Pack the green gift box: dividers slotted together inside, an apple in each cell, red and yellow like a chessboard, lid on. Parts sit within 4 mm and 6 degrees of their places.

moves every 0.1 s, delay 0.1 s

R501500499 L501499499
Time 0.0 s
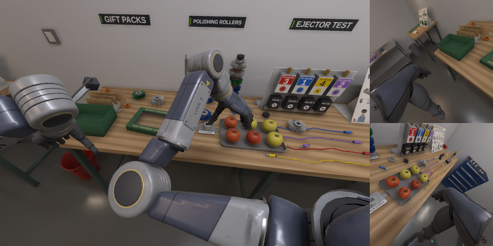C543 R538587346494600505599505509096t515488623i521606624m504606625r487607622l472604602e480572281 L423585320505599513593500463096t515512623i521394624m504394625r487393622l472396602e382547261 E486543

R501499499
R502498500501499500500
R502496503
R503494505502498499500e502504504
R503491506503496498500e504508506
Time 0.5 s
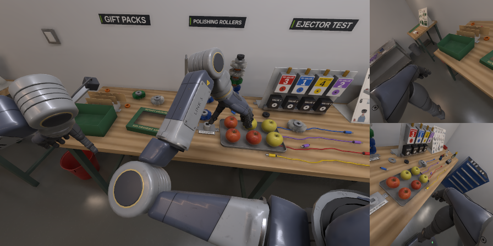C543 R538587347495600505599505510096t515488623i521606624m504606625r487607622l472604602e480571281 L423585320505599513593500463096t515512623i521394624m504394625r487393622l472396602e381547261 E486543

R504489508504495497500e504508506
R504487510505494497500e505507508
R504484511506493496500e507510510
R503481513506492495500e508511511
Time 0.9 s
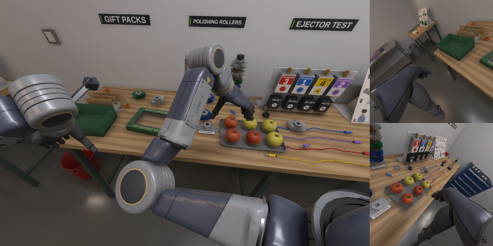C543 R539582351498599511599500517096t515488623i521606624m504606625r487607622l472604602e482574284 L423585320505599513593500463096t515512623i521394624m504394625r487393622l472396602e381547261 E486543

R502479514506491493500e509510512
R501477514507490492500e510512512
R500475514507488491500e511514512
R498474515506487489500e513515513
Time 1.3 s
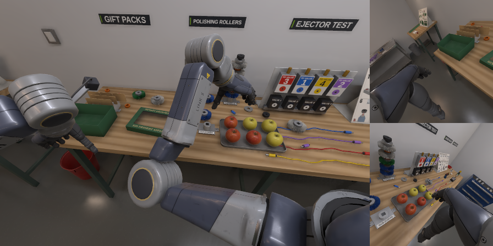C543 R540573358506598520595488530096t515488623i521606624m504606625r487607622l472604602e486579288 L423585320505599513593500463096t515512623i521394624m504394625r487393622l472396602e381547261 E486543

R495473515506486487500e514515513
R492473514505485485500e516517513
R488474513504484483500e518518514
R484476513503483481500e520518514
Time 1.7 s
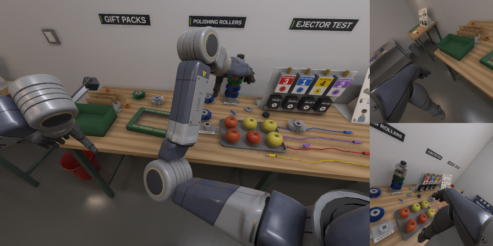C543 R538561365520593531582467547096t515488623i521606624m504606625r487607622l472604602e492586294 L423585320505599513593500463096t515512623i521394624m504394625r487393622l472396602e381547261 E486543

R480479513502482479500e521519512
R476483512501482477500e522519511
R472488511500481475500e524519511
R468495510498481473500e525519510
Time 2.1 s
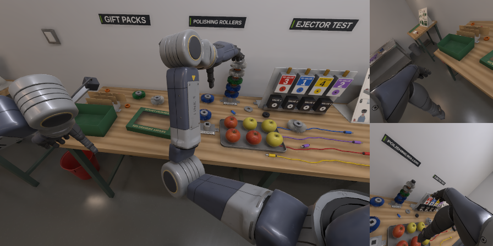C543 R529551372539582541552443564096t515488623i521606624m504606625r487607622l472604602e501594300 L423585320505599513593500463096t515512623i521394624m504394625r487393622l472396602e381547261 E486543

R464502509496481471500e526518509
R461510508494481470500e527517507
R460518506492480469500e528516506
R461523504490479468500e529514507
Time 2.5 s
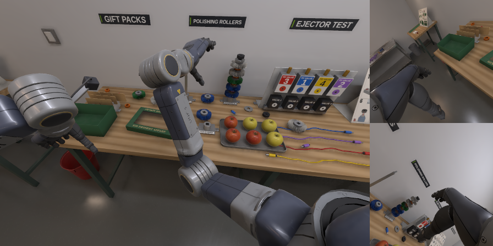C543 R514551376558563551503436577096t515488623i521606624m504606625r487607622l472604602e512602303 L423585320505599513593500463096t515512623i521394624m504394625r487393622l472396602e381547261 E486543

R463523501488478467500e529508511
R468516498487476465500e528499515
R474508496487475464500e528491519
R479502494489475465500e528485521
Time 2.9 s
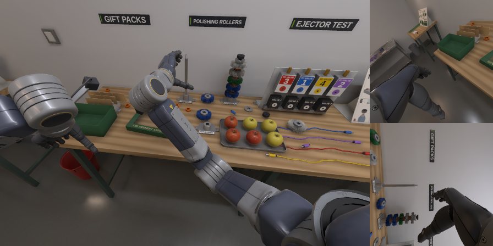C543 R497560378566540563449463577096t515488623i521606624m504606625r487607622l472604602e525605308 L423585320505599513593500463096t515512623i521394624m504394625r487393622l472396602e382547261 E486543

R483502494491476467500e530483520
R486505497494476471500e535483518
R489508501496476480500e541484515
R493512504497477493500e548486511
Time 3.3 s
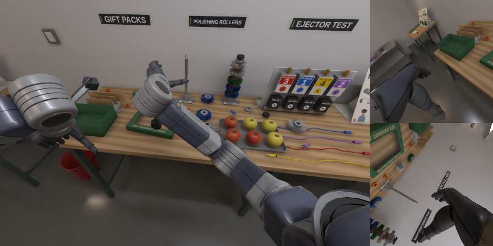C543 R488562377554518582416508554096t515488623i521606624m504606625r487607622l472604602e538598316 L423585320505599513593500463096t515512623i521394624m504394625r487393622l472396602e381547261 E486543

R497517504496480503500e552487507
R500522500493482508500e553488502
R503525496489483510500e552488497
R508528492487486511500e550489492
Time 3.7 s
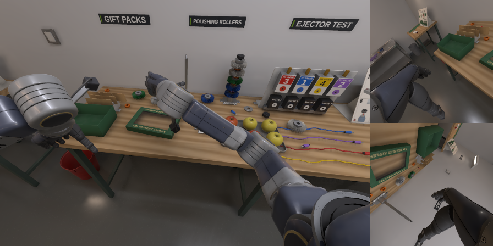C543 R484570379527522594404514525096t515488623i521606624m504606625r487607622l472604602e560593319 L423585320505599513593500463096t515512623i521394624m504394625r487393622l472396602e381547261 E486543

R515528491487491512500e548493487
R522526493487495512500e545498482
R528522495488498513500e542500478
R530518495490501513500e537502476
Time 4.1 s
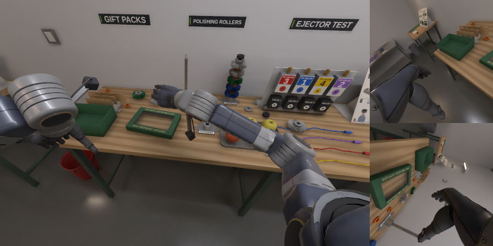C543 R489584376508543590400500509096t515488623i521606624m504606625r487607622l472604602e580590314 L423585320505599513593500463096t515512623i521394624m504394625r487393622l472396602e381547261 E486543

R530515495491502513500e532503475
R528513494491503513500e529503475
R527511494492503512500e525503475
R524509493493503512500e522504474
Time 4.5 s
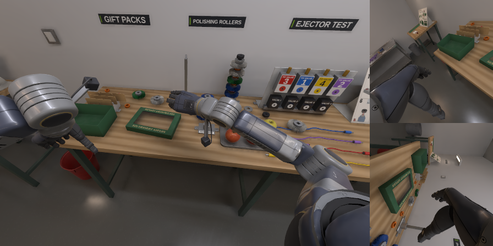C543 R502592374500556583402482512096t515488623i521606624m504606625r487607622l472604602e595591302 L423585320505599513593500463096t515512623i521394624m504394625r487393622l472396602e381547261 E486543

R522507492493503512500e519502475
R520505491493504511500e517502477
R518504492494504511500e514502479
R516502493495503510500e512502480
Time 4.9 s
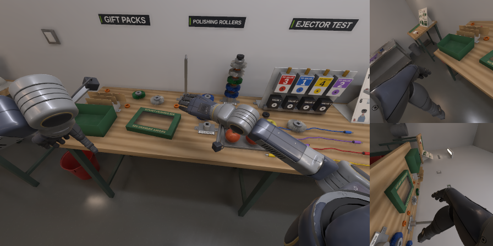C543 R511596370493564576408466520096t515488623i521606624m504606625r487607622l472604602e604593291 L423585320505599513593500463096t515512623i521394624m504394625r487393622l472396602e381547261 E486543

R514502493496503509500e509502482
R512501493497503508500e507502484
R510500494497502507500e507501486
R508499495498501506500e505500489
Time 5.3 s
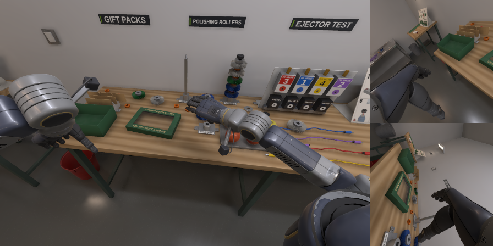C543 R517597367487568573415455527096t515488623i521606624m504606625r487607622l472604602e609594282 L423585320505599513593500463096t515512623i521394624m504394625r487393622l472396602e381547261 E486543

R506500496498501505500e504500492
R505500497498501503500e502500495
R503499498499501502500e501500497
Re500500499
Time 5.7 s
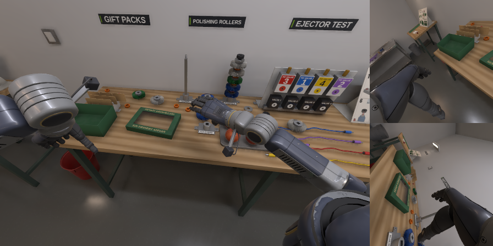C543 R520597366483569571419449530096t515488623i521606624m504606625r487607622l472604602e611594278 L423585320505599513593500463096t515512623i521394624m504394625r487393622l472396602e381547261 E486543

hold
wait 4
R500499498
hold
R500499498
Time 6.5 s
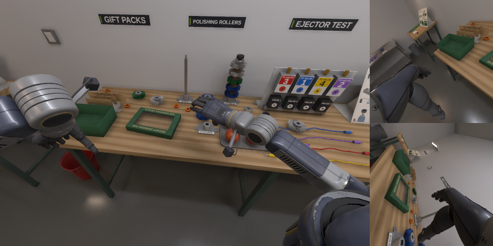C543 R520597366482569570420449530096t515488623i521606624m504606625r487607622l472604602e611595277 L423585320505599513593500463096t515512623i521394624m504394625r487393622l472396602e381547261 E486543

hold
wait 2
L500501499500501500500
L501503500499504500500
L501507502498507499500
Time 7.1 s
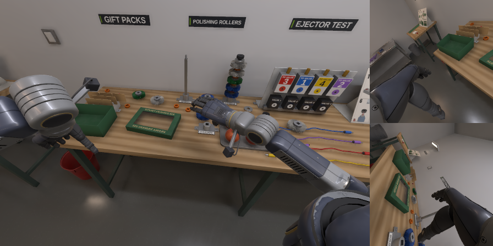C543 R520597366482569570420449530096t515488623i521606624m504606625r487607622l472604602e611595277 L423586320505599512593500462096t515512623i521394624m504394625r487393622l472396602e381548261 E486543

L501510503497510498500
R500499499 L501512504497514498500
L501514505497517498500
L502517505497520498500
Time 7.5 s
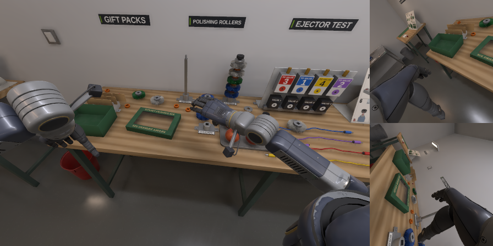C543 R520597366482569570420449530096t515488623i521606624m504606625r487607622l472604602e611595277 L423591322510599505582495443096t515512623i521394624m504394625r487393622l472396602e378553258 E486543

L502518506498522498500
L502517507500525499500
L502516507502527500500
L502516507504529501500
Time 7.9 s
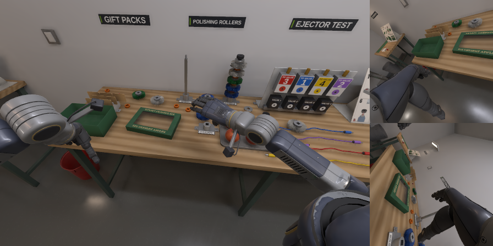C543 R520597366482569570420449530096t515488623i521606624m504606625r487607622l472604602e611595277 L424598325513599500560492420096t515512623i521394624m504394625r487393622l472396602e376559253 E486543

L501514508507529503500
L500511509509529505500
L500509509511528506500
L499506509514527508500
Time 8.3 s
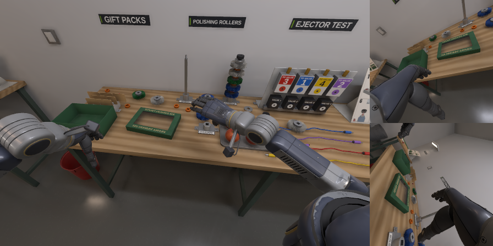C543 R520597366482569570420449530096t515488623i521606624m504606625r487607622l472604602e611595277 L425605330507599507515506401096t515512623i521394624m504394625r487393622l472396602e374572241 E486543

L498503508516525510500
L498500508518523511500e503525477
L497498508519521512500e505527478
L496495508519518513500e506524481
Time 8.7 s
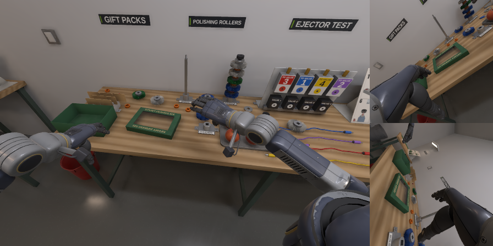C543 R520597366482569570420449530096t515488623i521606624m504606625r487607622l472604602e611595277 L423605335499596529481528406096t515512623i521394624m504394625r487393622l472396602e374579234 E486543

L495493507519514513500e506520483
L495492505518511513500e506518483
L495491504516509513500e506516486
L495490503514507511500e506513489
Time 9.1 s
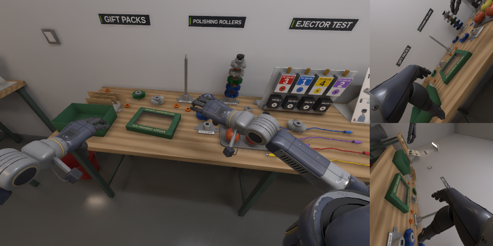C543 R520597366482569570420449530096t515488623i521606624m504606625r487607622l472604602e611594278 L421601339489583555456545423096t515512623i521394624m504394625r487393622l472396602e377588225 E486543

L496491502512505509500e505510491
L496493501510503508500e505509493
L497495500507502506500e504507495
L499496500504501503500e501504497
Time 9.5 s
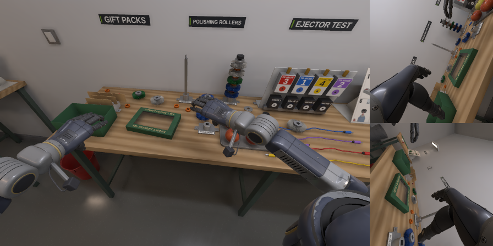C543 R520597366482569570420449530096t515488623i521606624m504606625r487607622l472604602e611595277 L419598341483571569444551434096t515512623i521394624m504394625r487393622l472396602e379593221 E486543

hold
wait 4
L500499498
hold
hold
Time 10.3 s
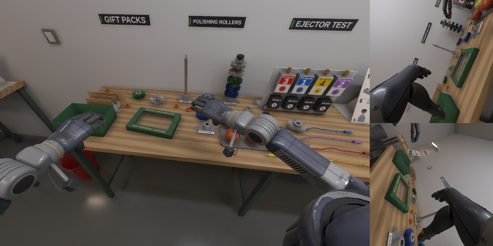C543 R520597366482569570420449530096t515488623i521606624m504606625r487607622l472604602e611594278 L418597341482569570443551436096t515512623i521394624m504394625r487393622l472396602e379594220 E486543

hold
B502501499
B507506494
B515513487
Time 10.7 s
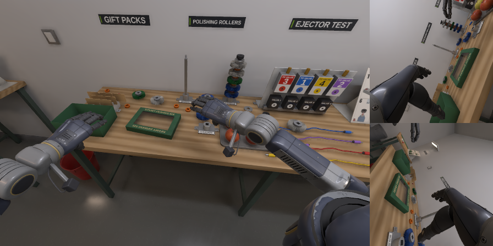C543 R520597366482569571420448530096t515488623i521606624m504606625r487607622l472604602e610595278 L418597341482569570443551436096t515512623i521394624m504394625r487393622l472396602e378594221 E486543

B523520480
B531526474
B538531468
B543535463
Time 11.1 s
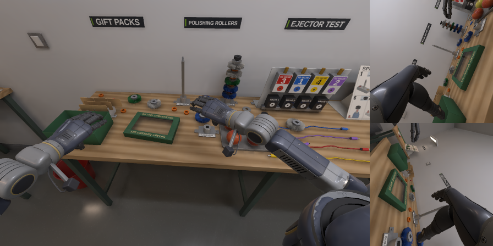C543 R520597366482569571420448530096t515488623i521606624m504606625r487607622l472604602e612595278 L418597341482569570443551436096t515512623i521394624m504394625r487393622l472396602e381594218 E486543

B547538460
B550540458
B552541457
B551541457
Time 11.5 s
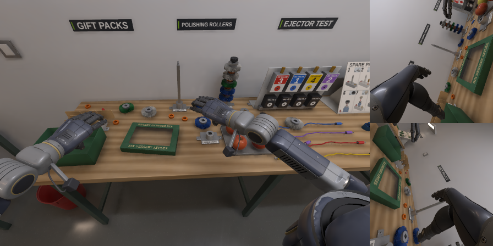C543 R520597366482569571420449530096t515488623i521606624m504606625r487607622l472604602e613594278 L418597341482569570443551436096t515512623i521394624m504394625r487393622l472396602e382594217 E486543

B549540458
L502499498501500500500 B546538461
B542534464
B537530469
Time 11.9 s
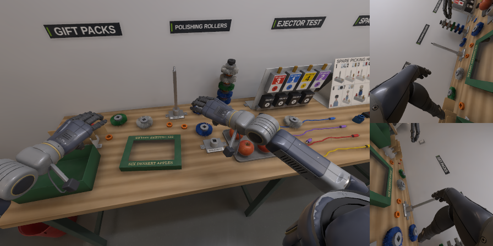C543 R521597366483569570420449530096t515488623i521606624m504606625r487607622l472604602e613594277 L419597341483569571443552436096t515512623i521394624m504394625r487393622l472396602e383594217 E486543

B530525474
B522519481
B514512488
hold
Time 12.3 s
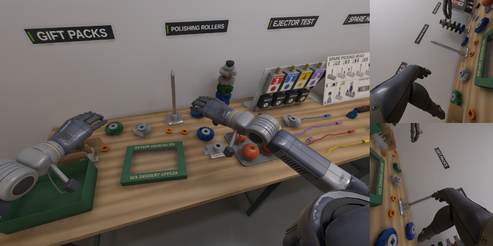C543 R521597365483569570420449530096t515488623i521606624m504606625r487607622l472604602e613594276 L419597340483569571443552436096t515512623i521394624m504394625r487393622l472396602e382594218 E486543

hold
hold
L501499499
hold
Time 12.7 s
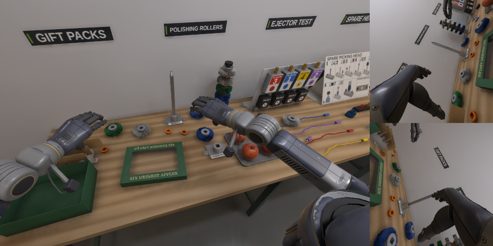C543 R520597366482569571420448530096t515488623i521606624m504606625r487607622l472604602e610594278 L418597340482568571443552436096t515512623i521394624m504394625r487393622l472396602e379594220 E486543

hold
hold
hold
hold
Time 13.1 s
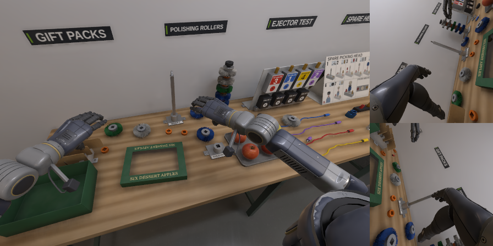C543 R520597366482569570420449530096t515488623i521606624m504606625r487607622l472604602e611594277 L419597341483569571443552436096t515512623i521394624m504394625r487393622l472396602e380594220 E486543

hold
E501500
E517504
E545510
E575516
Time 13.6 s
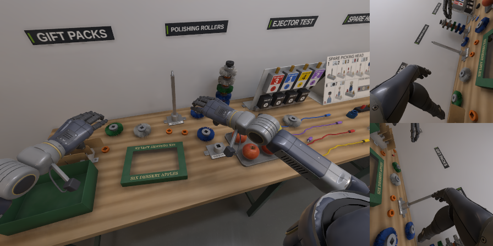C543 R522597365484569571420449531096t515488623i521606624m504606625r487607622l472604602e612594276 L420597342484568571442552437096t515512623i521394624m504394625r487393622l472396602e380594222 E487543

E592520
E588519
E563514
hold
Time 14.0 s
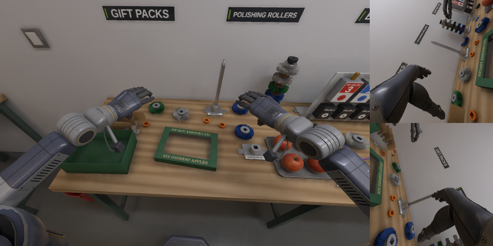C547 R568595351508569572436449557096t515488623i521606624m504606625r487607622l472604602e621593236 L463595363509568572424552460096t515512623i521394624m504394625r487393622l472396602e384592264 E507547

hold
hold
hold
hold
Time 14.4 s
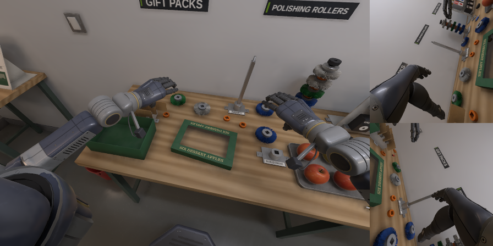C549 R582595342517569571443449564096t515488623i521606624m504606625r487607622l472604602e621592222 L480595367517568571420552470096t515512623i521394624m504394625r487393622l472396602e389592278 E514549

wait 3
Li501500500r500513502l500503502
Li502500500m501500500r501546492l502524507
Lm502500500r502562468l506556494
Li502500500r502551450l507562465
Lr501522456l504540454
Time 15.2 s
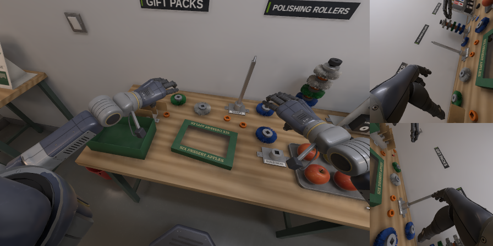C549 R582595342517569571443449564096t515488623i521606624m504606625r487607622l472604602e621592222 L480595367517568571420552470096t515512623i523394624m505394625r488449604l476437606e389592278 E514549

Lr501505477l502511463
Ll501500487
Lt500499501i500503501m500502500r501500495l501499494
L496500502497497499500t500490501i500513501m500510500
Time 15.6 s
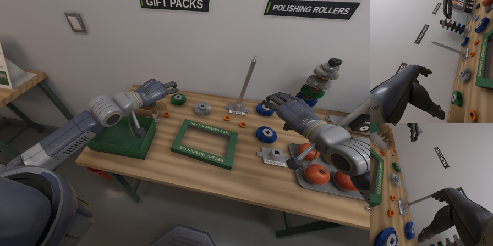C549 R582595342517569571443449564096t515488623i521606624m504606625r487607622l472604602e621592222 L480595367517568571420552470096t515512623i524395624m506394625r490460570l479462562e389592278 E514549

L490500506493493499500t500489501i500515501m500512500
L486500510489490498500t500485501i500512500m500512500
L483500512487488498500t500487500i500510499m500512500
L482501513487488498500t500487500i500511500m500512500
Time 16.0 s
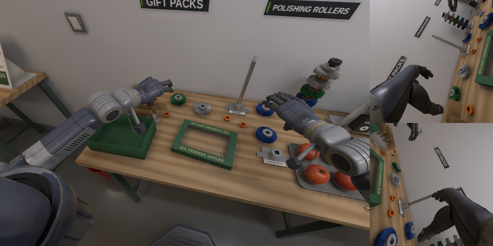C549 R582595342517569571443449564096t515488623i521606624m504606625r487607622l472604602e621592222 L475595370511577563426549454075t515499624i524410626m506407625r490460567l479461559e391592282 E514549

L482501513487488498500t500487500i500512500m500512500
L483501512487488498500t500488500i500512500m500512500
L483501512487488498500t500490500i500512500m500512500
L482501512487487498500t500491500i500512500m500512500
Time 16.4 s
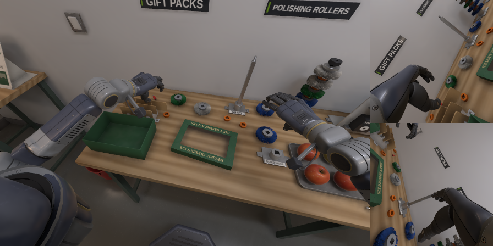C549 R582595342517569571443449564096t515488623i521606624m504606625r487607622l472604602e621592222 L468596375504586550436541435048t515485624i524423625m506420625r490460567l479461559e392589286 E514549

L482500513487487498500t500491500i500511500m500512500e502483516
L482501513487488498500t500490500i500505500m501507500e503483516
L482501513487488498500t500492500i500504500m500505500e504484516
L482501513487488498500t500496500m500503500e505484516
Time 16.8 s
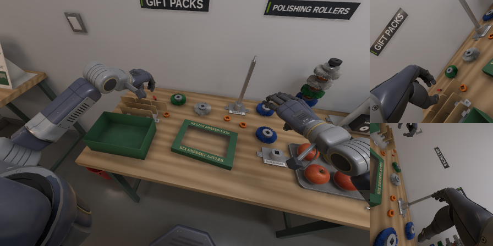C549 R582595342517569571443449564096t515488623i521606624m504606625r487607622l472604602e621592222 L460597380500595532451527417024t515474624i524436625m506434625r490460567l479461559e393582292 E514549

L482501513487488498500t500500499m500501500
L483506514487488498500t500493498i499505499m500505499r500500498l500499499
L484513516488488498500t500499500i500501500m500501500r500500499l500499500
L487520516490490499500t500493499i499503499m500504499r500500498l500500499
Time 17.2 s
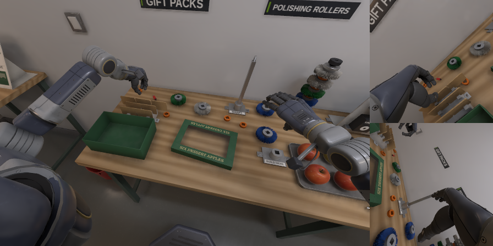C549 R582594342517569571443449564096t515488623i521606624m504606625r487607622l472604602e621592222 L452599386499599511468511406017t515469624i524438625m506437625r490460566l479461559e395576299 E514549

L492526515493494500500t500502501i500498500m500499500
L497527512497497500500i500498500r500500501l500500501
L500523507l500500501e505506503
L501513503e502502501
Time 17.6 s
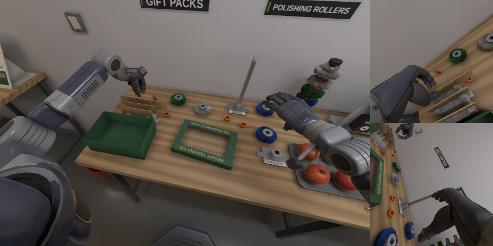C549 R581595342517569571443449564096t515488623i521606624m504606625r487607622l472604602e621592222 L448610392500600500478500402013t515467624i523439625m506439625r490460565l479461558e400578304 E514549

L500504500e502502501
L500500499
hold
hold
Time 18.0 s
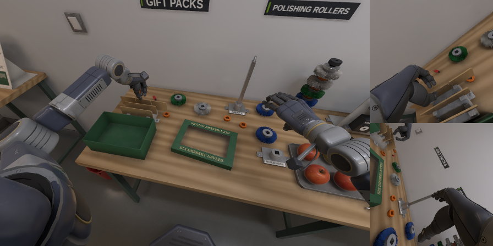C549 R581595342517569571443449564096t515488623i521606624m504606625r487607622l472604602e621592222 L448614394500600500478500402015t515468624i523438625m506438625r490460566l478461559e400579304 E514549

L500505499500499499500
L499512499
L499516499
L500515499
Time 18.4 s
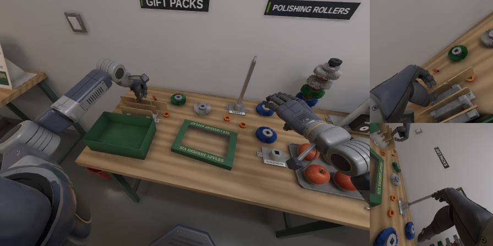C549 R581595342517569571443449564096t515488623i521606624m504606625r487607622l472604602e621592222 L448617394500600500479500402015t515468624i523438625m506438625r490460566l478461559e400581303 E514549

L500510499
hold
hold
hold
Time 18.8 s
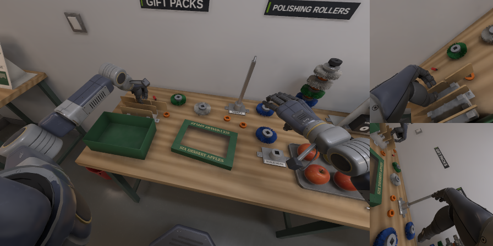C549 R581595342517569571443449564096t515488623i521606624m504606625r487607622l472604602e621592222 L448621394500600500479500402015t515468624i523438625m506438625r490460566l478461559e401584302 E514549

Lt500495500i500504500m500504500
hold
Lt500495500i500504500m500504500
Lt500496500i500505500m500505500
Lt500496500
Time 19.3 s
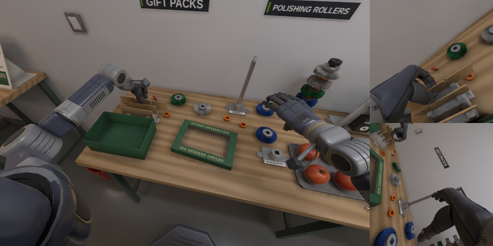C549 R581595342517569571443449564096t515488623i521606624m504606625r487607622l472604602e621592222 L448621394500600500479500402007t515464624i523442625m506442625r490460566l478461559e401583302 E514549

Lt500496500i500505500m500505500
Lt500496500i500505500m500505500
Lt500498499i500501499m500501499
L500500499t500493497i499502498m500502498r500500498l500500499
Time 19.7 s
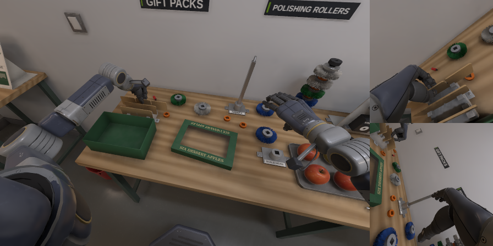C549 R581595342517569571443449564096t515488623i521606624m504606625r487607622l472604602e621592222 L448621394500600500479500402000t515462625i524447626m506446626r490460566l478461559e401583302 E514549

Lt501488495i499503498m500503497r500500497l501500497
Lt501489496
Lt501491497r500500497
Li499505498m499505498r500500497l501500498
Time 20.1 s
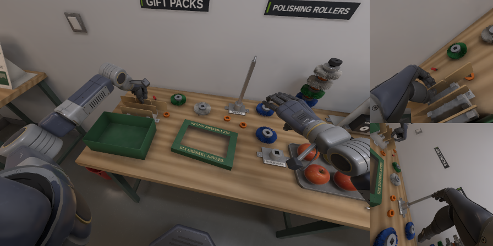C549 R581595342517569571443449564096t515488623i521606624m504606625r487607622l472604602e621592222 L448621394500600500479500402000t515460624i524446625m507446625r491460563l479461557e401584302 E514549

Ll500500498
Lr500500497l500500498
L500495499m500504498l500500498
L500483499r500500497l500499498
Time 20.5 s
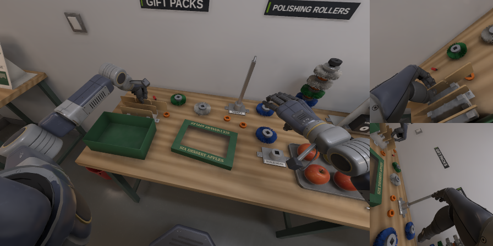C549 R581595342517569571443449564096t515488623i521606624m504606625r487607622l472604602e621592222 L448621394500600500479500402000t515460624i524446625m506446625r491460560l479461554e401583302 E514549

L500469499e498482506
L500457499e498475508
L499453495r499499498l500499498e498475507
L495458486500502500500e493481499
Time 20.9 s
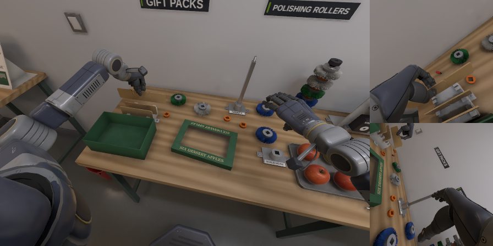C549 R581595342517569571443449564096t515488623i521606624m504606625r487607622l472604602e621592222 L448607393500600500479500402000t515460624i524446625m506446625r491460558l479460553e400577304 E514549

L489468475500503500500e486489488
L484484462500504500500r500498499l500499499e480501476
L480497453499506500500e476510465
L478502449499507500500e478514461
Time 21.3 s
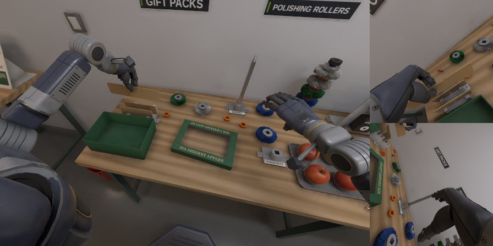C549 R581595342517569571443449564096t515488623i521606624m504606625r487607622l472604602e621592222 L442596378500600500473500404000t515460624i524446625m506446625r490458556l478458551e391573294 E514549

L479503449499506500500e480515457
L480504449500506499500e484516455
L481507454500506499500e488517455
L486516466499505500500
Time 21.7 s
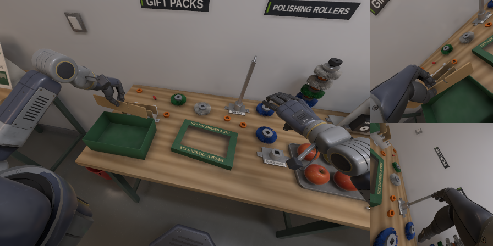C549 R582595342517569571443449564096t515488623i521606624m504606625r487607622l472604602e621592222 L434597359500600501465501406000t515460624i524446625m506446625r490458556l478458551e385579279 E514549

L492524479499503500500
L497526490
L499521497
L500511499
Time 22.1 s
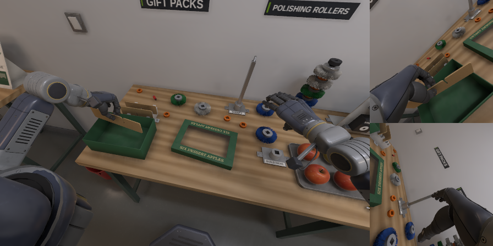C549 R582595342517569571443449564096t515488623i521606624m504606625r487607622l472604602e621592222 L431607352501600500462500408000t515460624i524446625m506446625r490458556l478458551e384587267 E514549

hold
hold
L500506498502500500500
L499513498505500499500
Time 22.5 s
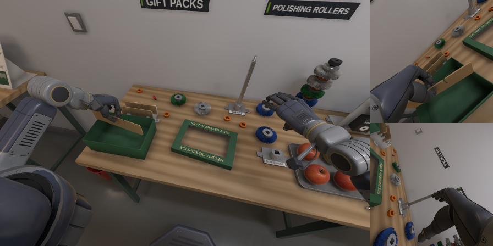C549 R582595342517569571443449564096t515488623i521606624m504606625r487607622l472604602e621592222 L431609352501600500462500408000t515460624i524446625m506446625r490458556l478458551e385589266 E514549

L499517498504498499500
L500519498501494500500
L501521499500490500500e505511493
L500522499500487500500
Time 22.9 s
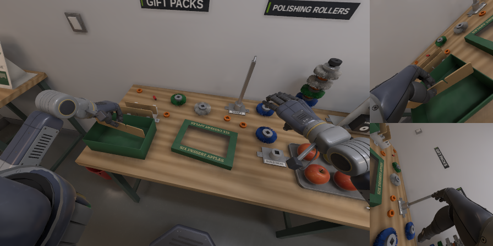C549 R582595342517569571443449564096t515488623i521606624m504606625r487607622l472604602e621592222 L431617351501600504467504406000t515460624i524446625m506446625r490458556l478458551e388596261 E514549

L500522499500489500500
L501522499500493500500
L500520499
L499516499
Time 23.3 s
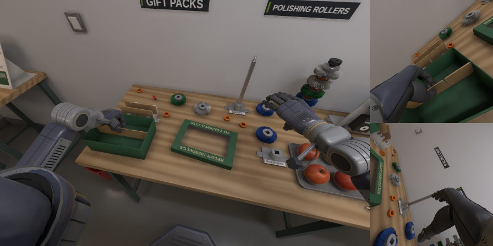C549 R582595342517569571443449564096t515488623i521606624m504606625r487607622l472604602e621592222 L431627351501600504481504402000t515460624i524446625m506446625r490458556l478458551e391602258 E514549

L499512499
L500510499
L500506499
hold
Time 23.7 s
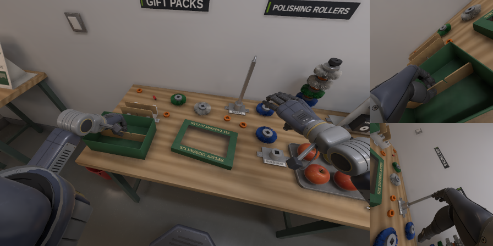C549 R582595342517569571443449564096t515488623i521606624m504606625r487607622l472604602e621592222 L430633351501600504481504402000t515460624i524446625m506446625r490458556l478458551e393605256 E514549

hold
Lt501493498i499503499m499503499
Lt500498500i500501500m500501500
Lt500501500i500499500m500499500
Lt500502500i500498500m500498500
Lt500503500i500496500m500496500
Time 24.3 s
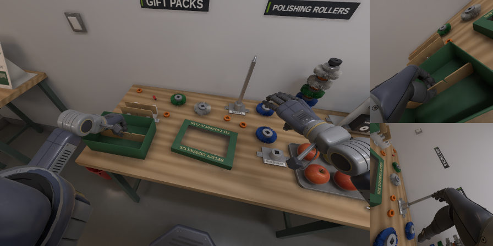C549 R582595342517569571443449564096t515488623i521606624m504606625r487607622l472604602e621592223 L430633352501600504481504402001t515461624i524445625m506445625r490458556l478458551e393605256 E514549

Lt500504500i500495500m500495500
Lt500506500i500495500m500494500r500500503l500502504
Li500496500r500501504l500501503
Lr500502507l501502506
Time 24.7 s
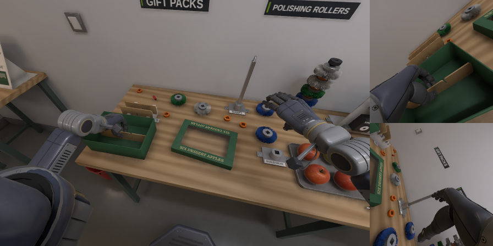C549 R582595342517569571443449564096t515488623i521606624m504606625r487607622l472604602e621592222 L431633351501600504481504402011t515466624i524440625m506439625r490458557l478459552e394605256 E514549

Lr500500504
L500497499t500501500r500500504l500500503
L500488499r500500502l500500502e495492504
L500477499r500500502l500500502e491487508
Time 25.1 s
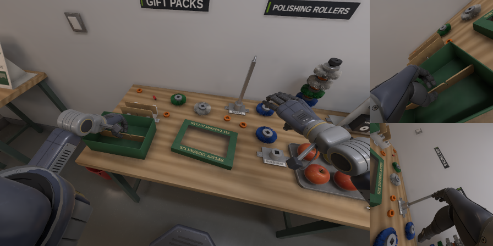C549 R582595342517569571443449564096t515488623i521606624m504606625r487607622l472604602e621592222 L431632351501600504481504402015t515468624i524438625m506438625r490459563l478460557e393605256 E514549

L500467499r500500502l501501502e489484512
L501463500r500500502e489481516
L502465508r500501501e490479524
L505471518e493478532
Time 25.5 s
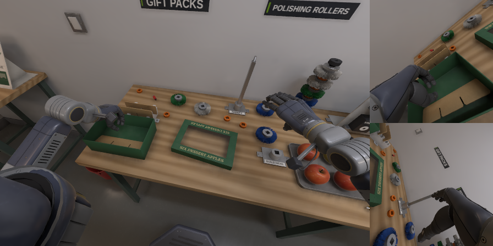C549 R582595342517569571443449564096t515488623i521606624m504606625r487607622l472604602e621592222 L431618352501600504481504402015t515468624i524438625m506438625r490459566l479461559e389599261 E514549

L509482531499500500500
L512492541498500500500
L513497545498501501500
L513498544e512484542
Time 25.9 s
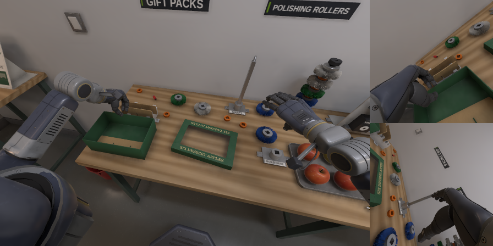C549 R582595342517569571443449564096t515488623i521606624m504606625r487607622l472604602e621592222 L435611367501600502480502402015t515469624i524438625m506438625r490460566l479461559e388590277 E514549

L512498541500501500500e514485537
L510499537500500500500e515487533
L507504524500500500500e512495521
L503508511
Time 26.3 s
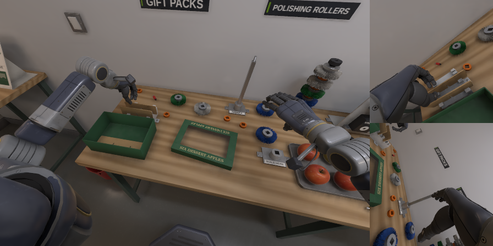C549 R581595342517569571443449564096t515488623i521606624m504606625r487607622l472604602e621592222 L440611384500600500479500402015t515468624i524438625m506438625r490460566l479461559e394583294 E514549

L500506503
hold
hold
hold
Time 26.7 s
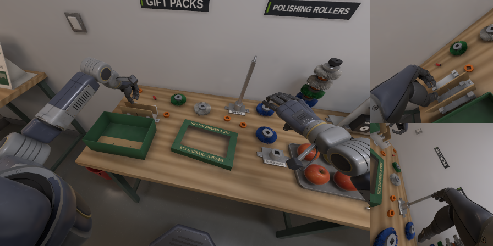C549 R582595342517569571443449564096t515488623i521606624m504606625r487607622l472604602e621592222 L440613386500600500479500402015t515469624i524438625m506438625r490460566l479461559e396584296 E514549

L500487499
L501474498
L505470493504502497500
L508473489508504494500
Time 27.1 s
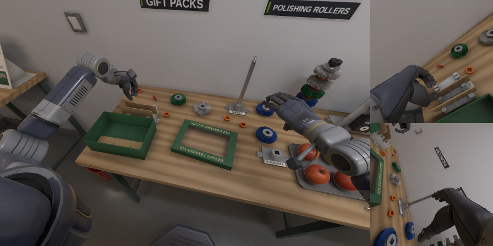C549 R582595342517569571443449564096t515488623i521606624m504606625r487607622l472604602e621592222 L441606386501600501479501402015t515469624i524438625m506438625r490460566l479461559e396582297 E514549

L511484484510505492500
L514493482512505490500e495523476
L514498481513505489500
L515499481513506489500
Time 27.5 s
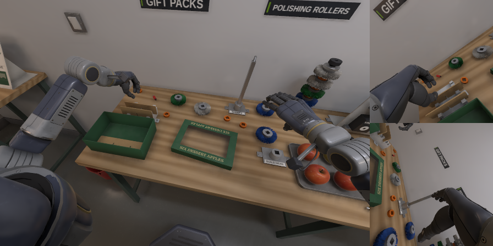C549 R582595342517569571443449564096t515488623i521606624m504606625r487607622l472604602e621592222 L448600379516597519473523407015t515469624i524438625m506438625r490460566l479461559e393591286 E514549

L515500481513506489500
L515500481513506489500
L515500481512506489500
L515500482512506489500
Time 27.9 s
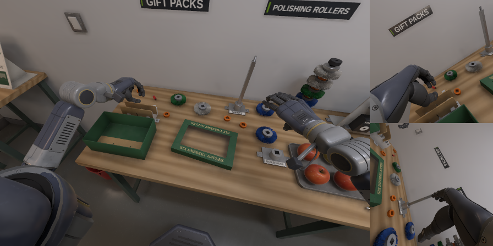C549 R582595342517569571443449564096t515488623i521606624m504606625r487607622l472604602e621592222 L454600373532589534471543415015t515469624i524438625m506438625r490460566l479461559e396603276 E514549

L515500482513506489500e520529470
L514500482513506490500
L511499485511505492500
L509499489507504493500
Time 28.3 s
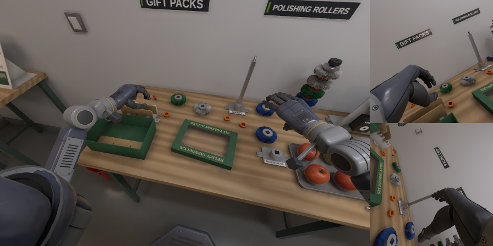C549 R582595342517569571443449564096t515488623i521606624m504606625r487607622l472604602e621592222 L461599366548575546472563427015t515469624i524438625m506438625r490460566l479461559e405616262 E514549

L505500494504502496500
hold
hold
hold
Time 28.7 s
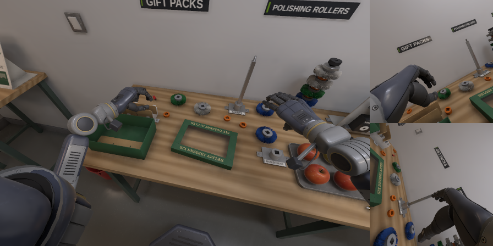C549 R582595342517569571443449564096t515488623i521606624m504606625r487607622l472604602e621592222 L463599364553570549473568432015t515469624i524438625m506438625r490460566l479461559e410621258 E514549

hold
hold
B500505500
B500515500
B500526500
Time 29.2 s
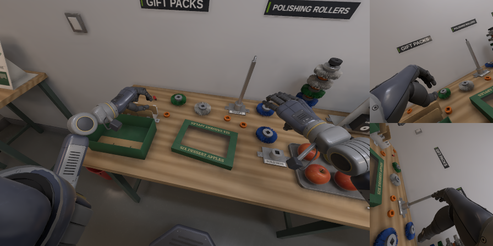C549 R581595342517569571443448564096t515488623i521606624m504606625r487607622l472604602e621592223 L462599364552570549473568432015t515469624i524438625m506438625r490460566l479461559e410621258 E514549

B499536500
B499545500
B499552500
B499558500
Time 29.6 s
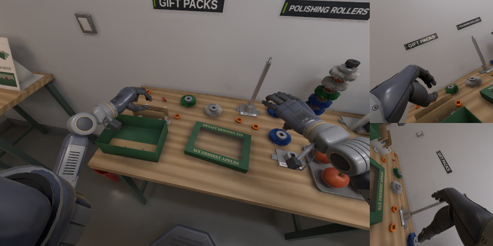C549 R581595343517569571443448564096t515488623i521606624m504606625r487607622l472604602e623592222 L462599364553570549473568432015t515469624i524438625m506438625r490460566l479461559e412621257 E514549

B499562500
B499565500
B499566501
B499566501
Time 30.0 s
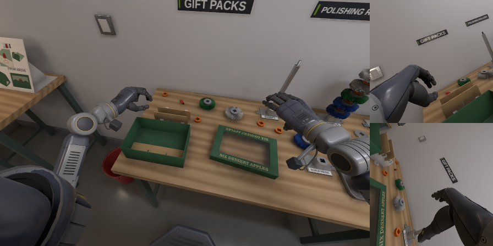C549 R581595342517569571443449564096t515488623i521606624m504606625r487607622l472604602e625592222 L463599364553570549473568432015t515469624i524438625m506438625r490460566l479461559e413621257 E514549

B500563500
B500559500
B499554500
B499547500
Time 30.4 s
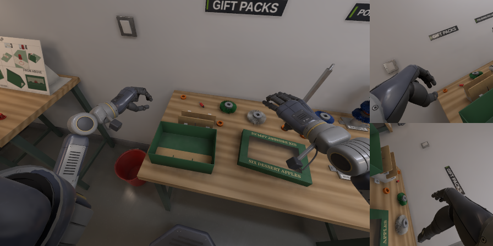C549 R582595342517569571443449564096t515488623i521606624m504606625r487607622l472604602e625592221 L463599364553570548473568432015t515469624i524438625m506438625r490460566l479461559e414621257 E514549

B499538500
B500529500
B500519500
B500508500
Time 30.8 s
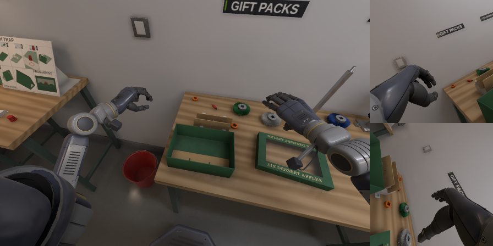C549 R582594342517569571443449564096t515488623i521606624m504606625r487607622l472604602e624592222 L463599364553570549473568432015t515469624i524438625m506438625r490460566l479461559e412621257 E514549

hold
hold
hold
hold
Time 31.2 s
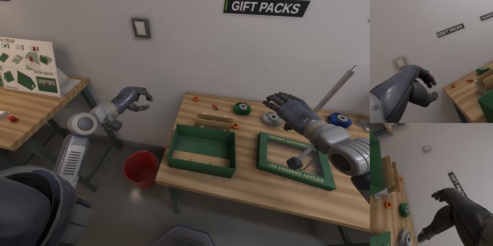C549 R582595342517569571443448564096t515488623i521606624m504606625r487607622l472604602e621592222 L463599364553570549473568432015t515469624i524438625m506438625r490460566l479461559e409621258 E514549

hold
hold
hold
hold
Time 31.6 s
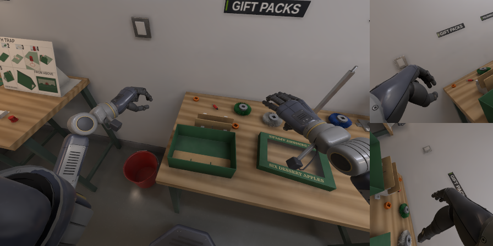C549 R582595342517569571443449564096t515488623i521606624m504606625r487607622l472604602e621592222 L463599364553570549473568432015t515469624i524438625m506438625r490460566l479461559e410621258 E514549

hold
Ri498500500m500487500r500495501
Ri496500500m500461491r500472499l501485506
Ri495500500m501443468r501440477l505454502
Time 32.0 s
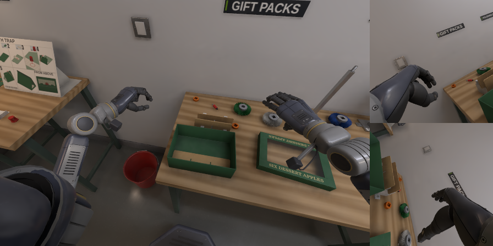C549 R582595342517569571443449564096t515488623i520606624m504599625r488604622l472604602e621592222 L463599364553570549473568432015t515469624i524438625m506438625r490460566l479461559e410621258 E514549

Rm502452453r502440452l507436478
Ri498500500m502476459r504464447l506451454
Rm501494478r503491466l504479458
Rr500500487l501499479
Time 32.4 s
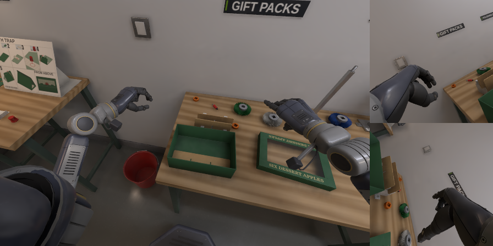C549 R582595342517569571443449564072t515488623i516604624m506544578r490539573l478537574e621592222 L463599364553570549473568432015t515469624i524438625m506438625r490460566l479461559e410621258 E514549

Rr500501497l500501493
R494500498499501501500t500506501i499494501l500501496
R482503495495505503500t500512501i499489501m500500499r500500499
R471506492491509506500t500512501i500488501
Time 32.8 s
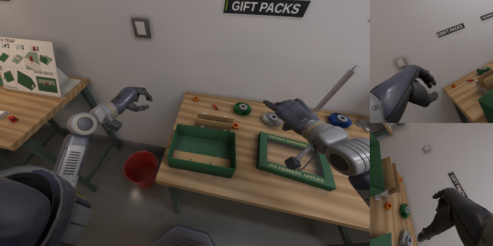C549 R580595342517570569444449565067t515491624i515602625m506544575r490541567l478539560e621593223 L463599364553570549473568432015t515469624i524438625m506438625r490460566l479461559e410621258 E514549

R465506491489511507500t500513500i500487500
R462507491489512508500t500513500i500487500
R462507490489513508500t500513500i500487500
R462508490488513508500t500513500i500487500e485503550
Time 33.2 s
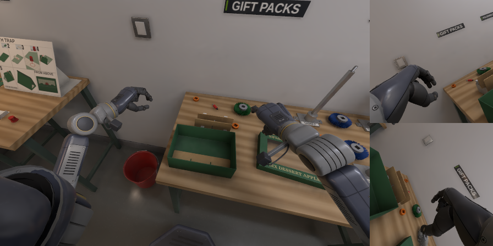C549 R564599338519582554462455581042t515507624i515585625m506544574r490540566l478539560e613605237 L463599364553570549473568432015t515469624i524438625m506438625r490460566l479461559e410621258 E514549

R462508490488512508500t500512500i500488500
R463507490488512508500t500510500i500488500
R462508489488512508500t500509500i500488500
R462509490488512508500t500509500i501488500
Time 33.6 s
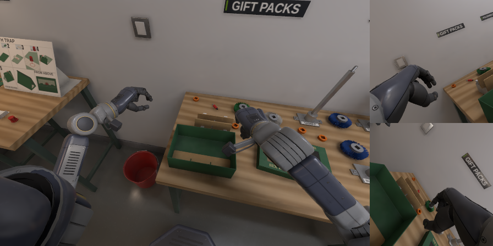C549 R548603333516592535483468593021t515521624i515570625m506544574r490540566l478539560e605606258 L463599364553570549473568432015t515469624i524438625m506438625r490460566l479461559e410621258 E514549

R462509490488512508500t500510500i501488500
R462508490488512508500t500510500i500495500e464493538
R462508490488512508500i500497500
R465510490488512507500t500507498i501491497m500500499r500500499l501500499
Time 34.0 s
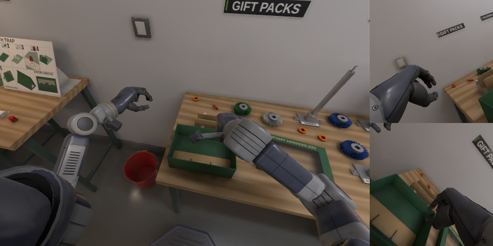C549 R531607328509598515504484599005t515532625i516559625m506544574r490540566l478539560e590604277 L463599364553570549473568432015t515469624i524438625m506438625r490460566l479461559e410621258 E514549

R470515491490510507500t500501500i500498500m500500501r499500500l501500500
R477519493493507505500t500505498i501495498m500499500r499500500
R487523495496504503500t501515495i502487495m500500498r500501498l500500498
R495525497498502502500t500500501i500502500m501500500r501500500l500500501
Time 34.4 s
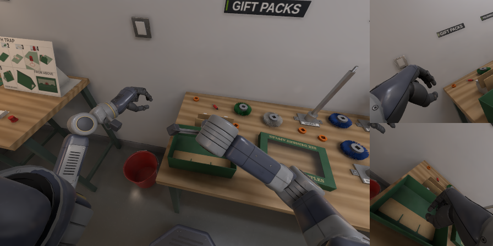C549 R518614325501600501518499598000t515537623i517553624m506543574r489540566l479539559e577606283 L463599364553570549473568432015t515469624i524438625m506438625r490460566l479461559e411621257 E514549

R499526498t500502500i500498500m500500498r500500498l500500498e505512487
R500526499t500496502i499506502m500500502r500500502l500500501e507511486
R501527499t500504499i500498500m499500500r500500501e506511485
R501526499t500498501i499504501m500500502
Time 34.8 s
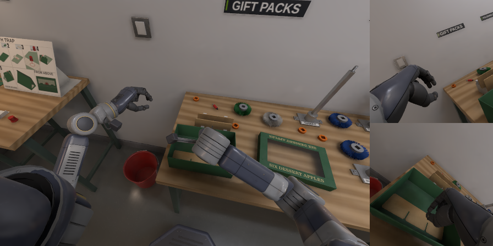C549 R517626324500600500519500598000t515538624i516554625m506543573r490540565l478539559e577611277 L463599364553570549473568432015t515469624i524438625m506438625r490460566l479461559e410621258 E514549

R501525499
R501521499
R500515499
R500511499
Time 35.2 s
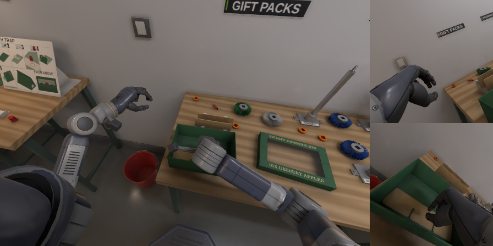C549 R517636325500600500519500598000t515537624i516556625m506543575r490540566l478539559e579616271 L463599364553570549473568432015t515469624i524438625m506438625r490460566l479461559e410621258 E514549

R501509499
R501507499
hold
hold
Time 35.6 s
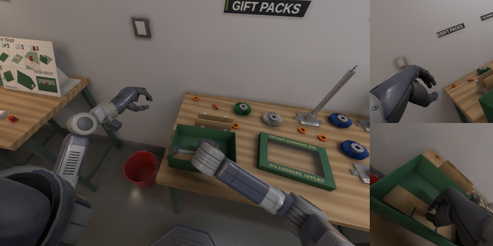C549 R517640324500600500519500598000t515537624i516557625m506543575r490540566l478539559e579618268 L463599364553570549473568432015t515469624i524438625m506438625r490460566l479461559e410621258 E514549

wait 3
R501499499
hold
hold
R501500499
R501501499
hold
hold
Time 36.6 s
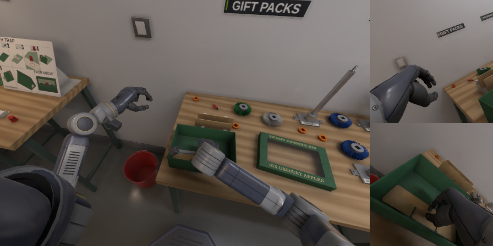C549 R518640325500600500519500598000t515537624i516557625m506543575r490540566l478539559e579618268 L463599364553570549473568432015t515469624i524438625m506438625r490460566l479461559e410621258 E514549

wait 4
Rt500499500
hold
hold
hold
R501501499
hold
Ri500501501
hold
hold
R501501501
R501501504
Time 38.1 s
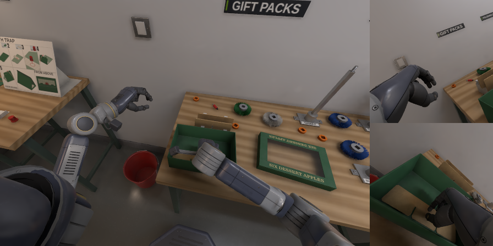C549 R518640325500600500519500598000t515536624i516556626m506543575r490540566l478539559e579618268 L463599364553570549473568432015t515469624i524438625m506438625r490460566l479461559e410621258 E514549

R501501505
R502501505t500501500i499503501
R502501505
R502501506i499504501
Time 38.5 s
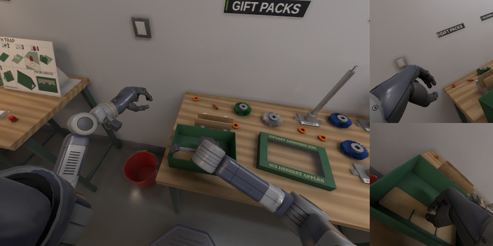C549 R518640327500600500519500598000t515536625i516555626m506543575r490540566l478539559e579617269 L463599364553570549473568432015t515469624i524438625m506438625r490460566l479461559e410621258 E514549

R502501506t500501500i499504500
R502501505i500502500
R502501505i500499499
R502501505e502496504
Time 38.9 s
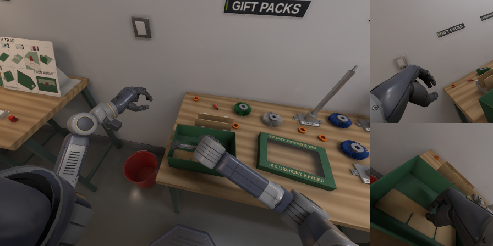C549 R519640330500600500519500598000t515538624i516558626m506543575r490540566l478539559e579616270 L463599364553570549473568432015t515469624i524438625m506438625r490460566l479461559e410621258 E514549

R502501505
R502501505
Rt500499500
R501501501501501499500
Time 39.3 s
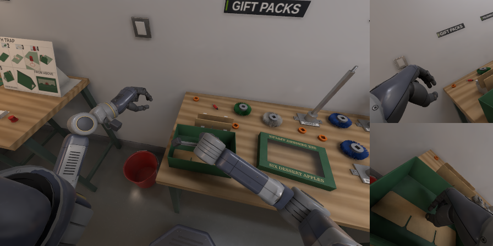C549 R519640333500600500519500598000t515537625i516557625m506543575r490540566l478539559e580615271 L463599364553570549473568432015t515469624i524438625m506438625r490460566l479461559e410621258 E514549

hold
hold
R500490498
R500480498
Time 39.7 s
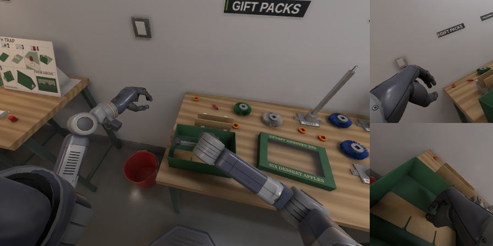C549 R519640333501600500520500598000t515536624i516557625m506543575r490540566l478539559e580615272 L463599364553570549473568432015t515469624i524438625m506438625r490460566l479461559e410621258 E514549

R501474499500499500500
R501473499
R501472499e499487514
R500472499e499486515
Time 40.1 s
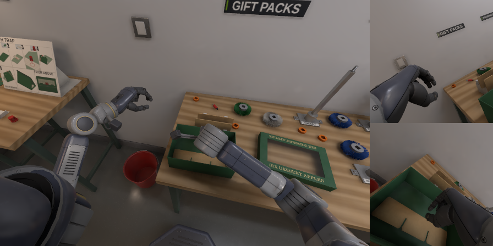C549 R519629333501600500519500598000t515536624i516557625m506543575r490540566l478539559e579612276 L463599364553570549473568432015t515469624i524438625m506438625r490460566l479461559e410621258 E514549

R500473499e498487514
R500474499e497488513
R501476499500500501500e497488512
R501480499
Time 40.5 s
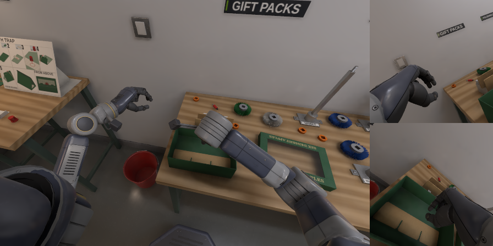C549 R519617333500600500519500598000t515536624i516557625m506543575r490540566l478539559e578606282 L463599364553570549473568432015t515469624i524438625m506438625r490460566l479461559e410621257 E514549

R501488499
hold
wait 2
Rt500499500i500502501
Rt500489502i499514503
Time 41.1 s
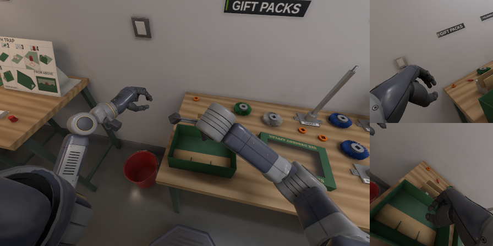C549 R519613333500600500519500598000t515536624i516557625m506543575r490540566l478539559e577603285 L463599364553570549473568432015t515469624i524438625m506438625r490460566l479461559e410621258 E514549

Rt499472502i498531502
Rt500459500i499541498
Rt500462497i500535496
Rt501475496
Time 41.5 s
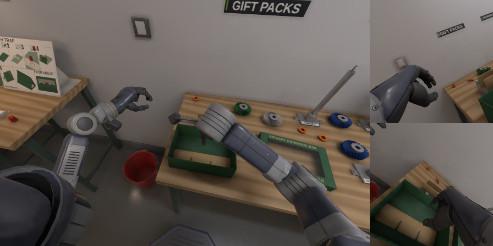C549 R519613333500600500519500598037t514512627i514585628m506543575r490540566l478539559e577603285 L463599364553570549473568432015t515469624i524438625m506438625r490460566l479461559e410621258 E514549

hold
hold
hold
hold
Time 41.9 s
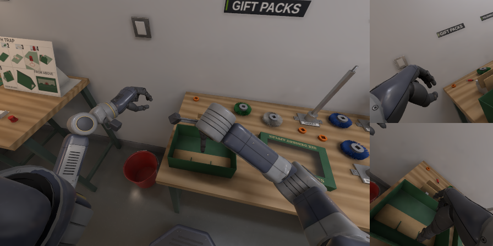C549 R519613333500600500519500598072t515488623i515605624m506543575r490540566l478539559e577603285 L463599364553570549473568432015t515469624i524438625m506438625r490460566l479461559e410621258 E514549

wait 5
R500509496t500505502i500494502
R500519494
R500525494
R500526494i500496501m500500499
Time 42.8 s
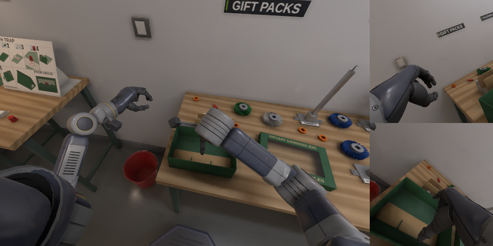C549 R519617331500600500519500598067t515491624i515601625m506543575r490540566l478539559e578606282 L463599364553570549473568432015t515469624i524438625m506438625r490460566l479461559e410621258 E514549

R500526493t500508502i500490502m500500498r500500499l501500499
R500525493t500503501i500497501m500500499r499500500l501500500e505510486
R500522494t500510502i500492502m500500498r500500498l500500498
R501518496t500515502i501487501m500500497r500500497l500500497
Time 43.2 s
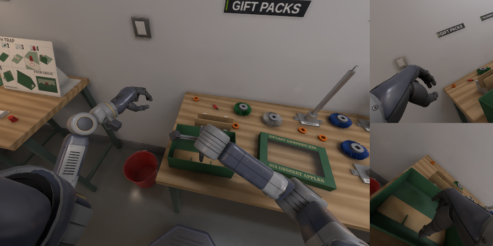C549 R518629329500600500519500598057t515497626i515593627m506544573r490540565l479539559e579612276 L463599364553570549473568432015t515469624i524438625m506438625r490460566l479461559e410621258 E514549

R500510497t500521501i501479501l501500497
Rt500522501i501479500m500500497r500500497l501501497
Rt500484497i499517497m500500503r500500503l500500503
Rt500478497i499525497m500500504r500500502l500500502
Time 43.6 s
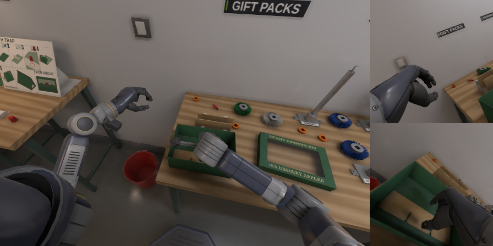C549 R518634328500600500520500598028t515516627i516575628m506544570r490540562l479539556e580614273 L463599364553570549473568432015t515469624i524438625m506438625r490460566l479461559e410621258 E514549

Ri499524497
Rr500500502l500500502
R501502498
R500507495
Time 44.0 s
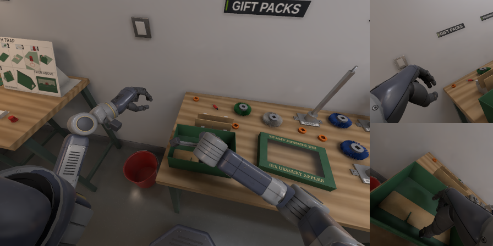C549 R518634328500600500519500598062t515495624i515599625m506544574r490540565l479539559e580614273 L463599364553570549473568432015t515469624i524438625m506438625r490460566l479461559e410621258 E514549

R500510494
R500510495500500499500
R500509497
R500508499
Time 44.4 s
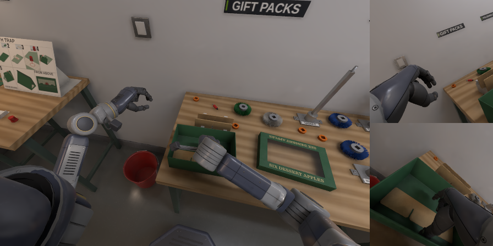C549 R518638327500600500519500598062t515495624i515599625m506544574r490540566l479539560e580616270 L463599364553570549473568432015t515469624i524438625m506438625r490460566l479461559e410621258 E514549

R501506502
R502502504
R503500506
R502499507
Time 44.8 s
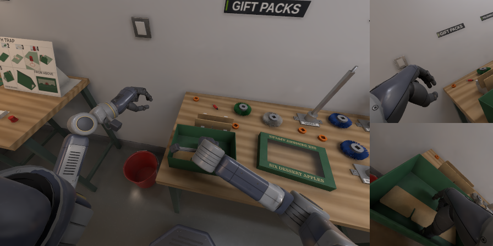C549 R518641328501600500520500598062t515495624i515599625m506544574r490540566l479539560e580617269 L463599364553570549473568432015t515469624i524438625m506438625r490460566l479461559e410621258 E514549

R502499507
R502499507
R502499506
R502500506
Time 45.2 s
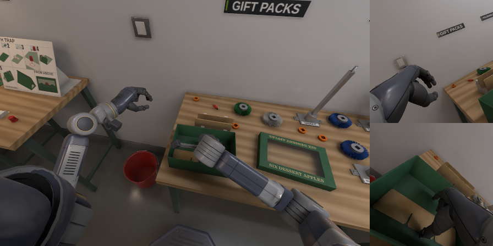C549 R519640331501600500519500598062t515495624i515599625m506544574r490540566l479539560e580616271 L463599364553570549473568432015t515469624i524438625m506438625r490460566l479461559e410621258 E514549

R502500505
hold
hold
hold
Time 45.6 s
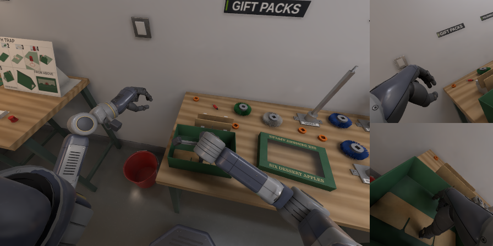C549 R520640334501600500519500598062t515495624i515599625m506544574r490540566l479539560e580615271 L463599364553570549473568432015t515469624i524438625m506438625r490460566l479461559e410621258 E514549

hold
R499497494501500501500
R498495489503500501500e503501497
R498497486
R498499487
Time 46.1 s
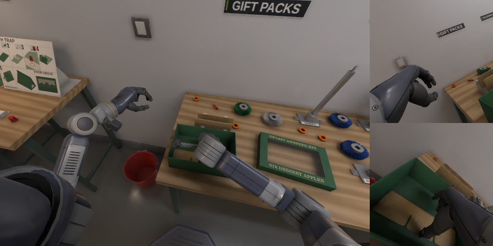C549 R519639330500600503519497598062t515495624i515599625m506544574r490540566l479539560e580616270 L463599364553570549473568432015t515469624i524438625m506438625r490460566l479461559e410621258 E514549

R499503492
R500505497
R502503502
R502500506
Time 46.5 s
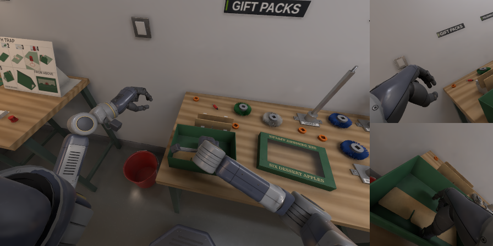C549 R518641328500600502519498598062t515495624i515599625m506544574r490540566l479539560e580617269 L463599364553570549473568432015t515469624i524438625m506438625r490460566l479461559e410621258 E514549

R502499508
R502499507
R502500507
R502500507
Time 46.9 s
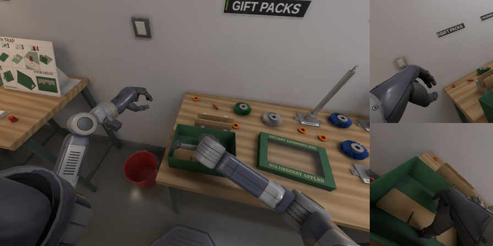C549 R519641332500600502520498598062t515494624i515599625m506544574r490540566l479539560e580616270 L463599364553570549473568432015t515469624i524438625m506438625r490460566l479461559e410621258 E514549

R502499507
R503499507
hold
R501500500
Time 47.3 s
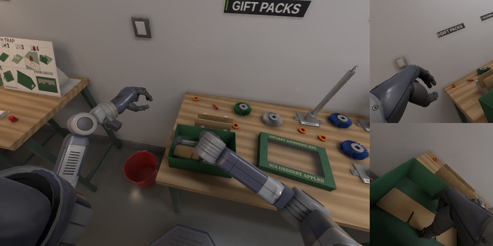C549 R520641335500600502519498598062t515494624i515599625m506544574r490540566l479539560e580615271 L463599364553570549473568432015t515469624i524438625m506438625r490460566l479461559e410621258 E514549

hold
hold
R500496497499500500500t500505500i500495500
R500492494498501500500t500510499i500488496
R501492493t500512494i500488494
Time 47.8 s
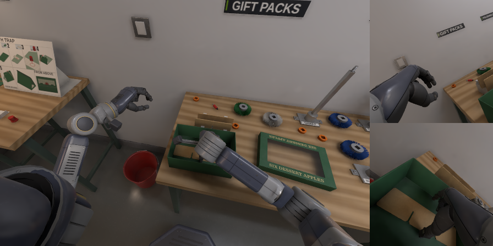C549 R520640335500600501520499598058t515497624i515596625m506544574r490540566l479539560e580615272 L463599364553570549473568432015t515469624i524438625m506438625r490460566l479461559e410621258 E514549

R502495493499501500500t500511490i500492493
R503498493t500505493i500496492
R503499492t500503494i500498495
R504499492t500505499i501496499m500500499r500500499l500500499
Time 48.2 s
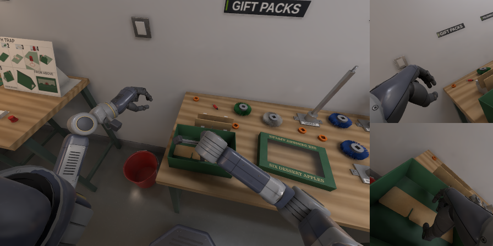C549 R520638332500600500521500598040t515509616i515584616m506544574r490540566l479539560e580615272 L463599364553570549473568432015t515469624i524438625m506438625r490460566l479461559e410621258 E514549

R504499493t499501498i500500499m499500500r499500500l501500500
Rt500500499r499500500
Rt500498499m500500501r500500501
Ri500501500
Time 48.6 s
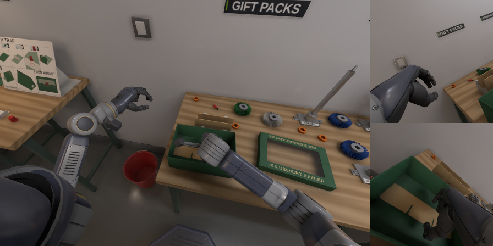C549 R521638330500600500521500598038t515511614i515583615m506544574r490540566l479539560e581616270 L463599364553570549473568432015t515469624i524438625m506438625r490460566l479461559e410621258 E514549

hold
R501500498
R501503498r500500499e502499500
R500507499
R501508499
R501507499
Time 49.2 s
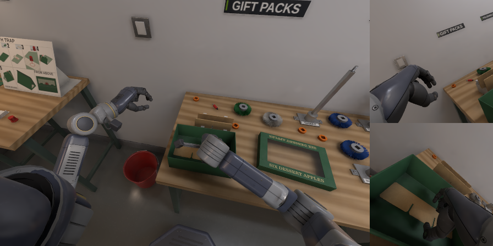C549 R521639330500600500521500598038t515510614i515583615m506544575r490540566l479539560e581616269 L463599364553570549473568432015t515469624i524438625m506438625r490460566l479461559e410621258 E514549

R501507499
R500508499
R500508499
R501507498
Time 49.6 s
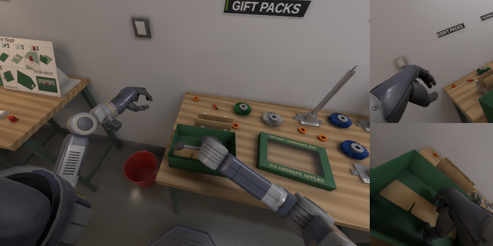C549 R521643330500600500521500598039t515510614i515583615m506544575r490540566l479539560e581617267 L463599364553570549473568432015t515469624i524438625m506438625r490460566l479461559e410621258 E514549

R501506498
hold
hold
Rt501505494i501494493
hold
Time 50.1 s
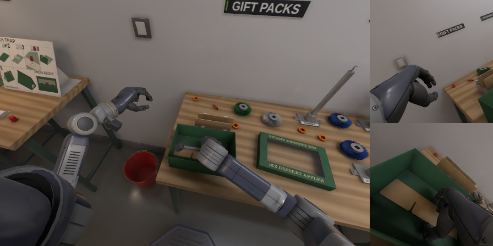C549 R521644330500600500521500598038t515511613i515584614m506544575r490540566l479539560e581618267 L463599364553570549473568432015t515469624i524438625m506438625r490460566l479461559e410621258 E514549

Ri501494494
R501500499501500500500t499500500i500499499
Rt499502501i500496500m500500499l500500499
R500499499t499503501i500495499m500500497r500500497l500500497
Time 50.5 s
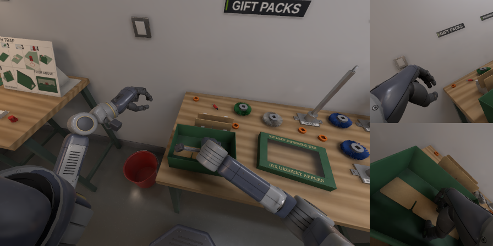C549 R522645330500600500521500598032t516515608i516579608m506544575r490540566l479539560e581618266 L463599364553570548473568432015t515469624i524438625m506438625r490460566l479461559e410621258 E514549

Rt500504500
Rm500500497r500500497
Rm500500497r500500497l501500497
Rm500500497
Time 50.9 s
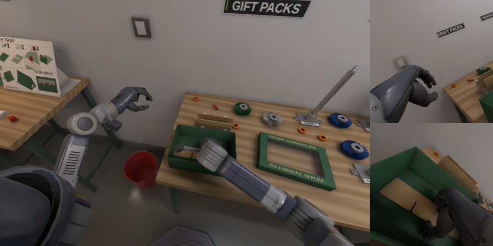C549 R521645330500600500521500598032t515514609i516579608m506544571r490540563l479539557e581618266 L463599364553570549473568432015t515469624i524438625m506438625r490460566l479461559e410621258 E514549

Rm500500497r500500497
Rm500500497r500501497l500501498
hold
Rm500500497
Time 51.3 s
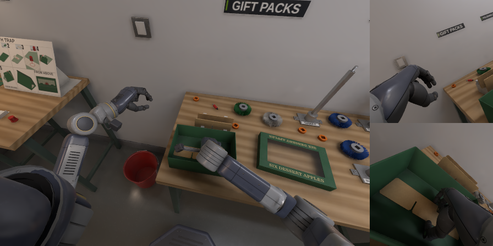C549 R521645330500600500521500598032t515514609i516579608m506544567r490540559l479540554e581618266 L463599364553570549473568432015t515469624i524438625m506438625r490460566l479461559e410621258 E514549

Rm500501498r499501499l500501499
R501498499
R501495499
R500492499m500500499r500501499
R500491499
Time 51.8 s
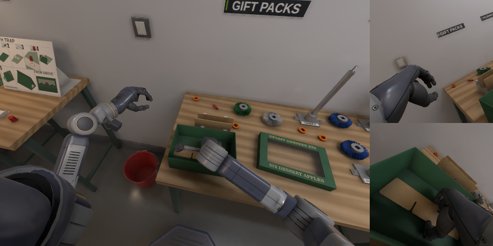C549 R522644330500600500521500598033t515514609i516578608m506545565r490541558l478541553e581618267 L463599364553570549473568432015t515469624i524438625m506438625r490460566l479461559e410621258 E514549

R501491499
R501491499
R500489499
R500486499e501493509
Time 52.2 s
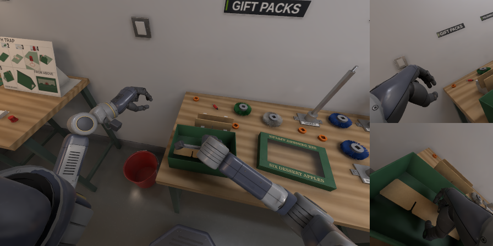C549 R521640330500600500521500598032t515514609i516578608m506544564r490542557l478541552e581616269 L463599364553570549473568432015t515469624i524438625m506438625r490460566l479461559e410621258 E514549

R501482499e501491511
R501478499e499491512
R500475499e498490514
R500474499
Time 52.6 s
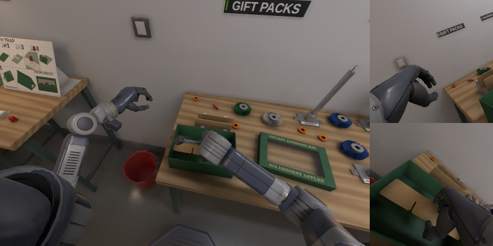C549 R522633330500600500521500598032t515514609i516578608m506544564r490542557l478541552e581614273 L463599364553570549473568432015t515469624i524438625m506438625r490460566l479461559e410621258 E514549

R500474499
R501474498
R501476498
R501479499
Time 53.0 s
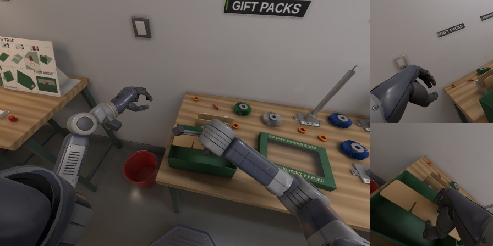C549 R521620330500600500521500598032t515514609i516578608m506544564r490542557l478541552e579608280 L463599364553570549473568432015t515469624i524438625m506438625r490460566l479461559e410621258 E514549

R500485499
R500493499
R501498499
hold
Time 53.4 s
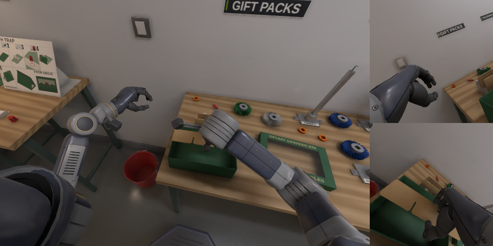C549 R521615330500600500521500598032t515514609i516578608m506544564r490542557l478541552e578606282 L463599364553570549473568432015t515469624i524438625m506438625r490460566l479461559e410621258 E514549

hold
R501490500 Lt500504500i500495500m500496500
R501481501499500500500e499487511 L502499498
R504479506496500501500e499482514 L512496494502497501500
R507481512492501503500 L525493490504495502500
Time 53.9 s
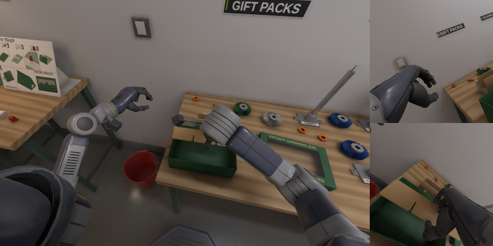C549 R522611330500600500521500598032t515514609i516578608m506544564r490542557l478541552e578603284 L463599364553570549473568432021t515471624i524435625m506435625r490460566l479461559e410621258 E514549

R511484518488501504500 L537489486505493503500
R513487522486501505500e501477513 L545486483506491504500
R513489523485501505500e505472514 L546485482508490504500
R512489523486501505500e506470513 L545486482508490504500
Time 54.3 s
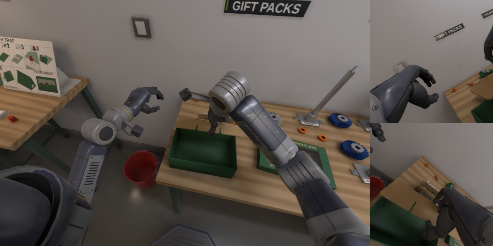C549 R525604337495598483522518596032t515514609i516578608m506544564r490542557l478541552e578595290 L477595359545568558477572434024t515472624i524433625m506434625r490460566l479461559e423628257 E514549

R511490521487501505500e504473511 L541488483506490504500
R510490520488501504500e502473510 L537489484506491504500
R509491520488501504500e500471510 L536489485506492504500
R510490521487501504500e495470510 L538489485506492504500e491494541
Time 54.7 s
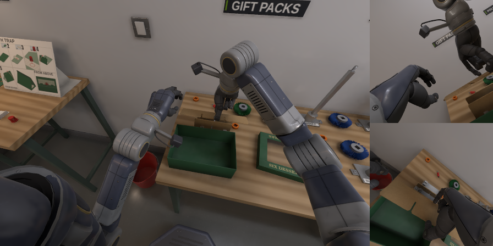C549 R529600347488592462521539589032t515514609i516578608m506544564r490542557l478541552e579582296 L495589352532564570483577438024t515472624i524433625m506434625r490460566l479461559e441633256 E514549

R511491520487501504500 L536488487507492503500e494490551
R509493517490501504500 L529490489506493501500e505491541
R506495510494501503500 L519493492504496501500e509494526
R503497503 L509496495
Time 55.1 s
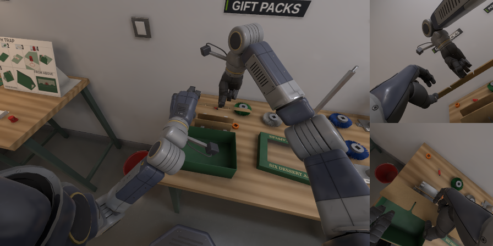C549 R534596355481582446519557580032t515514609i516578608m506544564r490542557l478541552e575570300 L510585347521558579486581443024t515472624i524433625m506434625r490460566l479461559e440630273 E514549

R501499499500500500500 L502498497
L499499498500500500500
hold
hold
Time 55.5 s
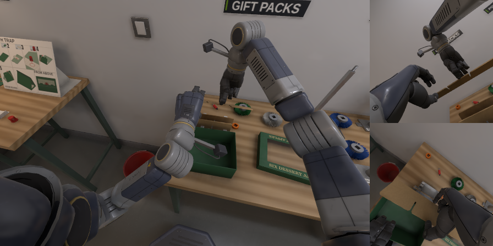C549 R534595356480581444518559579032t515514609i516578608m506544564r490542557l478541552e574569300 L512584346519557580486582444024t515472624i524433625m506434625r490460566l479461559e441629277 E514549

L508501500
L516503501
L519504501
L519504501501500500500
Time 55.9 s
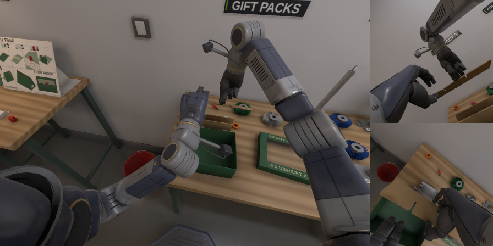C549 R534595356480581444518559579032t515514609i516578608m506544564r490542557l478541552e574569300 L516585347519557580486582444024t515472624i524433625m506434625r490460566l479461559e443628280 E514549

L517505502
L513505504
L508505506
L503506507
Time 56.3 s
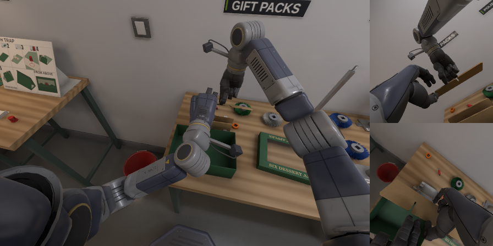C549 R534595356480581444518559579032t515514609i516578608m506544564r490542557l478541552e574569300 L523587349519557580486582445024t515472624i524433625m506434625r490460566l479461559e446627284 E514549

L502506508
L502506508
L502506508
L501506507
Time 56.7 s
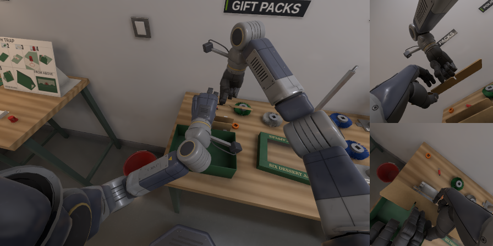C549 R534595356480581444518559579032t515514609i516578608m506544564r490542557l478541552e574569300 L524590353519557580486582445024t515472624i524433625m506434625r490460566l479461559e446627285 E514549

L500503504
hold
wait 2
Lt500496500i500504500m500504500
hold
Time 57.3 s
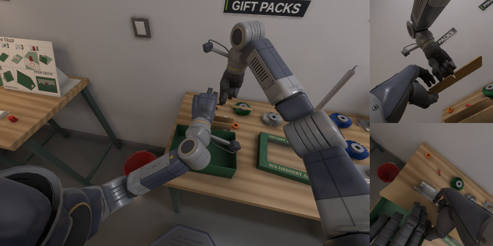C549 R534595356480581444518559579032t515514609i516578608m506544564r490542557l478541552e574569300 L524592354519557580486582445024t515472624i524433625m506434625r490460566l479461559e445627284 E514549

Lt500496500i500504500m500504500
Lt500496500i500504500m500505500
L500499499i500504500
Lt500497500i500504500m500505500
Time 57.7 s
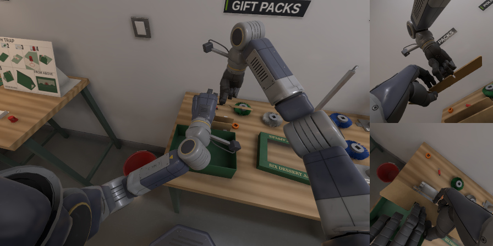C549 R534595356480581444518559579032t515514609i516578608m506544564r490542557l478541552e574569300 L524591354519557580486582445012t515467624i524439625m506440625r490460566l479461559e445627284 E514549

Lt500497500i500504500m500505500
Lt500496500i500504500m500505500
Li500505500m500505500
Lt500496500i500505500m500505500
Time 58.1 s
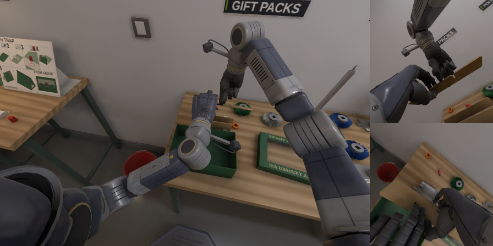C549 R534595356480581444518559579032t515514609i516578608m506544564r490542557l478541552e574569300 L524591354519557580486582445004t515463624i524443625m506445625r490460566l479461559e445627285 E514549

Lt500496500i500505500
Lt500498499i500500499m500501499
Lt500493498i499501499m500502498r500500499l500500499
Lt501489496i499503498m499504497r500500497l500500497
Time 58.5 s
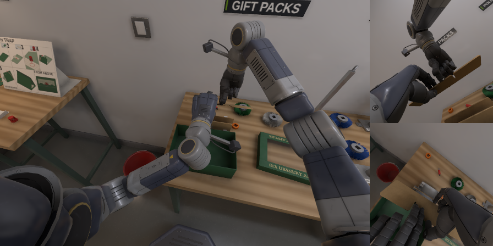C549 R534595356480581444518559579032t515514609i516578608m506544564r490542557l478541552e574569300 L524591354519557580486582445001t515463625i524447625m506447626r490460566l479461559e445627285 E514549

Ll501500497
Li499505499m499506498r500500497
Lr500500497l501499497
Lm500506497
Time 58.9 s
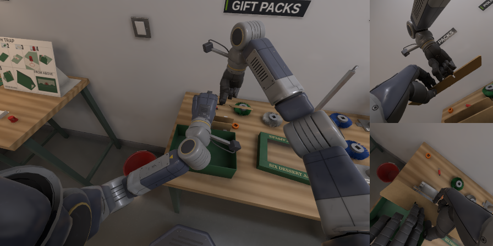C549 R534595356480581444518559579032t515514609i516578608m506544564r490542557l478541552e574569300 L524591354519557580486582445000t515461624i524447625m506447625r490460562l479461556e445627285 E514549

Li499504498r500500497
Lr500500497l500500498
hold
hold
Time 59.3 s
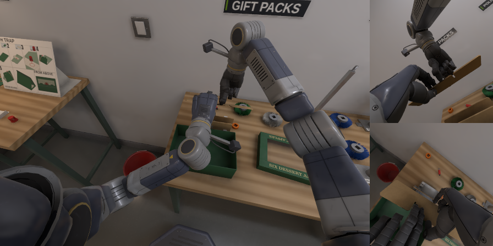C549 R534595356480581444518559579032t515514609i516578608m506544564r490542557l478541552e574569300 L524591354519557580486582445000t515461624i524447625m506448625r491460559l479460553e445627284 E514549

Rt500502500i500498500 Lm500505498r499499498l500499499
Rt499500500i500499500
Rt500498502i500502502
Rt499497504i499503505 Li499503499r500499499l500499499
Rt500495507i499505507
Rt500495509i499508512m500499503r500500502l500500502
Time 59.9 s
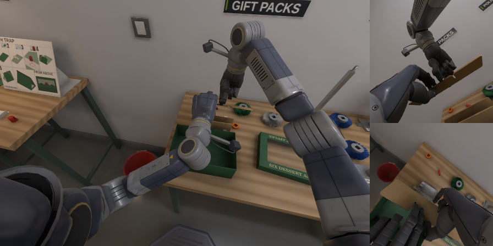C549 R534595356480581444518559579035t515513611i515580610m506544564r490542557l478541552e574569300 L524591354519557580486582445000t515461624i524447625m507448625r490459557l479459552e445627285 E514549

Rt500493511i500508512m500499506r500498503l500500503 Lr500498499
Rt501495509m500500506r500499506l500500503
Rt501497505m500500506l501498503
Rt501500501m500500504r500500504l501498503
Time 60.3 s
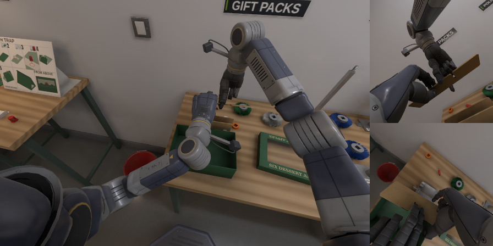C549 R534595356480581444518559579048t515505623i515590624m506543569r490540561l478541555e574569300 L524591354519557580486582445000t515461624i523447625m507448625r490457556l478458551e445627285 E514549

Rt500499500m500500503l501499503
Rt500499500m500500502r500500502l500500502
Rt499499500l500500502
Rr500500501
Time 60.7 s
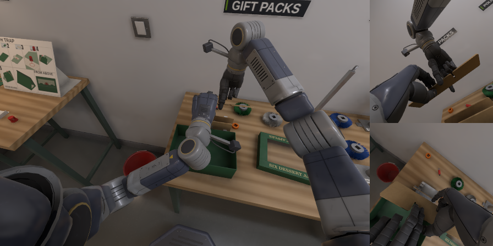C549 R534595356480581444518559579049t516504625i515590625m506543574r490540565l479539559e574569300 L524591354519557580486582445000t515461624i523447625m507448625r490457556l478458551e445627285 E514549

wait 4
R499499498
hold
hold
R500499499
hold
R500498499
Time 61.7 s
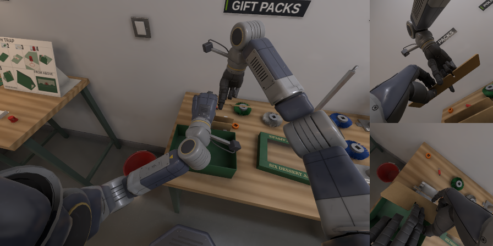C549 R534595356480581444518559579048t515504625i515590625m506543574r490540566l479539560e574569300 L524591354519557580486582445000t515461624i523447625m507448625r490457556l478458551e445627285 E514549

R502492503
R504486508
R506483510
R511484508
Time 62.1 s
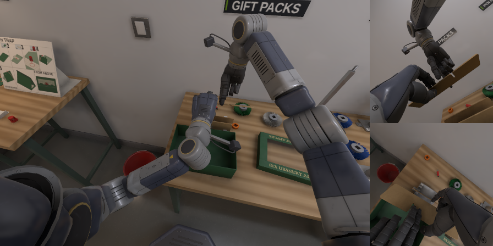C549 R535591358480581444518559579048t515504625i515590625m506543574r490540566l479539560e572566301 L524591354519557580486582445000t515461624i523447625m507448625r490457556l478458551e445627285 E514549

R523489501500500500500
R535494494 Lm499506497
R545497490
R549499488
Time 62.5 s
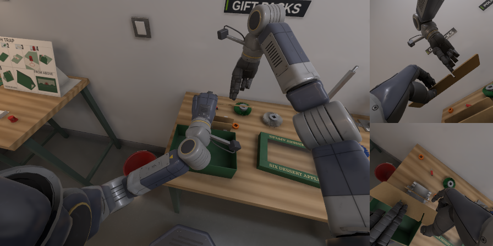C549 R547587359480581444518559579048t515504625i515590625m506543574r490540566l479539560e576562300 L524591354519557580486582445000t515461624i523447625m506448625r490457556l478458551e445627284 E514549

R550500486e532504487
R550499486e530502486
R547499487502499500500e529504483
R542500487506499500500e532505480
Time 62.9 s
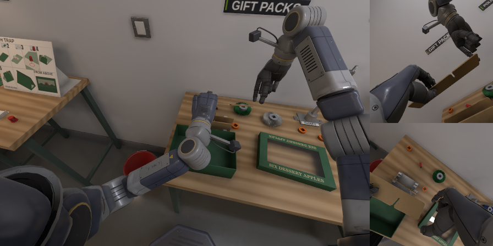C549 R571587353480581445518558580048t515504625i515590625m506543574r490540566l479539560e593565292 L524591354519557580486582445000t515461624i523447625m506448625r490457556l478458551e445627284 E514549

R529500489511498501500e532507478
R514500492515496502500e527514477
R504500494516495502500
R500500495517496502500
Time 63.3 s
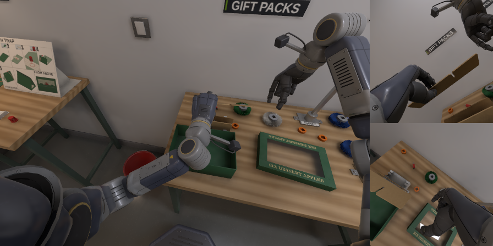C549 R580587350481589459513543589048t515504625i515590625m506543574r490540566l479539560e603569284 L524591354519557580486582445000t515461624i523447625m506448625r490457556l478458551e445626285 E514549

R499500496517496502500
R499501496517496502500
R499501495517496502500
R499501495517496502500
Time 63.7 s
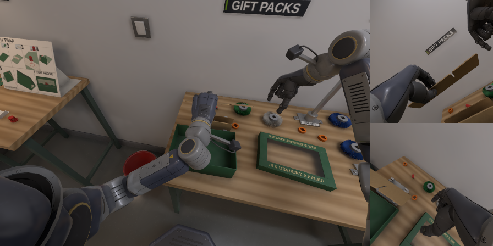C549 R580588350480596483506519598048t515504624i515590625m506543574r490540566l479539560e609579275 L524591355519557580486582445000t515461624i523447625m506448625r490457556l478458551e445627285 E514549

R500501495517496502500
R500501496517495503500
R499501496517495503500
R499502495517496502500
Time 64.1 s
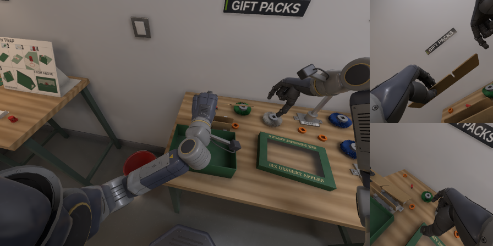C549 R580589349477597507499493600048t515504624i515590625m506543574r490540566l479539560e610592266 L524591355519557580486582445000t515461624i523447625m506448625r490457556l478458551e445627285 E514549

R500502495517496502500
R500502495517496502500
R499502496517496502500
R499502496517496502500 Lt500490497i500503499
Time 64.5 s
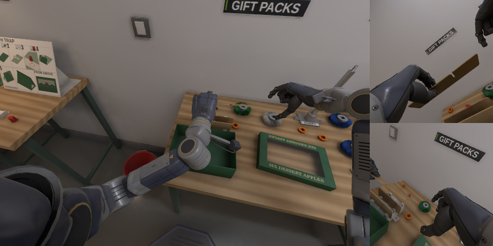C549 R580590348473591530494467594048t515504624i515590625m506543574r490540566l479539560e607605256 L524591355519557580486582445000t515461624i523447625m506448625r490457556l478458551e445627285 E514549

R499503496518496502500
R499503496518495502500
R500503496517495502500
R500503496516496502500
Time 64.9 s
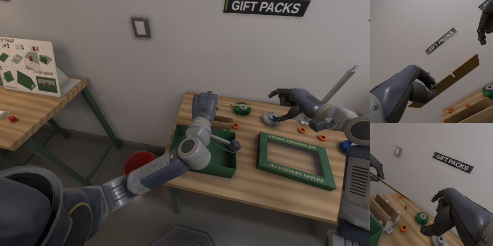C549 R580591348468580551489443582048t515504624i515590625m506543574r490540566l479539560e598617246 L524591355519557580486582445000t515461624i524447625m506448625r490457556l478458551e445627285 E514549

R500502496514497502500
R500501497510498501500
R499501499505499501500
hold
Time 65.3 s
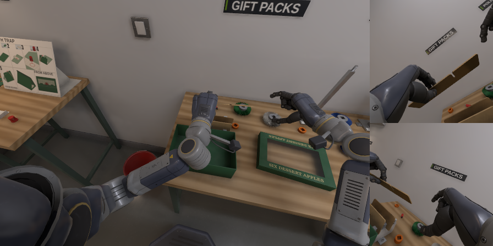C549 R580591347464568563488429569048t515504624i515590625m506543574r490540566l479539560e589624241 L524591355519557580486582445000t515461624i524447625m506448625r490457556l478458551e445627285 E514549

hold
R499499499
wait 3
R498499499
hold
hold
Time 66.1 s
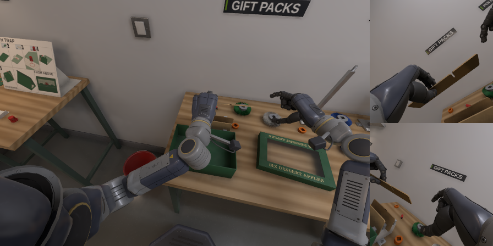C549 R580591347463568564488429569048t515504624i515590625m506543574r490540566l479539560e588624240 L524591355519557580486582445000t515461624i524447625m506448625r490457556l478458551e445627285 E514549

hold
L497502495494501501500
L494504491488501503500e500495509
L492505488485502505500e501493513
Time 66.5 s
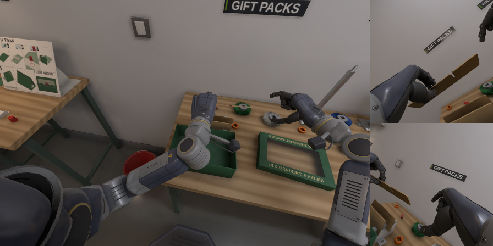C549 R580591347463568564488429569048t515504624i515590625m506543574r490540566l479539560e588625240 L524592353519562576485579440000t515461624i524447625m506448625r490457556l478458551e445626285 E514549

L491506488483503506500
L492507487482503506500
L492507487483503506500
L492507487483503506500
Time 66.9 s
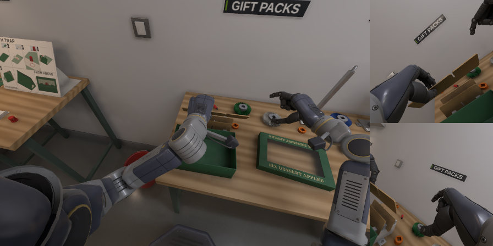C549 R580591347463568564488429569048t515504624i515590625m506543574r490540566l479539560e588625240 L520596348516580557476559423000t515461624i524446625m506448625r490457556l478458551e447623291 E514549

L492507487482503506500
L492507488482503506500
L492507488482503506500
L491508488482502506500
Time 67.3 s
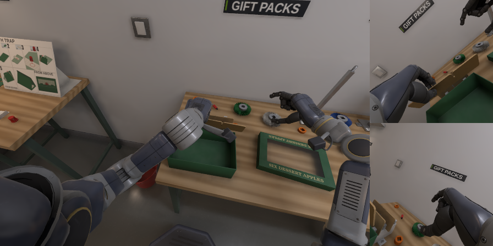C549 R580591347463568564488429569048t515504624i515590625m506543574r490540566l479539560e588625240 L517600342510594533468535412000t515461624i524446625m506448625r490457556l478458551e450620298 E514549

L492508488483502506500e505490513
L492509489483502505500e503491511
L492511490484502505500
L495514492489502503500
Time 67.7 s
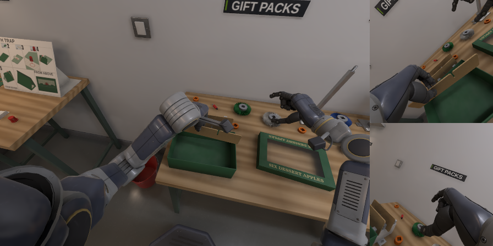C549 R580591347463568564488429569048t515504624i515590625m506543574r490540566l479539560e588625240 L513605336502600507463508408000t515461624i524446625m506448625r490457556l478458551e452615303 E514549

L498514496495501502500
L498509498
L499503499500500500500
hold
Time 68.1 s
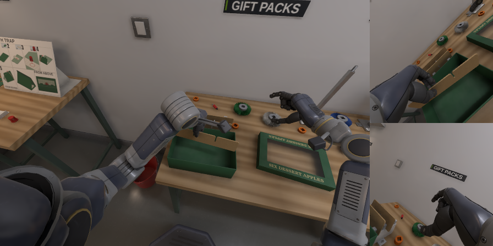C549 R580591347463568564488429569048t515504624i515590625m506543574r490540566l479539560e588625240 L512610334500600500461500408000t515461624i524446625m506448625r490457556l478458551e452617301 E514549

hold
L499501499503504498500
L499503499505507496500
L498508498504506497500
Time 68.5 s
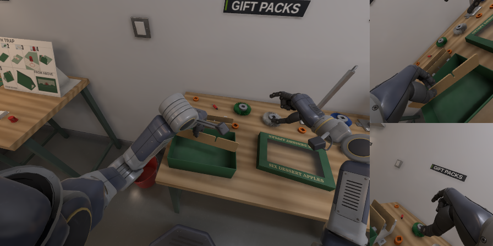C549 R580591347463568563488429569048t515504624i515590625m506543574r490540566l479539560e588625240 L512610334502600503458503409000t515461624i524446625m506448625r490457556l478458551e451618300 E514549

L499513498502502498500
L500518498501496499500
L499519498501491500500
L498520496500488500500
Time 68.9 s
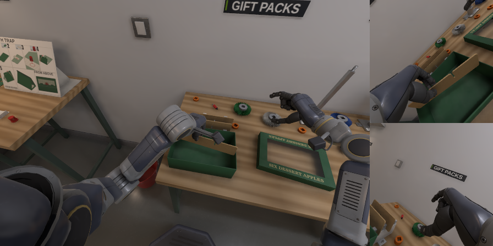C549 R580591347463568563488429569048t515504624i515590625m506543574r490540566l479539560e588625240 L512618334504600506461507408000t515461624i524446625m506448625r490457556l478458551e448624290 E514549

L498521496500487500500
L499521497500491500500
L499520498500496500500
L499517499
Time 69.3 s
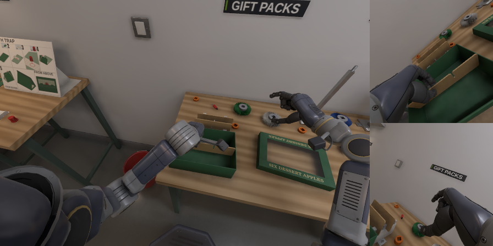C549 R580591347463568563488429569048t515504624i515590625m506543574r490540566l479539560e588625240 L512626333503600506473507404000t515461624i524446625m506448625r490457556l478458551e448627284 E514549

L499514499
L499511499
L499509499
hold
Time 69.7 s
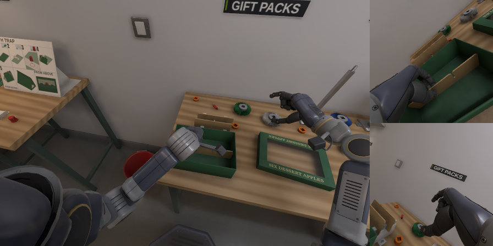C549 R580591347463568563488429569048t515504624i515590625m506543574r490540566l479539560e588625240 L512632333503600506473506404000t515461624i524446625m506448625r490457556l478458551e447630277 E514549

hold
hold
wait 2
L499500500
L499501500
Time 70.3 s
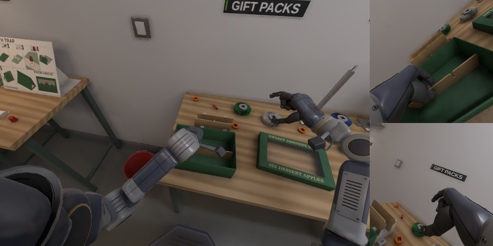C549 R580591348463568564488429569048t515504624i515590625m506543574r490540566l479539560e588625240 L512633333503600506473507404000t515461624i524446625m506448625r490457556l478458551e447630276 E514549

hold
hold
Lt500492497i499502499
Lt500494498i499501500m500504498
Lt499496498m500503498r500501501l500500501
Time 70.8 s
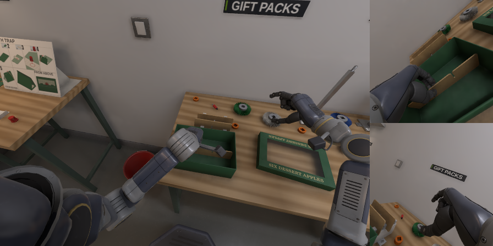C549 R580591348463568564488429569048t515504624i515590625m506543574r490540566l479539560e588625240 L512633333503600506473507404000t515461624i524446625m506448625r490457556l478458551e447630276 E514549

Lt499497499i500501500r500501502l500501502
Lm499502499r500501503
Lt499498499r500501503l501501503
Lm500501500l501500502
Lt500499500i499500500r500500499l500500499
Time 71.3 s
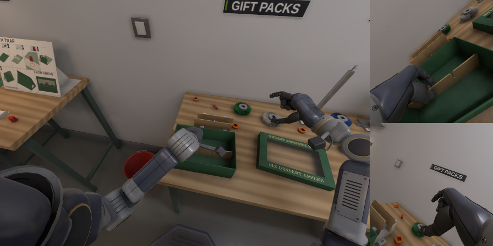C549 R580591348463568564488429569048t515504624i515590625m506543574r490540566l479539560e588625240 L512633333503600506473507404000t515462624i524446626m506448625r490458559l478459553e447630276 E514549

Lt500501500i500499500m501499500
Lt500502500i500497500m500498500
Lt500503500i500496500m500496500
Lt500504500i500495500m500495500
Lt500505500i500494500m500492500r500500502l501501503
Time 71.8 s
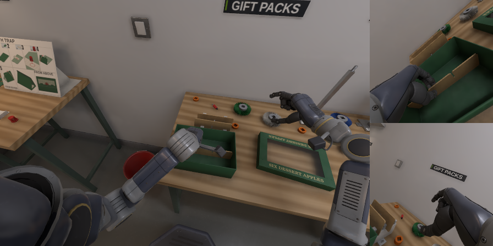C549 R580591348463568563488429569048t515504624i515590625m506543574r490540566l479539560e588625240 L512633333503600506473506404004t515464624i524444626m506446625r490458558l478459552e447630276 E514549

Lt500503500l501501504
Lr500501506l500501503
Ll500500502
Lr500501505l500500502
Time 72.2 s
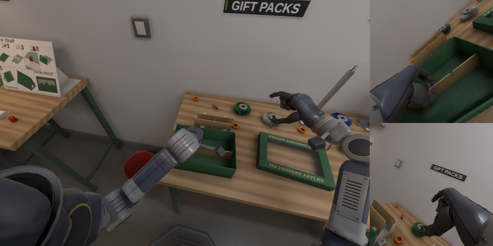C549 R580591347463568564488429569048t515504624i515590625m506543574r490540566l479539560e588625240 L512633333503600506473506404015t515468624i524438626m507438625r490459561l478461556e447630276 E514549

Lr500500502
Lr500500502l500500502
hold
Ll501500502
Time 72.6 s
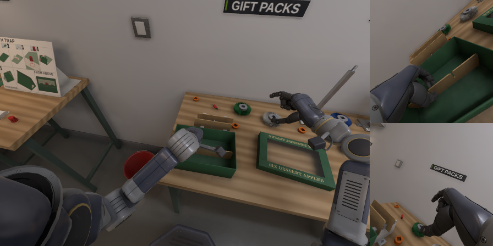C549 R580591347463568564488429569048t515504624i515590625m506543574r490540566l479539560e588625240 L512633333503600506473507404016t515468624i524438626m507438625r490459565l478461558e447630276 E514549

hold
hold
hold
hold
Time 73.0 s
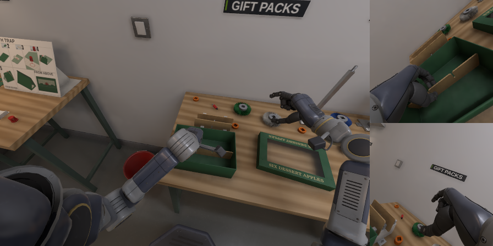C549 R580591347463568564488429569048t515504624i515590625m506543574r490540566l479539560e588625240 L512633333503600506473507404016t515468624i524438626m507438625r490459566l479461560e447630276 E514549

L499492499
L499485499
L499483499
L499482499e501492520
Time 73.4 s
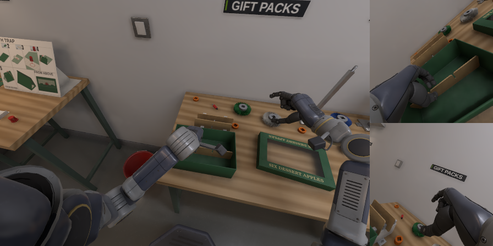C549 R580591348463568564488429569048t515504624i515590625m506543574r490540566l479539560e588625240 L512630333503600506473507404016t515468624i524438626m507438625r490459566l479461560e447629279 E514549

L500477499
L500471501
L503468507
L507470516499499501500
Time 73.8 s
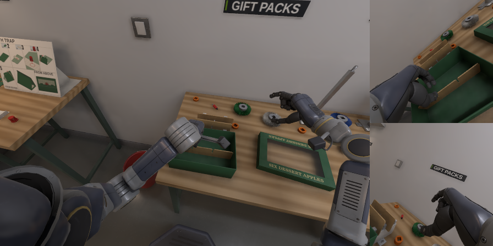C549 R580591347463568564488429569048t515504624i515590625m506543574r490540566l479539560e588625240 L512620333503600506473507404016t515468624i524438626m507438625r490459566l479461560e449625289 E514549

L514481528498498501500
L519491538498498501500
L521497543498498501500
L521498544499498501500e513478522
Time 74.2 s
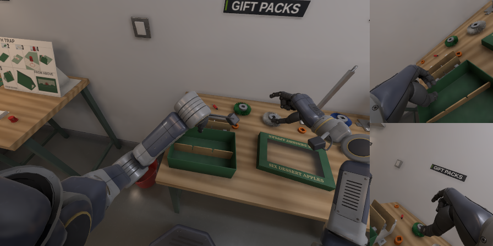C549 R580591347463568564488429569048t515504624i515590625m506543574r490540566l479539560e588625240 L518611345501600504475504403016t515468624i524438626m507438625r490459566l479461560e456615303 E514549

L519498542499498500500e513477520
L517499538499498500500
L512504525
L505508512
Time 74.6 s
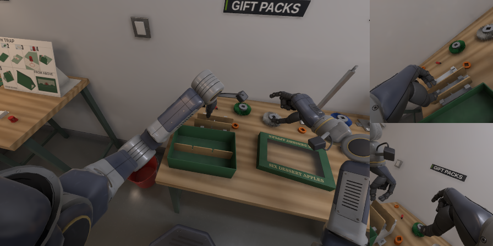C549 R580591347463568564488429569048t515504624i515590625m506543574r490540566l479539560e588625240 L527610363500600500478500402016t515468624i524438626m507438625r490459566l479461560e462605311 E514549

L500507504
L498503500500500500500
hold
hold
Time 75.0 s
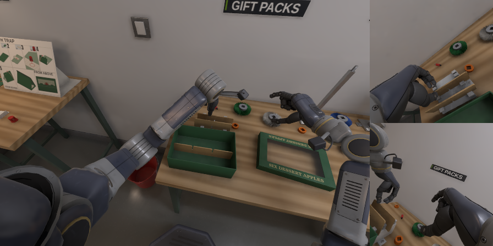C549 R580591347463568564488429569048t515504624i515590625m506543574r490540566l479539560e588625240 L528613366500600500478500402016t515468624i524438626m507438625r490459566l479461560e463605312 E514549

L500508500
L500516500
L499518499
L499516499
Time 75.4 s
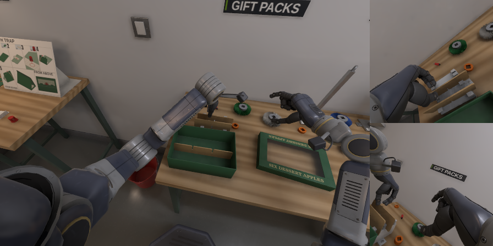C549 R580591347463568564488429569048t515504624i515590625m506543574r490540566l479539560e588625240 L528616366500600500478500402016t515468624i524438626m507438625r490459566l479461560e463606310 E514549

L499509499
hold
L499499499
hold
Lt500497500i500505500m500504500
Lt500496500i500506500m500505500
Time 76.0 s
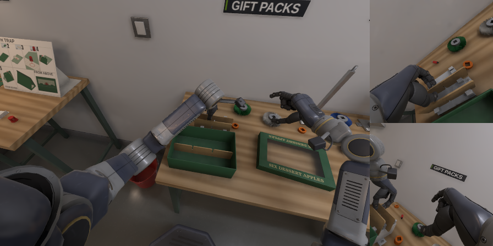C549 R580591347463568564488429569048t515504624i515590625m506543574r490540566l479539560e588625240 L528621366500600500478500402015t515468624i524438626m507438625r490459566l479461560e462609309 E514549

Li500506500m500505500
Lt500496500i500506500m500505500
Lt500496500i500506500m500505500
Li500505499m500505500
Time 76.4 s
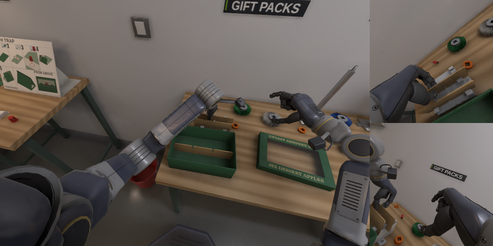C549 R580591347463568564488429569048t515504624i515590625m506543574r490540566l479539560e588625240 L528621366500600500478500402006t515464624i524444626m507443625r490459566l479461560e462609309 E514549

Lt500496500i500504499m500505500
Lt500497499i499503499m500501499
Lt501492497i499504498m499502498r500500498l500500498
Lt501489496i498506498m499503497r500500497
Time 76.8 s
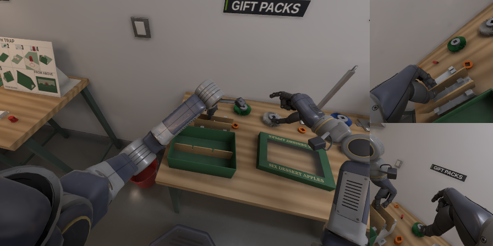C549 R580591347463568564488429569048t515504624i515590625m506543574r490540566l479539560e588625240 L528621366500600500478500402000t515463625i524448626m507447626r490459566l479461560e462609309 E514549

Ll501500497
Li498507498m500504498r500500497
Lr500500497l501500498
Ll500500498
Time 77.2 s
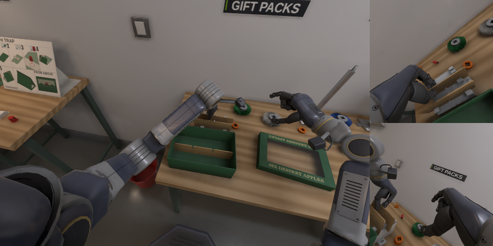C549 R580591347463568564488429569048t515504624i515590625m506543574r490540566l479539560e588625240 L528621366500600500478500402000t515462624i524448626m506447625r491459562l480461556e462609309 E514549

Lr499500497l500500498
hold
Lr500500497l500500498
hold
L499497499
L499486499r500499498l500499498
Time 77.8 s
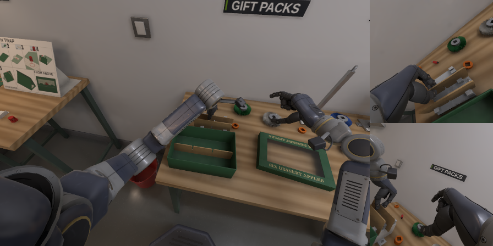C549 R580591347463568564488429569048t515504624i515590625m506543574r490540566l479539560e588625240 L528621366500600500478500402000t515462624i524448626m506447625r490460558l479460553e462609309 E514549

L499472499
L499461499
L499455499r499499499l500499499e508475517
L497457496500503500500e504476515
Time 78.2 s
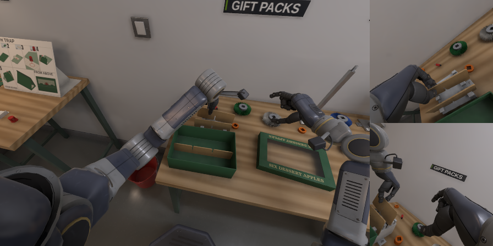C549 R580591347463568564488429569048t515504624i515590625m506543574r490540566l479539560e588625240 L528610366500600500478500402000t515462624i524449626m506447625r490459557l478460551e464604312 E514549

L495464493500508500500
L492478490500513500500r500498500l500499500
L489492487500517500500
L488500486500518499500
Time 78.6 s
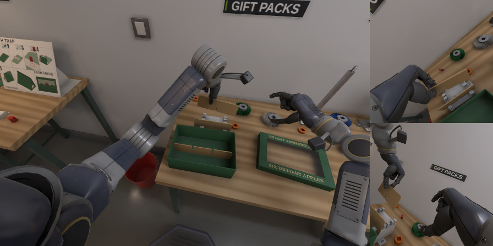C549 R580592347463568564488429569048t515504624i515590625m506543574r490540566l479539560e588625240 L526596363500600501464500407000t515462624i524449626m506447625r490457556l478458551e462598317 E514549

L489501486500518499500
L489501485499518500500
L489501485499518500500
L489501486500518500500
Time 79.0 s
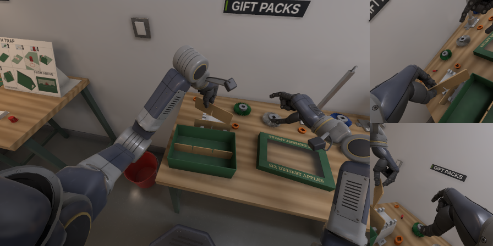C549 R580592347463568563488429569048t515504624i515590625m506543574r490540566l479539560e588625240 L522596358500600500443500418000t515462624i524449626m506447625r490457556l478458551e458601315 E514549

L489501486500519500500
L489501486500519500500
L489501486500518500500
L489501486500518500500
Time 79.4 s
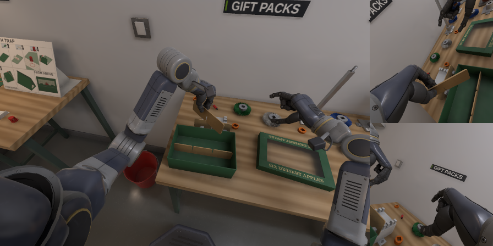C549 R580592347463568563488429569048t515504624i515590625m506543574r490540566l479539560e588625240 L517597351500600501420501440000t515462624i524449626m506447625r490457556l478458551e452605312 E514549

L489500486499518500500
L489500486499518500500
L490501486500518500500e489501499
L490502486500518500500e482498501
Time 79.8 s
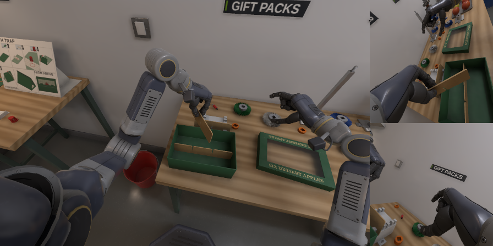C549 R580592347463568564488429569048t515504624i515590625m506543574r490540566l479539560e588625240 L513597346500600500408500461000t515462624i524449626m506447625r490457556l478458551e449606312 E514549

L489505486500518500500e477496501
L491514488500515500500e478501496
L493522491499511500500
L496524494499506500500
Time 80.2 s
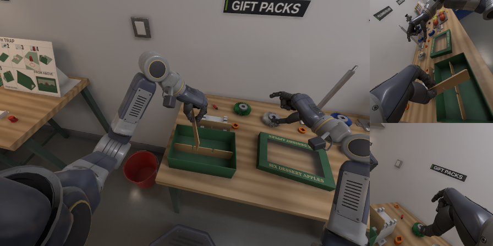C549 R580591347463568563488429569048t515504624i515590625m506543574r490540566l479539560e588625240 L509601340500600501401500488000t515462624i524449626m506447625r490457556l478458551e440607309 E514549

L498520497500502500500
L500511498
L500503499
hold
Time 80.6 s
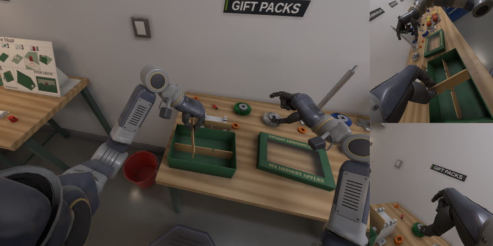C549 R580591347463568563488429569048t515504624i515590625m506543574r490540566l479539560e588625240 L508609339500600500400500492000t515462624i524449626m506447625r490457556l478458551e439611306 E514549

hold
L499504500498497497500
L499509500497495494500
L499513500
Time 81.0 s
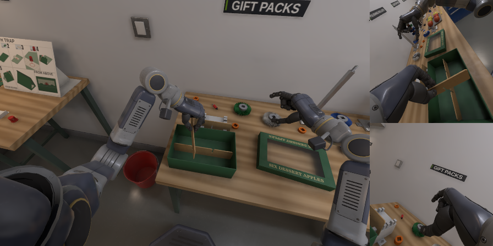C549 R580591347463568563488429569048t515504624i515590625m506543574r490540566l479539560e588625240 L508610339503600498401503489000t515462624i524449626m506447625r490457556l478458551e439612305 E514549

L500515499499501498500
L502514499500508499500t502489496m500503499
L503510499500513500500
L503509499500515500500
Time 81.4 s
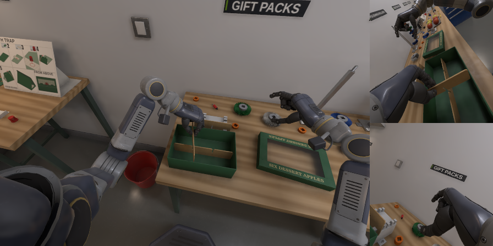C549 R580591347463568564488429569048t515504624i515590625m506543574r490540566l479539560e588625240 L509616339506600497400506495000t515461624i524449626m507447625r490457556l478458551e439616301 E514549

L502509498500514500500
L501511498500509500500
L500512499500504500500
L500513499
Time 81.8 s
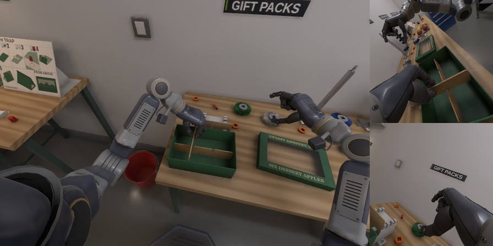C549 R580591347463568563488429569048t515504624i515590625m506543574r490540566l479539560e588625240 L510621339505600495401506512000t515461624i524449626m507447625r490457556l478458551e439615302 E514549

L499513499
L499513499
L499513499
L499512499
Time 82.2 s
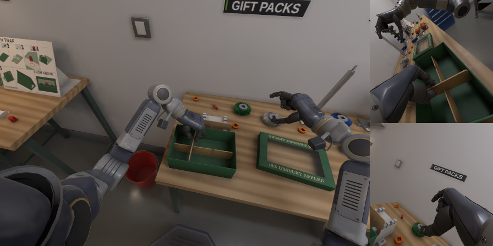C549 R580591347463568563488429569048t515504624i515590625m506543574r490540566l479539560e588625240 L510627339505600495401506512000t515461624i524449626m507447625r490457556l478458551e440617299 E514549

L500512499
L500510499
L500509499
L499506499t502490497m499505498
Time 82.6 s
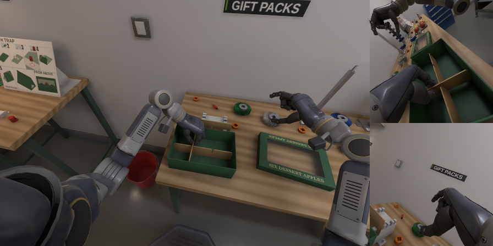C549 R580591347463568563488429569048t515504624i515590625m506543574r490540566l479539560e588625240 L510632339505600495401506512000t515461624i524449626m507446626r490457556l478458551e440619297 E514549

hold
hold
hold
L499501499500498499500
L498502499499496498500
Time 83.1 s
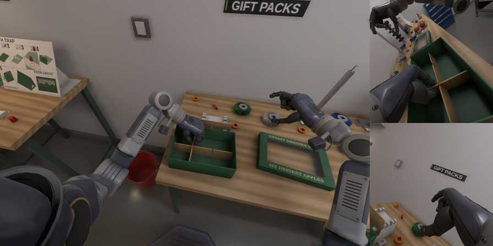C549 R580591347463568564488429569048t515504624i515590625m506543574r490540566l479539560e588625240 L510633339505600495401506512000t515461624i524449626m506447625r490457556l478458551e440619296 E514549

L498502499499497498500
hold
L499502499500499500500
hold
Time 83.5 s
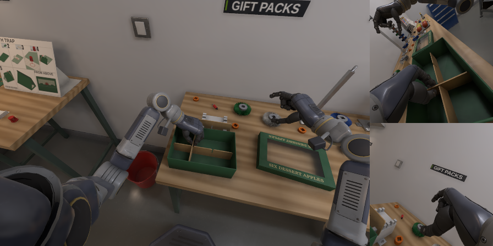C549 R580591347463568564488429569048t515504624i515590625m506543574r490540566l479539560e588625240 L510633339508600495401509509000t515461624i524449626m506447625r490457556l478458551e439621294 E514549

hold
L499500499500500500500
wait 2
L500500499
L499499499
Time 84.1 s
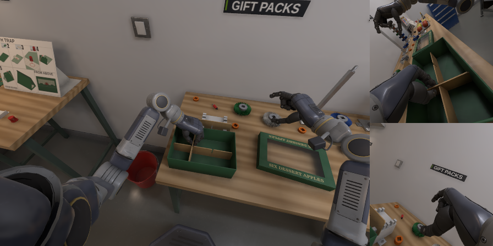C549 R580591347463568563488429569048t515504624i515590625m506543574r490540566l479539560e588625240 L510633339508600495401508508000t515461624i524449626m506447626r490457556l478458551e439621294 E514549

hold
hold
L500500499
Lt502491497i499505498
Lt501495499i499502499m500502499
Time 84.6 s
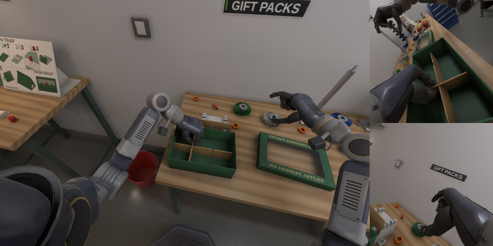C549 R580591347463568563488429569048t515504624i515590625m506543574r490540566l479539560e588625240 L510633339508600495401508508000t515461624i524449626m506447626r490457556l478458551e439621294 E514549

Lt500501500i500499500m500499500
Lt500502500i500498500m500498500
Lt500503500i500497500m500497500
Lt500504500i500496500m500496500
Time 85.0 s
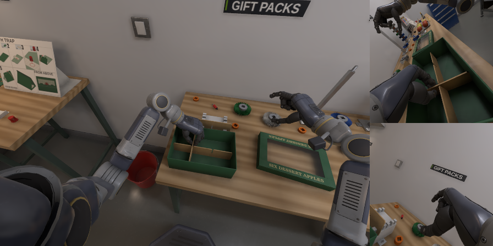C549 R580591347463568564488429569048t515504624i515590625m506543574r490540566l479539560e588625240 L510633339508600495401508508002t514463624i524447626m506445626r490457556l478458551e439621294 E514549

Lt500507500i500490500m500493500r500502502l500501502
Lt501504500r500501503l500501503
Li500494500r500502507l501502506
Lr500500504l501501503
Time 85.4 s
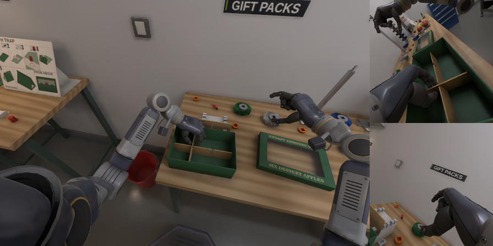C549 R580591347463568563488429569048t515504624i515590625m506543574r490540566l479539560e588625240 L510633339508600495401508508015t515469624i524438626m506438626r490458559l478459553e439621294 E514549

Lr500501503l501502504
L499491499r500500502l501501503
L499479499
L500468499r500500502l500500502
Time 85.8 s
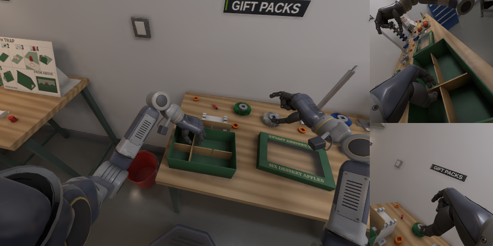C549 R580591347463568563488429569048t515504624i515590625m506543574r490540566l479539560e588625240 L510630339508600495401508508016t515469624i524438626m506438626r490459563l479461558e439620294 E514549

L500460499r500500502
L501463501500496501500
L503473504500490501500r500501501
L505484506500485501500r500501501
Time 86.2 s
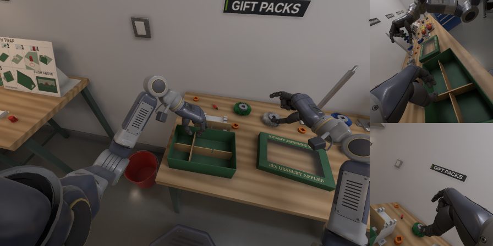C549 R580591347463568564488429569048t515504624i515590625m506543574r490540566l479539560e588625240 L510615340507600496400507503016t515469624i524438626m506438626r490459565l478461559e440615302 E514549

L506493507500482501500
L506498507500482501500
L506499507500482501500
L506499507500481501500
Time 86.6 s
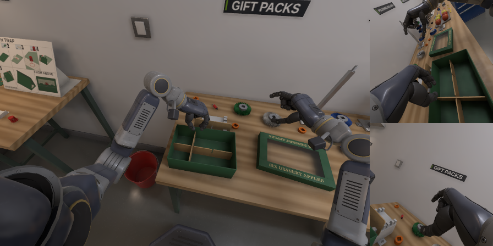C549 R580591347463568564488429569048t515504624i515590625m506543574r490540566l479539560e588625240 L513612343507600497403506477016t515469624i524438626m506438626r490460566l478461559e441614303 E514549

L506499508500481501500
L506499507500482501500
L507499507500482501500
L507499507500481501500e505497505
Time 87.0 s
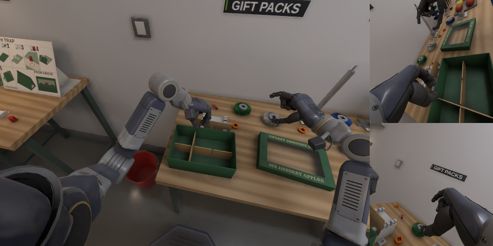C549 R580591347463568563488429569048t515504624i515590625m506543574r490540566l479539560e588625240 L516612347506600498415504448016t515469624i524438626m506438626r490460566l478461559e445614304 E514549

L506499507500481502500e506496506
L506499508500482502500e509496505
L506499508500482501500e510495505
L506499507500482501500
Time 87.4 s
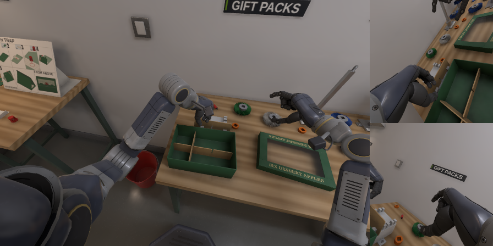C549 R580591347463568564488429569048t515504624i515590625m506543574r490540566l479539560e588625240 L519611351504600499430502428016t515469624i524438626m506438626r490460566l478461559e447613305 E514549

L506499507500481501500
L506499508500481501500
L506499507500482502500
L506499507500482502500
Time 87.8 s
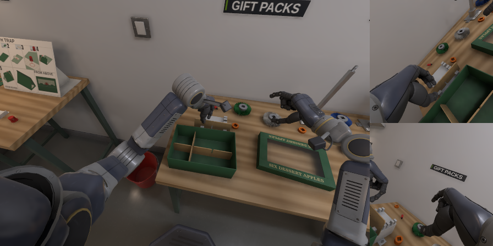C549 R580591347463568564488429569048t515504624i515590625m506543574r490540566l479539560e588625240 L522611355502600499456500410016t515469624i524438626m506438626r490460566l478461559e454610309 E514549

L506499508500482501500
L505502506500485501500
L503506503500490501500
L500507501
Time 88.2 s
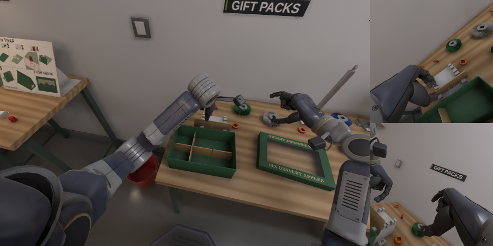C549 R580591347463568564488429569048t515504624i515590625m506543574r490540566l479539560e588625240 L524612358500600499477499403016t515469624i524438626m506438626r490460566l478461559e459607310 E514549

L499503500501499500500
hold
L499500499500500500500
L499500499
L499504499
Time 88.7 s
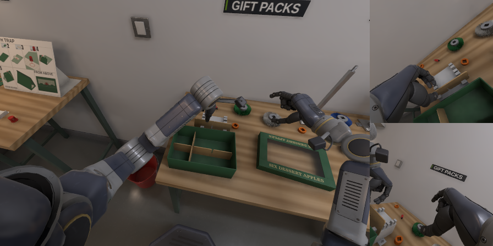C549 R580591347463568564488429569048t515504624i515590625m506543574r490540566l479539560e588625240 L525614358500600500478500402016t515469624i524438626m506438626r490460566l478461559e459608310 E514549

L499512499
L498516499
L498516499
L499511499
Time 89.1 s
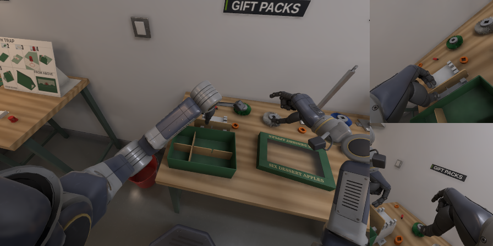C549 R580591347463568563488429569048t515504624i515590625m506543574r490540566l479539560e588625240 L524618358500600500478500402016t515469624i524438626m506438626r490460566l478461559e458610308 E514549

hold
hold
hold
hold
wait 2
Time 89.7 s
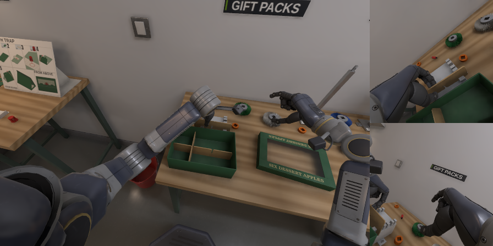C549 R580591347463568564488429569048t515504624i515590625m506543574r490540566l479539560e588625240 L524621358500600500478500402016t515469624i524438626m506438626r490460566l478461559e458612306 E514549

hold
L499499499t500496501i500506500m500506500
hold
Lt500495500i500506500m500506500
Lt500494499i500507499m500506499
Lt500494500i500506500m500506500
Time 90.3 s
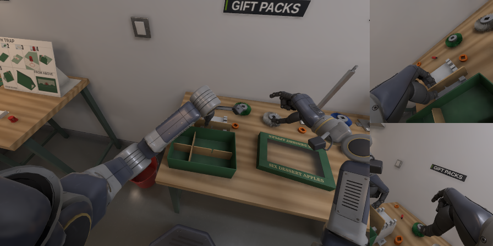C549 R580591347463568564488429569048t515504624i515590625m506543574r490540566l479539560e588625240 L524621358500600500478500402006t515465625i524444626m506444626r490460566l478461559e458612306 E514549

Lt500495500i500505500
Lt500498499i499501499m500501499
Lt500494497i499503498m499502498r500500499l500500499
Lt501489495i498504497m499504496r500500497l501500497
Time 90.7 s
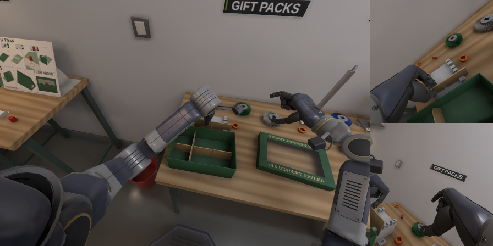C549 R580591347463568564488429569048t515504624i515590625m506543574r490540566l479539560e588625240 L524621358500600500478500402001t515463625i524447626m507447626r490460566l478461559e458612306 E514549

hold
Li499505498m500505498r500500497
L499496499t501491497r500500497l501499497
L499484499
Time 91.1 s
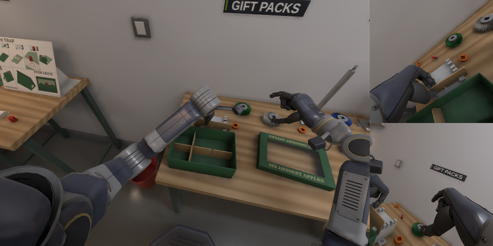C549 R580591347463568563488429569048t515504624i515590625m506543574r490540566l479539560e588625240 L524621358500600500478500402000t515461624i524447625m506447625r490460563l479461557e458612306 E514549

L499471499r500500497e505484514
L500460499r500500497l500500498e507477519
L499454499500501499500
L499457497500504500500r500499497l500500498
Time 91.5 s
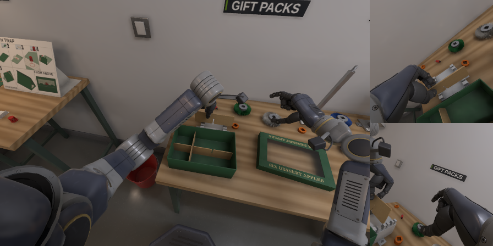C549 R580591347463568564488429569048t515504624i515590625m506543574r490540566l479539560e588625240 L524607358500600500478500402000t515461624i524447625m506447625r490460559l479460553e460606311 E514549

L500466493500508500500
L501480490500513500500
L500493489500517500500r499499499l500499499
L500500489500518500500
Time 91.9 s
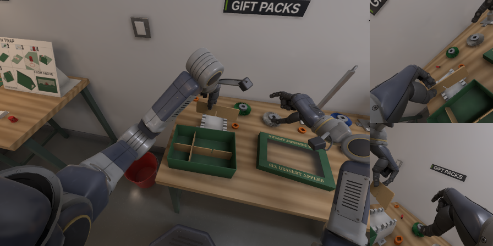C549 R580591347463568564488429569048t515504624i515590625m506543574r490540566l479539560e588625240 L525595355500600500464500407000t515461624i524447625m506447625r491459557l479460552e462598316 E514549

L500501488500518500500
L500501488500518500500r500498499l500499499
L501501488499519499500
L501501488499519499500
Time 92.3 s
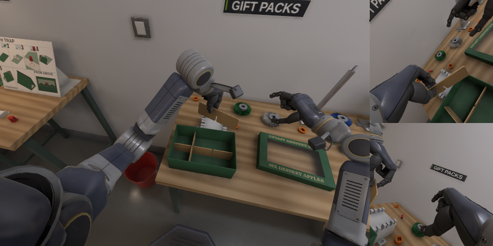C549 R580591347463568563488429569048t515504624i515590625m506543574r490540566l479539560e588625240 L526596350500600500439500421000t515461624i524447625m506447625r490458556l478459551e459601315 E514549

L501501488500518500500
L501500488500518500500
L501500488500518500500
L500501488500518500500e494500500
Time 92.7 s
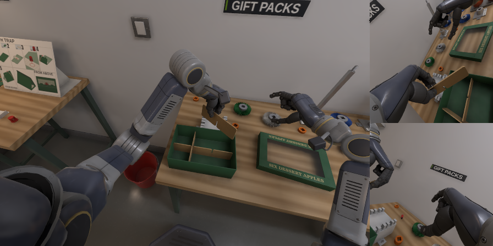C549 R580591347463568564488429569048t515504624i515590625m506543574r490540566l479539560e588625240 L526596345500600500419500441000t515461624i524447625m506447625r490457556l478458551e457602314 E514549

L500501488500518500500
L501501488500518500500
L501501488499518500500
L501502488499518500500
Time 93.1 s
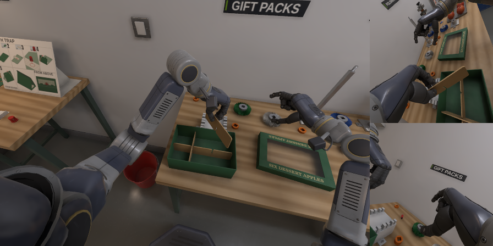C549 R580591347463568564488429569048t515504624i515590625m506543574r490540566l479539560e588625240 L527597340499600500406499465000t515461624i524447625m506447625r490457556l478458551e455603314 E514549

L501506489500517499500
L500515490500515499500
L500523492500511500500
L500524495500506500500
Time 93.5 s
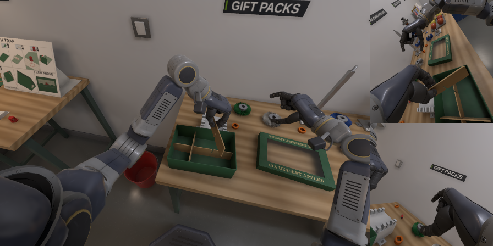C549 R580591347463568563488429569048t515504624i515590625m506543574r490540566l479539560e588625240 L528602336500600500401500489000t515461624i524447625m506447625r490457556l478458551e454605313 E514549

L499519498
L499510499
L499503499
hold
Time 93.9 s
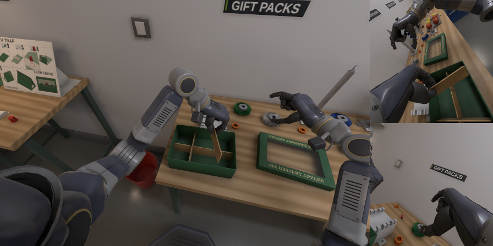C549 R580591347463568563488429569048t515504624i515590625m506543574r490540566l479539560e588625240 L528609335500600500400500492000t515461624i524447625m506447625r490457556l478458551e453609309 E514549

hold
L500505499501500497500
L500511499503501495500
L500514499502502496500
L500514499501504499500m499506497
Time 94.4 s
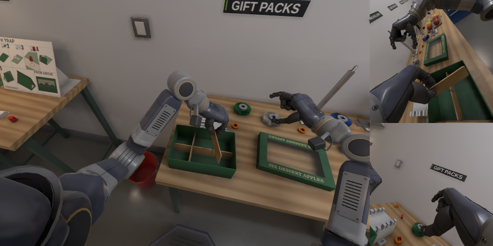C549 R580591347463568563488429569048t515504624i515590625m506543574r490540566l479539560e588625240 L528611335504600502400504493000t515461624i524447625m506447625r490457556l478458551e452612306 E514549

L501512499500509500500
L502510499500514500500
L503509499500514500500
L502509499500512500500
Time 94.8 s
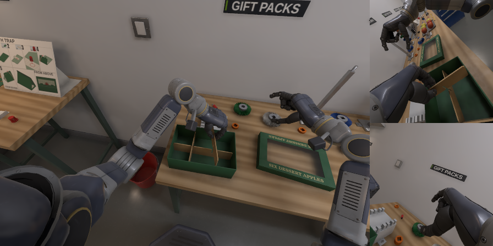C549 R580591347463568564488429569048t515504624i515590625m506543574r490540566l479539560e588625240 L529617335505600501400505506000t515461624i524447625m506447625r490457556l478458551e451614304 E514549

L501511499500508499500
L500512498
L499513499500501500500
L498513499
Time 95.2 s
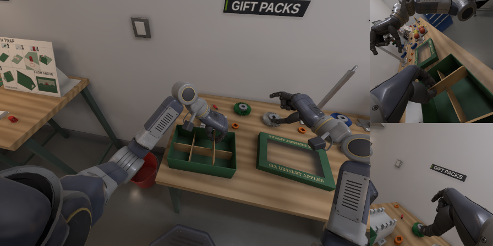C549 R580591347463568563488429569048t515504624i515590625m506543574r490540566l479539560e588625240 L530622335506600501402505518000t515461624i524447625m506447625r490457556l478458551e452614304 E514549

L499512499
L499512499
L499512499
L499512499
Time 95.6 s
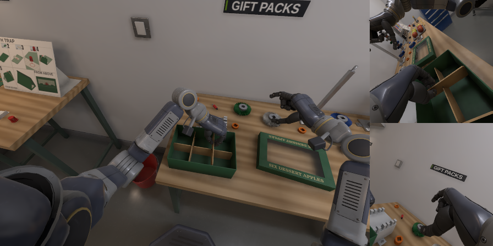C549 R580591347463568564488429569048t515504624i515590625m506543574r490540566l479539560e588625240 L530628335505600501402505519000t515461624i524447625m506447625r490457556l478458551e451617301 E514549

L499510499
L499509499
hold
hold
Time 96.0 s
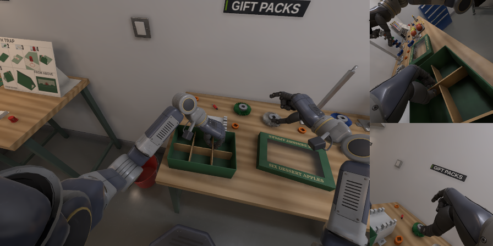C549 R580591347463568563488429569048t515504624i515590625m506543574r490540566l479539560e588625240 L530633335505600501402505519000t515461624i524447625m506447625r490457556l478458551e450618299 E514549

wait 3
Lt501496499i499503499m500503499
Lt500499500i500501500m500501500
Lt500501500i500498500m500498500
Lt500503500i500497500m500497500
Lt500504500i500496500m500496500
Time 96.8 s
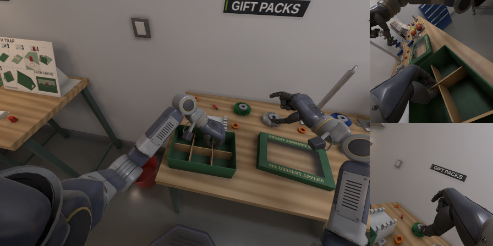C549 R580591347463568564488429569048t515504624i515590625m506543574r490540566l479539560e588625240 L530633335505600501402505519001t515463624i524446625m506446625r490457556l478458551e450618299 E514549

Lt500508500i500491500m500490500r500501502l500501501
L500500500t500511500i500487500m500486500r500503503l501502505
Lr500501505l500501504
Lt500506500i500493500r500501503l501502504
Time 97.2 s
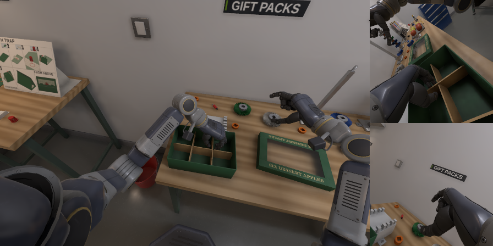C549 R580591347463568564488429569048t515504624i515590625m506543574r490540566l479539560e588625240 L530633335505600501402505519021t515471624i524435625m506435625r490459558l478460553e451618299 E514549

L499499499r500500502l500501504
Lr500499504l501501504
Lr500500504
L499495499
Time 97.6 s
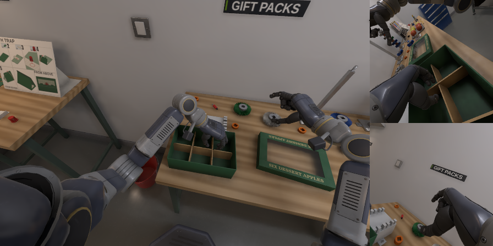C549 R580591347463568564488429569048t515504624i515590625m506543574r490540566l479539560e588625240 L530633335505600501402505519029t515475624i524431625m506431625r490459563l479461558e451618299 E514549

L499488499l500500501e499494508
L499480499r500501501
L499476499r500501501
L500471500501500500500r500501501
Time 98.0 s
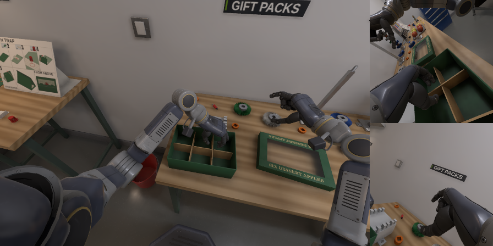C549 R580591347463568563488429569048t515504624i515590625m506543574r490540566l479539560e588625240 L530627335505600501402505519030t515476624i524431625m506431625r490459565l479461559e450616301 E514549

L500465500502499500500
L501465503505498500500
L503471507510497500500
R503502494501500498500 L503477511515496500500
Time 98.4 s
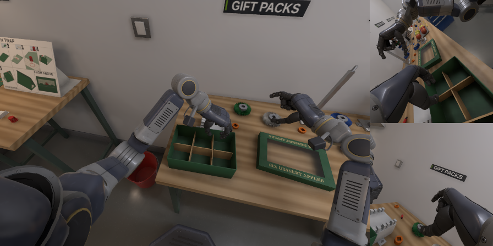C549 R580591347463568564488429569048t515504624i515590625m506543574r490540566l479539560e588625240 L530613337505600507402504517030t515476624i524431625m506431625r490460566l479461559e452611308 E514549

R510506485501500497500 L504482512517496500500
R517510475501501496500 L504485512517496500500
R522514468501502494500 L505486512517496500500
R521513470501502494500 L505486513517496500500
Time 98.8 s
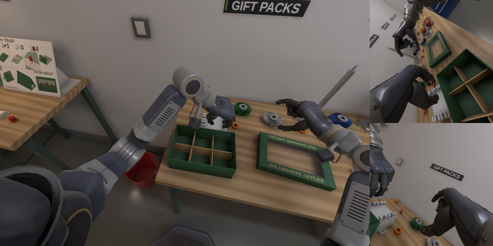C549 R586595340468569565485428568048t515504624i515590625m506543574r490540566l479539560e585627236 L532605343504595532401500511030t515476624i524431625m506431625r490460566l479461559e453607311 E514549

R516510477501502495500 L504486513517496500500
R509506486 L504486513517495500500
R502502495500500499500 L504487513517495500500
R500500499 L504487513517496500500
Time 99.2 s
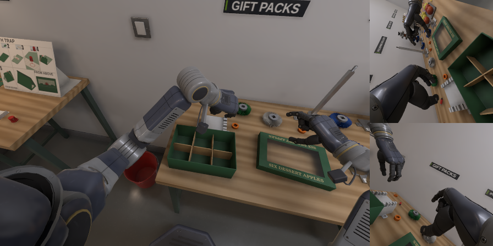C549 R592599332473569567483428568048t515504624i515590625m506543574r490540566l479539560e579630231 L535599350500584555400498504030t515476624i524431625m506431625r490460566l479461559e454605313 E514549

L504487513517496500500
R499499499 L504488511515496500500e499496504
L503490508512497500500
L501493505508498500500
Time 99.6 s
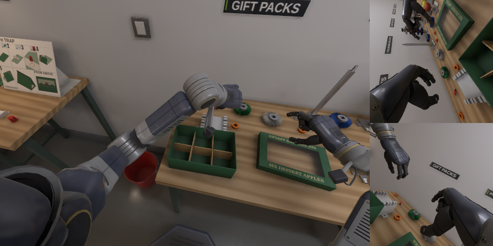C549 R592599332473570567483428568048t515504624i515590625m506543574r490540566l479539560e579629231 L537593357496569573400497497030t515476624i524431625m506431625r490460566l479461559e454603314 E514549

L500497502
hold
hold
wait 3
L499500499
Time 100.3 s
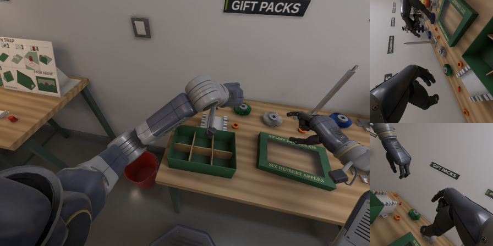C549 R592599332473570567483428568048t515504624i515590625m506543574r490540566l479539560e579629231 L537592358495565576400497496030t515476624i524431625m506431625r490460566l479461559e454603314 E514549

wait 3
Lt500504501i499494502m500504498
Lt500515502i497482502m499517486
Lt500527501i495473501m499523470
Lt500531498i495471497m500520459
Lt500523497i494480496m501508467
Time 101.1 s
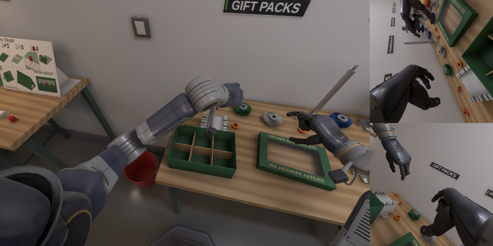C549 R592599332473570567483428568048t515504624i515590625m506543574r490540566l479539560e579629231 L537592358495565576400497496043t515489626i521414628m505447611r490460566l479461559e454603314 E514549

Lm501501481
Lm501501491
hold
Lm500501497
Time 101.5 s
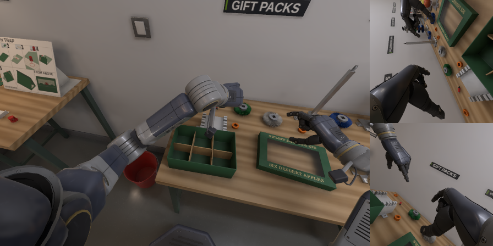C549 R592599332473570567483428568048t515504624i515590625m506543574r490540566l479539560e579629231 L537592358495565576400497496072t515512623i516395624m506455577r490460566l479461559e454603314 E514549

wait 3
Rt500498500i500502501
Rt500494500i500507501
Rt500488500i500512500
Rt500487499i500512498
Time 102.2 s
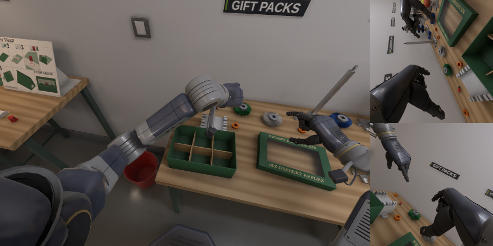C549 R592599332473570567483428568055t515500625i515595626m506543574r490540566l479539560e579629231 L537592358495565576400497496071t515512623i516394624m506456574r490460566l479461559e454603314 E514549

Rt500490498i500508498
hold
hold
hold
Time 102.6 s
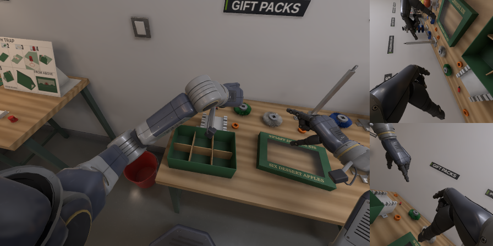C549 R592599332473570567483428568072t515488623i515605624m506543574r490540566l479539560e579629231 L537592358495565576400497496071t515512623i516394624m506456574r490460566l479461559e454603314 E514549

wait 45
B500499500
B500495500
B499488500
B499482500
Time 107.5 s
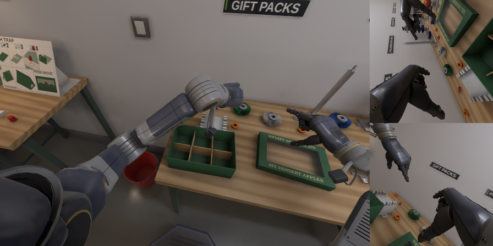C549 R593599332473570567482429568072t515488623i515605624m506543574r490540566l479539560e579629231 L537592358495565576400498496071t515512623i516394624m506456574r490460566l479461559e454603314 E514549

B499476500
B499471500
B498466500
B498461500
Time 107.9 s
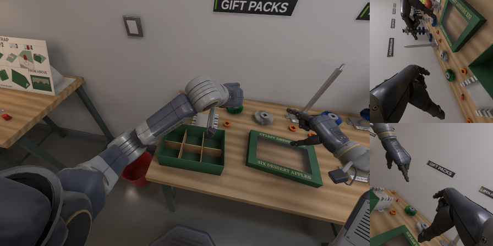C549 R592599332473570567483429568072t515488623i515605624m506543574r490540566l479539560e578629231 L537592358495565576400497496071t515512623i516394624m506456574r490460566l479461559e452603314 E514549

B497456499
B497451499
B497447500
B497443500
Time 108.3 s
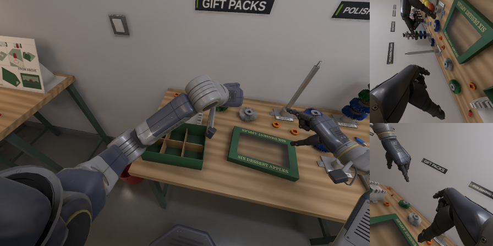C549 R592599332473570567483429568072t515488623i515605624m506543574r490540566l479539560e577629232 L537592358495565576400498496071t515512623i516394624m506456574r490460566l479461559e452603315 E514549

L500500499 B497440500
B497438500
B497436500
B496433499
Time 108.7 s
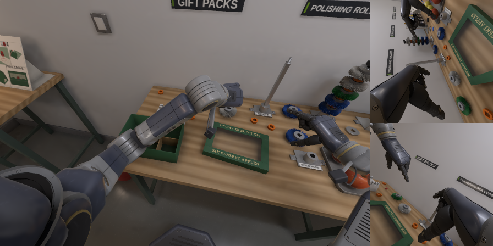C549 R592599332473570567483429568072t515488623i515605624m506543574r490540566l479539560e576629232 L537592358495565576400497496071t515512623i516394624m506456574r490460566l479461559e451603315 E514549

B496432499
B496431499
B496431500
B496431500
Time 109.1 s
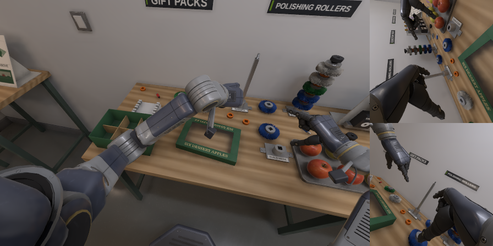C549 R592599332473570567483428568072t515488623i515605624m506543574r490540566l479539560e575629232 L537592358495565576400497496071t515512623i516394624m506456574r490460566l479461559e450603315 E514549

B497432500
B497433499
B497435500
B496437500
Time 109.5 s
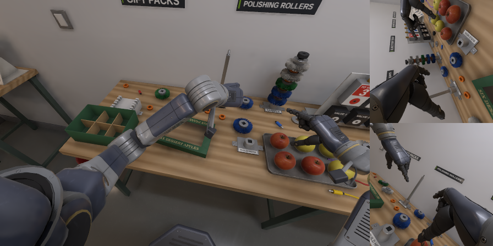C549 R592599332473570567483428568072t515488623i515605624m506543574r490540566l479539560e576629232 L537592358495565576400497496071t515512623i516394624m506456574r490460566l479461559e450603315 E514549

B497440500
B497444499
B497447499
B497451500
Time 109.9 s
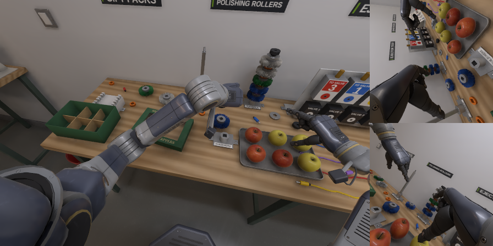C549 R592599332473570567483428568072t515488623i515605624m506543574r490540566l479539560e579629231 L537592358495565576400497496071t515512623i516394624m506456574r490460566l479461559e453603314 E514549

B498456500
B498461500
B498465500
B498470500
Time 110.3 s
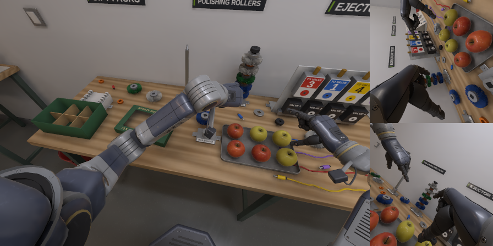C549 R592599332473570567483428568072t515488623i515605624m506543574r490540566l479539560e577629232 L537592358495565576400497496071t515512623i516394624m506456574r490460566l479461559e451603315 E514549

B499476500
B499483500
B499489500
B500494500
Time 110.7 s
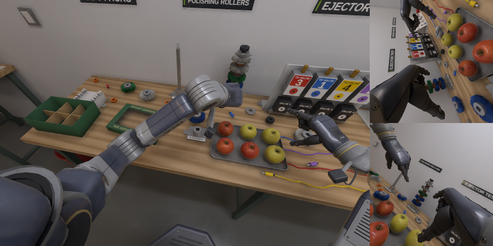C549 R592599332473569567483428568072t515488623i515605624m506543574r490540566l479539560e578629231 L536592358495565576400497496071t515512623i516394624m506456574r490460566l479461559e452603314 E514549

hold
hold
hold
hold
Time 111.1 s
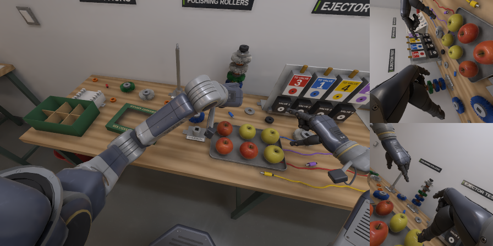C549 R592599332473570567483429568072t515488623i515605624m506543574r490540566l479539560e579629231 L537592358495565576400497496071t515512623i516394624m506456574r490460566l479461559e454603314 E514549

hold
hold
hold
hold
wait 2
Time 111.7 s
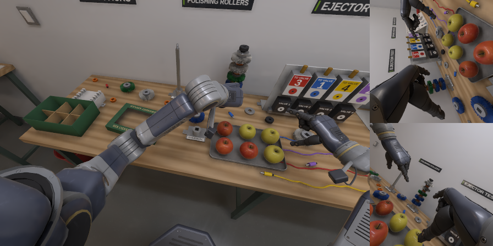C549 R592599332473570567483428568072t515488623i515605624m506543574r490540566l479539560e579629231 L537592358495565576400497496071t515512623i516394624m506456574r490460566l479461559e454603314 E514549

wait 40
R500501504495498498500t500507502i500493502 L501503500496497498500t500496501i499509502
R501503509490495497500t500511503i500489503m500500499r500500499l500500499 L504507501492493497500
R502505512486494497500t500508501i500493501m500500501r500500501l501500500 L507510501489491496500t501495501i500508501
R502506513485494496500t500504501i500497501m500500499r500500499 L507511501488490496500t500496501i500502501
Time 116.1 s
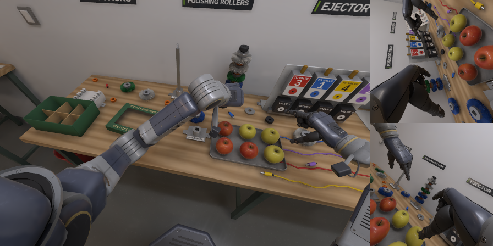C549 R593601335472579555476439575059t515496625i515596626m506543574r490540566l479539559e589625235 L539595358492573568401500487063t515508624i515403626m506456574r490460566l479461559e457603314 E514549

R502506514484493495500t500505501i500495501m500500497r500500498l500500498 L507510501487490496500t500492502i500506501m500500498r500499499l500500499
R501506514484493495500t500499500i500501500m500501500r499500500l499500500 L506510502487490495500t500499500i500501500m501500500r500500501l501500500
R501505513485494496500t500504500i500496500m500500499r500500499l500500499 L506511502488489495500t500496501i500505500m500500499r500500499l500500499
R501505513485494496500t500504500i500496500m500500497r500500497l500501498 L506511502488489496500t500493501i500507501m500500497r500500497l501499498
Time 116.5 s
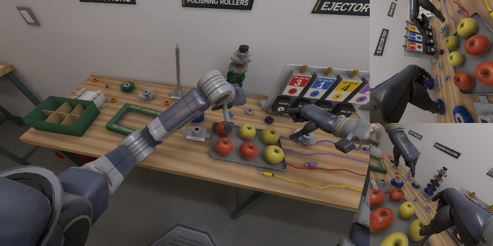C549 R594604340473590534466458584056t515498625i515595627m506544573r490540565l478539559e600617241 L541600358488584553404503474056t515503625i515407626m506456573r490460566l479461559e461603314 E514549

R501506514484493495500m500500497r500500497l501501497 L506510502488490496500t500491501i500509501r500500497l501500497
R501507514484493495500t500497499i500504499m500500502r500500502l500500502 L506511502487490495500t500504499i500496499m500500502r500500501l500500501
R501507514485494495500m500500504r500500502l501499503 L506513502487490495500t500503499i500497499m500500502
R500508513485494496500r500500502 L505514502488490495500t500506498i500491498m500500503
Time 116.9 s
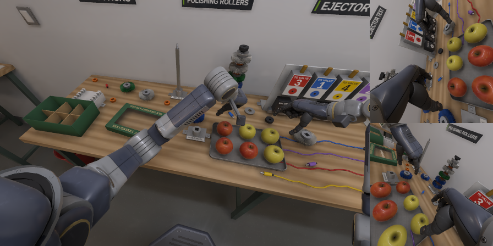C549 R595607345477597509455481587053t515500625i515593626m506544572r490540564l479540558e608604253 L545605359487593533409502458051t515499626i515410626m506456572r490460564l479461558e466602313 E514549

R500514511487494496500r500500501l500500501 L504520501490492496500i500495499
R500521509490495497500 L503525500493494497500
R500522505495498498500e498496508 L501524500496496498500
R499519501e499502500 L499518500
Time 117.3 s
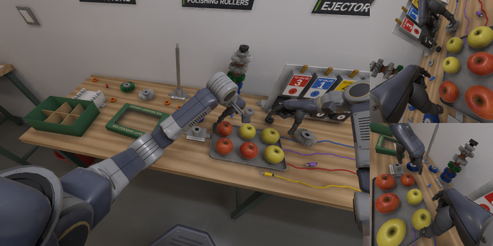C549 R596615349481598489447499585058t515498624i515596625m506544574r490540566l478539560e610595263 L547615359489598518415500448057t515503624i515404625m506456574r490460565l479461559e469604311 E514549

R499510499500500499500e499502499 L499509499
Re499500501
R498499499
hold
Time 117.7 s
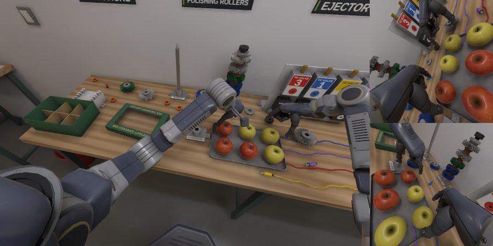C549 R596619349483598489447500585058t515498624i515596625m506544574r490540566l478539560e609596263 L547619359489598518415500447058t515503624i515404625m506456574r490460565l479461559e468606309 E514549

hold
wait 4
R499509499 L498508500
R498518499 L497518500
R498522500 L497522500
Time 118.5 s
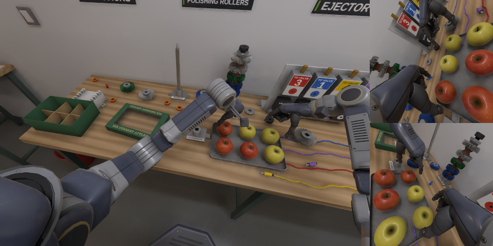C549 R596621349482598489447500585058t515498624i515596625m506544574r490540566l478539560e609596263 L547620359489598518415500447058t515503624i515404625m506456574r490460565l479461559e468607309 E514549

R499520500500500500500 L498521499
R499518499 L499519499500500500500
R499515499 L499515499
R499509499 L499508499
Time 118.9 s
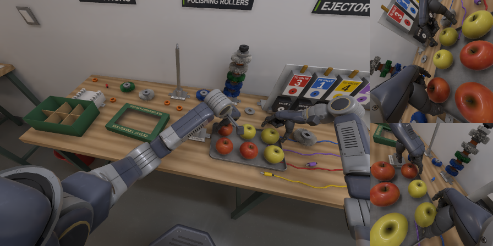C549 R596630349482598489447500585058t515498624i515596625m506544574r490540566l478539560e607600262 L546630359489598518415500447058t515503624i515404625m506456574r490460565l479461559e466611305 E514549

R499502499 L499503499
hold
hold
Rt500504500i500496500 Lt500494500i500505500
Rt500505500 Li500506500
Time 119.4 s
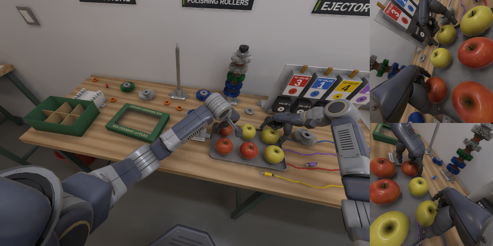C549 R596632349482598489447500585058t515498624i515596625m506544574r490540566l478539560e606601261 L547632359489598518415500447058t515503624i515404625m506456574r490460565l479461559e466612305 E514549

Rt500505500i500496500 Lt500494500i500506500
Rt500505500i500496500 Lt500494500i500506500
Rt500505500i500496500 Lt500494500i500506500
Ri500496500 Lt500494500i500506500
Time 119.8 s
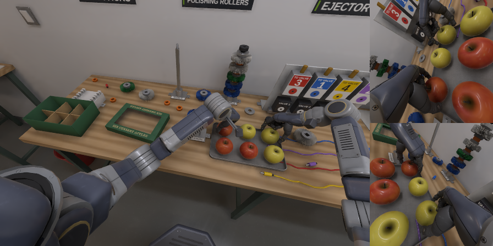C549 R596632349482598489447500585049t515504624i515590626m506544574r490540566l478539560e606601261 L547632359489598518415500447046t515495624i515411625m506456574r490460565l479461559e466612305 E514549

Rt500501500i500496500 Lt500496500i500504500
Rt500502500i500498500 Lt500492500i501508500m500500498r500500498l500500498
Rt500507500i500494500m500500498r500501498l501500498 Lt500489500i501511500m500500497r500500497l501500497
Rt500511500i501491500m500500497r500500497 Lm500500497
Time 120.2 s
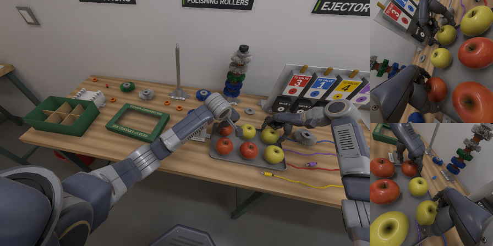C549 R596632349482598489447500585047t515505624i515589625m506544574r490540566l478539560e606601261 L547632359489598518415500447045t515494624i515412625m506456573r490460565l478461558e466612305 E514549

Rm500500497l501500497 Lt501488500i501512500m500500497r500500497l501499497
Rt501512500i501489500m500500497r500500497 Lm500500497r500500497
Rm500500497r500500497l501500497 Lm500500497l500500498
Rm500500497 Lm500500497r500500497l500500498
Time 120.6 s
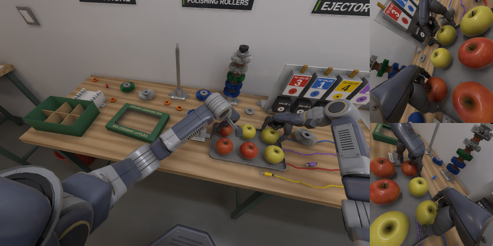C549 R596632349482598489447500585045t515507624i515588625m506544570r490540562l479539557e606601261 L547632359489598518415500447044t515494624i515413625m506456569r491460561l479460555e466612305 E514549

Rm500500497r500500497l500500498
R499497499m500500497l500500498 L499497499m500500497r500499497l500499498
R499488499 L499487499
R498476499m500500497r500501498l500501498 L499474499m500500497l500499498
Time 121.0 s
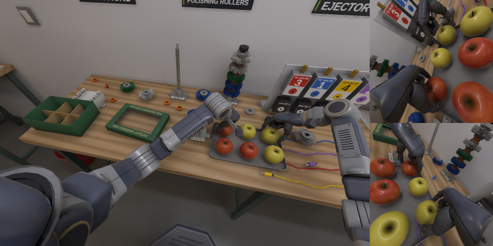C549 R596632349482598489447500585045t515507624i515588625m506544566r490540559l479539554e606601261 L547631359489598517415500447044t515494624i515413625m506456566r491460558l479460553e466611305 E514549

R498466499 L498463499r499499499
R498461498 L497458498e505481516
R491460496m500501498r500501499l500501499e508483506 L488461496m500499499r499499499l500499499
R483464493 L476467493
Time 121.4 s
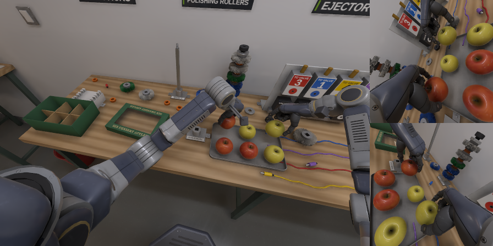C549 R595617349482598489447500585045t515507625i515588625m506544564r490541558l479540552e608597263 L546616359489598518415500447044t515494624i515413625m506456564r490459557l478459551e468606309 E514549

R471474489500499500500 L464476489500499500500
R461482484500498500500r499501499l500501499 L455484487r500498499
R456486482 L451487486499498500500
R456486483500499500500 L451488486
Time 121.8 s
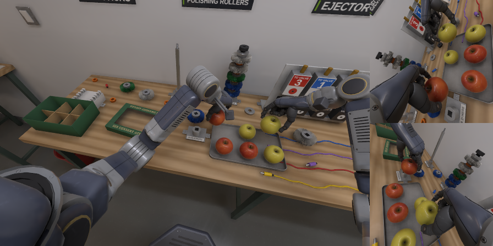C549 R582607344483598489446500584045t515507625i515588625m506545563r490542557l478542551e609596263 L530607354489598518416500446045t515494624i515413625m506455563r490457556l478458551e461607310 E514549

R456487483500498501500e496504502 L452488486500499501500
R457488482 L453488486500498501500
R460488483500499500500 L454489486
R463488485500498500500 L457489488
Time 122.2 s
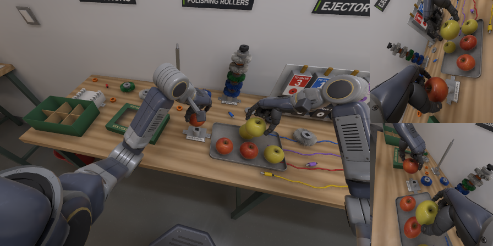C549 R562601336483598489444500583045t515507625i515588625m506545563r490542556l478542551e607599264 L507601348488598518417500444045t515494624i515413625m506455563r490457555l478458550e449612306 E514549

R471491488 L467492490499499500500
R480494492 L478494493
R490496496 L489497496
hold
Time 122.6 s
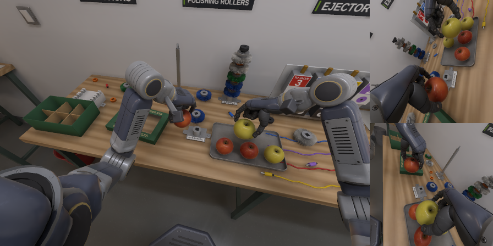C549 R553599332483598489443500582045t515507625i515588625m506545563r490542556l478542551e606599266 L497598345489598517418500443045t515494624i515413625m506455563r490457555l478458550e446613305 E514549

L500499499500500501500
L500499499
hold
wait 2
L500500499
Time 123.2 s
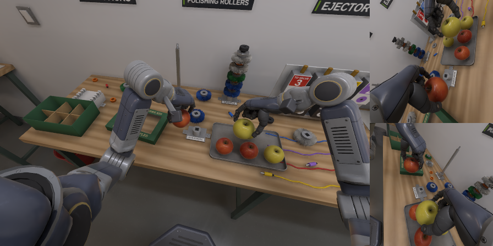C549 R552598332483598488443500582045t515507625i515588625m506545563r490542556l478542551e605599266 L497598345488598517418499443045t515494624i515413625m506455563r490457555l478458550e445613305 E514549

hold
hold
hold
B500502500
B500507500
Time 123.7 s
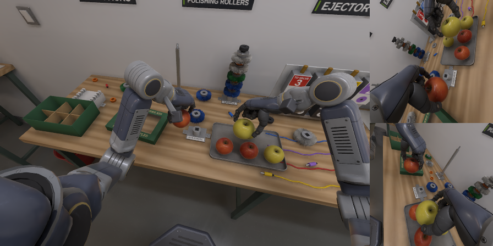C549 R552598332483598488443500582045t515507625i515588625m506545563r490542556l478542551e605599266 L497599345488598517418499443045t515494624i515413625m506455563r490457555l478458550e445613305 E514549

B500514500
B500521500
B500529500
B500536500
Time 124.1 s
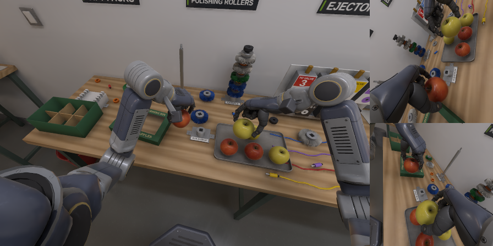C549 R552598332482598489443499582045t515507625i515588625m506545563r490542556l478542551e606599266 L496599345487598517418499443045t515494624i515413625m506455563r490457555l478458550e446613305 E514549

B500542501
B500547501
Lt502488500i500511500 B500552500
B500557500
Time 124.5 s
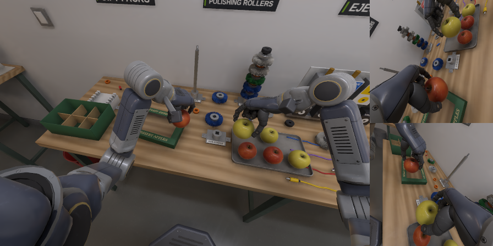C549 R552598332483598489443499582045t515507625i515588625m506545563r490542556l478542551e608599266 L496599345488598517418499443045t515494624i515413625m506455563r490457555l478458550e448613304 E514549

B500561500
R498499499 B500564501
B500567501
B500570501
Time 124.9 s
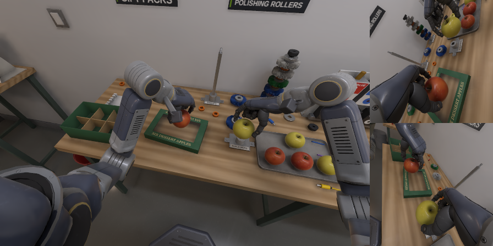C549 R552598332482598488443500582045t515507625i515588625m506545563r490542556l478542551e605599266 L497599345488598517418499443044t517493624i515413625m506455563r490457555l478458550e445613305 E514549

Lt499489500i501512500 B500571500
B500571500
B500571500
B500570501
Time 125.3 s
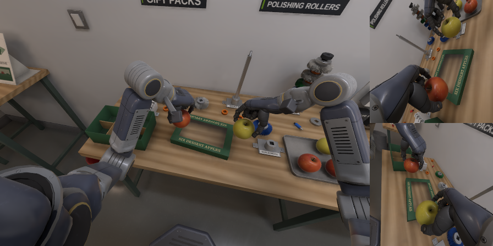C549 R553598332483598488443500582045t515507625i515588625m506545563r490542556l478542551e609599265 L497599345488598517418499443045t516494624i515413625m506455563r490457555l478458550e449613304 E514549

B500568501
B500565500
B500562500
B500558500
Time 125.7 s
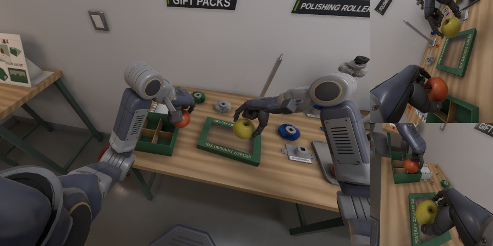C549 R553598332483598488443500582045t515507625i515588625m506545563r490542556l478542551e609599265 L497599345488598517418500443045t516494624i515413625m506455563r490457555l478458550e449613304 E514549

B500553501
B500548501
B500543500
B500537500
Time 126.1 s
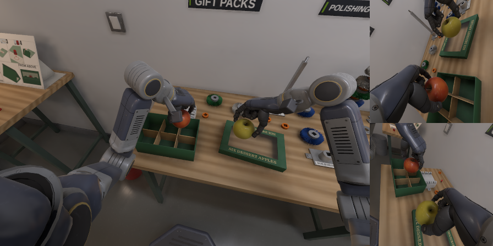C549 R553598332483598488443500582045t515507625i515588625m506545563r490542556l478542551e608599265 L497599345488598517418500443045t516494624i515413625m506455563r490457555l478458550e448613304 E514549

B500530500
B500523500
B500516500
B500509500
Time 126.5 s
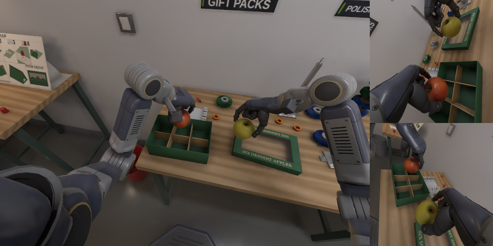C549 R553598332483598488443500582045t515507625i515588625m506545563r490542556l478542551e607599266 L497599345488598517418500443045t516494624i515413625m506455563r490457555l478458550e447613305 E514549

hold
hold
hold
hold
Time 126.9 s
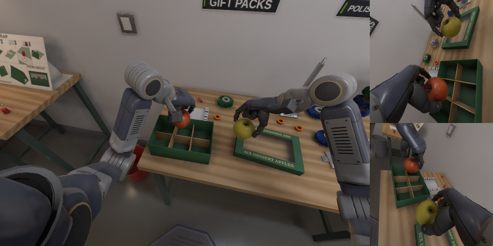C549 R553598332483598488443500582045t515507625i515588625m506545563r490542556l478542551e605599266 L497599345488598517418499443045t516494624i515413625m506455563r490457555l478458550e445613305 E514549

hold
L501503509
L504508518
L506515521t499488500
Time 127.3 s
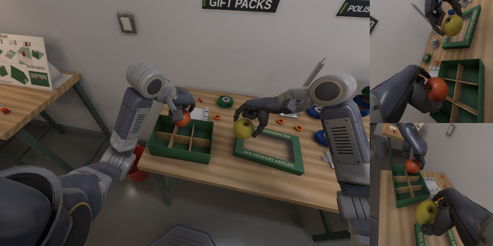C549 R553598332483598489443500582045t515507625i515588625m506545563r490542556l478542551e606599266 L497600348488598517418499443045t516494624i515413625m506455563r490457555l478458550e446613305 E514549

L506519520
L503518512
L500515504501500499500
L499508499
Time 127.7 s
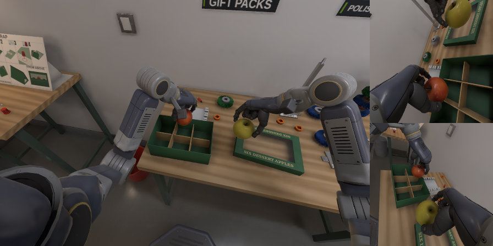C549 R552599332483598488443500582045t515507625i515588625m506545563r490542556l478542551e605599266 L499608355488598517418499443044t515494625i515413625m506455563r490457555l478458550e445615303 E514549

hold
L500499499
hold
hold
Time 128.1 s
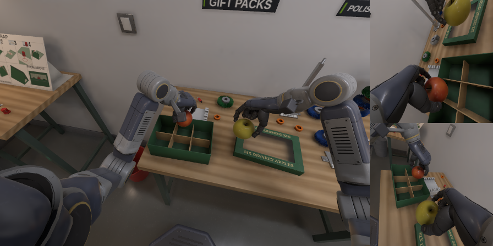C549 R553598332483598488443500582045t515507625i515588625m506545563r490542556l478542551e605599266 L499609355488598517418500443044t515494625i515413625m506455563r490457555l478458550e445616301 E514549

hold
hold
L500498499
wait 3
L500509498
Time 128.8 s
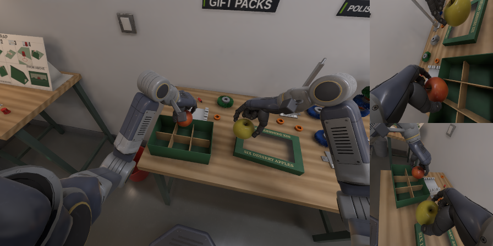C549 R553598332483598488443500582045t515507625i515588625m506545563r490542556l478542551e605599266 L500609355488598517418500443044t515494625i515413625m506455563r490457555l478458550e445616301 E514549

L500519498
L500525498
L500526499t501488500
L500524499
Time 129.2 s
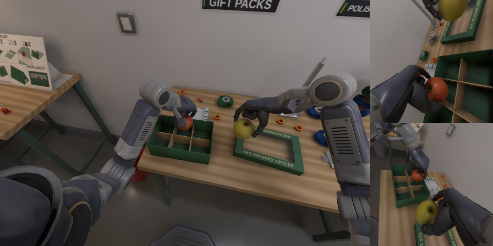C549 R553598332483598488443500582045t515507625i515588625m506545563r490542556l478542551e605599266 L500617355488598517418500443044t515494625i515413625m506455563r490457555l478458550e445620296 E514549

L499520499
L499517499
L500516499
L500514499
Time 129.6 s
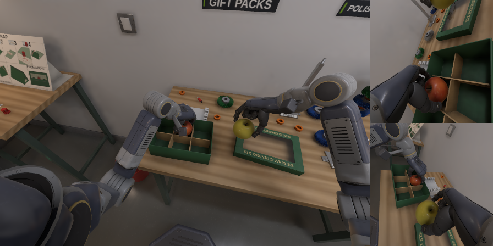C549 R553598332483598488443500582045t515507625i515588625m506545563r490542556l478542551e605599266 L500626355488598517418500443044t515494625i515413625m506455563r490457555l478458550e444624289 E514549

L499511499
L499506499
hold
hold
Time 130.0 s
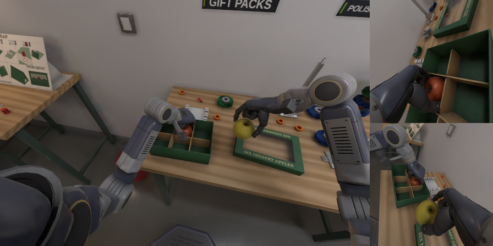C549 R553598332483598488443500582045t515507625i515588625m506545563r490542556l478542551e605599266 L500632355488598517418500443044t515494625i515413625m506455563r490457555l478458550e444626285 E514549

L500499498
Lt501491500i500509500
Lt500497500i500503500
L499499499t500501500i500499500
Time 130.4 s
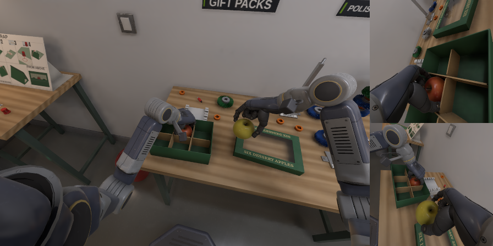C549 R553598332483598488443500582045t515507625i515588625m506545563r490542556l478542551e605599266 L500632355488598517418500443045t515494625i515413625m506455563r490457555l478458550e445626285 E514549

Lt499502500i500498500
Lt500502500i500498500
hold
L500499499
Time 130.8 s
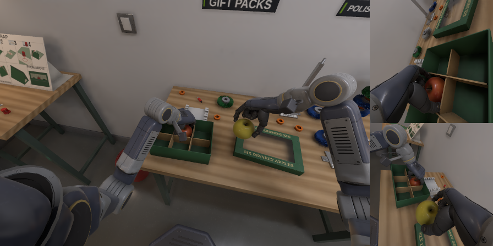C549 R553598332483598488443500582045t515507625i515588625m506545563r490542556l478542551e605599266 L500632355488598517418500443048t515496625i515411625m506455563r490457555l478458550e445626285 E514549

L500492499
R498499499 L499484499i500499500m500501503r500502502l500501502
R488500500 L499478500m500501507r500501504l500501503
R475501500 L499475499m500502507r500502507l501502506
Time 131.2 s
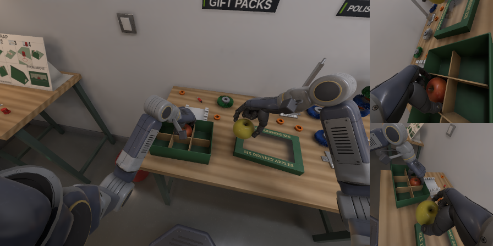C549 R552598332483598488443500582045t515507625i515588625m506545563r490542556l478542551e605599266 L500628355488598517418500443048t515496625i515410625m506455564r490457556l478458551e445625287 E514549

R462502501 L497470500500500501500m500500506l501501503
R455502501 L491466501501501503500m500500505r500501503
R452503501 L478471503503503506500r500500502l500500502
R451503501e482495521 L465479506506504510500r500500502e484488513
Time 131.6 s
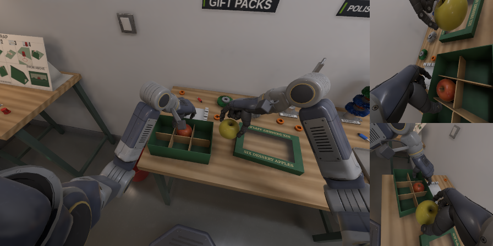C549 R538600333483598488443500582045t515507625i515588625m506545563r490542556l478542551e600599272 L498616356486597518417499444048t515496625i515410625m506457572r490459562l479460555e445620296 E514549

R450503501e481494521 L458484507507505513500
R451503502e478493522 L455487507507505514500r500500502l500500502
R451503502 L455488508507505513500
R453504501 L455489508507505513500
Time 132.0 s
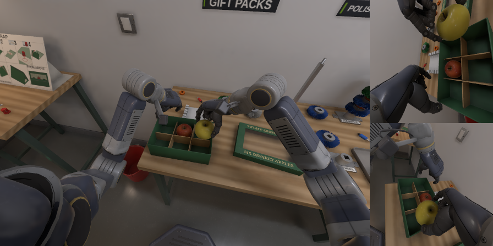C549 R516602334483598488443500582045t515507625i515588625m506545563r490542556l478542551e592597281 L480608359471591529415489449048t515496625i515410625m506457574r490459564l478460558e437616300 E514549

R459507501 L455488508508505514500r500501501
R468511501 L456488507508506514500l501501501
R482514499 L458489507507505513500
R493514498 L461490507506504512500
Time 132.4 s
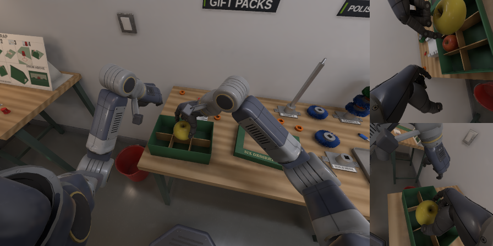C549 R498605335483598488443500582045t515507625i515588625m506545563r490542556l478542551e581596288 L460603364457580542414477455048t515496625i515410625m506457574r490460566l478460559e428614298 E514549

R500508499 L470492505505503510500
L481494503504502507500
Rt502511500i500489500r500501499 L491496501
R501499499
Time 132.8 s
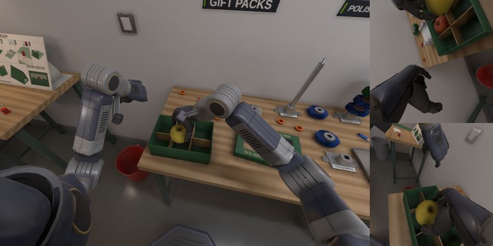C549 R496609335483598488443500582045t515507625i515588625m506545563r490542556l478542551e580598287 L446599367448570550416468457048t515496625i515410625m506457574r490460566l479461560e422613296 E514549

L500500498500500500500
L501500498
hold
hold
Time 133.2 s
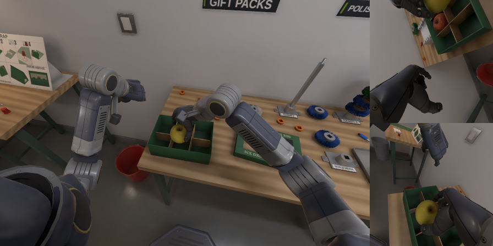C549 R496609335483598488443500582045t516507625i514588625m506545563r490543556l478542551e580598287 L445599367448569550416468457048t515496625i515410625m506457574r490460566l479461560e422613296 E514549

R502499498 L502499499
R503499498t499511499
L502499498
hold
hold
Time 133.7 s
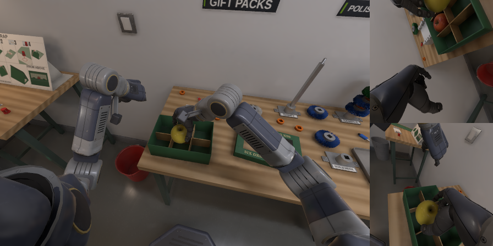C549 R497609335483598488443500582045t516507624i514588625m506545563r490543556l478542551e581598287 L446599367448569550416468457048t515496625i515410625m506457574r490460566l479461560e422613296 E514549

hold
R498507499
R497515499499501500500
R498520499e501507494
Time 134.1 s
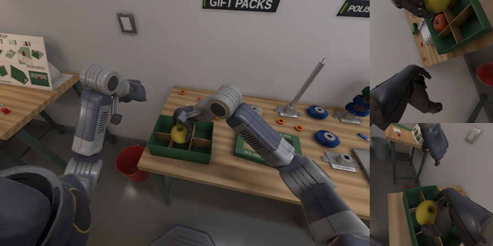C549 R497611335483598488443500582045t515507624i514588625m506545563r490543556l478542551e580599286 L446599367448569550416468457048t515496625i515410625m506457574r490460566l479461560e422613296 E514549

R500522499500500500500
R501521499
R501519499
R500516499
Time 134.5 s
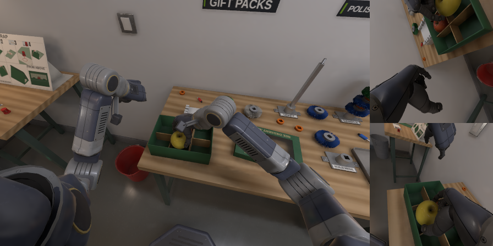C549 R496621335483598488444501583045t515507624i514588625m506545563r490543556l478542551e581603283 L446599367448569550416468457048t515496625i515410625m506457574r490460566l479461560e422613296 E514549

R501515499
R501514498
R502512498
R502511499
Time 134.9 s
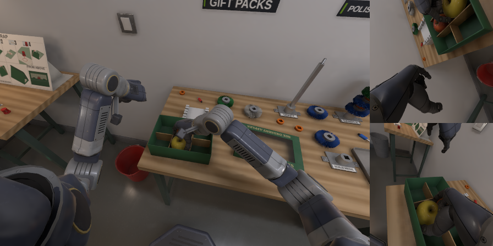C549 R496628335483598488444501583045t515507624i514588625m506545563r490543556l478542551e580607280 L446599367448569550416468457048t515496625i515410625m506457574r490460566l479461560e422613296 E514549

R503509499
R502505499
hold
hold
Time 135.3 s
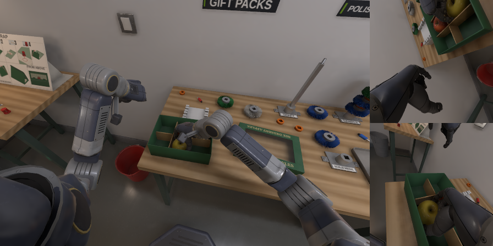C549 R497632335483598488444501583045t515507624i514588625m506545563r490543556l478542551e581609278 L446599367448569550416468457048t515496625i515410625m506457574r490460566l479461560e422613296 E514549

hold
R500499498t500505500i501494500
Rt500499500i500499500
Rt500499500i500502500
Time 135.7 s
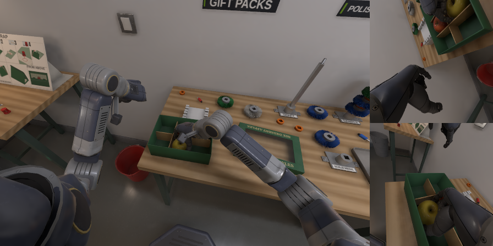C549 R497632335483598488444501583046t515506624i515588625m506545563r490543556l478542551e581609278 L446599367448569550416468457048t515496625i515410625m506457574r490460566l479461560e422613296 E514549

Rt500498500i500503500
Rt500498500
R501499499
R501495499m500499505r500499502l500500502
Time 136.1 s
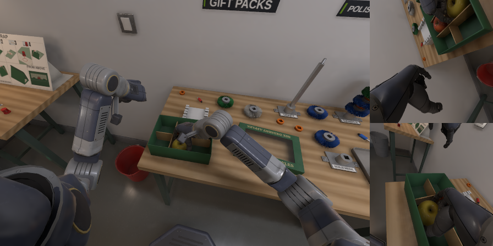C549 R497632335483598488444500583049t515504624i515591625m506545563r490543556l478542551e581609278 L446599367448569550416468457048t515496625i515410625m506457574r490460566l479461560e422613296 E514549

R501488499m500499507r500498506l501498505
R500481499m500498507r500499505l500499504
R500477499m500500506r500499503l501498505e502487511
R502472499m500500505r500498503l501499504 L507499497501501499500
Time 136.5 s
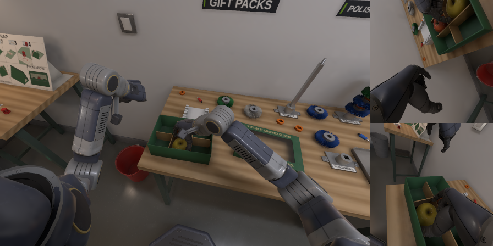C549 R497626335483598488444500583049t515503624i515591625m506543570r490541561l478541555e581607279 L446599367448569550416468457048t515496625i515410625m506457574r490460566l479461560e422613296 E514549

R505467500501501501500r500498504 L519499494502502498500
R513467503504503503500l500500502 L532499491503504496500
R525472506508505507500m500500501l500500501 L542498488504505494500
R534478509510506509500r500501501 L548498486504505493500
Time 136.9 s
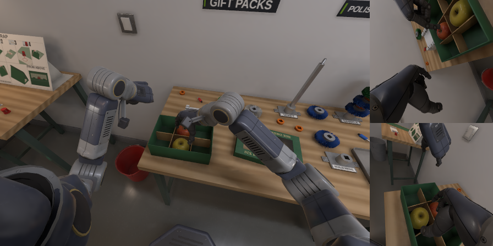C549 R500613337479598493446495584049t515503624i515591625m506543574r490539564l479540559e583602283 L456599365454570555413473459048t515496625i515410625m506457574r490460566l479461560e425614295 E514549

R537483510511507510500r500501501 L550498486504505493500e514505502
R537485511512507510500r500501501 L549499486504505494500
R536485511512508510500e514516470 L546500487504505494500
R536485511512508510500 L538499489504505494500
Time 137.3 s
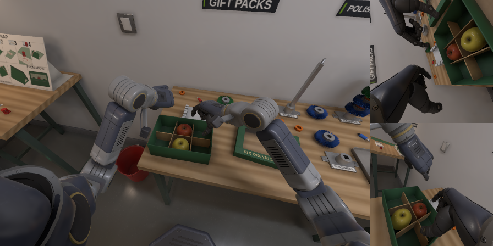C549 R515605343465593512458473586049t515503624i515591625m506543574r490540565l478539559e590609271 L477599359465570562408485465048t515496625i515410625m506457574r490460566l479461560e431617296 E514549

R536486511511507510500 L528499492503504495500
R536485511511507510500 L517499494502502497500
R536485511512508510500 L507500497
R535486511512508510500
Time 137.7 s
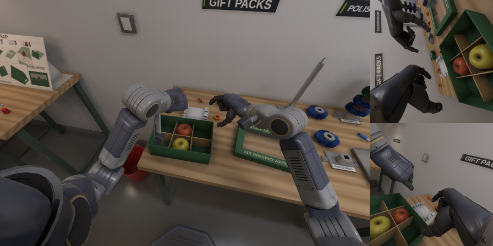C549 R531598349454583532474452584049t515503624i515591625m506543574r490540566l478539559e593616259 L488598357472569566405491469048t515496625i515410625m506457574r490460566l479461560e436618296 E514549

R534487511511507509500
R530488510510506508500
R523491507508505507500
R514494504505503504500
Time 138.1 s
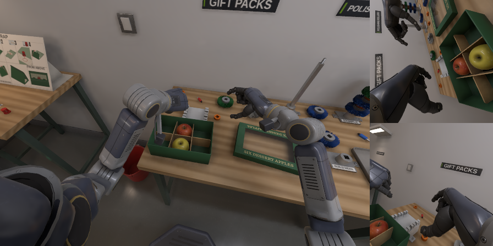C549 R545592355448569550489437577049t515503624i515591625m506543574r490540566l478539559e590621250 L489599357472570566405491469048t515496625i515410625m506457574r490460566l479461560e436618296 E514549

hold
hold
hold
hold
hold
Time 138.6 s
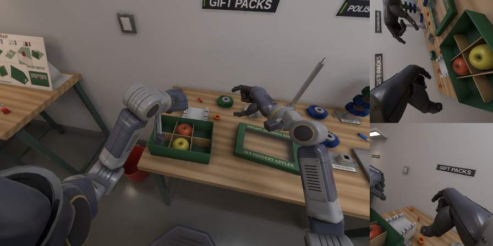C549 R547591355447567553492435575049t515503624i515591625m506543574r490540566l478539559e590622249 L488599357472570566405491469048t515496625i515410625m506457574r490460566l479461560e436618296 E514549

R498499499 L498499499
hold
L499500499
R499500499
hold
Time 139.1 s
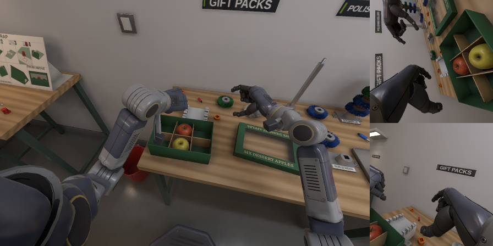C549 R547591356447567553492435575049t515503624i515591625m506543574r490540566l478539559e590622249 L488599357472570566405491469048t515496625i515410625m506457574r490460566l479461560e436618296 E514549

hold
B500497500
B500491500
B500484500
B500478500
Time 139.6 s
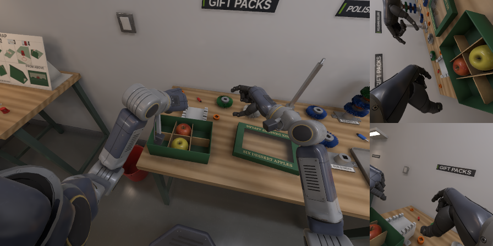C549 R547591355448567552492435575049t515503624i515591625m506543574r490540566l478539559e590622249 L488599357472570566405492469048t515496625i515410625m506457574r490460566l479461560e436618296 E514549

B500472500
B500466500
B500460500
B500455500
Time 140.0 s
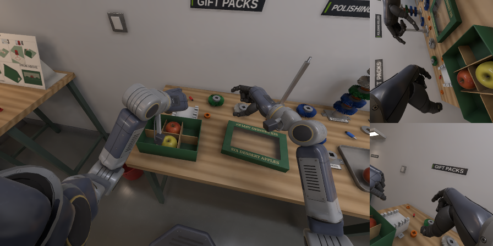C549 R547591355447567553492435575049t515503624i515591625m506543574r490540566l478539559e588622249 L488599357472570566405491469048t515496625i515410625m506457574r490460566l479461560e435618296 E514549

B500451501
B500447501
B500442500
B500438500
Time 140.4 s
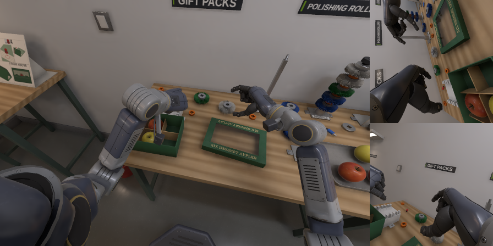C549 R547591356447567553492435575049t515503624i515591625m506543574r490540566l478539559e587622250 L488599357472570566405491469048t515496625i515410625m506457574r490460566l479461560e433618297 E514549

B500436500
B500433500
B500431500
L500499499 B500429501
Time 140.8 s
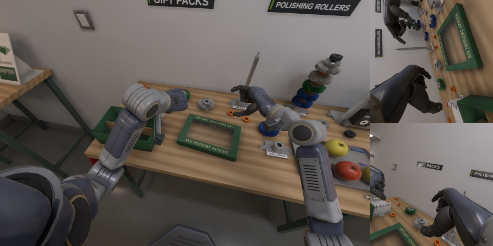C549 R547591356447567553492435575049t515503624i515591625m506543574r490540566l478539559e586622250 L488599357472570566405491469048t515496625i515410625m506457574r490460566l479461560e433618297 E514549

B500429501
B501428500
B501429500
B500429500
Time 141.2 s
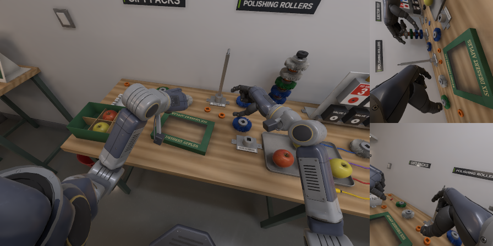C549 R547591356447567553492435575049t515503624i515591625m506543574r490540566l478539559e586622250 L488598357472570566405491469048t515496625i515410625m506457574r490460566l479461560e432618297 E514549

B500431501
B500433501
B500435500
B500438500
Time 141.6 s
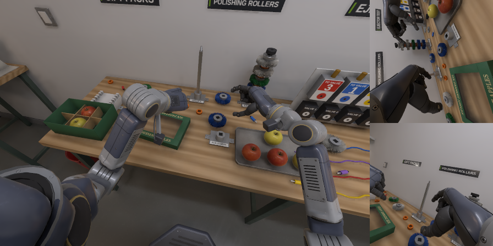C549 R547591356447567553492435575049t515503624i515591625m506543574r490540566l478539559e586622250 L488598357472569566405491469048t515496625i515410625m506457574r490460566l479461560e432618297 E514549

B500442500
B500446500
R498499499 B500450500
B500455501
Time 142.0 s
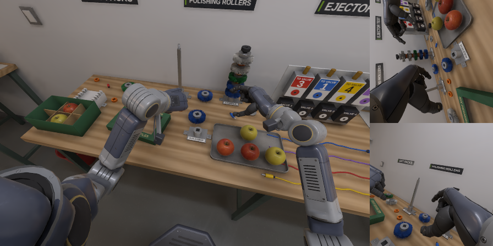C549 R547591356447567553492435575049t515503624i515591625m506543574r490540566l478539559e586622250 L488598357472569566405491469048t515496625i515410625m506457574r490460566l479461560e433618297 E514549

B500460501
B500465500
B500471500
B500477500
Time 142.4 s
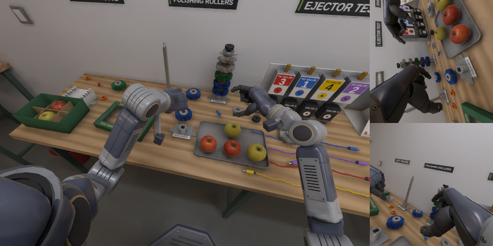C549 R547591356447567553492435575049t515503624i515591625m506543574r490540566l478539559e589622249 L488598357472569566405491469048t515496625i515410625m506457574r490460566l479461560e435618296 E514549

B500484500
B500490500
hold
hold
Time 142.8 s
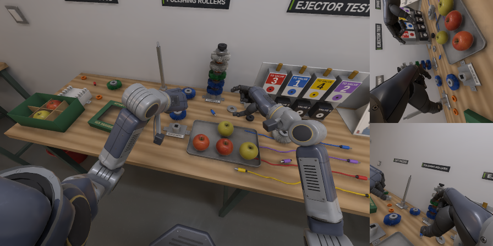C549 R547591356447567553492435575049t515503624i515591625m506543574r490540566l478539559e589622249 L488598357472569566405491469048t515496625i515410625m506457574r490460566l479461560e435618296 E514549

hold
hold
hold
hold
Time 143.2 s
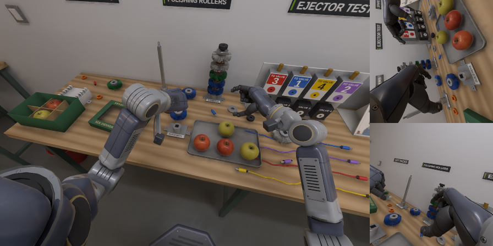C549 R547591355447567553492435575049t515503624i515591625m506543574r490540566l478539559e590622249 L488599357472570566405491469048t515496625i515410625m506457574r490460566l479461560e436618296 E514549

R499503495496498497500t500494500i500505500
R497507490492496493500
R497509488490494491500
R497511487489494491500
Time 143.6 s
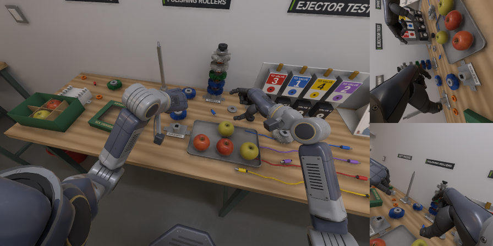C549 R546594353450574545485441580057t515498624i515595625m506543574r490540566l478539559e591620250 L488599357472570566405491469048t515496625i515410625m506457574r490460566l479461560e436618296 E514549

R497512486488494491500
R496511486487493490500
R496511486487493490500
R496512486488493490500
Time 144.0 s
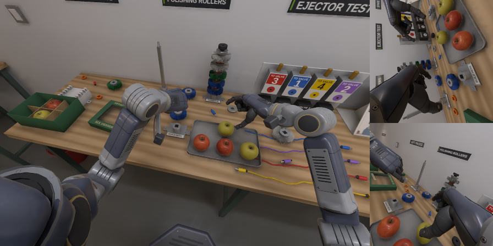C549 R545599346458587525469460586058t515497624i515596625m506543574r490540566l478539559e597615254 L488599357472570566405491469048t515496625i515410625m506457574r490460566l479461560e436618296 E514549

R496512486488493490500
R496512486488494490500
R496513487488494490500
R496514487488494491500
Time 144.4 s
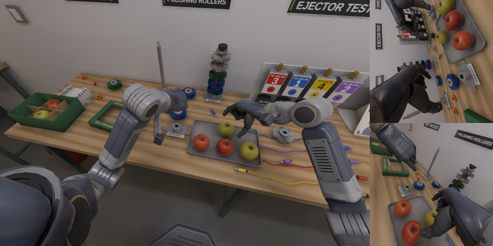C549 R544606340471595505456482588058t515497624i515596625m506543574r490540566l478539559e601608259 L488599357472570566405491469048t515496625i515410625m506457574r490460566l479461560e436618296 E514549

R496520488490494492500e504491508
R497525491493496494500e501498502
R499524495496498496500
R500519497
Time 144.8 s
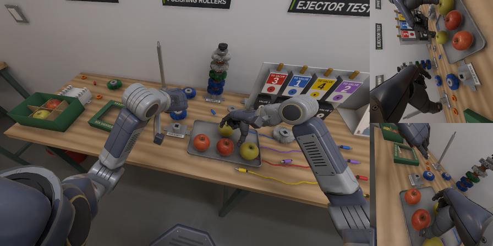C549 R543615335481598490449499586058t515497624i515596625m506543574r490540566l478539559e603605262 L488598357472570566405491469048t515496625i515410625m506457574r490460566l479461560e436618296 E514549

R500510498
R499502499500500500500
R499499500
hold
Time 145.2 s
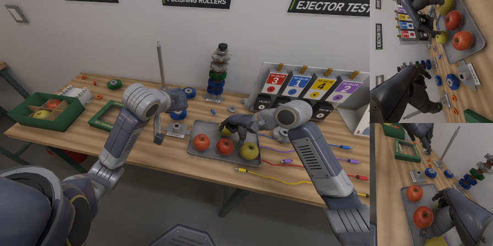C549 R543619335482598489449500586058t515497624i515596625m506543574r490540566l478539559e602607261 L488598357472570566405491469048t515496625i515410625m506457574r490460566l479461560e436618296 E514549

hold
hold
R499509499
R499518499
R499522499
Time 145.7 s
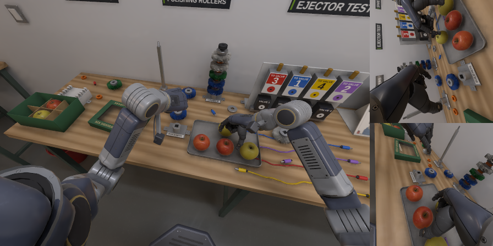C549 R543620335482598489449500586058t515497624i515596625m506543574r490540566l478539559e602608260 L488598357472570566405491469048t515496625i515410625m506457574r490460566l479461560e436618296 E514549

R500521499
R500519499
R500516499
R499509499
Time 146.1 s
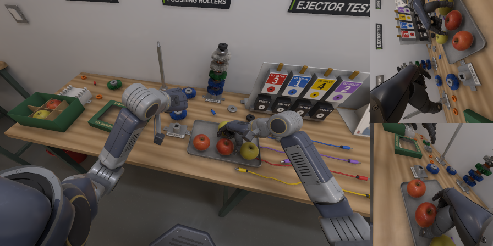C549 R543630335482598489449500586058t515497624i515596625m506543574r490540566l478539559e599612256 L488598357472570566405491469048t515496625i515410625m506457574r490460566l479461560e436618296 E514549

hold
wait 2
Rt500506500i500495500
hold
Rt500506500i500495500
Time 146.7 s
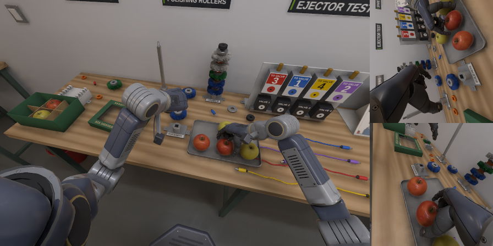C549 R543632335482598489449500586054t515500624i515593625m506543574r490540566l478539559e598613255 L488598357472570566405491469048t515496625i515410625m506457574r490460566l479461560e436618296 E514549

Rt500506500i500495500
Rt500506500i500495500
Rt500506500i500495500
Rt500503500i500497500
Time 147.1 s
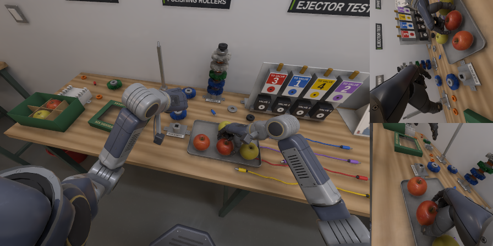C549 R543632335482598489449500586046t515505624i515589625m506543574r490540566l478539559e598613255 L488598357472570566405491469048t515496625i515410625m506457574r490460566l479461560e436618296 E514549

Rt501508500i501492500m500500498r500500498l500500499
Rt501511500i501489500m500500497r500500497l501500497
Rm500500497
Rt500513500i501488500m500500497r500500497
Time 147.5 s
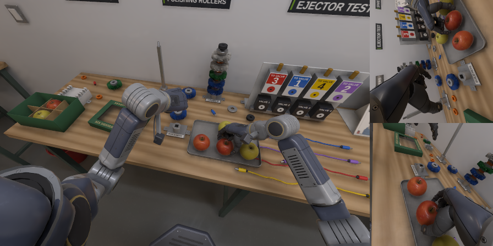C549 R543632335482598489449500586045t515506624i515588625m506543572r490540563l479540557e598613255 L488598357472570566405491469048t515496625i515410625m506457574r490460566l479461560e436618296 E514549

Rm500500497r500500497l501500498
Rm500500497l500500498
Rm500500497r500500497l500500498
Rm500500497l500500498
hold
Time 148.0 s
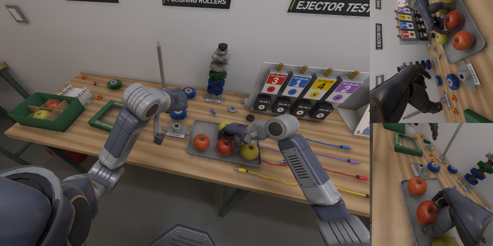C549 R543632335482598489449500586044t515507624i515588625m506544568r490540560l479540554e598613255 L488598357472570566405491469048t515496625i515410625m506457574r490460566l479461560e436618296 E514549

Rt501512500m500500497r500501498l500501498
hold
R500500500
Rm500501498r500501499l500501499
R500500499
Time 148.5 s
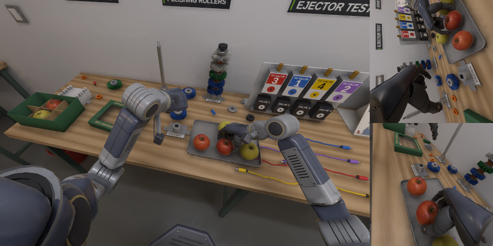C549 R543632335482598489449500586045t515506624i515587625m506544564r490541557l478541552e598613256 L488598357472570566405491469048t515496625i515410625m506457574r490460566l479461560e436618296 E514549

hold
R500497499r499501499l500501499 L502500499t500505500i500496500
R500486499 L513502500497498498500t500506500i500494500
R500473499e509486511 L527504501493497496500
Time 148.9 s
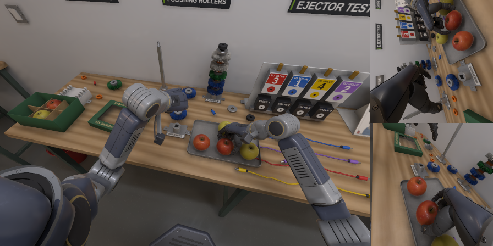C549 R543631335482598489449500586045t515507624i515587625m506545563r490542556l478542551e598613255 L489599357472570565406492468052t515499625i515408625m506457574r490460566l479461560e436618296 E514549

R500462499e511480516 L540505502491496494500
R503458498e511478517 L548507502489494492500
R514461495 L551508502488494492500
R527468491 L552508502488494492500
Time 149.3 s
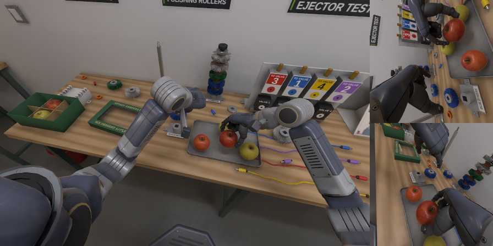C549 R545615335482598489449500586045t515507624i515587625m506545563r490542556l478542551e602606261 L507602358475582552408495462057t515502625i515404625m506457574r490460566l479461560e445614304 E514549

R539477488 L552507502488494491500
R547485485 L552507502488494491500
R549488484 L551508502488494491500
R549488485e515493480 L549510503488495492500
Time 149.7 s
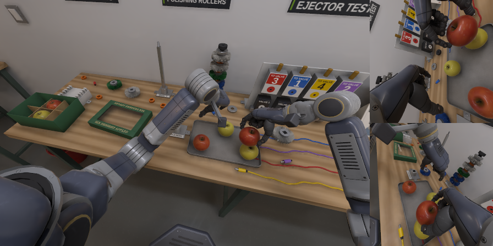C549 R562607329482598489449500586045t515507624i515587625m506545563r490542556l478542551e608603257 L531606358481593533411498454057t515502625i515404625m506457574r490460566l479461560e460608309 E514549

R548488485e515490482 L541516503490496493500
R548488485e512491484 L530522502493496494500
R546488486e511490487 L516524500496498496500
R543488487e510489489 L504521500
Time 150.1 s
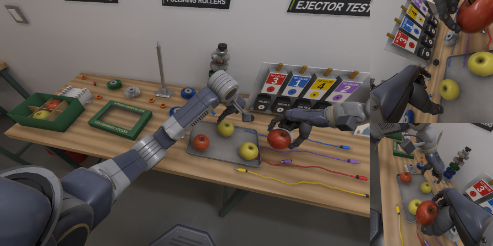C549 R584602323482598490449499586045t515507624i515587625m506545563r490542556l478542551e613600248 L548615359488598518414499448057t515502625i515404625m506457574r490460566l479461560e471604310 E514549

R533490489e508491492 L499511500
R521494492e505493496 L498503499501500499500
R510497496
R502498499
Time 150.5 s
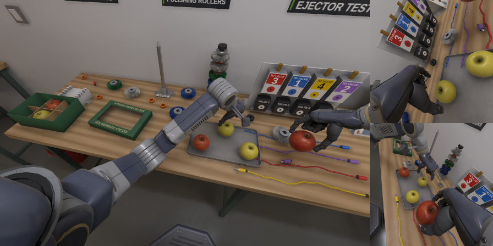C549 R597599319482598489449500586045t515507624i515587625m506545563r490542556l478542551e617596244 L548619359489598518414500448057t515502625i515404625m506457574r490460566l479461560e470607308 E514549

hold
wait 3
L498499500
R497499499
hold
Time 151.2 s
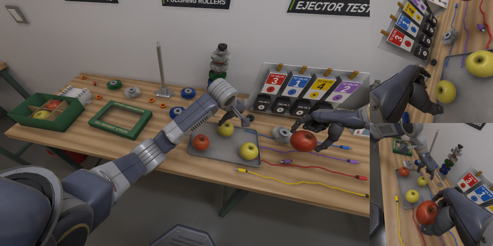C549 R598599319482598489449500586045t515507624i515587625m506545563r490542556l478542551e617596244 L548619359489598518414500449057t515502625i515404625m506457574r490460566l479461560e470607308 E514549

L498499499
R499498499
hold
L499504499
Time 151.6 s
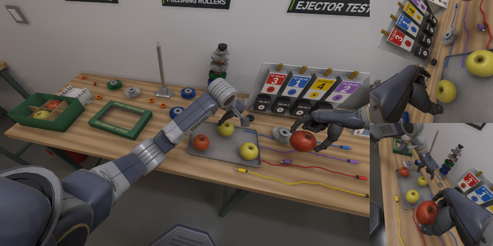C549 R597599319482598489449500586045t515507624i515587625m506545563r490542556l478542551e617596244 L548619359489598518414500449057t515502625i515404625m506457574r490460566l479461560e470607308 E514549

L499513499
L499520499
L498521499
L498519499
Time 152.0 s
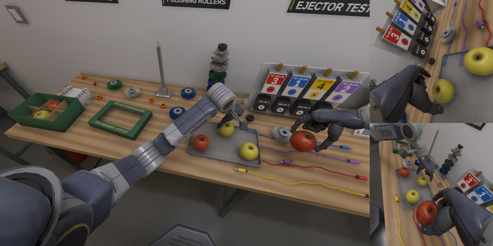C549 R597599319482598489449500586045t515507624i515587625m506545563r490542556l478542551e617596244 L548624359489598518414500449057t515502625i515404625m506457574r490460566l479461560e469609306 E514549

L499518499
L499513499
hold
hold
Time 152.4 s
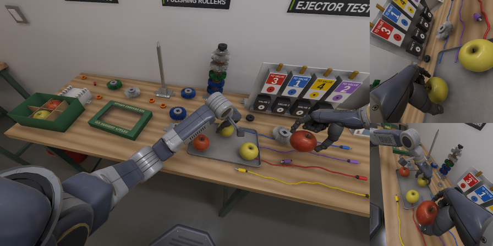C549 R597599319482598489449500586045t515507624i515587625m506545563r490542556l478542551e617596244 L548632359489598518414500449057t515502625i515404625m506457574r490460566l479461560e468612303 E514549

hold
Lt500496500i500505500
hold
Lt500496500i500505500
Lt499496500i500505500
Li500506500
Lt500496500i500505500
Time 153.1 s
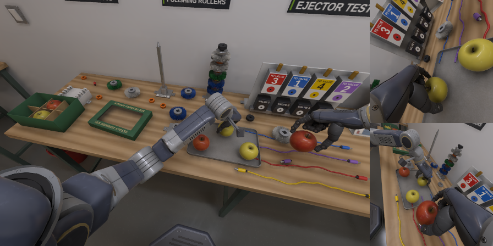C549 R597599319482598489449500586045t515507624i515587625m506545563r490542556l478542551e617596244 L548632359489598518414500449049t515498625i515410625m506457574r490460566l479461560e468612303 E514549

Li500501500
Lt500498500i500503500
Lt500494500i501508500m500500498r500500498l500499498
Lt500491500i501512500m500500497r500500497l501500497
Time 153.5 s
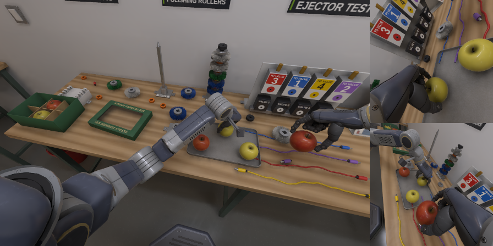C549 R597599319482598489449500586045t515507624i515587625m506545563r490542556l478542551e617596244 L548632359489598518414500449046t515496625i515412625m506457574r490460566l479461560e468612303 E514549

Lm500500497
Lt500489500i501512500m500500497r500500497l501500497
Lm500500497r500500497
Lm500500497l500500498
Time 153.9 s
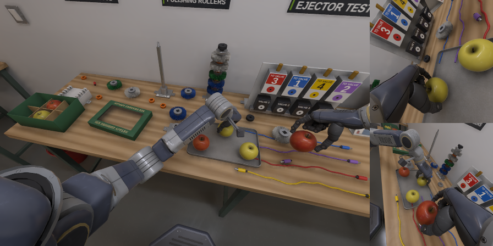C549 R597599319482598489449500586045t515507624i515587625m506545563r490542556l478542551e617596244 L548632359489598518414500449045t515495625i515414625m506457570r490460562l479461556e468612303 E514549

Lm500500497r500500497l500500498
R492499501 L499493499
R479499504500499500500 L499481499m500500497r500499497l500499498
R465499508500498500500 L499468500
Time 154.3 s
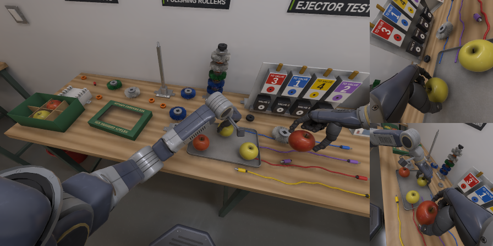C549 R595599320482598489449500586045t515507624i515587625m506545563r490542556l478542551e617596244 L548630359489598518414500449045t515495624i515414625m506456567r490460559l479461554e468612304 E514549

R455498510t502512500i500488500r500501500 L498460500
R449498512500498499500e494500519 L492459497500499500500m500499498r500499498l500499499
R447498512e494498521 L482463493
R448499511501498500500e491499523 L469471491e487497507
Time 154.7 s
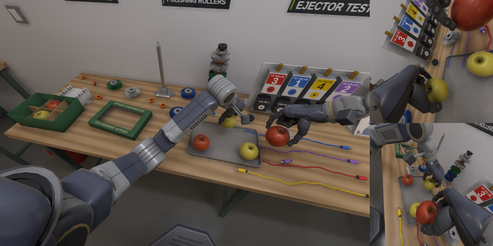C549 R576599325483598488446501584045t516507625i514587625m506545563r490543556l478542551e614597251 L546614358489598518415500448045t515495624i515414625m506456564r490459557l479459552e470606308 E514549

R450499511e489498524 L458480488499499500500t501489500m500499499r499499499l500499499e479505502
R457498510500499500500 L453486485499498500500
R468498507500499500500 L452488485
R482499503t499512499 L452489485500499501500
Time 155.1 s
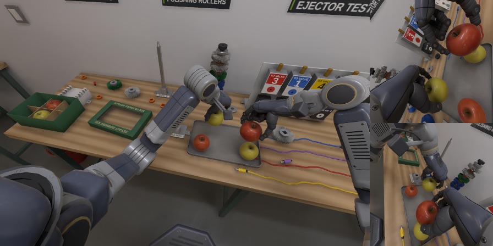C549 R555598330483598488444501583045t516507625i514587625m506545563r490543556l478542551e610596262 L526605352490598517416501446046t515495625i515414625m506455563r490458556l478458551e461610308 E514549

R493499500 L452488485500498501500
L453488485
L455489485499499501500
L461491488
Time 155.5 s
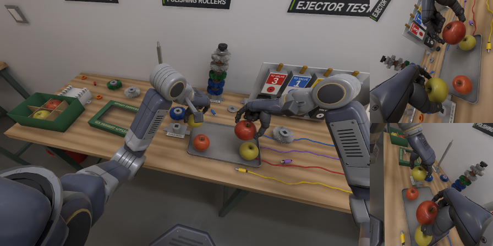C549 R553598330483598488444500583045t515507624i514588625m506545563r490543556l478542551e609596264 L508601347489598518417500445046t515495625i515414625m506455563r490458556l478458551e454613305 E514549

L471493491499499500500
L483495495
L493498497
L499499499500500501500
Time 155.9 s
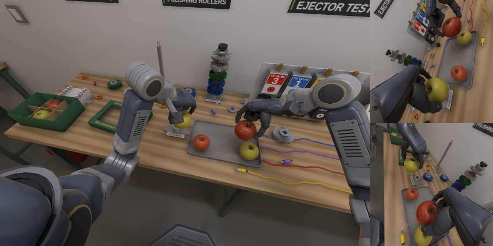C549 R553598330483598488444500583045t515507624i514588625m506545563r490543556l478542551e609596263 L498598344489598517417500444046t515495625i515414625m506455563r490458556l478458551e449614304 E514549

L500499499
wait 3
L500499499
R500499499
hold
hold
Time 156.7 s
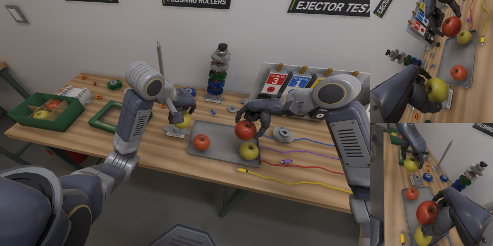C549 R553598330483598488444500583045t515507624i514588625m506545563r490543556l478542551e609596263 L498598344488598517417499444046t515495625i515414625m506455563r490458556l478458551e449614304 E514549

hold
B500502500
B500506500
B500511500
B500517500
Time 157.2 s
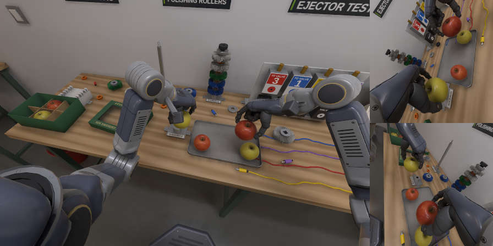C549 R553599331483598488444500583045t515507624i514588625m506545563r490543556l478542551e609596263 L497598344488598517417499444046t515495625i515414625m506455563r490458556l478458551e449614304 E514549

L497500499 B500523500
B500529500
B500534500
B500540500
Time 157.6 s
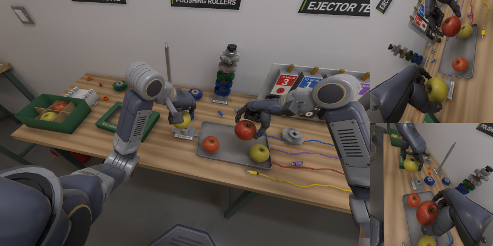C549 R553598331483598488444500583045t515507624i514588625m506545563r490543556l478542551e611596263 L497599344488598517417499444046t515495625i515414625m506455563r490458556l478458551e450614304 E514549

B500544500
B500549499
B500553499
B500557500
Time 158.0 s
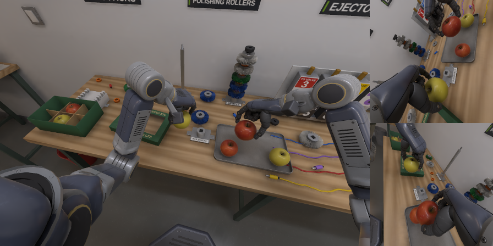C549 R553598331483598488444500583045t515507624i514588625m506545563r490543556l478542551e612596263 L497599344488598517417499444046t515495625i515414625m506455563r490458556l478458551e451614303 E514549

B500560500
B500563500
B500566500
B499569500
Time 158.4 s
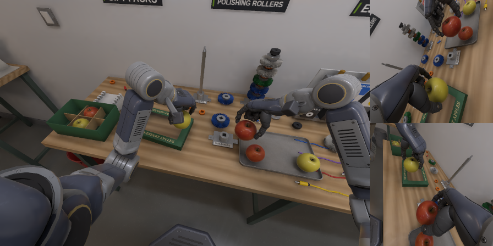C549 R553598330483598488444500583045t515507624i514588625m506545563r490543556l478542551e613596262 L498599344488598517417499444046t515495625i515414625m506455563r490458556l478458551e452614303 E514549

B499571499
B500571499
B500572500
B500573500
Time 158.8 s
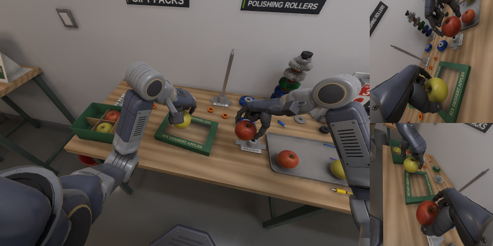C549 R554598330483598488444500583045t515507624i514588625m506545563r490543556l478542551e613596263 L498599344488598517417499444046t515495625i515414625m506455563r490458556l478458551e453614303 E514549

B500573500
B500572500
B500570500
B500569499
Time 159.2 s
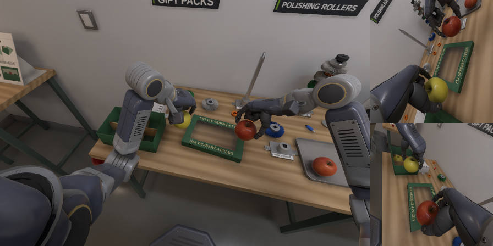C549 R554598330483598488444500583045t515507624i514588625m506545563r490543556l478542551e613596262 L498599344488598517417499444046t515495625i515414625m506455563r490458556l478458551e453614303 E514549

B500567499
B500565500
B500561500
B500558500
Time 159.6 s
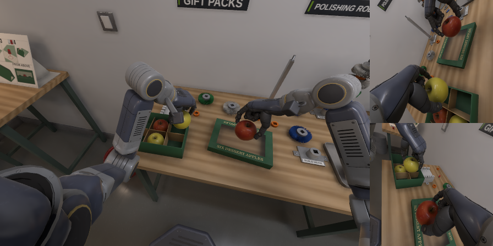C549 R554598330483598488444500583045t515507624i514588625m506545563r490543556l478542551e613596262 L498599344488598517417499444046t515495625i515414625m506455563r490458556l478458551e452614303 E514549

B500554500
B500550500
B500546499
B500541499
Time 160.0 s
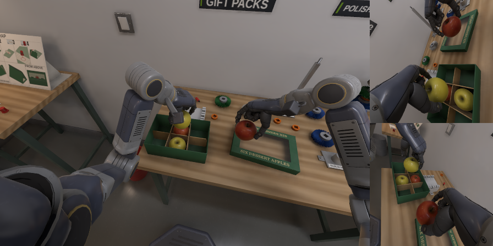C549 R554598330483598488444500583045t515507624i514588625m506545563r490543556l478542551e612596263 L498599344488598517417499444046t515495625i515414625m506455563r490458556l478458551e452614303 E514549

B500536500
Rt499512500i502488500 B500531500
B500525500
B500519500
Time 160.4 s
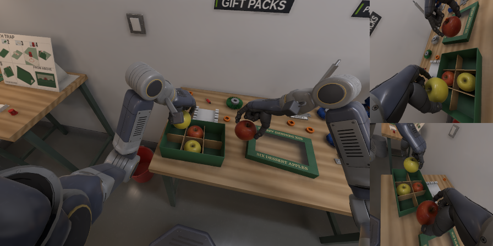C549 R554598330483598488444500583045t514507624i515588625m506545563r490543556l478542551e611596263 L498599344488598517417500444046t515495625i515414625m506455563r490458556l478458551e451614304 E514549

B500513500
R502499498 B500508500
Rt502511500i500488500
hold
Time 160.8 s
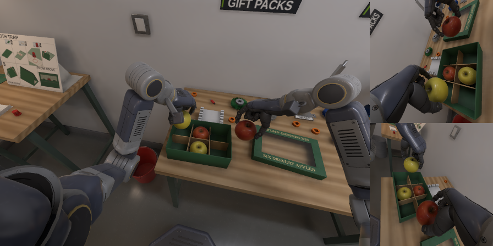C549 R554598330483598488444500583045t513507624i516588625m506545563r490543556l478542551e610596263 L498599344488598517417499444046t515495625i515414625m506455563r490458556l478458551e449614304 E514549

hold
hold
hold
hold
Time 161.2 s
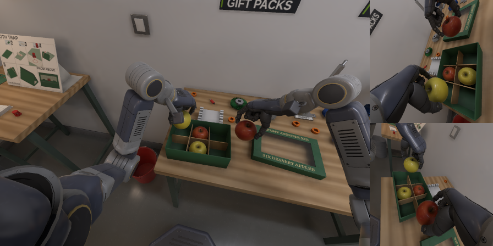C549 R554598330483598488444500583045t514506624i515587625m506545563r490543556l478542551e609596263 L498599344488598517417499444046t515495625i515414625m506455563r490458556l478458551e449614304 E514549

L499503509
L500508520
L500514524
L500518521501500499500
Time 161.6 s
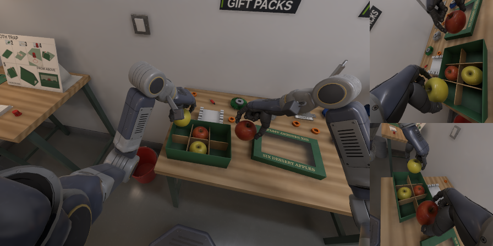C549 R554598330483598488444500583045t514506624i515587625m506545563r490543556l478542551e609596263 L498601350488598516417499444046t515495625i515414625m506455563r490458556l478458551e448614304 E514549

Rt502512500 L499518513
L499515504
L499508500
L500502499
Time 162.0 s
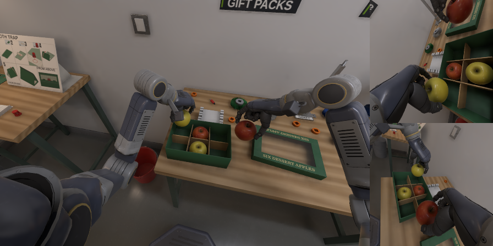C549 R554598330483598488444500583045t515506624i515587625m506545563r490543556l478542551e609596263 L498609355489598517417500444046t515495625i515414625m506455563r490458556l478458551e447617300 E514549

hold
hold
L500509499
L500519499
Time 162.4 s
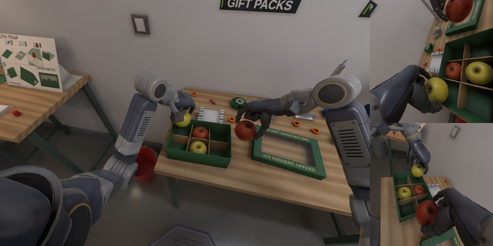C549 R554598330483598488444500583045t515507624i515587625m506545563r490543556l478542551e609596263 L498610355489598517417500444046t515495625i515414625m506455563r490458556l478458551e447618299 E514549

L499525499
L499526499
L499523499
L500519499
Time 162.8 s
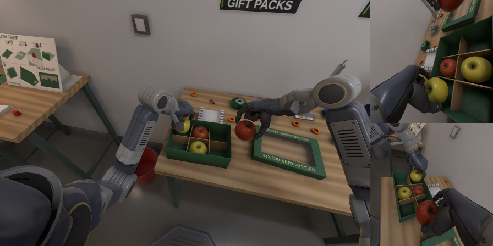C549 R554598330483598488444500583045t515507624i515587625m506545563r490543556l478542551e609596263 L498621355489598517417500444046t515495625i515414625m506455563r490458556l478458551e446623292 E514549

L500517499
L500517499
L499514498
L499511498
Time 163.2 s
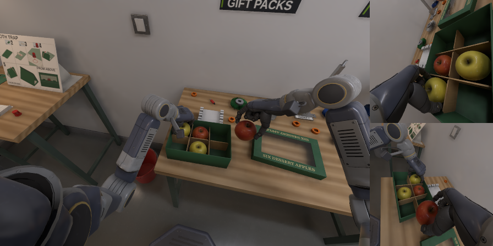C549 R554598330483598488444500583045t515507624i515587625m506545563r490543556l478542551e609596263 L498629355489598517417500444046t515495625i515414625m506455563r490458556l478458551e446626286 E514549

L499506498
hold
hold
L500499499
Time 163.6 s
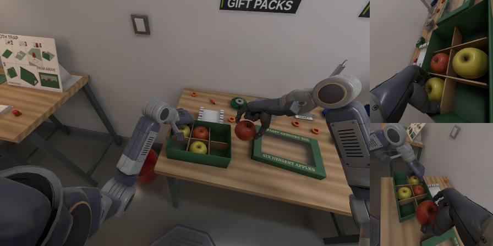C549 R554598330483598488444500583045t515507624i515587625m506545563r490543556l478542551e609596263 L498632355489598517417500444046t515495625i515414625m506455563r490458556l478458551e446627283 E514549

hold
hold
Lt501492500i500508500r500499500
Lt500497500i500503500
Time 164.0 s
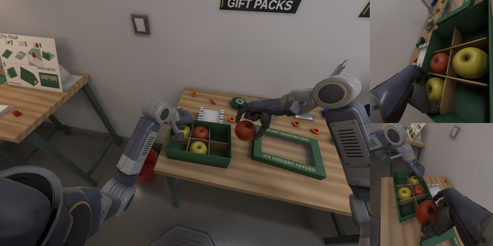C549 R554598330483598488444500583045t515507624i515587625m506545563r490543556l478542551e609596263 L498632355489598517417500444046t515495625i515414625m506455563r490458556l478458551e446627283 E514549

Lt500501500i500499500r500501500
Lt499502500i500498500r500501500
Lt500503500i500497500
Lt500502500i500498500
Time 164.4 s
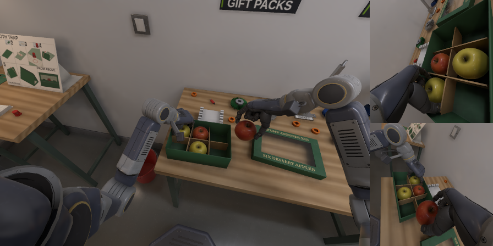C549 R554598330483598488444500583045t515507624i515587625m506545563r490543556l478542551e609596263 L498632355489598517417500444049t515497624i515413625m506455563r490459556l478458551e446627283 E514549

R497499499 L499499499t500501500i500497500m500501503r500501502l500501501
R487500500 L499492499t500499500m500501504
R474501501 L499483499
R461502502 L499477499m500500502r500500502l501501502
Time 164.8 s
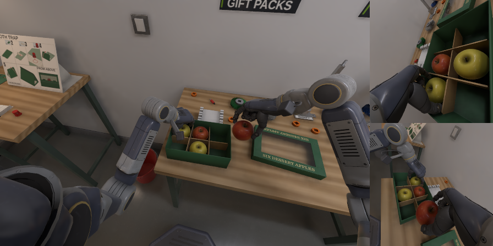C549 R550599331483598488444500583045t515506624i515587625m506545563r490543556l478542551e608596264 L498629355489598517417500444050t515498624i515410625m506456566r490459558l478459552e446627284 E514549

R452502503 L498473500m500501504r500500504l501501504
R448503503e482495525 L496468501501499501500m500501505r500501504l501501503
R448503503e481494525 L491465503503499502500m500500505r500502503
R449503502e478495525 L478469509507500503500m500500504r500501503l500500502
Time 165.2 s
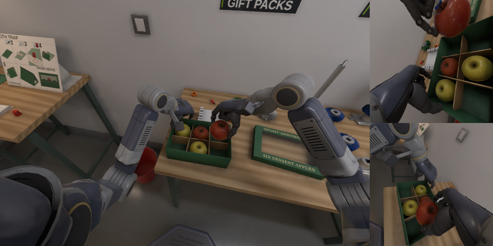C549 R529600332483598488444501583045t515507624i515587625m506545563r490543556l478542551e602595273 L497617356487597519418500443049t515497624i515409625m506457570r490460562l479460555e447623292 E514549

R450502502e475495524 L465475515511501505500
R449502503e473494524 L458480517513501506500m500500502
R450504503e471494522 L457481518514500506500r500499502l500500502
R456507502e474497517 L457482518514500506500
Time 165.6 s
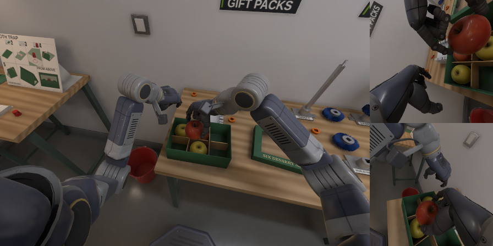C549 R505602334483598488444501583045t515507624i515587625m506545563r490543556l478542551e588591287 L479605364480591537417504444049t515497624i515409625m506456574r490461564l478460557e440619296 E514549

R465511501e478500511 L458482518515500506500
R479514500e487505504 L459483518515500506500l501500501
R492514499e496508498 L459483518514500506500
R500509499 L460483517513501506500
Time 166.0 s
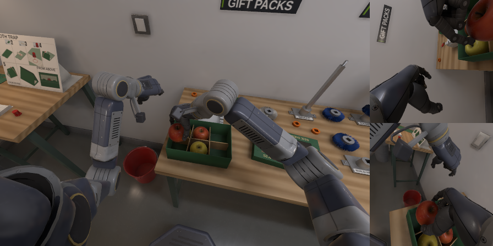C549 R494608335483598488444501583045t515507624i515587625m506545563r490543556l478542551e582593290 L460597374472578555416509446049t515497624i515409625m506456574r490460566l479460559e434619293 E514549

L463484516513501506500l500501501
R501499499 L471488512510500504500
L481492507507500503500
L491495503
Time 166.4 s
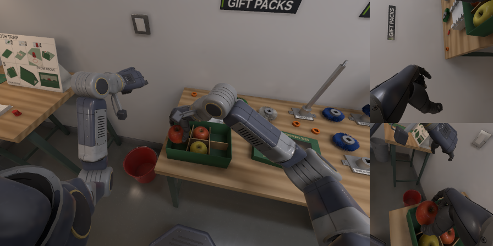C549 R494609335483598488444500583045t515507624i515587625m506545563r490543556l478542551e582593289 L448592380468568566415511448049t515497624i515409625m506456574r490460566l479461560e431619291 E514549

L498498500
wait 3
Rt500512499
R502499499 L503499498
hold
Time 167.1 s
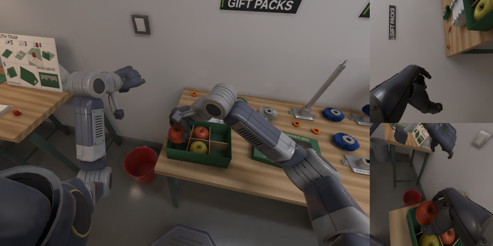C549 R494609335483598488444500583045t515507624i515587625m506545563r490543556l478542551e582593289 L446591380468567567415511448049t515497624i515409625m506456574r490460566l479461560e430619291 E514549

R502499498
hold
L501499499
R500500499500499500500
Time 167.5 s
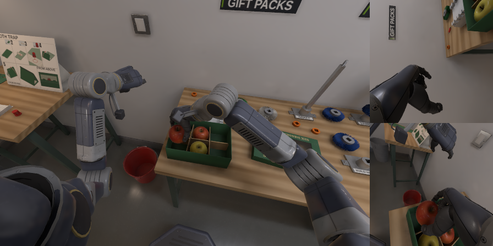C549 R495609335483598488444500583045t515507624i515587625m506545563r490543556l478542551e582593289 L447591380468567567415511448049t515497624i515409625m506456574r490460566l479461560e430619291 E514549

R499506499
R497513500
R498519500
R499522499
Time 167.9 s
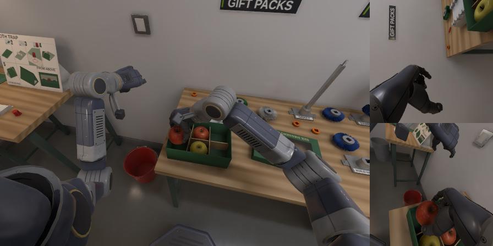C549 R494612335483598488443500582045t515507624i515587625m506545563r490543556l478542551e582595288 L447591380468567567415511448049t515497624i515409625m506456574r490460566l479461560e430619291 E514549

R501522499501500501500
R501520498
R501517498e502506494
R501515499
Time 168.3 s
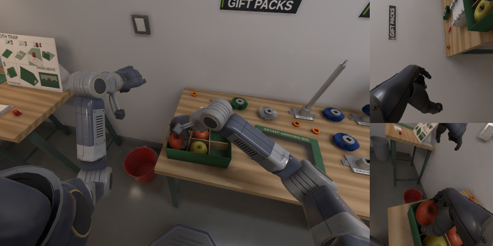C549 R493623335482598488443500582045t515506624i515587625m506545563r490543556l478542551e582601284 L447591380468567567415511448049t515497624i515409625m506456574r490460566l479461560e430619291 E514549

R501513499
R501513498
R501512498
R502509498
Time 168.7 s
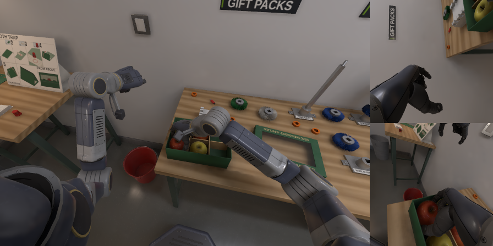C549 R494630335482598489443499582045t515506624i515587625m506545563r490543556l478542551e582604281 L447591380468567567415511448049t515497624i515409625m506456574r490460566l479461560e430619291 E514549

R502505498
hold
hold
hold
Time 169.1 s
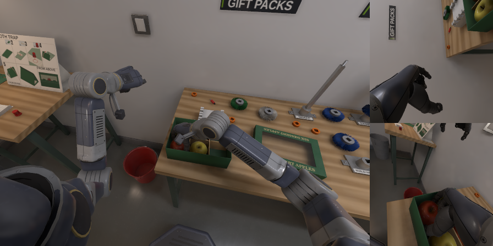C549 R494632335482598489443499582045t515507624i515587625m506545563r490543556l478542551e583605280 L447591380468567567415511448049t515497624i515409625m506456574r490460566l479461560e430619291 E514549

Rt501507500i500493500
Rt500501500i500499500
Rt500499500i500501500
Rt500497500i500503500
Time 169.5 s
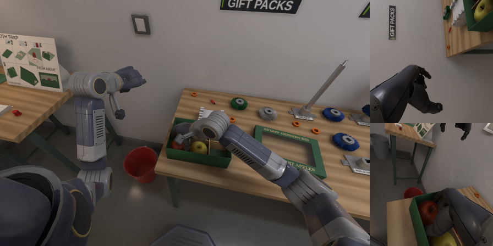C549 R494632335483598489443499582046t515506624i515588625m506545563r490543556l478542551e583605280 L447591380468567567415511448049t515497624i515409625m506456574r490460566l479461560e430619291 E514549

Rt500497500i500503500
hold
Rt500498500i500501500m500499504r500498503l501498502
Rt500499500m500498507r500497504l500499502
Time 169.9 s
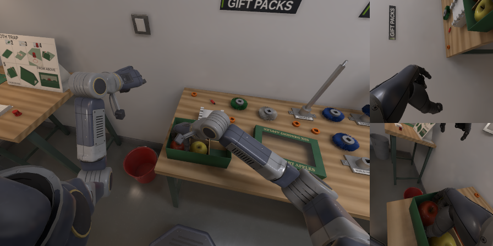C549 R494632335482598489443499582050t515503624i515591625m506545563r490543556l478542551e583605280 L447591380468567567415511448049t515497624i515409625m506456574r490460566l479461560e430619291 E514549

R501496499m500499507l500499502
R500488499r500500502l500500502
R500479499m500501503r500500502
R501473499m500500503l501498503
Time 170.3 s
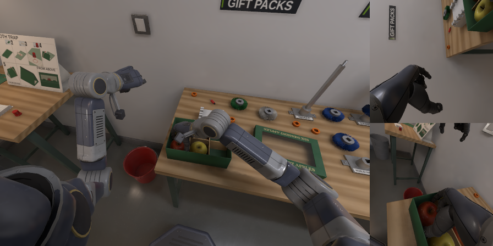C549 R494630335482598489443499582050t515502624i515591625m506543570r490540560l478541553e583604281 L447591380468567567415511448049t515497624i515409625m506456574r490460566l479461560e430619291 E514549

R504469499500500499500r500500502l501498503
R510465498501499498500m500500502r500500502l501499503e507481511
R522468497504499497500r500500502l501499502e515482505 L507499497
R539478496506499494500m500500501r500500502l500500502 L520499494501502500500
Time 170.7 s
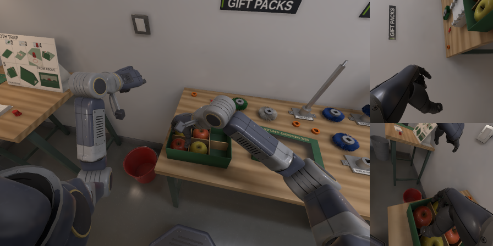C549 R496616335484598489443500582050t515502624i515591625m506543573r490540562l479539557e584598286 L447591380468567567415511448049t515497624i515409625m506456574r490460566l479461560e430619291 E514549

R550487495507498492500m500500501r500500502l500500502 L534499490501504499500
R553489495508498492500r500500502 L544499487501504499500
R553490495509498492500e531497476 L550499486500505500500
R552491495508498492500r500500501e530496474 L552499486500506499500
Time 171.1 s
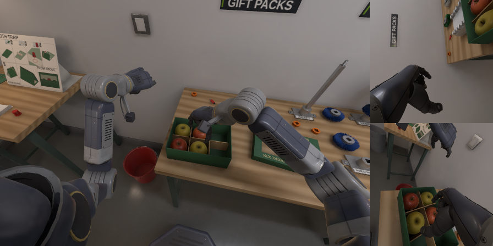C549 R516609334494600500441497581050t515502624i515591625m506543574r490540565l479539559e595595280 L460591377472566569413513452049t515497624i515409625m506456574r490460566l479461560e434621291 E514549

R552491495508498491500e528497473 L552499486501506499500e511499505
R551490495508498491500e525498472 L551500486501505499500
R551490495508498492500e523499469 L551499486501506499500
R552490495508498492500e521499467 L552499486500506499500
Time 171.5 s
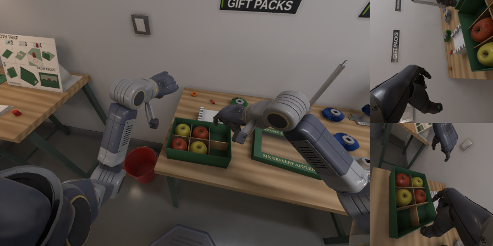C549 R539605333507599513438494578050t515502624i515591625m506543574r490540566l479539559e608594267 L483591372478566572410514459049t515497624i515409625m506456574r490460566l479461560e439621294 E514549

R552490495508498491500e518500466 L552500486500506499500
R552490495508498491500e515501466 L551500486501506499500
R551491495508498492500e512502465 L550499486501506499500
R551491496508498492500e509503466 L551499486501506499500
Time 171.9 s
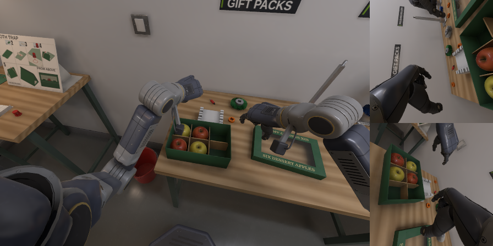C549 R563601331518595526435492575050t515502624i515591625m506543574r490540566l479539559e616594252 L506591366485566574407515468049t515497624i515409625m506456574r490460566l479461560e447619298 E514549

R551491496508498492500e506503467 L550499486501505499500
R551491495508498491500e504503469 L548500487500505499500
R551490495509498491500e501504471 L542499488500505499500
R551490496509498492500e500504474 L531499491501504499500
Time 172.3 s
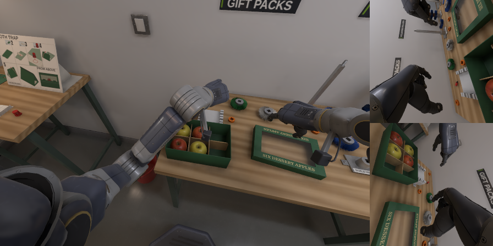C549 R586597330529588538431491572050t515502624i515591625m506543574r490540566l479539559e619596237 L528591360492566575404516475049t515497624i515409625m506456574r490460566l479461560e456615303 E514549

R550491496508498492500e499503477 L518499494501503499500
R550491496508498491500e498503480 L506500497
R550491496508498491500e497503484
R548491495508499492500e497503487
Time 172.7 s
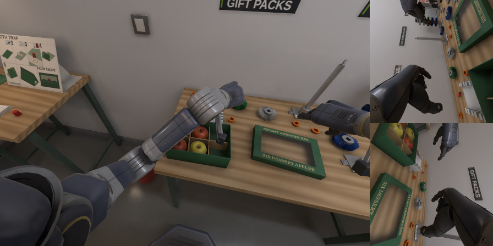C549 R609592329537578550428491569050t515502624i515591625m506543574r490540566l479539559e618598226 L538591358495565576404517479049t515497624i515409625m506456574r490460566l479461560e460613304 E514549

R542492496507499493500e498502491
R531494497505499494500e500501495
R519496498504499496500
R508497499
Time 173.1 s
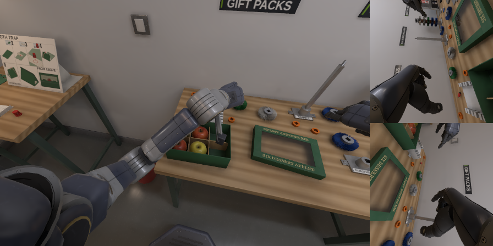C549 R628589328544569558426491566050t515502624i515591625m506543574r490540566l479539559e617599222 L538591358496565576404517480049t515497624i515409625m506456574r490460566l479461560e460614304 E514549

hold
L499499499
hold
hold
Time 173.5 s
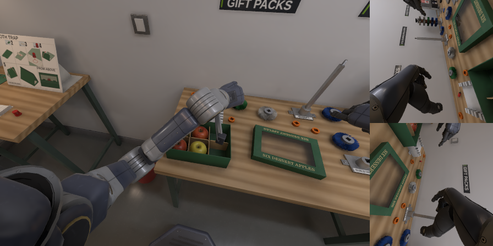C549 R631588328545567559425491566050t515502624i515591625m506543574r490540566l479539559e617599222 L538591358496565576404517480049t515497624i515409625m506456574r490460566l479461560e460613304 E514549

hold
R497499499 L497499500
R496499500
L497500500
hold
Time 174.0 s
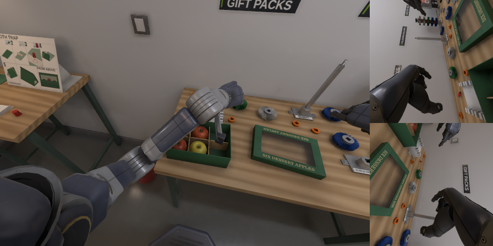C549 R630588328545567559425491566050t515502624i515591625m506543574r490540566l479539559e617599222 L538591358496565576404517480049t515497624i515409625m506456574r490460566l479461560e460613304 E514549

hold
hold
B500498500
B500493500
B500487500
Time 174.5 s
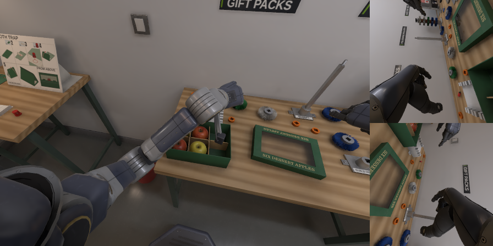C549 R630588328545567559425491566050t515502624i515591625m506543574r490540566l479539559e617599222 L538591358496565576404517480049t515497624i515409625m506456574r490460566l479461560e460614304 E514549

B500481500
R502501498500500500500 B500474500
B500469500
B500464500
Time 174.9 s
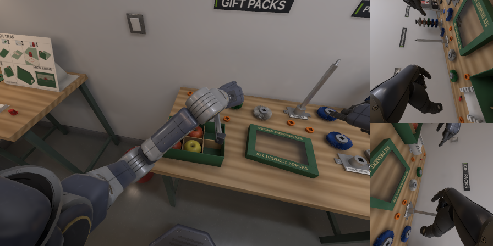C549 R630588328545567559425492566050t515502624i515591625m506543574r490540566l479539559e618599221 L538591358496565576404517480049t515497624i515409625m506456574r490460566l479461560e461614304 E514549

B500459500
B500454500
R500499499 B500450500
B500446501
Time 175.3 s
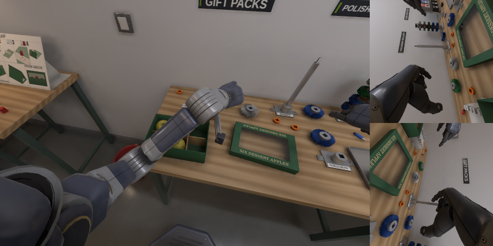C549 R630588328545567559425492566050t515502624i515591625m506543574r490540566l479539559e618599221 L538591358496565576404517480049t515497624i515409625m506456574r490460566l479461560e461614304 E514549

B500443501
B500440500
B500437500
B500436500
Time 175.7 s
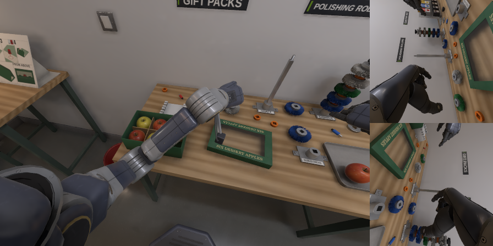C549 R630588328545567559425491566050t515502624i515591625m506543574r490540566l479539559e617599222 L538591358496565576404517480049t515497624i515409625m506456574r490460566l479461560e460614304 E514549

B500435500
B500434500
B500434500
B500435500
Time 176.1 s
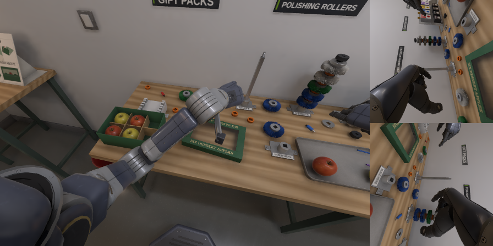C549 R630588328545567559425491566050t515502624i515591625m506543574r490540566l479539559e617599222 L538591358496565576404517480049t515497624i515409625m506456574r490460566l479461560e460614304 E514549

B500436500
B500438501
B500440501
B500443500
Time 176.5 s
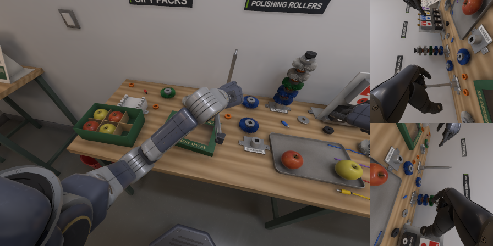C549 R630589328545567559425491566050t515502624i515591625m506543574r490540566l479539559e617599222 L537591358495565576404517480049t515497624i515409625m506456574r490460566l479461560e460614304 E514549

B500446500
B500450500
B500454500
B500459500
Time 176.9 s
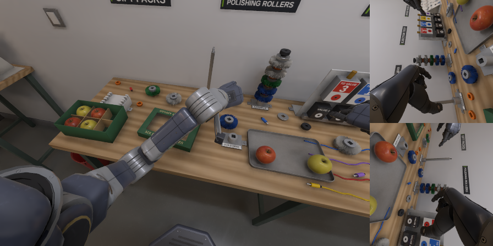C549 R630589328545567559425491566050t515502624i515591625m506543574r490540566l479539559e617599222 L537591358495565576404517480049t515497624i515409625m506456574r490460566l479461560e459614304 E514549

B500465500
B500470500
B500475500
B500481501
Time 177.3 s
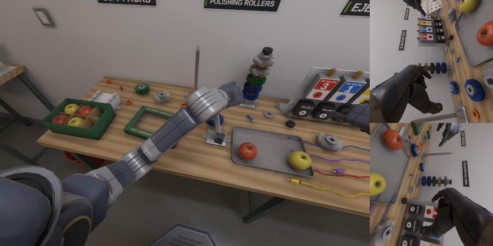C549 R630589329545567559425491566050t515502624i515591625m506543574r490540566l479539559e616599222 L537591358495565576404517480049t515497624i515409625m506456574r490460566l479461560e459614304 E514549

B500487500
B500493500
hold
hold
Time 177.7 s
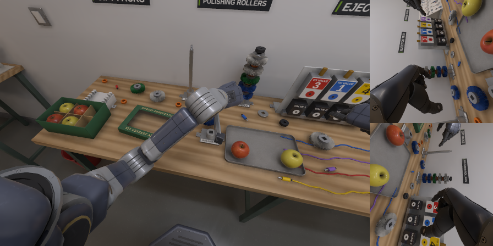C549 R630589329545567559425491566050t515502624i515591625m506543574r490540566l479539559e616599222 L537591358495565576404517480049t515497624i515409625m506456574r490460566l479461560e459614304 E514549

hold
hold
hold
hold
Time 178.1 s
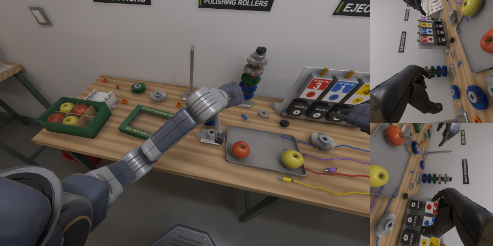C549 R630588328545567559425492566050t515502624i515591625m506543574r490540566l479539559e617599222 L538591358496565576404517480049t515497624i515409625m506456574r490460566l479461560e460614304 E514549

hold
hold
R494502498498501502500t500497500i500504500 L502502495495499499500t500504500i500495500
R491506497495503504500t500495500i500505500 L506505490489498497500t500505500i500494500
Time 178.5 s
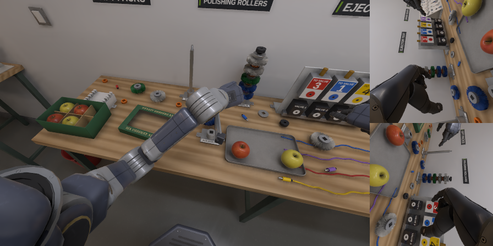C549 R630589328545567559425491566050t515502624i515591625m506543574r490540566l479539559e617599222 L538591358496565576404517480049t515497624i515409625m506456574r490460566l479461560e460614304 E514549

R488508496494504506500 L509506488486497497500t500505500
R486509496493504507500 L509508487485497497500
R485511496492504507500 L509508487484497496500
R485511496492505507500 L509508487483496496500
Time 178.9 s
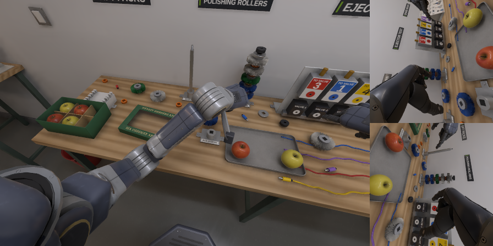C549 R625593327541576551430491570058t515497624i515596625m506543574r490540566l479539559e617598222 L542595353496579562405517473058t515503624i515403625m506456574r490460566l479461560e465612305 E514549

R485510496492505507500 L509508486484496496500
R485510496492504507500 L509508486484497496500
R485511496492504507500 L510508487484497496500
R485511496492505507500 L510508487484497496500
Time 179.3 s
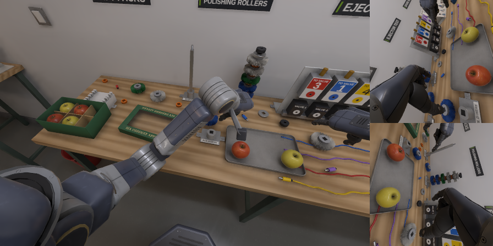C549 R619599325535586537436493577058t515497624i515596625m506543574r490540566l479539559e618597224 L547600346499593537408514463058t515503624i515403625m506456574r490460566l479461560e472610305 E514549

R485511496492505507500 L509509487484497496500
R485511495492504507500e502497504 L509509487484496496500
R485511496492504508500 L509509487484496496500
R486512496492504507500 L509509488484497496500
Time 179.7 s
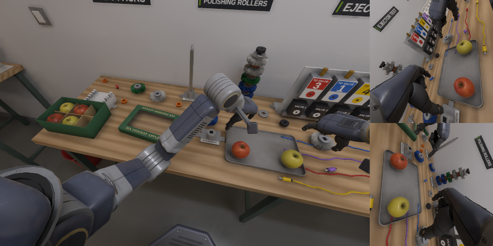C549 R613604323528593525442496581058t515497624i515596625m506543574r490540566l479539559e618597226 L551603340502599516411509456058t515503624i515403625m506456574r490460566l479461560e475610304 E514549

R487516496493504506500 L509510487484497496500
R488520497494504506500 L508512488484497496500
R491521498496502504500 L507519489487497496500
R495519498498501502500 L505524492490498497500
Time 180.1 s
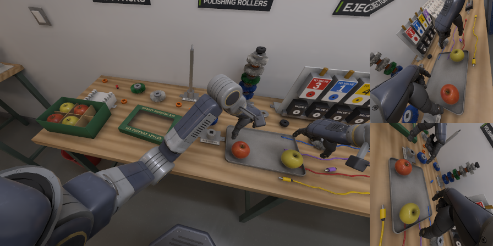C549 R607611321520597513447499585058t515497624i515596625m506543574r490540566l479539559e617599227 L556608334508599492413503450058t515503624i515403625m506456574r490460566l479461560e477611301 E514549

R498514498 L502523495494499499500
R498510499 L500518497
R499505499 L499510498
hold
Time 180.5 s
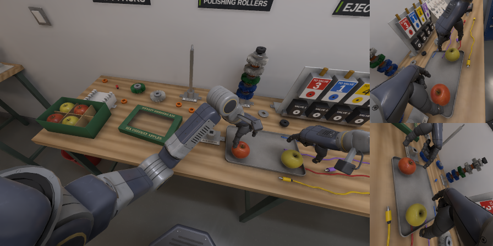C549 R606618321518598511448500585058t515497624i515596625m506543574r490540566l479539559e615603226 L558618331510598482414499448058t515503624i515403625m506456574r490460566l479461560e476615297 E514549

hold
hold
R499508500e499502498 L499508500500500499500
R499518500500501500500e495506496 L500518500
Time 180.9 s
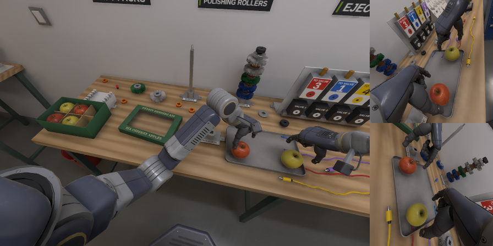C549 R606619321518598511448500585058t515497624i515596625m506543574r490540566l479539559e614603226 L558619332511598482414500448058t515503624i515403625m506456574r490460566l479461560e476615297 E514549

R499522499 L500522500
R499521499500500500500 L499521500
R499518499 L498519499
R499515499 L498515499
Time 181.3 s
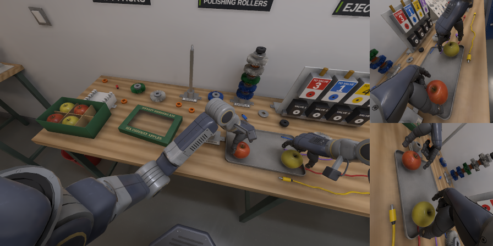C549 R606629321517598511448500586058t515497624i515596625m506543574r490540566l479539559e611607224 L558629332511598482414500448058t515503624i515403625m506456574r490460566l479461560e473618294 E514549

R499508499 L499508499
hold
L499500499
hold
Rt500506500i500496500 Lt500496500i500504500
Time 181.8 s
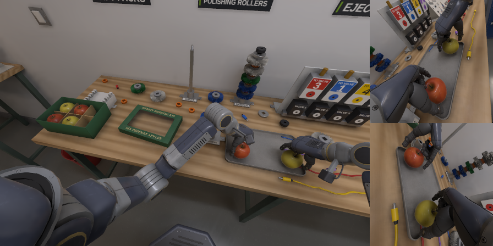C549 R606632321518598511449500586058t515497624i515596625m506543574r490540566l479539559e609609223 L558632332511598482414500448058t515503624i515403625m506456574r490460566l479461560e472620292 E514549

Rt500507500i500495500 Lt500495500i500505500
Ri500495500 Li500505500
Rt500506500i500495500 Lt500496500i500505500
Rt500506500i500495500 Lt500496500i500505500
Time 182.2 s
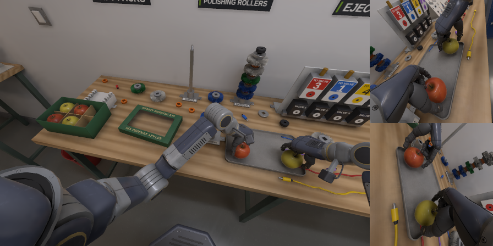C549 R606632321518598511449500586049t515504624i515591625m506543574r490540566l479539559e609609223 L558632332511598482414500448051t515498625i515409625m506456574r490460566l479461560e472620292 E514549

Rt500506500i500495500 Lt500496500i500505500
Rt500503500i500498500 Lt500496500i500505500
Rt501507500i501494500m500500499r500500499l500500499 Lt500498500i500503500
Rt501511500i501489500m500500497r500500497l501500497 Lt500493500i500507500m500500498r500500498l500499498
Lt500490500i500510500m500500497r500500497l501500497
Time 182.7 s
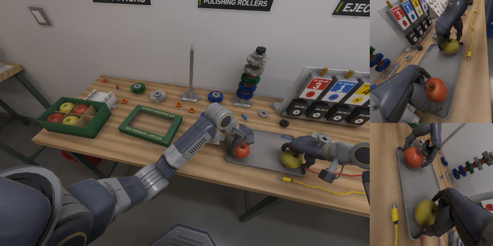C549 R606632321518598511449500586045t515506624i515589625m506543574r490540566l478539559e609609223 L558632332511598482414500448046t515496624i515412625m506456574r490460566l479461560e472620292 E514549

Rt500512500i500489500m500500497r500500497 Lm500500497
Rm500500497r500500497l501501497 Lt500489500i501511500m500500497r500500497l501499497
Rm500500497 Li501511500m500500497r500500497l501499497
Rt501512500i501489500m500500497r500500497 Lt501489500m500500497
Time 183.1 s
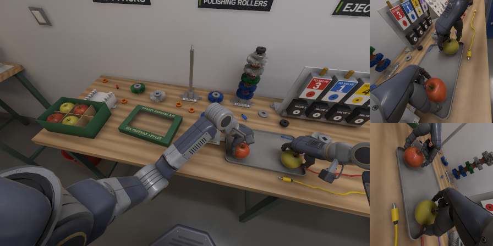C549 R606632321518598511449500586044t514507624i515588625m506543570r490540561l479539555e609609223 L558632332511598482414500448045t515495624i515413625m506456570r490460562l479460556e472620292 E514549

Rm500500497r500501497l500500498 Lm500500497r500500497l500500498
R498498500 L499497500
R498488500m500500497r500501497l500500498 L499485500m500500497r500499497l500500498
R499475499 L499471499
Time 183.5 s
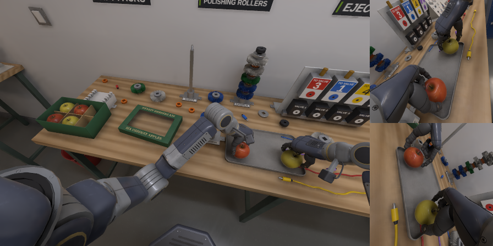C549 R606632321518598510449500586044t515507624i515588625m506543567r490541559l479540553e610609223 L558632332511598482414500448045t515495624i515413625m506456567r490460559l479460554e472620292 E514549

R499465498 L498461499m500500497l500499498
R497460499m500501498r500501499l500501499e517479510 L496457500
R489460501e516478512 L484460502m500499498r499499499
R480464503500499500500e513481515 L469467505500499500500
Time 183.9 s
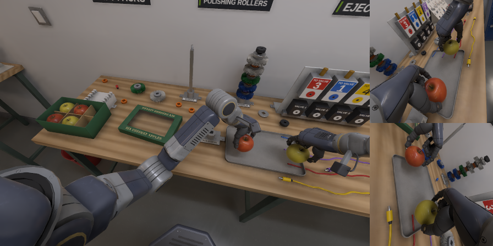C549 R606618321518598511448500586044t515507624i515588625m506544564r490541557l479540552e615602226 L557617332511598482415500448045t515495624i515413625m506456564r490459557l479459552e476615297 E514549

R467473505m500501499r499501499l500501500e509486519 L457476509
R457480506500498500500e505489523 L450482510500499500500r500498499l500499499
R454483507e503490526 L448485510500499500500
R454484507500498500500e502489529 L449486509500499500500
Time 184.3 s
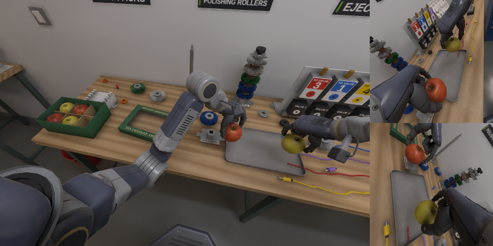C549 R593606323517598511447500585044t515507624i515588625m506545563r490542556l478541551e619596234 L541606335512598483415501447045t515495624i515413625m506455563r490458556l478459551e471614301 E514549

R456485506e501488531 L450486509499499501500
R459486506500499500500e500488530 L453486509499498501500
R468489505e498490525 L463489507e480496509
R478492503501499500500e498493517 L475493504e479496508
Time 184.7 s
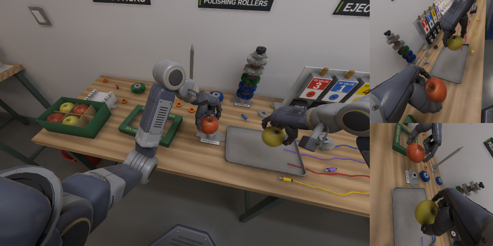C549 R573600326517598511445500583044t515507624i515588625m506545562r490542556l478542551e619589249 L518599340512598483417500444045t515495624i515413625m506455563r490457556l478458551e461613304 E514549

R489496500 L487496502e487497505
R496498499500499500500
R500499499
hold
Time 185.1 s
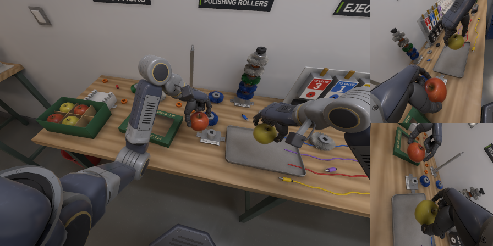C549 R569598327517598512444500583044t515507624i515588625m506545562r490542556l478542551e619588251 L513598341512598483417500444045t515495624i515413625m506455563r490457556l478458551e458613305 E514549

L499499499
hold
B500502500
B500507500
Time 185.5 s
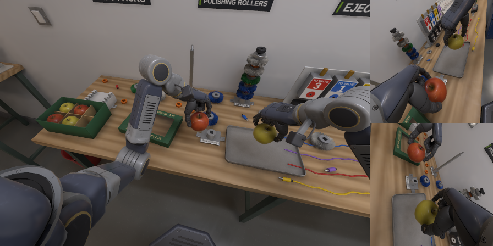C549 R569599327517598512444500583044t515507624i515588625m506545562r490542556l478542551e619588251 L513598341511598482417500444045t515495624i515413625m506455563r490457556l478458551e458613305 E514549

B500516500
B500524500
B500532500
B500539500
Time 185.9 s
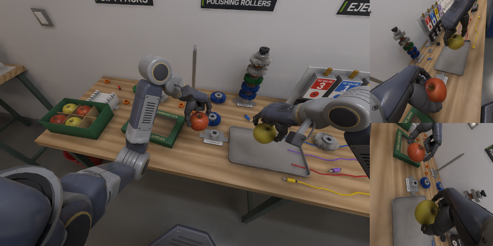C549 R568599327517598512444500583044t515507624i515588625m506545562r490542556l478542551e618588252 L512598341511598483417500444045t515495624i515413625m506455563r490457556l478458551e456613306 E514549

B500546500
B500552500
B500557500
B500561500
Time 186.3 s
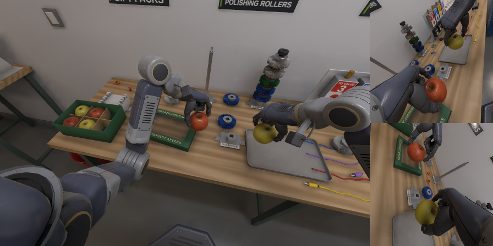C549 R568599327517598512444500583044t515507624i515588625m506545562r490542556l478542551e618588252 L513598341511598483417500444045t515495624i515413625m506455563r490457556l478458551e457613305 E514549

B500564500
B501567500
B501569501
R499499499 B500570501
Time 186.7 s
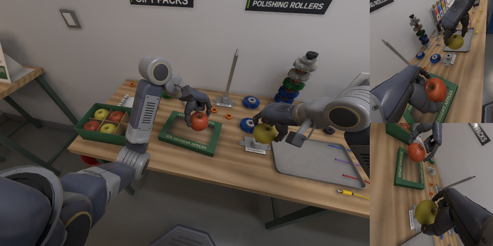C549 R569599327517598512444500583044t515507624i515588625m506545562r490542556l478542551e619588251 L513598341511598483417500444045t515495624i515413625m506455563r490457556l478458551e458613305 E514549

B500570500
B500569500
B500566500
B500563500
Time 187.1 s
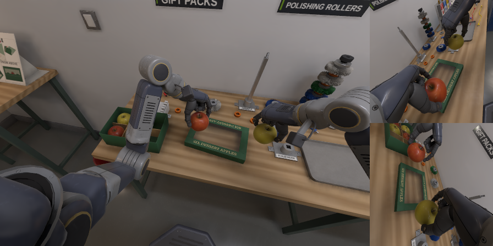C549 R569599327517598512444500583044t515507624i515588625m506545562r490542556l478542551e619588251 L513598341512598483417500444045t515495624i515413625m506455563r490457556l478458551e458613305 E514549

B500559500
B500554500
B500548500
B501542500
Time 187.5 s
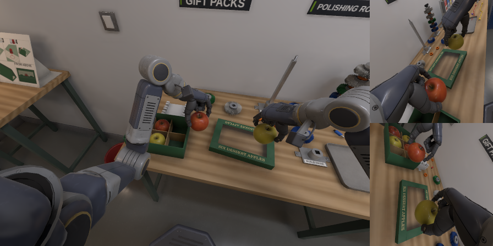C549 R569599327517598511444500583044t515507624i515588625m506545562r490542556l478542551e620588251 L513598341512598482417500444045t515495624i515413625m506455563r490457556l478458551e458613305 E514549

B500536500
B500529500
B500520500
B500512500
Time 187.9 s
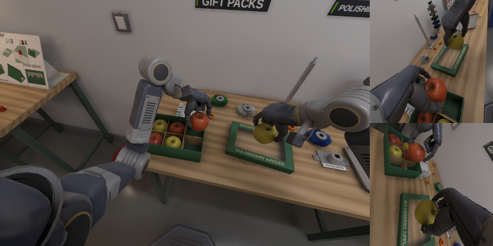C549 R569599327518598511444500583044t515507624i515588625m506545562r490542556l478542551e620588251 L513598341512598482417500444045t515495624i515413625m506455563r490457556l478458551e459613305 E514549

hold
hold
hold
hold
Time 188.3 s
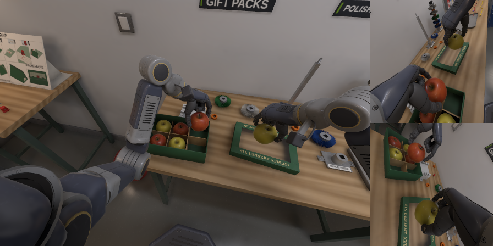C549 R569599327517598512444500583044t515507624i515588625m506545562r490542556l478542551e620588251 L513598341512598482417500444045t515495624i515413625m506455563r490457556l478458551e458613305 E514549

hold
L497500498
L496504491e493505496
L495509484e485509491
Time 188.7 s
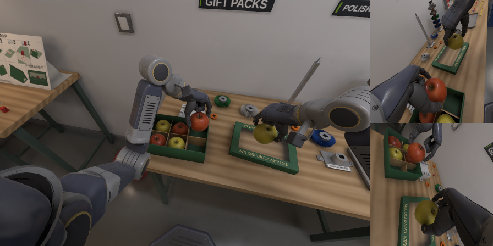C549 R569599327517598512444500583044t515507624i515588625m506545562r490542556l478542551e619588251 L513599341512598483417500444045t515495624i515413625m506455563r490457556l478458551e458613305 E514549

L495516482e480512487
L495520484e483515483
L496519489e491513483
L498514495e496509487
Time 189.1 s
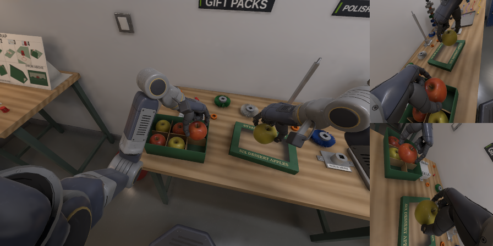C549 R569599327517598512444500583044t515507624i515588625m506545562r490542556l478542551e619588251 L511605334512598483417500444045t515495624i515413625m506455563r490457556l478458551e451618300 E514549

L499507498e498505494
hold
hold
Rt499511499i501488500r500501500
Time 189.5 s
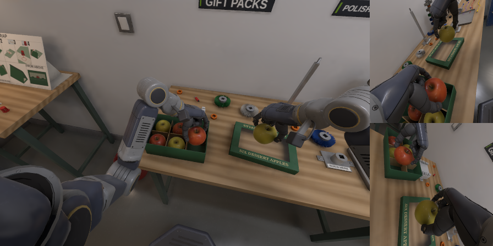C549 R569599327517598512444500583044t515507624i515588625m506545562r490542556l478542551e619588251 L511609333512598483417500444045t515495624i515413625m506455563r490457556l478458551e450620296 E514549

L500500499
L502507499500499500500
L503515499
L502520499
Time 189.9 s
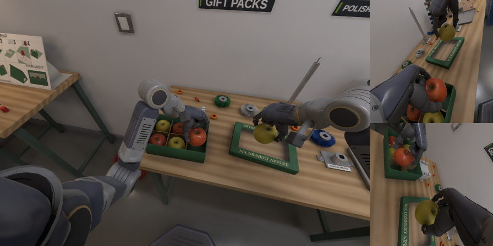C549 R569599327517598512444500583045t514507624i516588625m506545562r490543556l478542551e619588251 L512612333512598482417500444045t515495624i515413625m506455563r490457556l478458551e450621295 E514549

L500522499
Rt501511500 L499521499
L499519499
L499517499
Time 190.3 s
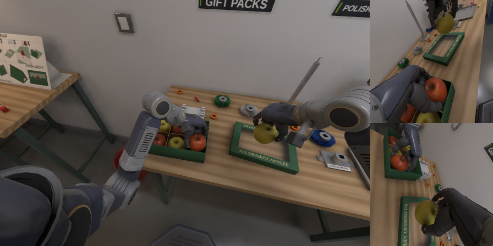C549 R569599327517598512444500583045t514507624i516587625m506545562r490543556l478542551e619588251 L512621333512598482417500444045t515495624i515413625m506455563r490457556l478458551e449625288 E514549

L499515499
L499513499
L498512499
Rt502512500i500489500 L498511500
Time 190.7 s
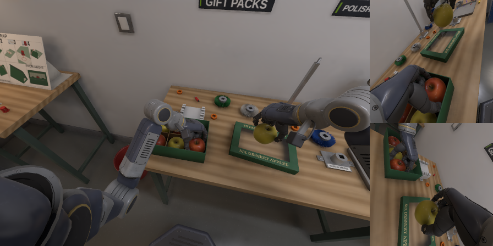C549 R569599327517598512444500583045t514507624i516587625m506545562r490543556l478542551e619588251 L512628333512598482417500444045t515495624i515413625m506455563r490457556l478458551e449628282 E514549

L498509500
L498505499
hold
hold
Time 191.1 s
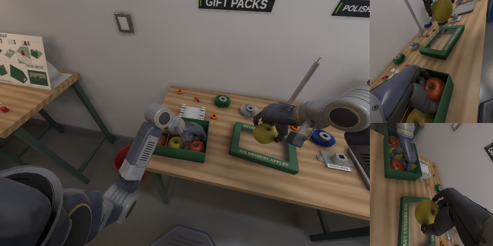C549 R569599327517598512444500583044t516507624i515588625m506545562r490543556l478542551e619588251 L512632333512598482417500444045t515495624i515413625m506455563r490457556l478458551e448629279 E514549

hold
Le495499503
Le488497506
Le482495509
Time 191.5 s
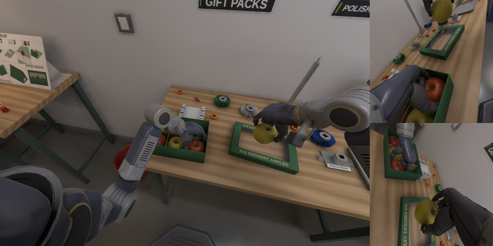C549 R569599327517598512444500583044t516507624i515588625m506545562r490543556l478542551e619588251 L512632333512598483417500444045t515495624i515413625m506455563r490457556l478458551e447629280 E514549

Le480493510
Le479492511
L500499500e478491512
Le477489513
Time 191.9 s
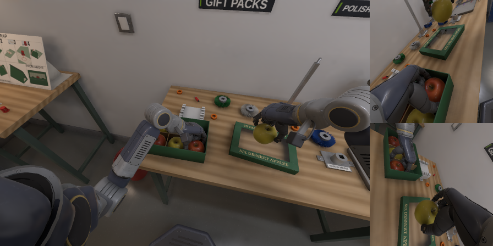C549 R569599327517598512444500583044t516507624i515588625m506545562r490543556l478542551e619588251 L512632333512598483417500444045t515495624i515413625m506455563r490457556l478458551e439626283 E514549

Rt499511499i501488500 Le476487513
Le475484514
Le475482515
Le477481515
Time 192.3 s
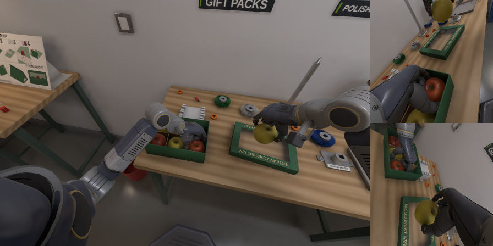C549 R569599327517598512444500583045t515507624i515588625m506545562r490543556l478542551e619588251 L512632333512598483417500444045t515495624i515413625m506455563r490457556l478458551e429621289 E514549

hold
hold
hold
L499499498t500493500i500507500
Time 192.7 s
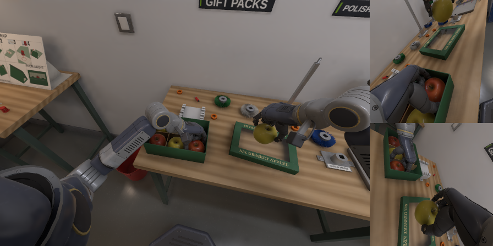C549 R569599327517598512444500583045t514507624i515587625m506545562r490543556l478542551e619588251 L512632334512598483417500444045t515495624i515413625m506455563r490457556l478458551e423616293 E514549

Lt500498500i500502500
Lt500501500i500499500
Lt500502500i500497500
Lt500503500
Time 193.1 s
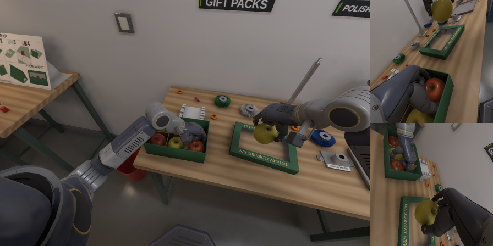C549 R569599327517598512444500583045t514507624i515587625m506545562r490543556l478542551e619588251 L512632333512598483417500444047t515496624i515412625m506455563r490457556l478458551e423616293 E514549

Rt501512500 Lt500502500
R496499501 L500497499t500501500i500498500m500501503r500502502l500501502
R486500506 L500490499m500501505r500502504l500502504e498494508
R474501511 L499482499e497490512
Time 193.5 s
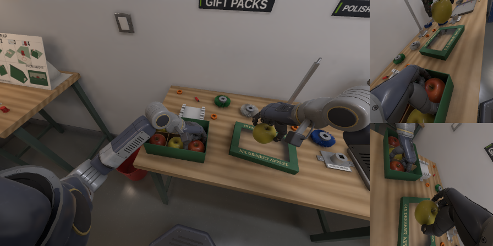C549 R568599328517598512444500583045t515507624i515587625m506545562r490543556l478542551e619588252 L512631333512598483417500444050t515498624i515410625m506456564r490458557l478459551e423616293 E514549

R463502516 L499476500l501500502
R456502520 L498472500501500500500r500500501l501500501
R453502521 L494467502503500499500m500500503r500500502l501500502
R453502521e476490539 L487466505506500498500m500500505r500502503l500500502
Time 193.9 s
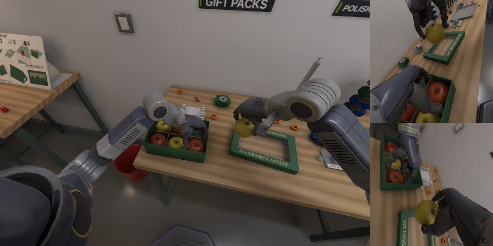C549 R551600336517598511444500583045t515507624i515588625m506545562r490543556l478542551e614586265 L511620334512598484417501444050t515498624i515409625m506456568r490459560l478460554e423611299 E514549

R454503520e474489536 L476474510511499497500m500500505r500502503l500500502
R454502520e471491534 L468483515515498496500r500501503l500500502
R453502520e467491533 L464488517517498495500m500500502
R456504520 L463490518517499495500r500500502l500500502
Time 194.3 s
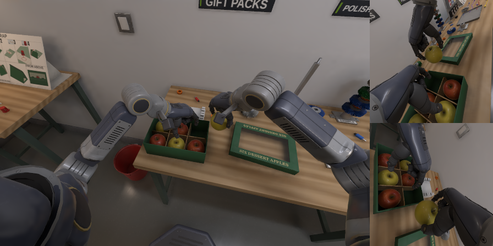C549 R531602345518598511444501583045t515507624i515588625m506545562r490543556l478542551e602581282 L500610340517599502419515444050t515498624i515409625m506456573r490461564l478460557e417609296 E514549

R462508517 L464491518517499496500r500500502
R471511513 L465491517517499496500e492512467
R485514507 L465491517517499496500r500499501l501501501e495512467
R495514502 L465491517518498496500e501513469
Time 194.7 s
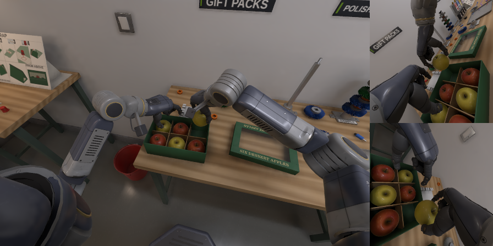C549 R516606353518598511444501583045t515507624i515588625m506545562r490543556l478542551e589580292 L485606349524593528422535449050t515498624i515409625m506456574r490461566l478460559e412616281 E514549

R500508499 L466491517518498496500
L466491518517499496500
L465491518517499496500
L467492517516499496500
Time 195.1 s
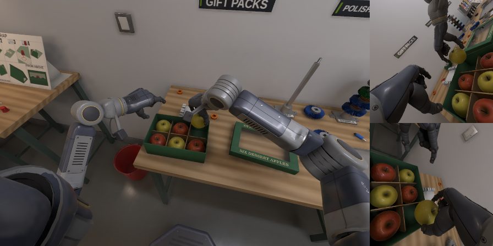C549 R515609353517598511444500583045t515507624i515588625m506545562r490543556l478542551e588582292 L469601359529581551426553459050t515498624i515409625m506456574r490460566l479461559e414621269 E514549

L474494513513499497500
L483495508509499498500
Rt502511500i500488500 L492497503505499499500
hold
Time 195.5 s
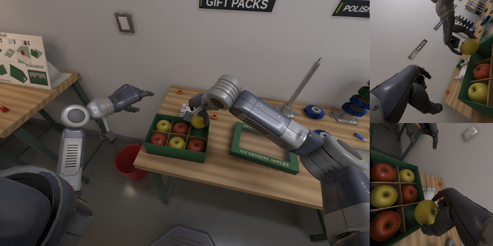C549 R516609353517598512444500583045t515507624i515588625m506545562r490543556l478542551e588582291 L459599365531570565429562467050t515498624i515409625m506456574r490460566l479461559e417624264 E514549

hold
hold
hold
Rt500512499i501489500 L502499499
R502499498 L504499498
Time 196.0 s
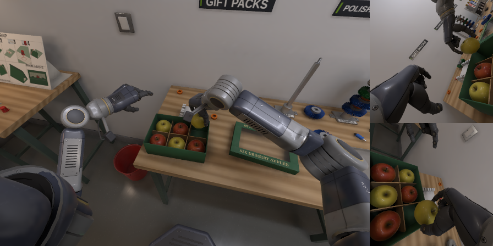C549 R516609353517598512444500583045t516507624i515587625m506545562r490543556l478542551e588582291 L459599365531569565429563468050t515498624i515409625m506456574r490460566l479461559e417624264 E514549

R503499498
hold
hold
Rt499512500
hold
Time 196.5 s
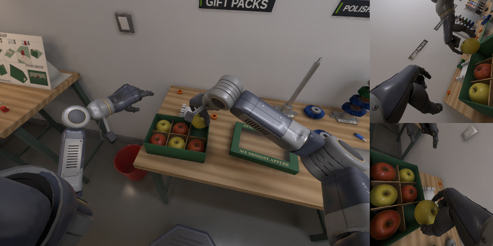C549 R516609353517598512444500583045t516507624i515587625m506545562r490543556l478542551e589582291 L460599364531569565429562468050t515498624i515409625m506456574r490460566l479461559e418624264 E514549

R500507498
R500517498
R501524499
R501526499e503512493
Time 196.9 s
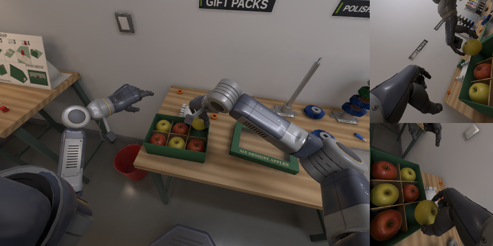C549 R516613353518598511444500583045t515507624i515587625m506545562r490543556l478542551e589584290 L460599364531569565429562468050t515498624i515409625m506456574r490460566l479461559e418624264 E514549

R501524499
R501520499
R500518498
R501516499
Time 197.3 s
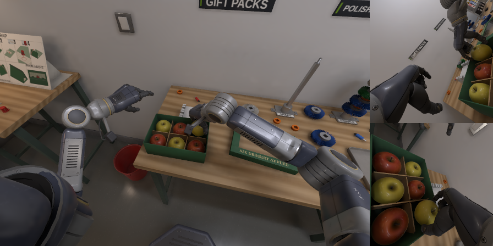C549 R516624353517598511444500583045t515507624i515587625m506545562r490543556l478542551e589589288 L460599364531569565429562468050t515498624i515409625m506456574r490460566l479461559e418624264 E514549

R500514499
R500512498
R500507498
R501502499
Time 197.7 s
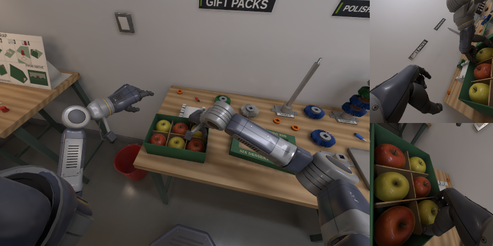C549 R516631353517598511444500583045t515507624i515587625m506545562r490543556l478542551e589593286 L460599364531569565429562468050t515498624i515409625m506456574r490460566l479461559e418624264 E514549

hold
hold
hold
hold
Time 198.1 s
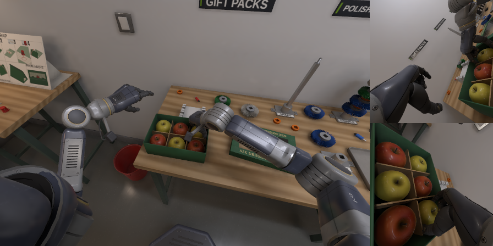C549 R516632353517598512444500583045t515507624i515587625m506545562r490543556l478542551e589594286 L460599364531569565429562468050t515498624i515409625m506456574r490460566l479461559e418624264 E514549

Rt500510500i500490500 Lt500502500i500497500
Rt500504500i500496500 Lt500505500i500495500
Rt500499500i500501500
Rt500498500i500502500
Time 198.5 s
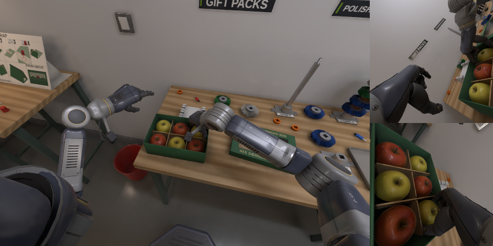C549 R516632353517598512444500583045t515507624i515587625m506545562r490543556l478542551e589594286 L460599364531569565429562468053t515500624i515406625m506456574r490460566l479461559e418624264 E514549

Rt500497500i500503500
hold
Rt500498500m500500501r500499501l500500501
R501493499m500499503r500498502l500499502 L507499496496500498500
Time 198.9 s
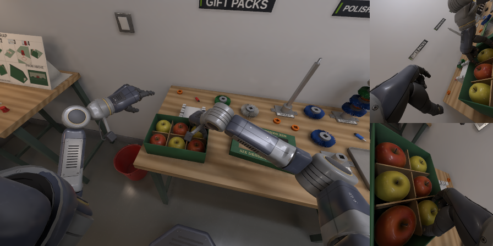C549 R516631353517598512444500583049t515504624i515590625m506545562r490543556l478542551e589594286 L460599365531569565429562468058t515503624i515404625m506456574r490460566l479461559e418624264 E514549

R501485499r500499502 L516499493491499496500e494496505
R501478499 L522498491487497495500
R501473498t499498500m500500501r500500501e502485507 L524497490485497495500
R505468497500501502500e505484505 L526498489484497494500
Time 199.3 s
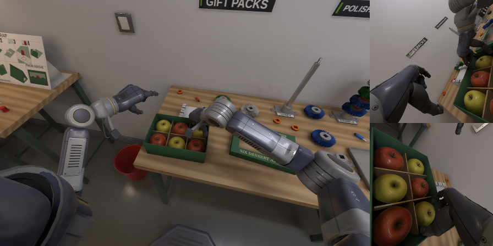C549 R516626353517598512444500583049t516504624i515591625m506544565r490542558l478541553e589591287 L465599362533575557433561458058t515503624i515404625m506456574r490460566l479461559e416623265 E514549

R511465495500503504500e509487501 L526498490484497494500
R521472491499506507500m500499503r500500502l501500502e518497490 L526498490484497494500
R532483487498510511500m500499505l500500503e525509478 L526499489485497494500
R539490485498512513500t500501500m500500506l500500503e527517469 L526499489485497493500
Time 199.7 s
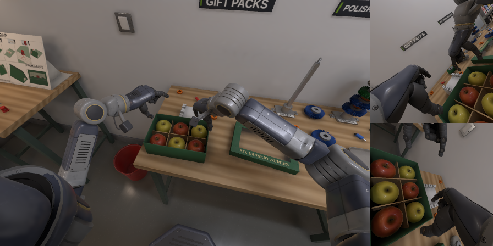C549 R521613351512599511448497585051t515502625i515591625m506544566r490542559l478541553e594586286 L477598357538584539440555441058t515503624i515404625m506456574r490460566l479461559e414621272 E514549

R540492484498511514500m500500505r500500502l500500503e526519465 L526499489484497493500
R539493484499511514500m500500504e522519464 L525499490484497494500
R538494485498512513500r500500502 L525499490484497494500
R538493485498512513500r500500502l501500501 L525499490484497494500
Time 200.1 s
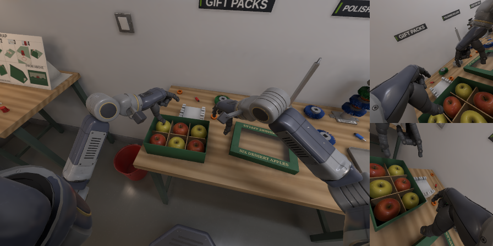C549 R537609345493599508465490593050t515503624i515591625m506543573r490542562l478540557e605594271 L488599353545587521448544427058t515503624i515404625m506456574r490460566l479461559e415619279 E514549

R538493484498511514500r500500502 L524499490484497493500
R539494484498511514500r500500502 L524500490484497493500
R539494484498512513500l500499501e505514464 L525500490485497494500
R538494484498512513500r500499501e503512466 L525500490485497494500
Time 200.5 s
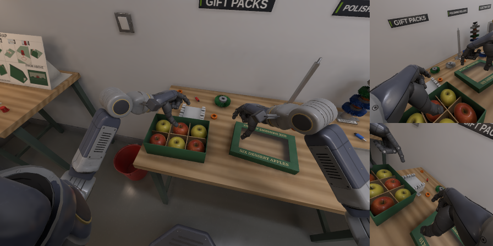C549 R553606338473596508485487598050t515503624i515591625m506543574r490542564l479540558e609603255 L499598348553585501455530416058t515503624i515404625m506456574r490460566l479461559e418617286 E514549

R538494484498511513500r500499501e499513468 L524500490484496494500
R538494484498511513500l501499501e497512471 L524500490484497494500
R538494484498511513500e496511474 L524500490485497494500
R537494484498511513500r500500501e495510477 L520501491487497494500
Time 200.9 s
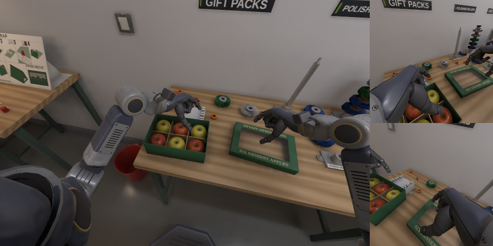C549 R569603332456589512505489599050t515503624i515591625m506543574r490541565l478539559e609609240 L510599343561578485461512408058t515503624i515404625m506456574r490460566l479461559e422616292 E514549

R537494483498511514500e495508479 L515500493490498496500
R537494483498512514500e495506481 L508500496495499498500
R537494484498512513500e496505484
R531495487499509511500e497503488 L499499499500500499500
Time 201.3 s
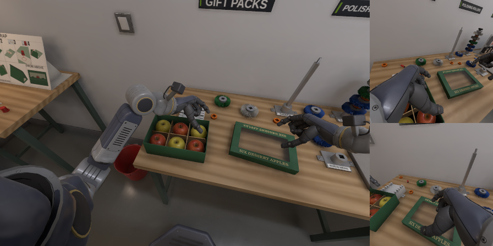C549 R585600325441578519524495597050t515503624i515591625m506543574r490540566l479539560e606613230 L518599340566571475465500406058t515503624i515404625m506456574r490460566l479461559e426615295 E514549

R522496490499507508500 L499499499
R512497494499504504500
R504499497
R500499499500500500500
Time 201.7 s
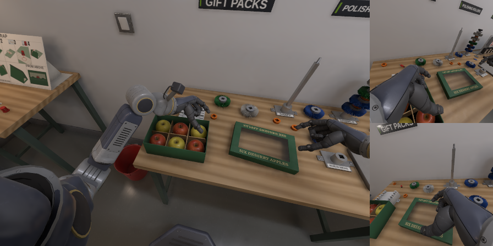C549 R596599321434571525535500594050t515503624i515591625m506543574r490540566l479539560e605614226 L518599340566571475465500406058t515503624i515404625m506456574r490460566l479461559e426616295 E514549

hold
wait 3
R498500499 L497499499
R497500499
hold
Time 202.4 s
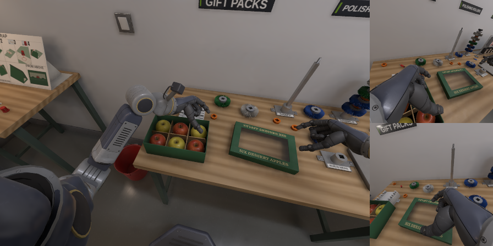C549 R596599321434571525535500594050t515503624i515591625m506543574r490540566l479539560e605614226 L517599340566571475465500406058t515503624i515404625m506456574r490460566l479461559e425616295 E514549

R499499500
hold
R500499499 B500498500
B500489500
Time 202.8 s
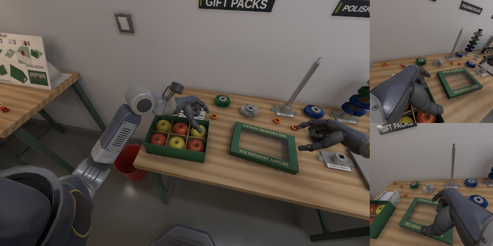C549 R595599321434571525535500594050t515503624i515591625m506543574r490540566l479539560e605614226 L517598340566571475465500406058t515503624i515404625m506456574r490460566l479461559e425616295 E514549

L500500499 B500475500
B500461500
B500453500
B500453500
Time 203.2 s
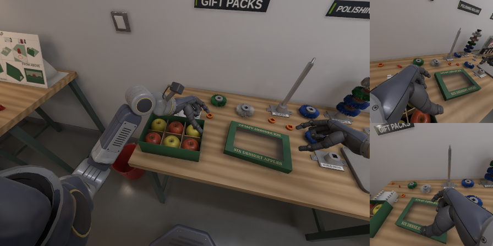C549 R596598321434571525535500594050t515503624i515591625m506543574r490540566l479539560e607614226 L518599340567570475465500406058t515503624i515404625m506456574r490460566l479461559e428616294 E514549

B500461500
B500475500
hold
hold
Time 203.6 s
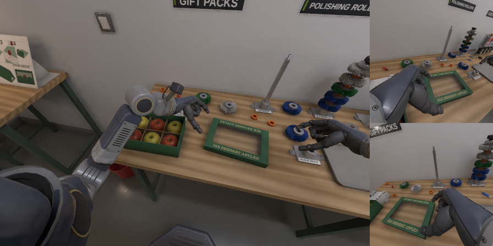C549 R594599321433570525535500594050t515503624i515591625m506543574r490540566l479539560e602614227 L516599341566571475465500406058t515503624i515404625m506456574r490460566l479461559e423616295 E514549

hold
hold
hold
hold
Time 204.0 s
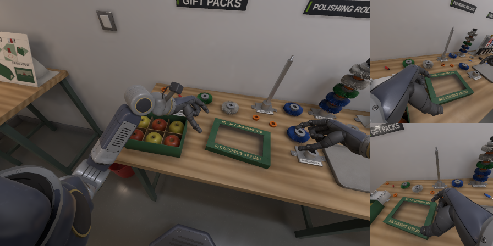C549 R596598321434571525535500594050t515503624i515591625m506543574r490540566l479539560e606614226 L517599340567570475465500406058t515503624i515404625m506456574r490460566l479461559e427616294 E514549

hold
hold
hold
hold
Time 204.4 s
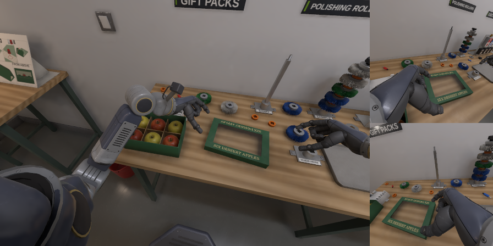C549 R595599321434571525535500594050t515503624i515591625m506543574r490540566l479539560e605614226 L517599340566571475465500406058t515503624i515404625m506456574r490460566l479461559e425616295 E514549

R500509505t500494500i500505500 L504507509502500505500
R501519512 L508516519504500510500
R501528519 L511523526505500514500
R501534522 L512527530506500516500
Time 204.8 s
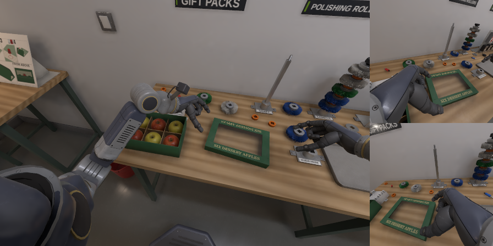C549 R596603324434571525535500594056t515499625i515595625m506543574r490540566l479539560e603615228 L519602345561576477465500406058t515503624i515404625m506456574r490460566l479461559e427614298 E514549

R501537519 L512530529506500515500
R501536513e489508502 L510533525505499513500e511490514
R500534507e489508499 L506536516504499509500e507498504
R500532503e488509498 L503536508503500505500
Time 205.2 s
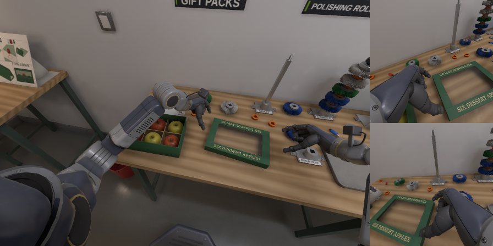C549 R596618332433570524535500594058t515497624i515596625m506543574r490540566l479539560e598619229 L523616357542589484465499406058t515503624i515404625m506456574r490460566l479461559e431608306 E514549

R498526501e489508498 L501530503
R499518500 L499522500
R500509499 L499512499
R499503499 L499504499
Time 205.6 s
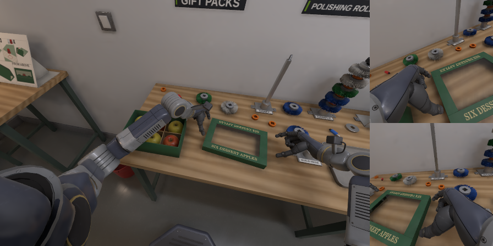C549 R596630333434571525535500594058t515497624i515596625m506543574r490540566l479539560e594622228 L524630360538591486464500407058t515503624i515404625m506456574r490460566l479461559e432611304 E514549

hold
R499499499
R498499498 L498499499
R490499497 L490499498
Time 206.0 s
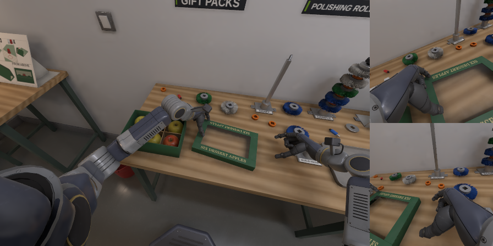C549 R596631333434571525535500594058t515497624i515596625m506543574r490540566l479539560e593623228 L524631360538591486465500406058t515503624i515404625m506456574r490460566l479461559e432612303 E514549

R481498496 L482498497
R474498494 L475498496
R473499494 L473499496
R477499495 L477500496499501500500
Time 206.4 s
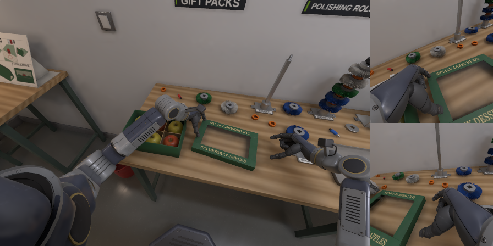C549 R589631332434571525535500593058t515497624i515596625m506543574r490540566l479539560e588625227 L517630359538591486465500406058t515503624i515404625m506456574r490460566l479461559e428613299 E514549

R483499496500501500500 L483500498
R491499497 L490500499
L495500499
hold
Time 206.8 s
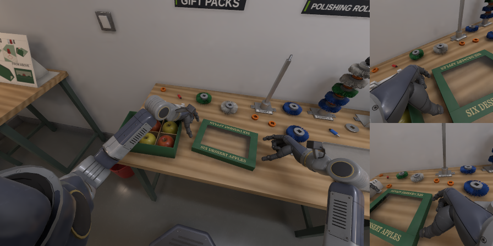C549 R582631330434571526536500593058t515497624i515596625m506543574r490540566l479539560e583628226 L511630358538591485463500407058t515503624i515404625m506456574r490460566l479461560e425615296 E514549

hold
Ll499500500
hold
hold
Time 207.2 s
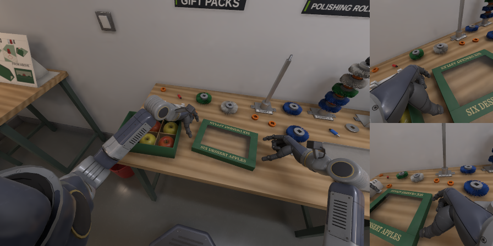C549 R582631330434571526536500593058t515497624i515596625m506543574r490540566l479539560e583628226 L511630358538591485463500407058t515503624i515404625m506456574r490460566l479461560e425615296 E514549

Ll500501500
hold
hold
hold
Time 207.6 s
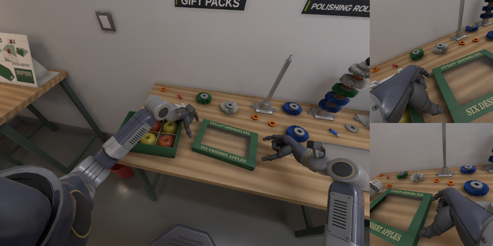C549 R582631330434571526536500593058t515497624i515596625m506543574r490540566l479539560e583628226 L511630358538591485463500407058t515503624i515404625m506456574r490460566l479461560e425615296 E514549

hold
hold
hold
hold
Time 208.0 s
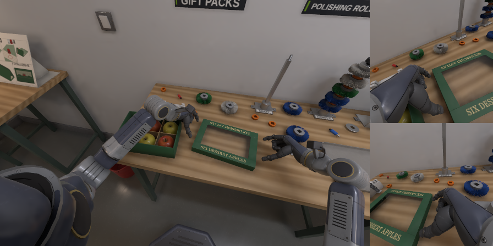C549 R582631330434571526536500593058t515497624i515596625m506543574r490540566l479539560e583628226 L511630358538591485463500407058t515503624i515404625m506456574r490460566l479461560e425615296 E514549

hold
hold
Ll500499500
hold
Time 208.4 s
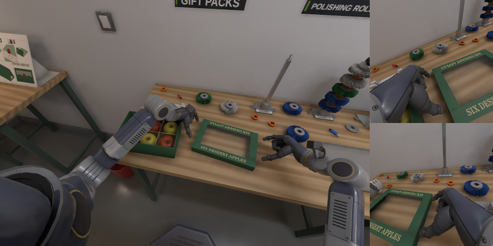C549 R582631330434571526536500593058t515497624i515596625m506543574r490540566l479539560e583628226 L511630358538591485463500407058t515503624i515404625m506456574r490460566l479461560e425615296 E514549

hold
hold
hold
Ll500501500
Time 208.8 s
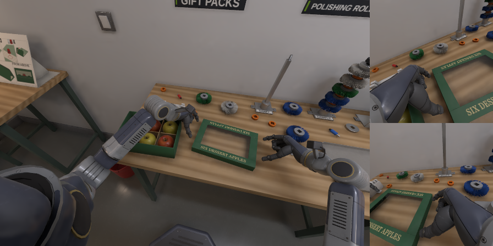C549 R582631330434571526536500593058t515497624i515596625m506543574r490540566l479539560e583628226 L511630358538591485463500407058t515503624i515404625m506456574r490460566l479460560e425615296 E514549

hold
hold
hold
hold
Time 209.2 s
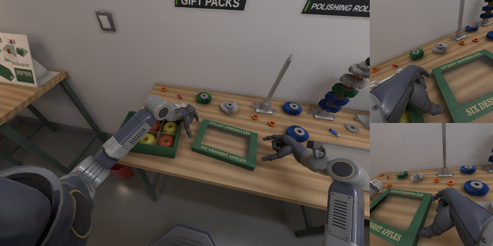C549 R582631330434571526536500593058t515497624i515596625m506543574r490540566l479539560e583628226 L511630358538591485463500407058t515503624i515404625m506456574r490460566l479461560e425615296 E514549

Ll500500499
hold
hold
hold
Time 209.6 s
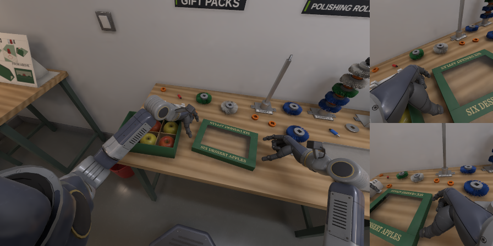C549 R582631330434571526536500593058t515497624i515596625m506543574r490540566l479539560e583628226 L511630358538591485463500407058t515503624i515404625m506456574r490460566l479461559e425615296 E514549

hold
hold
hold
hold
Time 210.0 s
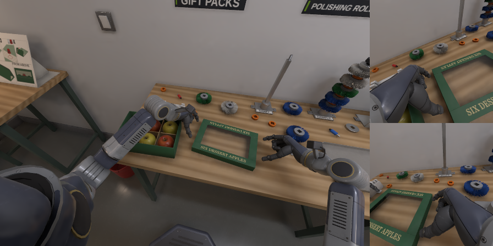C549 R582631330434571526536500593058t515497624i515596625m506543574r490540566l479539560e583628226 L511630358538591485463500407058t515503624i515404625m506456574r490460566l479461559e425615296 E514549

hold
Ll499501500
hold
hold
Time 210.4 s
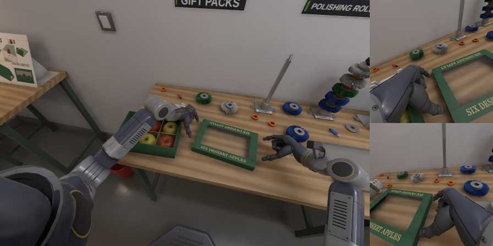C549 R582631330434571526536500593058t515497624i515596625m506543574r490540566l479539560e583628226 L511630358538591485463499407058t515503624i515404625m506456574r490460566l479461559e425615296 E514549

hold
hold
hold
hold
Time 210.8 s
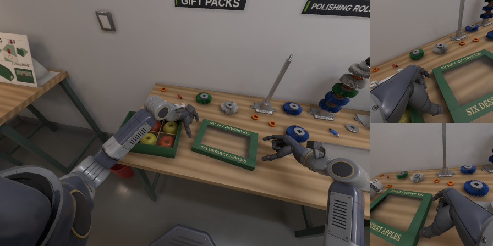C549 R582631330434571526536500593058t515497624i515596625m506543574r490540566l479539560e583628226 L511630358538591485463500407058t515503624i515404625m506456574r490460566l478461560e425615296 E514549

hold
hold
hold
hold
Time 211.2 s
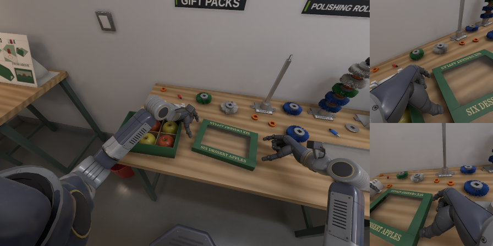C549 R582631330434571526536500593058t515497624i515596625m506543574r490540566l479539560e583628226 L511630358538591485463500407058t515503624i515404625m506456574r490460566l478461560e425615296 E514549

R498508500 L498508499e499502496
R497516500 L499516499e499505492
R496517501500499499500 L500520499500499500500e501507491
R495514501 L501517498l500500501
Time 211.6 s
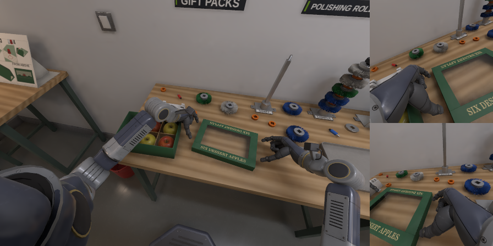C549 R582635331434571526536500593058t515497624i515596625m506543574r490540566l479539560e580629225 L510634359537592485463500407058t515503624i515404625m506456574r490460566l478461560e425615295 E514549

R493508501500500500500 L504510496
R492503501 L506506495
R492500503 L509505494l500499500
R493500503 L510505494499499498500l501499500
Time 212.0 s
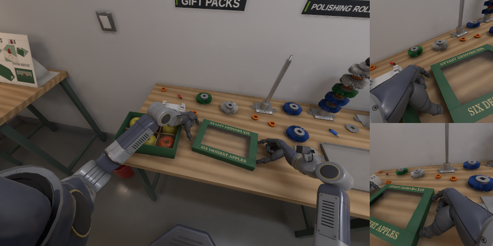C549 R580639332434571525536500593058t515497624i515596625m506543574r490540566l479539560e578630226 L512637358537592486464501407058t515503624i515404625m506456574r490460566l478462560e426617293 E514549

Ll501499499
R498499499 Ll501500499
Rt501501500 Li501500500
Lt502500500
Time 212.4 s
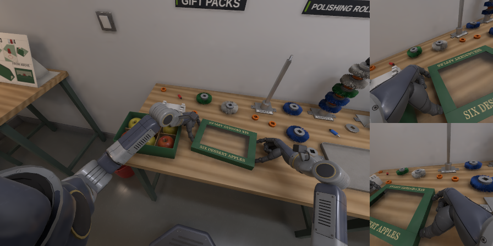C549 R578639332434571525536500593058t514497624i514596625m506543574r490540566l479539560e578630226 L513637358537592487464501407058t514503624i514404625m506456574r490460566l478461560e427617293 E514549

Rt502501500i501501500
hold
hold
Rt503500500i501500500 Lt503500500i502500500
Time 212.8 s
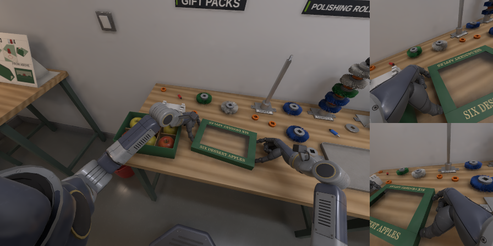C549 R578639332434571525536500593058t514497624i515597625m506543574r490540566l479539560e578630226 L513637358537592487464501407058t514503624i514404625m506456574r490460566l478461559e427617293 E514549

hold
hold
Lt503500501
Li501500501
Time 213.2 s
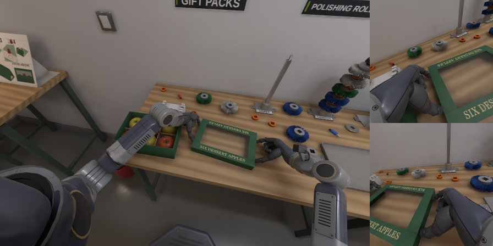C549 R578639332434571525536500593058t514497624i515597625m506543574r490540566l479539560e578630226 L513637358537592487464501407058t514503624i515404625m506456574r490460566l478461559e427617293 E514549

Rt503500500
Rt504501501
Lt502501500
Ri502499501 Lt501496501i500504501m500500499r500500499
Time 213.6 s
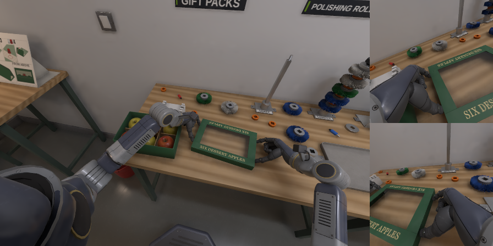C549 R578639332434571525536500593058t514497624i515597625m506543574r490540566l479539560e578630226 L513637358537592487464501407058t515503625i515404626m506456574r490460566l478461559e427617293 E514549

Lt501492501i500509501m500500497r500500497l501500497
Lt501491501i500510501
Rt503499500i501500500 Lm500500497r500500497
Rt501504501i500496501r500500499l500500499 Lt502494500i501506500m500500497r500500497l501499497
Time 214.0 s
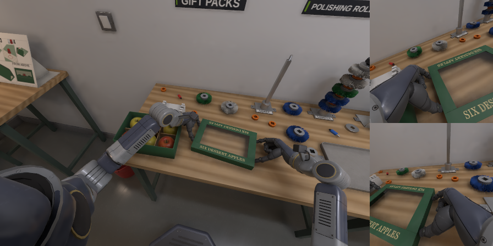C549 R578639332434571525536500593058t515497625i516596626m506543574r490540566l479539560e578630226 L513637358537592487464501407051t513498625i514409627m506456572r490460564l479461557e427617293 E514549

Rt501508501i500492501m500500497r500500497l500500498 Lt502497500i501503500m500500497
Rt501510501i500490501l501500497 Li501501500m500500497r500500497
Rt501509501m500500497r500500497 Lt501501500i501498500m500500497r500500497l500500498
Rt501506500m500500497r500500497l501501497 Lt502503500i501497500r500499498l500499499
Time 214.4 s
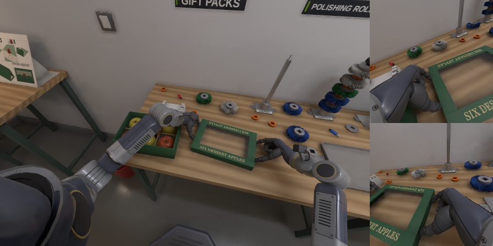C549 R578639332434571525536500593051t514502625i515591626m506544572r490540564l479539558e578630226 L513637358537592487464501407046t513495625i514412626m506456568r490460561l479460554e427617293 E514549

Rt501502500i501498500m500500497r500500497 Lt502504500i501496500r500499500
Rt501498500i501501500m500500497r500500497l500500498 Lt502504500i501496500m500500502r500499502l500500502
Rt501496500i501503500m500500497r500501498l500501498 Lt502504499i501496499m500500503
Rt501495500i501504500 Li501496499m500500504r500500503l501501503
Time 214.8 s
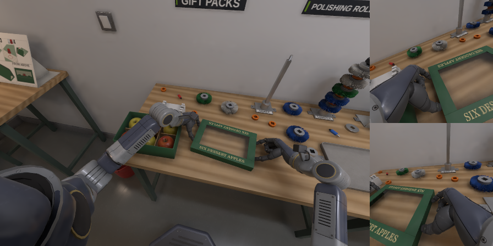C549 R578639332434571526536500593045t514506626i515589626m506544568r490540561l479539555e578630226 L513637358537592487464501407049t513497625i514410626m506456567r490459560l478459554e427617293 E514549

Rt501496499m500500501r500501500l500501500 Li501498500
Rt501496499i501503499r500500502l500500502 Lt502502500i501498500
Rt501500500i501499500 Lt502502500m500500501
Rt501500500i501500500 Lt502502500i501498500r500500501l500500501
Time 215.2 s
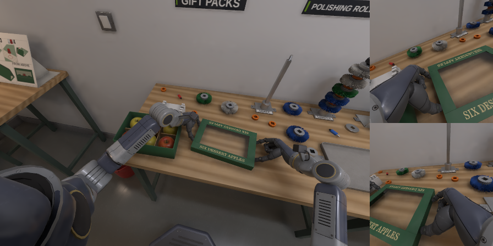C549 R578639332434571525536500593052t514502625i514592626m506543568r490541560l479540554e578630226 L513637358537592487464501407052t513499624i514407626m506456570r490459563l479461557e427617293 E514549

Rt501500500 Lt502502500m500500501
Rt501499500i500501500m500500501 Lm500500501
Rt501498500m500500502r500500501 Lr500501501
Ri501502500l500499501 Lt502502500m500500501l501500501
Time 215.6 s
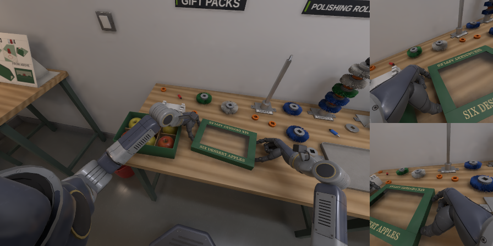C549 R578639332434571525536500593052t514501625i514593626m506544569r490541561l479540556e578630226 L513637358537592487464501407053t513499625i514407626m506456571r490459563l478461558e427617293 E514549

Rt501498500m500500502r500500502
Rl500499502 Lm500500501
Ri501500500
Rt502502500i501498500l501500500 Li501498500
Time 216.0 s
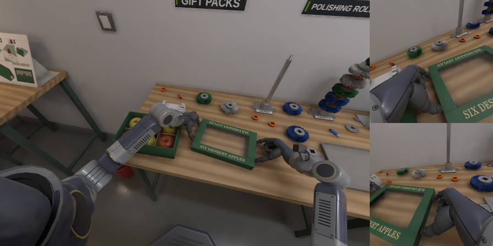C549 R578639332434571525536500593054t513500625i514594626m506543571r490541563l478539557e578630226 L513637358537592487464501407054t513500625i514407626m506456572r490460564l478461558e427617293 E514549

Rt502504500i501496500m500500498r500500498l501501498 Lr500500501
Rm500500497r500500497
Rt501501500i501498500 Li501499499
Rt501499500i501501500m500500499 Lt502499500i501501500m500500499r500500499
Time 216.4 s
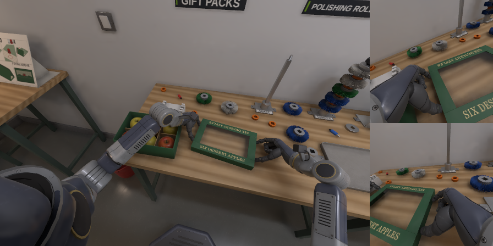C549 R578639332434571525536500593051t514502625i514592626m506544570r490541562l479540556e578630226 L513637358537592487464501407054t513500625i514406626m506456573r490460565l478461558e427617293 E514549

Rt501498500m500500501r500500501 Li501502500m500500498r500499498l500500499
Rt501497500i501502500l500500501 Li501500500l500500498
Rm500500502 Lt502500500
Ri501502500m500500502r499500502l500500502 Lt502501500
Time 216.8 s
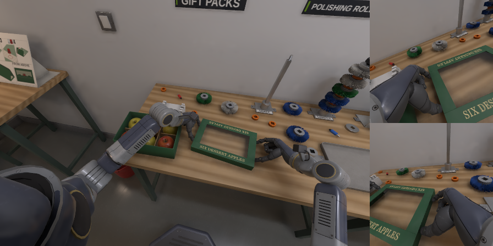C549 R578639332434571525536500593053t514501625i514593626m506544569r491541562l479540556e578630226 L513637358537592487464501407053t513500624i515407626m506456571r490459563l478461558e427617293 E514549

R498492499m500500502e508497500 L505497494i501499500l501500500
R498480500 L505485494m500500501l501500501
R498469500t502499500m500500501l500499501 L505472495i501499500r500501501
R497463499m500500501r500500501 L504464497
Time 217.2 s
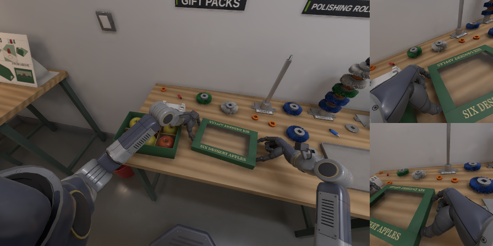C549 R578635332435571525536500593055t513499625i514594625m506543571r490541564l479540558e581629226 L514634357538592486465500406054t513500624i514406625m506456571r490459563l479461557e427616294 E514549

R496461499 L503461497t502502500m500500501l500500501e499481522
R496460500 L503460497
R493461500 L499462497
R487463501e524485513 L493464496500500500500
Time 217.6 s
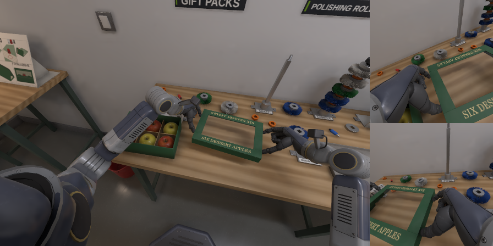C549 R578619332435571525536500593055t512499624i514595625m506543572r490541564l478539558e590625229 L514618357538591486465501406054t512500624i514406625m506456572r491460564l478461558e426609302 E514549

R476471503500497500500m500500501 L480471495500498500500
R463481505500495500500i501501500 L466480493499497499500m500500501r500500501
R454488506501494501500 L457488493499496499500e477502483
R451492506501494501500 L453492493500496500500e476504479
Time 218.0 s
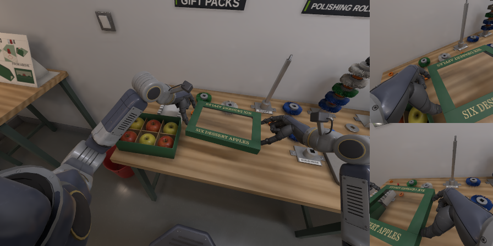C549 R569607334434572523533500594056t512499624i514595625m506543573r490541564l478539558e598619235 L504606356539591487469500405054t512500624i513406625m506456572r491460564l478461558e421606303 E514549

R451493506500495501500 L453494492500496500500e479505477
R452494506500495500500 L454494492499496500500e481506477
R453494506501495500500 L456494493500496500500e483504478
R453494506501495501500 L457494493500496500500
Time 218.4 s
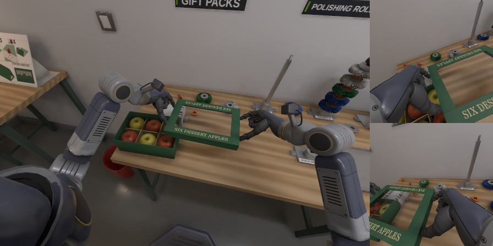C549 R550604337432572518526500597056t512499624i514595625m506543573r490541564l478539558e598618244 L483603354540591490476500403054t512500624i513406625m506456573r491460565l478461558e412608293 E514549

R460494505500495501500 L463495493499497500500
R470496503 L474497495499498500500
R481497501500498501500 L486498496
hold
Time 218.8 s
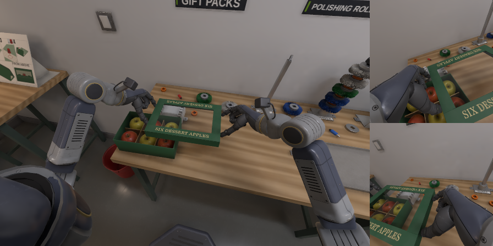C549 R535602339431571514520500598056t511499624i514595625m506543573r490541564l478539558e597615254 L467602352540591493482500402054t512500624i513405625m506456573r491460565l478461558e407609285 E514549

R497499499
hold
hold
L503499498500501499500 B500505500
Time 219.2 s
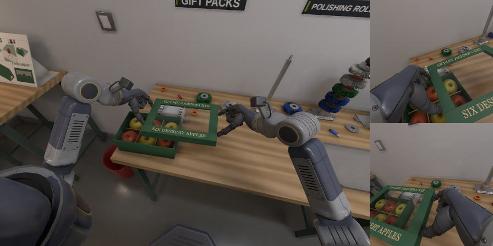C549 R533602339431571513519500598056t511499624i514595625m506543573r490541564l478539558e597615255 L465601352540591493482500402054t512500624i513405625m506456573r491460565l478461558e406609284 E514549

B500517500
L501500499 B500532499
B500544499
B500550499
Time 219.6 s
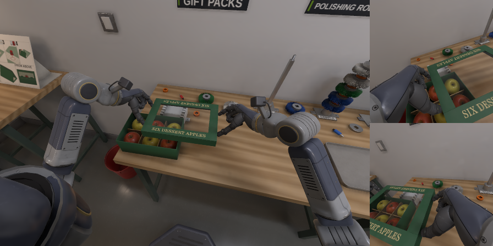C549 R532602340430570513519500598056t511499624i514595625m506543573r490541564l478539558e594615255 L464601352540592493482500402054t512500624i513405625m506456573r491460565l478461558e404610285 E514549

B500550499
B500543499
B500530499
B500514500
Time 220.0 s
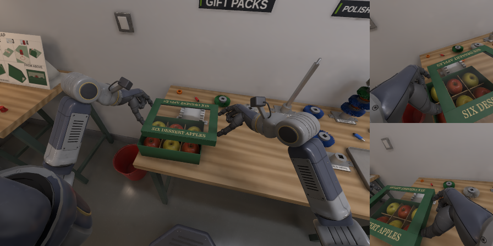C549 R533601339431571513519500598056t512499624i514595625m506543573r490541564l478539558e598615254 L465602352541591493482500402054t512500624i513405625m506456573r491460565l478461558e408610284 E514549

hold
hold
hold
hold
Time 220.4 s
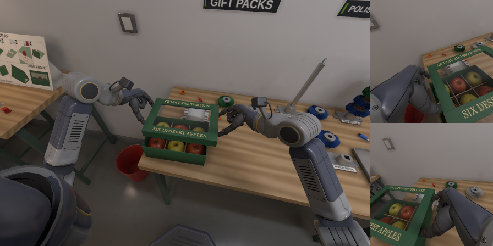C549 R533602339431571513519500598056t511499624i514595625m506543573r490541564l478539558e596615254 L465601352540591493482500402054t512500624i513405625m506456573r491460565l478461558e406609285 E514549

hold
hold
hold
hold
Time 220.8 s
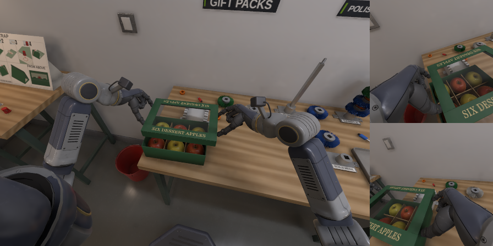C549 R533602339431571513519500598056t512499624i514595625m506543573r490541564l478539558e597615255 L465601352540591493482500402054t512500624i513405625m506456573r491460565l478461558e407610284 E514549

hold
R491506497 L497505496500500500500
R485513495501499501500 L491511493500500501500
R484517495 L490515492
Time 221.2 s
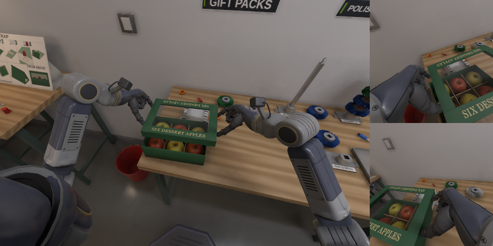C549 R532603339431571513519500598056t511498624i514595625m506543573r490541564l478539558e596616254 L464602352540591493483500402054t512500624i513405625m506456573r491460565l478461558e406610283 E514549

R487518495500499501500 L493517493
R492517497500499501500 L498516496
R495514498 L501513498
R497508498 L503507498
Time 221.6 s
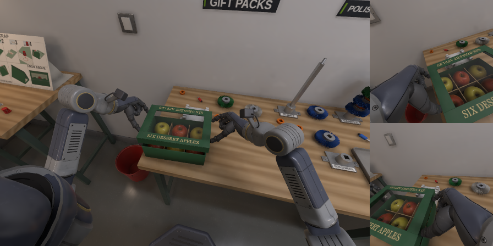C549 R527610338430570513518500598056t512498624i514595625m506543573r490541564l478539558e591621250 L459609350539592493483500401055t512500624i513405625m506456573r491460565l478461558e409615276 E514549

hold
L504500498
hold
R498501500 L504500499500500501500
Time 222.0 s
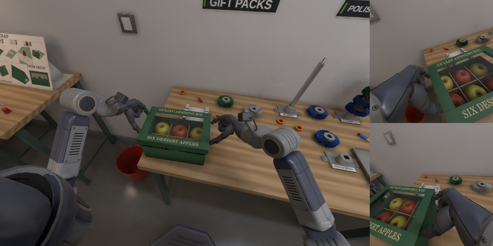C549 R527612338430570513518500598056t512499624i513595625m506543573r490541564l478539558e590622248 L459611350539592493483500401055t512500624i513405625m506456573r491460565l478461558e410617275 E514549

R501506502497499503500 L507500501497500503500
R504511504494499506500 L510501504494501505500
R503511503495500505500 L509505503495501503500
R499510500 L505508500
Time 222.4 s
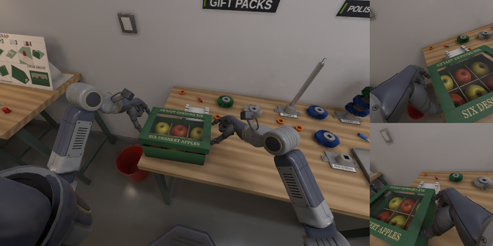C549 R528615339427567509517506598056t512499624i513595625m506543573r490541564l478539558e590622248 L461612351534593489484494402055t512500624i513405625m506456573r491460565l478461558e408614279 E514549

R496506497 L502505496499501500500
R494502495 L500502495
R493501495501500500500 L499503495501501499500
R494503497501500499500 L500506496
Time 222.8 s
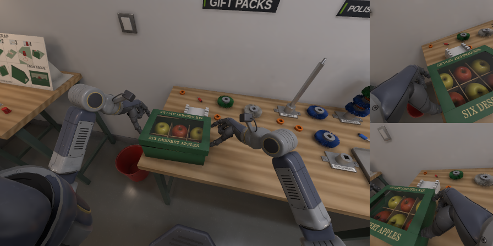C549 R528618338426567508518507598056t512498624i514595625m506543573r490541564l478539558e588623247 L460614350534593488484493402055t512500624i513405625m506456573r491460565l478461558e409614279 E514549

R496506498502499498500e499501497 L501510496502501498500
R497508498503499498500e498503494 L503513497502501497500
R498510497503500498500e494505491 L503515497503501497500e509512484
R498511497503500498500 L503516497503501497500
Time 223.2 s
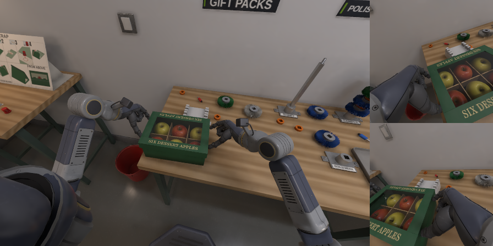C549 R527621338429569510518503598056t512498624i513595625m506543573r490541564l478539558e587624245 L459618350537592490483496401055t512500624i513405625m506456573r491460565l478461558e411618273 E514549

R497510498503500499500 L503514498
R498509499 L504511498501501499500
L504506498
hold
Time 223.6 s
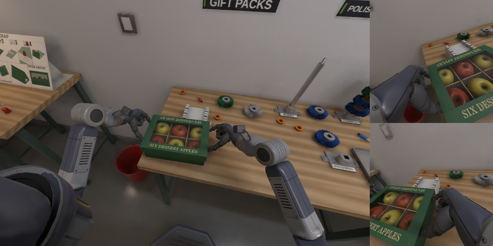C549 R527625338430570513518500598057t512498624i514595625m506543573r490541564l478539558e584627241 L459624350539592493483500401055t512500624i513405625m506456573r491460565l478461558e415623267 E514549

R497501499 L504501499
hold
hold
L504501498
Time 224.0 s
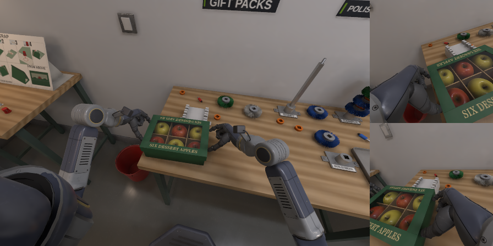C549 R527625338430570513518500598057t512498624i514595625m506543573r490541564l478539558e584627241 L459624350539592493483500401055t512500624i513405625m506456573r491460565l478461558e416623267 E514549

hold
hold
R506500497 L495500499
R515498494t503498500i501502500r500500501 L486498500t503504500i502498500
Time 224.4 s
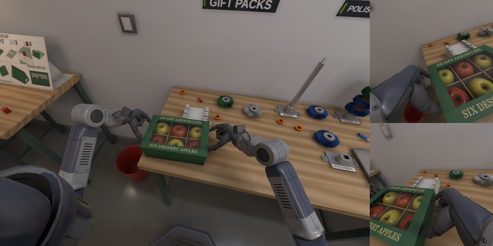C549 R527625338430570512518500598057t512498624i514595625m506543573r490541564l478539558e584627241 L459624350539592493483500401055t513501624i513405625m506456573r491460565l478461558e416623267 E514549

R519489491500500499500t502493499i501507499m500500501l501500501 L480490498500500500500t502507500i501493500m500500501l500500501
R518479487t500490499i500509499 L478479494t500510499i500490499r500500501
R517468482i500508499r500499501e515493499 L477468488e479485504
R517460478t500495499i500504499e520489502 L476460485t500504499e475481505
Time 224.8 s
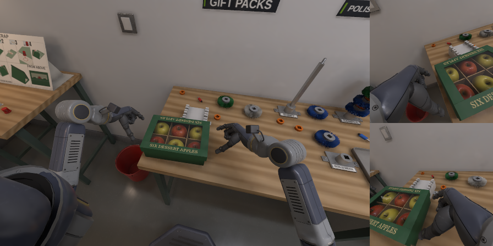C549 R535619334430570513518500598068t515491624i515603624m506543574r490541565l479539559e585627238 L450618348539592493483500401068t515509624i515396624m506456574r491460565l478461559e412621267 E514549

R517458477e522487505 L475458484e475479506
R515461478e522486506 L477461485e477479506
R511470483e519487506 L482469489
R508479488 L488479492
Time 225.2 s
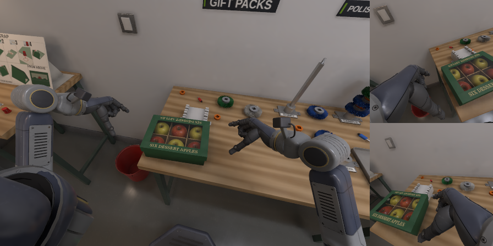C549 R541602324430571513518500598071t515488623i515603624m506543574r490540566l479539559e594622239 L439601342539592493483500401070t515512623i515396624m506456574r491460566l478461559e402612269 E514549

R505489494 L494489495
hold
hold
hold
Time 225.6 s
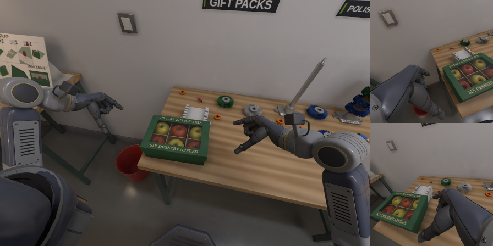C549 R543598322430571512518500598071t515488623i515603624m506543574r490540566l479539559e598619240 L437597341539592493483500402070t515512623i515396624m506456574r491460566l478461559e399609270 E514549

hold
hold
hold
hold
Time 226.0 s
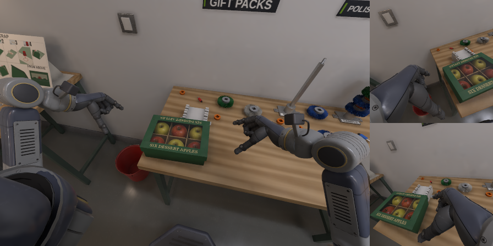C549 R543598322430571512518500598071t515488623i515603624m506543574r490540566l479539559e598619240 L437597341539592493483500402070t515512623i515396624m506456574r491460566l478461559e399609270 E514549

hold
R501499499
hold
hold
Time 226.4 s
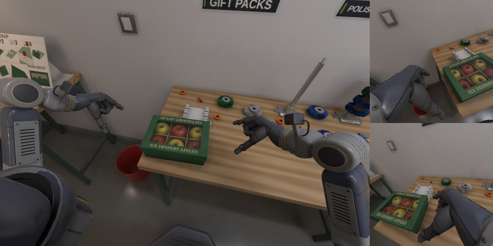C549 R543598322430570512518500598071t515488623i515603624m506543574r490540566l479539559e598619240 L437597341539592493483500402070t515512623i515396624m506456574r491460566l478461559e399609270 E514549

done
